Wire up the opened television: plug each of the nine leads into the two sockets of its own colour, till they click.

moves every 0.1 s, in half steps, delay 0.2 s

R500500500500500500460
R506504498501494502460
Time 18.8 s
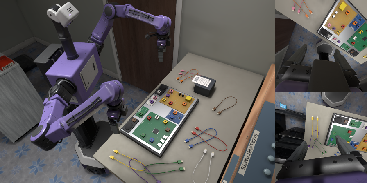C546 R467686378500600500525500597094e395666353 L527680499500600500475500403094e455620541

R515512495501486504460
R530526490501468508469
R547540483501446515500
R560548478500426519500
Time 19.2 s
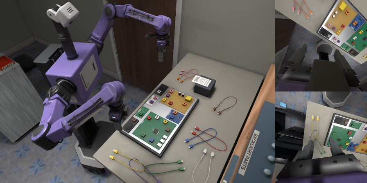C546 R468687378498600500519500598038e396665353 L527680499500600500475500403094e455620541

R564550477497414522500
R560548478493408523500
R556544477489406523500
R554542478485404520500
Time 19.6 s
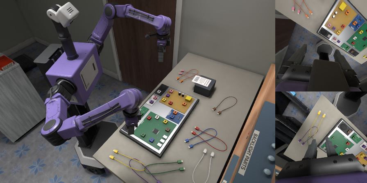C546 R478695374488599498480500598030e406663356 L527681499500600500475500403094e455620541

R552542479482404516500
R551540481480404515500
R549538482477402512500
R547538483475402508500
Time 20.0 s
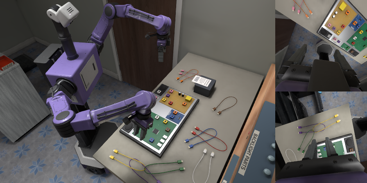C546 R489704370481595477422500563030e417658363 L527681499500600500475500403094e455620541

R547538483474402504500
R547540483473404501500
R547540483473404496500
R547538483474402492500
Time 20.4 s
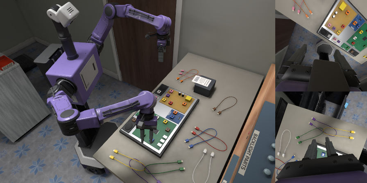C546 R498711366497589455400500506030e420659364 L528681499500600500475500403094e455620541

R548538484475402489500
R548540484478402484500
R549542484481402481500
R551546483484402478500
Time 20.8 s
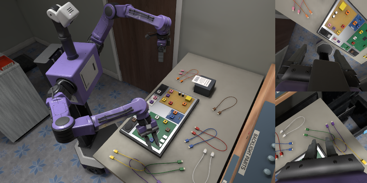C546 R507719363531580449415499447030e414664359 L527681499500600500475500403094e455620541

R552548485488404477500
R551550488492410475500
R547550489494418477500
R542548493497426478500e492536494
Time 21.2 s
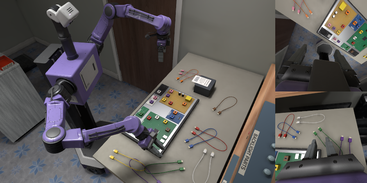C546 R516728360566570473462500408030e402673353 L527680499500600500475500403094e455620541

R536544494500440481500e503538501
R530540496501452483500e514540504
R525536498502464487500
R519532500501480491500
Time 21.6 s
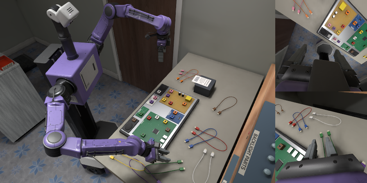C546 R524737359579562504505500400030e399679353 L527681499500600500475500403094e455620541

R513524502501490496500
R507514502
hold
hold
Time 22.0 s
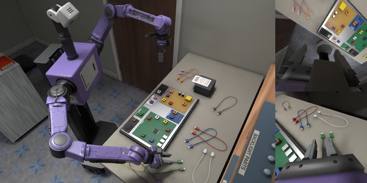C546 R527743359580558515518500402030e403685354 L528681499500600500475500403094e455620541

hold
R513506500499506511495
R527514498496510520500
R542524499495508518500
R545532502
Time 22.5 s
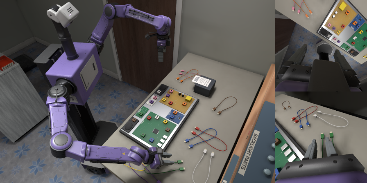C546 R527744359579559514517500402025e404685354 L527680499500600500475500403094e455620541

R539534504
R531528505500502500500
R521520501
R513510502
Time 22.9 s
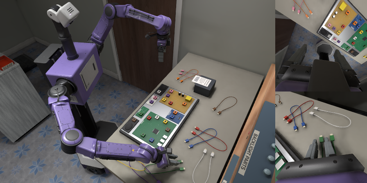C546 R535749359575566511514500401025e415686358 L528681499500600500475500403094e455620541

R506504500
hold
hold
R500500500500500500475
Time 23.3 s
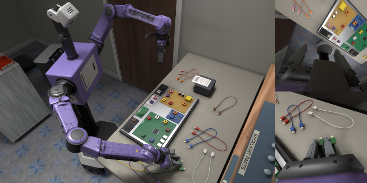C546 R538752359575566510513500401025e418688360 L528681499500600500475500403094e455620541

hold
hold
hold
hold
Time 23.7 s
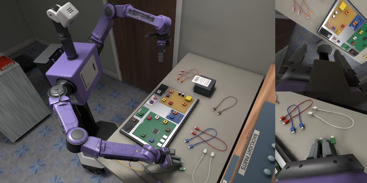C546 R538752359575566510513500401014e419688361 L527681499500600500475500403094e455620541

hold
R492486501
R484468501498498501500
R468434504494492502500
R453408511491486505500
R440384516484476508500
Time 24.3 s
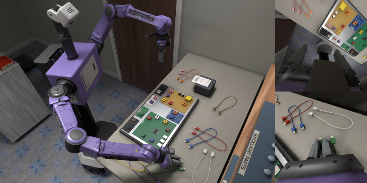C546 R537750359575566510513500401014e417686359 L528681499500600500475500403094e455620541

R433374520477466512500
R435366521469456514500
R437364521465452516500
R442362521461448515500
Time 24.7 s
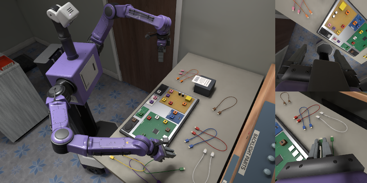C546 R527730361571570513527491404014e406676354 L527681499500600500475500403094e455620541

R444360521457444516500
R449358517452440516500
R452354516451438516500
R459350511448438515500
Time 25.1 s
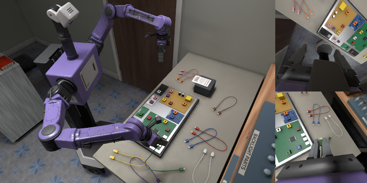C546 R516705365559579515556473422014e400667354 L527681499500600500475500403094e455620541

R466348505447436513500
R475350495445436512500
R486354488443436512500
R497364478442438510500
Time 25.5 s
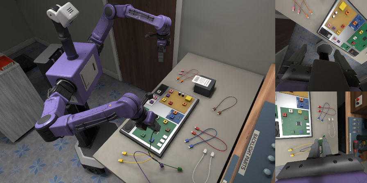C546 R509678367547588509583460461014e403654358 L527681499500600500475500403094e455620541

R507378470442440509500
R515404461441442507500
R519432454441444507500
R523464448444448504500
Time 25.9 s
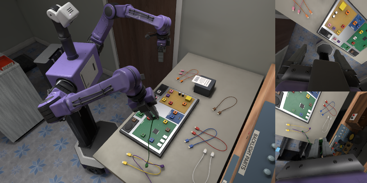C546 R507653363540591493591461511014e409639369 L527681499500600500475500403094e455620541

R525492448446452503500
R527524449450456502500
R528552451452458501500
R524582458458464499500
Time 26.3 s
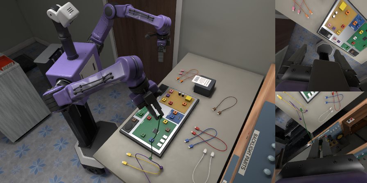C546 R511645354542587475581476553014e413634375 L527681499500600500475500403094e455620541

R518606471463468497500
R510624491474478498500
R501630510485486499500e470556453
R489622531
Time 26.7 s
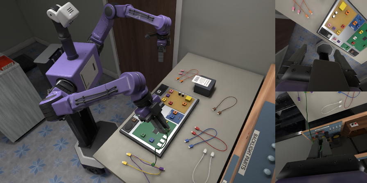C546 R515655347549579463567493574014e408641367 L527681499500600500475500403094e455620541

R480612547497498499500
R470598562
R463588573
R456578584
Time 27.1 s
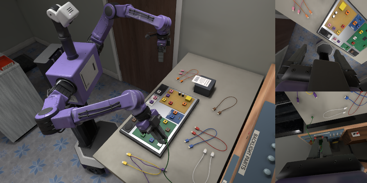C546 R515681350553575460561500580014e403650360 L528681499500600500475500403094e455620541

R452574590501500502500
R450572597
R446572600
R444576605
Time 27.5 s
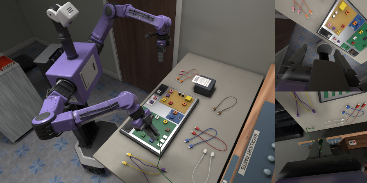C546 R507697365553574460561500580014e400653357 L527681499500600500475500403094e455620541

R444582607e527506506
R449592601
R455598586
R466596562
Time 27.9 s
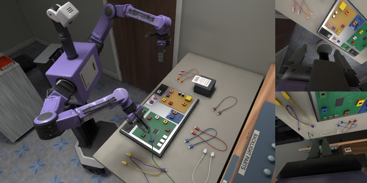C546 R497711384553574459561500580014e402653358 L527681499500600500475500403094e455620541

R478584541
R489562523
R493542511
R497520505
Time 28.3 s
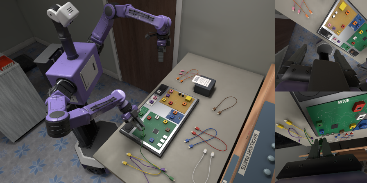C546 R491728397553575459561500580014e411655361 L528681499500600500475500403094e455620541

R498508501
hold
hold
hold
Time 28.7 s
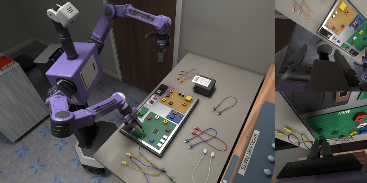C546 R490734399553575460560500580014e413657361 L527681499500600500475500403094e455620541

R502510499
R502518499
R501524497
R501522497e506516498
R500522500
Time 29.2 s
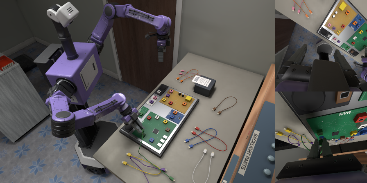C546 R490735399553575460561500580014e414657361 L527681499500600500475500403094e455620541

R500522500
R498530501
R500544500
R500546500
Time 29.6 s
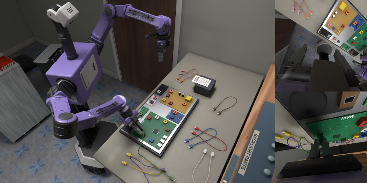C546 R490739398553574459561500580014e415660361 L527680499500600500475500403094e455620541

R500530500
R500514500
R500498500
R500496500
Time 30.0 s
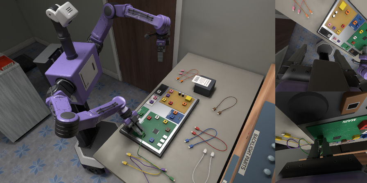C546 R490741398555572458561500579014e417660362 L527680499500600500475500403094e455620541

hold
hold
hold
hold
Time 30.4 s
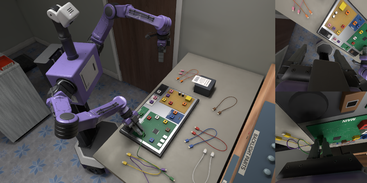C546 R490741398553575460561500580014e416660362 L528681499500600500475500403094e455620541

R501518502
R501536502
R500542500
R500538500
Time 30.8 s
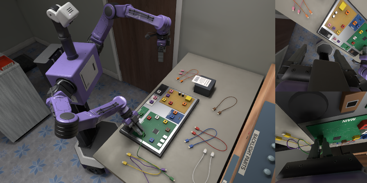C546 R490741398553574459561500579014e416660362 L527680499500600500475500403094e455620541

R500522500
R500506500
R500498500e484504489
R500496500
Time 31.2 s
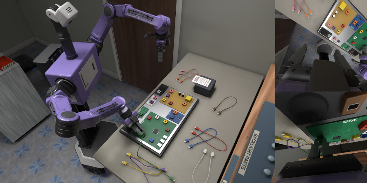C546 R490741398555572458561500579014e418660362 L527680499500600500475500403094e455620541

hold
hold
hold
R501496502
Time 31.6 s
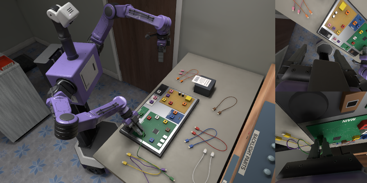C546 R490741398553575460560500580014e416661361 L527680499500600500475500403094e455620541

hold
R501496502499500498516
hold
R498500501500500500500
hold
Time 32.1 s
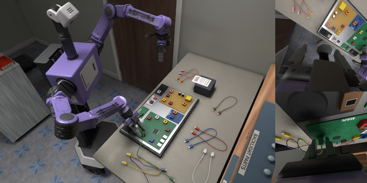C546 R490740398553575460560500580030e416660361 L527680499500600500475500403094e455620541

R497500499
R491490505
R481474513
R466444526
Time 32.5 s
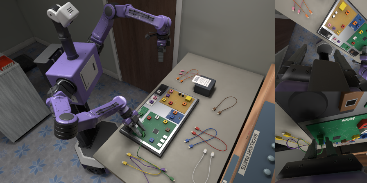C546 R490740398553575460560500580030e416660361 L528681499500600500475500403094e455620541

R457422531502504499500
R472412511511516490500
R496420480523534480500
R520446451536552467500
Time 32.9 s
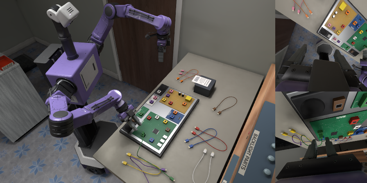C546 R484729403553575460561499579030e412656361 L527681499500600500475500403094e455620541

R534474436544562460500
R537494433549566457500
R534500436548566455500
R531502439550568454500
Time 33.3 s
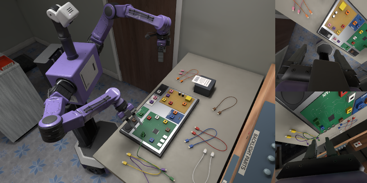C546 R487720394555573460580468551030e403658357 L527680499500600500475500403094e455620541

R530504444550566454500
R528504444552566453500
R529506446552566453500
R527506449554564453500
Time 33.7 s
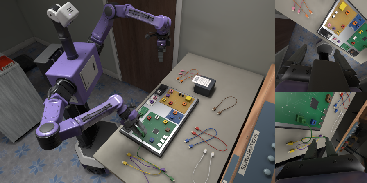C546 R493721383558570458577436500030e398665354 L527680499500600500475500403094e455620541

R527506449554564453500e487530494
R527506449554564453500e490528495
R527508447554564453500e494528496
R529510446553562451500e497520497
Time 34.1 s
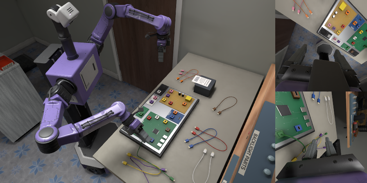C546 R499722373561566457544426449030e396670352 L527681499500600500475500403094e455620541

R529514446555562450500e499520498
R529516446555560450500
R530520444555560450500
R530530444555558450500
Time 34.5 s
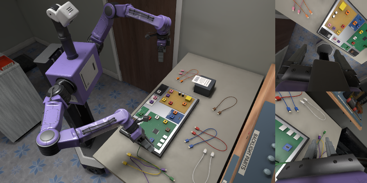C546 R504724363563563454495444417030e395675352 L527681499500600500475500403094e455619541

R527542449552554453500
R518552467545546458500
R508558485536536467500
R501550497523522480500
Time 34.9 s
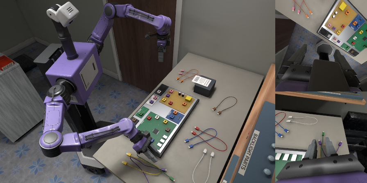C546 R509730353564559452452482414030e396678352 L527680499500600500475500403094e455619541

R500536500511510490500
R500520500
hold
hold
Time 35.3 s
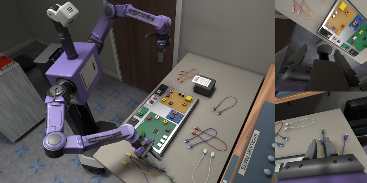C546 R510739352565558451440500420030e398682352 L527681499500600500475500403094e455619541

hold
R518506477501506502495
R536514457501510504500
R548526448
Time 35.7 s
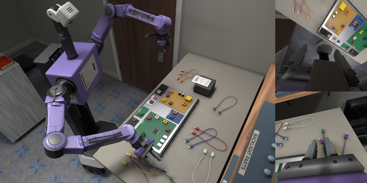C546 R510740352565558451440500420028e398682352 L527681499500600500475500403094e455619541

R548536455
R544540462
R539538466
R533532472
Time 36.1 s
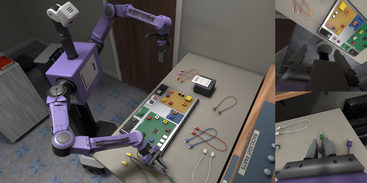C546 R518745343562559448436500423025e406683355 L528681499500600500475500403094e455619541

R527526479
R518516486
R510510492
R505504496
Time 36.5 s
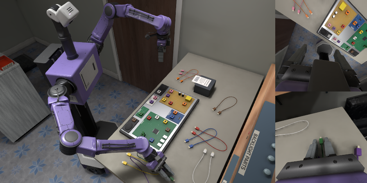C546 R524751338562559449436500423025e412686357 L528681499500600500475500403094e455619541

hold
hold
R500500500500500500475
hold
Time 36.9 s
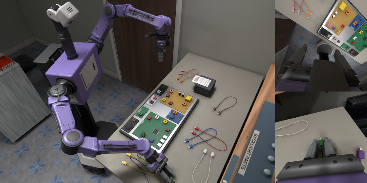C546 R525752337562559448436500423025e414687358 L527680499500600500475500403094e455619541

hold
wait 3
R496486508
R494466515501500502500
R488432529495498510500
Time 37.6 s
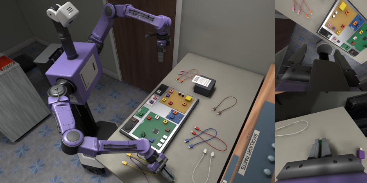C546 R525752337562559448436500423011e414687358 L527681499500600500475500403094e455619541

R483408545489494523500
R474396569481488538500
R469402590479482551500e518442509
R462420607478476562500e532440519
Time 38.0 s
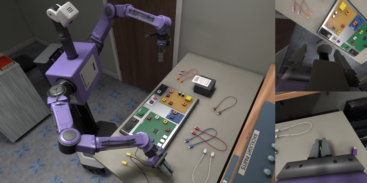C546 R524741342560561448438494422011e412682357 L527681499500600500475500403094e455619541

R456442617478472568500e544436530
R455462624481468571500
R453476627484464575500
R453486625489462575500
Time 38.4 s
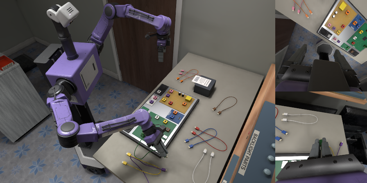C546 R517726360544572446457464417011e417671359 L527681499500600500475500403094e455620541

R455492624493458576500
R454494622498456577500
R455494624502456575500
R453496627505456574500
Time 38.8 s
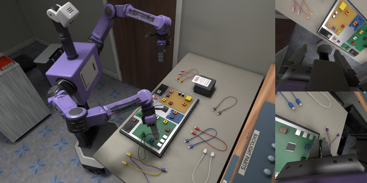C546 R509723383520582447499446416011e427660369 L527681499500600500475500403094e455620541

R452496629507456571500
R453496631510456568500
R451500632513460565500
R451508632516464560500
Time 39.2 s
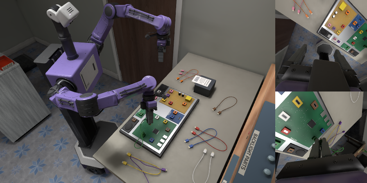C546 R501722406494587451546458421011e438653384 L527681499500600500475500403094e455620541

R453522625515468552500
R464544596511476539500
R478560560509484527500
R490558527
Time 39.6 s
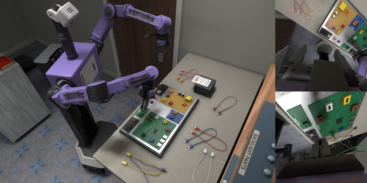C546 R492723430473584454574488434011e447652402 L527681499500600500475500403094e455620541

R498544507
R500524500
R500508500500500500500
hold
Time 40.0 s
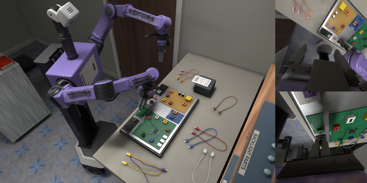C546 R489733438466582455580500439011e451659408 L528681499500600500475500403094e455620541

hold
hold
R499510496
R499520496
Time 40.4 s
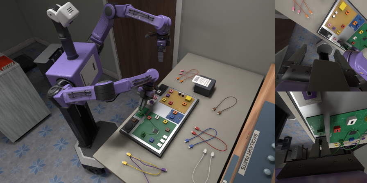C546 R489734438466582455580500440011e451660408 L527681499500600500475500403094e455620541

R499526496
R501522497
R502518499
R500514500
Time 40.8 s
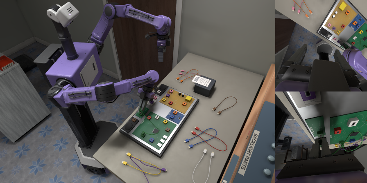C546 R489737437465582455580500439011e452661408 L527681499500600500475500403094e455620541

R498514501
R500516500
hold
hold
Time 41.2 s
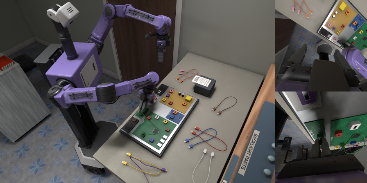C546 R489739437465582455580500439011e452663408 L527680499500600500475500403094e455620541

hold
R499518498
R499526498
R499530498
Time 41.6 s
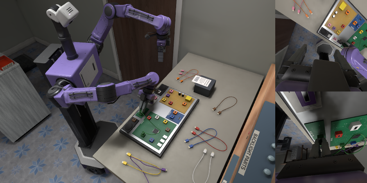C546 R489740438465582454580500439011e452664409 L527680499500600500475500403094e455620541

R499530498
hold
R499528498
R499514498
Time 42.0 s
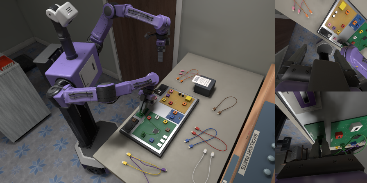C546 R489741437465582454579499439011e453664409 L527680499500600500475500403094e455620541

R499502498
R499498498
hold
hold
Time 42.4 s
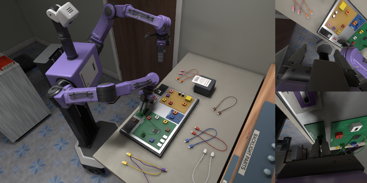C546 R489741437465582454580500440011e452664409 L527681499500600500475500403094e455620541

hold
hold
R500498500498500501519
hold
hold
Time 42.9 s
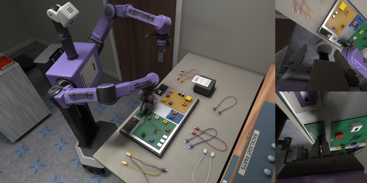C546 R489741437466583455580500439011e452664408 L528680499500600500475500403094e455620541

hold
R500498500
R504488507
R509474514
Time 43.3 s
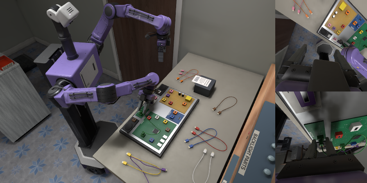C546 R489741437465582455580500439030e452664408 L527680499500600500475500403094e455620541

R519446525
R524420534502500499500
R523396532508502493500
R516380522517504488500e477444480
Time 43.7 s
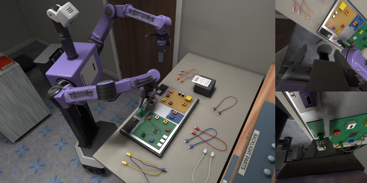C546 R491734440465582455580500439030e452661411 L528681499500600500475500403094e455620541

R508374510525502481500
R503376501529500478500
R500390500525498481500
R500410500518498486500
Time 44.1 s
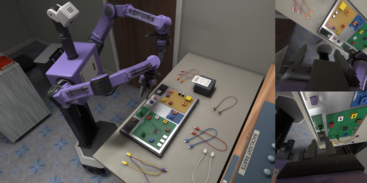C546 R494712444473590465579500439030e449651410 L528681499500600500475500403094e455620541

R499436503510498492500
R501460502505500496500
R500480500
hold
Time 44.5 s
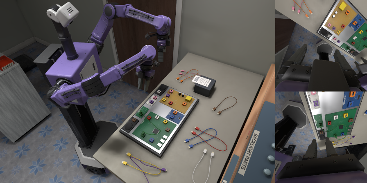C546 R494696444481595475580500439030e442643402 L527680499500600500475500403094e455620541

hold
hold
hold
B500500496
B500500485
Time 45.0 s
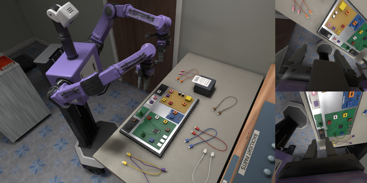C546 R494695444481595476579500439030e442642402 L527681499500600500475500403094e455620541

B500500468
R498500494 B500500452
L498498492 B500500440
B500500433
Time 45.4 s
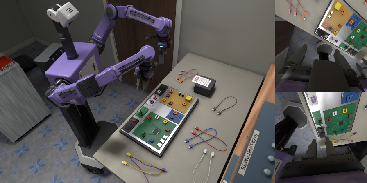C546 R491695438480595476575500434030e438642400 L528681490500600500469500405094e457620538

R499500498 L499500496 B500500431
L500500500 B500500433
B500500439
B500500450
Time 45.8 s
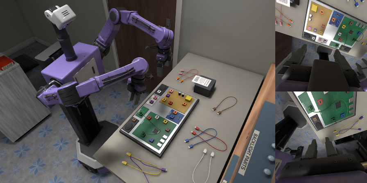C546 R479695416476595481561500421030e420642390 L525681460500600500451500413094e466620522

B500500464
L501500504 B500500481
R502500506 L502500506 B504500495
L502500508 B517500501
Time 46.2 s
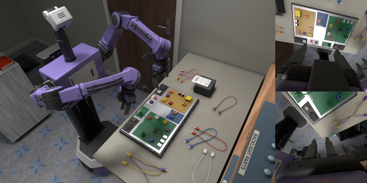C546 R468695403473595485549500413030e404642385 L520680440500600500439500420094e470620508

B533500501
B544500500
B547500500
B543500500
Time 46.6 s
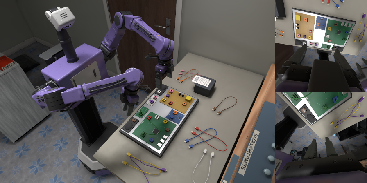C546 R473694401474595484549499413030e409642381 L524679438501600499439500421094e476620504

B531500500
B513500501
B501500506
B498500516
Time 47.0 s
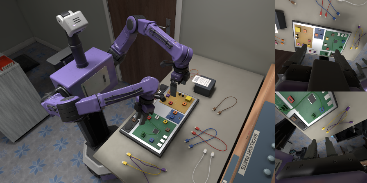C546 R490696387473595485549501413030e423642370 L542681424499600501439500421094e490620493

B499500528
R508502499 L506504500 B500500539
L511506501 B501500549
B501500558
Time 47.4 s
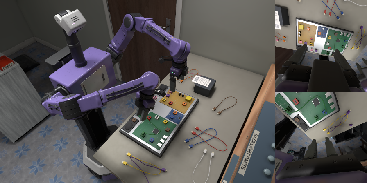C546 R492695394475595483554500416030e428642371 L542680434500600500444500417094e489620497

R497498505500498500500 B500500565
B499500571
L497498503 B500500575
B500500578
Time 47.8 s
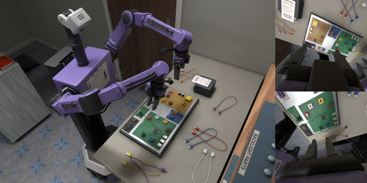C546 R506695411478595479569500427030e445642377 L548681460500600500460500408094e484620511

B500500579
B500500578
B500500575
B500500570
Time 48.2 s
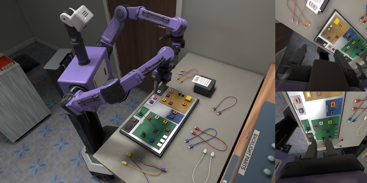C546 R518695438483595474584500446030e465642390 L546681495500600500482500402094e473620529

B500500564
B500500557
L501500497 B500500549
B500500539
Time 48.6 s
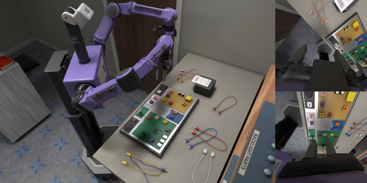C546 R522695462489595471593500464030e481642405 L538680524500600500503500400094e459620543

B500500528
R499500496 L501500496 B500500516
R500500494 L502500493
hold
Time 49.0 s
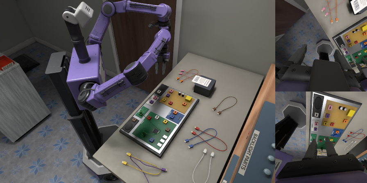C546 R522695476492595470597500474030e489642416 L532681539500600500514500401094e450620550

hold
R500500500500502500500
hold
hold
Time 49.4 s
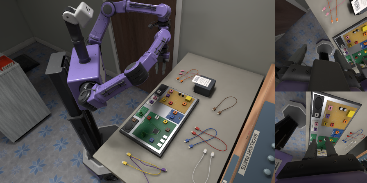C546 R522695475492595470597500475030e490642416 L532681538500600500514500401094e449620550

hold
R505504484502500499500
R512508467506502498500
R526516432511502496500
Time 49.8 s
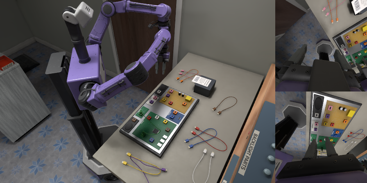C546 R522695475492595470596500474030e490642416 L532681538500600500514500401094e449620550

R537524402520504496500
R547530375527506493500
R552534363533508491500
R553534360536508488500
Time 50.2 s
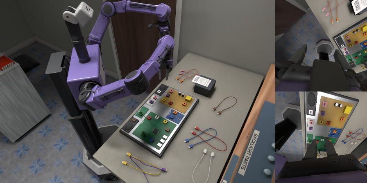C546 R527698462494598479596500472030e490645403 L532681538500600500514500401094e449620550

R553534360540510487500
R551534361541510484500
R553534360543510484500
R553534359544510481500
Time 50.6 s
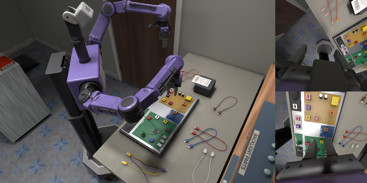C546 R537705436501600504594500467030e483655374 L532681538500600500514500401094e449620550

R553536359546512481500
R553536360546512481500
R553536360544512479500
R553534360542512480500
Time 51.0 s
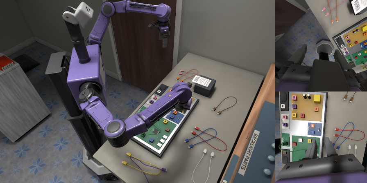C546 R547711410514594532592500461030e468668354 L532681538500600500514500401094e449620550

R555536360542510480500
R556540362539510479500
R558550367536510480500
R556566383532510481500
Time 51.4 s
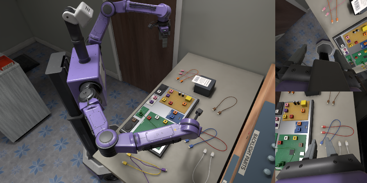C546 R557718384527579555589501455030e458675348 L532680538500600500514500401094e449620550

R554582407528508482500
R541592451523506486500
R529590491515504489500
R515570514
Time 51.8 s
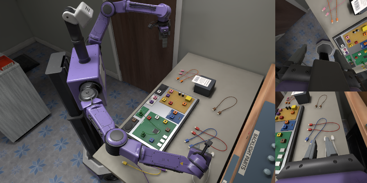C546 R567731362539563567586500450030e465680352 L532680538500600500514500401094e449620550

R508546516503502497500
R503522510
hold
hold
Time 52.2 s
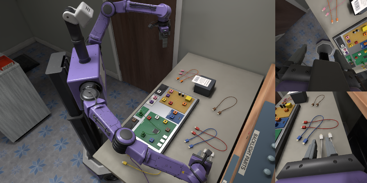C546 R569743363543557570586500448030e472688357 L532681538500600500514500401094e449620550

hold
hold
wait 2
R502508508500500500495
R508518516499502503500
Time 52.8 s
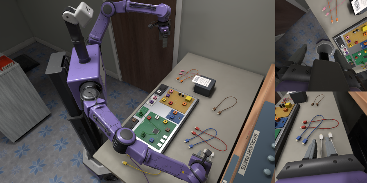C546 R570743364543557570586500448030e472688357 L532681538500600500514500401094e449620550

R516530530
R523534539
R523530539
R518524530
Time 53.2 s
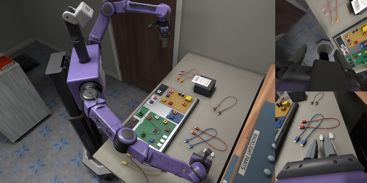C546 R571747367542558569585500448025e473689358 L532681538500600500514500401094e449620550

R511516520
R508510512
hold
hold
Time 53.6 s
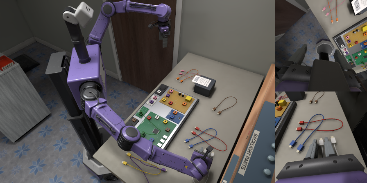C546 R575751373543558569585500448025e477692362 L532681538500600500514500401094e449620550

hold
R498500501500500500475
hold
hold
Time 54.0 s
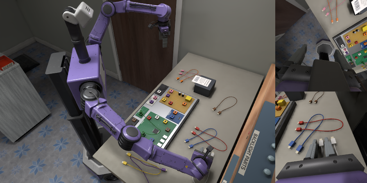C546 R575752373543558569585500447025e477693363 L532681538500600500514500401094e449620550

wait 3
R500486500
R500468500497498499500
R500444500488488496500
R500428500476474491500
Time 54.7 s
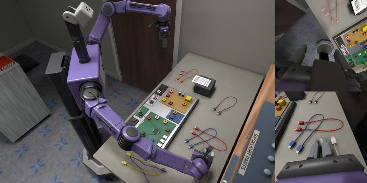C546 R575751373543558569585500447014e477692362 L532681538500600500514500401094e449620550

R501426502460456486500
R501434504448444483500
R504442505441438479500
R506448506438436478500
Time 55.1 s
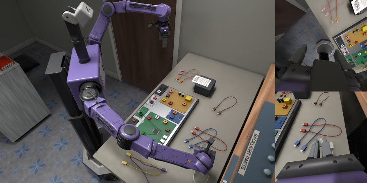C546 R575740373536565566591489461014e477685362 L532680538500600500514500401094e449620550

R507454508436436477500
R510456511435438475500
R513460513436438473500
R516462516436440473500
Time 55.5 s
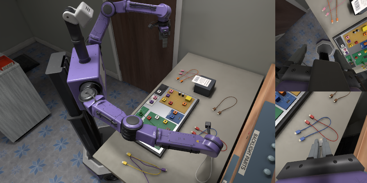C546 R576730374523584549595470508014e482676366 L532681538500600500514500401094e449620550

R519466519434442473500
R524466522434444473500
R528468527434446473500e497472505
R528470529437448474500
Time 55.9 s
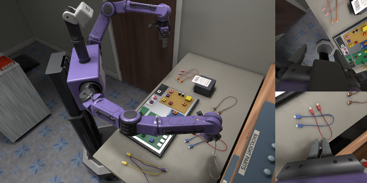C546 R578724376524594523580467550014e481667367 L532681538500600500514500401094e449620550

R529474530444456476500
R528478527454466481500
R521484520468476485500
R516486516480484490500
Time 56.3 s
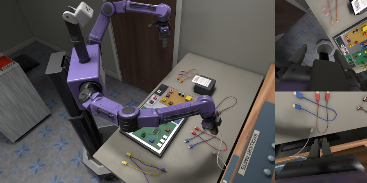C546 R584717382539592491549488587014e481662368 L532681538500600500514500401094e449620550

R507494508490492495500
R503496503
hold
hold
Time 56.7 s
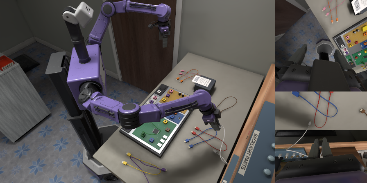C546 R587715385547587482537499593014e482660370 L532681538500600500514500401094e449620550

B500500498
B500500488
B500500471
R498502494 L501500496 B500500454
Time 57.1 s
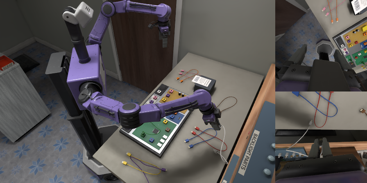C546 R587715385547587482537500593014e482660370 L532681538500600500514500401094e449620550

B500500442
R498502492 L499498492 B500500438
R497500497500502500500 B500500442
B500500452
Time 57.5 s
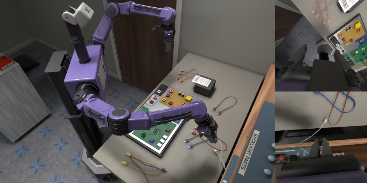C546 R575715363544587476548500588014e469660361 L539681522500600500502500400094e458620543

R499496504 L500500506 B500500468
R502496506 B500500487
R504498507 L500500506
hold
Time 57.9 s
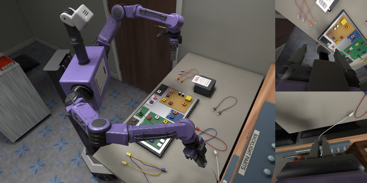C546 R557715337540587470561499579014e451660352 L545680500500600500487500401094e468620534

hold
R499500498500498500500 L500500500
R499500498
hold
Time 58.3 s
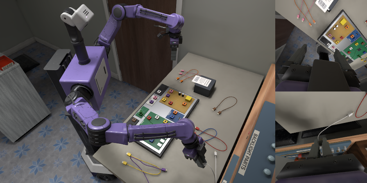C546 R557715338540587469561500579014e452660352 L545681501500600500487500401094e468620534

hold
hold
hold
hold
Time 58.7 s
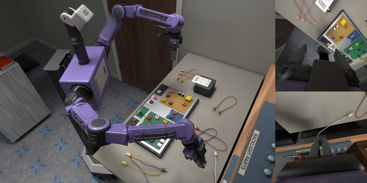C546 R557715338540587470561500580014e452660352 L545681501500600500487500401094e468620534

R506496511
R513490527
R524480555501500502500
R534472579499500504500
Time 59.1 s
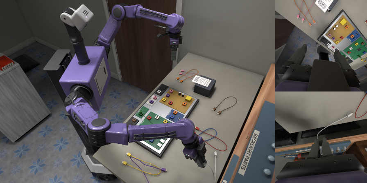C546 R558715339540587470561500579014e452660352 L545681500500600500487500401094e468620534

R541462592498500507500
R543454591497500509500
R538438584494500508500
R533424575491500505500
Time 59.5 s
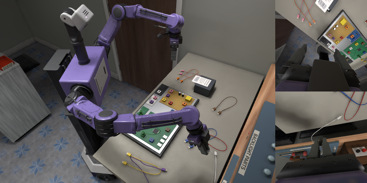C546 R564709353537588469561502579014e459657360 L545681501500600500487500401094e468620534

R527400563491500497500
R521382552491500490500
R513366540494500487500
R505356528498498486500
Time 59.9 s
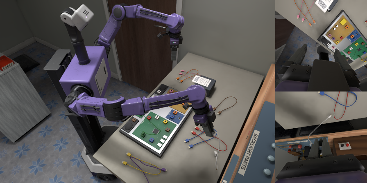C546 R571694366535587465561507579014e468652373 L545681501500600500487500401094e468620534

R493352511502498487500
R482356497502498487500
R468366485501500491500
R457382478500500494500
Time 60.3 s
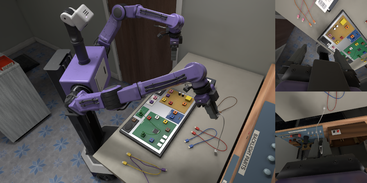C546 R571667371543583464560503580014e467643381 L545681501500600500487500401094e468620534

R446408471501500497500
R443436466
R440466465
R438490464
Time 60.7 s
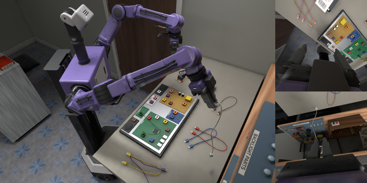C546 R564648368546581465560500580014e461635381 L545681501500600500487500401094e468620534

R436516466
R436538471
R438570478
R443594485
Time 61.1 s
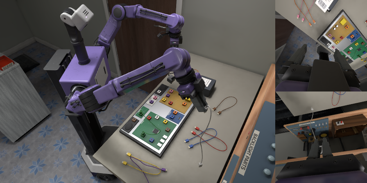C546 R551646361546581465560500580014e450632371 L545681501500600500487500401094e468620534

R448618500
R453628517e459552438
R459626536
R462618550
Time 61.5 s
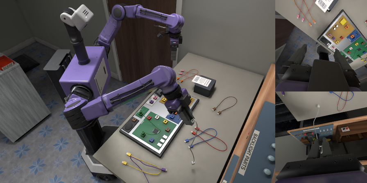C546 R541664358547581465560500580014e438637356 L545681500500600500487500401094e468620534

R465600566
R467588578
R466574589
R463568598
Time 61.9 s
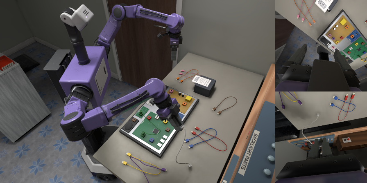C546 R534685368546581465560500580014e434644349 L545681500500600500487500401094e468620534

R460566608
R458564615
R456564617e551492534
R457566619
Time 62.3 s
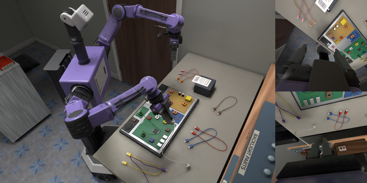C546 R527698387546581465561500580014e438644351 L545681500500600500487500401094e468620534

R458570621
R458576621
R459586612
R463592598
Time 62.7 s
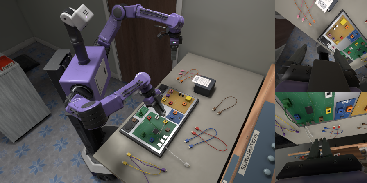C546 R519710409546581465561500580014e448642359 L545681500500600500487500401094e468620534

R473592572
R484582547e554538543
R492562526
R494540513
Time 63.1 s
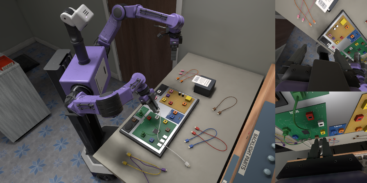C546 R513727426546581465560500580014e463644373 L545681501500600500487500401094e468620534

R497520505
hold
hold
hold
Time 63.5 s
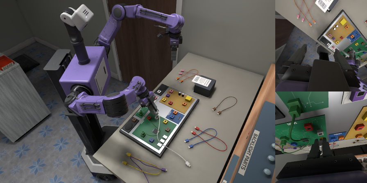C546 R512734429546582465560500580014e468649376 L545681501500600500487500401094e468620534

hold
hold
hold
hold
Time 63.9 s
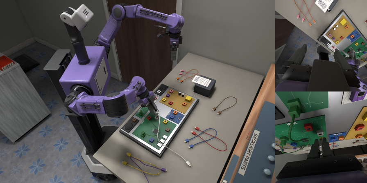C546 R512734429546582465560500580014e468649376 L545681501500600500487500401094e468620534

hold
R500510500
R500520500
R500526500
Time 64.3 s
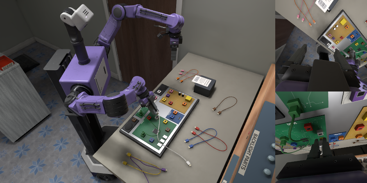C546 R512734429546582465560500580014e468649376 L545681501500600500487500401094e468620534

R500524500
R500520500
R500520500
R500530500
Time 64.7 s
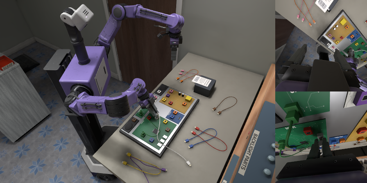C546 R512739429546582465560500580014e469651377 L545681501500600500487500401094e468620534

R500542500
R500546500
R500528500
R501514497
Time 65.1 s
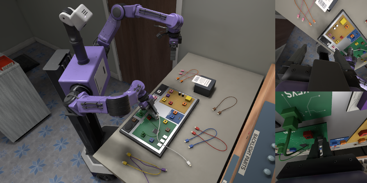C546 R512741428548580464561499579014e471653379 L544680501500600500487500401094e468619534

R503500497
R500496500
R497496503
R497496503
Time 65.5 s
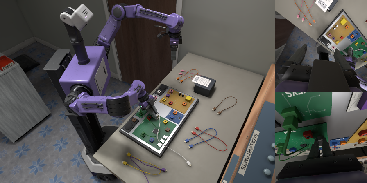C546 R512741428547581465560500580014e471652379 L545681501500600500487500401094e468620534

R498496501
R500496500
hold
hold
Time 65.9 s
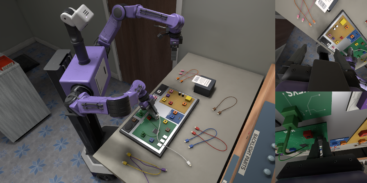C546 R512741428546582465560500580014e471652378 L545681501500600500487500401094e468620534

hold
R500496500499500498516
hold
hold
hold
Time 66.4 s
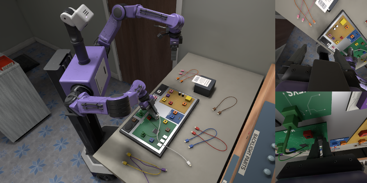C546 R512741428546582466560500580022e470652378 L545681501500600500487500401094e468620534

R495494504
R488482508
R478458516
R468428523501502502500e481466500
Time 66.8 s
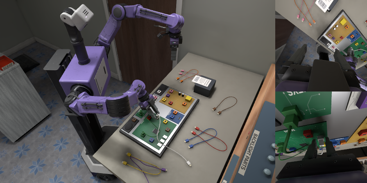C546 R512741428547581465560499580030e470652378 L545681501500600500487500401094e468620534

R466400524503516503500e476456504
R474382517507540508500e475454508
R484378509511560513500
R492380507515572514500
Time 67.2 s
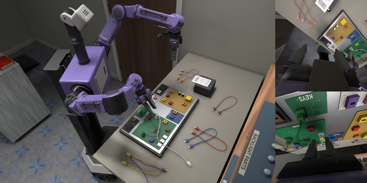C546 R507729432545582465563499578030e467646378 L545681501500600500487500401094e468620534

R497390503517568513500
R498404501516558510500
R500424500510542505500
R500446500505526503500
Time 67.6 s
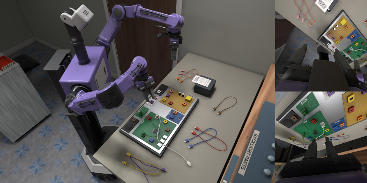C546 R505707434523588458588499547030e463638380 L545681501500600500487500401094e468620534

R500468500503514501500
hold
hold
hold
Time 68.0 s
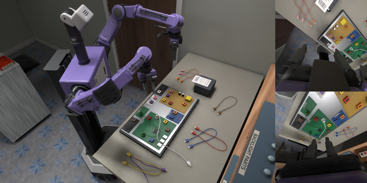C546 R505696434512591460596500529030e461634382 L545681501500600500487500401094e468620534

B500500501
B500500508
B500500520
B500500535
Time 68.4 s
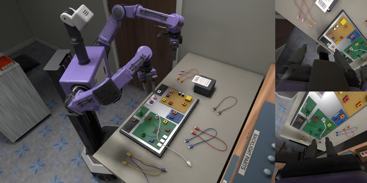C546 R505695434512591460596500527030e461634382 L545681501500600500487500401094e468620534

R499498504 L500500506 B500500548
R500498506 B500500559
B500500566
L499500503 B500500571
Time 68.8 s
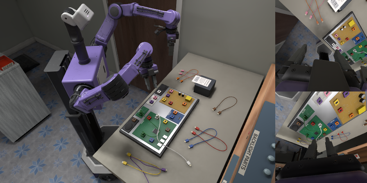C546 R509695446516591461592500538030e469634388 L541681517500600500498500400094e462620540

L498500501 B500500574
B500500573
B500500569
B500500562
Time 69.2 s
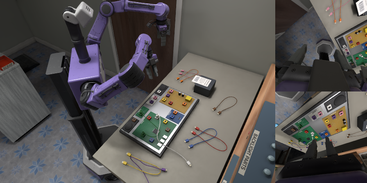C546 R512695470524591466582500557030e485634404 L528681547500600500520500402094e446620552

B500500553
B500500541
B500500528
R501500496 L503498495 B500500513
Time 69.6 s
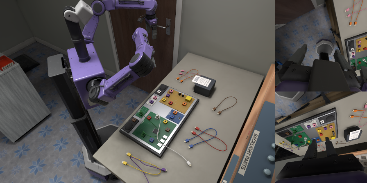C546 R511695488529591470572500570030e496634421 L514681566500600500535500407094e430620559

hold
L503500495
R501500497
hold
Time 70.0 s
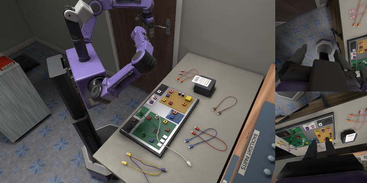C546 R510695494531591472568500573030e499634426 L509680572500600500540500409094e426620560

hold
R502502487501506502500
R508508468503514503500
R517516437509528508500
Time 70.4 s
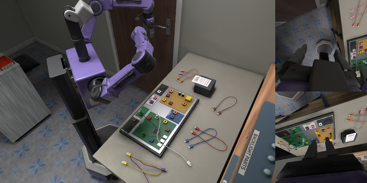C546 R510695493531591472568500573030e499634426 L509681571500600500540500408094e426620560

R524522412514544512500
R528526394520558515500
R530528387523570513500
R528526388527576512500
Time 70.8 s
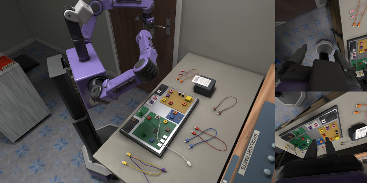C546 R513698481520594473582499558030e501638415 L509681571500600500540500408094e426620560

R528526392530580509500
R525524397531580505500
R526524399532582500500
R525524403532584496500
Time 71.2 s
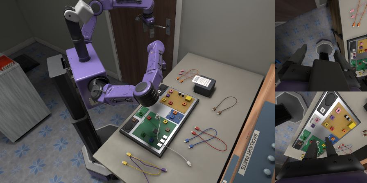C546 R519703461503599486599499513030e500650390 L509681571500600500540500408094e426620560

R526524405532584494500
R524522408530584488500
R524522408529584484500
R525522410525584479500
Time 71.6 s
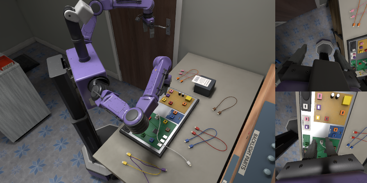C546 R523708443503600506592500460030e487666368 L509681571500600500540500408094e426620560

R525520410524586475500
R525520410518586473500e400586470
R525522410515586470500
R524522408510584467500
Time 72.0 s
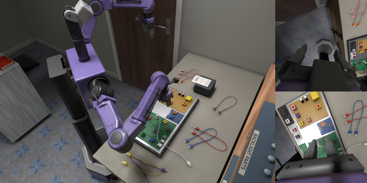C546 R528712426522596516558501418030e469685356 L509681571500600500540500408094e426620560

R524522408506584467500
R526522405501584466500
R528522405497584465500
R529526402491584467500
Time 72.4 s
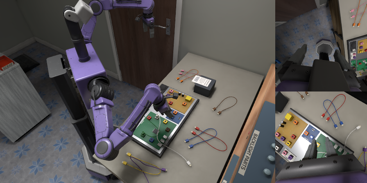C546 R532716409547588504507501400030e451699353 L509681571500600500540500408094e426620560

R528528400487584468500
R530534398484582470500
R530542400481578473500
R531558403479574475500
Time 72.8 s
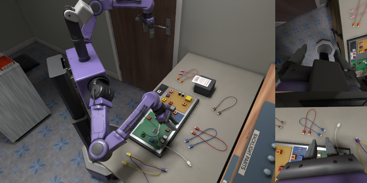C546 R537721390558576471455500411030e444701354 L509681571500600500540500408094e426620560

R528570413479568480500
R523578436480556485500
R518574458484542490500
R511558477489526493500
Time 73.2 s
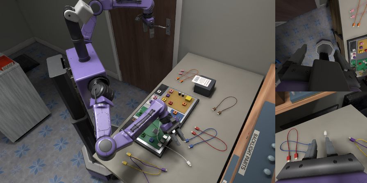C546 R542733373546563438420500440030e451696352 L509681571500600500540500408094e426620560

R506538487
R503520495
hold
hold
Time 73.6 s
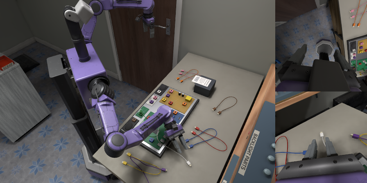C546 R544743369538557428411500453030e462690354 L509681571500600500540500408094e426620560

hold
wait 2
R506508481500496500495
R512520460500492500500
R519530449
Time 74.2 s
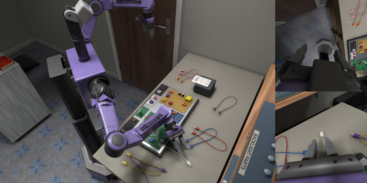C546 R544743369539557428412500453030e463690354 L509681571500600500540500408094e426620560

R522532451
R523530461
R518524471498498501500
R513516481
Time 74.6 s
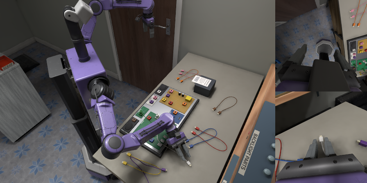C546 R547748361541558429413500450025e459693353 L509681571500600500540500408094e426620560

R506508487
hold
hold
R500500500
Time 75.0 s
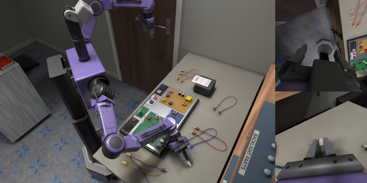C546 R550752356541557429414499450025e460693354 L509681571500600500540500408094e426620560

R500500500500500500475
hold
R500500500
hold
hold
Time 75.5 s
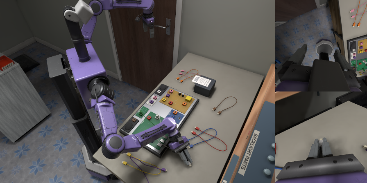C546 R550752356541557429414499450014e459693354 L509681571500600500540500408094e426620560

hold
R498486507
R495470518502498499500
R492442534505486503500
R488418548511472507500
R483406563515454514500
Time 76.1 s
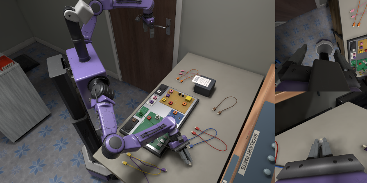C546 R550750357542557429414500449014e459694353 L509681571500600500540500408094e426620560

R481408576519440519500
R478424587520428523500
R479440595519424527500
R478458600516420530500
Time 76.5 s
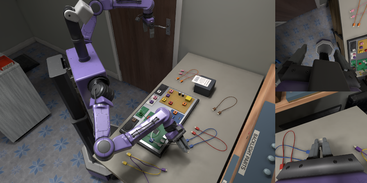C546 R547734368552567447430499429014e447698353 L509681571500600500540500408094e426620560

R477470602513418534500
R477482602509418535500
R476488600506418538500
R477492598500416538500
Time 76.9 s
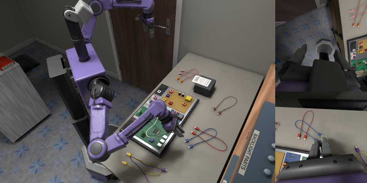C546 R543725384557579478466499406014e443700353 L509681571500600500540500408094e426620560

R477496596496416539500
R479498595491416537500
R478498594487416536500
R477496592481416532500
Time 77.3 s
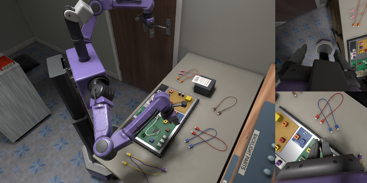C546 R539723404537593508525498403014e453694352 L509681571500600500540500408094e426620560

R477496592476416529500
R477496592473416526500
R477496592470416523500
R477496592468418517500
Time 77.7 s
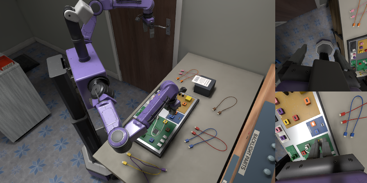C546 R535723421511599509571499430014e471682356 L509681571500600500540500408094e426620560

R477496592466418511500
R476496594466418507500
R475496597465418501500
R476496600465420497500
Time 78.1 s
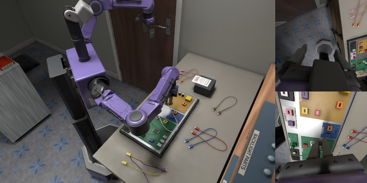C546 R531722438498599490597499477014e491669370 L509681571500600500540500408094e426620560

R475498603466420492500e555448629
R474500607467422490500e542452634
R472504612470424487500e530460637
R472512614475428483500
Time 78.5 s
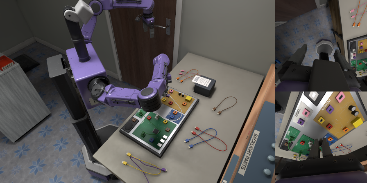C546 R527721457510594469596500529014e504657393 L509681571500600500540500408094e426620560

R473524610479434482500
R479544583486448483500
R487558551492466488500
R496556520498482494500
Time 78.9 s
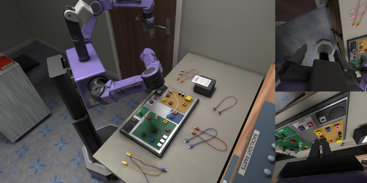C546 R522723477535586462572501569014e509651418 L509681571500600500540500408094e426620560

R500542506
R500522500500498500500
hold
hold
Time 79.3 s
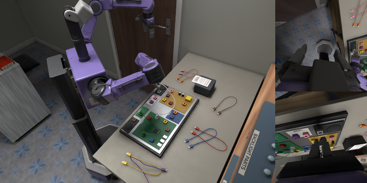C546 R520733484545582465560500580014e510654428 L509681571500600500540500408094e426620560

hold
hold
R501510497
R501520497
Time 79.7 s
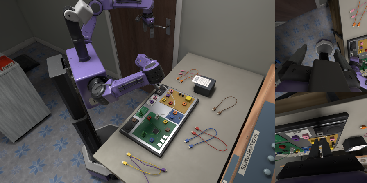C546 R520734484546582465560500580014e510654428 L509681571500600500540500408094e426620560

R501524497
R502522499
R500518500
R500514500
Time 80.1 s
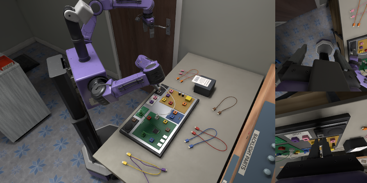C546 R520737484546582465560500580014e510656429 L509681571500600500540500408094e426620560

R500514500
R500516500
hold
hold
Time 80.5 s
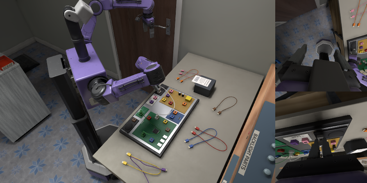C546 R520739484546582465561500580014e511657429 L509680571500600500540500408094e426620560

hold
hold
R500514500
R500522500
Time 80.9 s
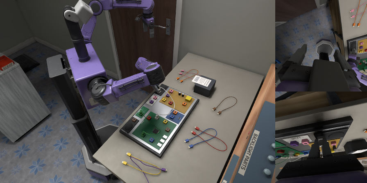C546 R520741484546581465560500580014e511658430 L509681571500600500540500408094e426620560

R500526500
R500530500
hold
R500528500
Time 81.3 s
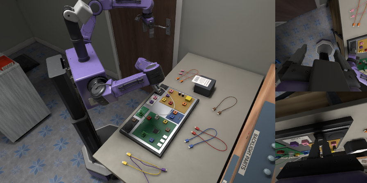C546 R520741484547580464561499579014e511658431 L509680571500600500540500408094e426620560

R500514500
R500500500e504508480
R500498500
hold
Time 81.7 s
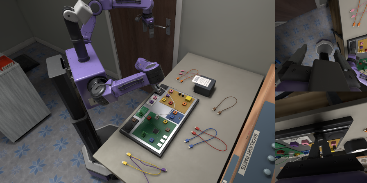C546 R520741484548580464561499579014e511658432 L509681571500600500540500408094e426620560

R500498500
hold
hold
R500498500500500500516 L500500500500500500460
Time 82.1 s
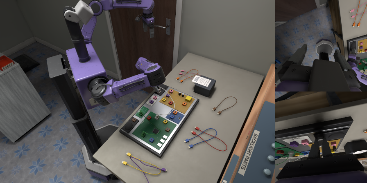C546 R520741484546582465560500580014e511659429 L509680571500600500540500408094e426620560

L500500500500500500460
L500500500500500500460
L500500500500500500476
hold
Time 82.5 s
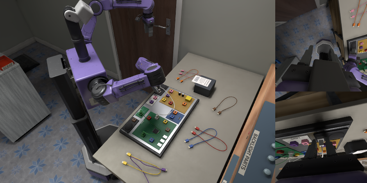C546 R520741484546582465560500580030e511659429 L509680571500600500540500408054e426620560

hold
R498498501 L497500499
R493488504 L491504490499506504500
R485474511 L479508482497514509500
R473446519 L464514468494530519500
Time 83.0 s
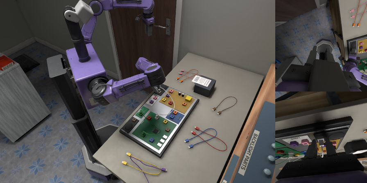C546 R520741484546582465560500580030e511659429 L509681571500600500540500408031e426620560

R464420526501500502500 L452518455490546528500
R468394525508502510500 L445520447494562532500
R478380516515504520500 L443520447497574528500
R489374506523508530500 L445518449500580513500
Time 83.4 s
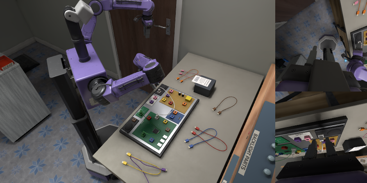C546 R516732487545582466560500580030e509654431 L504683566489599498524500403031e426620560

R496376499526508534500 L448518450498582494500e444484533
R499390498525508530500 L448518452491576471500
R498408501518506522500 L447518454479570456500e388508594
R499436503511504513500 L447518454469562449500e382552634
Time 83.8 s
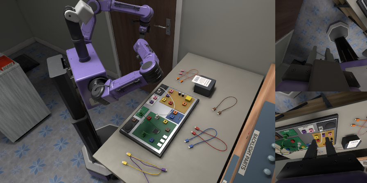C546 R513710489530592475563500578030e507646420 L494687556480598505475500403031e422618562

R499458504507502508500 L446520452462556447500e390606660
R501480502 L448520452456550449500e397642656
L448520452453546452500
L448518452456538462500
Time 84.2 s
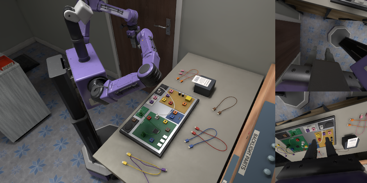C546 R513696489519597484565500576030e505644414 L484690547510599491437499422031e401626584

L453516454463530470500
L465512465473520482500
L477508476484512489500
L487506487
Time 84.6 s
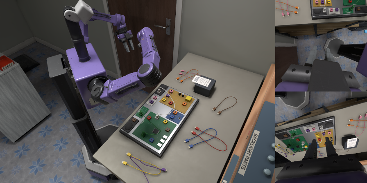C546 R513695489519597484565500576030e505644414 L474693539529587460419500441031e385650602

hold
R500500500
hold
hold
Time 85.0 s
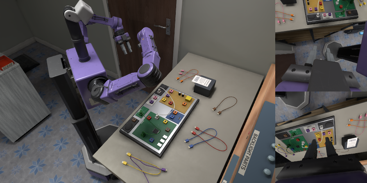C546 R513695489519597484565500576030e505644414 L471695536532582452416501446031e381657604

B500500503
B500500512
B500500526
R499500503 B500500540
L497500503 B500500552
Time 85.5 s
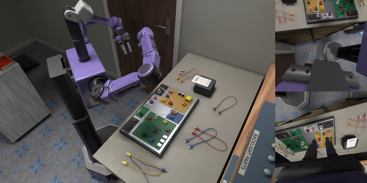C546 R513695490519597484564500577030e505644415 L470695536532582453417500445031e380657603

B500500561
R499500503 B500500568
L498498501 B500500573
B500500575
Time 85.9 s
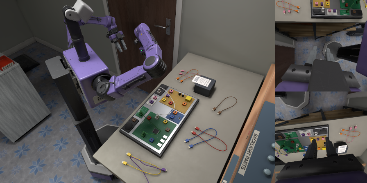C546 R509695507521597487552500585030e512644431 L460695546538582458426500433031e361657599

B500500575
R498498501500498500500 L500500500 B500500572
B500500567
B500500558
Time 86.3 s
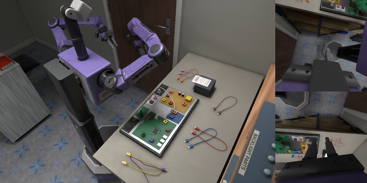C546 R498695530523597492532500595030e519644457 L442695557547582467443500418031e333657587

R501500497 B500500548
B500500537
R503500497 B500500524
L504500499 B500500510
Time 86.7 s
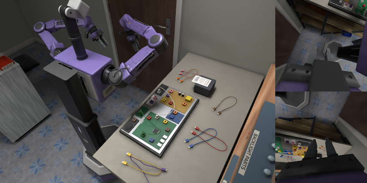C546 R486695547524597497514500599030e519644479 L426695564552582476458500409031e314657573

R503500497500502500500 B506500501
B517500499
B529500499
L505504509498500501500 B541500500
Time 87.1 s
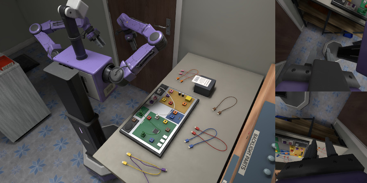C546 R483695550525597498510500600030e519644484 L422694565553582479462501407031e310657570

B551500500
B558500500
B562500500
B564500500
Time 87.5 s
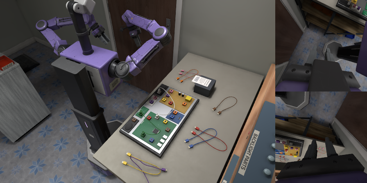C546 R492695564525597498510500599030e528644498 L431695579553582479462500407031e319657584

B564500500
B560500500
R500500500 B554500500
B546500500
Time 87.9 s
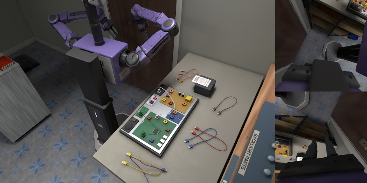C546 R507695588525597497510500599030e542644521 L446695602553582478462500407031e333657607

B536500500
B523500500
B511500500
B502500497
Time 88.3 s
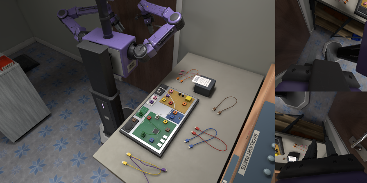C546 R518695606524597497510500599030e553644539 L457695620553582478462500407031e344656625

B499500491
B500500483
B502500476
R505502503 B502500469
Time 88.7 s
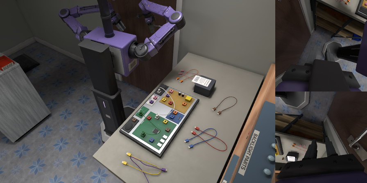C546 R519695607525597497511500599030e555644540 L458695622553582478461500408031e346657628

B502500462
B502500455
L501498496 B502500449
R501500497 B502500443
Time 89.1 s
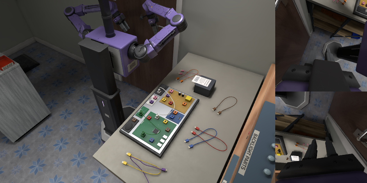C546 R527695600524597495520500598030e556644530 L467695620550582473453500412031e356657636

B503500438
B504500434
B504500429
B504500425
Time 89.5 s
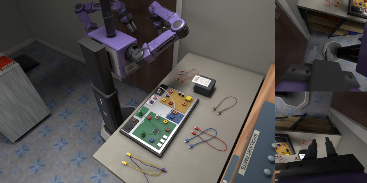C546 R537695584523597491536500593030e555644511 L483695614545582465439500421031e376656649

B504500422
R501500497 B504500420
B504500417
B504500415
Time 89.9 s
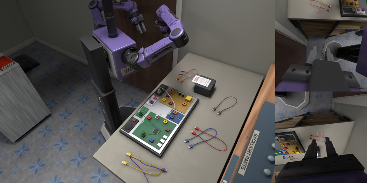C546 R548695562520597486556500583030e548644486 L501695603536582456423500436031e404656661

B504499415
L499500498 B504499415
B504499416
B504499418
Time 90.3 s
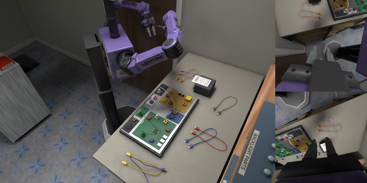C546 R554695534516597481575500566030e535644461 L519695586524582448409500457031e439656666

B504499420
B504499423
B503499426
B503499430
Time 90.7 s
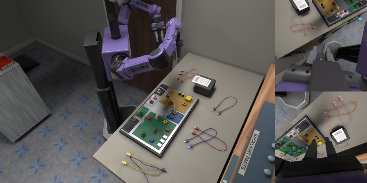C546 R552695506511597478589500546030e516644440 L531695565511582444402500481031e474656662

B503499434
B503499439
R501500502 B503500445
B502500451
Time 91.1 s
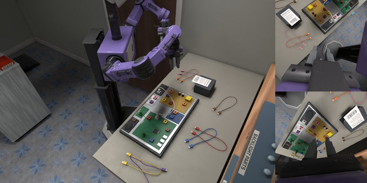C546 R545695483506597476597500526030e496644426 L537695545499582443400500503031e502656652

B502500457
L499500503 B502500464
B501500471
R501500502 L501500502 B501500478
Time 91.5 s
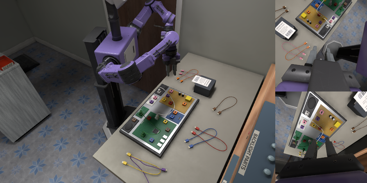C546 R538695468503597476599500511030e480644419 L539695531490582444402500518031e521656642

B501500484
B500500492
R501500502 L501500502
hold
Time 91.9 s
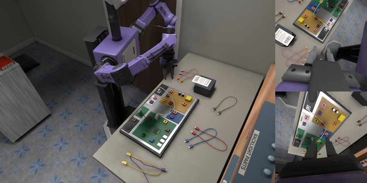C546 R533695462501597475600500503030e473644417 L539695524486582445403500525031e529656636

hold
hold
hold
R495500491502510499500 L509508501502494506500
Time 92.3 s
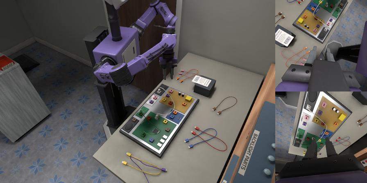C546 R533695462501597475600500503030e472644417 L539695524486582445403500525031e529657636

R488500483502522499500 L520518502504486513500
R482500470504542501500 L537532503511470528500
R476500459508562499500 L551544502518456542500
R474500454510578497500 L558550504522444554500
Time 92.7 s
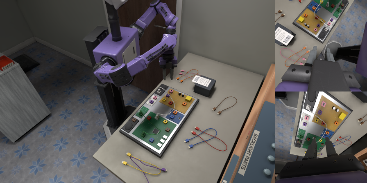C546 R532695460500597476600500497030e471644416 L541696524485582445402496522031e529657636

R474500454510586497500 L558552504526438559500
R476500458509590495500 L556548505529434562500
R476500459508592493500 L554546503531434561500
R476500459508592491500 L550544505533434563500
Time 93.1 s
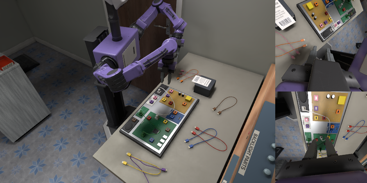C546 R528695452492598484589500454030e466647411 L551705525476583450407465487031e533653630

R476500459508592491500 L547542503535436562500e533486447
R476500459505592490500 L547542503535436562500
R476500459503592491500e453538473 L547542501537438562500
R474500460501592491500 L547544503537438562500
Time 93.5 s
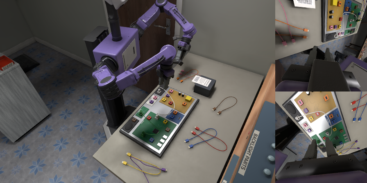C546 R523695445491599495547500412030e458653405 L560713526462581454442441444031e539648621

R474500458499588490500 L545546502540438563500
R476500458499576492500 L545550502541440562500
R479500461498562492500 L544554500541442562500
R484500470499544496500 L544560498543446562500
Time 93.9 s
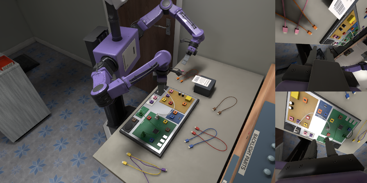C546 R519695437496600501490500400030e448660400 L569721526449573455495446416031e546648609

R487500481497528497500 L539566496543448560500
R492500490 L520566491536456551500
R497500497500504500500 L501564489528466539500
L490550489516480524500
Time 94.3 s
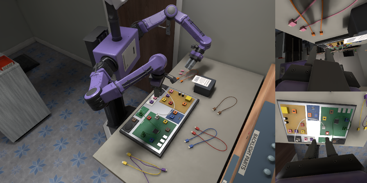C546 R515695431500600500459500409030e441662399 L577732526437563454543479412031e554656595

L489534491508490510500
L492518494
hold
hold
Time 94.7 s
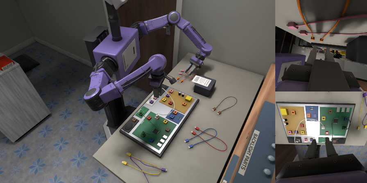C546 R515695431500600500457500410030e441663399 L577742524433557452558500419031e556663590

hold
L488510489502502499495e501504497
L474522479502506499500
L461532471
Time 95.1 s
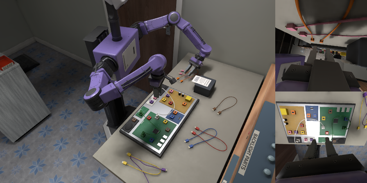C546 R515695431500600500457500409030e441663399 L576743524434557452559500419031e557663590

L459534471
L464530474
L470524480
L481516487
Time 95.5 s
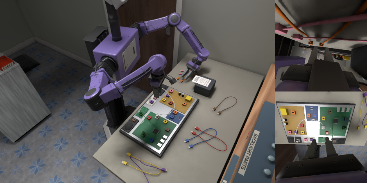C546 R515695431500600500458500409030e441662399 L569749518432558454556500417026e557665587

L487510494
hold
L497502499
hold
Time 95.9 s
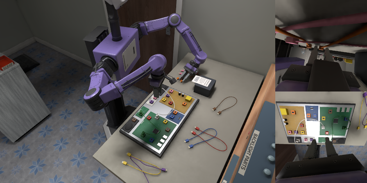C546 R515695431500600500458500409030e441662399 L566752516432558454556500417026e557665586

L500500500499500498475
hold
hold
hold
hold
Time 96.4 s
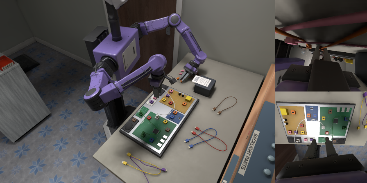C546 R515695431500600500458500409030e441662399 L566752516433558454556500417014e557665586

hold
L506486500
L513466502
L525434506501506502500
L533406512501516502500
L539382517500526500500
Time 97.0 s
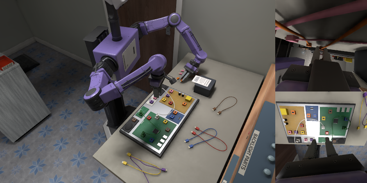C546 R515695431500600500458500409030e441662399 L567750516433558454556500417014e557664586

L538370519500536500500
L535364522503544497500
L529362524504548492500
L525360524505550482500
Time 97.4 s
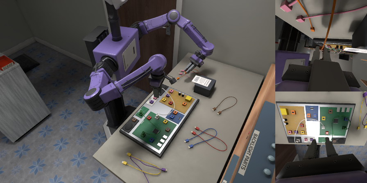C546 R515695431500600500458500409030e441662399 L574730519427558464545500411014e555658585

L520358523506550473500
L516356522505550465500
L511352522505546456500e458426482
L504350520500542449500e449418500
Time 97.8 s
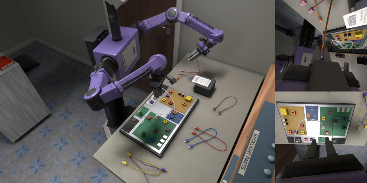C546 R515695431500600500458500409030e441662399 L579704523426566488516499401014e553650578

L495350516497540446500e440416517
L483354514492536444500
L470358512490534442500
L459370509485530442500e435438570
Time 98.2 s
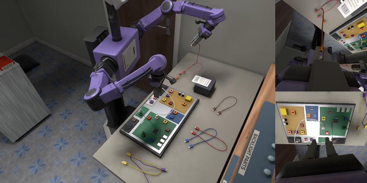C546 R515695431500600500457500409030e441663399 L580676527449586506488500401014e544635577

L448386509483530442500e441456583
L439414507479528444500e451476596
L434440505477526444500e460494602
L434468503477524449500e477516604
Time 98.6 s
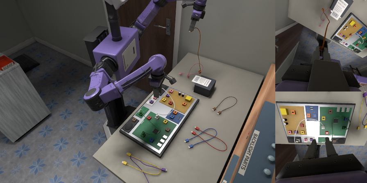C546 R515695431500600500458500409030e441663399 L574652529486599505467500405014e532623589

L433490501476522451500e496538598
L435516500475520456500e505552593
L436540498476518459500e512564582
L441570492477518463500e521570569
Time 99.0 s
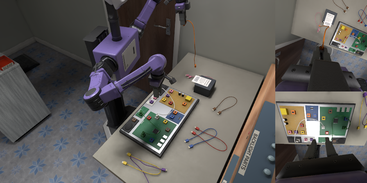C546 R515695431500600500458500409030e441662399 L561644529520597489453500412014e527625608

L446596484479516469500e521570558
L459618471484512476500e521556537
L470628461489508485500e523540513
L483626449
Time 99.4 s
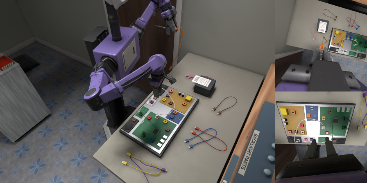C546 R515695431500600500458500409030e441663399 L550655528541586472443500418014e530637622

L493616441
L504602429500502500500
L512588420
L516576408
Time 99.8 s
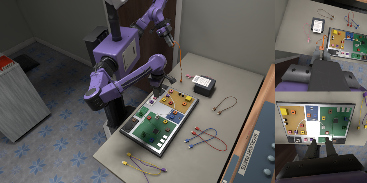C546 R515695431500600500458500409030e441663399 L546678519546582466440500420014e535641620

L521570398
L525568389e538494378
L527566384e536508372
L528566379e529518370
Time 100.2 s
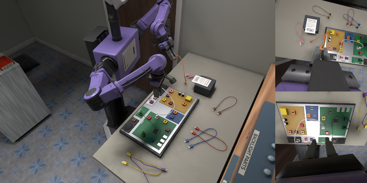C546 R515695431500600500458500409030e441663399 L548693503546582466440500420014e542638603

L527568377e523528370
L529572377e515538371
L529576377e509550375
L527586384e504560383
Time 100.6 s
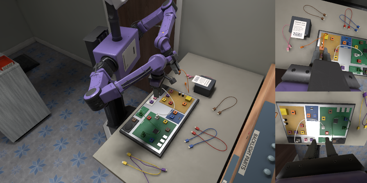C546 R515695431500600500458500409030e441663399 L553705481545582466440500420014e547640579

L523594398e497566396
L518592427e495560422
L512582454e496554444
L509562476
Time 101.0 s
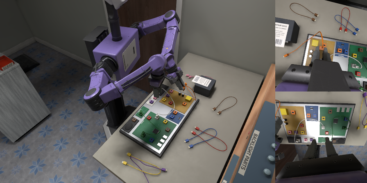C546 R515695431500600500458500409030e441662399 L557718462545582466440500420014e548651557

L504542488
L504522494
hold
hold
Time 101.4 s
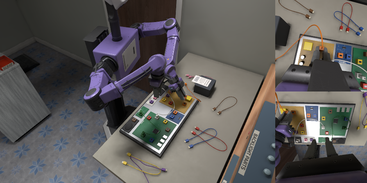C546 R515695431500600500458500409030e441663399 L559733453546582465440500420014e548658549

L501500502
hold
hold
hold
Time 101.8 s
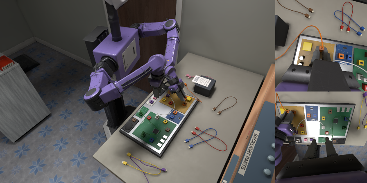C546 R515695431500600500458500409030e441663399 L559734453546582465440500420014e548659549

hold
hold
hold
hold
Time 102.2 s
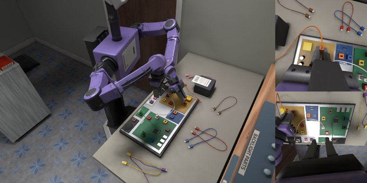C546 R515695431500600500458500409030e441663399 L559734453546582465440500420014e548659549

L500510500
L501522502
L501528502
L501524502
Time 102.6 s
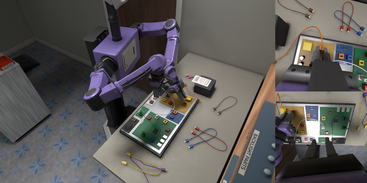C546 R515695431500600500458500409030e441663399 L559734453546582465440500420014e548659549

L500520500
L498520501
L498530501e503520495
L500542500e504528494
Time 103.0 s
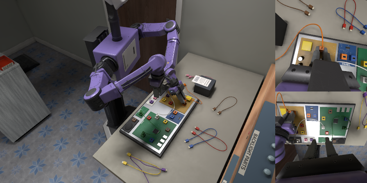C546 R515695431500600500458500409030e441663399 L559739453546582465440500420014e548661548

R502500499 L500540500
L500530500
L500514500
L500500500
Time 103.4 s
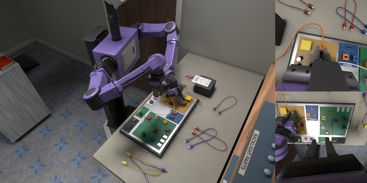C546 R514695431500600500458500409030e441662399 L559742453548580464440500420014e548663547

L500498500
hold
hold
L500498500
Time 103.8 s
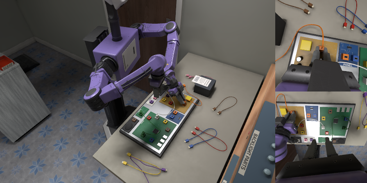C546 R515695431500600500457500409030e441663399 L559741453546582465440500420014e548662547

hold
hold
hold
L500498500500500500516
hold
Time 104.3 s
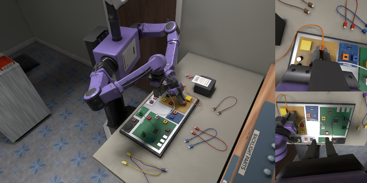C546 R515695431500600500458500409030e441662399 L559741453546582465440500420014e548662547

hold
hold
L497492503
L489480510
L478454518e500468519
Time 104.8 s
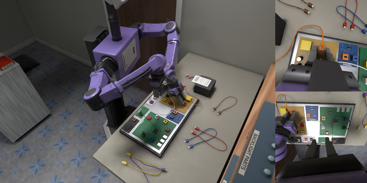C546 R515695431500600500458500409030e441662399 L559741453546582466440500420030e548662547

L466422526e497450530
L466388526e494434538
L473364519e487428538
L492358526e489432550
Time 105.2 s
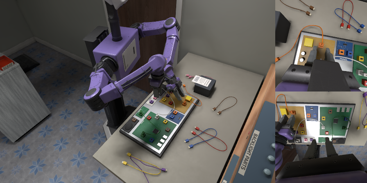C546 R515695431500600500457500409030e441663399 L554731456546582465440500420030e548657551

L511366547e494442571
L533392580e505456599
L549428612e513476624
L558466631511506501500e517496629
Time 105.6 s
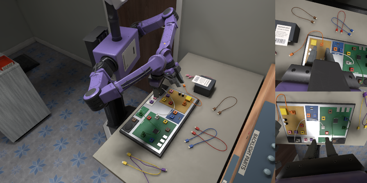C546 R515695430500600500457500409030e441662399 L554706462546582465440500420030e546645560

L559496636527516499500e513512616
L556522625547530501500e512524587
L548548608559544508500e514532554
L538574584563556517500e520542521
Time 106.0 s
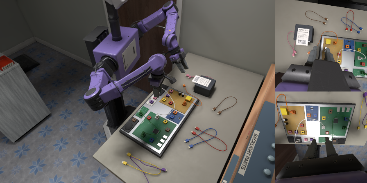C546 R515695431500600500458500409030e441662399 L564700486544585470435508425030e549642583

L528592560559566527500e527554498
L517608539549570534500e530568482
L509614520538572538500e530578471
L502612508525564536500e525578475
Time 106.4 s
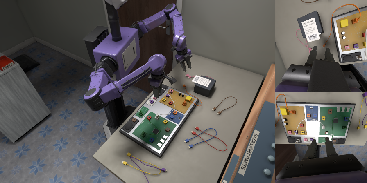C546 R515695431500600500458500409030e441663399 L570713500527596491411521460030e552650589

L501602502512550530500e519570481
L499582503505534522500e513556487
L499558503e507538496
L498532501
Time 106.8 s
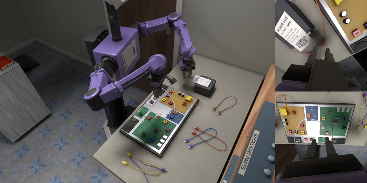C546 R515695431500600500458500409030e441663399 L571734502503600500400503498030e557664584

L499514498500502500500
hold
hold
hold
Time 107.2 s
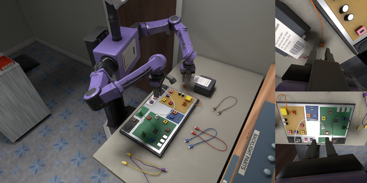C546 R515695431500600500458500409030e441663399 L571739502500600500400500504030e558669583

L497508505500490500500
L494518508500480500500
L491524511500474500500
L490526509500476500500
L494538506500484500500
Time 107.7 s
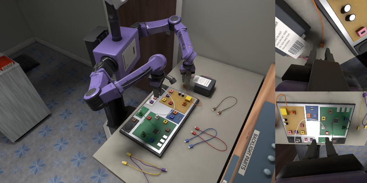C546 R515695431500600500458500409030e441663399 L571741503500600501400500499030e558669584

L497552503e503526497
L498552501e503530497
L500544500e503530501
L500528500e501516497
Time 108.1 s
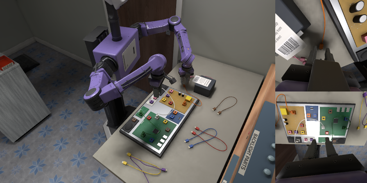C546 R515695431500600500458500409030e441663399 L569748504500600501401500487030e558671584

L500518500
hold
hold
hold
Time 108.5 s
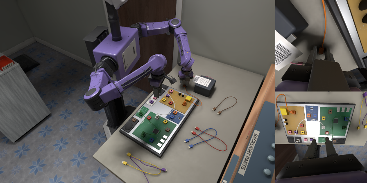C546 R515695431500600500458500409030e441663399 L569754504500600501401500487030e559675583

L500500500500500500470
hold
hold
hold
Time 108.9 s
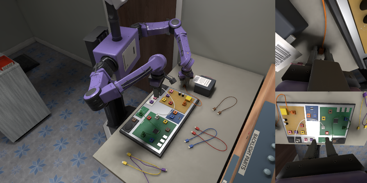C546 R515695431500600500458500409030e441663399 L569755504500600501401500487015e559675583

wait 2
L498484501
L497466503
L483442518500508500500
L463432540502518499500e493466549
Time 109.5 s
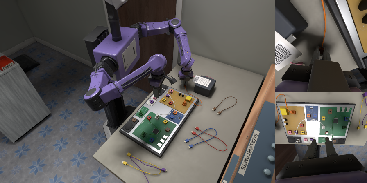C546 R515695431500600500458500409030e441663399 L569753504500600501401500487014e559675583

L435452565502528499500e490478571
L421488581503534501500e487496582
L432532569503530501500e490514560
L456558546503522503500e496528533
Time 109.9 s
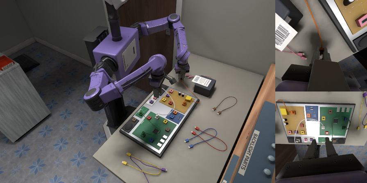C546 R515695431500600500458500409030e441662399 L561743512501600501400501499014e557669591

L476558525e501532510
L487544513503506503500e503522501
L490526509
hold
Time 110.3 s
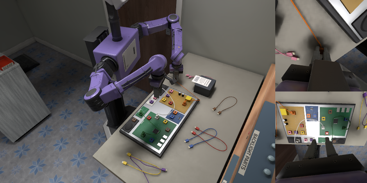C546 R515695430500600501457500410030e440663399 L555752519501600501401500511014e556673599

hold
hold
hold
L492502509503502501516
hold
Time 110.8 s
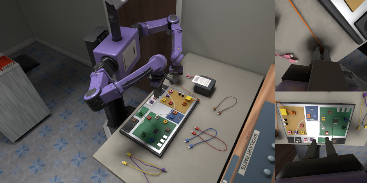C546 R515695430500600500457500409030e441662399 L555754519501600501401501512014e557674599

hold
hold
R504502505 L501494497
R509502516 L501482496
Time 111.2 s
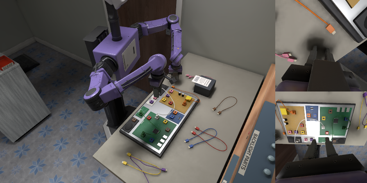C546 R515695431500600500458500409030e441662399 L554754520501600502401500513030e556674599

R519502544 L499454498
R532502578 L500424500
R545506605 L502398508e488454521
R553506624 L509386520502498499500e482450529
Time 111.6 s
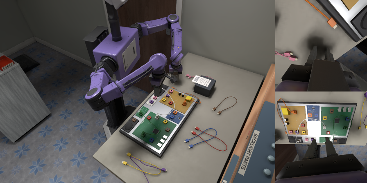C546 R516695434500600500458500409030e443662399 L554751519500600502401500513030e556672599

R558508631 L516384537506496498500e476446537
R557506635e618494552 L522388554509496495500e472448543
R556508633498496492500e610498559 L526394567510496497500e468458550
R554510627494488481500 L531400576506496500500e463470561
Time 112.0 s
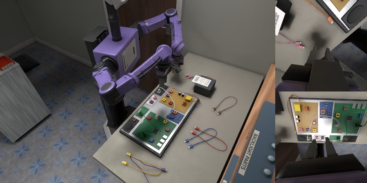C546 R526696455500600500457500409030e461658404 L555731522501600503401501512030e553663604

R551512616488476464500 L533404580501496504500e459482568
R544514603484464444500 L533406582495500504500e456494571
R538518589483454430500 L529414575493504504500
R533524575488448424500 L525428563494506502500
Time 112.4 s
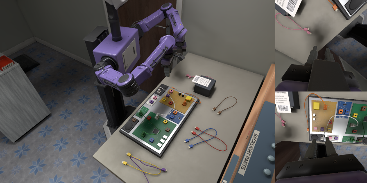C546 R536698478510599496464500407030e480658415 L561712536502600506400501509030e547657615

R529532564494444424500 L519446546497504503500
R527540556501440426500 L516464530
R523548549507434432500 L510480518
R516556543512428441500 L505490509500500500500
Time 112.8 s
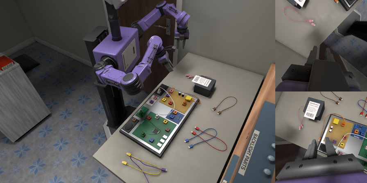C546 R543703493553584497494500400030e483661416 L565698548500600501401500512030e540657625

R509564533515420455500
R503574522512412473500
R501576510505414490500
R501570502499426503500e477484487
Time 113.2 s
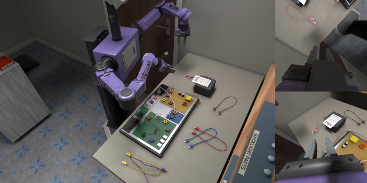C546 R546711501575561525532500405030e474678407 L567695550499600501401499512030e539657627

R504562499492436507500e509474501
R506562498488446508500e527488512 L501502502
R502564499484452509500e533510517
R497558499488466508500e528518516
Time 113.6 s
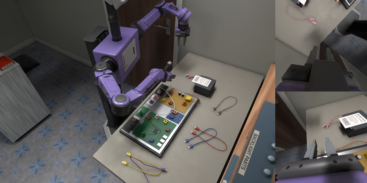C546 R547726503552558563577500437030e467680403 L567695550499600501401499512030e539657627

R497542499493480504500
R498526501
hold
hold
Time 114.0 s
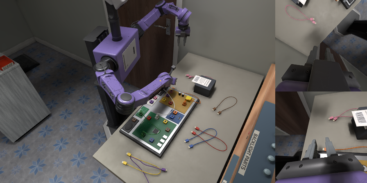C546 R547737503533565568590500457030e472682406 L567695550499600501401499512030e539657627

hold
R499500498492498507510
R501502496482496516500
R503502495463496529500
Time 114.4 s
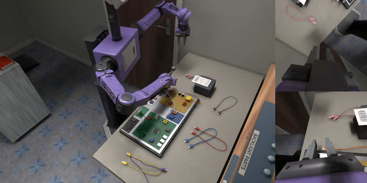C546 R547738503532566568590500457030e473682406 L567695550499600501401499512030e539657627

R503504495445500539500
R504502494428510543500
R504502492421518541500
R504500492426524533500
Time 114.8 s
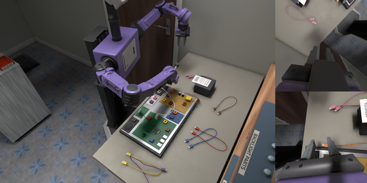C546 R547739502517585549590507458040e481674412 L567695550499600501401499512030e539657627

R501502491440526522500
R501502491460520513500
R503502489477512506500
R503502491489506504500
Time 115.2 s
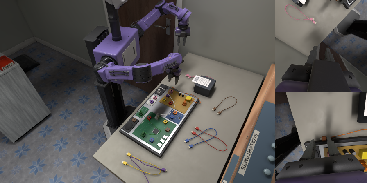C546 R548739501502600507582503443040e496657434 L567695550499600501401499512030e539657627

hold
hold
hold
R505516503500504500500
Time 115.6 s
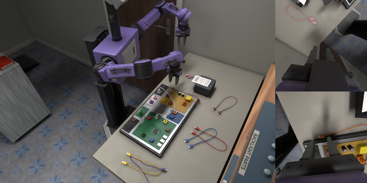C546 R548740499500600500579500439040e498655439 L567695550499600501401499512030e539657627

R509534503500508500500
R509548501
R504552501
R500546500
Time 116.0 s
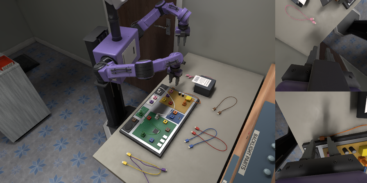C546 R549743500499600500578500437040e499657440 L567695550499600501401499512030e539657627

R500538500
R500524500
R500514500
hold
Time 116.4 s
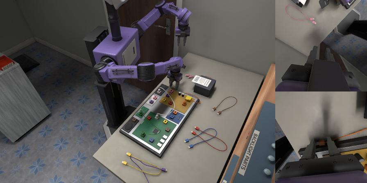C546 R550752500499600500577500437040e501661441 L567695550499600501401499512030e539657627

hold
hold
R500500500499500498497
R500500500499500498496
hold
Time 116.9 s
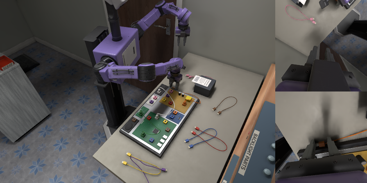C546 R550753500500600500577500437040e501662441 L567695550499600501401499512030e539657627

R500500500500500500497
hold
R500500500500500500497
hold
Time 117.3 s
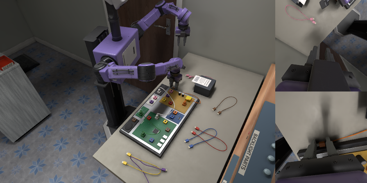C546 R550753500500600500577499437033e501662441 L567695550499600501401499512030e539657627

R500500500500500500497
hold
R500500500500500500497
hold
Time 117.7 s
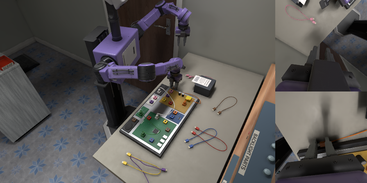C546 R550753500500600499577499437028e501662441 L567695550499600501401499512030e539657627

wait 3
R501498504500506500500
R505498509500514500500
R509498516500528500500
R514498523500538500500
R518498528502546499500
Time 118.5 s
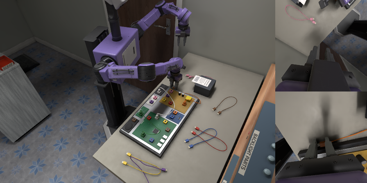C546 R550753501500600499575499434027e502662442 L567695550499600501401499512030e539657627

R518500530502548499500
R514502525500542500500
R512502517500532500511
R506500511500518500500
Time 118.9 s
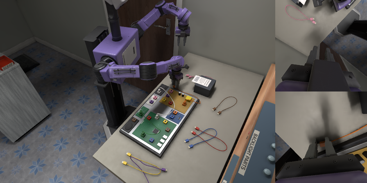C546 R553753505500600500554500416027e504664446 L567695550499600501401499512030e539657627

hold
hold
R500500500
hold
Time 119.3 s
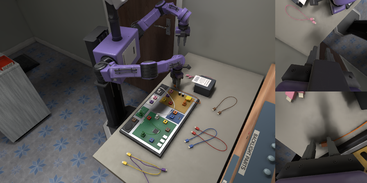C546 R555753508500600500541500409038e505665449 L567695550499600501401499512030e539657627

hold
R500500500500500500492
hold
hold
hold
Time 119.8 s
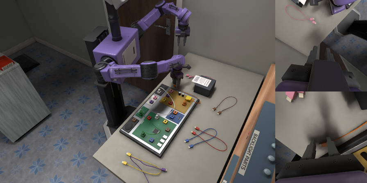C546 R555753508500600500541500409030e505665449 L567695550499600501401499512030e539657627

R500492500
R500478500
R500450500
R498418501
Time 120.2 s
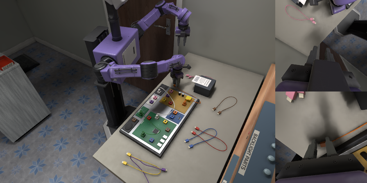C546 R555752508500600500541500409030e505665449 L567695550499600501401499512030e539657627

R499398498504488505500
R500396494511466515500
R504412486520444523500
R506434475532430525500
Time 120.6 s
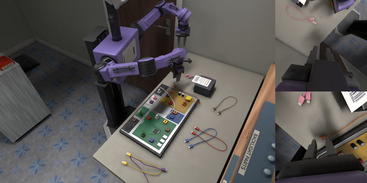C546 R555737508498600501545502411030e502658447 L567695550499600501401499512030e539657627

R512456465541424522500
R513474456550422517500
R514488453556424509500
R514502451561428499500
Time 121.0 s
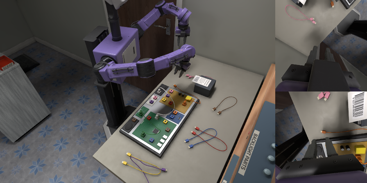C546 R556725503480596517577526441030e501658444 L567695550499600501401499512030e539657627

R511516456564434490500
R509530463566438483500
R503544478566442476500
R500554494565448468500
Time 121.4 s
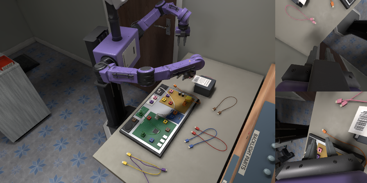C546 R558726494468585541592538494030e501667438 L567695550499600501401499512030e539657627

R496556506560458465500
R494554513552468466500
R494548513536478474500
R493538511518488486500
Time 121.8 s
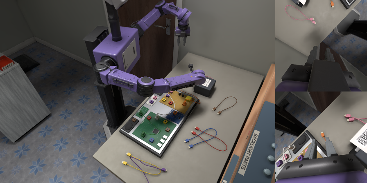C546 R558736493467571562593513534030e499680432 L567695550499600501401499512030e539657627

R496524508
R497512505502500499500
hold
R500500500500500500500
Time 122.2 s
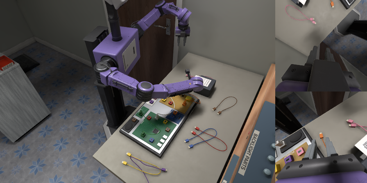C546 R557742495468566568591500542030e497688431 L567695550499600501401499512030e539657627

hold
R500500500
R498506507500494500495
R495516518497484499500
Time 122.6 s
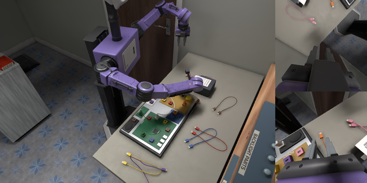C546 R557742495468566569591500542030e497688431 L567695550499600501401499512030e539657627

R488528529497480497500
R483536537
R480538536
R481534532
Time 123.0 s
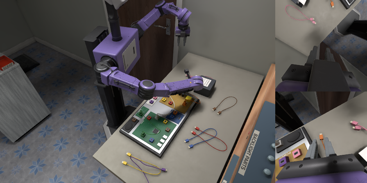C546 R556746499463567565587500550025e500689435 L567695550499600501401499512030e539657627

R484524522
R490514516
R496508508
hold
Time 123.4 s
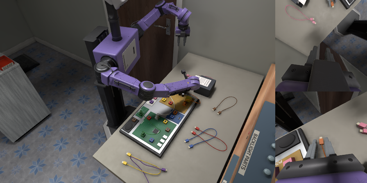C546 R553752504463567564586500551025e500692436 L567695550499600501401499512030e539657627

hold
R500500500500500500475
hold
hold
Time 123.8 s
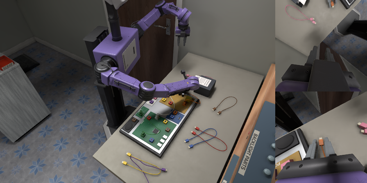C546 R553752505463567564586500551025e500693436 L567695550499600501401499512030e539657627

hold
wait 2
R499484498
R498464494498500501500
R496430489492498496500
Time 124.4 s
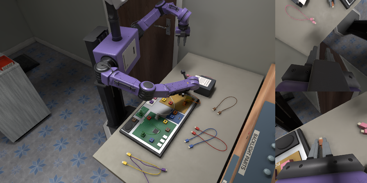C546 R553752505463567564586500551014e500693436 L567695550499600501401499512030e539657627

R496400482484494490500e494422475
R496374480473490482500
R494362477463488476500
R493364466455486471500
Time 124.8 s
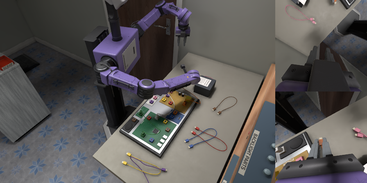C546 R553738503464572559585499552014e499685433 L567695550499600501401499512030e539657627

R490370451451486468500
R488384430450484464500
R484400413449484460500
R480422393446482459500
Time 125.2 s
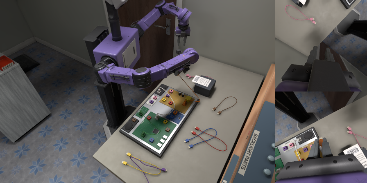C546 R552714495477592533580499559014e496662431 L567695550499600501401499512030e539657627

R474440382448482456500
R470460375450482455500
R468472370451484453500
R466488366451486453500
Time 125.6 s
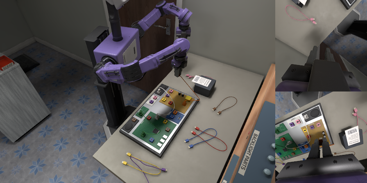C546 R550703478498600503574499567014e483645425 L568696550499600501401499512030e539657627

R468502363453486452500
R468528365457488453500 L493496498
R472554377462490456500 L492496496
R477590411472492465500
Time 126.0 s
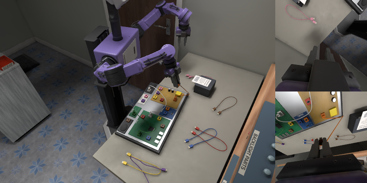C546 R545704451532591474564500576014e465641414 L568696551499600501401499512030e539657627

R489614449479494473500
R496614480
R499602496494498494500e534540495
R499576503
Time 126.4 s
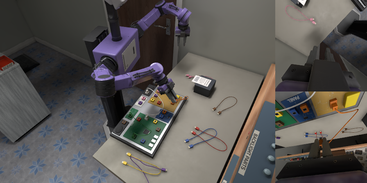C546 R542720436551577461561500579014e454648406 L567695550499600501401499512030e539657627

R498550501
R499524498
hold
R500502500
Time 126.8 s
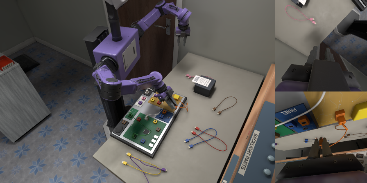C546 R542733436553575460560500580014e459654405 L567695550499600501401499512030e539657627

hold
hold
R490502501500498500500
R480502502
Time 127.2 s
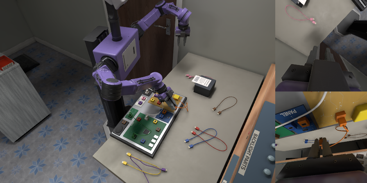C546 R542734436553575460560500580014e460655405 L567695550499600501401499512030e539657627

R468504504500496500500
R461504504500494500500
R458506505500494500500
R458506505500494500500
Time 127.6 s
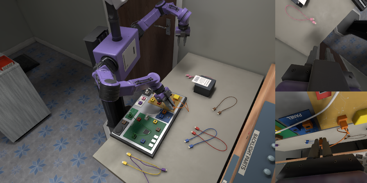C546 R538734437553575461559500581014e457655404 L567695550499600501401499512030e539657627

R458506505500494500500
R460506507500494500500
R472504503500496500500
R485502501
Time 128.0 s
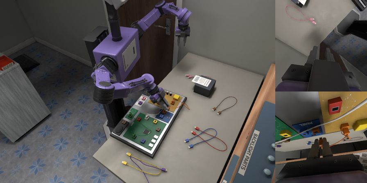C546 R530736438555575464555500583014e451656402 L567695550499600501401499512030e539657627

hold
hold
hold
R501500502500498500500 B500500499
R501500504 L499500498 B500500497
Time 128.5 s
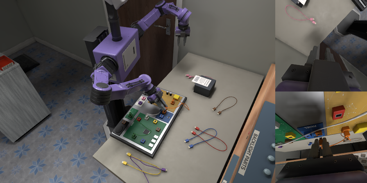C546 R527736438556575464554500584014e447657401 L567695550499600501401499512030e539657627

R503500503 L501500496500502500500 B500500494
R506500504 L501500491 B500500491
R508500506500498500500 L502500487500504500500 B500500488
R511500509500496500500e513502502 L501500485 B500500485
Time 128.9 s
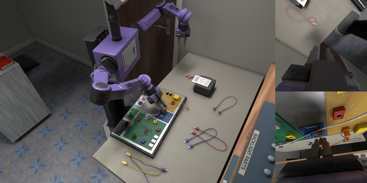C546 R527736437556575464554500584014e447657401 L567695548499600501401499514030e540657626

R514500512500494500500e516502503 L500498487500504500500 B500500483
R518500517500494500500e523500505 L501498489 B500500481
R523500520500492500500 L501500491 B500500479
R526500523500492500500 L501500491500502500500 B500500478
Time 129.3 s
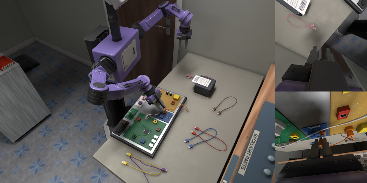C546 R525736436555575463556500583014e444657401 L568695540499600501402499521030e545656620

R529498524500490500500 L500500494 B500500478
R530498528500490500500 L498500494 B500500478
R533500529500490500500 B500500477
R535500529500490500500 L499500498 B500500478
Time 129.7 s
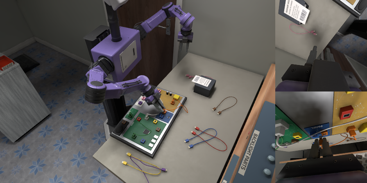C546 R523736435554575462557500582014e441656403 L568695531499600502404499528030e551655612

R534500527502490499500 B500500479
R532500527502490499500 L501498502 B500500480
R530500528500490500500 L499498504 B500500481
R530498526500490500500 L500500506 B500500484
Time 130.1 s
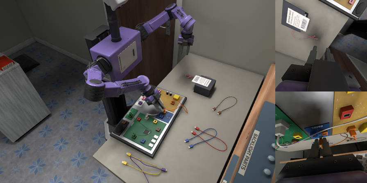C546 R523736434554575462557500582014e440654405 L568695522500600502406499534030e556655604

R527498525500492500500e527504506 L501500508500498500500 B500500486
R526498521500492500500 L501500510 B500500489
R523500518500494500500 L502500512500498500500 B500500492
R518500515500494500500 L502500512500496500500 B500500495
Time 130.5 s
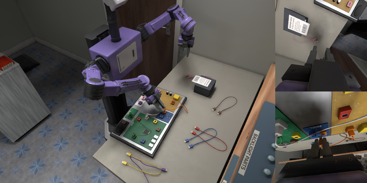C546 R524736435554575463557500582014e439654407 L567695517500600502408499538030e559655599

R514500512 L502500514
R510500511500496500500 L500500513
R509500508 L499500511500498500500
L500500506
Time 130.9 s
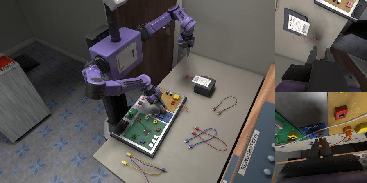C546 R526736437555576464555500584014e440654408 L567695518500600501407499538030e559656599

R503498501 L501500504
L501500502
hold
R500500500
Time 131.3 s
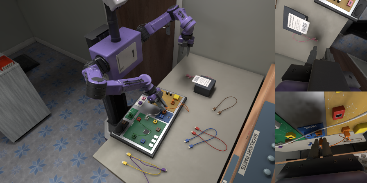C546 R527736438555576464554500584014e442654408 L567695519500600501407499537030e559657601

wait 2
R492504501500498500500
R484508503
R486510502499498498500
R492510501
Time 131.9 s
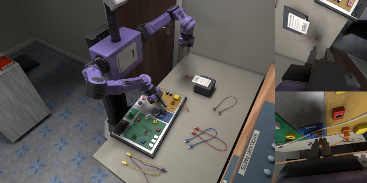C546 R527736438555575465553500584014e442654408 L567695520500600501407499537030e559657601

R497512499
R500514500
R500516500
R500518500
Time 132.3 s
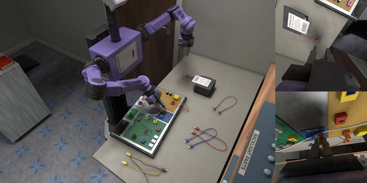C546 R525739438556575465553500585014e441655408 L567695520500600501407499537030e559657601

hold
R500514500
hold
hold
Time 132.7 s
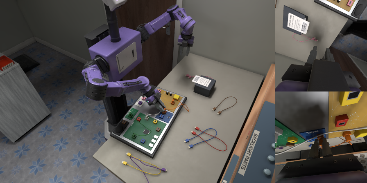C546 R525740438557574464553500585014e442656408 L567695520500600501407499537030e559657601

R500520500
R500528500
R500534500
R500534500
hold
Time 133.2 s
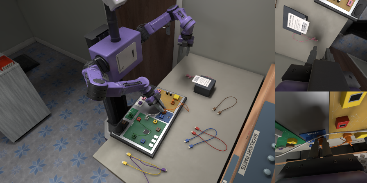C546 R525741438557573464553500585014e442657408 L567695520500600501407499537030e559657601

R500532500
R501516497
R503502497
R500498500
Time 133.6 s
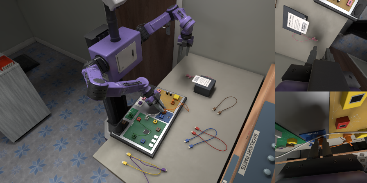C546 R525741438559572463553500585014e443657408 L567695520500600501407500537030e559657601

R496498501
hold
R500498500
hold
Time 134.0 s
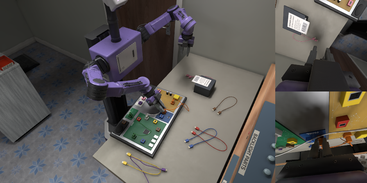C546 R525741438556575465553500585014e442656408 L567695519500600502407499537030e559657601

hold
hold
R500498500500500500516
hold
hold
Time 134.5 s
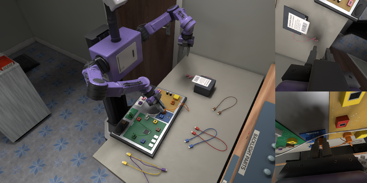C546 R525741438556575465553500585014e442656408 L567695520500600501407499537030e559657601

hold
R498500501 L497500499
R491490505 L487500492
R480474511e480490498 L469502483
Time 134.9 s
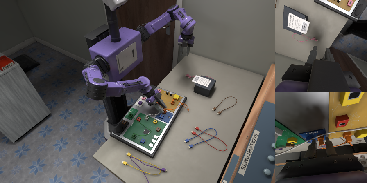C546 R525740438556575465553500585030e442656408 L567695520500600501407499537030e559657601

R466446519e464476499 L436502466498500501500
R458420524503502503500e453462505 L408502450496502501500
R464410520513518521500e466452511 L385504437492504502500
R475412513528534539500 L374504432490504503500
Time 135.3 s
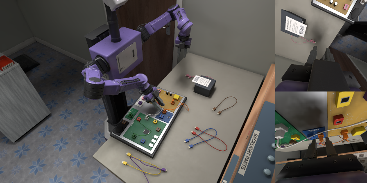C546 R521734441556575465553500585030e439654408 L560696515500600501407499537030e559655599

R488424508542546551500 L369506429487504506500
R494434508551552553500 L369506427485506507500e503468425
R498442507558558548500 L368506425484508508500e502472417
R498446507560562541500 L366506424484508509500e498474410
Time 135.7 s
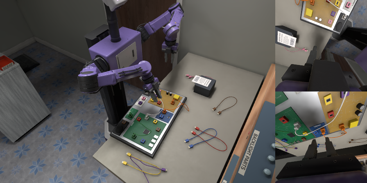C546 R517718443529591471570500571030e435646410 L537696503498600495408500539030e560648588

R499448504556568530500 L364504425482508510500e490472406
R501450502549574522500 L364504427482508510500e485474402
R500448500535582510500 L366504426482508510500e478476400
R500448500518588503500 L366506426482508510500e468478397
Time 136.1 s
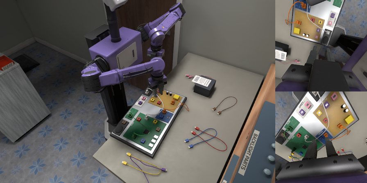C546 R516710444502600498591499542030e439646411 L515697491494599487410500543030e559642572

R500448500494588502500 L366512426482506510500e461482395
R500446500478582505500 L368520430482506510500e454488393
R501456502471570507500 L375540434482506510500e453500395
R501470502471556509500 L388564440482508510500e452512400
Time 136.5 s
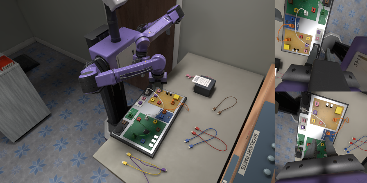C546 R516699443501599510598501482030e436646411 L488699476487596476412500548030e553637552

R500490500479538507500 L417594453484506509500e466528416
R501506497487522506500 L448616471486506509500e481538435
R501510497493510504500 L477616487490504508500e495542453
R503506501496504501500 L492600496491504505500e502538468
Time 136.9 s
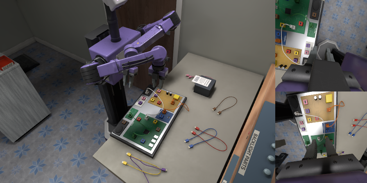C546 R516694444497600494587500451030e439638416 L469712466481593468414500551030e545639534

L500570500
R499500503 L501546502496502501500
L500524500
hold
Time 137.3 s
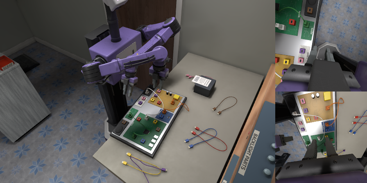C546 R517695444496600492585500448030e441638417 L467729465478591465415500553030e544645526

hold
hold
hold
L496514493500500500470
L491534486
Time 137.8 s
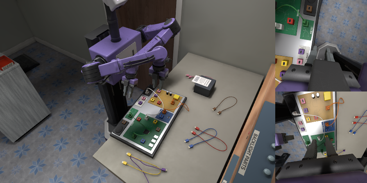C546 R516695444496600492585500448030e441638417 L467732465478591464415500553030e544647525

L484560476e481534460
L481576468e476546451
L481578466e476554451
L485570467e476546459
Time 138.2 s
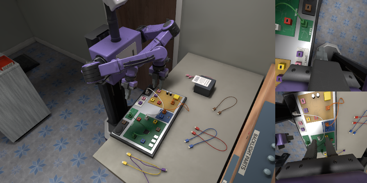C546 R516695444496600492585500448030e441638417 L466737462478591464415500553000e542649522

L499550473
L512530479
L520512485
L520504489
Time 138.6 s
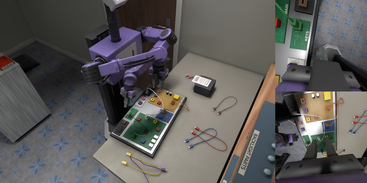C546 R516695443496600492585500448030e441638417 L463750456478591465415500553000e537658514

L519500494
L518500498
L519500500
L525500500
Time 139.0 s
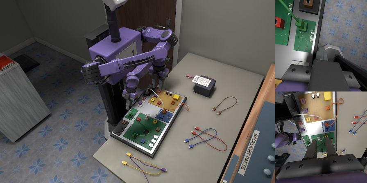C546 R516695444496600492585500448030e441638417 L467752454478591464415500553000e539659514

L534500501
L542500501
L549500501
L554500499
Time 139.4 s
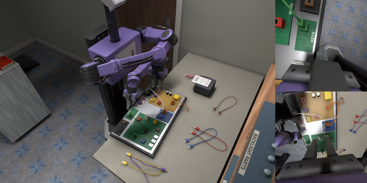C546 R515695443496600492585499448030e440638417 L467752454476590465416499554000e541660516

L558500498e521498520
R511504501 L559500495e521498520
L553500493
hold
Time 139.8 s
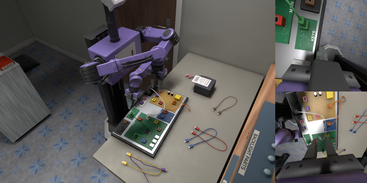C546 R515695444496600492585499448030e440638417 L470752455475590465416497554000e544660518

hold
R508502498
hold
hold
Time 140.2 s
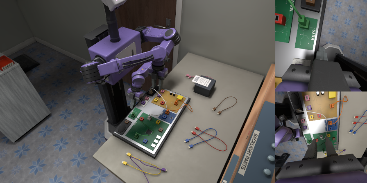C546 R516695444496600492585499448030e441638417 L473752456474590465417498555000e546661520

L532500489
L541500489
L549500490
L556500490
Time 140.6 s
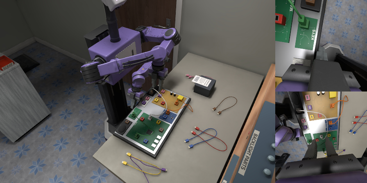C546 R516695444496600492585499448030e441638417 L474752456475590465417498555000e546661520

L562500490
R510504499 L566500489
L566500489
L568500488
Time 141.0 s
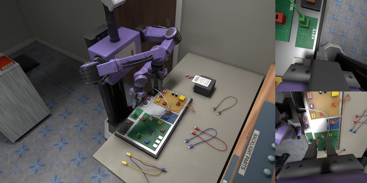C546 R515694444496600492585499448030e440638417 L477752456474590466417497556000e548661522

L560500489
hold
hold
hold
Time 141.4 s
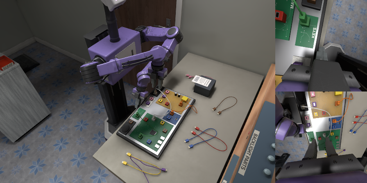C546 R515694444496600492585499448030e440638417 L482752456474590466417497556000e551661525

hold
hold
hold
L511498494
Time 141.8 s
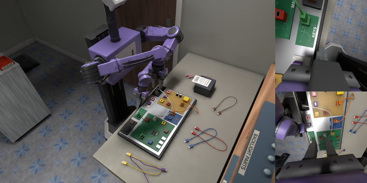C546 R516695444496600492585499448030e441638417 L484752456475590466417498556000e551661525

L496498501e489488491
L484494508e486486490
L473484515
L471456516
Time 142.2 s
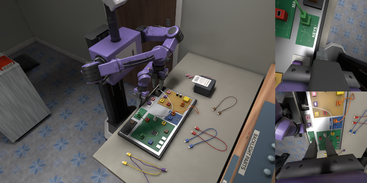C546 R516695444496600492586500448030e441638417 L484752456477591465416499554000e550660525

R496498501 L477428514
L487402506e499450528
L495390504500500500530e504452537
L500390500e506458538
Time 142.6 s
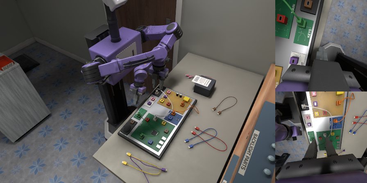C546 R516695444496600492585500448030e441638417 L479745459478591464415500553000e548654525

L501402502e503464535
L498424501e502474525
L498446501
L499472498
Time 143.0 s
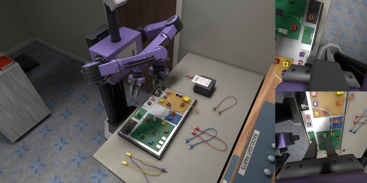C546 R516695444496600492585500448030e441638417 L479723459478591464415500553030e549646532

hold
L500498500
hold
hold
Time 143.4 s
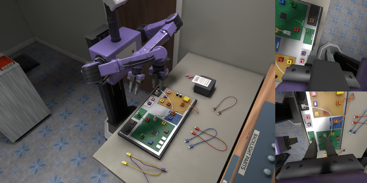C546 R516695443496600492585500448030e441638417 L479718459478591464415500553030e549643534

L500486500502498499500
L503466501502494499500
L510434505506488498500
L526414515507482496500e492458540
L556418536511476494500e504462564
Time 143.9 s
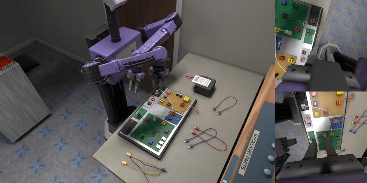C546 R516695443496600492585500448030e441638417 L479715459478591464415500552030e548642535

L589440559515470493500e520472586
L612464573517466494500e524480598
L622482578519462494500e522488598
L624494577522460495500e518494593
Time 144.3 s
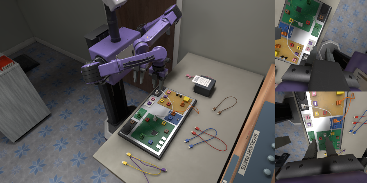C546 R516695443496600492585500448030e441638417 L490700466488594468407500536030e549635546

L622498578523458494500e514498588
L622500578524456496500e510502581
L622502578527454498500e506506576
L622502578527452499500e502508569
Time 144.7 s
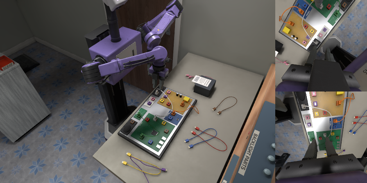C546 R516695443496600492585500448030e441638417 L513699480497598478401500512030e553633564

L622502578526452502500e502510563
L622500576527452504500e502512556
L622502576527450504500e501512548
L622502578525450506500e499514542
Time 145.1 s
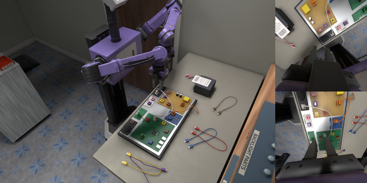C546 R516695444496600492585500448030e440638417 L536699494500600494402499482030e554635578

L622502578524452509500e501514535
L622506578522454510500e503516528
L622512578523454511500e506516519
L620528576521456512500e510522511
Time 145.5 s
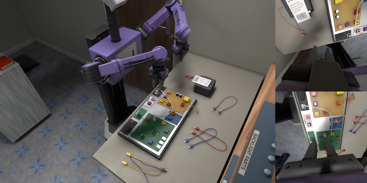C546 R516695443496600492585500448030e441638417 L558699508494600508412499453030e554638587

L613548575519458513500e516528505
L593582564516460511500e523538499
L568608553514462512500e527544493
L539630536513466513500e530550488
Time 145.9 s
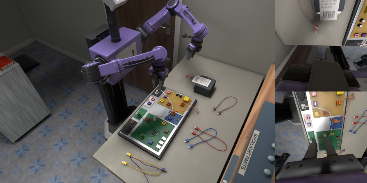C546 R516695444496600492585499448030e441638417 L579704522482597516428499430030e556642590

L515634520512470511500e530550482
L501622510509476508500
L496602506506482504500
L495572504
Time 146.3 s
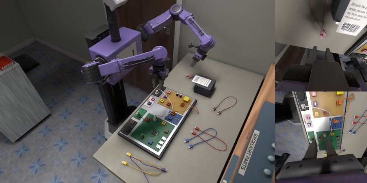C546 R516695444496600492585499448030e441638417 L586727528470594519445499417030e561651588

L496546501500496500500
L498524501
hold
hold
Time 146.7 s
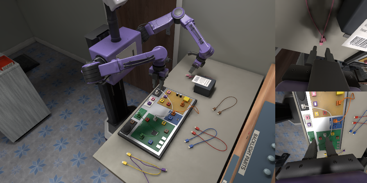C546 R516695444496600492585500448030e441638417 L585740528468593519450500414030e564656585

hold
L482512510500492500500
L468526519500486500500
L464542520e499522530
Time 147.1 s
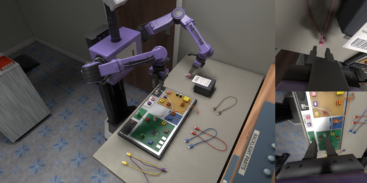C546 R516695444496600492585500448030e441638417 L585740528468593519450500413030e564656585

L473550515500494500500
L480550511
L485540507
L489526506
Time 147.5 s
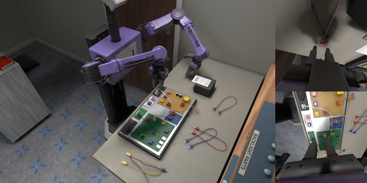C546 R516695444496600492585500448030e441638417 L579748532467593517456500410030e564659590

L493516504
hold
hold
hold
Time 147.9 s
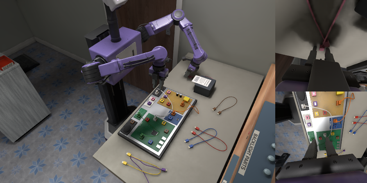C546 R516695444496600492585500448030e441638417 L577753533467593517456500410030e565661590

L500500500500500500470
hold
hold
hold
hold
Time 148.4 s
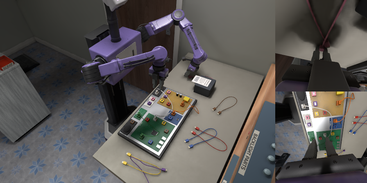C546 R516695444496600492585500448030e441638417 L577753533467593517456500410014e565661590

hold
L499486498
L503472501501498502500
L513450508502492506500
L526440521503482510500
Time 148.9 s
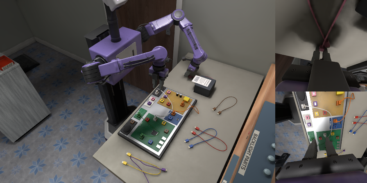C546 R516695444496600492585500448030e441638417 L577753533467593517456500410014e564661590

L543456541506468517500e495500516
L543488555507460523500e499514515
L503522554508460525500e498526526
L454538538507468521500
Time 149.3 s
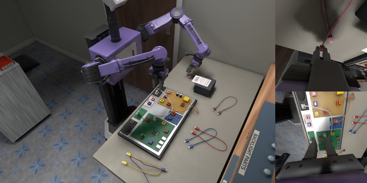C546 R516695443496600492585500448030e441638417 L582743536460591514466499406014e563658593

L425540522504480513500
L426532512
L445522505
L465516503
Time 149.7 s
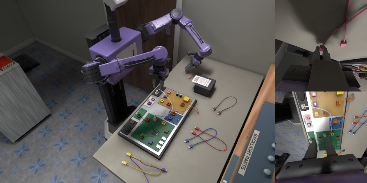C546 R517695444496600492585500448030e441638417 L577749544446584508486500401014e562663598

L484508501
hold
hold
hold
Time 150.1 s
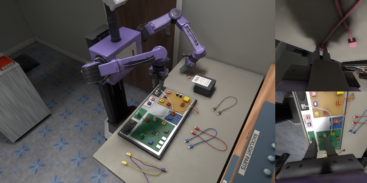C546 R516695444496600492585500448030e441638417 L569752545445583507488500401014e560664602

L500500500500500500516
hold
hold
hold
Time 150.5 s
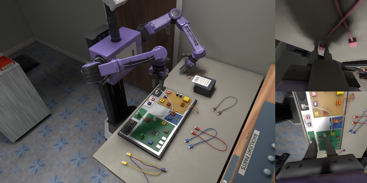C546 R516695444496600492585500448030e441638417 L569752545445583507487500401030e560664602

R493500504 L504492499
R484500509 L510482499
R464500520502500499500 L518458498e496494506
R440500530504500499500 L520430498
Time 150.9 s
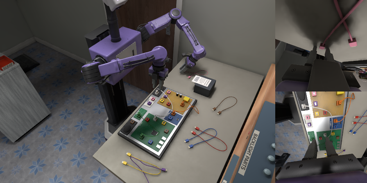C546 R516695444496600492585500448030e440638417 L570752545445583507488500401030e560664602

R426498537506500498500 L528406495501500508500
R424498538506500498500 L540400495503500522500
R439500531 L559426493506500536500
R461502521504500501500 L579476491507500546500
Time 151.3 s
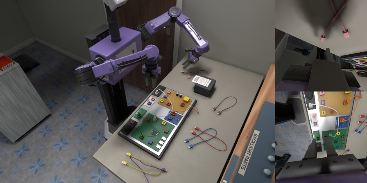C546 R505695450497600494585500448030e433638415 L574738544443582507488500401030e559661603

R480502511 L572524489504500545500
R493500504 L535558491503500535500
R497500503 L497562497501500523500e520558451
R495498504 L480548502e510538486
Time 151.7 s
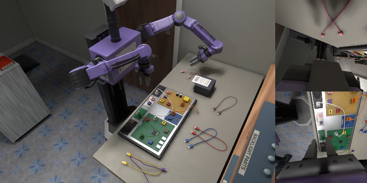C546 R498695453498600496585500448030e427640413 L586733543425566509488501401030e566660582

L484528503e504520501
L494514502500500500500
hold
hold
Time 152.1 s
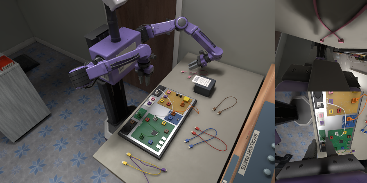C546 R497695454497600497585501448030e427640413 L584743543419558510488500401030e568668576

hold
L498498501
hold
hold
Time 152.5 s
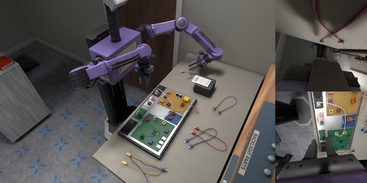C546 R498695454497600497585501448030e427640413 L584743543419558510488500401030e568668576

L487510500499506498495
L475522500501510497500
L461530502
L455534504499504498500
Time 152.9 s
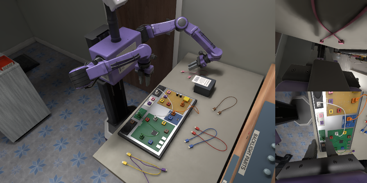C546 R498695454497600497585501448030e427640413 L583744543419558511486500401025e568668577

L458532507
L466526507
L476516504
L485510501
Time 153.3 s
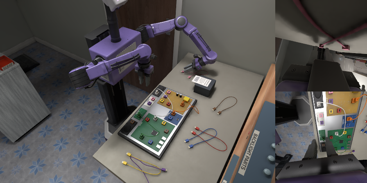C546 R498695454497600497585501448030e427640413 L575750544420559514483500401025e568668580

hold
hold
hold
L499500503500500500475
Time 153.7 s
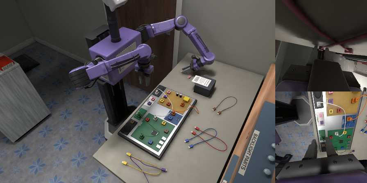C546 R498695454497600497585501448030e427640413 L573752544420559514483500401025e568668582

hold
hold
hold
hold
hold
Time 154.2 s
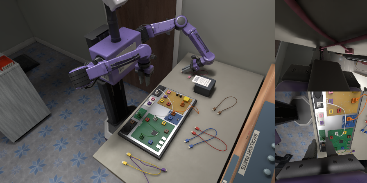C546 R498695454497600497585501448030e427640413 L573752544420559514483500401014e568668582

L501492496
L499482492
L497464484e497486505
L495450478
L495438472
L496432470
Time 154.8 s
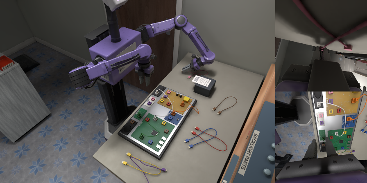C546 R498695454497600497585501448030e427640413 L573749543420559514483500401014e567667582

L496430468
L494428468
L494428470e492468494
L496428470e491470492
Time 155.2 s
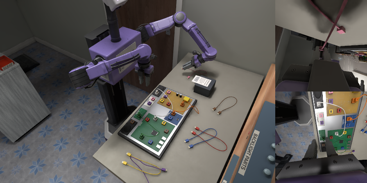C546 R498695454497600497585501448030e427640413 L572737538421559513483500401014e566660582

L496430470e491470490
L494430470e489466487
L495428472e487466487
L496428476e487466487
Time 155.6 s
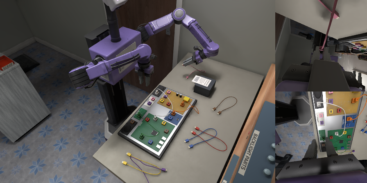C546 R498695454497600497585501448030e427640413 L571724532421559514483500401014e564654581

L498428480e486466488
L496428480e485466486
L496426482e483466487
L498424486500502500500
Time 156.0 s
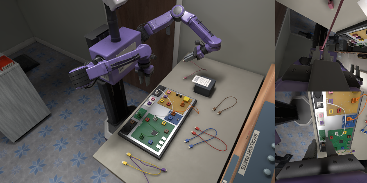C546 R498695454497600497585501448030e427640413 L571710527421559514483500401014e562648578

L498424494499512496500
L496424501499524490500
L497422511494542483500
L499422517493556477500e443428462
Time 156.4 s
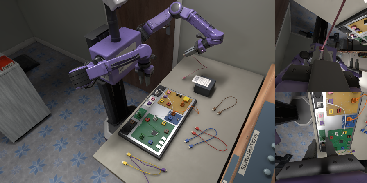C546 R498695454497600497585501448030e427640413 L570696525421560515481500402014e558641576

L504422524487568475500e429422464
L507422527484576471500e427428484
L512422530478582471500e438444516
L516422530473588475500e449460544
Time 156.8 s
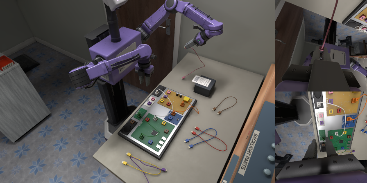C546 R498695454497600497585501448030e427640413 L570682527438571534451499413014e549629570

L522422529468592479500e460476566
L527422525463596483500e473492578
L528422516458600488500e495516588
L528424510456604493500e514534586
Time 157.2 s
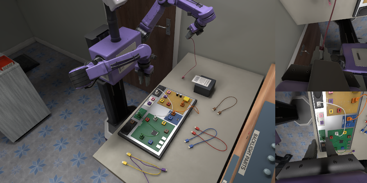C546 R498695454497600497585501448030e427640413 L573667533474585545412499452014e539620577

L530426501454606502500
L529432493454606509500
L526444483458606518500e533540523
L524460475460606526500e530530501
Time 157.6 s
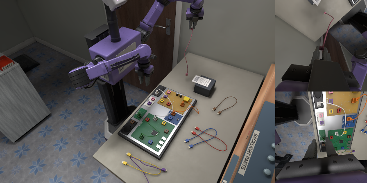C546 R497695454497600497585501448030e427640413 L578653535503597525401499517014e540625592

L519482468466606532500e525516481
L517502461471604535500e520504464
L511524456478600537500e514492447
L503542453483596539500e509484430
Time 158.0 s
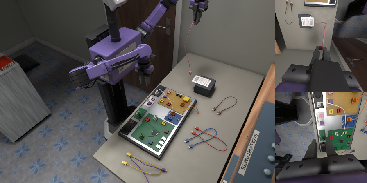C546 R498695454497600497585501448030e427640413 L583644531496600498434498575014e546631593

L496558451490592541500e504482415
L490570451496588539500e493476395
L482578451501582535500e483476385
L476586451506576530500e475482380
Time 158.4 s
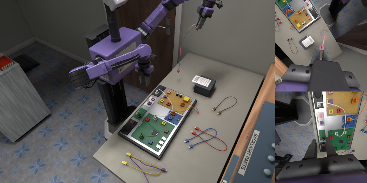C546 R498695454497600497585501448030e427640413 L584650524472596497484499599014e548629581

L465592451509568527500e487498397
L456598449509558522500e496512417
L446600452508542516500e508518453
L441596454503524510500e512518479
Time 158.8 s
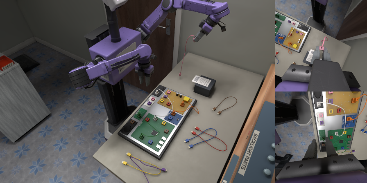C546 R498695454497600497585501448030e427640413 L581665515455587518536499593014e545625560

L432584453
L427570452
L447542467
L474518483
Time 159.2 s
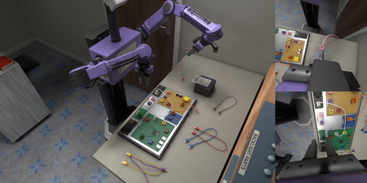C546 R498695454497600497585501448030e427640413 L569685504453581534558499581014e546629553

hold
L503500501500500500500
hold
hold
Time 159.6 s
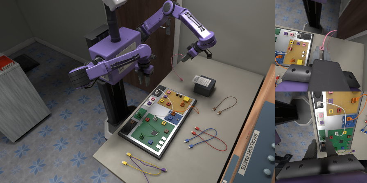C546 R497695453497600497585501448030e427640413 L562691500453582534558500582014e546629553

L462520475
L425542451
L398558432
L392560428
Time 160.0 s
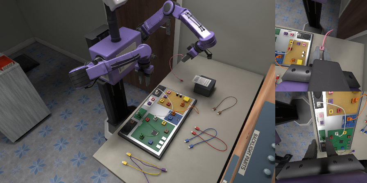C546 R498695454497600497585501448030e427640413 L561692499453582534558500582014e546629552

L390562427
L390564427
L390566427
L390572427e469526426
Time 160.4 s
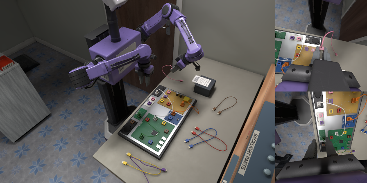C546 R497695453497600497585501448030e427640413 L541703486453581535558499581014e543630543

L395582431e469534424
L408592438e471544425
L431590455e480546439
L455582471
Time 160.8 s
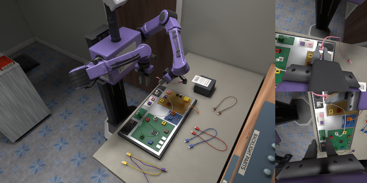C546 R498695454497600497585501448030e427640413 L521716473453581535558499581014e538635530

L476562485
L489542491
L496520495
hold
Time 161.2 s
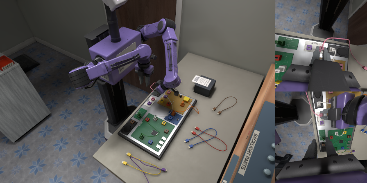C546 R498695453497600497585501448030e427640413 L511731467453581534558499581014e535643520

hold
hold
L501512502
L501522502
L501526502
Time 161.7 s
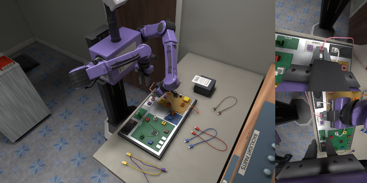C546 R498695454497600497585501448030e427640413 L511734466453582534558500581014e535645519

L500522500
L500518500
L500514500
L500514500
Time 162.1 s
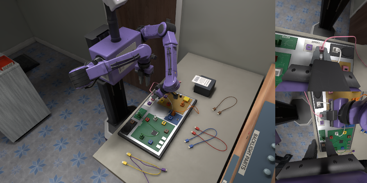C546 R498695454497600497585501448030e427640413 L511738466453581534558500581014e536647518

L500516500
hold
hold
hold
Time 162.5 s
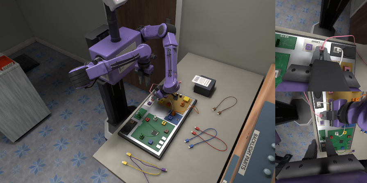C546 R497695454497600497585501448030e427640413 L511740466453581534558500581014e536648517

L501518502
L501526502
L501530502
L498528501
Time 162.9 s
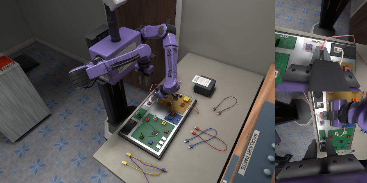C546 R497695454497600497585501448030e427640413 L511740466452581534558500581014e536649517

L498530501
R503502497500500500500 L498526501
L497514503
L495500504
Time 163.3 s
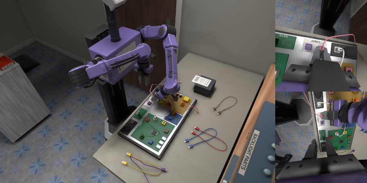C546 R497695454497600496585500448030e427640413 L511741466451580534558500581014e536651516

L498498501
L502498499
hold
L500498500
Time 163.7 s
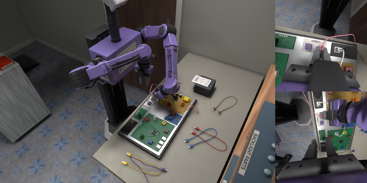C546 R498695453497600497585501448030e427640413 L511741466453581534558500581014e536649517

hold
hold
R500500500
hold
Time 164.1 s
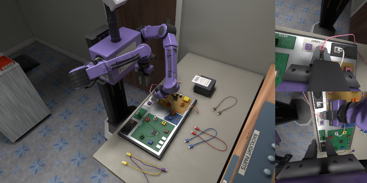C546 R498695454497600496585501448030e427640413 L511741466453582534558500581014e536649517

hold
L498498501500500500516
hold
hold
L501500502
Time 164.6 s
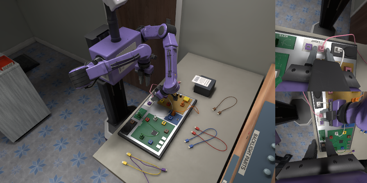C546 R498695454497600496585501448030e427640413 L511741466453582534558500581030e536649517

L506494498
L513482494
L520458485
L532428477
L534398476500498500500e491470511
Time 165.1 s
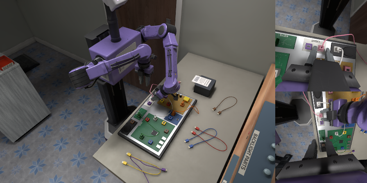C546 R498695454497600496585501448030e427640413 L511740466453582534558500581030e536648517

L527374481501494497500
L522366497502490493500
L525368519503484489500
R504500507 L542388550503478489500
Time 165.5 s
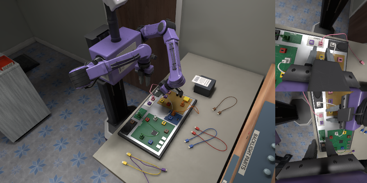C546 R498695453497600497585501448030e427640413 L517723462453582533557499582030e535643520

R513500519 L561416577503474489500
R530502541 L581446598504472488500
R550504568 L591470609504470488500e513448605
R565506590 L592484613503466489500e512458606
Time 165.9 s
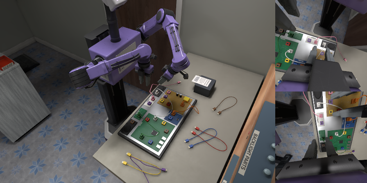C546 R498695455497600497585500448030e428639413 L524702469455585528546495589030e535630533

R575508606 L592492613501464491500e510468606
R579508613 L592496613502462493500
R580508617 L592498613501462496500
R582508616504502499500 L592498613499462496500
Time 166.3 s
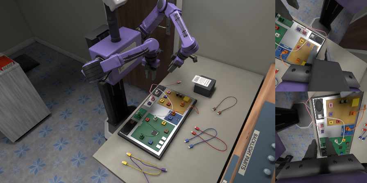C546 R509696469497600496585501448030e445636420 L541697488457588519525491596030e537622553

R582510614505506496500 L592498613497462499500
R579514611513518489500 L592498613497462503500
R574522604527534479500 L592498613496464506500
R570532593536548467500 L592498613494466506500e510522577
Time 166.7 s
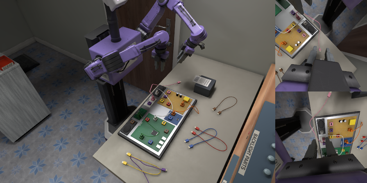C546 R524698490497600497585501447030e465636435 L558696509455589507501492600030e539621572

R565544577539556460500 L591498611492468509500
R557558564538560454500 L591498609492472509500
R549570553536562450500 L591500609493476511500
R540580539531562446500 L582500602492480509500
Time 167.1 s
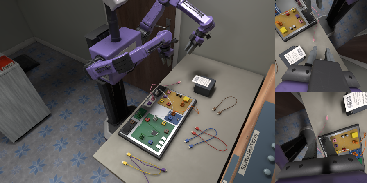C546 R538703508515598513568500427030e474644438 L575695530451587492478496598030e542625588

R530590526526560445500 L571500588494486508500
R520598515520558445500e532530527 L553500567497490505500
R515604508515556444500e548544550 L536502545499494503500
R514600504511548450500 L521502525
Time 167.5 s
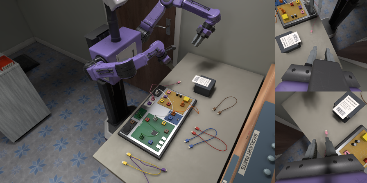C546 R546718516552584517534498406030e476650436 L591695548448583481465500594030e546631595

R511590503506538460500
R509570501503526472500 L503500503
R506550498
R503528497500506494500
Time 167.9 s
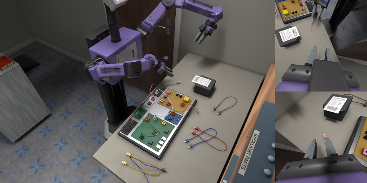C546 R549736517578563502503500400030e485659447 L596695554447582479463500593030e548634596

R501512496499502498500
hold
hold
hold
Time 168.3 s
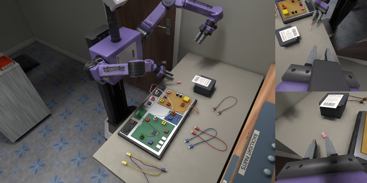C546 R550743517582558497497500400030e488663452 L596695554447582479463500593030e548634596

R506504494500488500495
R512506486499474498500
R515510476499462498500
R514510472501456497500
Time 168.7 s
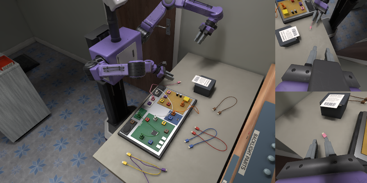C546 R550744517582557501501500400025e488663451 L596695554447582479463500593030e548634596

R513508475501458497500e467506431
R513510481502464499500e472508446 L498500501
R525518494500476500500
R538528506
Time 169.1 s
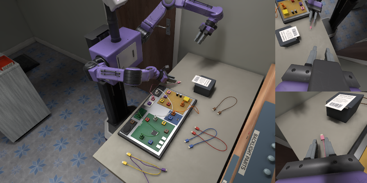C546 R553745512580556522527500404025e483666438 L596695554447582479463500593030e548634596

R540528512
R534524514
R524516509
R512510504500500500475
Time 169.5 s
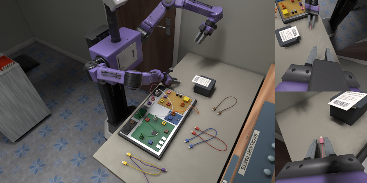C546 R559750513578556528534500406025e483670437 L596695554447582479463500593030e547634596

R504504501
hold
hold
hold
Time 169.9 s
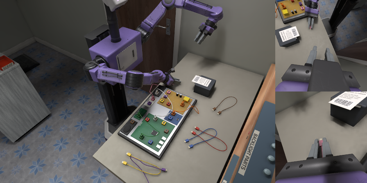C546 R562752514578556528534500406014e485672439 L595695554447582479463500593030e548634596

hold
R499484498
R499464498500504500500
R498426494500516500500
R498398492501532502500
R494376489498550513500
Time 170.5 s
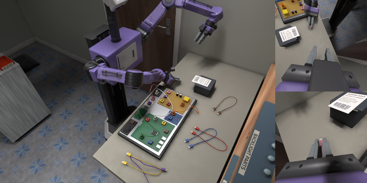C546 R562748513578556527532500405014e484670439 L596695554447582479463500593030e548634596

R492370488496562527500
R489374485497562547500e485414549
R483382480500556565500e487446532
R475392468511548578500
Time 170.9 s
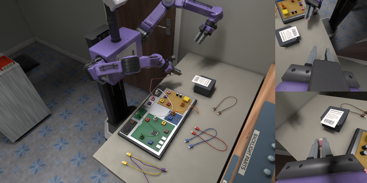C546 R561725511577564501501501400014e482652445 L595695554447582479463500593030e548634596

R467400456519540584500 L501500497
R456418443526536584500
R447438429530532585500
R439468417534530584500
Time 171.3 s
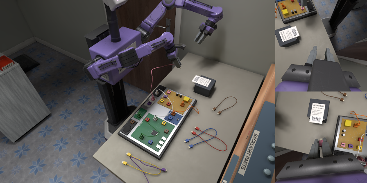C546 R557706504536593489471500404014e480644450 L596695554447582479463500593030e548634596

R438498409539528582500
R441538410540526577500
R450574419540524571500
R465608446536520560500
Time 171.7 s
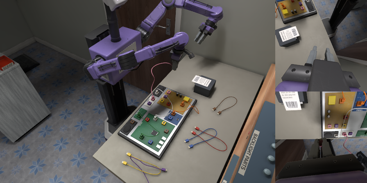C546 R546701489485598509453501412014e479646446 L596695554447582479463500593030e548634596

R480624471528516546500
R490620489515508527500
R495604497506504511500
R498574501
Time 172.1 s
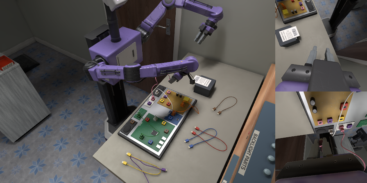C546 R540721480455583533442500418014e484661441 L596695554447582479463500593030e548634596

R500548500
R501522497
hold
R500500500
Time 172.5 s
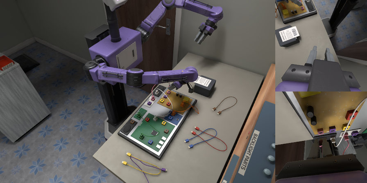C546 R539734480453581534442500419014e486671441 L596695554447582479463500593030e548634596

hold
hold
hold
hold
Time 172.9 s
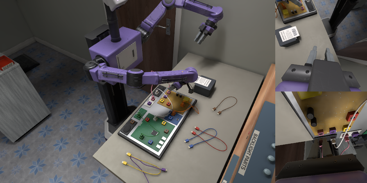C546 R540734480453581534441500419014e486672441 L596695554447582479463500593030e548634596

hold
hold
hold
hold
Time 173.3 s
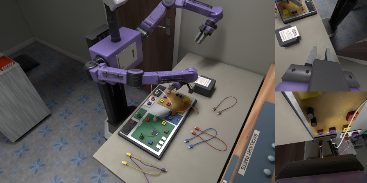C546 R540734480453581534441500419014e486672441 L596695554447582479463500593030e548634596

hold
R499510498
R497520497
R497524497
R499522498
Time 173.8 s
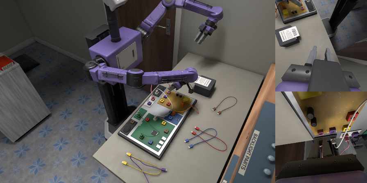C546 R540735480453581534441500419014e486672441 L596695554447582479463500593030e548634596

R500518500
R500516500
R500514500
R499516498
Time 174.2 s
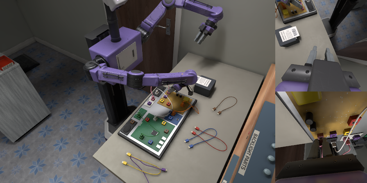C546 R539739480453581534441500419014e486674441 L596695554447582479463500593030e548634596

hold
R502514499
hold
hold
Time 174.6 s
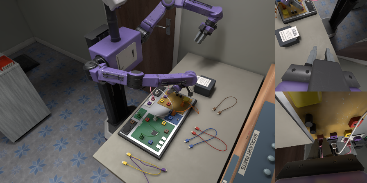C546 R539740480453581535441500419014e486675441 L595695554447582479463500593030e548634596

hold
hold
R500516500
R500524500
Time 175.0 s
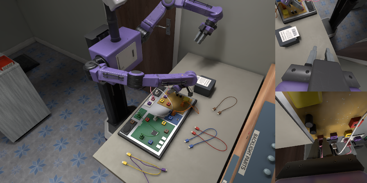C546 R539741480453581535441500419014e486675442 L595695554447582479463500593030e548634596

R500530500
R500530500
R500532500 L502502499501500502500
R500530500
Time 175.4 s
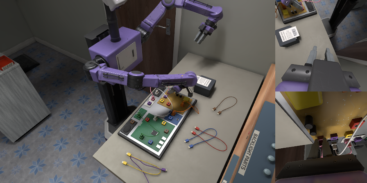C546 R539741480452581535441500419014e487676442 L595695554447582479463500593030e548634596

R498516501
R496502501
R500498500
R503498497
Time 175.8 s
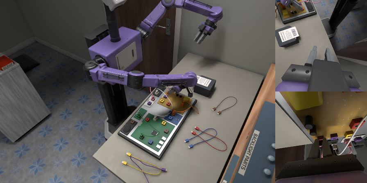C546 R539741480452580535441501419014e487676442 L595695555447582479463500593030e548634596

hold
R502498499
hold
hold
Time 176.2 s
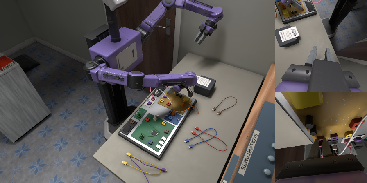C546 R539741480453581534441500419014e486676441 L595695554447582479463500593030e548634595

hold
L500500500
hold
R500498500499500498516
hold
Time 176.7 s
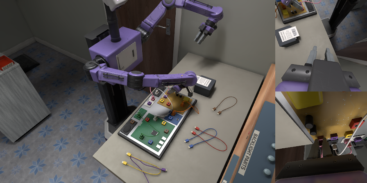C546 R539741480453581534441500419014e486676441 L595695554447582479463500593030e548634595

hold
hold
R501498497
R508488493
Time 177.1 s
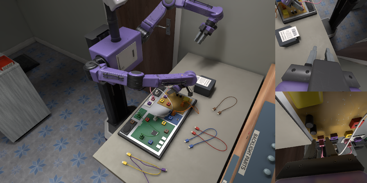C546 R539741480454582534442500419030e486675441 L596695554447582479463500593030e548634595

R515472489
R527440481
R534408476
R532378477500498494500
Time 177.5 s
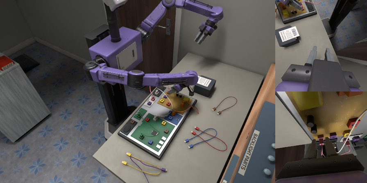C546 R541738478453582534441500419030e486674442 L596695554447582479463500593030e548634595

R520362485502498487500
R505354484502496480500
R491358473503494476500
R477380442501494470500
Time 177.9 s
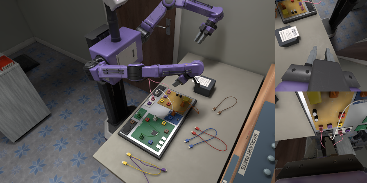C546 R546719475456583534442503419030e487665447 L596695554446582479463500593030e548634595

R464408409500494466500
R452442381498494463500
R446468368498492461500
R444490363497490459500
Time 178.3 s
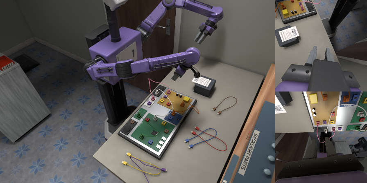C546 R542694462474591532447515416030e476650435 L596695555446582479463500593030e548634595

R444500363495490458500
R444508363492492456500
R444510363490494457500
R446512362488494456500
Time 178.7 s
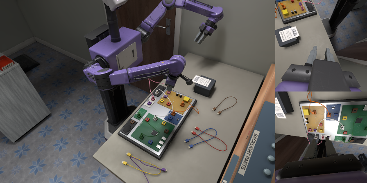C546 R532692437498596529458525413030e453648416 L596695554446582479463500593030e548634595

R446512362486494456500
R446512362481496456500
R444512363479498456500
R444512363477500457500
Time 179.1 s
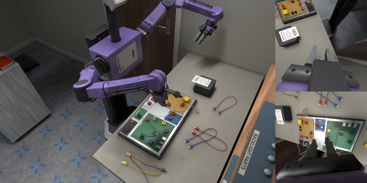C546 R522694411525594522470529409030e428654405 L596695554447582479463500593030e548634595

R444512363478502459500
R447518364477504461500
R449526365475504464500
R455544370474506466500
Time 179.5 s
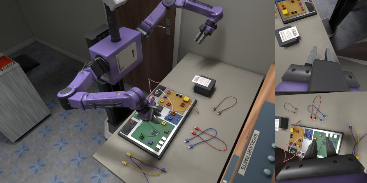C546 R511697386550586509477523406030e407664404 L595695554447582479463500593030e548634595

R460566378475508468500
R474596401475510470500
R486620425476512472500
R502634455477512476500
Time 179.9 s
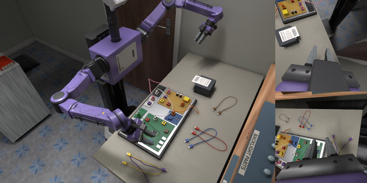C546 R503706362567574494477513403030e394673406 L596695554447582479463500593030e548634595

R511636477481512481500
R516624492485510486500
R514604498488508489500
R511574501
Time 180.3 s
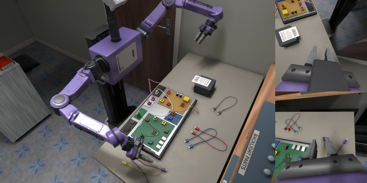C546 R503730354576562479472503404030e390679407 L595695554447582479463500593030e548634595

R507548502497502497500
R504524501
hold
hold
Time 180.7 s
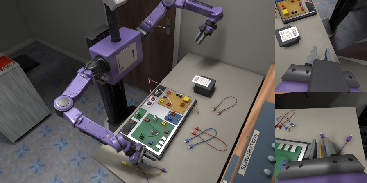C546 R505743353578557475469500405030e393681406 L596695554447582479463500593030e548634595

hold
R515506489501488502495
R533512479501478504500
R548522478501480502500
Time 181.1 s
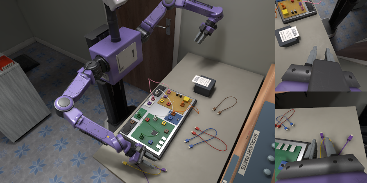C546 R505744353578558475469500405030e394681406 L596695554447582479463500593030e548634595

R550530486
R544530492
R534524493
R522514495
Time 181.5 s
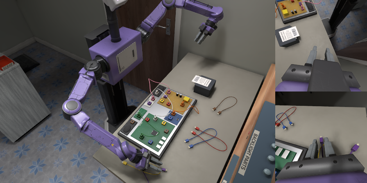C546 R513748350579559484479500402025e404684403 L596695554447582479463499593030e548634595

R514510498500500500500
hold
hold
hold
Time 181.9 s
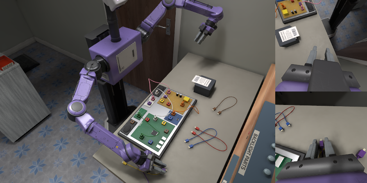C546 R517751349579559483479500402025e409687402 L596695554447582479463500593030e548634595

R498500501500500500475
hold
hold
hold
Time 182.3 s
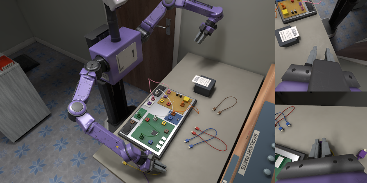C546 R517751349579559483479500402011e410687402 L596695554447582479463500593030e548634595

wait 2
R496486499
R489466497
R478428497
R468398498
R461370498
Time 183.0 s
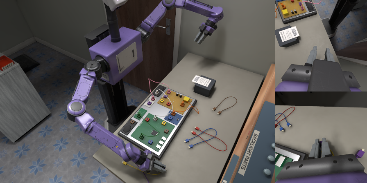C546 R517749349579559483479500402011e408686402 L596695554447582479463499593030e548634595

R460360499
R461352498
R465352497
R472348497
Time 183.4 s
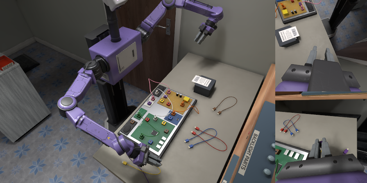C546 R510727348579559483479500402011e399678404 L595695554447582479463500593030e548634595

R476346497
R480344498
R483344499
R489344499
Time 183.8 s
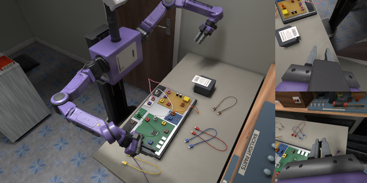C546 R504700348579559483479500402011e393674406 L595695554447582479463500593030e548634595

R494344500
R497344503
R500344506
R504344513
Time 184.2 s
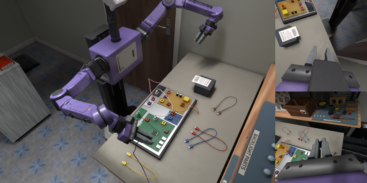C546 R502671347579559484479500402011e397667406 L595695554447582479463500593030e548634595

R508346518
R514352531
R518362542
R523384556
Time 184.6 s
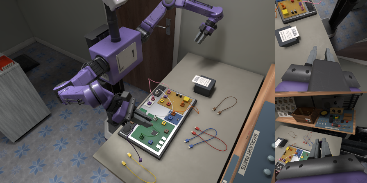C546 R502645349579559484480501402011e406654407 L595695554447582479463500593030e548634595

R526408567
R532440578504500499500
R538466589508500498500
R544486601516502499500
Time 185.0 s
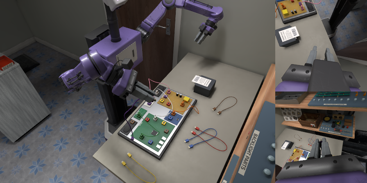C546 R506619359579559483479500402011e416641412 L596695554447582479463500593030e548634595

R545494612525504498500
R551498622533506498500
R553500630537508496500
R555500636540508500500
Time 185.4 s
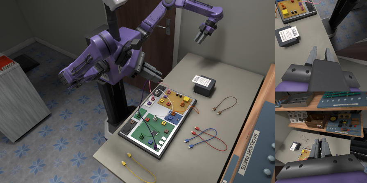C546 R514615377580559487478509403011e416639413 L595695554447582479463499593030e548634595

R556500637542508501500
R558500639545510502500
R558502639546510504500
R556500639549512507500
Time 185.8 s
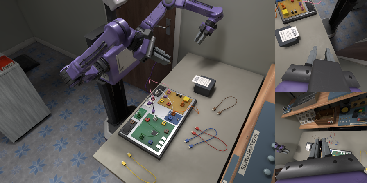C546 R524614401580560498473533409011e418637414 L596695554447582479463500593030e548634595

R556500639550514511500
R556498639551514513500
R556500637551516515500
R555500636552518519500
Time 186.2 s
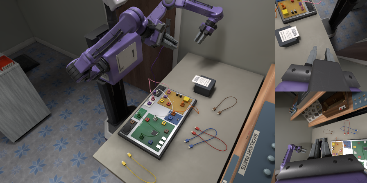C546 R535615427577562510464557426011e427632418 L596695554447582479463499593030e548634595

R553500634551518521500
R551500631548520524500
R549498629547520527500
R546500626545522529500
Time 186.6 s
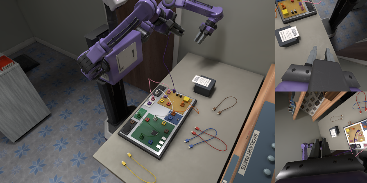C546 R546615453572566523450572452011e439628426 L596695554447582479463500593030e548634595

R542500623544524530500
R536500615540526533500
R529502606538526534500
R521510596535528535500
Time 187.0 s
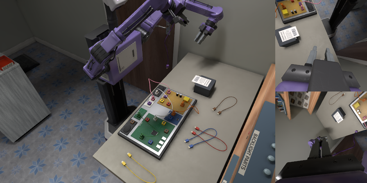C546 R554615476563570534431570482011e453624439 L596695554447582479463500593030e548634595

R515524585532528534500
R510548575528528535500
R504564564526526534500
R500552540516518524500
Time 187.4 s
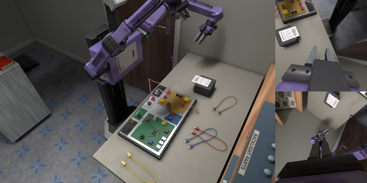C546 R559617495553575540417554510011e464624454 L596695554447582479463500593030e548634595

R499526517
hold
hold
hold
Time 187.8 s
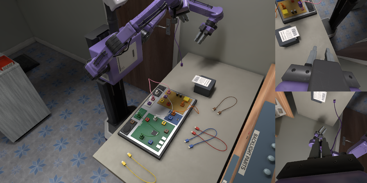C546 R560626504546578543412538527011e467626455 L596695554447582479463500593030e548634595

R496550514506510511500
R492602528512520523500
R487642530516526530500
R481650519515526533500
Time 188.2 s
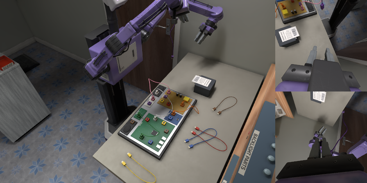C546 R560628505546578542411536528011e467626454 L596695554447582479463500593030e548634595

R472652503512526530500
R463648491511524528500
R453640480508522525500
R448630469507520521500
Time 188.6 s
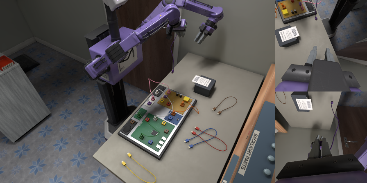C546 R557655509537582543413516546011e467631443 L596695554447582479463500593030e548634595

R443616455503514516500
R440600446
R435586435
R428576427
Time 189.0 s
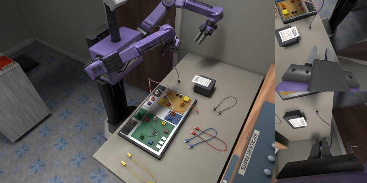C546 R548680504532585543418502558011e462637431 L596695554447582479463500593030e548634595

R421572419
R417570414
R414570410
R413570407
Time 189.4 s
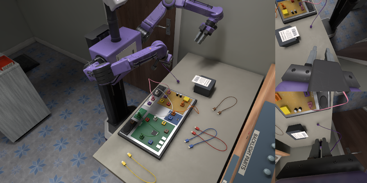C546 R535695491531585542419501558011e450643418 L596695554446582479463500593030e548634595

R410574405
R410578405
R414588410
R426596421
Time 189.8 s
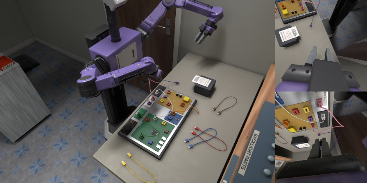C546 R519709474532585543419501558011e430652407 L596695554446582479463500593030e548634595

R445596440499500503500
R464586461
R482564478
R492542488
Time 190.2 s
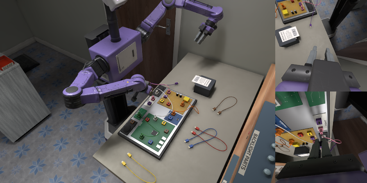C546 R504726459531585543419501558011e412663403 L595695554447582479463500593030e548634595

R496520493
hold
hold
R500500500
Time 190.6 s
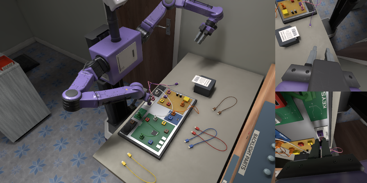C546 R502735456531585543419500558011e410667403 L596695554447582479463500593030e548634595

hold
R500502500
R500510500
R500520500
R502522499
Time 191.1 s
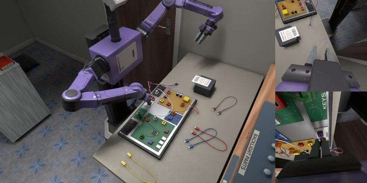C546 R502735456531585542419500558011e410667403 L596695554447582479463500593030e548634595

R502520499
R500516500
R500516500
R500514500
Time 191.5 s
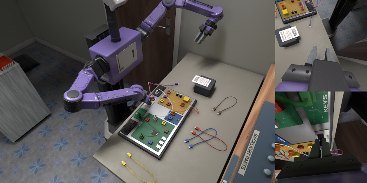C546 R502739456530585542419500558011e411667402 L596695554447582479463500593030e548634595

R500516500
R500518500
hold
hold
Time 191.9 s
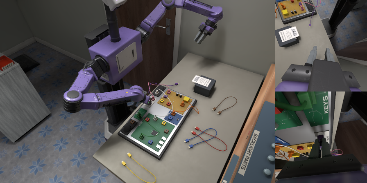C546 R502740456532584543419501558011e411668402 L595695555447582479463500593030e548634595

hold
R500504500
R500492500
R499490498
hold
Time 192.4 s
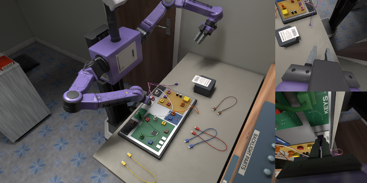C546 R502740456532584543419501558011e410668402 L595695555447582479463500593030e548634595

R497498499
R500504500
R500508500
R500512500
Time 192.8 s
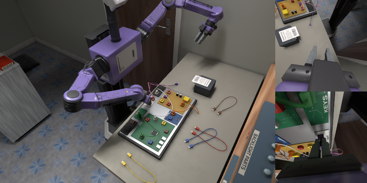C546 R502739456531585542419500558011e411668402 L595695554447582479463500593030e548634595

R500514500
R500516500
hold
R500516500
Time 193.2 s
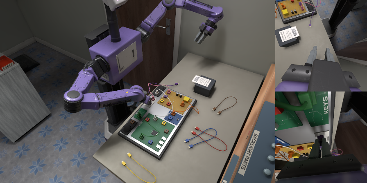C546 R502740456531585543419500558011e411668402 L595695554447582479463500593030e548634595

hold
hold
hold
R500518500
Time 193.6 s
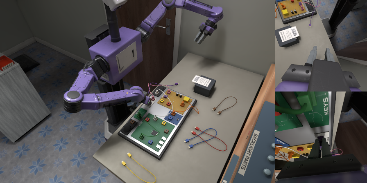C546 R502741456531585543419501558011e411668402 L595695554447582479463500593030e548634595

R500526500
R500532500
R500530500
R500532500
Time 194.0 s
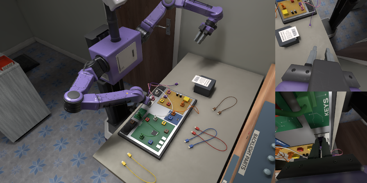C546 R502742456531585543419501558011e411669402 L595695554447582479463500593030e548634595

R500528500
R503516501
R503502503
R500498500
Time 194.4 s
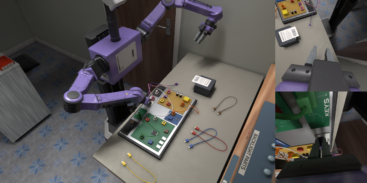C546 R502742456532584544419501558011e411669402 L595695555447582479463500593030e548634595

R499498496
hold
R499498498
R500498500
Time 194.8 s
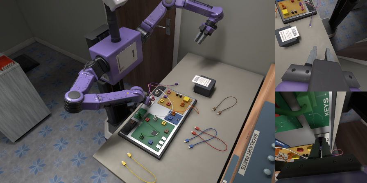C546 R502742456530585543419500558011e412668402 L596695554447582479463499593030e548634595

hold
hold
hold
R500498500499500498519
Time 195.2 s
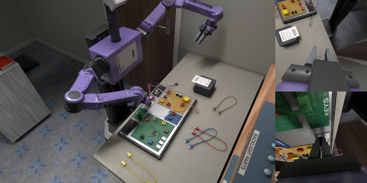C546 R502742456530585542419500558011e412668402 L596695554447582479463500593030e548634595

hold
hold
hold
R499500498
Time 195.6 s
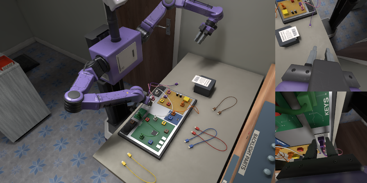C546 R502742456531585542419501558030e411668402 L596695554447582479463500593030e548634595

R496488493
R489470487
R481438475
R477406468
R480380471492490496500
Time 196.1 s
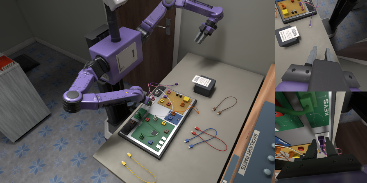C546 R501739455531585542419501558030e409668402 L596695554447582479463500593030e548634595

R486364483483476493500
R501362502473460488500
R514366518467450483500
R534386546462440481500
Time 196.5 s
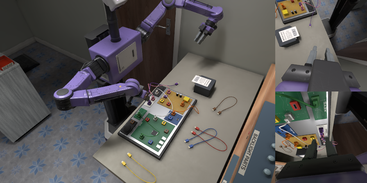C546 R498723450531586541417504555030e400665405 L595695554447582479463500593030e548634595

R550410568460436480500
R562440585459432478500
R569460593458430476500
R572476596460428475500
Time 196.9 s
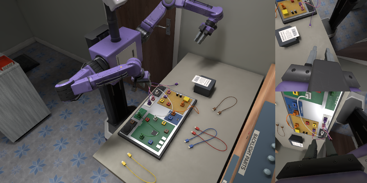C546 R502698456529591530405524518030e410651407 L595695554447582479463499593030e548634595

R574486596460426475500
R571498595460426473500
R571506595461426471500
R571514595461426471500
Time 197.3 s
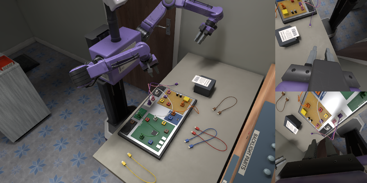C546 R516692473531593518413536467030e430638414 L596695554447582479463500593030e548634595

R571524595463426470500
R567540589463426470500
R561560583464428468500
R548586564464430468500
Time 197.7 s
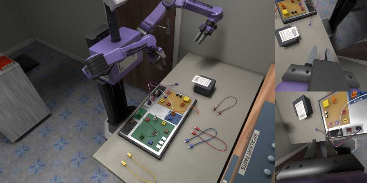C546 R529694491540591511446533423030e448632425 L596695554447582479463500593030e548634595

R534608546466434467500
R519624525469438470500
R506630513474444471500
R499618504479454475500
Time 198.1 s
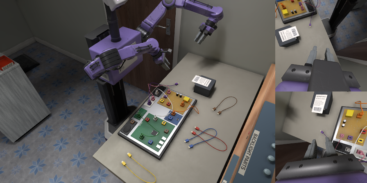C546 R539708503552585511491518402030e461633435 L596695554447582479463500593030e548634595

R496600501486466482500
R496572501492480490500
R496548501496492495500
hold
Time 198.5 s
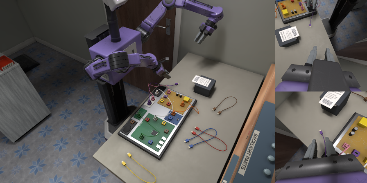C546 R540730505561578516522503403030e470640437 L596695554447582479463500593030e548634595

R498510501
hold
hold
hold
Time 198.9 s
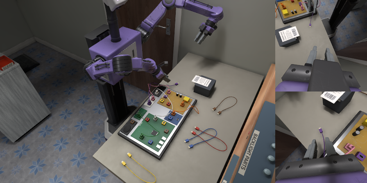C546 R539736505562577517526500403030e473644437 L596695554447582479463500593030e548634595

R521516501503486495495
R542532505503474491500
R556544505504466488500
R556546505506466487500
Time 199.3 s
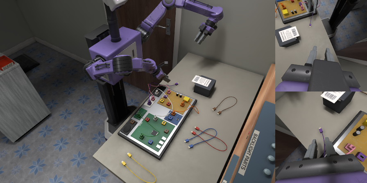C546 R540737505562576518528500404025e473645436 L595695554447582479463500593030e548634595

R550546511505476490500
R541544516
R533538518
R528530516
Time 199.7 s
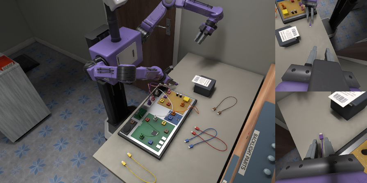C546 R550745506562571533546501411025e477657433 L596695554447582479463500593030e548634595

R520520510
R510512505
hold
R500502500
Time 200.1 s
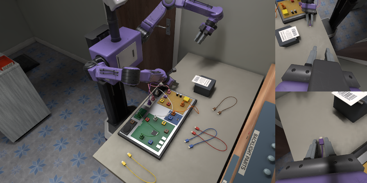C546 R556751509562570534548500412025e481663436 L596695554447582479463500593030e548634595

hold
R500500500500500500475
hold
hold
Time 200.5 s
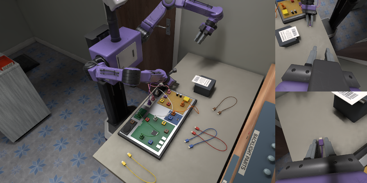C546 R556752509563570534547500412025e482664436 L596695554447582479463500593030e548634595

hold
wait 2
R500484500
R499464496500502500500
R496428493499512498500e481434506
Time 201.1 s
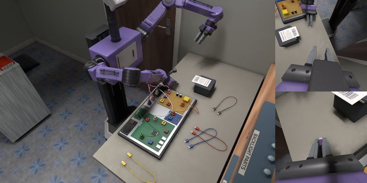C546 R556752509563570534547501412014e482664436 L596695554447582479463500593030e548634595

R493396492499526498500
R494372489499544503500
R493362485497558509500
R489364480495564525500e462400552
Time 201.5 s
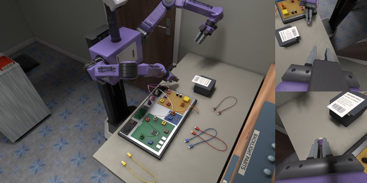C546 R556738508566570527538500407014e479654437 L596695554446582479463499593030e548634595

R484368476494564540500e466424543
R476378466498558558500
R466388454503550568500
R457406438512542576500
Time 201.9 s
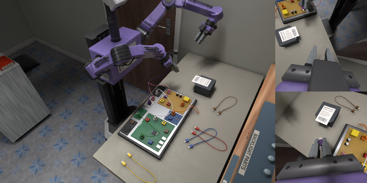C546 R554713504559580499499500400014e472635445 L595695555447582479463500593030e548634595

R445424423519538578500
R438446409524536579500
R435466399527534577500
R437492399531530574500
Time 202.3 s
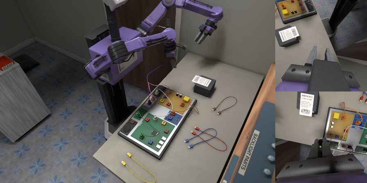C546 R546696492516599496471500404014e469632447 L596695554447582479463500593030e548634595

R442522407534528571500
R459568432534526567500
R476610459533524561500
R490638482529520549500
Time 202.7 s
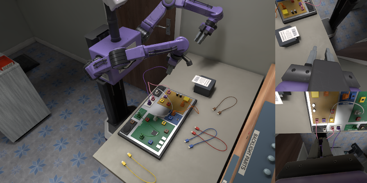C546 R535696474472594517453501412014e470637440 L595695554447582479463500593030e548634595

R498642494523514537500
R498626501513508521500
R498604501
R498572501
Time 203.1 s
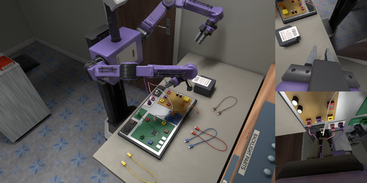C546 R533720471448577537442501418014e479655437 L596695554447582479463500593030e548634595

R500546500
R500522500
hold
hold
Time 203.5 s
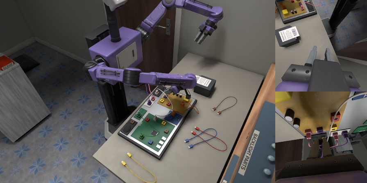C546 R533733471447576538442500419014e483665437 L596695554447582479463500593030e548634595

hold
hold
hold
hold
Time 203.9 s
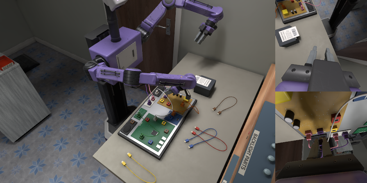C546 R533734471447576538442500419014e483666437 L596695554447582479463500593030e548634595

hold
R499510498
R497520497
R497524499
R499522498
R500518500
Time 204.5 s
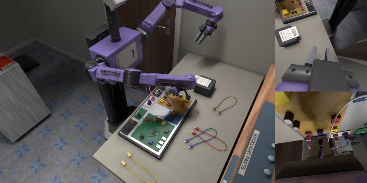C546 R532735471447576538442500419014e483667437 L596695554447582479463500593030e548634595

R500516500
R500514500
R499516498
hold
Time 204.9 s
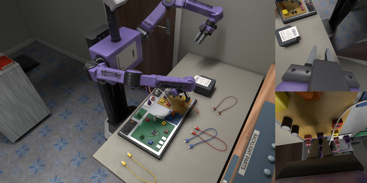C546 R532739471447576538442500419014e483669437 L596695554447582479463500593030e548634595

hold
R500510500497500499500
hold
R500510500
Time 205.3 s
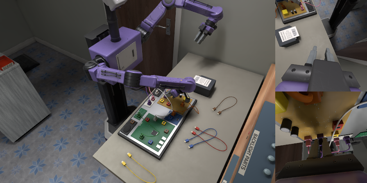C546 R532740471447576539442501419014e483670437 L595695555447582479463500593030e548634595

hold
R497508499
R495504497
R498504501
R501504504
R503504501
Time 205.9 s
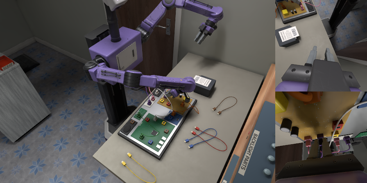C546 R532740471448576538441500419014e483669437 L596695555447582479463500593030e548634595

R505506496
R503512497
R499518498
R500524500
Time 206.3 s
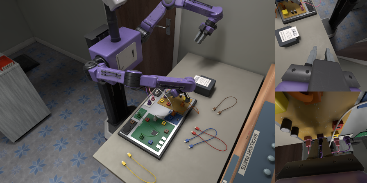C546 R532740471447576538442500419014e484670438 L595695554447582479463500593030e548634595

R500528500
R500522500
R500520500
R498510501
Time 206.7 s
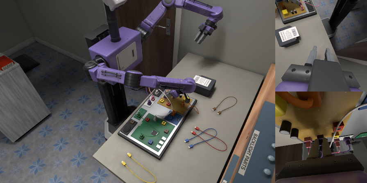C546 R532741471447575539441500419014e484671438 L595695554447582479463500593030e548634595

R496500501
R500498500
R503498497
hold
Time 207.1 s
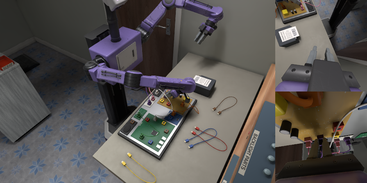C546 R532741471447576538441500419014e483670437 L596695554446582479463500593030e548634595

R499498498
hold
R500498500
hold
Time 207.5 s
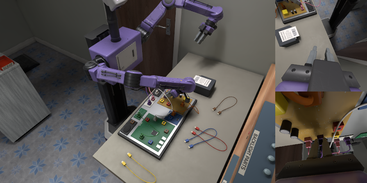C546 R532741471448576538442500419014e483670437 L596695555447582479463500593030e548634595

hold
R500498500500500500516
hold
hold
hold
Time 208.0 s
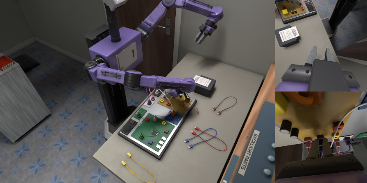C546 R532741471448576538442500419030e483670437 L596695554447582479463500593030e548634595

R503494497 L496500493499504498500
R510484491 L488500483501510496500
R522462482 L474500466503526489500
R534434474 L458500449506544479500
R537406473496500495500 L447498435505564469500
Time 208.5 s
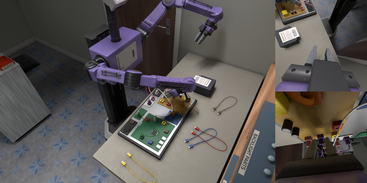C546 R533739470448576538442500419030e483669437 L595695553447582480465500594030e548633595

R530384477491500484500 L443498430503576463500
R518374486483500474500e467402496 L446498431498584461500
R506370494477500468500 L447498433491586461500
R502378499477500468500 L447498433485586461500
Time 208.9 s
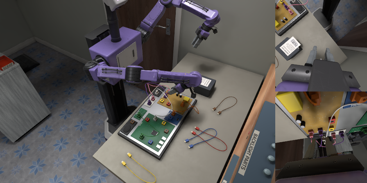C546 R540724465450579536442500419030e484663442 L586695542458591500501500600030e544628593

R499396503481500473500 L447500433482582464500e496514533
R501424502487500481500 L449500435480574471500e517538539
R502454499492500490500 L455500439480562477500e533552536
R502478499496500495500 L465500451484546484500e533548525
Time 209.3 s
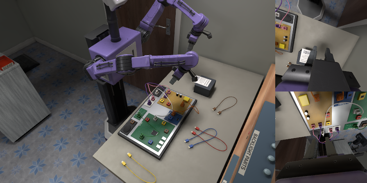C546 R540701465468592524442501419030e475644440 L576695530486599509554500584030e541627595

L474500464489530491500e525532511
R500498500 L482500478492516496500e514518504
Le507508502
L497500497
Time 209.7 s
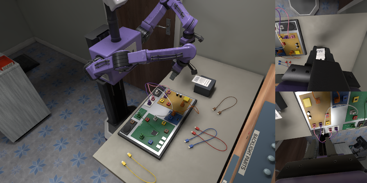C546 R541695465473594520442501419030e473640440 L569695520500600502578499562030e546635600

hold
hold
hold
B500500502
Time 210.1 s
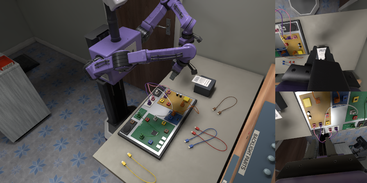C546 R541695465473594521442501419030e473640440 L568695519500600500580500560030e547636600

B500500510
B500500522
B500500534
R501500504 B500500544
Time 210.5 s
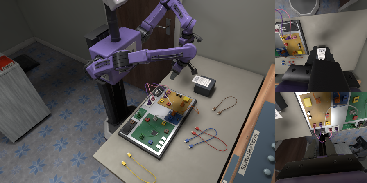C546 R541695465472594520442501418030e474640441 L568695520500600500579500561030e546636601

L499500504 B500500553
B500500560
R499498503 L499500503 B500500567
B500500573
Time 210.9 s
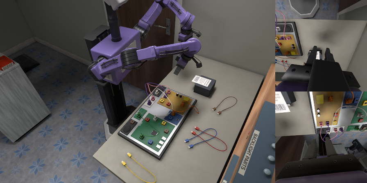C546 R549695478470594517453501412030e485640445 L569695536500600500571500570030e537636614

B500500577
R501500502 B500500578
B500500579
B500500578
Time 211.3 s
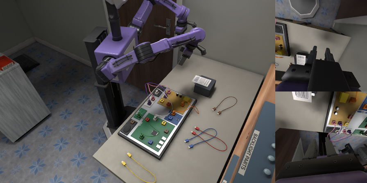C546 R558695502467594510473501404030e503640456 L565695562500600500554500584030e517636632

B500500575
B500500570
B500500564
B500500556
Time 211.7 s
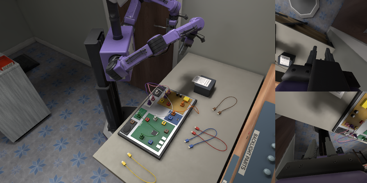C546 R562695529466594502496501400030e519640471 L555695589500600500534500594030e492636646

B500500547
B500500538
R501500496 B500500528
L501500497 B500500516
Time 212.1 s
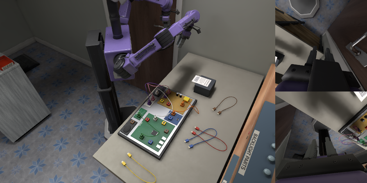C546 R561695550466594496514501401030e529640485 L543695608500600500517500599030e472636652

R501500496
L503500495
hold
hold
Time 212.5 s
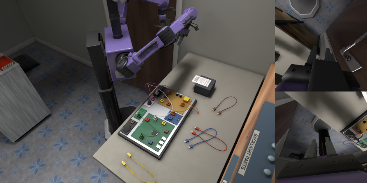C546 R560695556466594494519500402030e531640490 L539695613500600500511500599030e465636653

hold
R499500485500504500500
R503500465497508499500
R506498429495518497500
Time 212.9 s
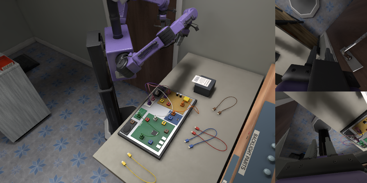C546 R560695555466594494519501402030e531640489 L539695612500600500511500599030e466636653

R509498398492528496500
R511498372488538496500
R511500362485544494500
R510500358481550494500
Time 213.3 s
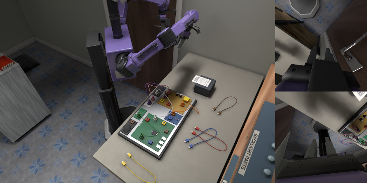C546 R561695544467594495509498400030e531638478 L540695613500600500511500599030e466636653

R511498360479554494500
R511498360477558495500
R511498362475562495500
R511500362473564496500
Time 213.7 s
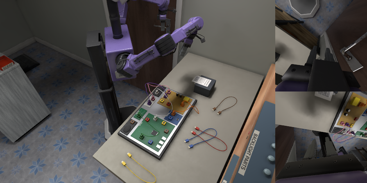C546 R563695519469595495478488403030e526634457 L540695612500600500511500599030e466636653

R511500362472564497500e456490443
R512500363470566497500
R511498366468566498500
R511498366465566497500
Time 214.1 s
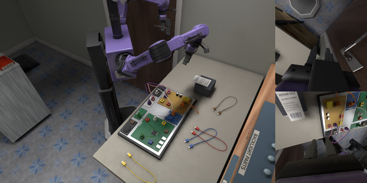C546 R565695493470595493442476422030e518633443 L539695612500600500511500599030e466636653

R511498366463566497500
R513500365461566498500
R513500365462566500500
R513502365460564500500
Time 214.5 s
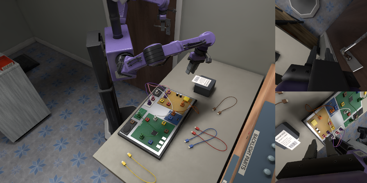C546 R567695469467594487416465459030e511632436 L539695612500600500511500599030e466636653

R511506366458564501500
R511518368456562502500
R512530370456560502500
R513546372456558502500
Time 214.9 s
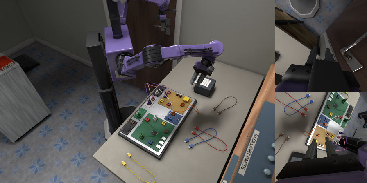C546 R569696444460590480408461506030e510632434 L539695612500600500511500599030e466636653

R512558376454554500500
R511568379454552502500
R509574381454548502500
R508582384456546502500
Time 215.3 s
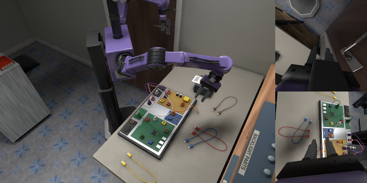C546 R570702423452584475417465544030e516638435 L539695612500600500511500599030e466636653

R506590389458542501500
R499600401461538502500
R492606418463532504500
R486602444469524502500
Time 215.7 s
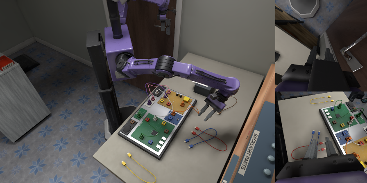C546 R572718399440574470439482577030e527653435 L539695612500600500511500599030e466636653

R481588468477516501500
R485564486487510500500
R489542493
R495520497
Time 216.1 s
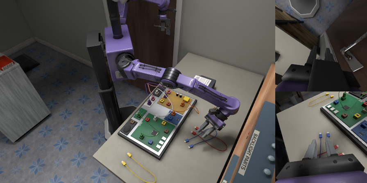C546 R569737388433566467454497589030e533672436 L540695612500600500511500599030e466636653

R498508501499500498500
R500502500
hold
hold
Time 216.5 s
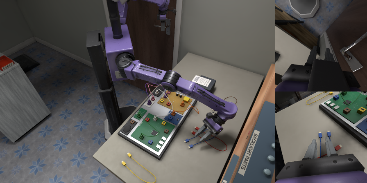C546 R568742387432565467456500590030e533676436 L540695612500600500511500599030e466636653

R488510489499504498495
R475520476501508497500
R463532472501508497500
R460538475
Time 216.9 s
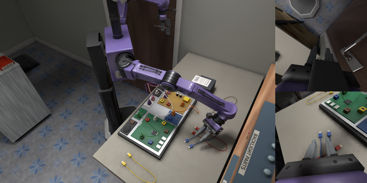C546 R567743386432566467456500590026e533675435 L540695612500600500511500599030e466636653

R463536483
R471528488
R481518494
R488512496
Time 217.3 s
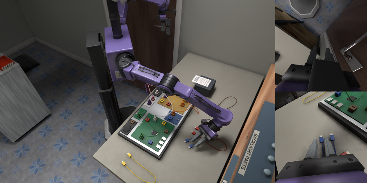C546 R560749382432567470460500592025e529676430 L539695612500600500511500599030e466636653

hold
hold
hold
R500500500500500500475
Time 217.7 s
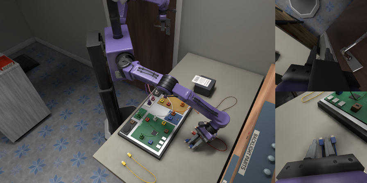C546 R558752381432567470460500591025e528676428 L539695612500600500511500599030e466636653

hold
hold
hold
hold
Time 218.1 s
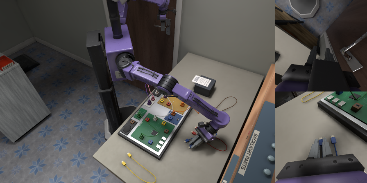C546 R558752381432567470460500591014e528676428 L539695612500600500511500599030e466636653

hold
R508486499
R519470500
R540442500503494495500
R559420500506486487500
R573400497513476475500
R577390498520468466500
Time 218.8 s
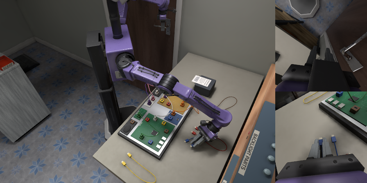C546 R561747380433567470459500591014e529675430 L540695612500600500511500599030e466636653

R575386497527458462500
R573386497529450461500e453422478
R565386498531442467500
R558386498527436474500
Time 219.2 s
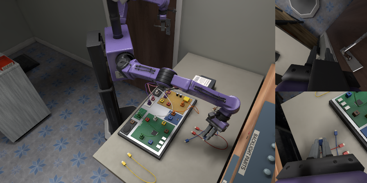C546 R575728380453582468442499581014e525662428 L540695612500600500511500599030e466636653

R550384498515430487500
R542382499499428498500
R534378500479430507500
R525374500463436510500
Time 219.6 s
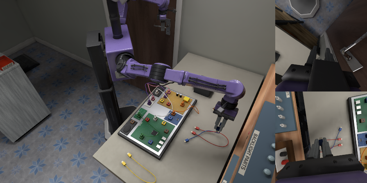C546 R586706380482594470415500552014e518651425 L539695612500600500511500599030e466636653

R515370501454444509500
R508366499449450506500
R504364499450456502500
R502362499456464500500
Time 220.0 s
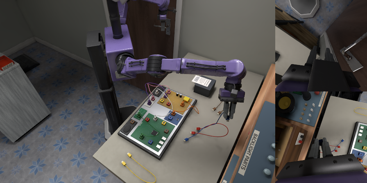C546 R591683380494585448401501512014e513640429 L540695612500600500511500599030e466636653

R500360500468476498500
R500362500480486498500
R500378500
R501402502
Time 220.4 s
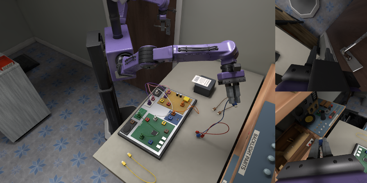C546 R592658379509567426401500488014e504630432 L539695612500600500511500599030e466636653

R500432500
R502456499
R502478499
hold
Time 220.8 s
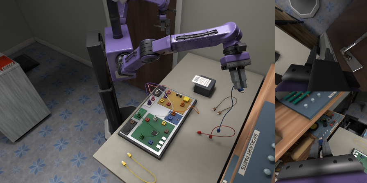C546 R592638380511564424401500485014e507627438 L539695612500600500511500599030e466636653

hold
hold
hold
B500500496
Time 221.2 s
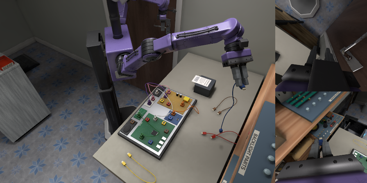C546 R592635380511564424401500485014e508627439 L539695612500600500511500599030e466636653

B500500487
B500500474
R497500497 B500500463
R496502495 L501498496 B500500453
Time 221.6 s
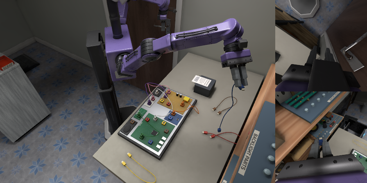C546 R590635378510564424401500487014e507627438 L541695611500600500513500599030e468636653

R496502495 B500500444
R497500497 B500500437
L499500498 B500500431
B500500426
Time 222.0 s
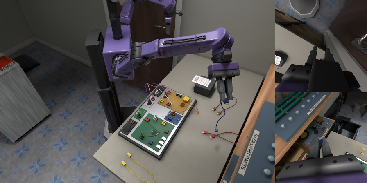C546 R567635359500564423400500500014e493627431 L550695597500600500526500597030e484636649

R497500499 L499500498 B500500422
B500500421
B500500421
B500500423
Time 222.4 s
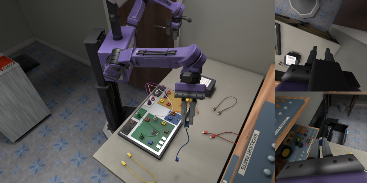C546 R526635337483564425402500522014e470627423 L562695572500600500546500589030e508636637

B500500426
B500500432
B500500439
L501500502 B500500447
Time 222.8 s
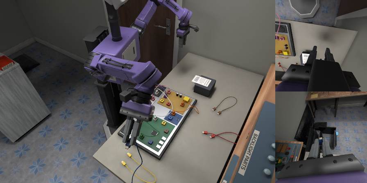C546 R478635323467564431410500544014e443627420 L568695544500600500566500575030e531636620

R503498501 B500500455
B500500466
R505498503 L501500504 B500500477
B500500489
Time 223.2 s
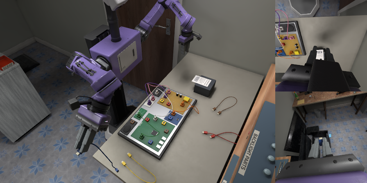C546 R443636320456564438418500558014e425627422 L568695524500600500577500564030e544636604

R505498503
hold
L501500502
R500500500
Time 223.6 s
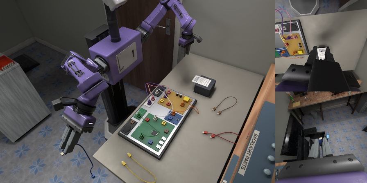C546 R434635321453564440421500562014e420627423 L568695519500600500580500560030e547636600

hold
hold
hold
hold
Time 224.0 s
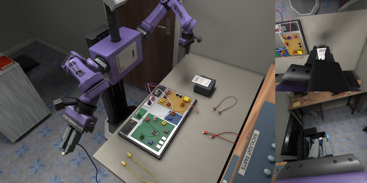C546 R435635321453564440421500561014e421627423 L568695519500600500580500560030e547636600

hold
hold
hold
hold
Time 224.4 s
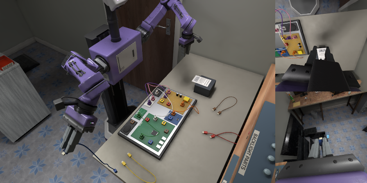C546 R435635321453564440421500561014e421627423 L568695519500600500580500560030e547636600

hold
hold
hold
hold
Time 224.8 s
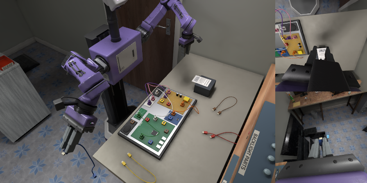C546 R435635321453564440421500561014e421627423 L568695519500600500580500560030e547636600

hold
hold
hold
hold
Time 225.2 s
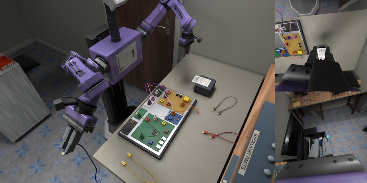C546 R435635321453564440421500561014e421627423 L568695519500600500580500560030e547636600

hold
hold
hold
hold
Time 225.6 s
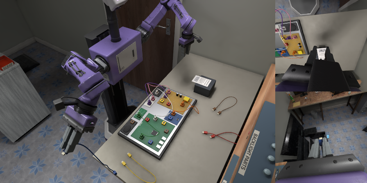C546 R435635321453564440421500561014e421627423 L568695519500600500580500560030e547636600

hold
hold
hold
hold
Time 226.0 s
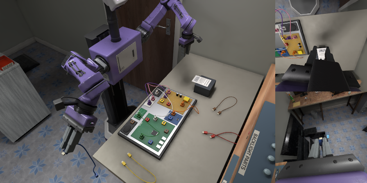C546 R435635321453564440421500561014e421627423 L568695519500600500580500560030e547636600

hold
hold
hold
hold
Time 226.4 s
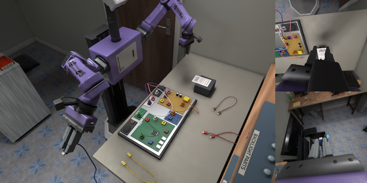C546 R435635321453564440421500561014e421627423 L568695519500600500580500560030e547636600

hold
hold
hold
hold
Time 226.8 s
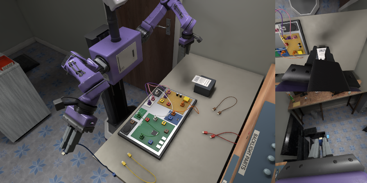C546 R435635321453564440421500561014e421627423 L568695519500600500580500560030e547636600

hold
hold
hold
R509506503
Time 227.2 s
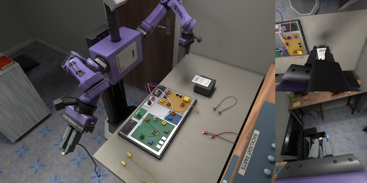C546 R435635321453564440421500561014e421627423 L568695519500600500580500560030e547636600

R521516506501498502500
R544528511502492508500
R566534514508482516500
R585532516511470528500
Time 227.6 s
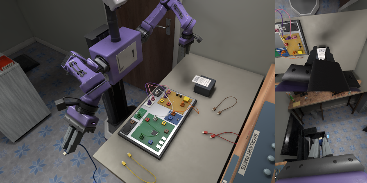C546 R437637321453564440421500561014e421627423 L568695519500600500580500560030e547636600

R599524518514460537500
R608514521517452545500
R613506524519446551500
R621502528521440556500
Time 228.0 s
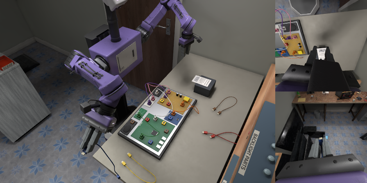C546 R451642324453561436413483547014e425626424 L568695519500600500580500560030e547636600

R624500533522434560500
R629500535521430565500
R631500539521428569500
R630500544519424572500
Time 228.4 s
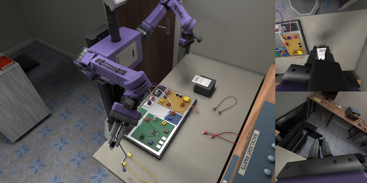C546 R473643329459554426415448509014e435626426 L568695519500600500580500560030e547636600

R629500546518422574500
R628498551519420576500
R628498555517418577500
R627500559513414578500
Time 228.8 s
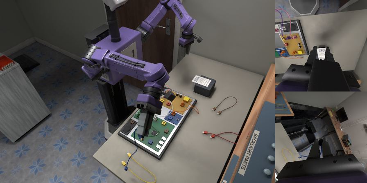C546 R497643336473548417453418468014e444625430 L568695519500600500580500560030e547636600

R622500565510412577500
R617498573508412575500
R607498576505412574500
R595498578503410573500
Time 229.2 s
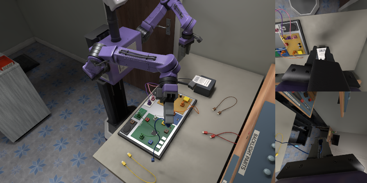C546 R521643347496548413520415452014e449625434 L568695519500600500580500560030e547636600

R581500579502410569500
R561500570500410563500
R545500559498412559500
R530504541497414554500
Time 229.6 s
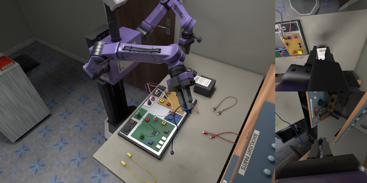C546 R540643362520554418577440479014e451625435 L568695519500600500580500560030e547636600

R521512527495416550500
R516530511493418544500
R513548502494422538500
R511570496494428533500
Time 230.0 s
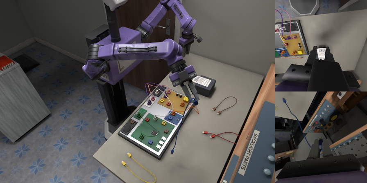C546 R547644371540564434592472528014e446625431 L568695519500600500580500560030e547636600

R510590497493436530500e484534459
R506606506495446523500
R500616519495458516500
R493618536499476509500
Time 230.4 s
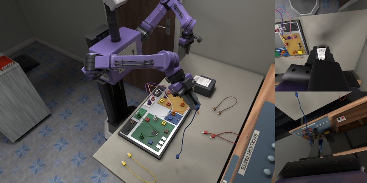C546 R549656371551572453572493569014e443631423 L568695519500600500580500560030e547636600

R487616551499490504500
R483606564
R478596575
R474588582
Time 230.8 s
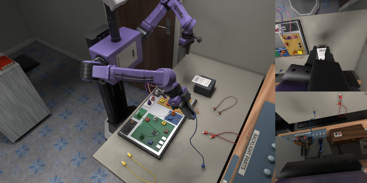C546 R549678376553575462558500581014e438636417 L568695519500600500580500560030e547636601

R470582590
R469580597e490480514
R466578602
R464582609
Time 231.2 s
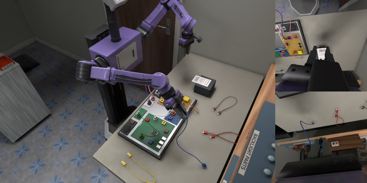C546 R545695391553575462558500581014e433635417 L568695519500600500580500560030e547636600

R463586613
R463594607
R469600592
R478598566
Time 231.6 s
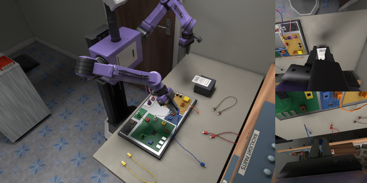C546 R538710411553575462558500581014e435631420 L568695519500600500580500560030e547636600

R487586542e548532493
R492564521
R496542512
R497520505
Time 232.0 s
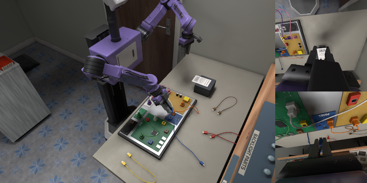C546 R534728425553576462558500581014e444634421 L568695519500600500580500560030e547636600

R499508503
hold
hold
hold
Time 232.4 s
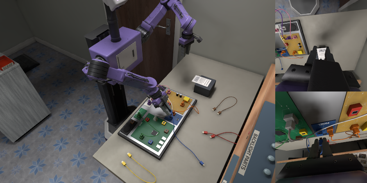C546 R533734426553576462558500581014e447637420 L568695519500600500580500560030e547636600

hold
R499508498
R499518496
R499524496
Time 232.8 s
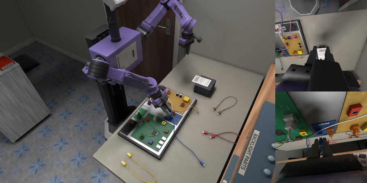C546 R533734426553576462558500581014e447637420 L568695519500600500580500560030e547636600

R499522496
R499518498
R500516500
R500516500
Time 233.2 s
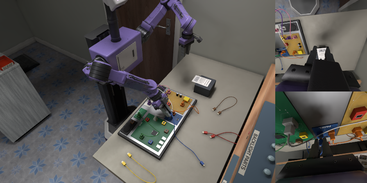C546 R533738426553576462558500581014e448639419 L568695519500600500580500560030e547636600

R500518500
R500518500500500500500
hold
hold
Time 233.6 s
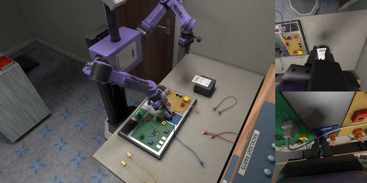C546 R533739426554574461558500581014e449640419 L567695519500600500580500560030e547636600

hold
hold
R502504499
R502492499
R502488499
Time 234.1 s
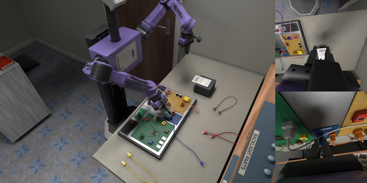C546 R533739426555574461558500581014e450640419 L567695519500600500580500560030e547636600

R504488499
hold
R500504500
R500510500
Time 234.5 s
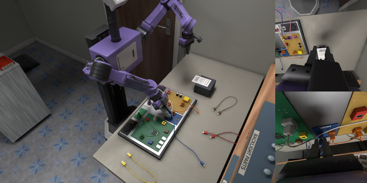C546 R533737426554575462558500581014e449639420 L568695519500600500580500560030e547636600

R499514498
R500516500
R500518500
hold
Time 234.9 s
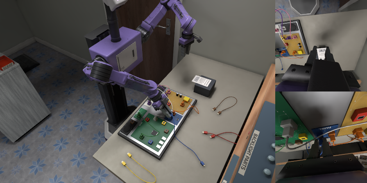C546 R534739426554575462558500581014e449640419 L568695519500600500580500560030e547636600

R499520498
hold
hold
R499504498
R499492498
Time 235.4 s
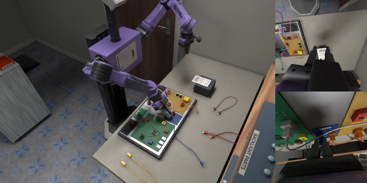C546 R533739426555574461558500581014e450640419 L567695519500600500580500560030e547636600

R496488501
R495488504
R493496504
R496504501
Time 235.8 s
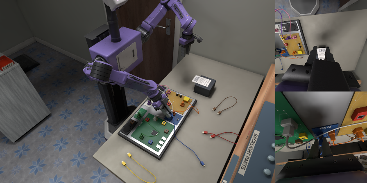C546 R534738425554575462558500581014e449639420 L568695519500600500580500560030e547636600

R500510500
R502514499
R500516500
R498518501
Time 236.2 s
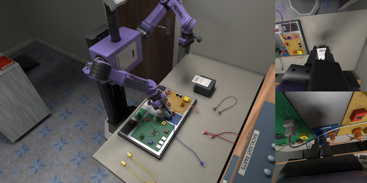C546 R533738426554575462558500581014e449639420 L568695519500600500580500560030e547636600

R498518501
hold
hold
hold
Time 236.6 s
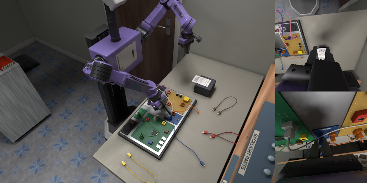C546 R533739426555574461558500581014e450640419 L567695519500600500580500560030e547636600

hold
R498520501e504514492
R498528501
R500534500
R500534500
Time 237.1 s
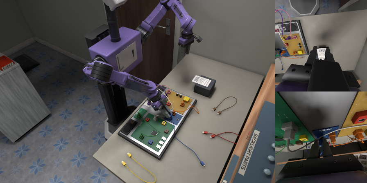C546 R533740426555574461558500581014e450640419 L568695519500600500580500560030e547636600

R498534501
R498530501
R500516500
R501500497
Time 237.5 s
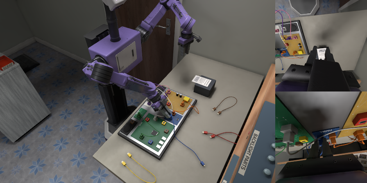C546 R533741426556573460559500581014e451642418 L567694520500600499580500560030e547636600

R498496501
R495496504
hold
R499496503
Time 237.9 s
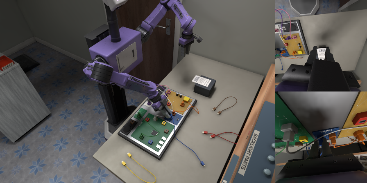C546 R533741426554575462558500581014e450641419 L568695519500600500580500560030e547636600

hold
hold
hold
R498496501500500500516
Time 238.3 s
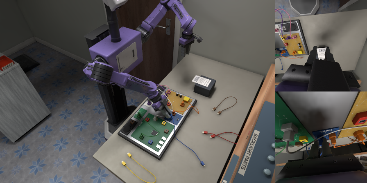C546 R533741426553575462558500581014e450641419 L568695519500600500580500560030e547636600

hold
hold
hold
R498500501
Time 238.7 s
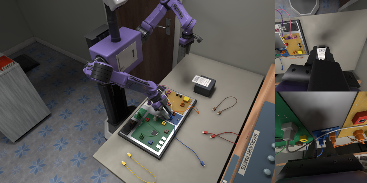C546 R533740426554575462558500581030e450640419 L568695519500600500580500560030e547636600

R492490507
R482474514
R470442523
R459412528e434446516
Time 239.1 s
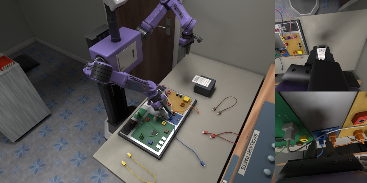C546 R532740426553575462558500581030e449640419 L568695519500600500580500560030e547636600

R464384525e416440521
R475368514e409444524
R499364492e417458523
R518372467
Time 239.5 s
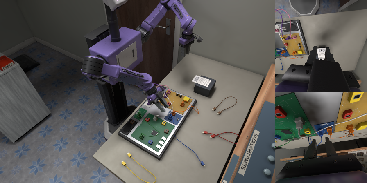C546 R526725431554575462558500581030e439631422 L568695519500600500580500560030e547636600

R545400431
R562430400
R572464380
R575484374501504497500
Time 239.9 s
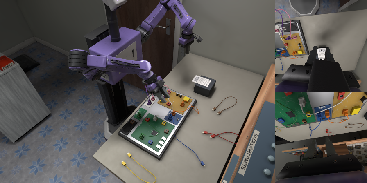C546 R528702426554575462558500581030e426626425 L568695519500600500580500560030e547636600

R569498383510520491500
R562504395518540479500
R552508414530560469500
R544510429534570462500
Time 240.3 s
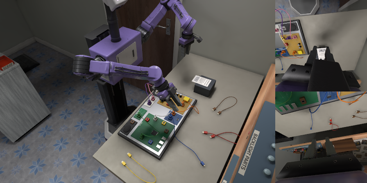C546 R542697404553576462561497579030e432631420 L568695519500600500580500560030e547636600

R537512439538576456500
R533516447538578454500
R531520452539578453500
R529522455539576451500
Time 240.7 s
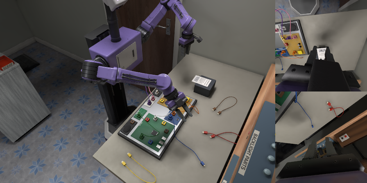C546 R550699389552573455584468545030e441636418 L568695519500600500580500560030e547636600

R526526458538576450500
R523530461536574448500
R520534466536572448500
R519534468535572446500
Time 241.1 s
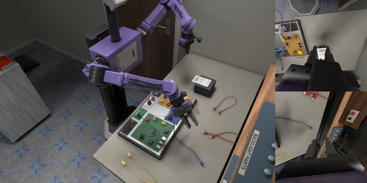C546 R555703380549570448578438491030e448642417 L568695519500600500580500560030e547636600

R518538471536572444500
R515542474534572443500
R513546477534570443500
R511546482533570441500
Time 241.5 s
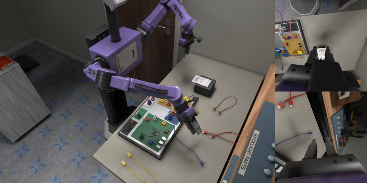C546 R559710374546566441538425446030e454649416 L568695519500600500580500560030e547636600

R510550484533568439500
R506552487532568437500
R505558490532568437500
R504560492529566436500
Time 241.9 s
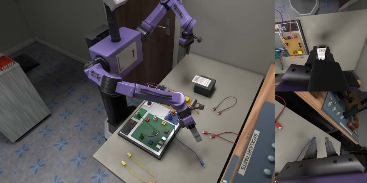C546 R561718370543563435482436426030e459657415 L568695519500600500580500560030e547636600

R504566492527564436500
R504566492526562439500
R503566491522554446500
R504560492517542456500
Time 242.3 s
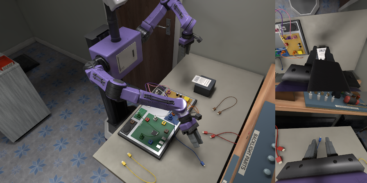C546 R562730368538559429431468435030e463667415 L568695519500600500580500560030e547636600

R502548493510526472500
R501534497
R499518498
R500506500502500499500
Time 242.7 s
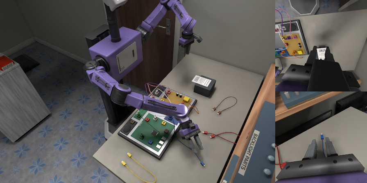C546 R563741367534557426410498457030e467677417 L568695519500600500580500560030e547636600

hold
R500500500
hold
R499502496500500500495
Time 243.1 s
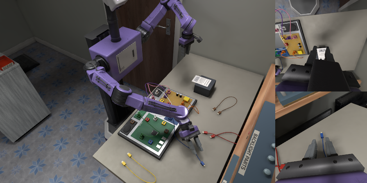C546 R563743367534558426409500458030e468678417 L568695519500600500580500560030e547636600

R503510484500496500500
R507518470500494500500
R514528460
R519532456
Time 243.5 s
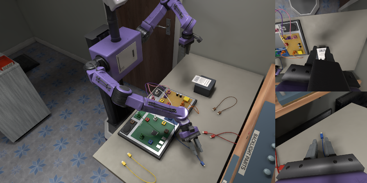C546 R563744365535558426410500457025e468679417 L568695519500600500580500560030e547636600

R519532462
R517524469
R510516480
R506510487
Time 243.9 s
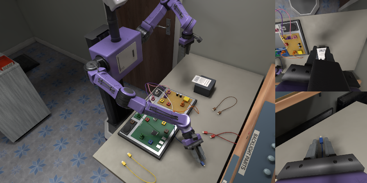C546 R567750357536558427410500456025e472687422 L568695519500600500580500560030e547636600

R502504493
hold
hold
R500500500500500500475
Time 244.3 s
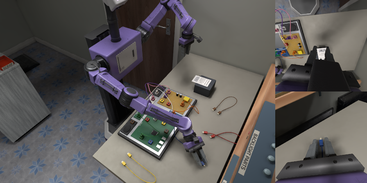C546 R568752355536558427410500456025e475692426 L568695519500600500580500560030e547636600

hold
hold
hold
hold
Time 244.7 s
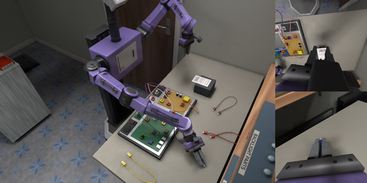C546 R568752355536558427410500456011e475692426 L568695519500600500580500560030e547636600

hold
R497484503
R489466506500502500500
R480430509508510499500
R466404513520522498500
R448388521536534494500
R432392529549544495500
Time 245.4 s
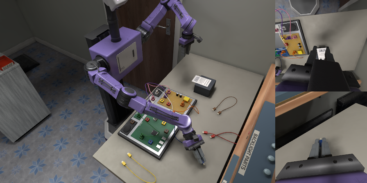C546 R566746356535558427410501457011e472686422 L568695519500600500580500560030e547636600

R415408536559550495500
R406424541568552495500
R401440545573552493500
R397450546575550492500
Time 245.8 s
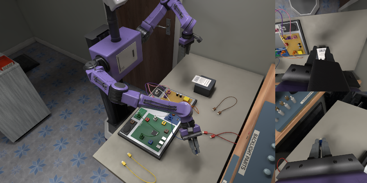C546 R555727360521576438402513483011e463670415 L568695519500600500580500560030e547636600

R396458549578546489500
R394462548580542486500
R392466548581536484500
R388470549581532484500
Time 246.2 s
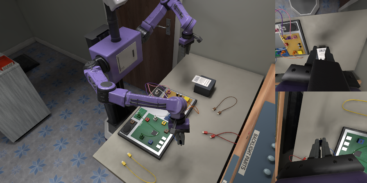C546 R539718367511594468403518517011e450663408 L568695519500600500580500560030e547636600

R383482553580528482500
R383502553576524481500
R399542544563516481500
R425580533548512486500
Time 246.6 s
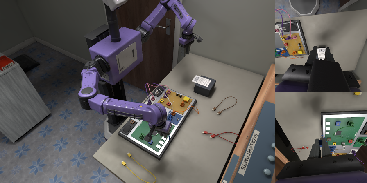C546 R516712378521596518413510549011e428666402 L568695519500600500580500560030e547636600

R458600518529506493500
R484596508
R498572501
R500546500
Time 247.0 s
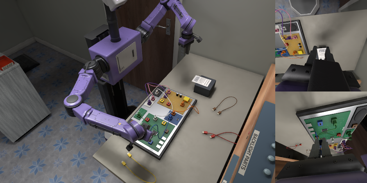C546 R501724385533583545419500558011e410676401 L568695519500600500580500560030e547636600

R500522500
hold
hold
hold
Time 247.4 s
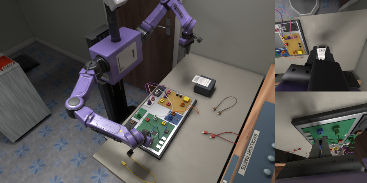C546 R501734385533582547419500558011e411678401 L568695519500600500580500560030e547636600

R498510501
R498520501
R498526501
R500522500
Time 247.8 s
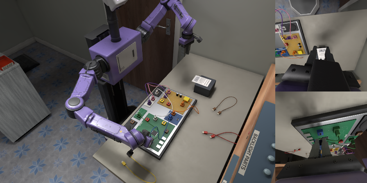C546 R500735385533582546419500558011e411679401 L568695519500600500580500560030e547636600

R500518500
R500514500
R500518500
R500524500
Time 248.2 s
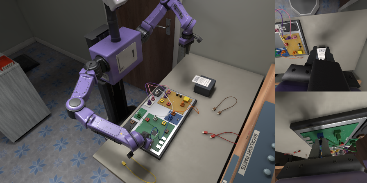C546 R500739385533582547419500558011e411680401 L568695519500600500580500560030e547636600

R502524499
R502524499
hold
hold
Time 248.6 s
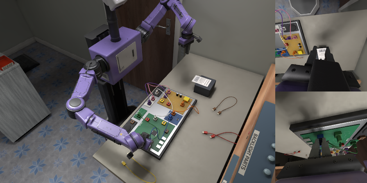C546 R500740385534582547419500558011e411680401 L568695519500600500580500560030e547636600

R500520500
R500528500
R500536500
R500538500499500503500
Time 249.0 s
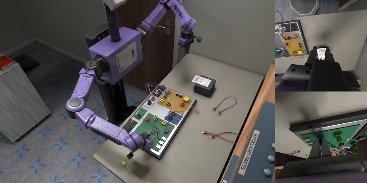C546 R500740385534581547419500558011e411680401 L568695519500600500580500560030e547636600

R500534500
R500532500
R500516500
R500502500
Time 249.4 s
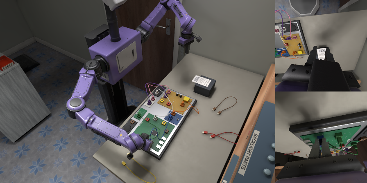C546 R500741385535581547419501558011e412681401 L567695520500600499580500560030e547636600

R500498500
hold
hold
hold
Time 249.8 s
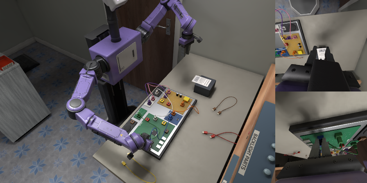C546 R500741385534582547419500558011e411681401 L568695519500600500580500560030e547636600

hold
R500498500500500500519
hold
hold
hold
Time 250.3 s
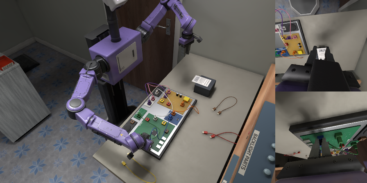C546 R500741385533582547419500558011e411680401 L568695519500600500580500560030e547636600

R500498500
R496488495
R489474487
R481446473
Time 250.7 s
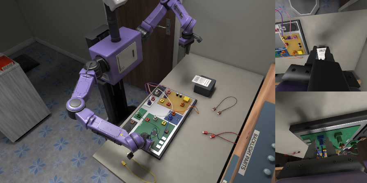C546 R500741385534582547419500558030e411680401 L568695519500600500580500560030e547636600

R474422464
R477394468501492502500
R484380478499484504500
R492372490499476504500e537460498
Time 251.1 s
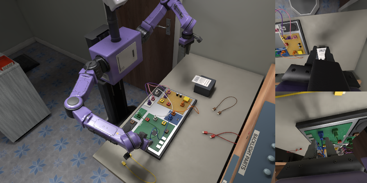C546 R497732380534582546419500558030e410678401 L568695519500600500580500560030e547636600

R499374498501472504500
R501390502501476502500
R501408502501480497500
R501436502
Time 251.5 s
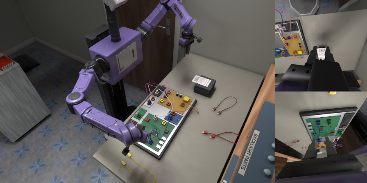C546 R495707377525583551411498546030e415670401 L568695519500600500580500560030e547636600

R500458500501494497500
R500480500
hold
hold
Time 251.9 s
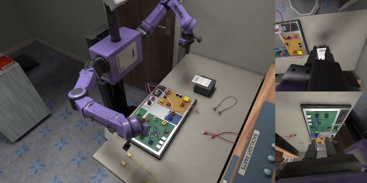C546 R495695377523582553408500540030e420665402 L568695519500600500580500560030e547636600

hold
B500500498
B500500492
B500500482
B500500472
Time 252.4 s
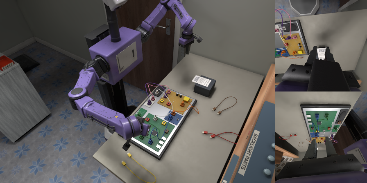C546 R495695377523582553408500540030e420664402 L568695519500600500580500560030e547636600

B500500463
R496500499 L497500497 B500500455
R496500499 B500500447
L499500498 B500500440
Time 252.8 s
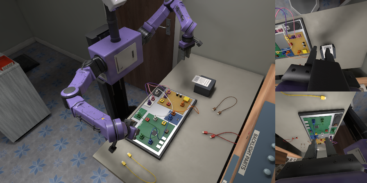C546 R480695373527582550412500548030e410664404 L566695508500600500585500552030e552636592

B500500434
B500500429
B500500425
R498498501 B500500422
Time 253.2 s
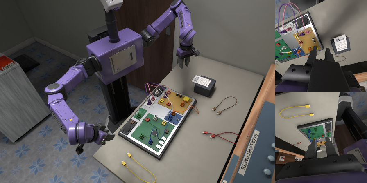C546 R450695370536582545423500563030e388664413 L559695485500600500593500536030e561636572

B500500420
B500500418
B500500418
B500500419
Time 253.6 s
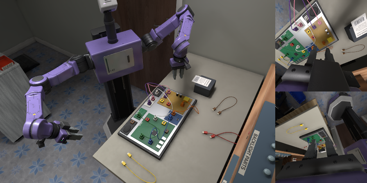C546 R411695373546582535440500580030e361664429 L545695460500600500599500513030e567636545

B500500422
B500500425
B500500429
B500500435
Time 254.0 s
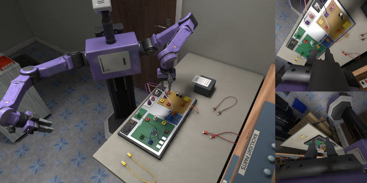C546 R374695386553582523461500592030e339664453 L524695438500600500599500489030e566636515

B500500442
R502500499 B500500449
B500500456
B500500464
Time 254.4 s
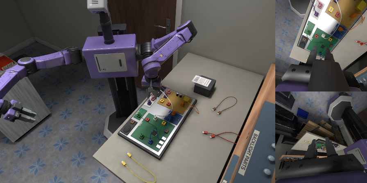C546 R347695402556582512479500598030e325664475 L505695425500600500595500470030e560636491

R502500499 B500500473
L503500501 B500500483
R504500499 B500500493
L504500501
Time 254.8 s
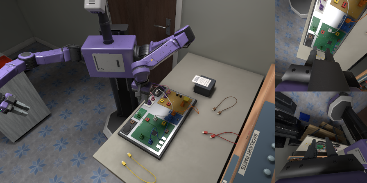C546 R335695412557582507489500599030e320664489 L494695419500600500592500461030e555636478

hold
hold
R500500500
hold
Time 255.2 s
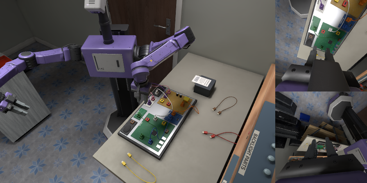C546 R335695413557582506489500599030e319664491 L494695419500600500592500460030e554636477

hold
hold
L508494499500492500500e506508500
L522488497500482500500e517520501
L549490490500462500500e533540506
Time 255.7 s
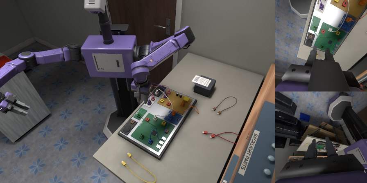C546 R335695413557582506489500599030e319664490 L494695419500600500592500460030e554636477

L575496486500442500500e545560508
L591502483500424500500e550574511
L597504481500414500500e547580510
L593506482502410499500e539576508
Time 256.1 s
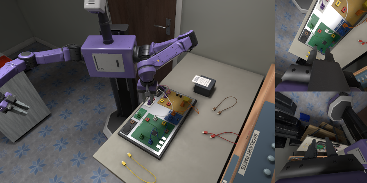C546 R335695413557582506489500599030e319664490 L503693417499600500599500486030e560642478

L589506481502408499500e530568509
L585506483501406497500e523554511
L583506483499404498500e519546513
L579506485499404498500
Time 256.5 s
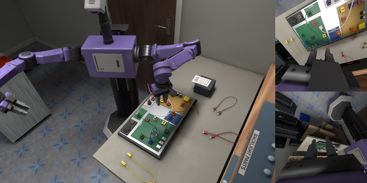C546 R335695413557582506489500599030e319664490 L520694414499600500591501542030e568657480

L575506486499404498500e513530513
L573506486501406497500e508520510
L571506485502406499500e506520506
L571504485502406499500e504514507
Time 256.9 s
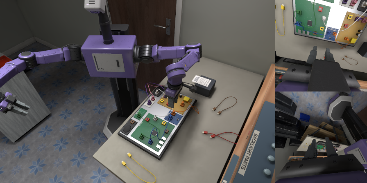C546 R335695413557582506489500599030e319664490 L535695411500600499549501587030e571664483

L569504486500404500500e504512507
L570506488499404498500e504512505
L568504488499404498500
L570506488500406500500
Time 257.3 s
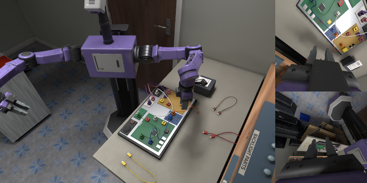C546 R335695413557582506489500599030e319664490 L546696408500600500498500600030e572667484

L569508486500406500500
L569510486500406500500
L567512486500404500500
L567518486500404500500
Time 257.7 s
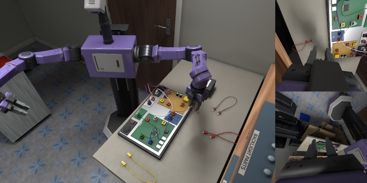C546 R335695413557582506489500599030e319664490 L561698406500600500435500576030e572668485

L567524486502406499500
L565532487501406497500
L561540488499406498500
L556552490499406498500
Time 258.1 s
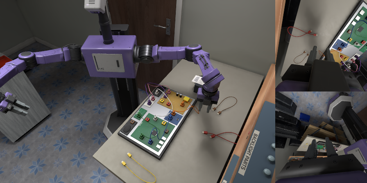C546 R335695413557582506489500599030e319664490 L574701403499600501403499524030e572667484

L548562493500408500500
L535574493500408500500
L525584494500408500500e503522501
L514592498499410498500
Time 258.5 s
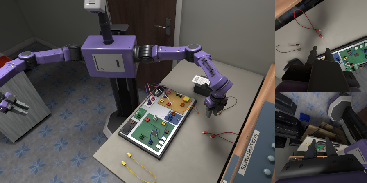C546 R335695413557582506489500599030e319664490 L583711401500600501407500464030e571667483

L506596500499416498500
L500590500497430499500
L500578500498446501500
L500558500498468501500
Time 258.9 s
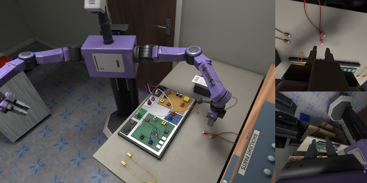C546 R335695413557582506489500599030e319664490 L586728401500600501440501420030e572671483

L500540500500484500500
L500520500
L500508500
hold
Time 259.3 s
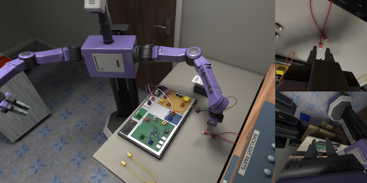C546 R335695413557582506489500599030e319664490 L586739401500600500458500409030e572673483

hold
L494508502500492500500
L489518506500482500500
L485524507500476500500
L485526507500476500500
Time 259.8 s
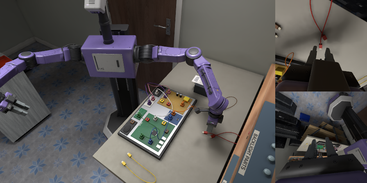C546 R335695413557582506489500599030e319664490 L586740401500600500459500409030e572673482

L489538506500484500500
L495550504
L499552503
L500544500
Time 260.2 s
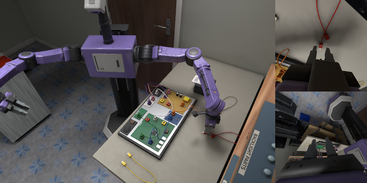C546 R335695413557582506489500599030e319664490 L583745402500600500472500404030e572674483

L500530500
L500516500
L500506500
hold
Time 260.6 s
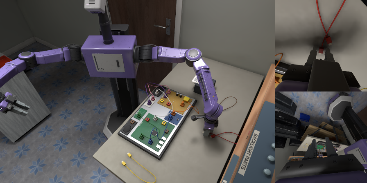C546 R335695413557582506489500599030e319664490 L583754402500600501473501404030e572674481

hold
L500500500500500500470
hold
hold
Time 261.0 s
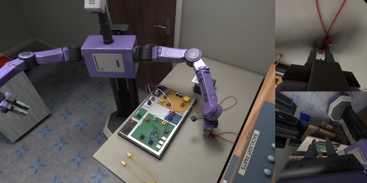C546 R335695413557582506489500599030e319664490 L583755402500600500473500404030e571674481

hold
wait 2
L500484500
L500466500500496500500
L492444496500474500500
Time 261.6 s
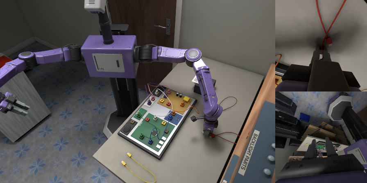C546 R335695413557582506489500599030e319664490 L583754402500600501473501404014e571674481

L480434492500446500500
L465450482501422502500
L451474472501408502500
L446502463501400502500e478462459
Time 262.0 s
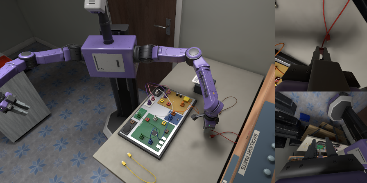C546 R335695413557582506489500599030e319664490 L581745401500600500494500400014e572673483

L448516456499398503500
L449528447499400503500
L451534440498410501500
L452540436498440501500
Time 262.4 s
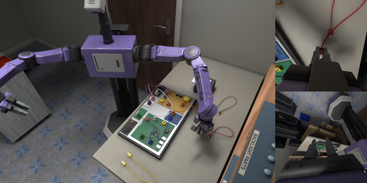C546 R335695413557582506489500599030e319664490 L571745394499600500554501416014e568666476

L452542436498472501500
L462534449498492501500e460514448
L474522464e475516468
L488510483
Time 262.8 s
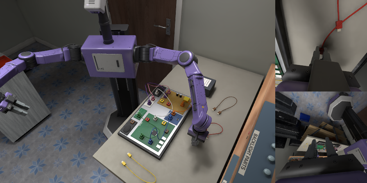C546 R335695413557582506489500599030e319664490 L564751384499600500579501439014e558663461

hold
hold
hold
L500500500500500500516
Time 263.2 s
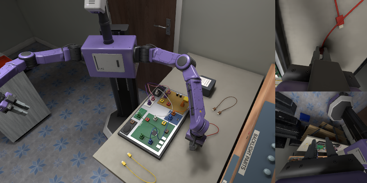C546 R335695413557582506489500599030e319664490 L560754380499600499580500440014e555665457

hold
hold
hold
L500498500
L500484500
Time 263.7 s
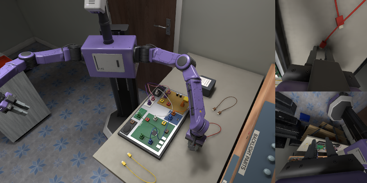C546 R335695413557582506489500599030e319664490 L560754379499600499580500440030e555665457

L500464500
L501428502
L497396503500502500500
L481372513499510504500e505436534
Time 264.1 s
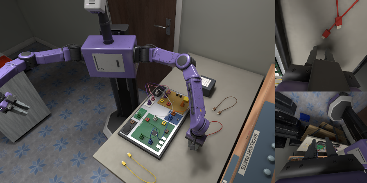C546 R335695413557582507489500599030e319664490 L560751379499600499580500440030e555664457

L460366526499522509500
L439372539500534513500
L423382548501542515500
L412390554502550514500e516472549
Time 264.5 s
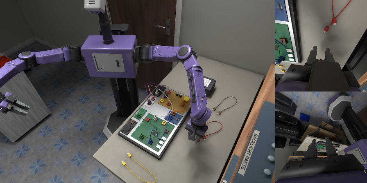C546 R335695413557582507489500599030e319664490 L557730381496600498576501435030e557654464

L405398556501554510500e512478544
L400408560500560506500e508480537
L395420564499564504500e504476530
L388436568497566499500e499476523
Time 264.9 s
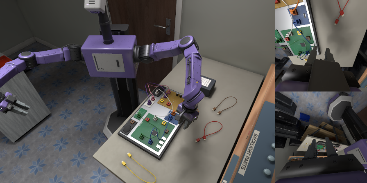C546 R335695413557582507489500599030e319664490 L542709390488599500554506416030e560647473

L382452570496566495500e493474517
L377466574496566489500e484470509
L375474575495566485500e476464504
L374482577492564482500e468458498
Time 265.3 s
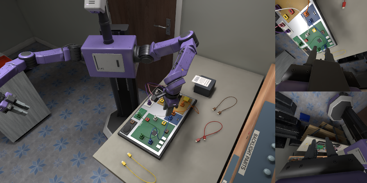C546 R335695413557582507489500599030e319664490 L522697403489599502516504401030e560643479

L374488577491560480500e458452493
L372494578491556478500e443444487
L372500578490552476500e427438484
L372506578488548477500e414438482
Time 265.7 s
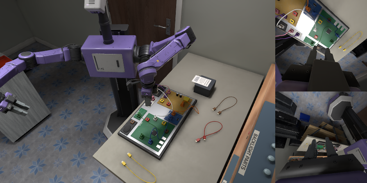C546 R335695413557582507489500599030e319664490 L499693416502600499476500403030e555636479

L375510575489542478500e406440482
L392512567492532482500e406450484
L409512557494524487500e417460489
L435510540496514493500e439474493
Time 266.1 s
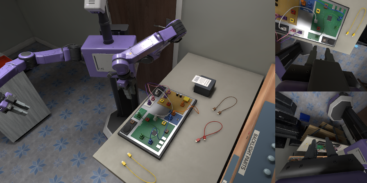C546 R335695413557582507489500599030e319664490 L476693430516598489448499415030e540624476

L458506526499508496500
L479502513
L491500505500502500500
L498500501
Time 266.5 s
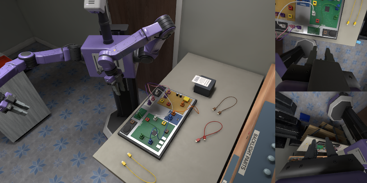C546 R335695413557582506489500599030e319664490 L462695438521596483439500421030e527618475

hold
hold
B500500504
B500500517
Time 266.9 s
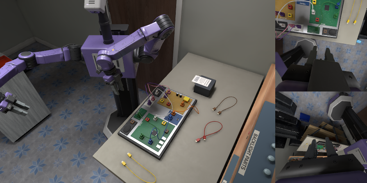C546 R335695413557582506489500599030e319664490 L461695439521596483438500422030e526617475

R502500499 B500500536
L504500501 B500500552
R508498498 B500500561
R506498498 L506500500 B500500563
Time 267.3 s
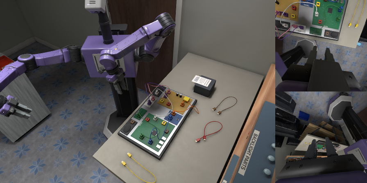C546 R343695405557582510482500598030e321664484 L467695441523596485444500417030e528617479

B500500559
B500500548
B500500533
B500500515
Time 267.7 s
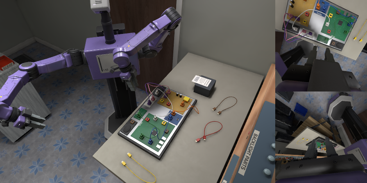C546 R369695389553582521465500594030e333664462 L485695446525596489459500409030e537617495

R494500502 L496500499
hold
hold
hold
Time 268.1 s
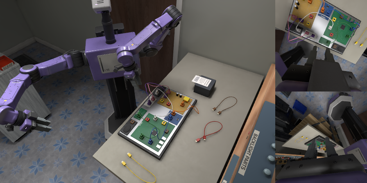C546 R375695386553582523461500592030e337664455 L488695448525596490463500407030e539617501

hold
L514500491499496498500
L530502482499492496500
L561502461498484494500
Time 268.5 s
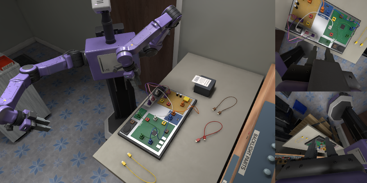C546 R374695386553582523461500592030e337664456 L488695448525596490463500407030e539617500

L589504443498474492500e521514493
L612506430498462494500e523518486
L622508422499454498500e525522481
L626506421499450511500e539532483
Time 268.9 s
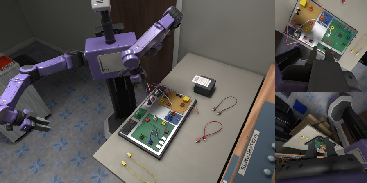C546 R374695386553582523461500592030e337664456 L497695442529595492472500404030e541619500

L625504419500450525500e554544486
L626504421496452539500e571558493
L627506420493458549500e575568498
L626508423488464554500e576576500
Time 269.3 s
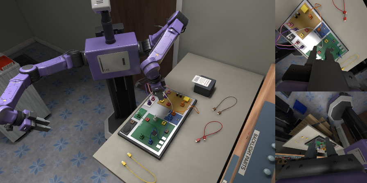C546 R374695386553582523461500592030e337664456 L522696425521598502506500400030e548624497

L624508423485468557500e566580497
L622510422481470559500e556580492
L622514422478472560500
L622526422473474559500
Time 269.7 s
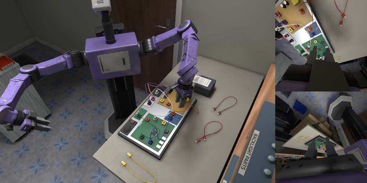C546 R374695386553582523461500592030e337664456 L545698411486599496529501404030e561637496

L617546426473476557500
L601576435471476554500
L581602446472478549500
L554624465472480543500
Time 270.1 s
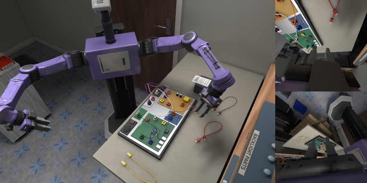C546 R374695386553582523461500592030e337664456 L566704397453585478544501410030e567652491

L530632482473482538500
L513622494478486530500
L504604499484490522500
L500574500489494512500
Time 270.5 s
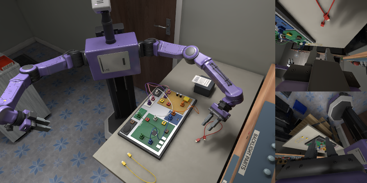C546 R374695386553582523461500592030e337664456 L575726391436565459554501416030e569671485

L497548499
L499522498
hold
hold
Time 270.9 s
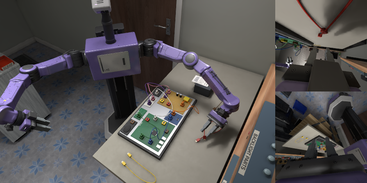C546 R374695386553582523461500592030e337664456 L576739391433557453557500418030e569681484

hold
L499510504506508492495
L501518508513514481500
L499526511517520474500
L497526509515520474500
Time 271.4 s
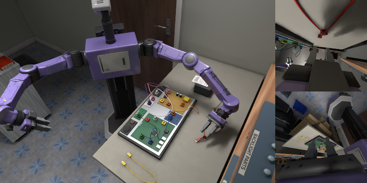C546 R374695386553582523461500592030e337664456 L576740391433559455556500417028e568682483

L485534501511514484500
L474540492
L470540487501502497500
L473532488
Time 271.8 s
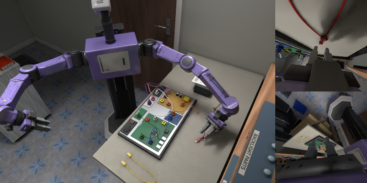C546 R374695386553582523461500592030e337664456 L575745393438572468546500411025e564683477

L482520491
L489510493
L494504496
L497502499
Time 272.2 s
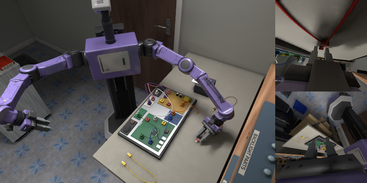C546 R374695386553582523461500592030e337664456 L570751390438573469545500411025e562685475

hold
L501500502500500500475
hold
L500500500
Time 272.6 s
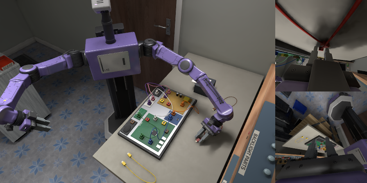C546 R374695386553582523461500592030e337664456 L569752390439573469545500411025e562685475

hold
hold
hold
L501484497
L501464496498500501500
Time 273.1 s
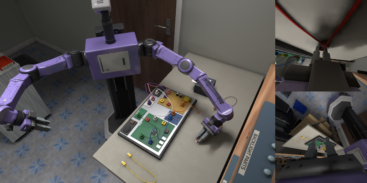C546 R374695386553582523461500592030e337664456 L569752390439573469545500411014e562685475

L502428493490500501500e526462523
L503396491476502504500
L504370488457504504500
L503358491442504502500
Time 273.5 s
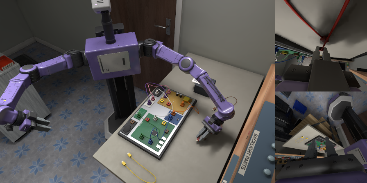C546 R374695386553582523461500592030e337664456 L569746389438572468545498411014e563682477

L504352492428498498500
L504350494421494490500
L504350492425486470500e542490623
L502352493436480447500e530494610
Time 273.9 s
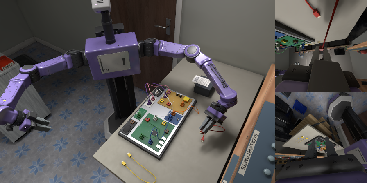C546 R374695386553582523461500592030e337664456 L570725387437560451543474414015e573671492

L495354491462482428500
L489356491487486416500
L485358494512494408500
L485354501527500403500
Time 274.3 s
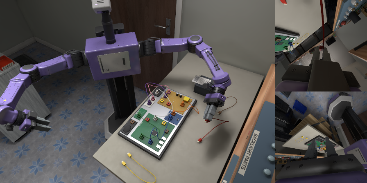C546 R374695386553582523461500592030e337664456 L571694386458545421534427441014e580669512

L485356513540506403500
L485364524547512407500
L486390528550514414500e408392438
L488422527552516422500e411418441
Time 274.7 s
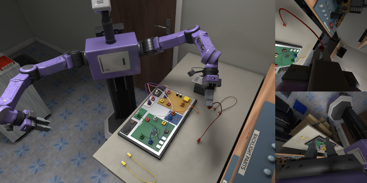C546 R374695386553582523461500592030e337664456 L568667386492569428489427432014e572648507

L487478525551516431500e429448452
L487530523549516438500e451468466
L482582523542514448500e475488481
L475610521532510462500e490498489
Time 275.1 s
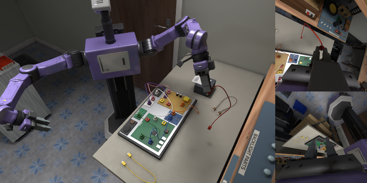C546 R374695386553582523461500592030e337664456 L565651391526583451453466418014e557632498

L463624523520506477500e503504495
L451622523e508506499
L437610527e507504502
L428596532e500502500
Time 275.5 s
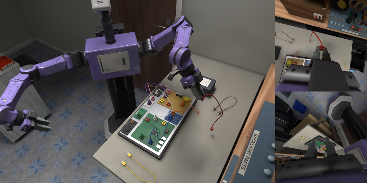C546 R374695386553582523461500592030e337664456 L561669395546582466442498418014e554630495

L420582537e491494499
L411572542e484488495
L404568546e474482492
L397566551e466480486
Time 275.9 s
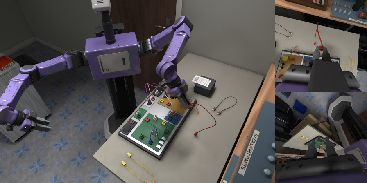C546 R374695386553582523461500592030e337664456 L548688400547582466442500419014e554631495

L393566554e457478478
L392566555e449478473
L388570556e438480464
L385574554e427486457
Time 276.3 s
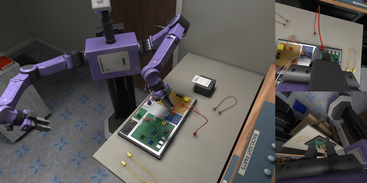C546 R374695386553582523461500592030e337664456 L529701409547582466442500419014e548627493

L393584552e422494448
L404592546e420506442
L428594536e431516443
L453586524e445524449
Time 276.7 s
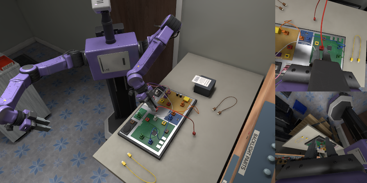C546 R374695386553582523461500592030e337664456 L509714419547582467442500418014e535624485

L475566513e467524463
L487546506
L495524504
hold
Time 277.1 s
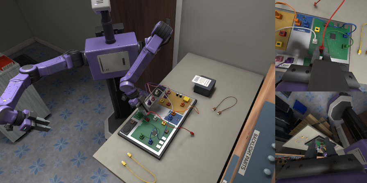C546 R374695386553582523461500592030e337664456 L498730425547582467442500419014e524627476

hold
hold
L500500500502500499500
hold
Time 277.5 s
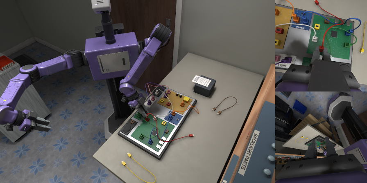C546 R374695386553582523461500592030e337664456 L497733425546582467442500419014e522628474

hold
L502508499
L502518499
L502524499
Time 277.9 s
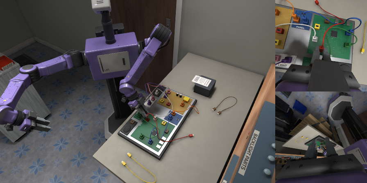C546 R374695386553582523461500592030e337664456 L497733425546582467442500419014e522628474

L500522500
L500518500
L500516500
L500516500
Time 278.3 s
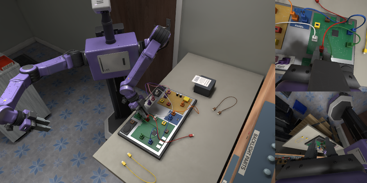C546 R374695386553582523461500592030e337664456 L497737425546582467442500419014e521630472

L500516500e501510489
L500516500
hold
hold
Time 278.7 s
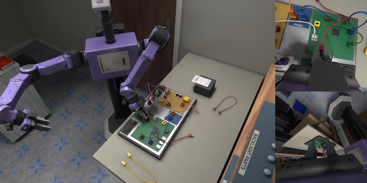C546 R374695386553582523461500592030e337664456 L497739425547582467442500419014e520631471

hold
L504510501
L504504501
L504504499
L501504496
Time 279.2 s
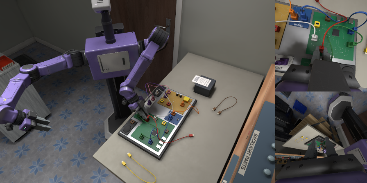C546 R374695386553582523461500592030e337664456 L497739425547581466442500419014e520631470

L497504499
L495504504
L497510503
L498516501
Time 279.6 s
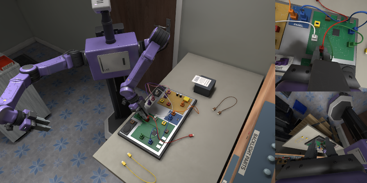C546 R374695386553582523461500592030e337664456 L497739425547582467442501419014e520631471

L500522500
L500524500
L502524499
L502522499504500505500
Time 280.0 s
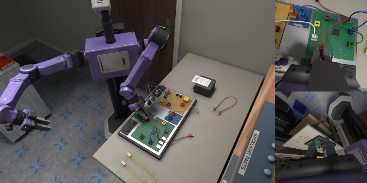C546 R374695386553582523461500592030e337664456 L497740425548581466442500419014e519631470

L504514499
L505508496e523506501
L502506499
L499506503
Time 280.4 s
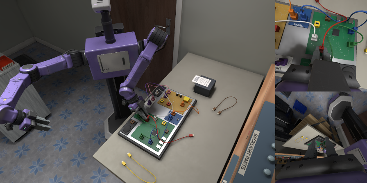C546 R374695386553582522461500592030e337664456 L497740425548580465442500419014e518631470

hold
L500506500
L502506499
hold
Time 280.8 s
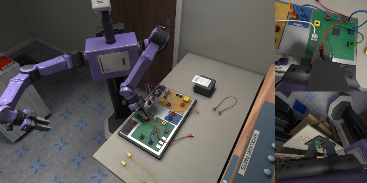C546 R374695386553582523461500592030e337664456 L497740425547581466442500419014e519631470

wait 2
L502508499
L502512499
L505522496
L507534496
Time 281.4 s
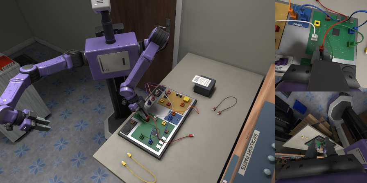C546 R374695386553582523461500592030e337664456 L497740425547581466442500419014e519631470

L509538495
L507536496
L502534499
L495532504
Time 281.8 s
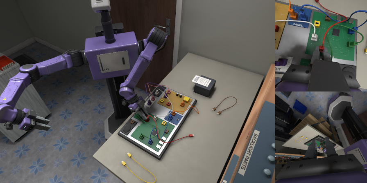C546 R373694387553582522461500592030e337664456 L497740425549580464442499419015e518632470

hold
L497530503
L502522499
L504520499
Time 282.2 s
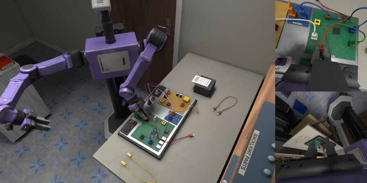C546 R374695386553582523461500592030e337664456 L497742425549580465442500419014e516632469

L505520496e522514491
hold
hold
hold
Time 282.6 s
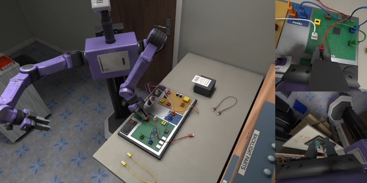C546 R374695387553582522461500592030e337664456 L497742425548580465442500419014e517633469

L505508496
L505498496
L502496499
L499496503
hold
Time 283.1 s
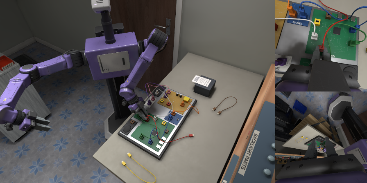C546 R374695386553582523461500592030e337664456 L497742425547581466442500419014e518633469

L500496500
L502496499
hold
hold
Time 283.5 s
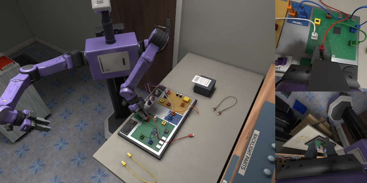C546 R374695386553582523461500592030e337664456 L497742425547582467442500419014e519632469

hold
L502496499500500500516
hold
hold
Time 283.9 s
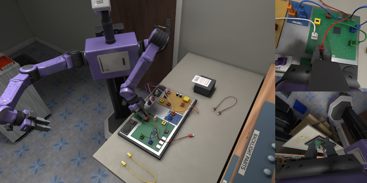C546 R374695386553582523461500592030e337664456 L497742425546582467442500419014e519632469

hold
L495494504
L488482508
L478456516e499476523
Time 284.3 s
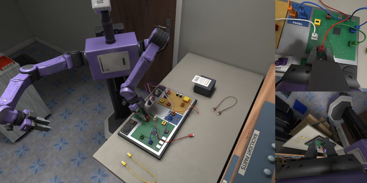C546 R374695386553582523461500592030e337664456 L497741425546582467442500419030e519632470

L468424523e502462539
L466392524e510448558
L473368519e521444571
L492358509e533450575
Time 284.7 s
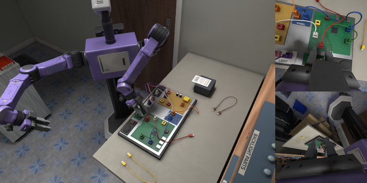C546 R374695386553582523461500592030e337664456 L492731428546582467442500419030e519628474

L513356494e545462574
L544376475e558480561
L579406453e571502542
L609444435e578520521
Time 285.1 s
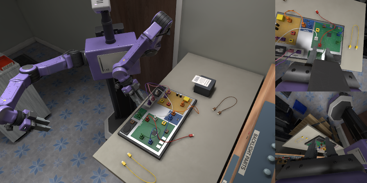C546 R374695386553582523461500592030e337664456 L492706429546582466441500419030e525619487

L624476423e580534505
L624500423508510493500e571544491
L616510430523530480500e558550479
L602514439538550469500e545550470
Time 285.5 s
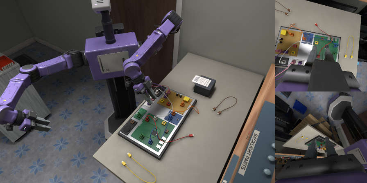C546 R374695386553582523461500592030e337664456 L511696417546583467441500419030e539621492

L588516448549562463500e531546467
L575520454555568461500e520544464
L568524459559568462500e513544462
L562528463562568465500e508544460
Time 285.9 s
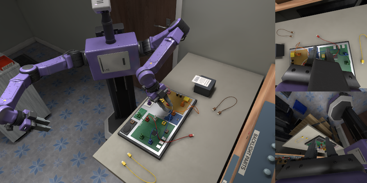C546 R374695386553582523461500592030e337664456 L529698406551581472422530445030e548630488

L555534467565566466500e503544457
L548542472568564469500e498544456
L539550477568564471500e494546456
L530558484572564474500e491546459
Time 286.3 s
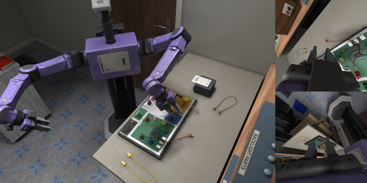C546 R374695386553582523461500592030e337664456 L540704400559578481420560499030e550638481

L523564493573562478500e489548461
L518568496574560482500e489552461
L515572499575558486500e488554462
L515578499577558490500e486558463
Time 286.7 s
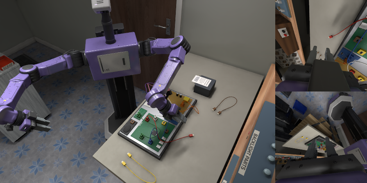C546 R374695386553582523461500592030e337664456 L545713397565575490438560550030e548647473

L515582501575556492500e484562463
L513582502570548494500e486564471
L513576502558540498500e485558473
L511564503540528500500e489546480
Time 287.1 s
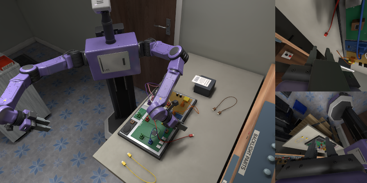C546 R374695386553582523461500592030e337664456 L549729397570571503472523593030e546658466

L509548501521516501500e494532489
L504530501
hold
hold
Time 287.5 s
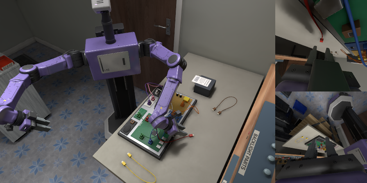C546 R374695386553582523461500592030e337664456 L551741397571570509488500599030e544667462

hold
L511514501500494494495
L523528501500488487500
L537540503
L542540505
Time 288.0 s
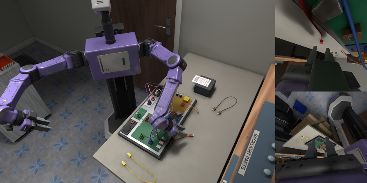C546 R374695386553582523461500592030e337664456 L551742397572569509487500599025e543668461

L540536508
L534528508500500500500
L523518505
L513510502
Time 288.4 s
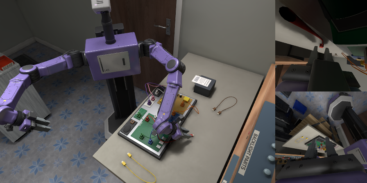C546 R374695386553582523461500592030e337664456 L558749398574566513483500599025e542673460

L506504500
hold
hold
L500500500500500500475
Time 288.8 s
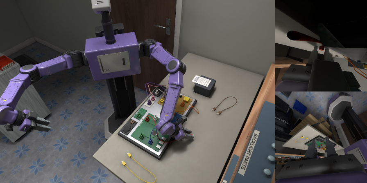C546 R374695386553582523461500592030e337664456 L561752398575565513483500599025e543674461

hold
L498500501
hold
hold
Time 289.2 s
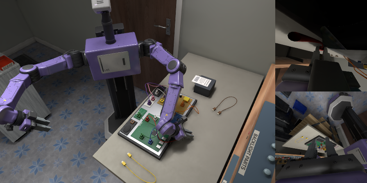C546 R374695386553582523461500592030e337664456 L561752398575565513483500599014e543675461

hold
L501484502e508494504
L499464504500502500500e513480508
L496428508500510500500e528454522
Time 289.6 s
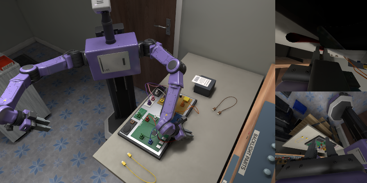C546 R374695386553582523461500592030e337664456 L561752398575565513483500599014e543674461

L494398513500520500500e542434539
L493372517500532506500e563422564
L492362521501540515500e570424580
L490358527503544528500e579438600
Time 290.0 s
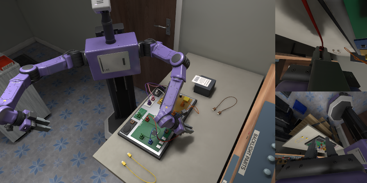C546 R374695386553582523461500592030e337664456 L560738400575566506492500600014e548667464

L485362532505542540500e577460605
L479368545509536552500
L473378557513532559500
L464398577519528563500
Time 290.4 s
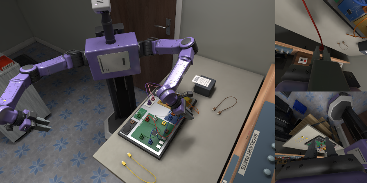C546 R374695386553582523461500592030e337664456 L558712405560579489518500598014e563655482

L455418595524526566500
L449440607526524567500
L445456615529522568500e530522566
L443472620531522568500
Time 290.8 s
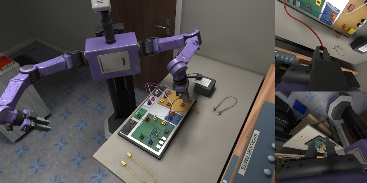C546 R374695386553582523461500592030e337664456 L551694420523597491536500593014e572653499

L443486620534520565500
L446518612535518562500
L454552597536518558500
L469594567535516554500
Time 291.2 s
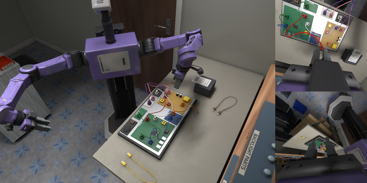C546 R374695386553582523461500592030e337664456 L541690441482598509548501588014e577658511

L482622535531514549500
L492640513525510538500
L497640503518508528500
L501624502509504516500
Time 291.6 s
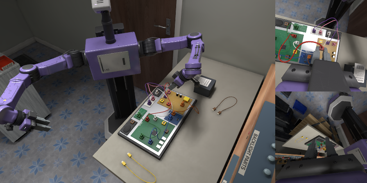C546 R374695386553582523461500592030e337664456 L535707453453583532556500583014e580668517

L501602502
L501572502
L500546500
L502522499
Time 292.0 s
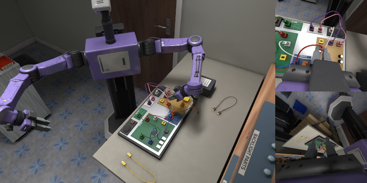C546 R374695386553582523461500592030e337664456 L535730453446575539559500581014e580672513

hold
hold
hold
L499512503
L499522503
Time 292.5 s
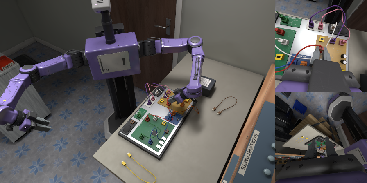C546 R374695386553582523461500592030e337664456 L536734453447576538558500581014e580673512

L499526503
L500522500
L500518500
L500514500
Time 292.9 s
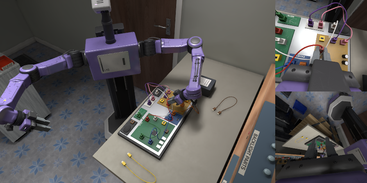C546 R374695386553582523461500592030e337664456 L535737453447575538558500581014e580673512

L500514500
L498514501
L498512501
hold
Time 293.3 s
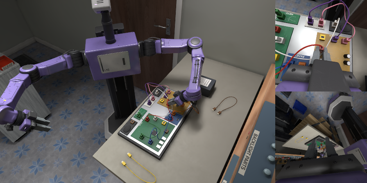C546 R374695386553582523461500592030e337664456 L535740453447575538558500581014e580673511

hold
hold
L498514501
L498522501
L498526501e501514497
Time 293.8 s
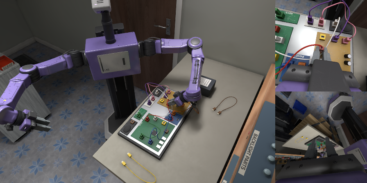C546 R374695386553582523461500592030e337664456 L536741453447575538558500581014e580673511

L498528501e501512502
L499530503
L499526503
L497514503
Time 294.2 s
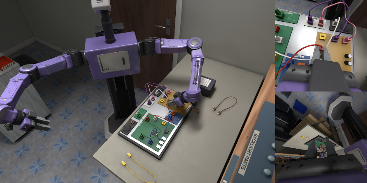C546 R374695386553582522461500592030e337664456 L535741453446575539559500581014e580674510

L495500504
L499498503
L502498499
hold
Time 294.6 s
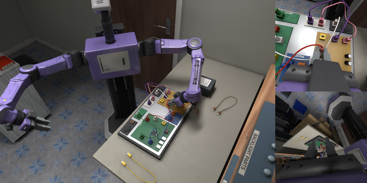C546 R374695386553582523461500592030e337664456 L535741453446575538559500581014e580674511

L500498500
L498498501
hold
hold
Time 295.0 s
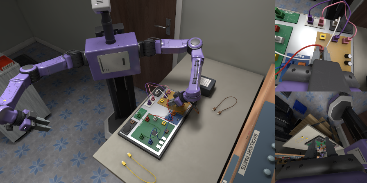C546 R374695386553582523461500592030e337664456 L535741453447576538558500581014e580674511

hold
L498498501500500500516
hold
hold
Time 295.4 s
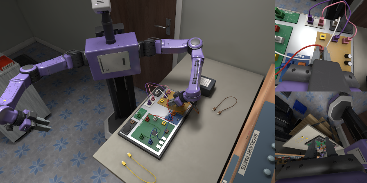C546 R374695386553582523461500592030e337664456 L535741453447576538558500581014e580674511

L501500502
L502498499
L509488495
L519472487
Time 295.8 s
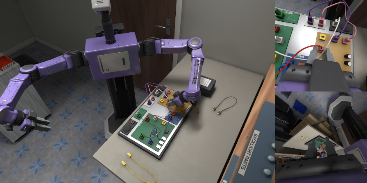C546 R374695386553582523461500592030e337664456 L535741453447576538558500581030e580674511

L532440477
L539410472502496499500
L534382474511482494500
L524368484520462489500
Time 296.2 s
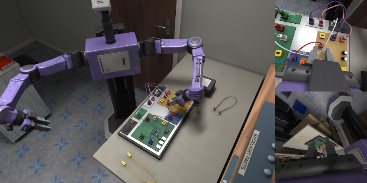C546 R374695386553582523461500592030e337664456 L539733450447576538558500581030e580673511

L512366492531444486500
L508374499539430483500
L509384501545422483500
L520394502549418484500e501486521
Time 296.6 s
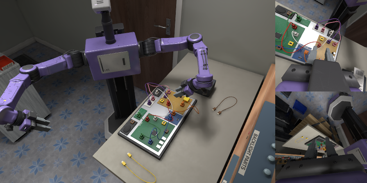C546 R374695386553582523461500592030e337664456 L544710447443575533535485593030e579667512

L540420506550418486500
L561448507551418488500
L579484510553418489500
L587510509554418491500
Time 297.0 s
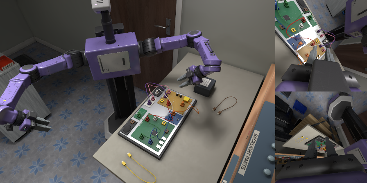C546 R374695386553582523461500592030e337664456 L549692448436573524483456588030e580665517

L585526510554418493500
L583534509555418495500
L581536509556418496500
L579538510556418498500
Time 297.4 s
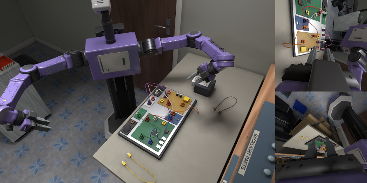C546 R374695386553582523461500592030e337664456 L564693449430571512442434548030e580668522

L576540509558418502500
L576542509556418505500
L578542508555418507500
L578542508556420509500
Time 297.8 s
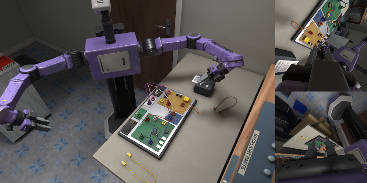C546 R374695386553582523461500592030e337664456 L579700451427568499432428487030e581673525

L578544508556420511500
L579546510555420514500
L581548509553420514500e503498489
L583550509552422517500e501488477
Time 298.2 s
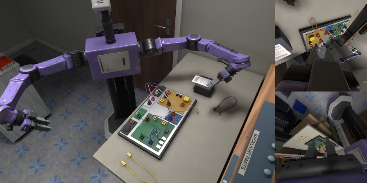C546 R374695386553582523461500592030e337664456 L594708452427567485458439433030e581676526

L585556508553422520500e498482456
L583564504551424521500
L571576500545428521500
L558582496540436519500
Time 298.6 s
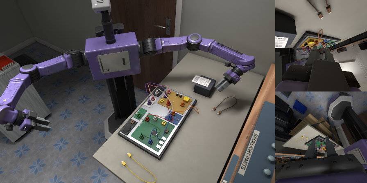C546 R374695386553582523461500592030e337664456 L609718454430565471507466406030e581674522

L534586493533444518500
L509584489526454517500
L494570487516470511500
L491550490508484504500
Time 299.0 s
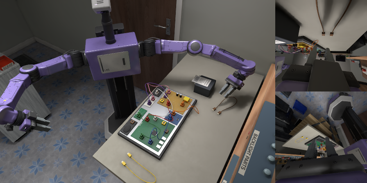C546 R374695386553582523461500592030e337664456 L618733454435566461547493412030e580677510

L494530494
hold
L500504500500500500500
L500500500
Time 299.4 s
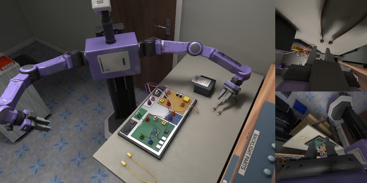C546 R374695386553582523461500592030e337664456 L617742452438566458556500417030e580679511

hold
L498500501500500500495
L491508492496500506500
L484522482492500513500
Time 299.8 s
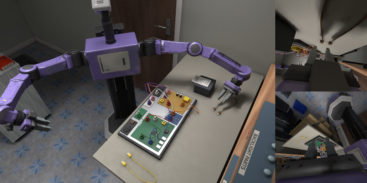C546 R374695386553582523461500592030e337664456 L617742452437566458556500417030e580679511

L473534475492500513500
L463540472494500508500
L462534475
L468526481
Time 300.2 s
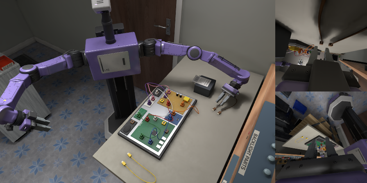C546 R374695386553582523461500592030e337664456 L614747449433560455556500417025e579683507

L479518486
L487512492
L494508494
L497502499
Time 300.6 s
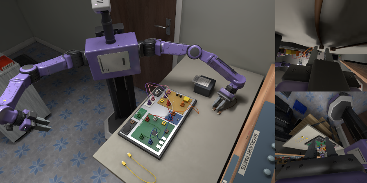C546 R374695386553582523461500592030e337664456 L608751445433559455556500417025e579682508

hold
L500498500500500500475
L500500500
hold
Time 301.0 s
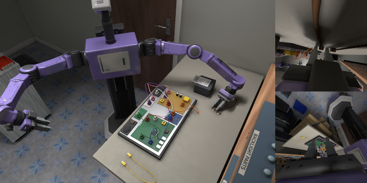C546 R374695386553582523461500592030e337664456 L607752445433559455556500417024e579682508

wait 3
L499484496
L496466493
L491430484503502495500
L485402480507506489500e509456552
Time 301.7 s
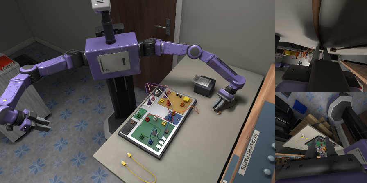C546 R374695386553582523461500592030e337664456 L607751445433559455556500417014e579681508

L484374476513510481500e507464559
L484360476517514474500
L484350476520516466500
L485348480523518461500
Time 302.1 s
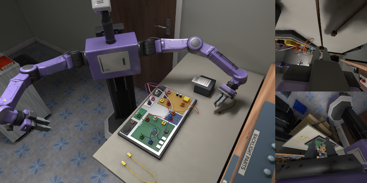C546 R374695386553582523461500592030e337664456 L605735441435565459554500416014e581674517

L487346485523520455500
L488346489524520452500
L489346491523522448500e464400459
L489346493522524446500e451398453
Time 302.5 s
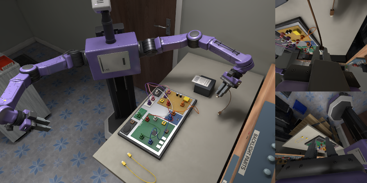C546 R374695386553582523461500592030e337664456 L603708437450583475544500410014e579664518

L491346490519526443500e443402449
L491346486517528442500e432406447
L488352477514528441500e428418446
L486360469512530441500e427430444
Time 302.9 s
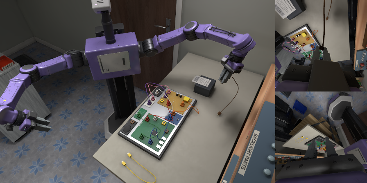C546 R374695386553582523461500592030e337664456 L601679436479598493530500405014e571645510

L482380459510532442500e436448454
L482404451507534443500e449462466
L483436442501538445500
L483460436498542450500
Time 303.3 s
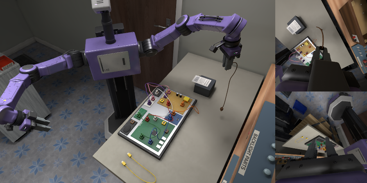C546 R374695386553582523461500592030e337664456 L598653431516599502511500401014e558631500

L483482434495544458500
L483500434493546466500
L483520436492548475500
L482540439494548483500
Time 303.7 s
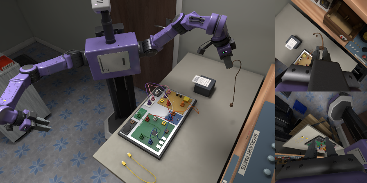C546 R374695386553582523461500592030e337664456 L595643419546588493485500401014e554628498

L479570444496546493500e542538513
L476598451497542499500e549548514
L468620460498532501500e546548512
L458630469501522502500e536542507
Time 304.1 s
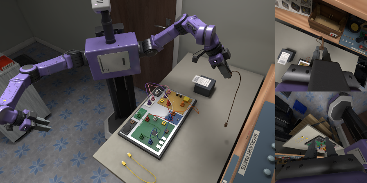C546 R374695386553582523461500592030e337664456 L592648409553582477460501408014e559631501

L444630478501512502500e523532501
L432622486e513522496
L423608496e503510491
L416594500e498504486
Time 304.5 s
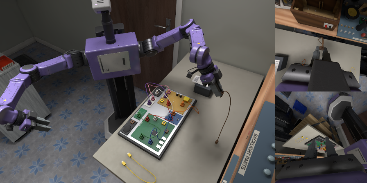C546 R374695386553582523461500592030e337664456 L584673401547582467442500418014e566639502

L406584503e489496478
L396578505
L386576506
L382576507
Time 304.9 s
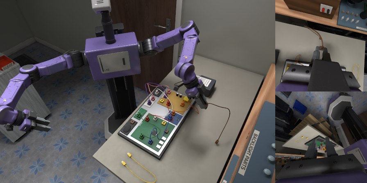C546 R374695386553582523461500592030e337664456 L569692401547581466442500419014e565640500

L378578506
L376584507
L382592507e439496430
L395600507e442512426
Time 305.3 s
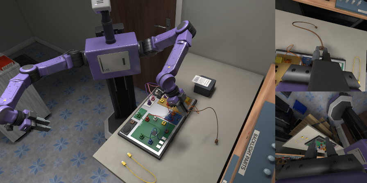C546 R374695386553582523461500592030e337664456 L547706402547581466442500418014e557636492

L423598504e453522435
L450590502e464526447
L473566501e480524464
L486544502
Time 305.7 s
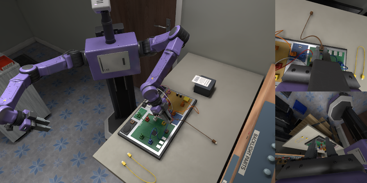C546 R374695386553582523461500592030e337664456 L527724403547582467442500418014e546637478

L494522502
hold
hold
hold
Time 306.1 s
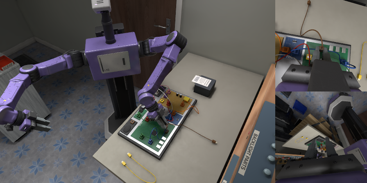C546 R374695386553582523461500592030e337664456 L524734403547582466442500419014e543640473

hold
hold
hold
hold
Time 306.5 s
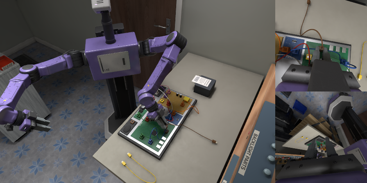C546 R374695386553582523461500592030e337664456 L524734403547582466442500419014e543640473

hold
hold
L500512500
L500522500
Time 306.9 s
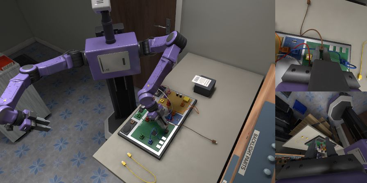C546 R374695386553582523461500592030e337664456 L524734403547582466442500419014e543640473

L502526499
L502520499
L500518500
L500516500
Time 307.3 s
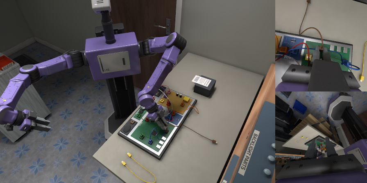C546 R374695386553582523461500592030e337664456 L524737403547582466442500419014e542641472

L500516500
L500516500
L500518500
hold
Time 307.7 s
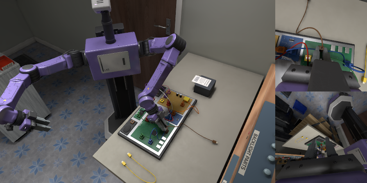C546 R374695386553582523461500592030e337664456 L524739403547581466442500419014e542642471

hold
hold
hold
L500518500e507514496
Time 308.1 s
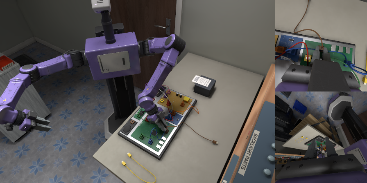C546 R374695386553582523461500592030e337664456 L524740403548581466442500419014e541643470

L500526500e506518492
L500534500e503520491
L500536500e501518489
L500538500e503518491
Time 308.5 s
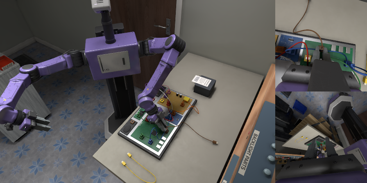C546 R374695386553582523461500592030e337664456 L524741403548580465442500419014e541644470

L500534500
L504518499
L503504497
L500500500506500506500
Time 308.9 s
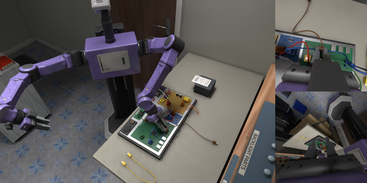C546 R374695387553582522461500592030e337664456 L524741403550579464442499419014e540644469

L497500503
hold
L498500501
hold
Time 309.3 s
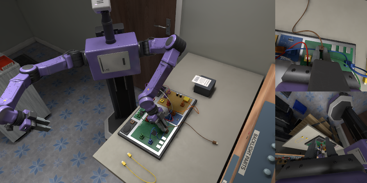C546 R374695386553582523461500592030e337664456 L524741403547582466442500419014e542643470

hold
hold
hold
hold
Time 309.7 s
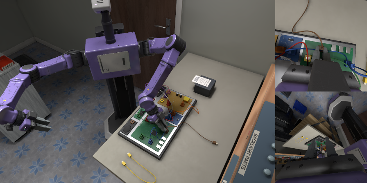C546 R374695386553582523461500592030e337664456 L524741403547582466442500419014e542643470

hold
hold
hold
hold
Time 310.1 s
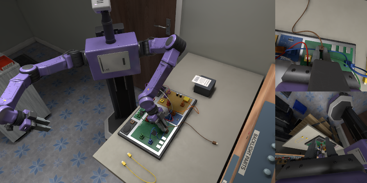C546 R374695386553582523461500592030e337664456 L524741403547582466442500419014e542643470

hold
hold
hold
hold
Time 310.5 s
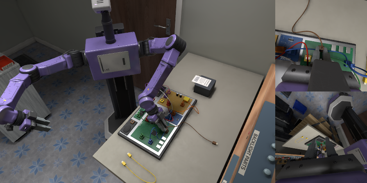C546 R374695386553582523461500592030e337664456 L524741403547582466442500419014e542643470

hold
hold
hold
hold
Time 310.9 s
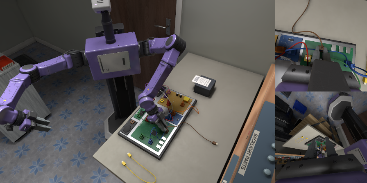C546 R374695386553582523461500592030e337664456 L524741403547582466442500419014e542643470

hold
hold
L500496500
L500492500
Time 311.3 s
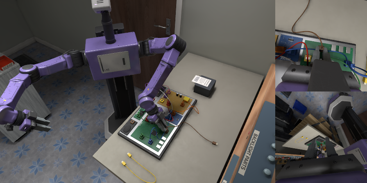C546 R374695386553582523461500592030e337664456 L524741403547582466442500419014e542643470

L500486500
L500482500
L500482500
hold
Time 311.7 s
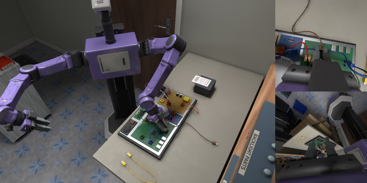C546 R374695386553582523461500592030e337664456 L524741403546582467442500419014e542643471

hold
hold
hold
hold
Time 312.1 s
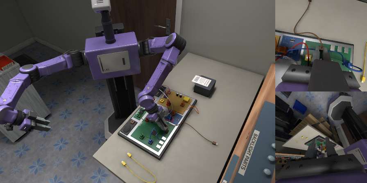C546 R374695386553582523461500592030e337664456 L524738403547582466442500419014e542642471

hold
L495500504
L491502505
L487504504e497504497
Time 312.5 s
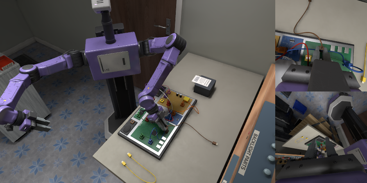C546 R374695386553582523461500592030e337664456 L524738403547582466442500419014e542642471

L483504506
L484502508
L489500506
L501498502
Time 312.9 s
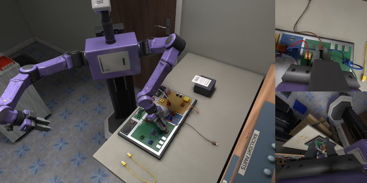C546 R374695386553582523461500592030e337664456 L522739404547582466442500419014e541642471

L511498496
L519498494
L521498493
L515498495
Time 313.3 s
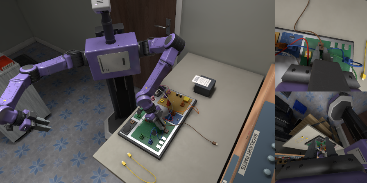C546 R374695386553582523461500592030e337664456 L521739404547582466442500419014e541642471

hold
hold
hold
L500502500
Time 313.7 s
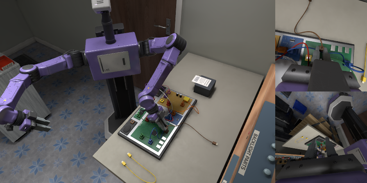C546 R374695386553582523461500592030e337664456 L524739403547582467442500419014e542642471

L498506501
L498508501
L500508500
L500512500
L500516500
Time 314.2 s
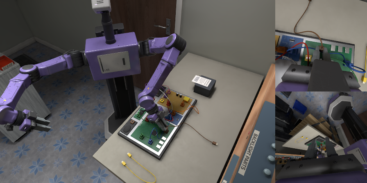C546 R374695386553582523461500592030e337664456 L524739403547582466442500419014e542642471

hold
hold
L501512502
hold
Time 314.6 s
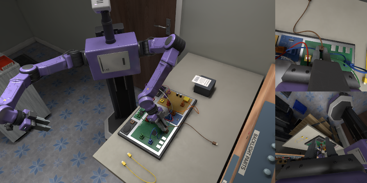C546 R374695386553582523461500592030e337664456 L524740403548581466442500419014e541643470

hold
L500518500e507514496
L500526500
L500532500
L500534500
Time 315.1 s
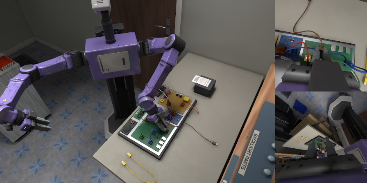C546 R374695386553582523461500592030e337664456 L524741403548581465442500419014e541643470

hold
L502530499
L504516499
L506500498
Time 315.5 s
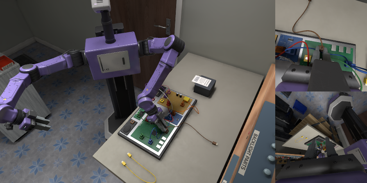C546 R374694387553582522461500592030e337664456 L524741403549579464442500419014e540644469

L502496499
L497496503
L499498503
L500498500
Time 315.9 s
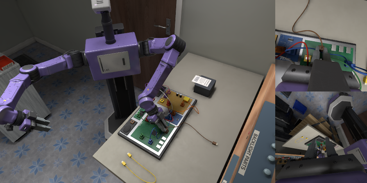C546 R374695386553582523461500592030e337664456 L524741403547582466442500419014e542643470

hold
hold
hold
L500498500500500500516
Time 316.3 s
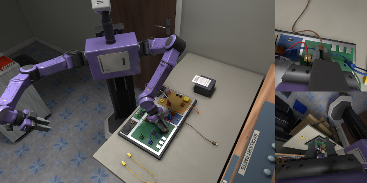C546 R374695386553582523461500592030e337664456 L524741403547582466442500419014e541643470

hold
hold
hold
L499498503
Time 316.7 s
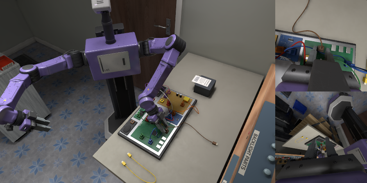C546 R374695386553582523461500592030e337664456 L524741403547582467442500419030e541643470

L494488506e504496505
L485470511e501484510
L473438519e497466524
L464406526e494448538
L468376523e498440551
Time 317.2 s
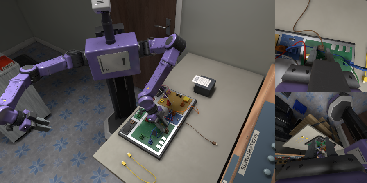C546 R374695386553582523461500592030e337664456 L523739404547582467442500419030e542642471

L482360516e505442559
L514360504e519456563
L549372490e535474562
L592404478e554498554
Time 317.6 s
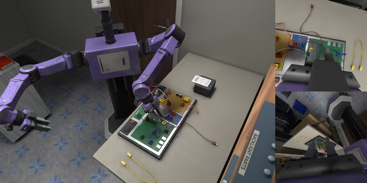C546 R374695386553582523461500592030e337664456 L517718408547582466442500419030e542632480

L625438471e563520545
L643472468503504497500e568536534
L643492468506514492500e563546526
L625504471517536480500e554548518
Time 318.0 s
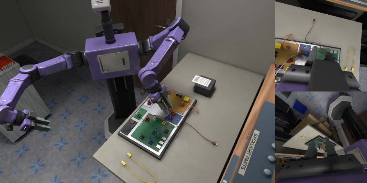C546 R374695386553582523461500592030e337664456 L531699405546582466442500419030e551630490

L604510476529558467500e544546513
L582516480537574458500e536542507
L570520481542578455500e532538506
L560526484544578454500
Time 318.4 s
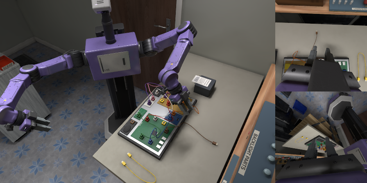C546 R374695386553582523461500592030e337664456 L555699399548581465427514433030e561639494

L554528486546578453500
L549532488545576452500
L542536488547574451500
L537538490549574450500e511526494
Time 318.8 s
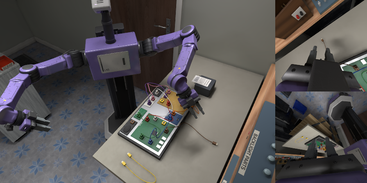C546 R374695386553582523461500592030e337664456 L567703396552576462415550483030e566645495

L533542491551572450500e508526493
L529546493550570448500e505522490
L527550491552568447500e499516485
L518554492554566446500e496514480
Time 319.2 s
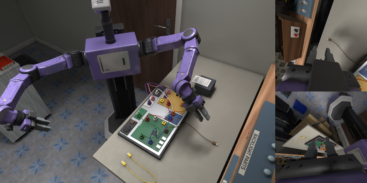C546 R374695386553582523461500592030e337664456 L574710394557571459440570538030e568650494

L515554493557566448500
L511558494557564448500
L511562494558562447500
L509568495558558447500
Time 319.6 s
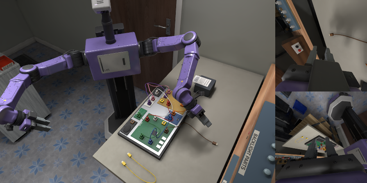C546 R374695386553582523461500592030e337664456 L578720393562566457489562578030e567653491

L509570495557554450500e481516460
L507568496549546457500e484522463
L507562496539538466500
L506550498525524479500
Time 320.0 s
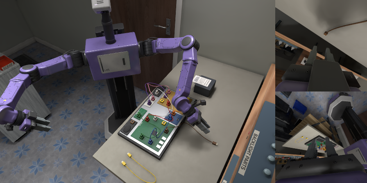C546 R374695386553582523461500592030e337664456 L580732391567560456537524590030e564654484

L504536499511512490500
L502520499
hold
hold
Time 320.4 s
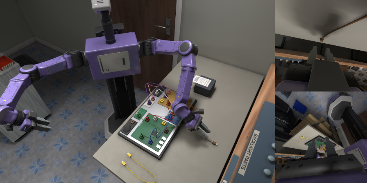C546 R374695386553582523461500592030e337664456 L581742391568558455555500584030e561658479

hold
L510510492500498500495
L522522484500496500500
L534532476
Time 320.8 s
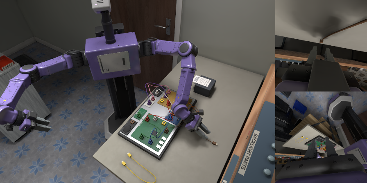C546 R374695386553582523461500592030e337664456 L581743391568557455555500583030e561659478

L540534474
L537530477
L530524482
L519514487
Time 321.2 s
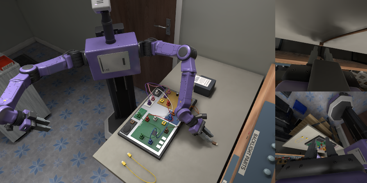C546 R374695386553582523461500592030e337664456 L587748387569558456553500585025e559663475

L512508492
hold
L502502499
hold
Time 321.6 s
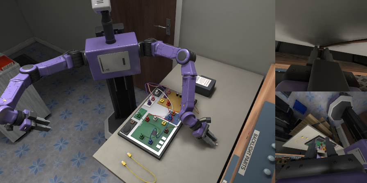C546 R374695386553582523461500592030e337664456 L591752384569557456554500584025e558666473

L500500500500500500475
hold
hold
hold
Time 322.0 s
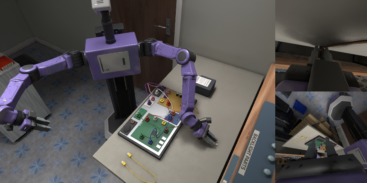C546 R374695386553582523461500592030e337664456 L591752384569557456554500584014e558666472

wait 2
L497486503e507494508
L491466505499498503500e511484515
L483436506489490510500e518466530
L477410507475480521500e522454541
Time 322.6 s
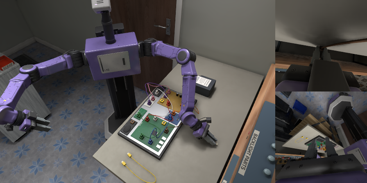C546 R374695386553582523461500592030e337664456 L591751384569557456554500584014e558666473

L471396509461468534500e528452552
L471394509452460545500
L471400509445452552500
L470406510445448556500
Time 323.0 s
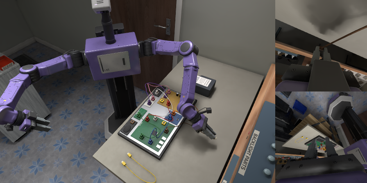C546 R374695386553582523461500592030e337664456 L587734386566560455540523589014e562659480

L466414511447446555500
L462420512449444557500e514482537
L456428512451442556500e510486530
L452436516452440558500
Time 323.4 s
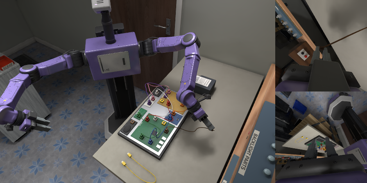C546 R374695386553582523461500592030e337664456 L582719387560566454502556583014e567653489

L447442517455438557500
L441448519457436556500
L435456519461432555500
L431462521462430552500
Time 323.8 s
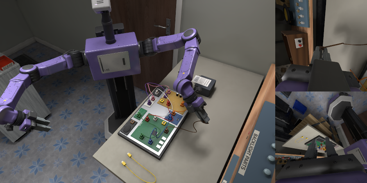C546 R374695386553582523461500592030e337664456 L572705391551572453446569548014e568650494

L429470521464428552500e480470498
L423476523464426550500e478468497
L420482526465424547500e472464492
L416486527466422543500e463456489
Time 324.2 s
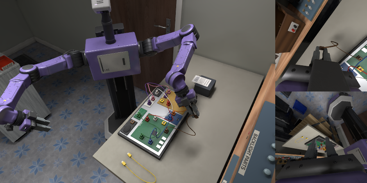C546 R374695386553582523461500592030e337664456 L559699394546578457414551500014e565643495

L411488529469422540500
L402490530469422535500
L395490532470424531500e427442484
L386490537470430525500e417442485
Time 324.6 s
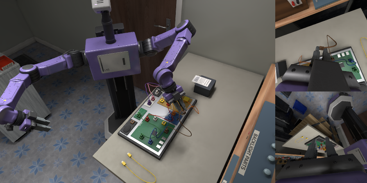C546 R374695386553582523461500592030e337664456 L543696400544581462417521449014e558636494

L375490541480454517500e416448488
L365490544e415454490
L361490546499494503500e415460490
L359488546e411466491
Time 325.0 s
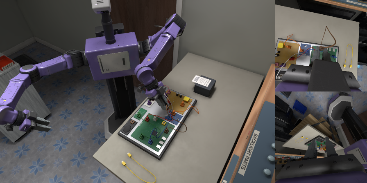C546 R374695386553582523461500592030e337664456 L521694407547582466441501419014e544625491

L359490544e409470492
L359494544e405478493
L364512542e406488489
L378536540e410498483
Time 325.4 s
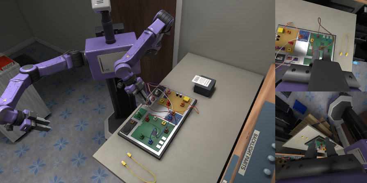C546 R374695386553582523461500592030e337664456 L495692415547582467442500419014e527618489

L414580528e427514469
L452618514e445528455
L482640504e457540445
L496640499e462546443
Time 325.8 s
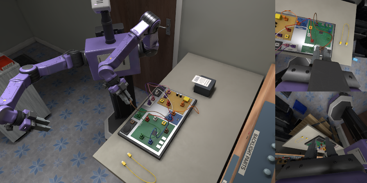C546 R374695386553582523461500592030e337664456 L475701422548581467442501418014e510617486

L500624500e467544450
L500602500e472540459
L500572500e480530471
L500546500e487520481
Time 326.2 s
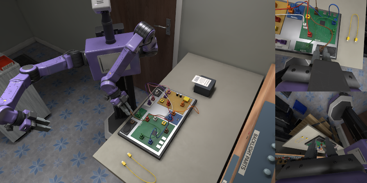C546 R374695386553582523461500592030e337664456 L473726422547582467442501418014e501625476

L500522500
hold
hold
hold
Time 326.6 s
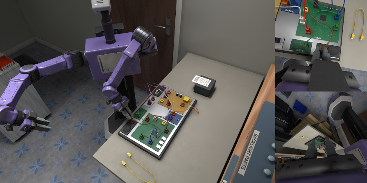C546 R374695386553582523461500592030e337664456 L473734422547582467442500419014e498629472

hold
hold
hold
hold
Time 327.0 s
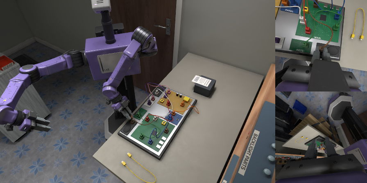C546 R374695386553582523461500592030e337664456 L473734422547582467442500419014e498629472

hold
hold
L502512499
L502522499
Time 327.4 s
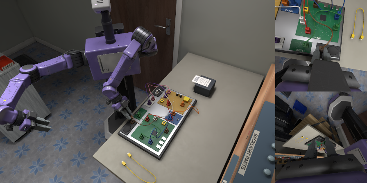C546 R374695386553582523461500592030e337664456 L473734422547582467442500419014e498629472

L502526499
L500522500
L500516500
L500514500
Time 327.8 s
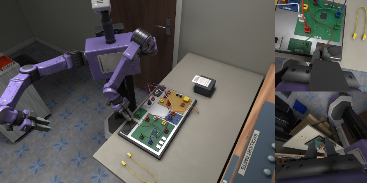C546 R374695386553582523461500592030e337664456 L473737422547582467442500419014e497631471

L500514500
L500516500
hold
hold
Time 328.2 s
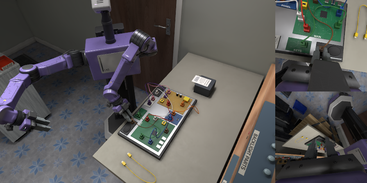C546 R374695386553582523461500592030e337664456 L473740422547582466442500419014e495632470

hold
L500518500e508512491
L500526500e504516488
L502532499
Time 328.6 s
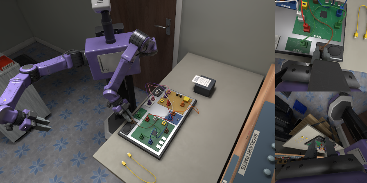C546 R374695386553582523461500592030e337664456 L473740422548581466442500419014e494632470

L500530500
hold
L502528499
L504514499
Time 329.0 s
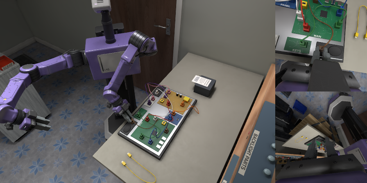C546 R374694387553582522461500592030e337664456 L473741422549580465442500419014e494634469

L504500499
L500498500
L497496503
hold
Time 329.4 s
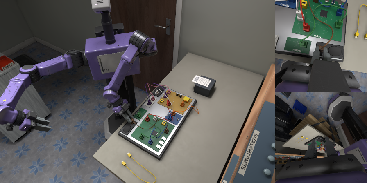C546 R374695386553582523461500592030e337664456 L473741422547581466442500419014e494633470

L498498501
L500498500
hold
hold
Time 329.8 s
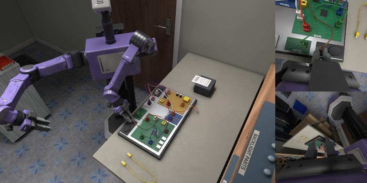C546 R374695386553582523461500592030e337664456 L474741422547582467442500419014e495633470

hold
hold
Re503480503
Re506466504
Re508458506
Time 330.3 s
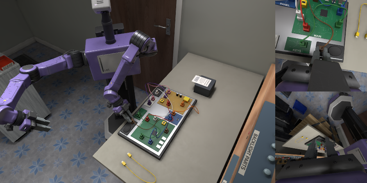C546 R374695386553582523461500592030e337664456 L474741422547582467442500419014e495633470

Re510462505
Re514462504
Re516460503
Re520458504
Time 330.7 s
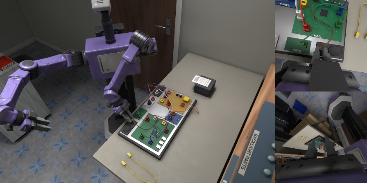C546 R374695386553582523461500592030e338658457 L474741422547582467442500419014e495633470

Re522458503
Re526460502
Re529460499
Re529464499
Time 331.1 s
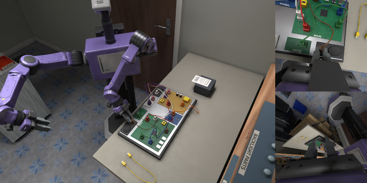C546 R374695386553582523461500592030e342650457 L474741422547582467442500419014e495633470

hold
hold
hold
hold
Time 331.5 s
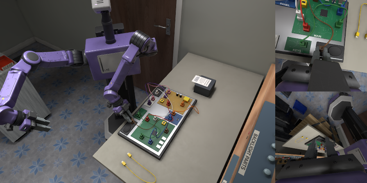C546 R374695386553582523461500592030e346644457 L474741422546582467442500419014e495633470

L500498500498500501516
hold
hold
hold
L497494503
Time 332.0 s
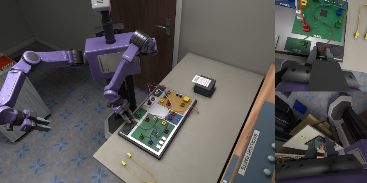C546 R374695386553582523461500592030e346644457 L474741422546582466442500419030e495633470

L490482508e504494505
L480458515e505482515
L468430523e506468530
L466402526506500506500e533456537
L473382521518500522500e579456535
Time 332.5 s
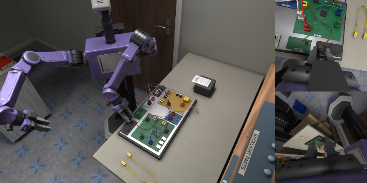C546 R374695386553582523461500592030e346644457 L472738423546582466442500419030e496631471

L485374511527500537500e619468528
L495374504532500546500e633486521
L500384500532500546500e617500516
L500400500528500539500e586506512
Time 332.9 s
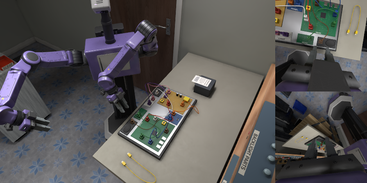C546 R374695386553582523461500592030e346644457 L466718427536589474442500419030e508623478

L500422500521500527500e554506510
L498446501513500515500e529504505
L500470500507500508500e511502503
hold
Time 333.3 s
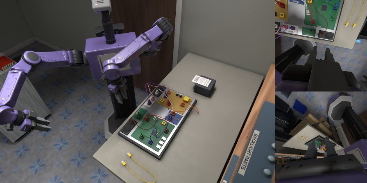C546 R374695386553582523461500592030e346644457 L466698427512599490442499419030e525623480

hold
hold
hold
hold
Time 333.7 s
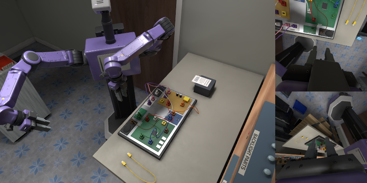C546 R374695386553582523461500592030e346644457 L466695427509599493442499419030e527624481

B500500495
B500500485
B500500473
R496500501 L496498501 B500500462
R494500502 B500500452
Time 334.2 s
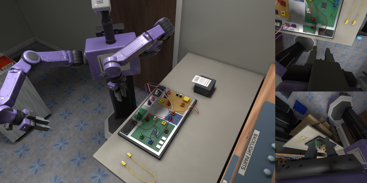C546 R372695387553582522462500593030e345644459 L465695427509599493440499420030e526624479

B500500444
R497500503 L498500501 B500500437
B500500431
B500500426
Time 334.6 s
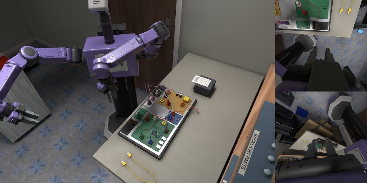C546 R352695399555582514475500597030e336644473 L450694425507599492430499429030e518624469

B500500423
B500500421
B500500420
B500500421
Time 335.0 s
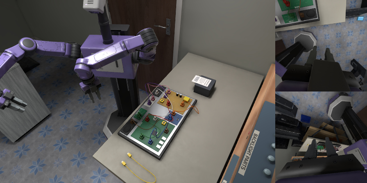C546 R325695422557582502497500600030e326644499 L426695427506599490416499446030e502624455

B500500424
B500500429
B500500435
B500500442
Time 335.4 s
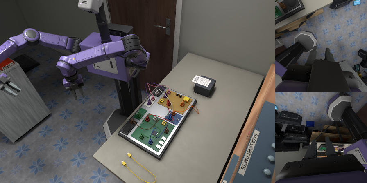C546 R302695454556582488521500598030e321644528 L401695434503599489406499467030e482624443

B500500450
B500500459
R501500497 B500500469
B500500480
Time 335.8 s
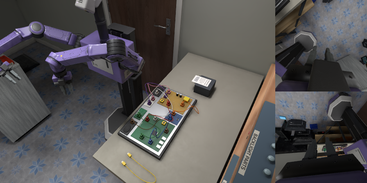C546 R291695480553582478538500593030e322644550 L385695444501599489401500484030e466624438

R503500495 L503500497 B500500491
R503498495 B504500498
B514500500
B527500500
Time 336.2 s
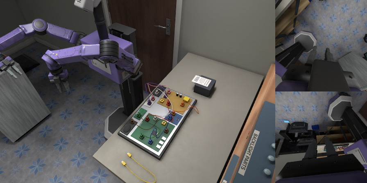C546 R287695491552582475544500590030e323644558 L379695448501599489400500491030e459624437

B539500501
B549500501
B556500500
B561500500
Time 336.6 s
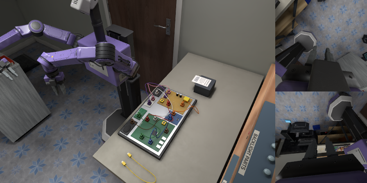C546 R281694483551582475544500590030e317644550 L373694441500599488400499491030e453624429

B564500500
B565500500
B563500499
B558500499
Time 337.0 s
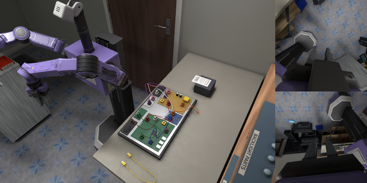C546 R264695463552582475544500590030e300644530 L356694420500599489400499491030e436624409

B551500500
B541500500
B531500500
B519500500
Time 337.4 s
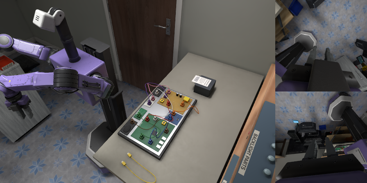C546 R247695443552582475544499590030e283644511 L338695401501599489400500491030e419624390

hold
B501500503
B500500508
B500500515
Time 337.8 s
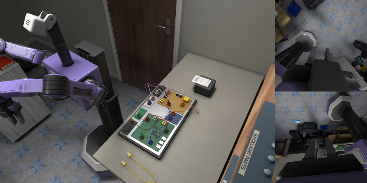C546 R241695436552582475544499590030e277644504 L332695394501599489400500491030e413624383

B500500521
R500502494 B501500527
B501500532
B501500537
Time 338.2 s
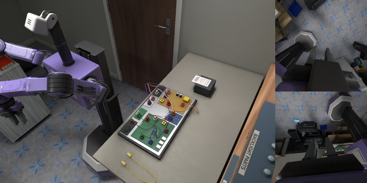C546 R243695431553582477540500591030e276644500 L336695392501599489401499487030e417624384

L504498499 B501500542
B502500547
R501500497 B502500552
B502500557
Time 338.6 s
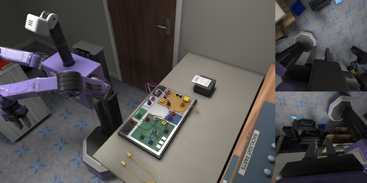C546 R249695414555582483530500595030e275644486 L346694385502599489403499476030e427624386

B502500561
B502500565
B502500568
B502500572
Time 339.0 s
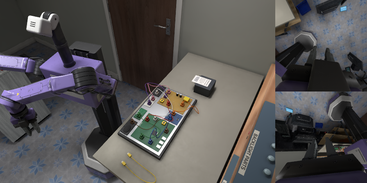C546 R260695392557582491516500599030e275644464 L360694377504599489407499463030e442624391

R502500499 B502500575
B502500578
L503500501 B503500580
R502498499 B503500582
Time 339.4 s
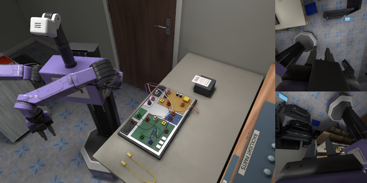C546 R284695360557582505492500600030e280644437 L384694370506599491419499442030e459624402

B503500584
B502500586
B503500587
B503500587
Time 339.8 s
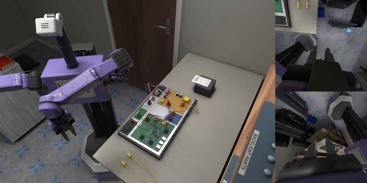C546 R316695335554582519468500595030e294644408 L411695369508599492435499424030e476624418

B503500586
B502500586
B503500586
B503500585
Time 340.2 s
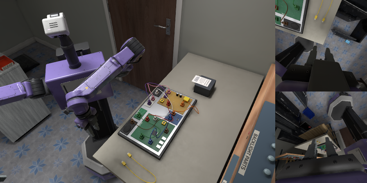C546 R356695317548582532445500583030e315644382 L438695375510599495457499410030e488624439

B503500583
B502500581
B502500579
B503500576
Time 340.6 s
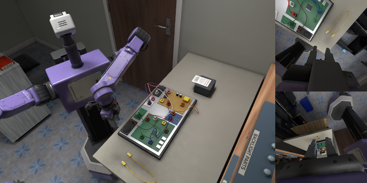C546 R397695311538582543425500567030e342644363 L463695387511599497482499402030e495624462

B503500573
B502500569
R498500501 B502500566
B502500562
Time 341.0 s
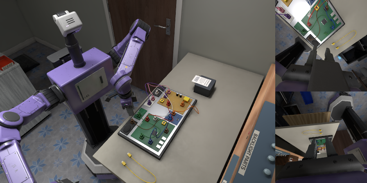C546 R435695314527582550412500548030e369644353 L481694404511599500505499400030e496624484

B502500558
B502500553
B502500548
L499500498 B502500543
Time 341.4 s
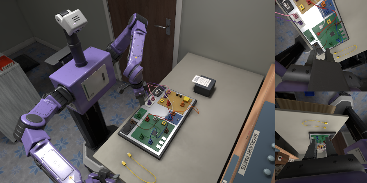C546 R465695323517582555405500530030e393644349 L494694420511599502523499403030e493624501

R497500499 B501500538
B501500532
B501500527
B501500521
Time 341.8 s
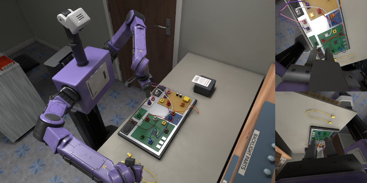C546 R485695333510582556402500517030e410644348 L501695432511599503536499407030e488624513

L499500498 B500500516
R497500499 B500500510
hold
R497498499
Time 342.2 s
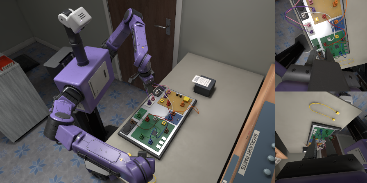C546 R495695339506582557401500511030e419644349 L503695439510599504542499409030e486624518

hold
hold
hold
R494508502494508502500 L504500513
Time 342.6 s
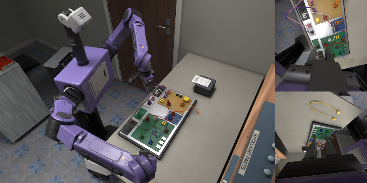C546 R495695339505582557400500510030e419644349 L503695440510599504543499410030e485624519

R489520504488518502500 L510500530502500499500
R478538509475536506500 L517500560503500497500
R473548513463554510500 L524500587505498496500e498502572
R470552518455568517500 L532500610505496496500e498508591
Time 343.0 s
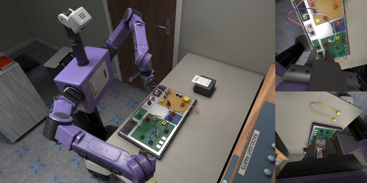C546 R494697339507584554401499515030e416643349 L504695442510599505543500410030e485623521

R472552518452576522500 L538500622504496499500e498516602
R473552515453580530500 L541500625501498504500e494524611
R474550511456582538500 L543502625499500509500e492538616
R473548509462582544500 L541502624497502509500e488550618
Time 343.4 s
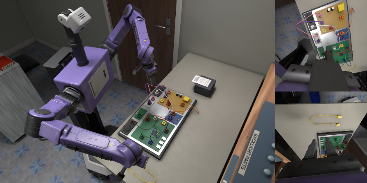C546 R489706342515595526414499552030e403636350 L510694460513599507544501410030e485624536

R476546510468582549500 L539502620494502508500e484558611
R477546512474580550500 L534500605496502506500e482554594
R477546512481580552500 L528500586497502505500e483546571
R476548510489580556500 L519500559
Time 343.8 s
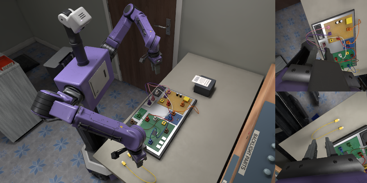C546 R484715344494600498452499588030e414625363 L517695482508600504544500410030e483633558

R476550510495580556500 L512500536501500502500
R474550511504580556500 L506500517
R475552513512580555500 L502500508
R473554515519578553500
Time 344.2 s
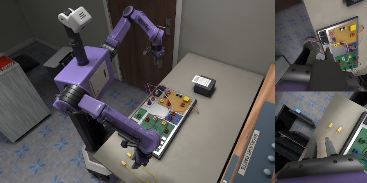C546 R480724346458591502503499600030e435631370 L521695495505600502543499410030e480640569

R474558517524576547500
R474556517523566539500
R478552518522554529500
R482542516514532518500
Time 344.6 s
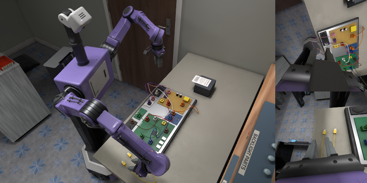C546 R475734349440571537551499586030e447651366 L522695496505600502543500410030e480641569

R487530513
R494516508503504501500
hold
hold
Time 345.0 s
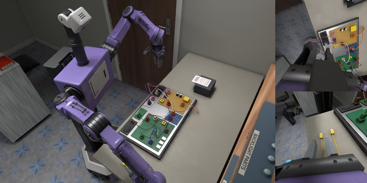C546 R472742351442557558571500570030e448663361 L522695496505600502543500410030e480640569

R498500501
hold
hold
R488510508498502501495
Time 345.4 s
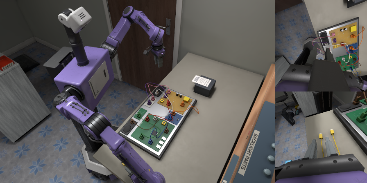C546 R471743352443557559572500570030e448663361 L522695496505600502543500410030e480640569

R477520518497504499500
R467530528
R466532532
R470530531
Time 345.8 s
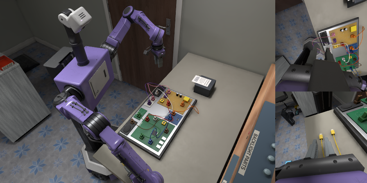C546 R469745353444558559572500569025e447661360 L522695496505600502543500410030e480640569

R476524525
R484516516
R490510509
R496504506
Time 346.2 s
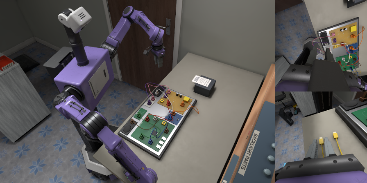C546 R464750359444558559573500569025e446659360 L522695496505600502543500410030e480640569

hold
hold
R500500500500500500475
hold
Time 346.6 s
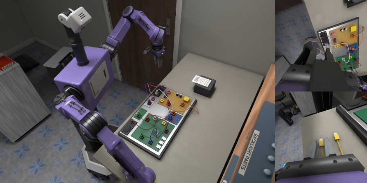C546 R463752360444558559573500569025e445658360 L522695496505600502543500410030e480640569

hold
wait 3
R499488504
R497474509
R495446516503492495500e490450514
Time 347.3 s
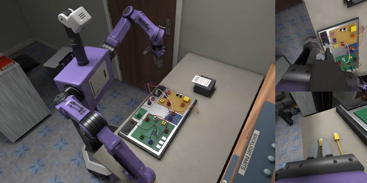C546 R463752360444558559573500569014e445658360 L522695496505600502543500410030e480640569

R490424522509480489500
R489404525515466480500
R487394523517456475500
R487390519520448472500
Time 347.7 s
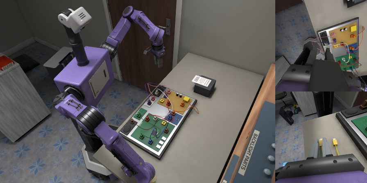C546 R462744363444559558569496572014e443650361 L522695496505600503543500410030e480640569

R488388514524442471500
R491388511528436470500
R496388506530430469500
R500388500534424468500
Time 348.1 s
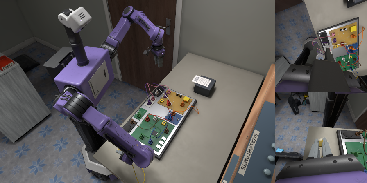C546 R460724367438563546542476588014e434635366 L522695496505600502543500410030e480640569

R505386496534420470500
R510384491537416471500
R515382489537412473500
R522382484539408477500
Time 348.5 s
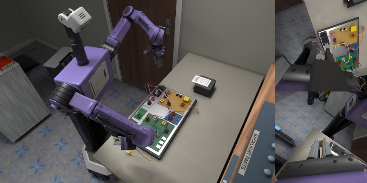C546 R459703367434569530492455589014e425624370 L522695496505600502543500410030e480640569

R529382484539404479500
R539382483540400481500e500468570
R547380483539398483500e509474577
R556382484538394488500
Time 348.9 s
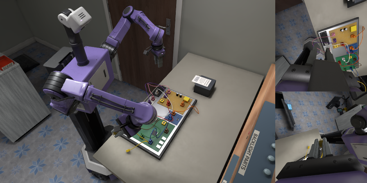C546 R463681364435576509440442555014e420617378 L522695496505600502543500410030e480640569

R565384487537390492500
R575394490535388497500
R582406494532386500500
R585428497530384503500
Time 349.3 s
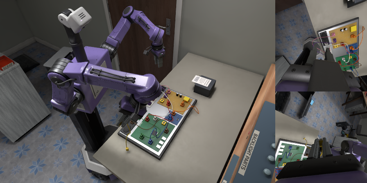C546 R471662362443581490418442500014e423614392 L522695496505600502543500410030e480640569

R586448499527384506500
R586470499523384507500
R585484497520384510500
R587494495517382513500
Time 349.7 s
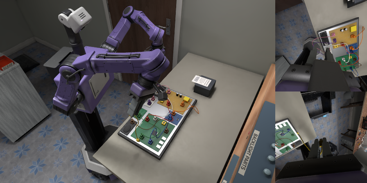C546 R487645361459586469449450429014e430616398 L522695496505600502543500410030e480640569

R585498495513384515500
R583502496509386516500
R578500495506388517500
R575502497502388518500
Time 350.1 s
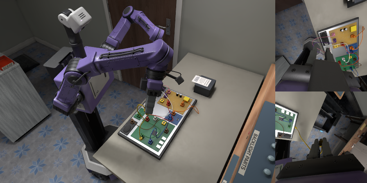C546 R503643360480588456516459410014e434619395 L522695496505600502543500410030e480640569

R571502498498390520500
R568502501494394519500e503506484
R566500502489398518500e503506484
R562500503487402519500e502506480
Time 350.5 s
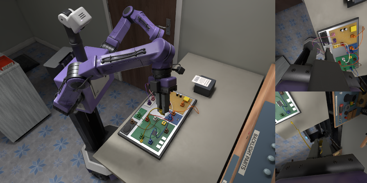C546 R516643359503588452575466443014e435620391 L522695496505600502543500410030e480640569

R558502504487406517500e501508477
R551506502484410516500
R545512502483416514500
R537526503482422514500
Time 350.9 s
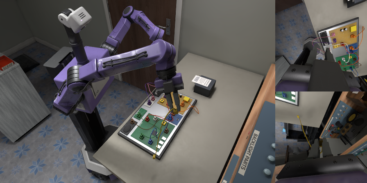C546 R528643360522586454597475501014e436622388 L522695496505600502543500410030e480640569

R533542504481426513500
R527566504480432511500
R521586506482438510500
R511606513485448507500
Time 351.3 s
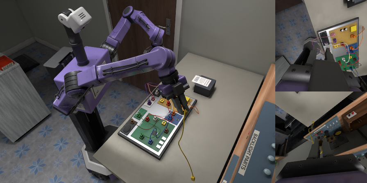C546 R535648360537583459585488552014e434623382 L522695496505600502543500410030e480640569

R503616522489460506500
R496620539492476502500
R490618552e498508488
R483610564e504502501
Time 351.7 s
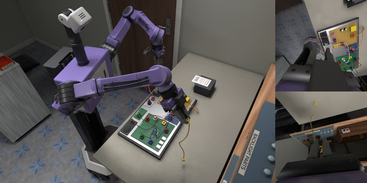C546 R538666362546582465562498579014e429626372 L522695496505600502543500410030e480641569

R480596568e508500506
R484562547503500501500e506500506
R490528522e503500503
hold
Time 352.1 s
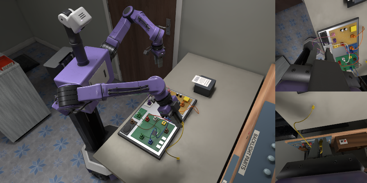C546 R536686373547581466558500581014e430627371 L522695496505600502543500410030e480640569

hold
hold
R499504504
R490530533
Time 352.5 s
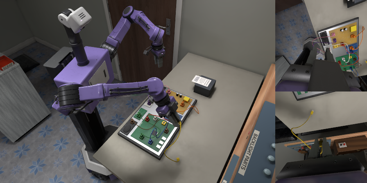C546 R535690376547582467558500581014e430627371 L522695496505600502543500410030e480640569

R478558566
R470576594
R465580606
R463584613
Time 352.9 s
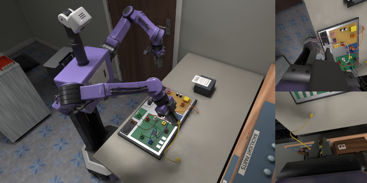C546 R533695381547582467558500581014e431627372 L522695496505600502543500410030e480640569

R462588614
R463598607
R469602592
R476600567
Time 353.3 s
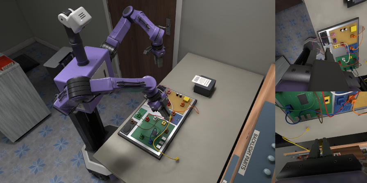C546 R527708399547582466558500581014e438627381 L522695496505600502543500410030e480640569

R485588543
R490566522
R495542510
R499520504
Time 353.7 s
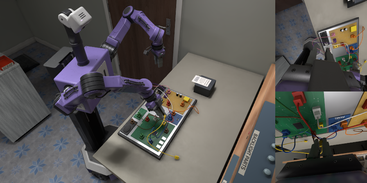C546 R522729416547582466558500581014e447632390 L522695496505600502543500410030e480640569

hold
hold
hold
hold
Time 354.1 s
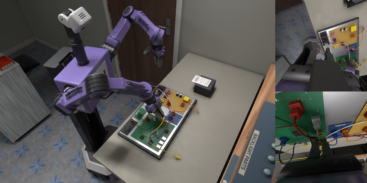C546 R522734417547582467558500581014e450634391 L522695496505600502543500410030e480640569

hold
hold
hold
hold
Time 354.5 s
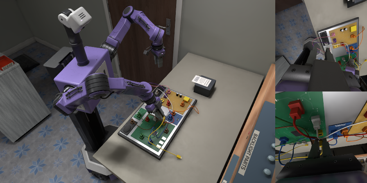C546 R522734417547582467558500581014e450634391 L522695496505600502543500410030e480640569

hold
R499510498
R499518498
R499524498
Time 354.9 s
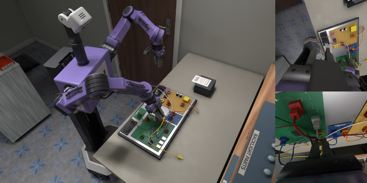C546 R522734417547582467558500581014e450634391 L522695496505600502543500410030e480640569

R500522500
R500518500
R500514500
R500516500
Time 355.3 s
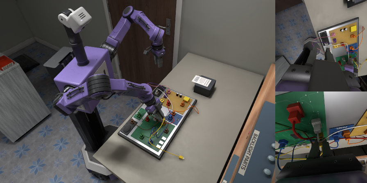C546 R522738417547582467558500581014e452636392 L522695496505600502543500410030e480640569

R500518500
hold
hold
R500512500
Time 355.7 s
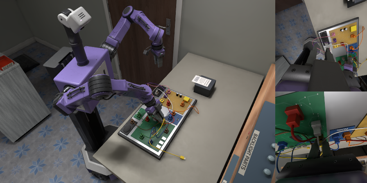C546 R522740417548581466558499581014e453637392 L521695496505600502543500410030e480640569

hold
hold
hold
R500520500
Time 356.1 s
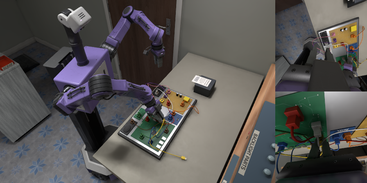C546 R522740417548581466558500581014e453637393 L521695496505600502543500410030e480640569

R500528500
R500534500
R500536500
R500534500
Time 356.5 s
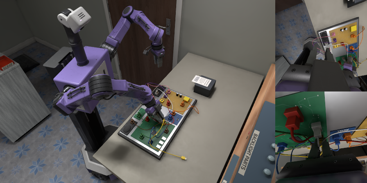C546 R522741417548581466558500581014e454638393 L521695496505600502543500410030e480640569

R500530500
R503516497
R503500497
R500496500
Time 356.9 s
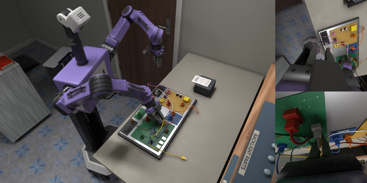C546 R522741417549580465559499581014e454638394 L521695496506600502543500410030e480640569

R496496501
hold
R500496500
hold
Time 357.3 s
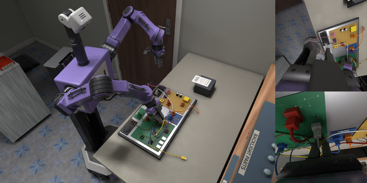C546 R522741417547582467558500581014e453638392 L522695496505600502543500410030e480641569

hold
hold
R500496500499500498516
hold
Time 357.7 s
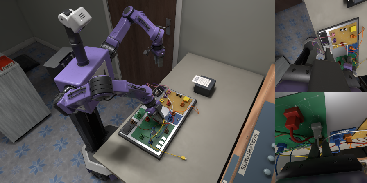C546 R522741417546582467558500581014e453638392 L522695496505600502543500410030e480640569

hold
hold
R498500501 L503500501
R493490504 L506500513500504500500
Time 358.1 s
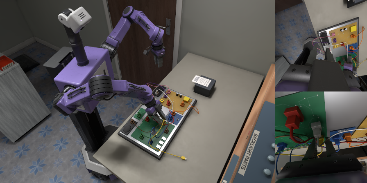C546 R522741417547582467558500581030e453638392 L522695496505600502543500410030e480640569

R485472511 L509500529500508500500e501532523
R473442519 L519500557498520501500e497558543
R464412525 L529500583499532503500e492574553
R468382523 L537500601499546504500e486578553
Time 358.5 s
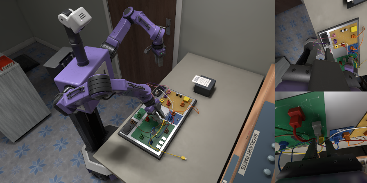C546 R520738418547582467558499581030e452636392 L523695499505600502540500408030e480642571

R478366516 L538500610499554504500e484582547
R490358503 L541500611499556504500e481574540
R500362487 L540500609501554504500e481562532
R512384452 L536500598503546503500
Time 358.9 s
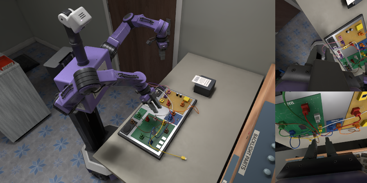C546 R515719422548581467558499581030e442626390 L529695515503600500516499401030e478657581

R523416417 L531500582503534503500
R533460384502502499500 L523500556503522501500
R538492372505508496500 L516498535503512501500
R533514382518530484500 L508498516
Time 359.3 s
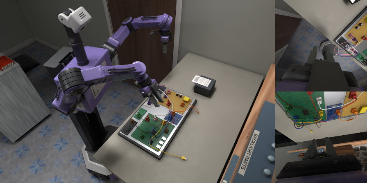C546 R517696412547582467558499581030e430620384 L536695535500600499485499401030e475666585

R527522403532552470500
R521528424542566461500
R517530437546570460500e491524461
R514532447550570458500 L500500500
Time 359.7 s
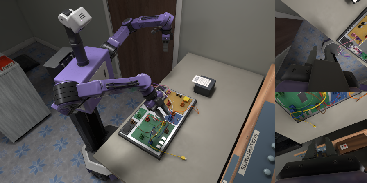C546 R523698391550580468573481566030e427624372 L538695538500600500481500402030e474668586

R514534451552570460500
R513536456554570459500
R512538458555570461500
R510540465555568461500
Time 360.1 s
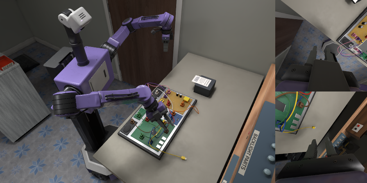C546 R526704381556577469583446517030e426630364 L538695538500600500481500402030e474668586

R509542470557568462500
R506544475559566462500
R507546477560566464500
R506550481560566465500
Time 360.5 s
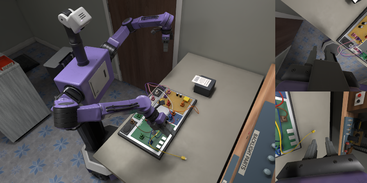C546 R528712375561573470562432462030e426638357 L538695538500600500481500402030e474668586

R507554483562566465500
R510556486563564467500
R513558487563564467500
R513562489563562469500
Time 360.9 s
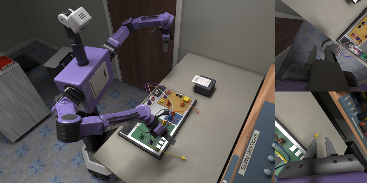C546 R529720372565571471528443423030e426648350 L538695538500600500481500402030e474668586

R514564491562558471500
R515564493553550476500
R515558493542540482500
R511548496527526487500
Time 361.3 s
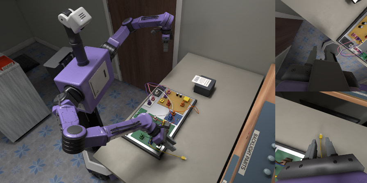C546 R532733369568569473479482404030e428661346 L538695538500600500481500402030e474668586

R510534497
R504520499
hold
R500500500500500500500
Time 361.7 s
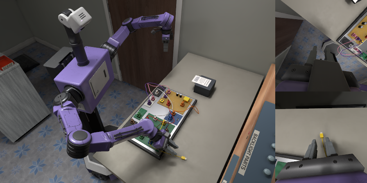C546 R534742368569568473464500407030e430669345 L538695538500600500481500402030e474668586

hold
hold
hold
hold
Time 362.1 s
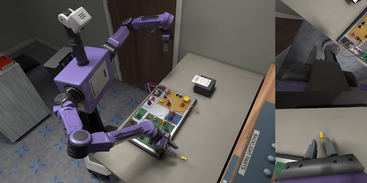C546 R534742368569568473464500407030e430670345 L538695538500600500481500402030e474668586

R509512495499500498495
R522524489
R535536484499498498500
R541540482
R537536486
R528530489
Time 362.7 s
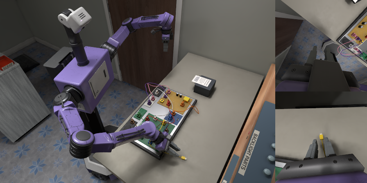C546 R538746367569567473464500407025e433672346 L538695538500600500481500402030e474668586

R518518492
R511510494
R506504498
hold
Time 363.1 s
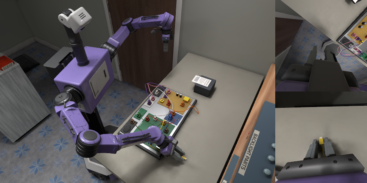C546 R544751364569567474465500406025e437676349 L538695538500600500481500402030e474668586

R500500500
R500500500500500500475
hold
hold
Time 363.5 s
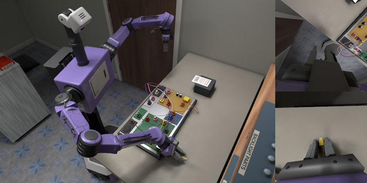C546 R544752364570567474465500406025e438676349 L538695538500600500481500402030e474668586

hold
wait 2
Re494518494
Re484538490
Re477560487
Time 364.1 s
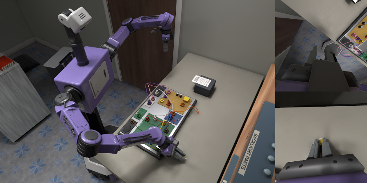C546 R544752364569567474465500406014e438676349 L538695538500600500481500402030e474668586

Re477564489
Re477570493
Re478568497
Re480566502
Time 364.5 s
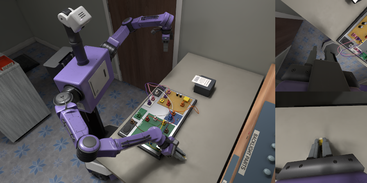C546 R544752364569567474465500406014e434685347 L538695538500600500481500402030e474667586

Re481566506
Re480568511
Re482566514
Re483566520
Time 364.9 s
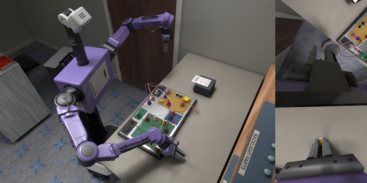C546 R544752364569567474465500406014e430697347 L538695538500600500481500402030e474667586

Re485566524
R501496502e487562525
R497484505e494530513
R496466514500500500500
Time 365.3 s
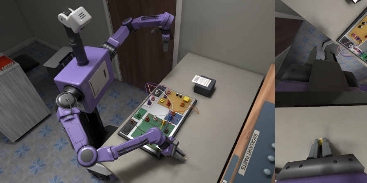C546 R544752364569567474465500406014e427710350 L538695538500600500481500402030e474667586

R494434527503490510500
R492406540506480523500
R491386549509466539500
R489380556510456549500
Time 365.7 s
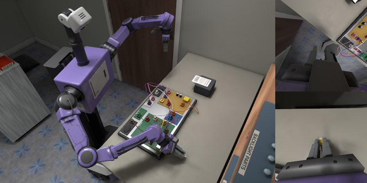C546 R544748366569567474465500406014e427712351 L538695538500600500481500402030e474667586

R487380563509446558500e576400519
R485386568504442562500
R483396575498438566500
R482404580492436566500
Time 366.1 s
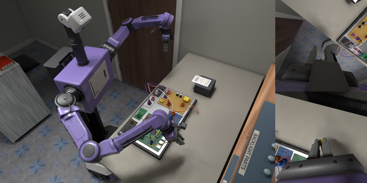C546 R542725376551586494491498400014e437696351 L538695538500600500481500402030e474668586

R481420588485434562500
R480434593477432558500
R477448598469430554500
R477456598466428551500
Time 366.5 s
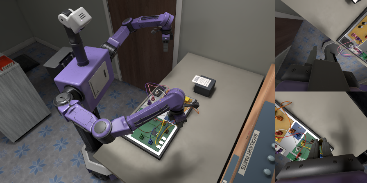C546 R539708390511599503532499405014e454673366 L538695538500600500481500402030e474668586

R476462600464426543500
R477466602461424536500
R477470604460420526500
R481478588466430519500
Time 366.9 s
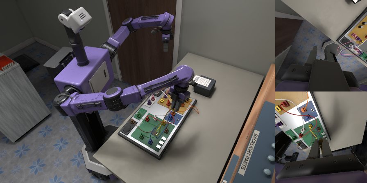C546 R535700409481596481571500429014e465659398 L538695538500600500481500402030e474667586

R486488553478456511500
hold
hold
hold
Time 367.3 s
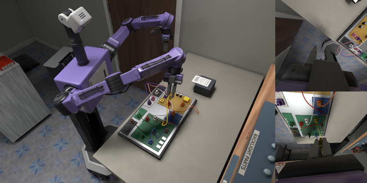C546 R531695425483586452594499466014e464656418 L537695539500600500481500402030e474667586

hold
hold
Re504506494
hold
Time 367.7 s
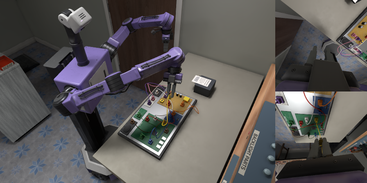C546 R531695425483586452594500467014e464656418 L538695538500600500481500402030e474668586

Re505514490
hold
Re506516492
R494494525492480502500
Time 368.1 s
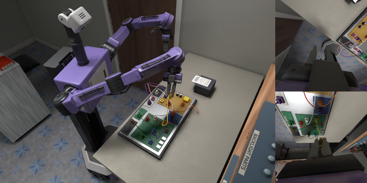C546 R531695425484586451594499467014e464657417 L538695538500600500481500402030e474667586

R485488568480446504500
R476484607474418504500e483464512
R472484621475408502500
R473500616483410499500
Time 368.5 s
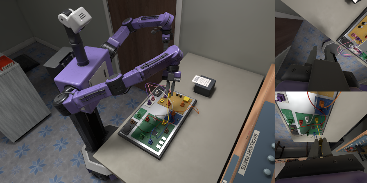C546 R530694430489583446598500480014e464657417 L538695538500600500481500402030e474667586

R475524609491412497500
R480560593495416497500
R485594570500420500500
R490620545501428502500
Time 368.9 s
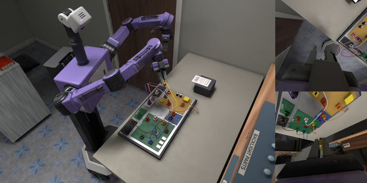C546 R526694452525575439593500538014e463653417 L537695539500600500481500402030e474667586

R495634523503440501500
R496632508503460501500e515594451
R496616501503480501500
R498590501
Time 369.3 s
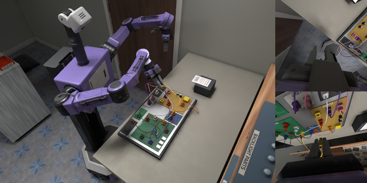C546 R524714462550575456565501576014e467665407 L538695538500600500481500402030e474667586

R499560503
R498534501
hold
hold
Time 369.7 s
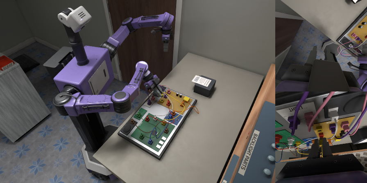C546 R523732462553575461558500581014e468678405 L538695538500600500481500402030e474667586

hold
hold
hold
R502508499499498498500
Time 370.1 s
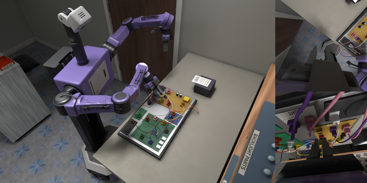C546 R523734462553575462558500581014e468679405 L538695538500600500481500402030e474667586

R503518497
R503524497
R501520497
R500516500
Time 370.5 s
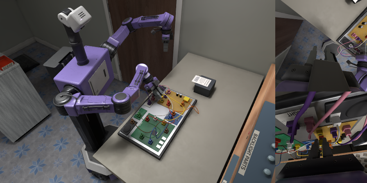C546 R523735462554575462558500582014e468679404 L538695538500600500481500402030e474667586

R500514500
R500516500
R500516500
R500518500
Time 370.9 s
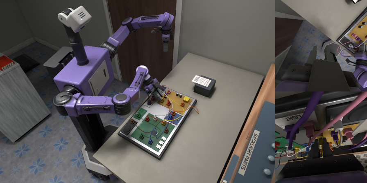C546 R524739462554575462558500582014e468681405 L538695538500600500481500402030e474667586

hold
hold
R500504500
R500492500
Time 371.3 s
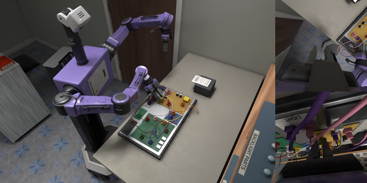C546 R524739462556573461558499582014e468681405 L537695538500600500481500402030e474667586

R500488500
hold
R496498499
R496504499
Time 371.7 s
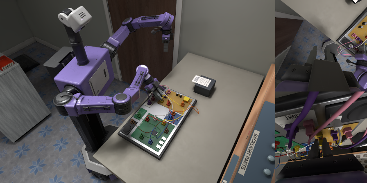C546 R524738462554575462558500582014e468681405 L538695538500600500481500402030e474667586

R500510500
R502512499
R500514500
R498516501
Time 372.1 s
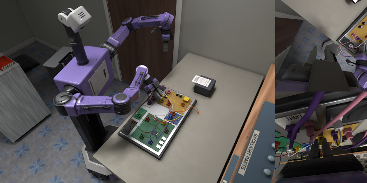C546 R523739462554575462558500582014e468681405 L538695538500600500481500402030e474667586

hold
R500518500
hold
hold
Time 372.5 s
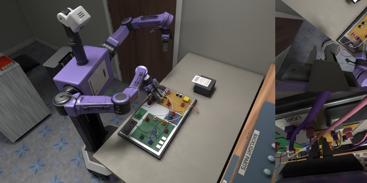C546 R523739462556573461558499581014e468681405 L537695538500600500481500402030e474667586

R500504500
R500492500
R500488500e500496494
Re501498497
R497496499
R497502499
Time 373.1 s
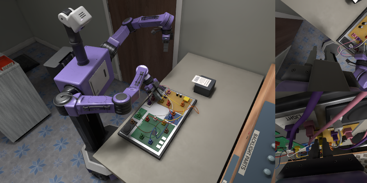C546 R524738462554575462558500582014e468680405 L538695538500600500481500402030e474667586

R499508498
R500514500
R500516500
R498516501
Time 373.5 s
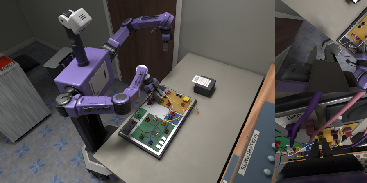C546 R523738462554575462558500582014e468681404 L538695538500600500482500402030e474668586

R500516500
R500516500
hold
hold
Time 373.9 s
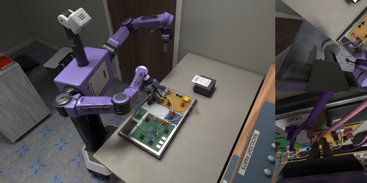C546 R523739462555574461558499582014e468682405 L537695538500600500481500402030e474668586

hold
R500518500
R500526500
R500534500
R500536500
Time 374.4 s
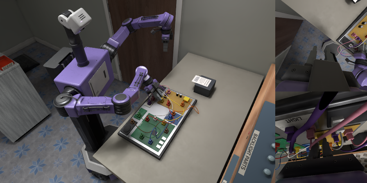C546 R523740462555574461558499581014e468682405 L537695538500600500481500402030e474668586

R500532500
R500528500
R502514499
R503500497
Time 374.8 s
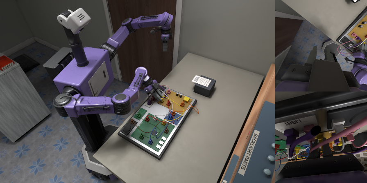C546 R523741462557572461558499581014e468682406 L537694538500600500481500402030e474668586

R500496500
R497496503501500504500
hold
R498496501
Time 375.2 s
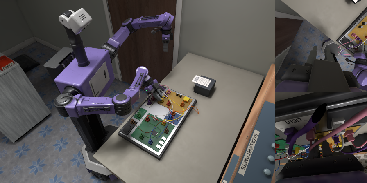C546 R523741462554575462558500582014e468682405 L538695538500600500481500402030e474668586

hold
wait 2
R498496501500500500516
hold
hold
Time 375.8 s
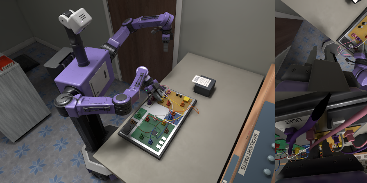C546 R523741462554575462558500582014e468682405 L538695538500600500481500402030e474668586

hold
R500500500
R493492504
R485478511
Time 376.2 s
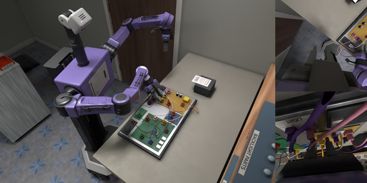C546 R523740462554575462558500582030e468682405 L538695538500600500481500402030e474668586

R469450521
R461424528
R464398526504504505500e496440512
R475382519509510514500e493442504
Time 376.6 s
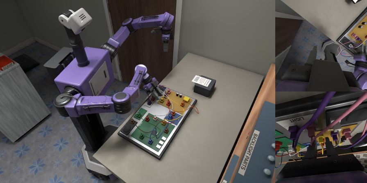C546 R521736464554575462558500582030e468679406 L538695538500600500481500402030e474668586

R486374509518516523500
R494372502525522530500
R500376500530526532500
R500384500530526532500
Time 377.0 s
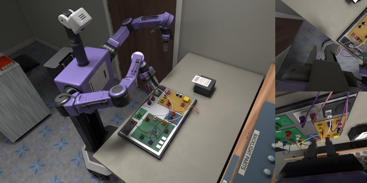C546 R515716468546581464562500579030e467668407 L538695538500600500481500402030e474668586

R500418500526520527500
R500456500519514519500
R500494500512510511500
R500512500506506506500
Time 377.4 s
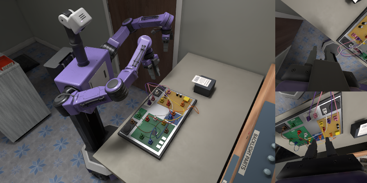C546 R515695468524594474573500568030e465658408 L538695538500600500481500402030e474668586

R500516500
hold
hold
hold
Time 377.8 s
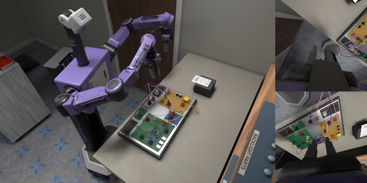C546 R515695468517596479576500565030e465659408 L538695538500600500481500402030e474668586

hold
hold
hold
hold
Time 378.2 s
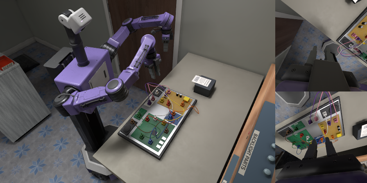C546 R515695468517596479576500565030e465659408 L538695538500600500481500402030e474668586

hold
hold
hold
hold
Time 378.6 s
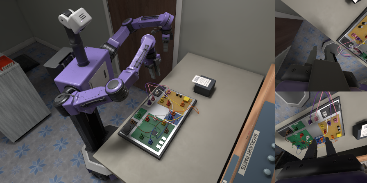C546 R515695468518596479576500565030e465659408 L538695538500600500481500402030e474668586

done
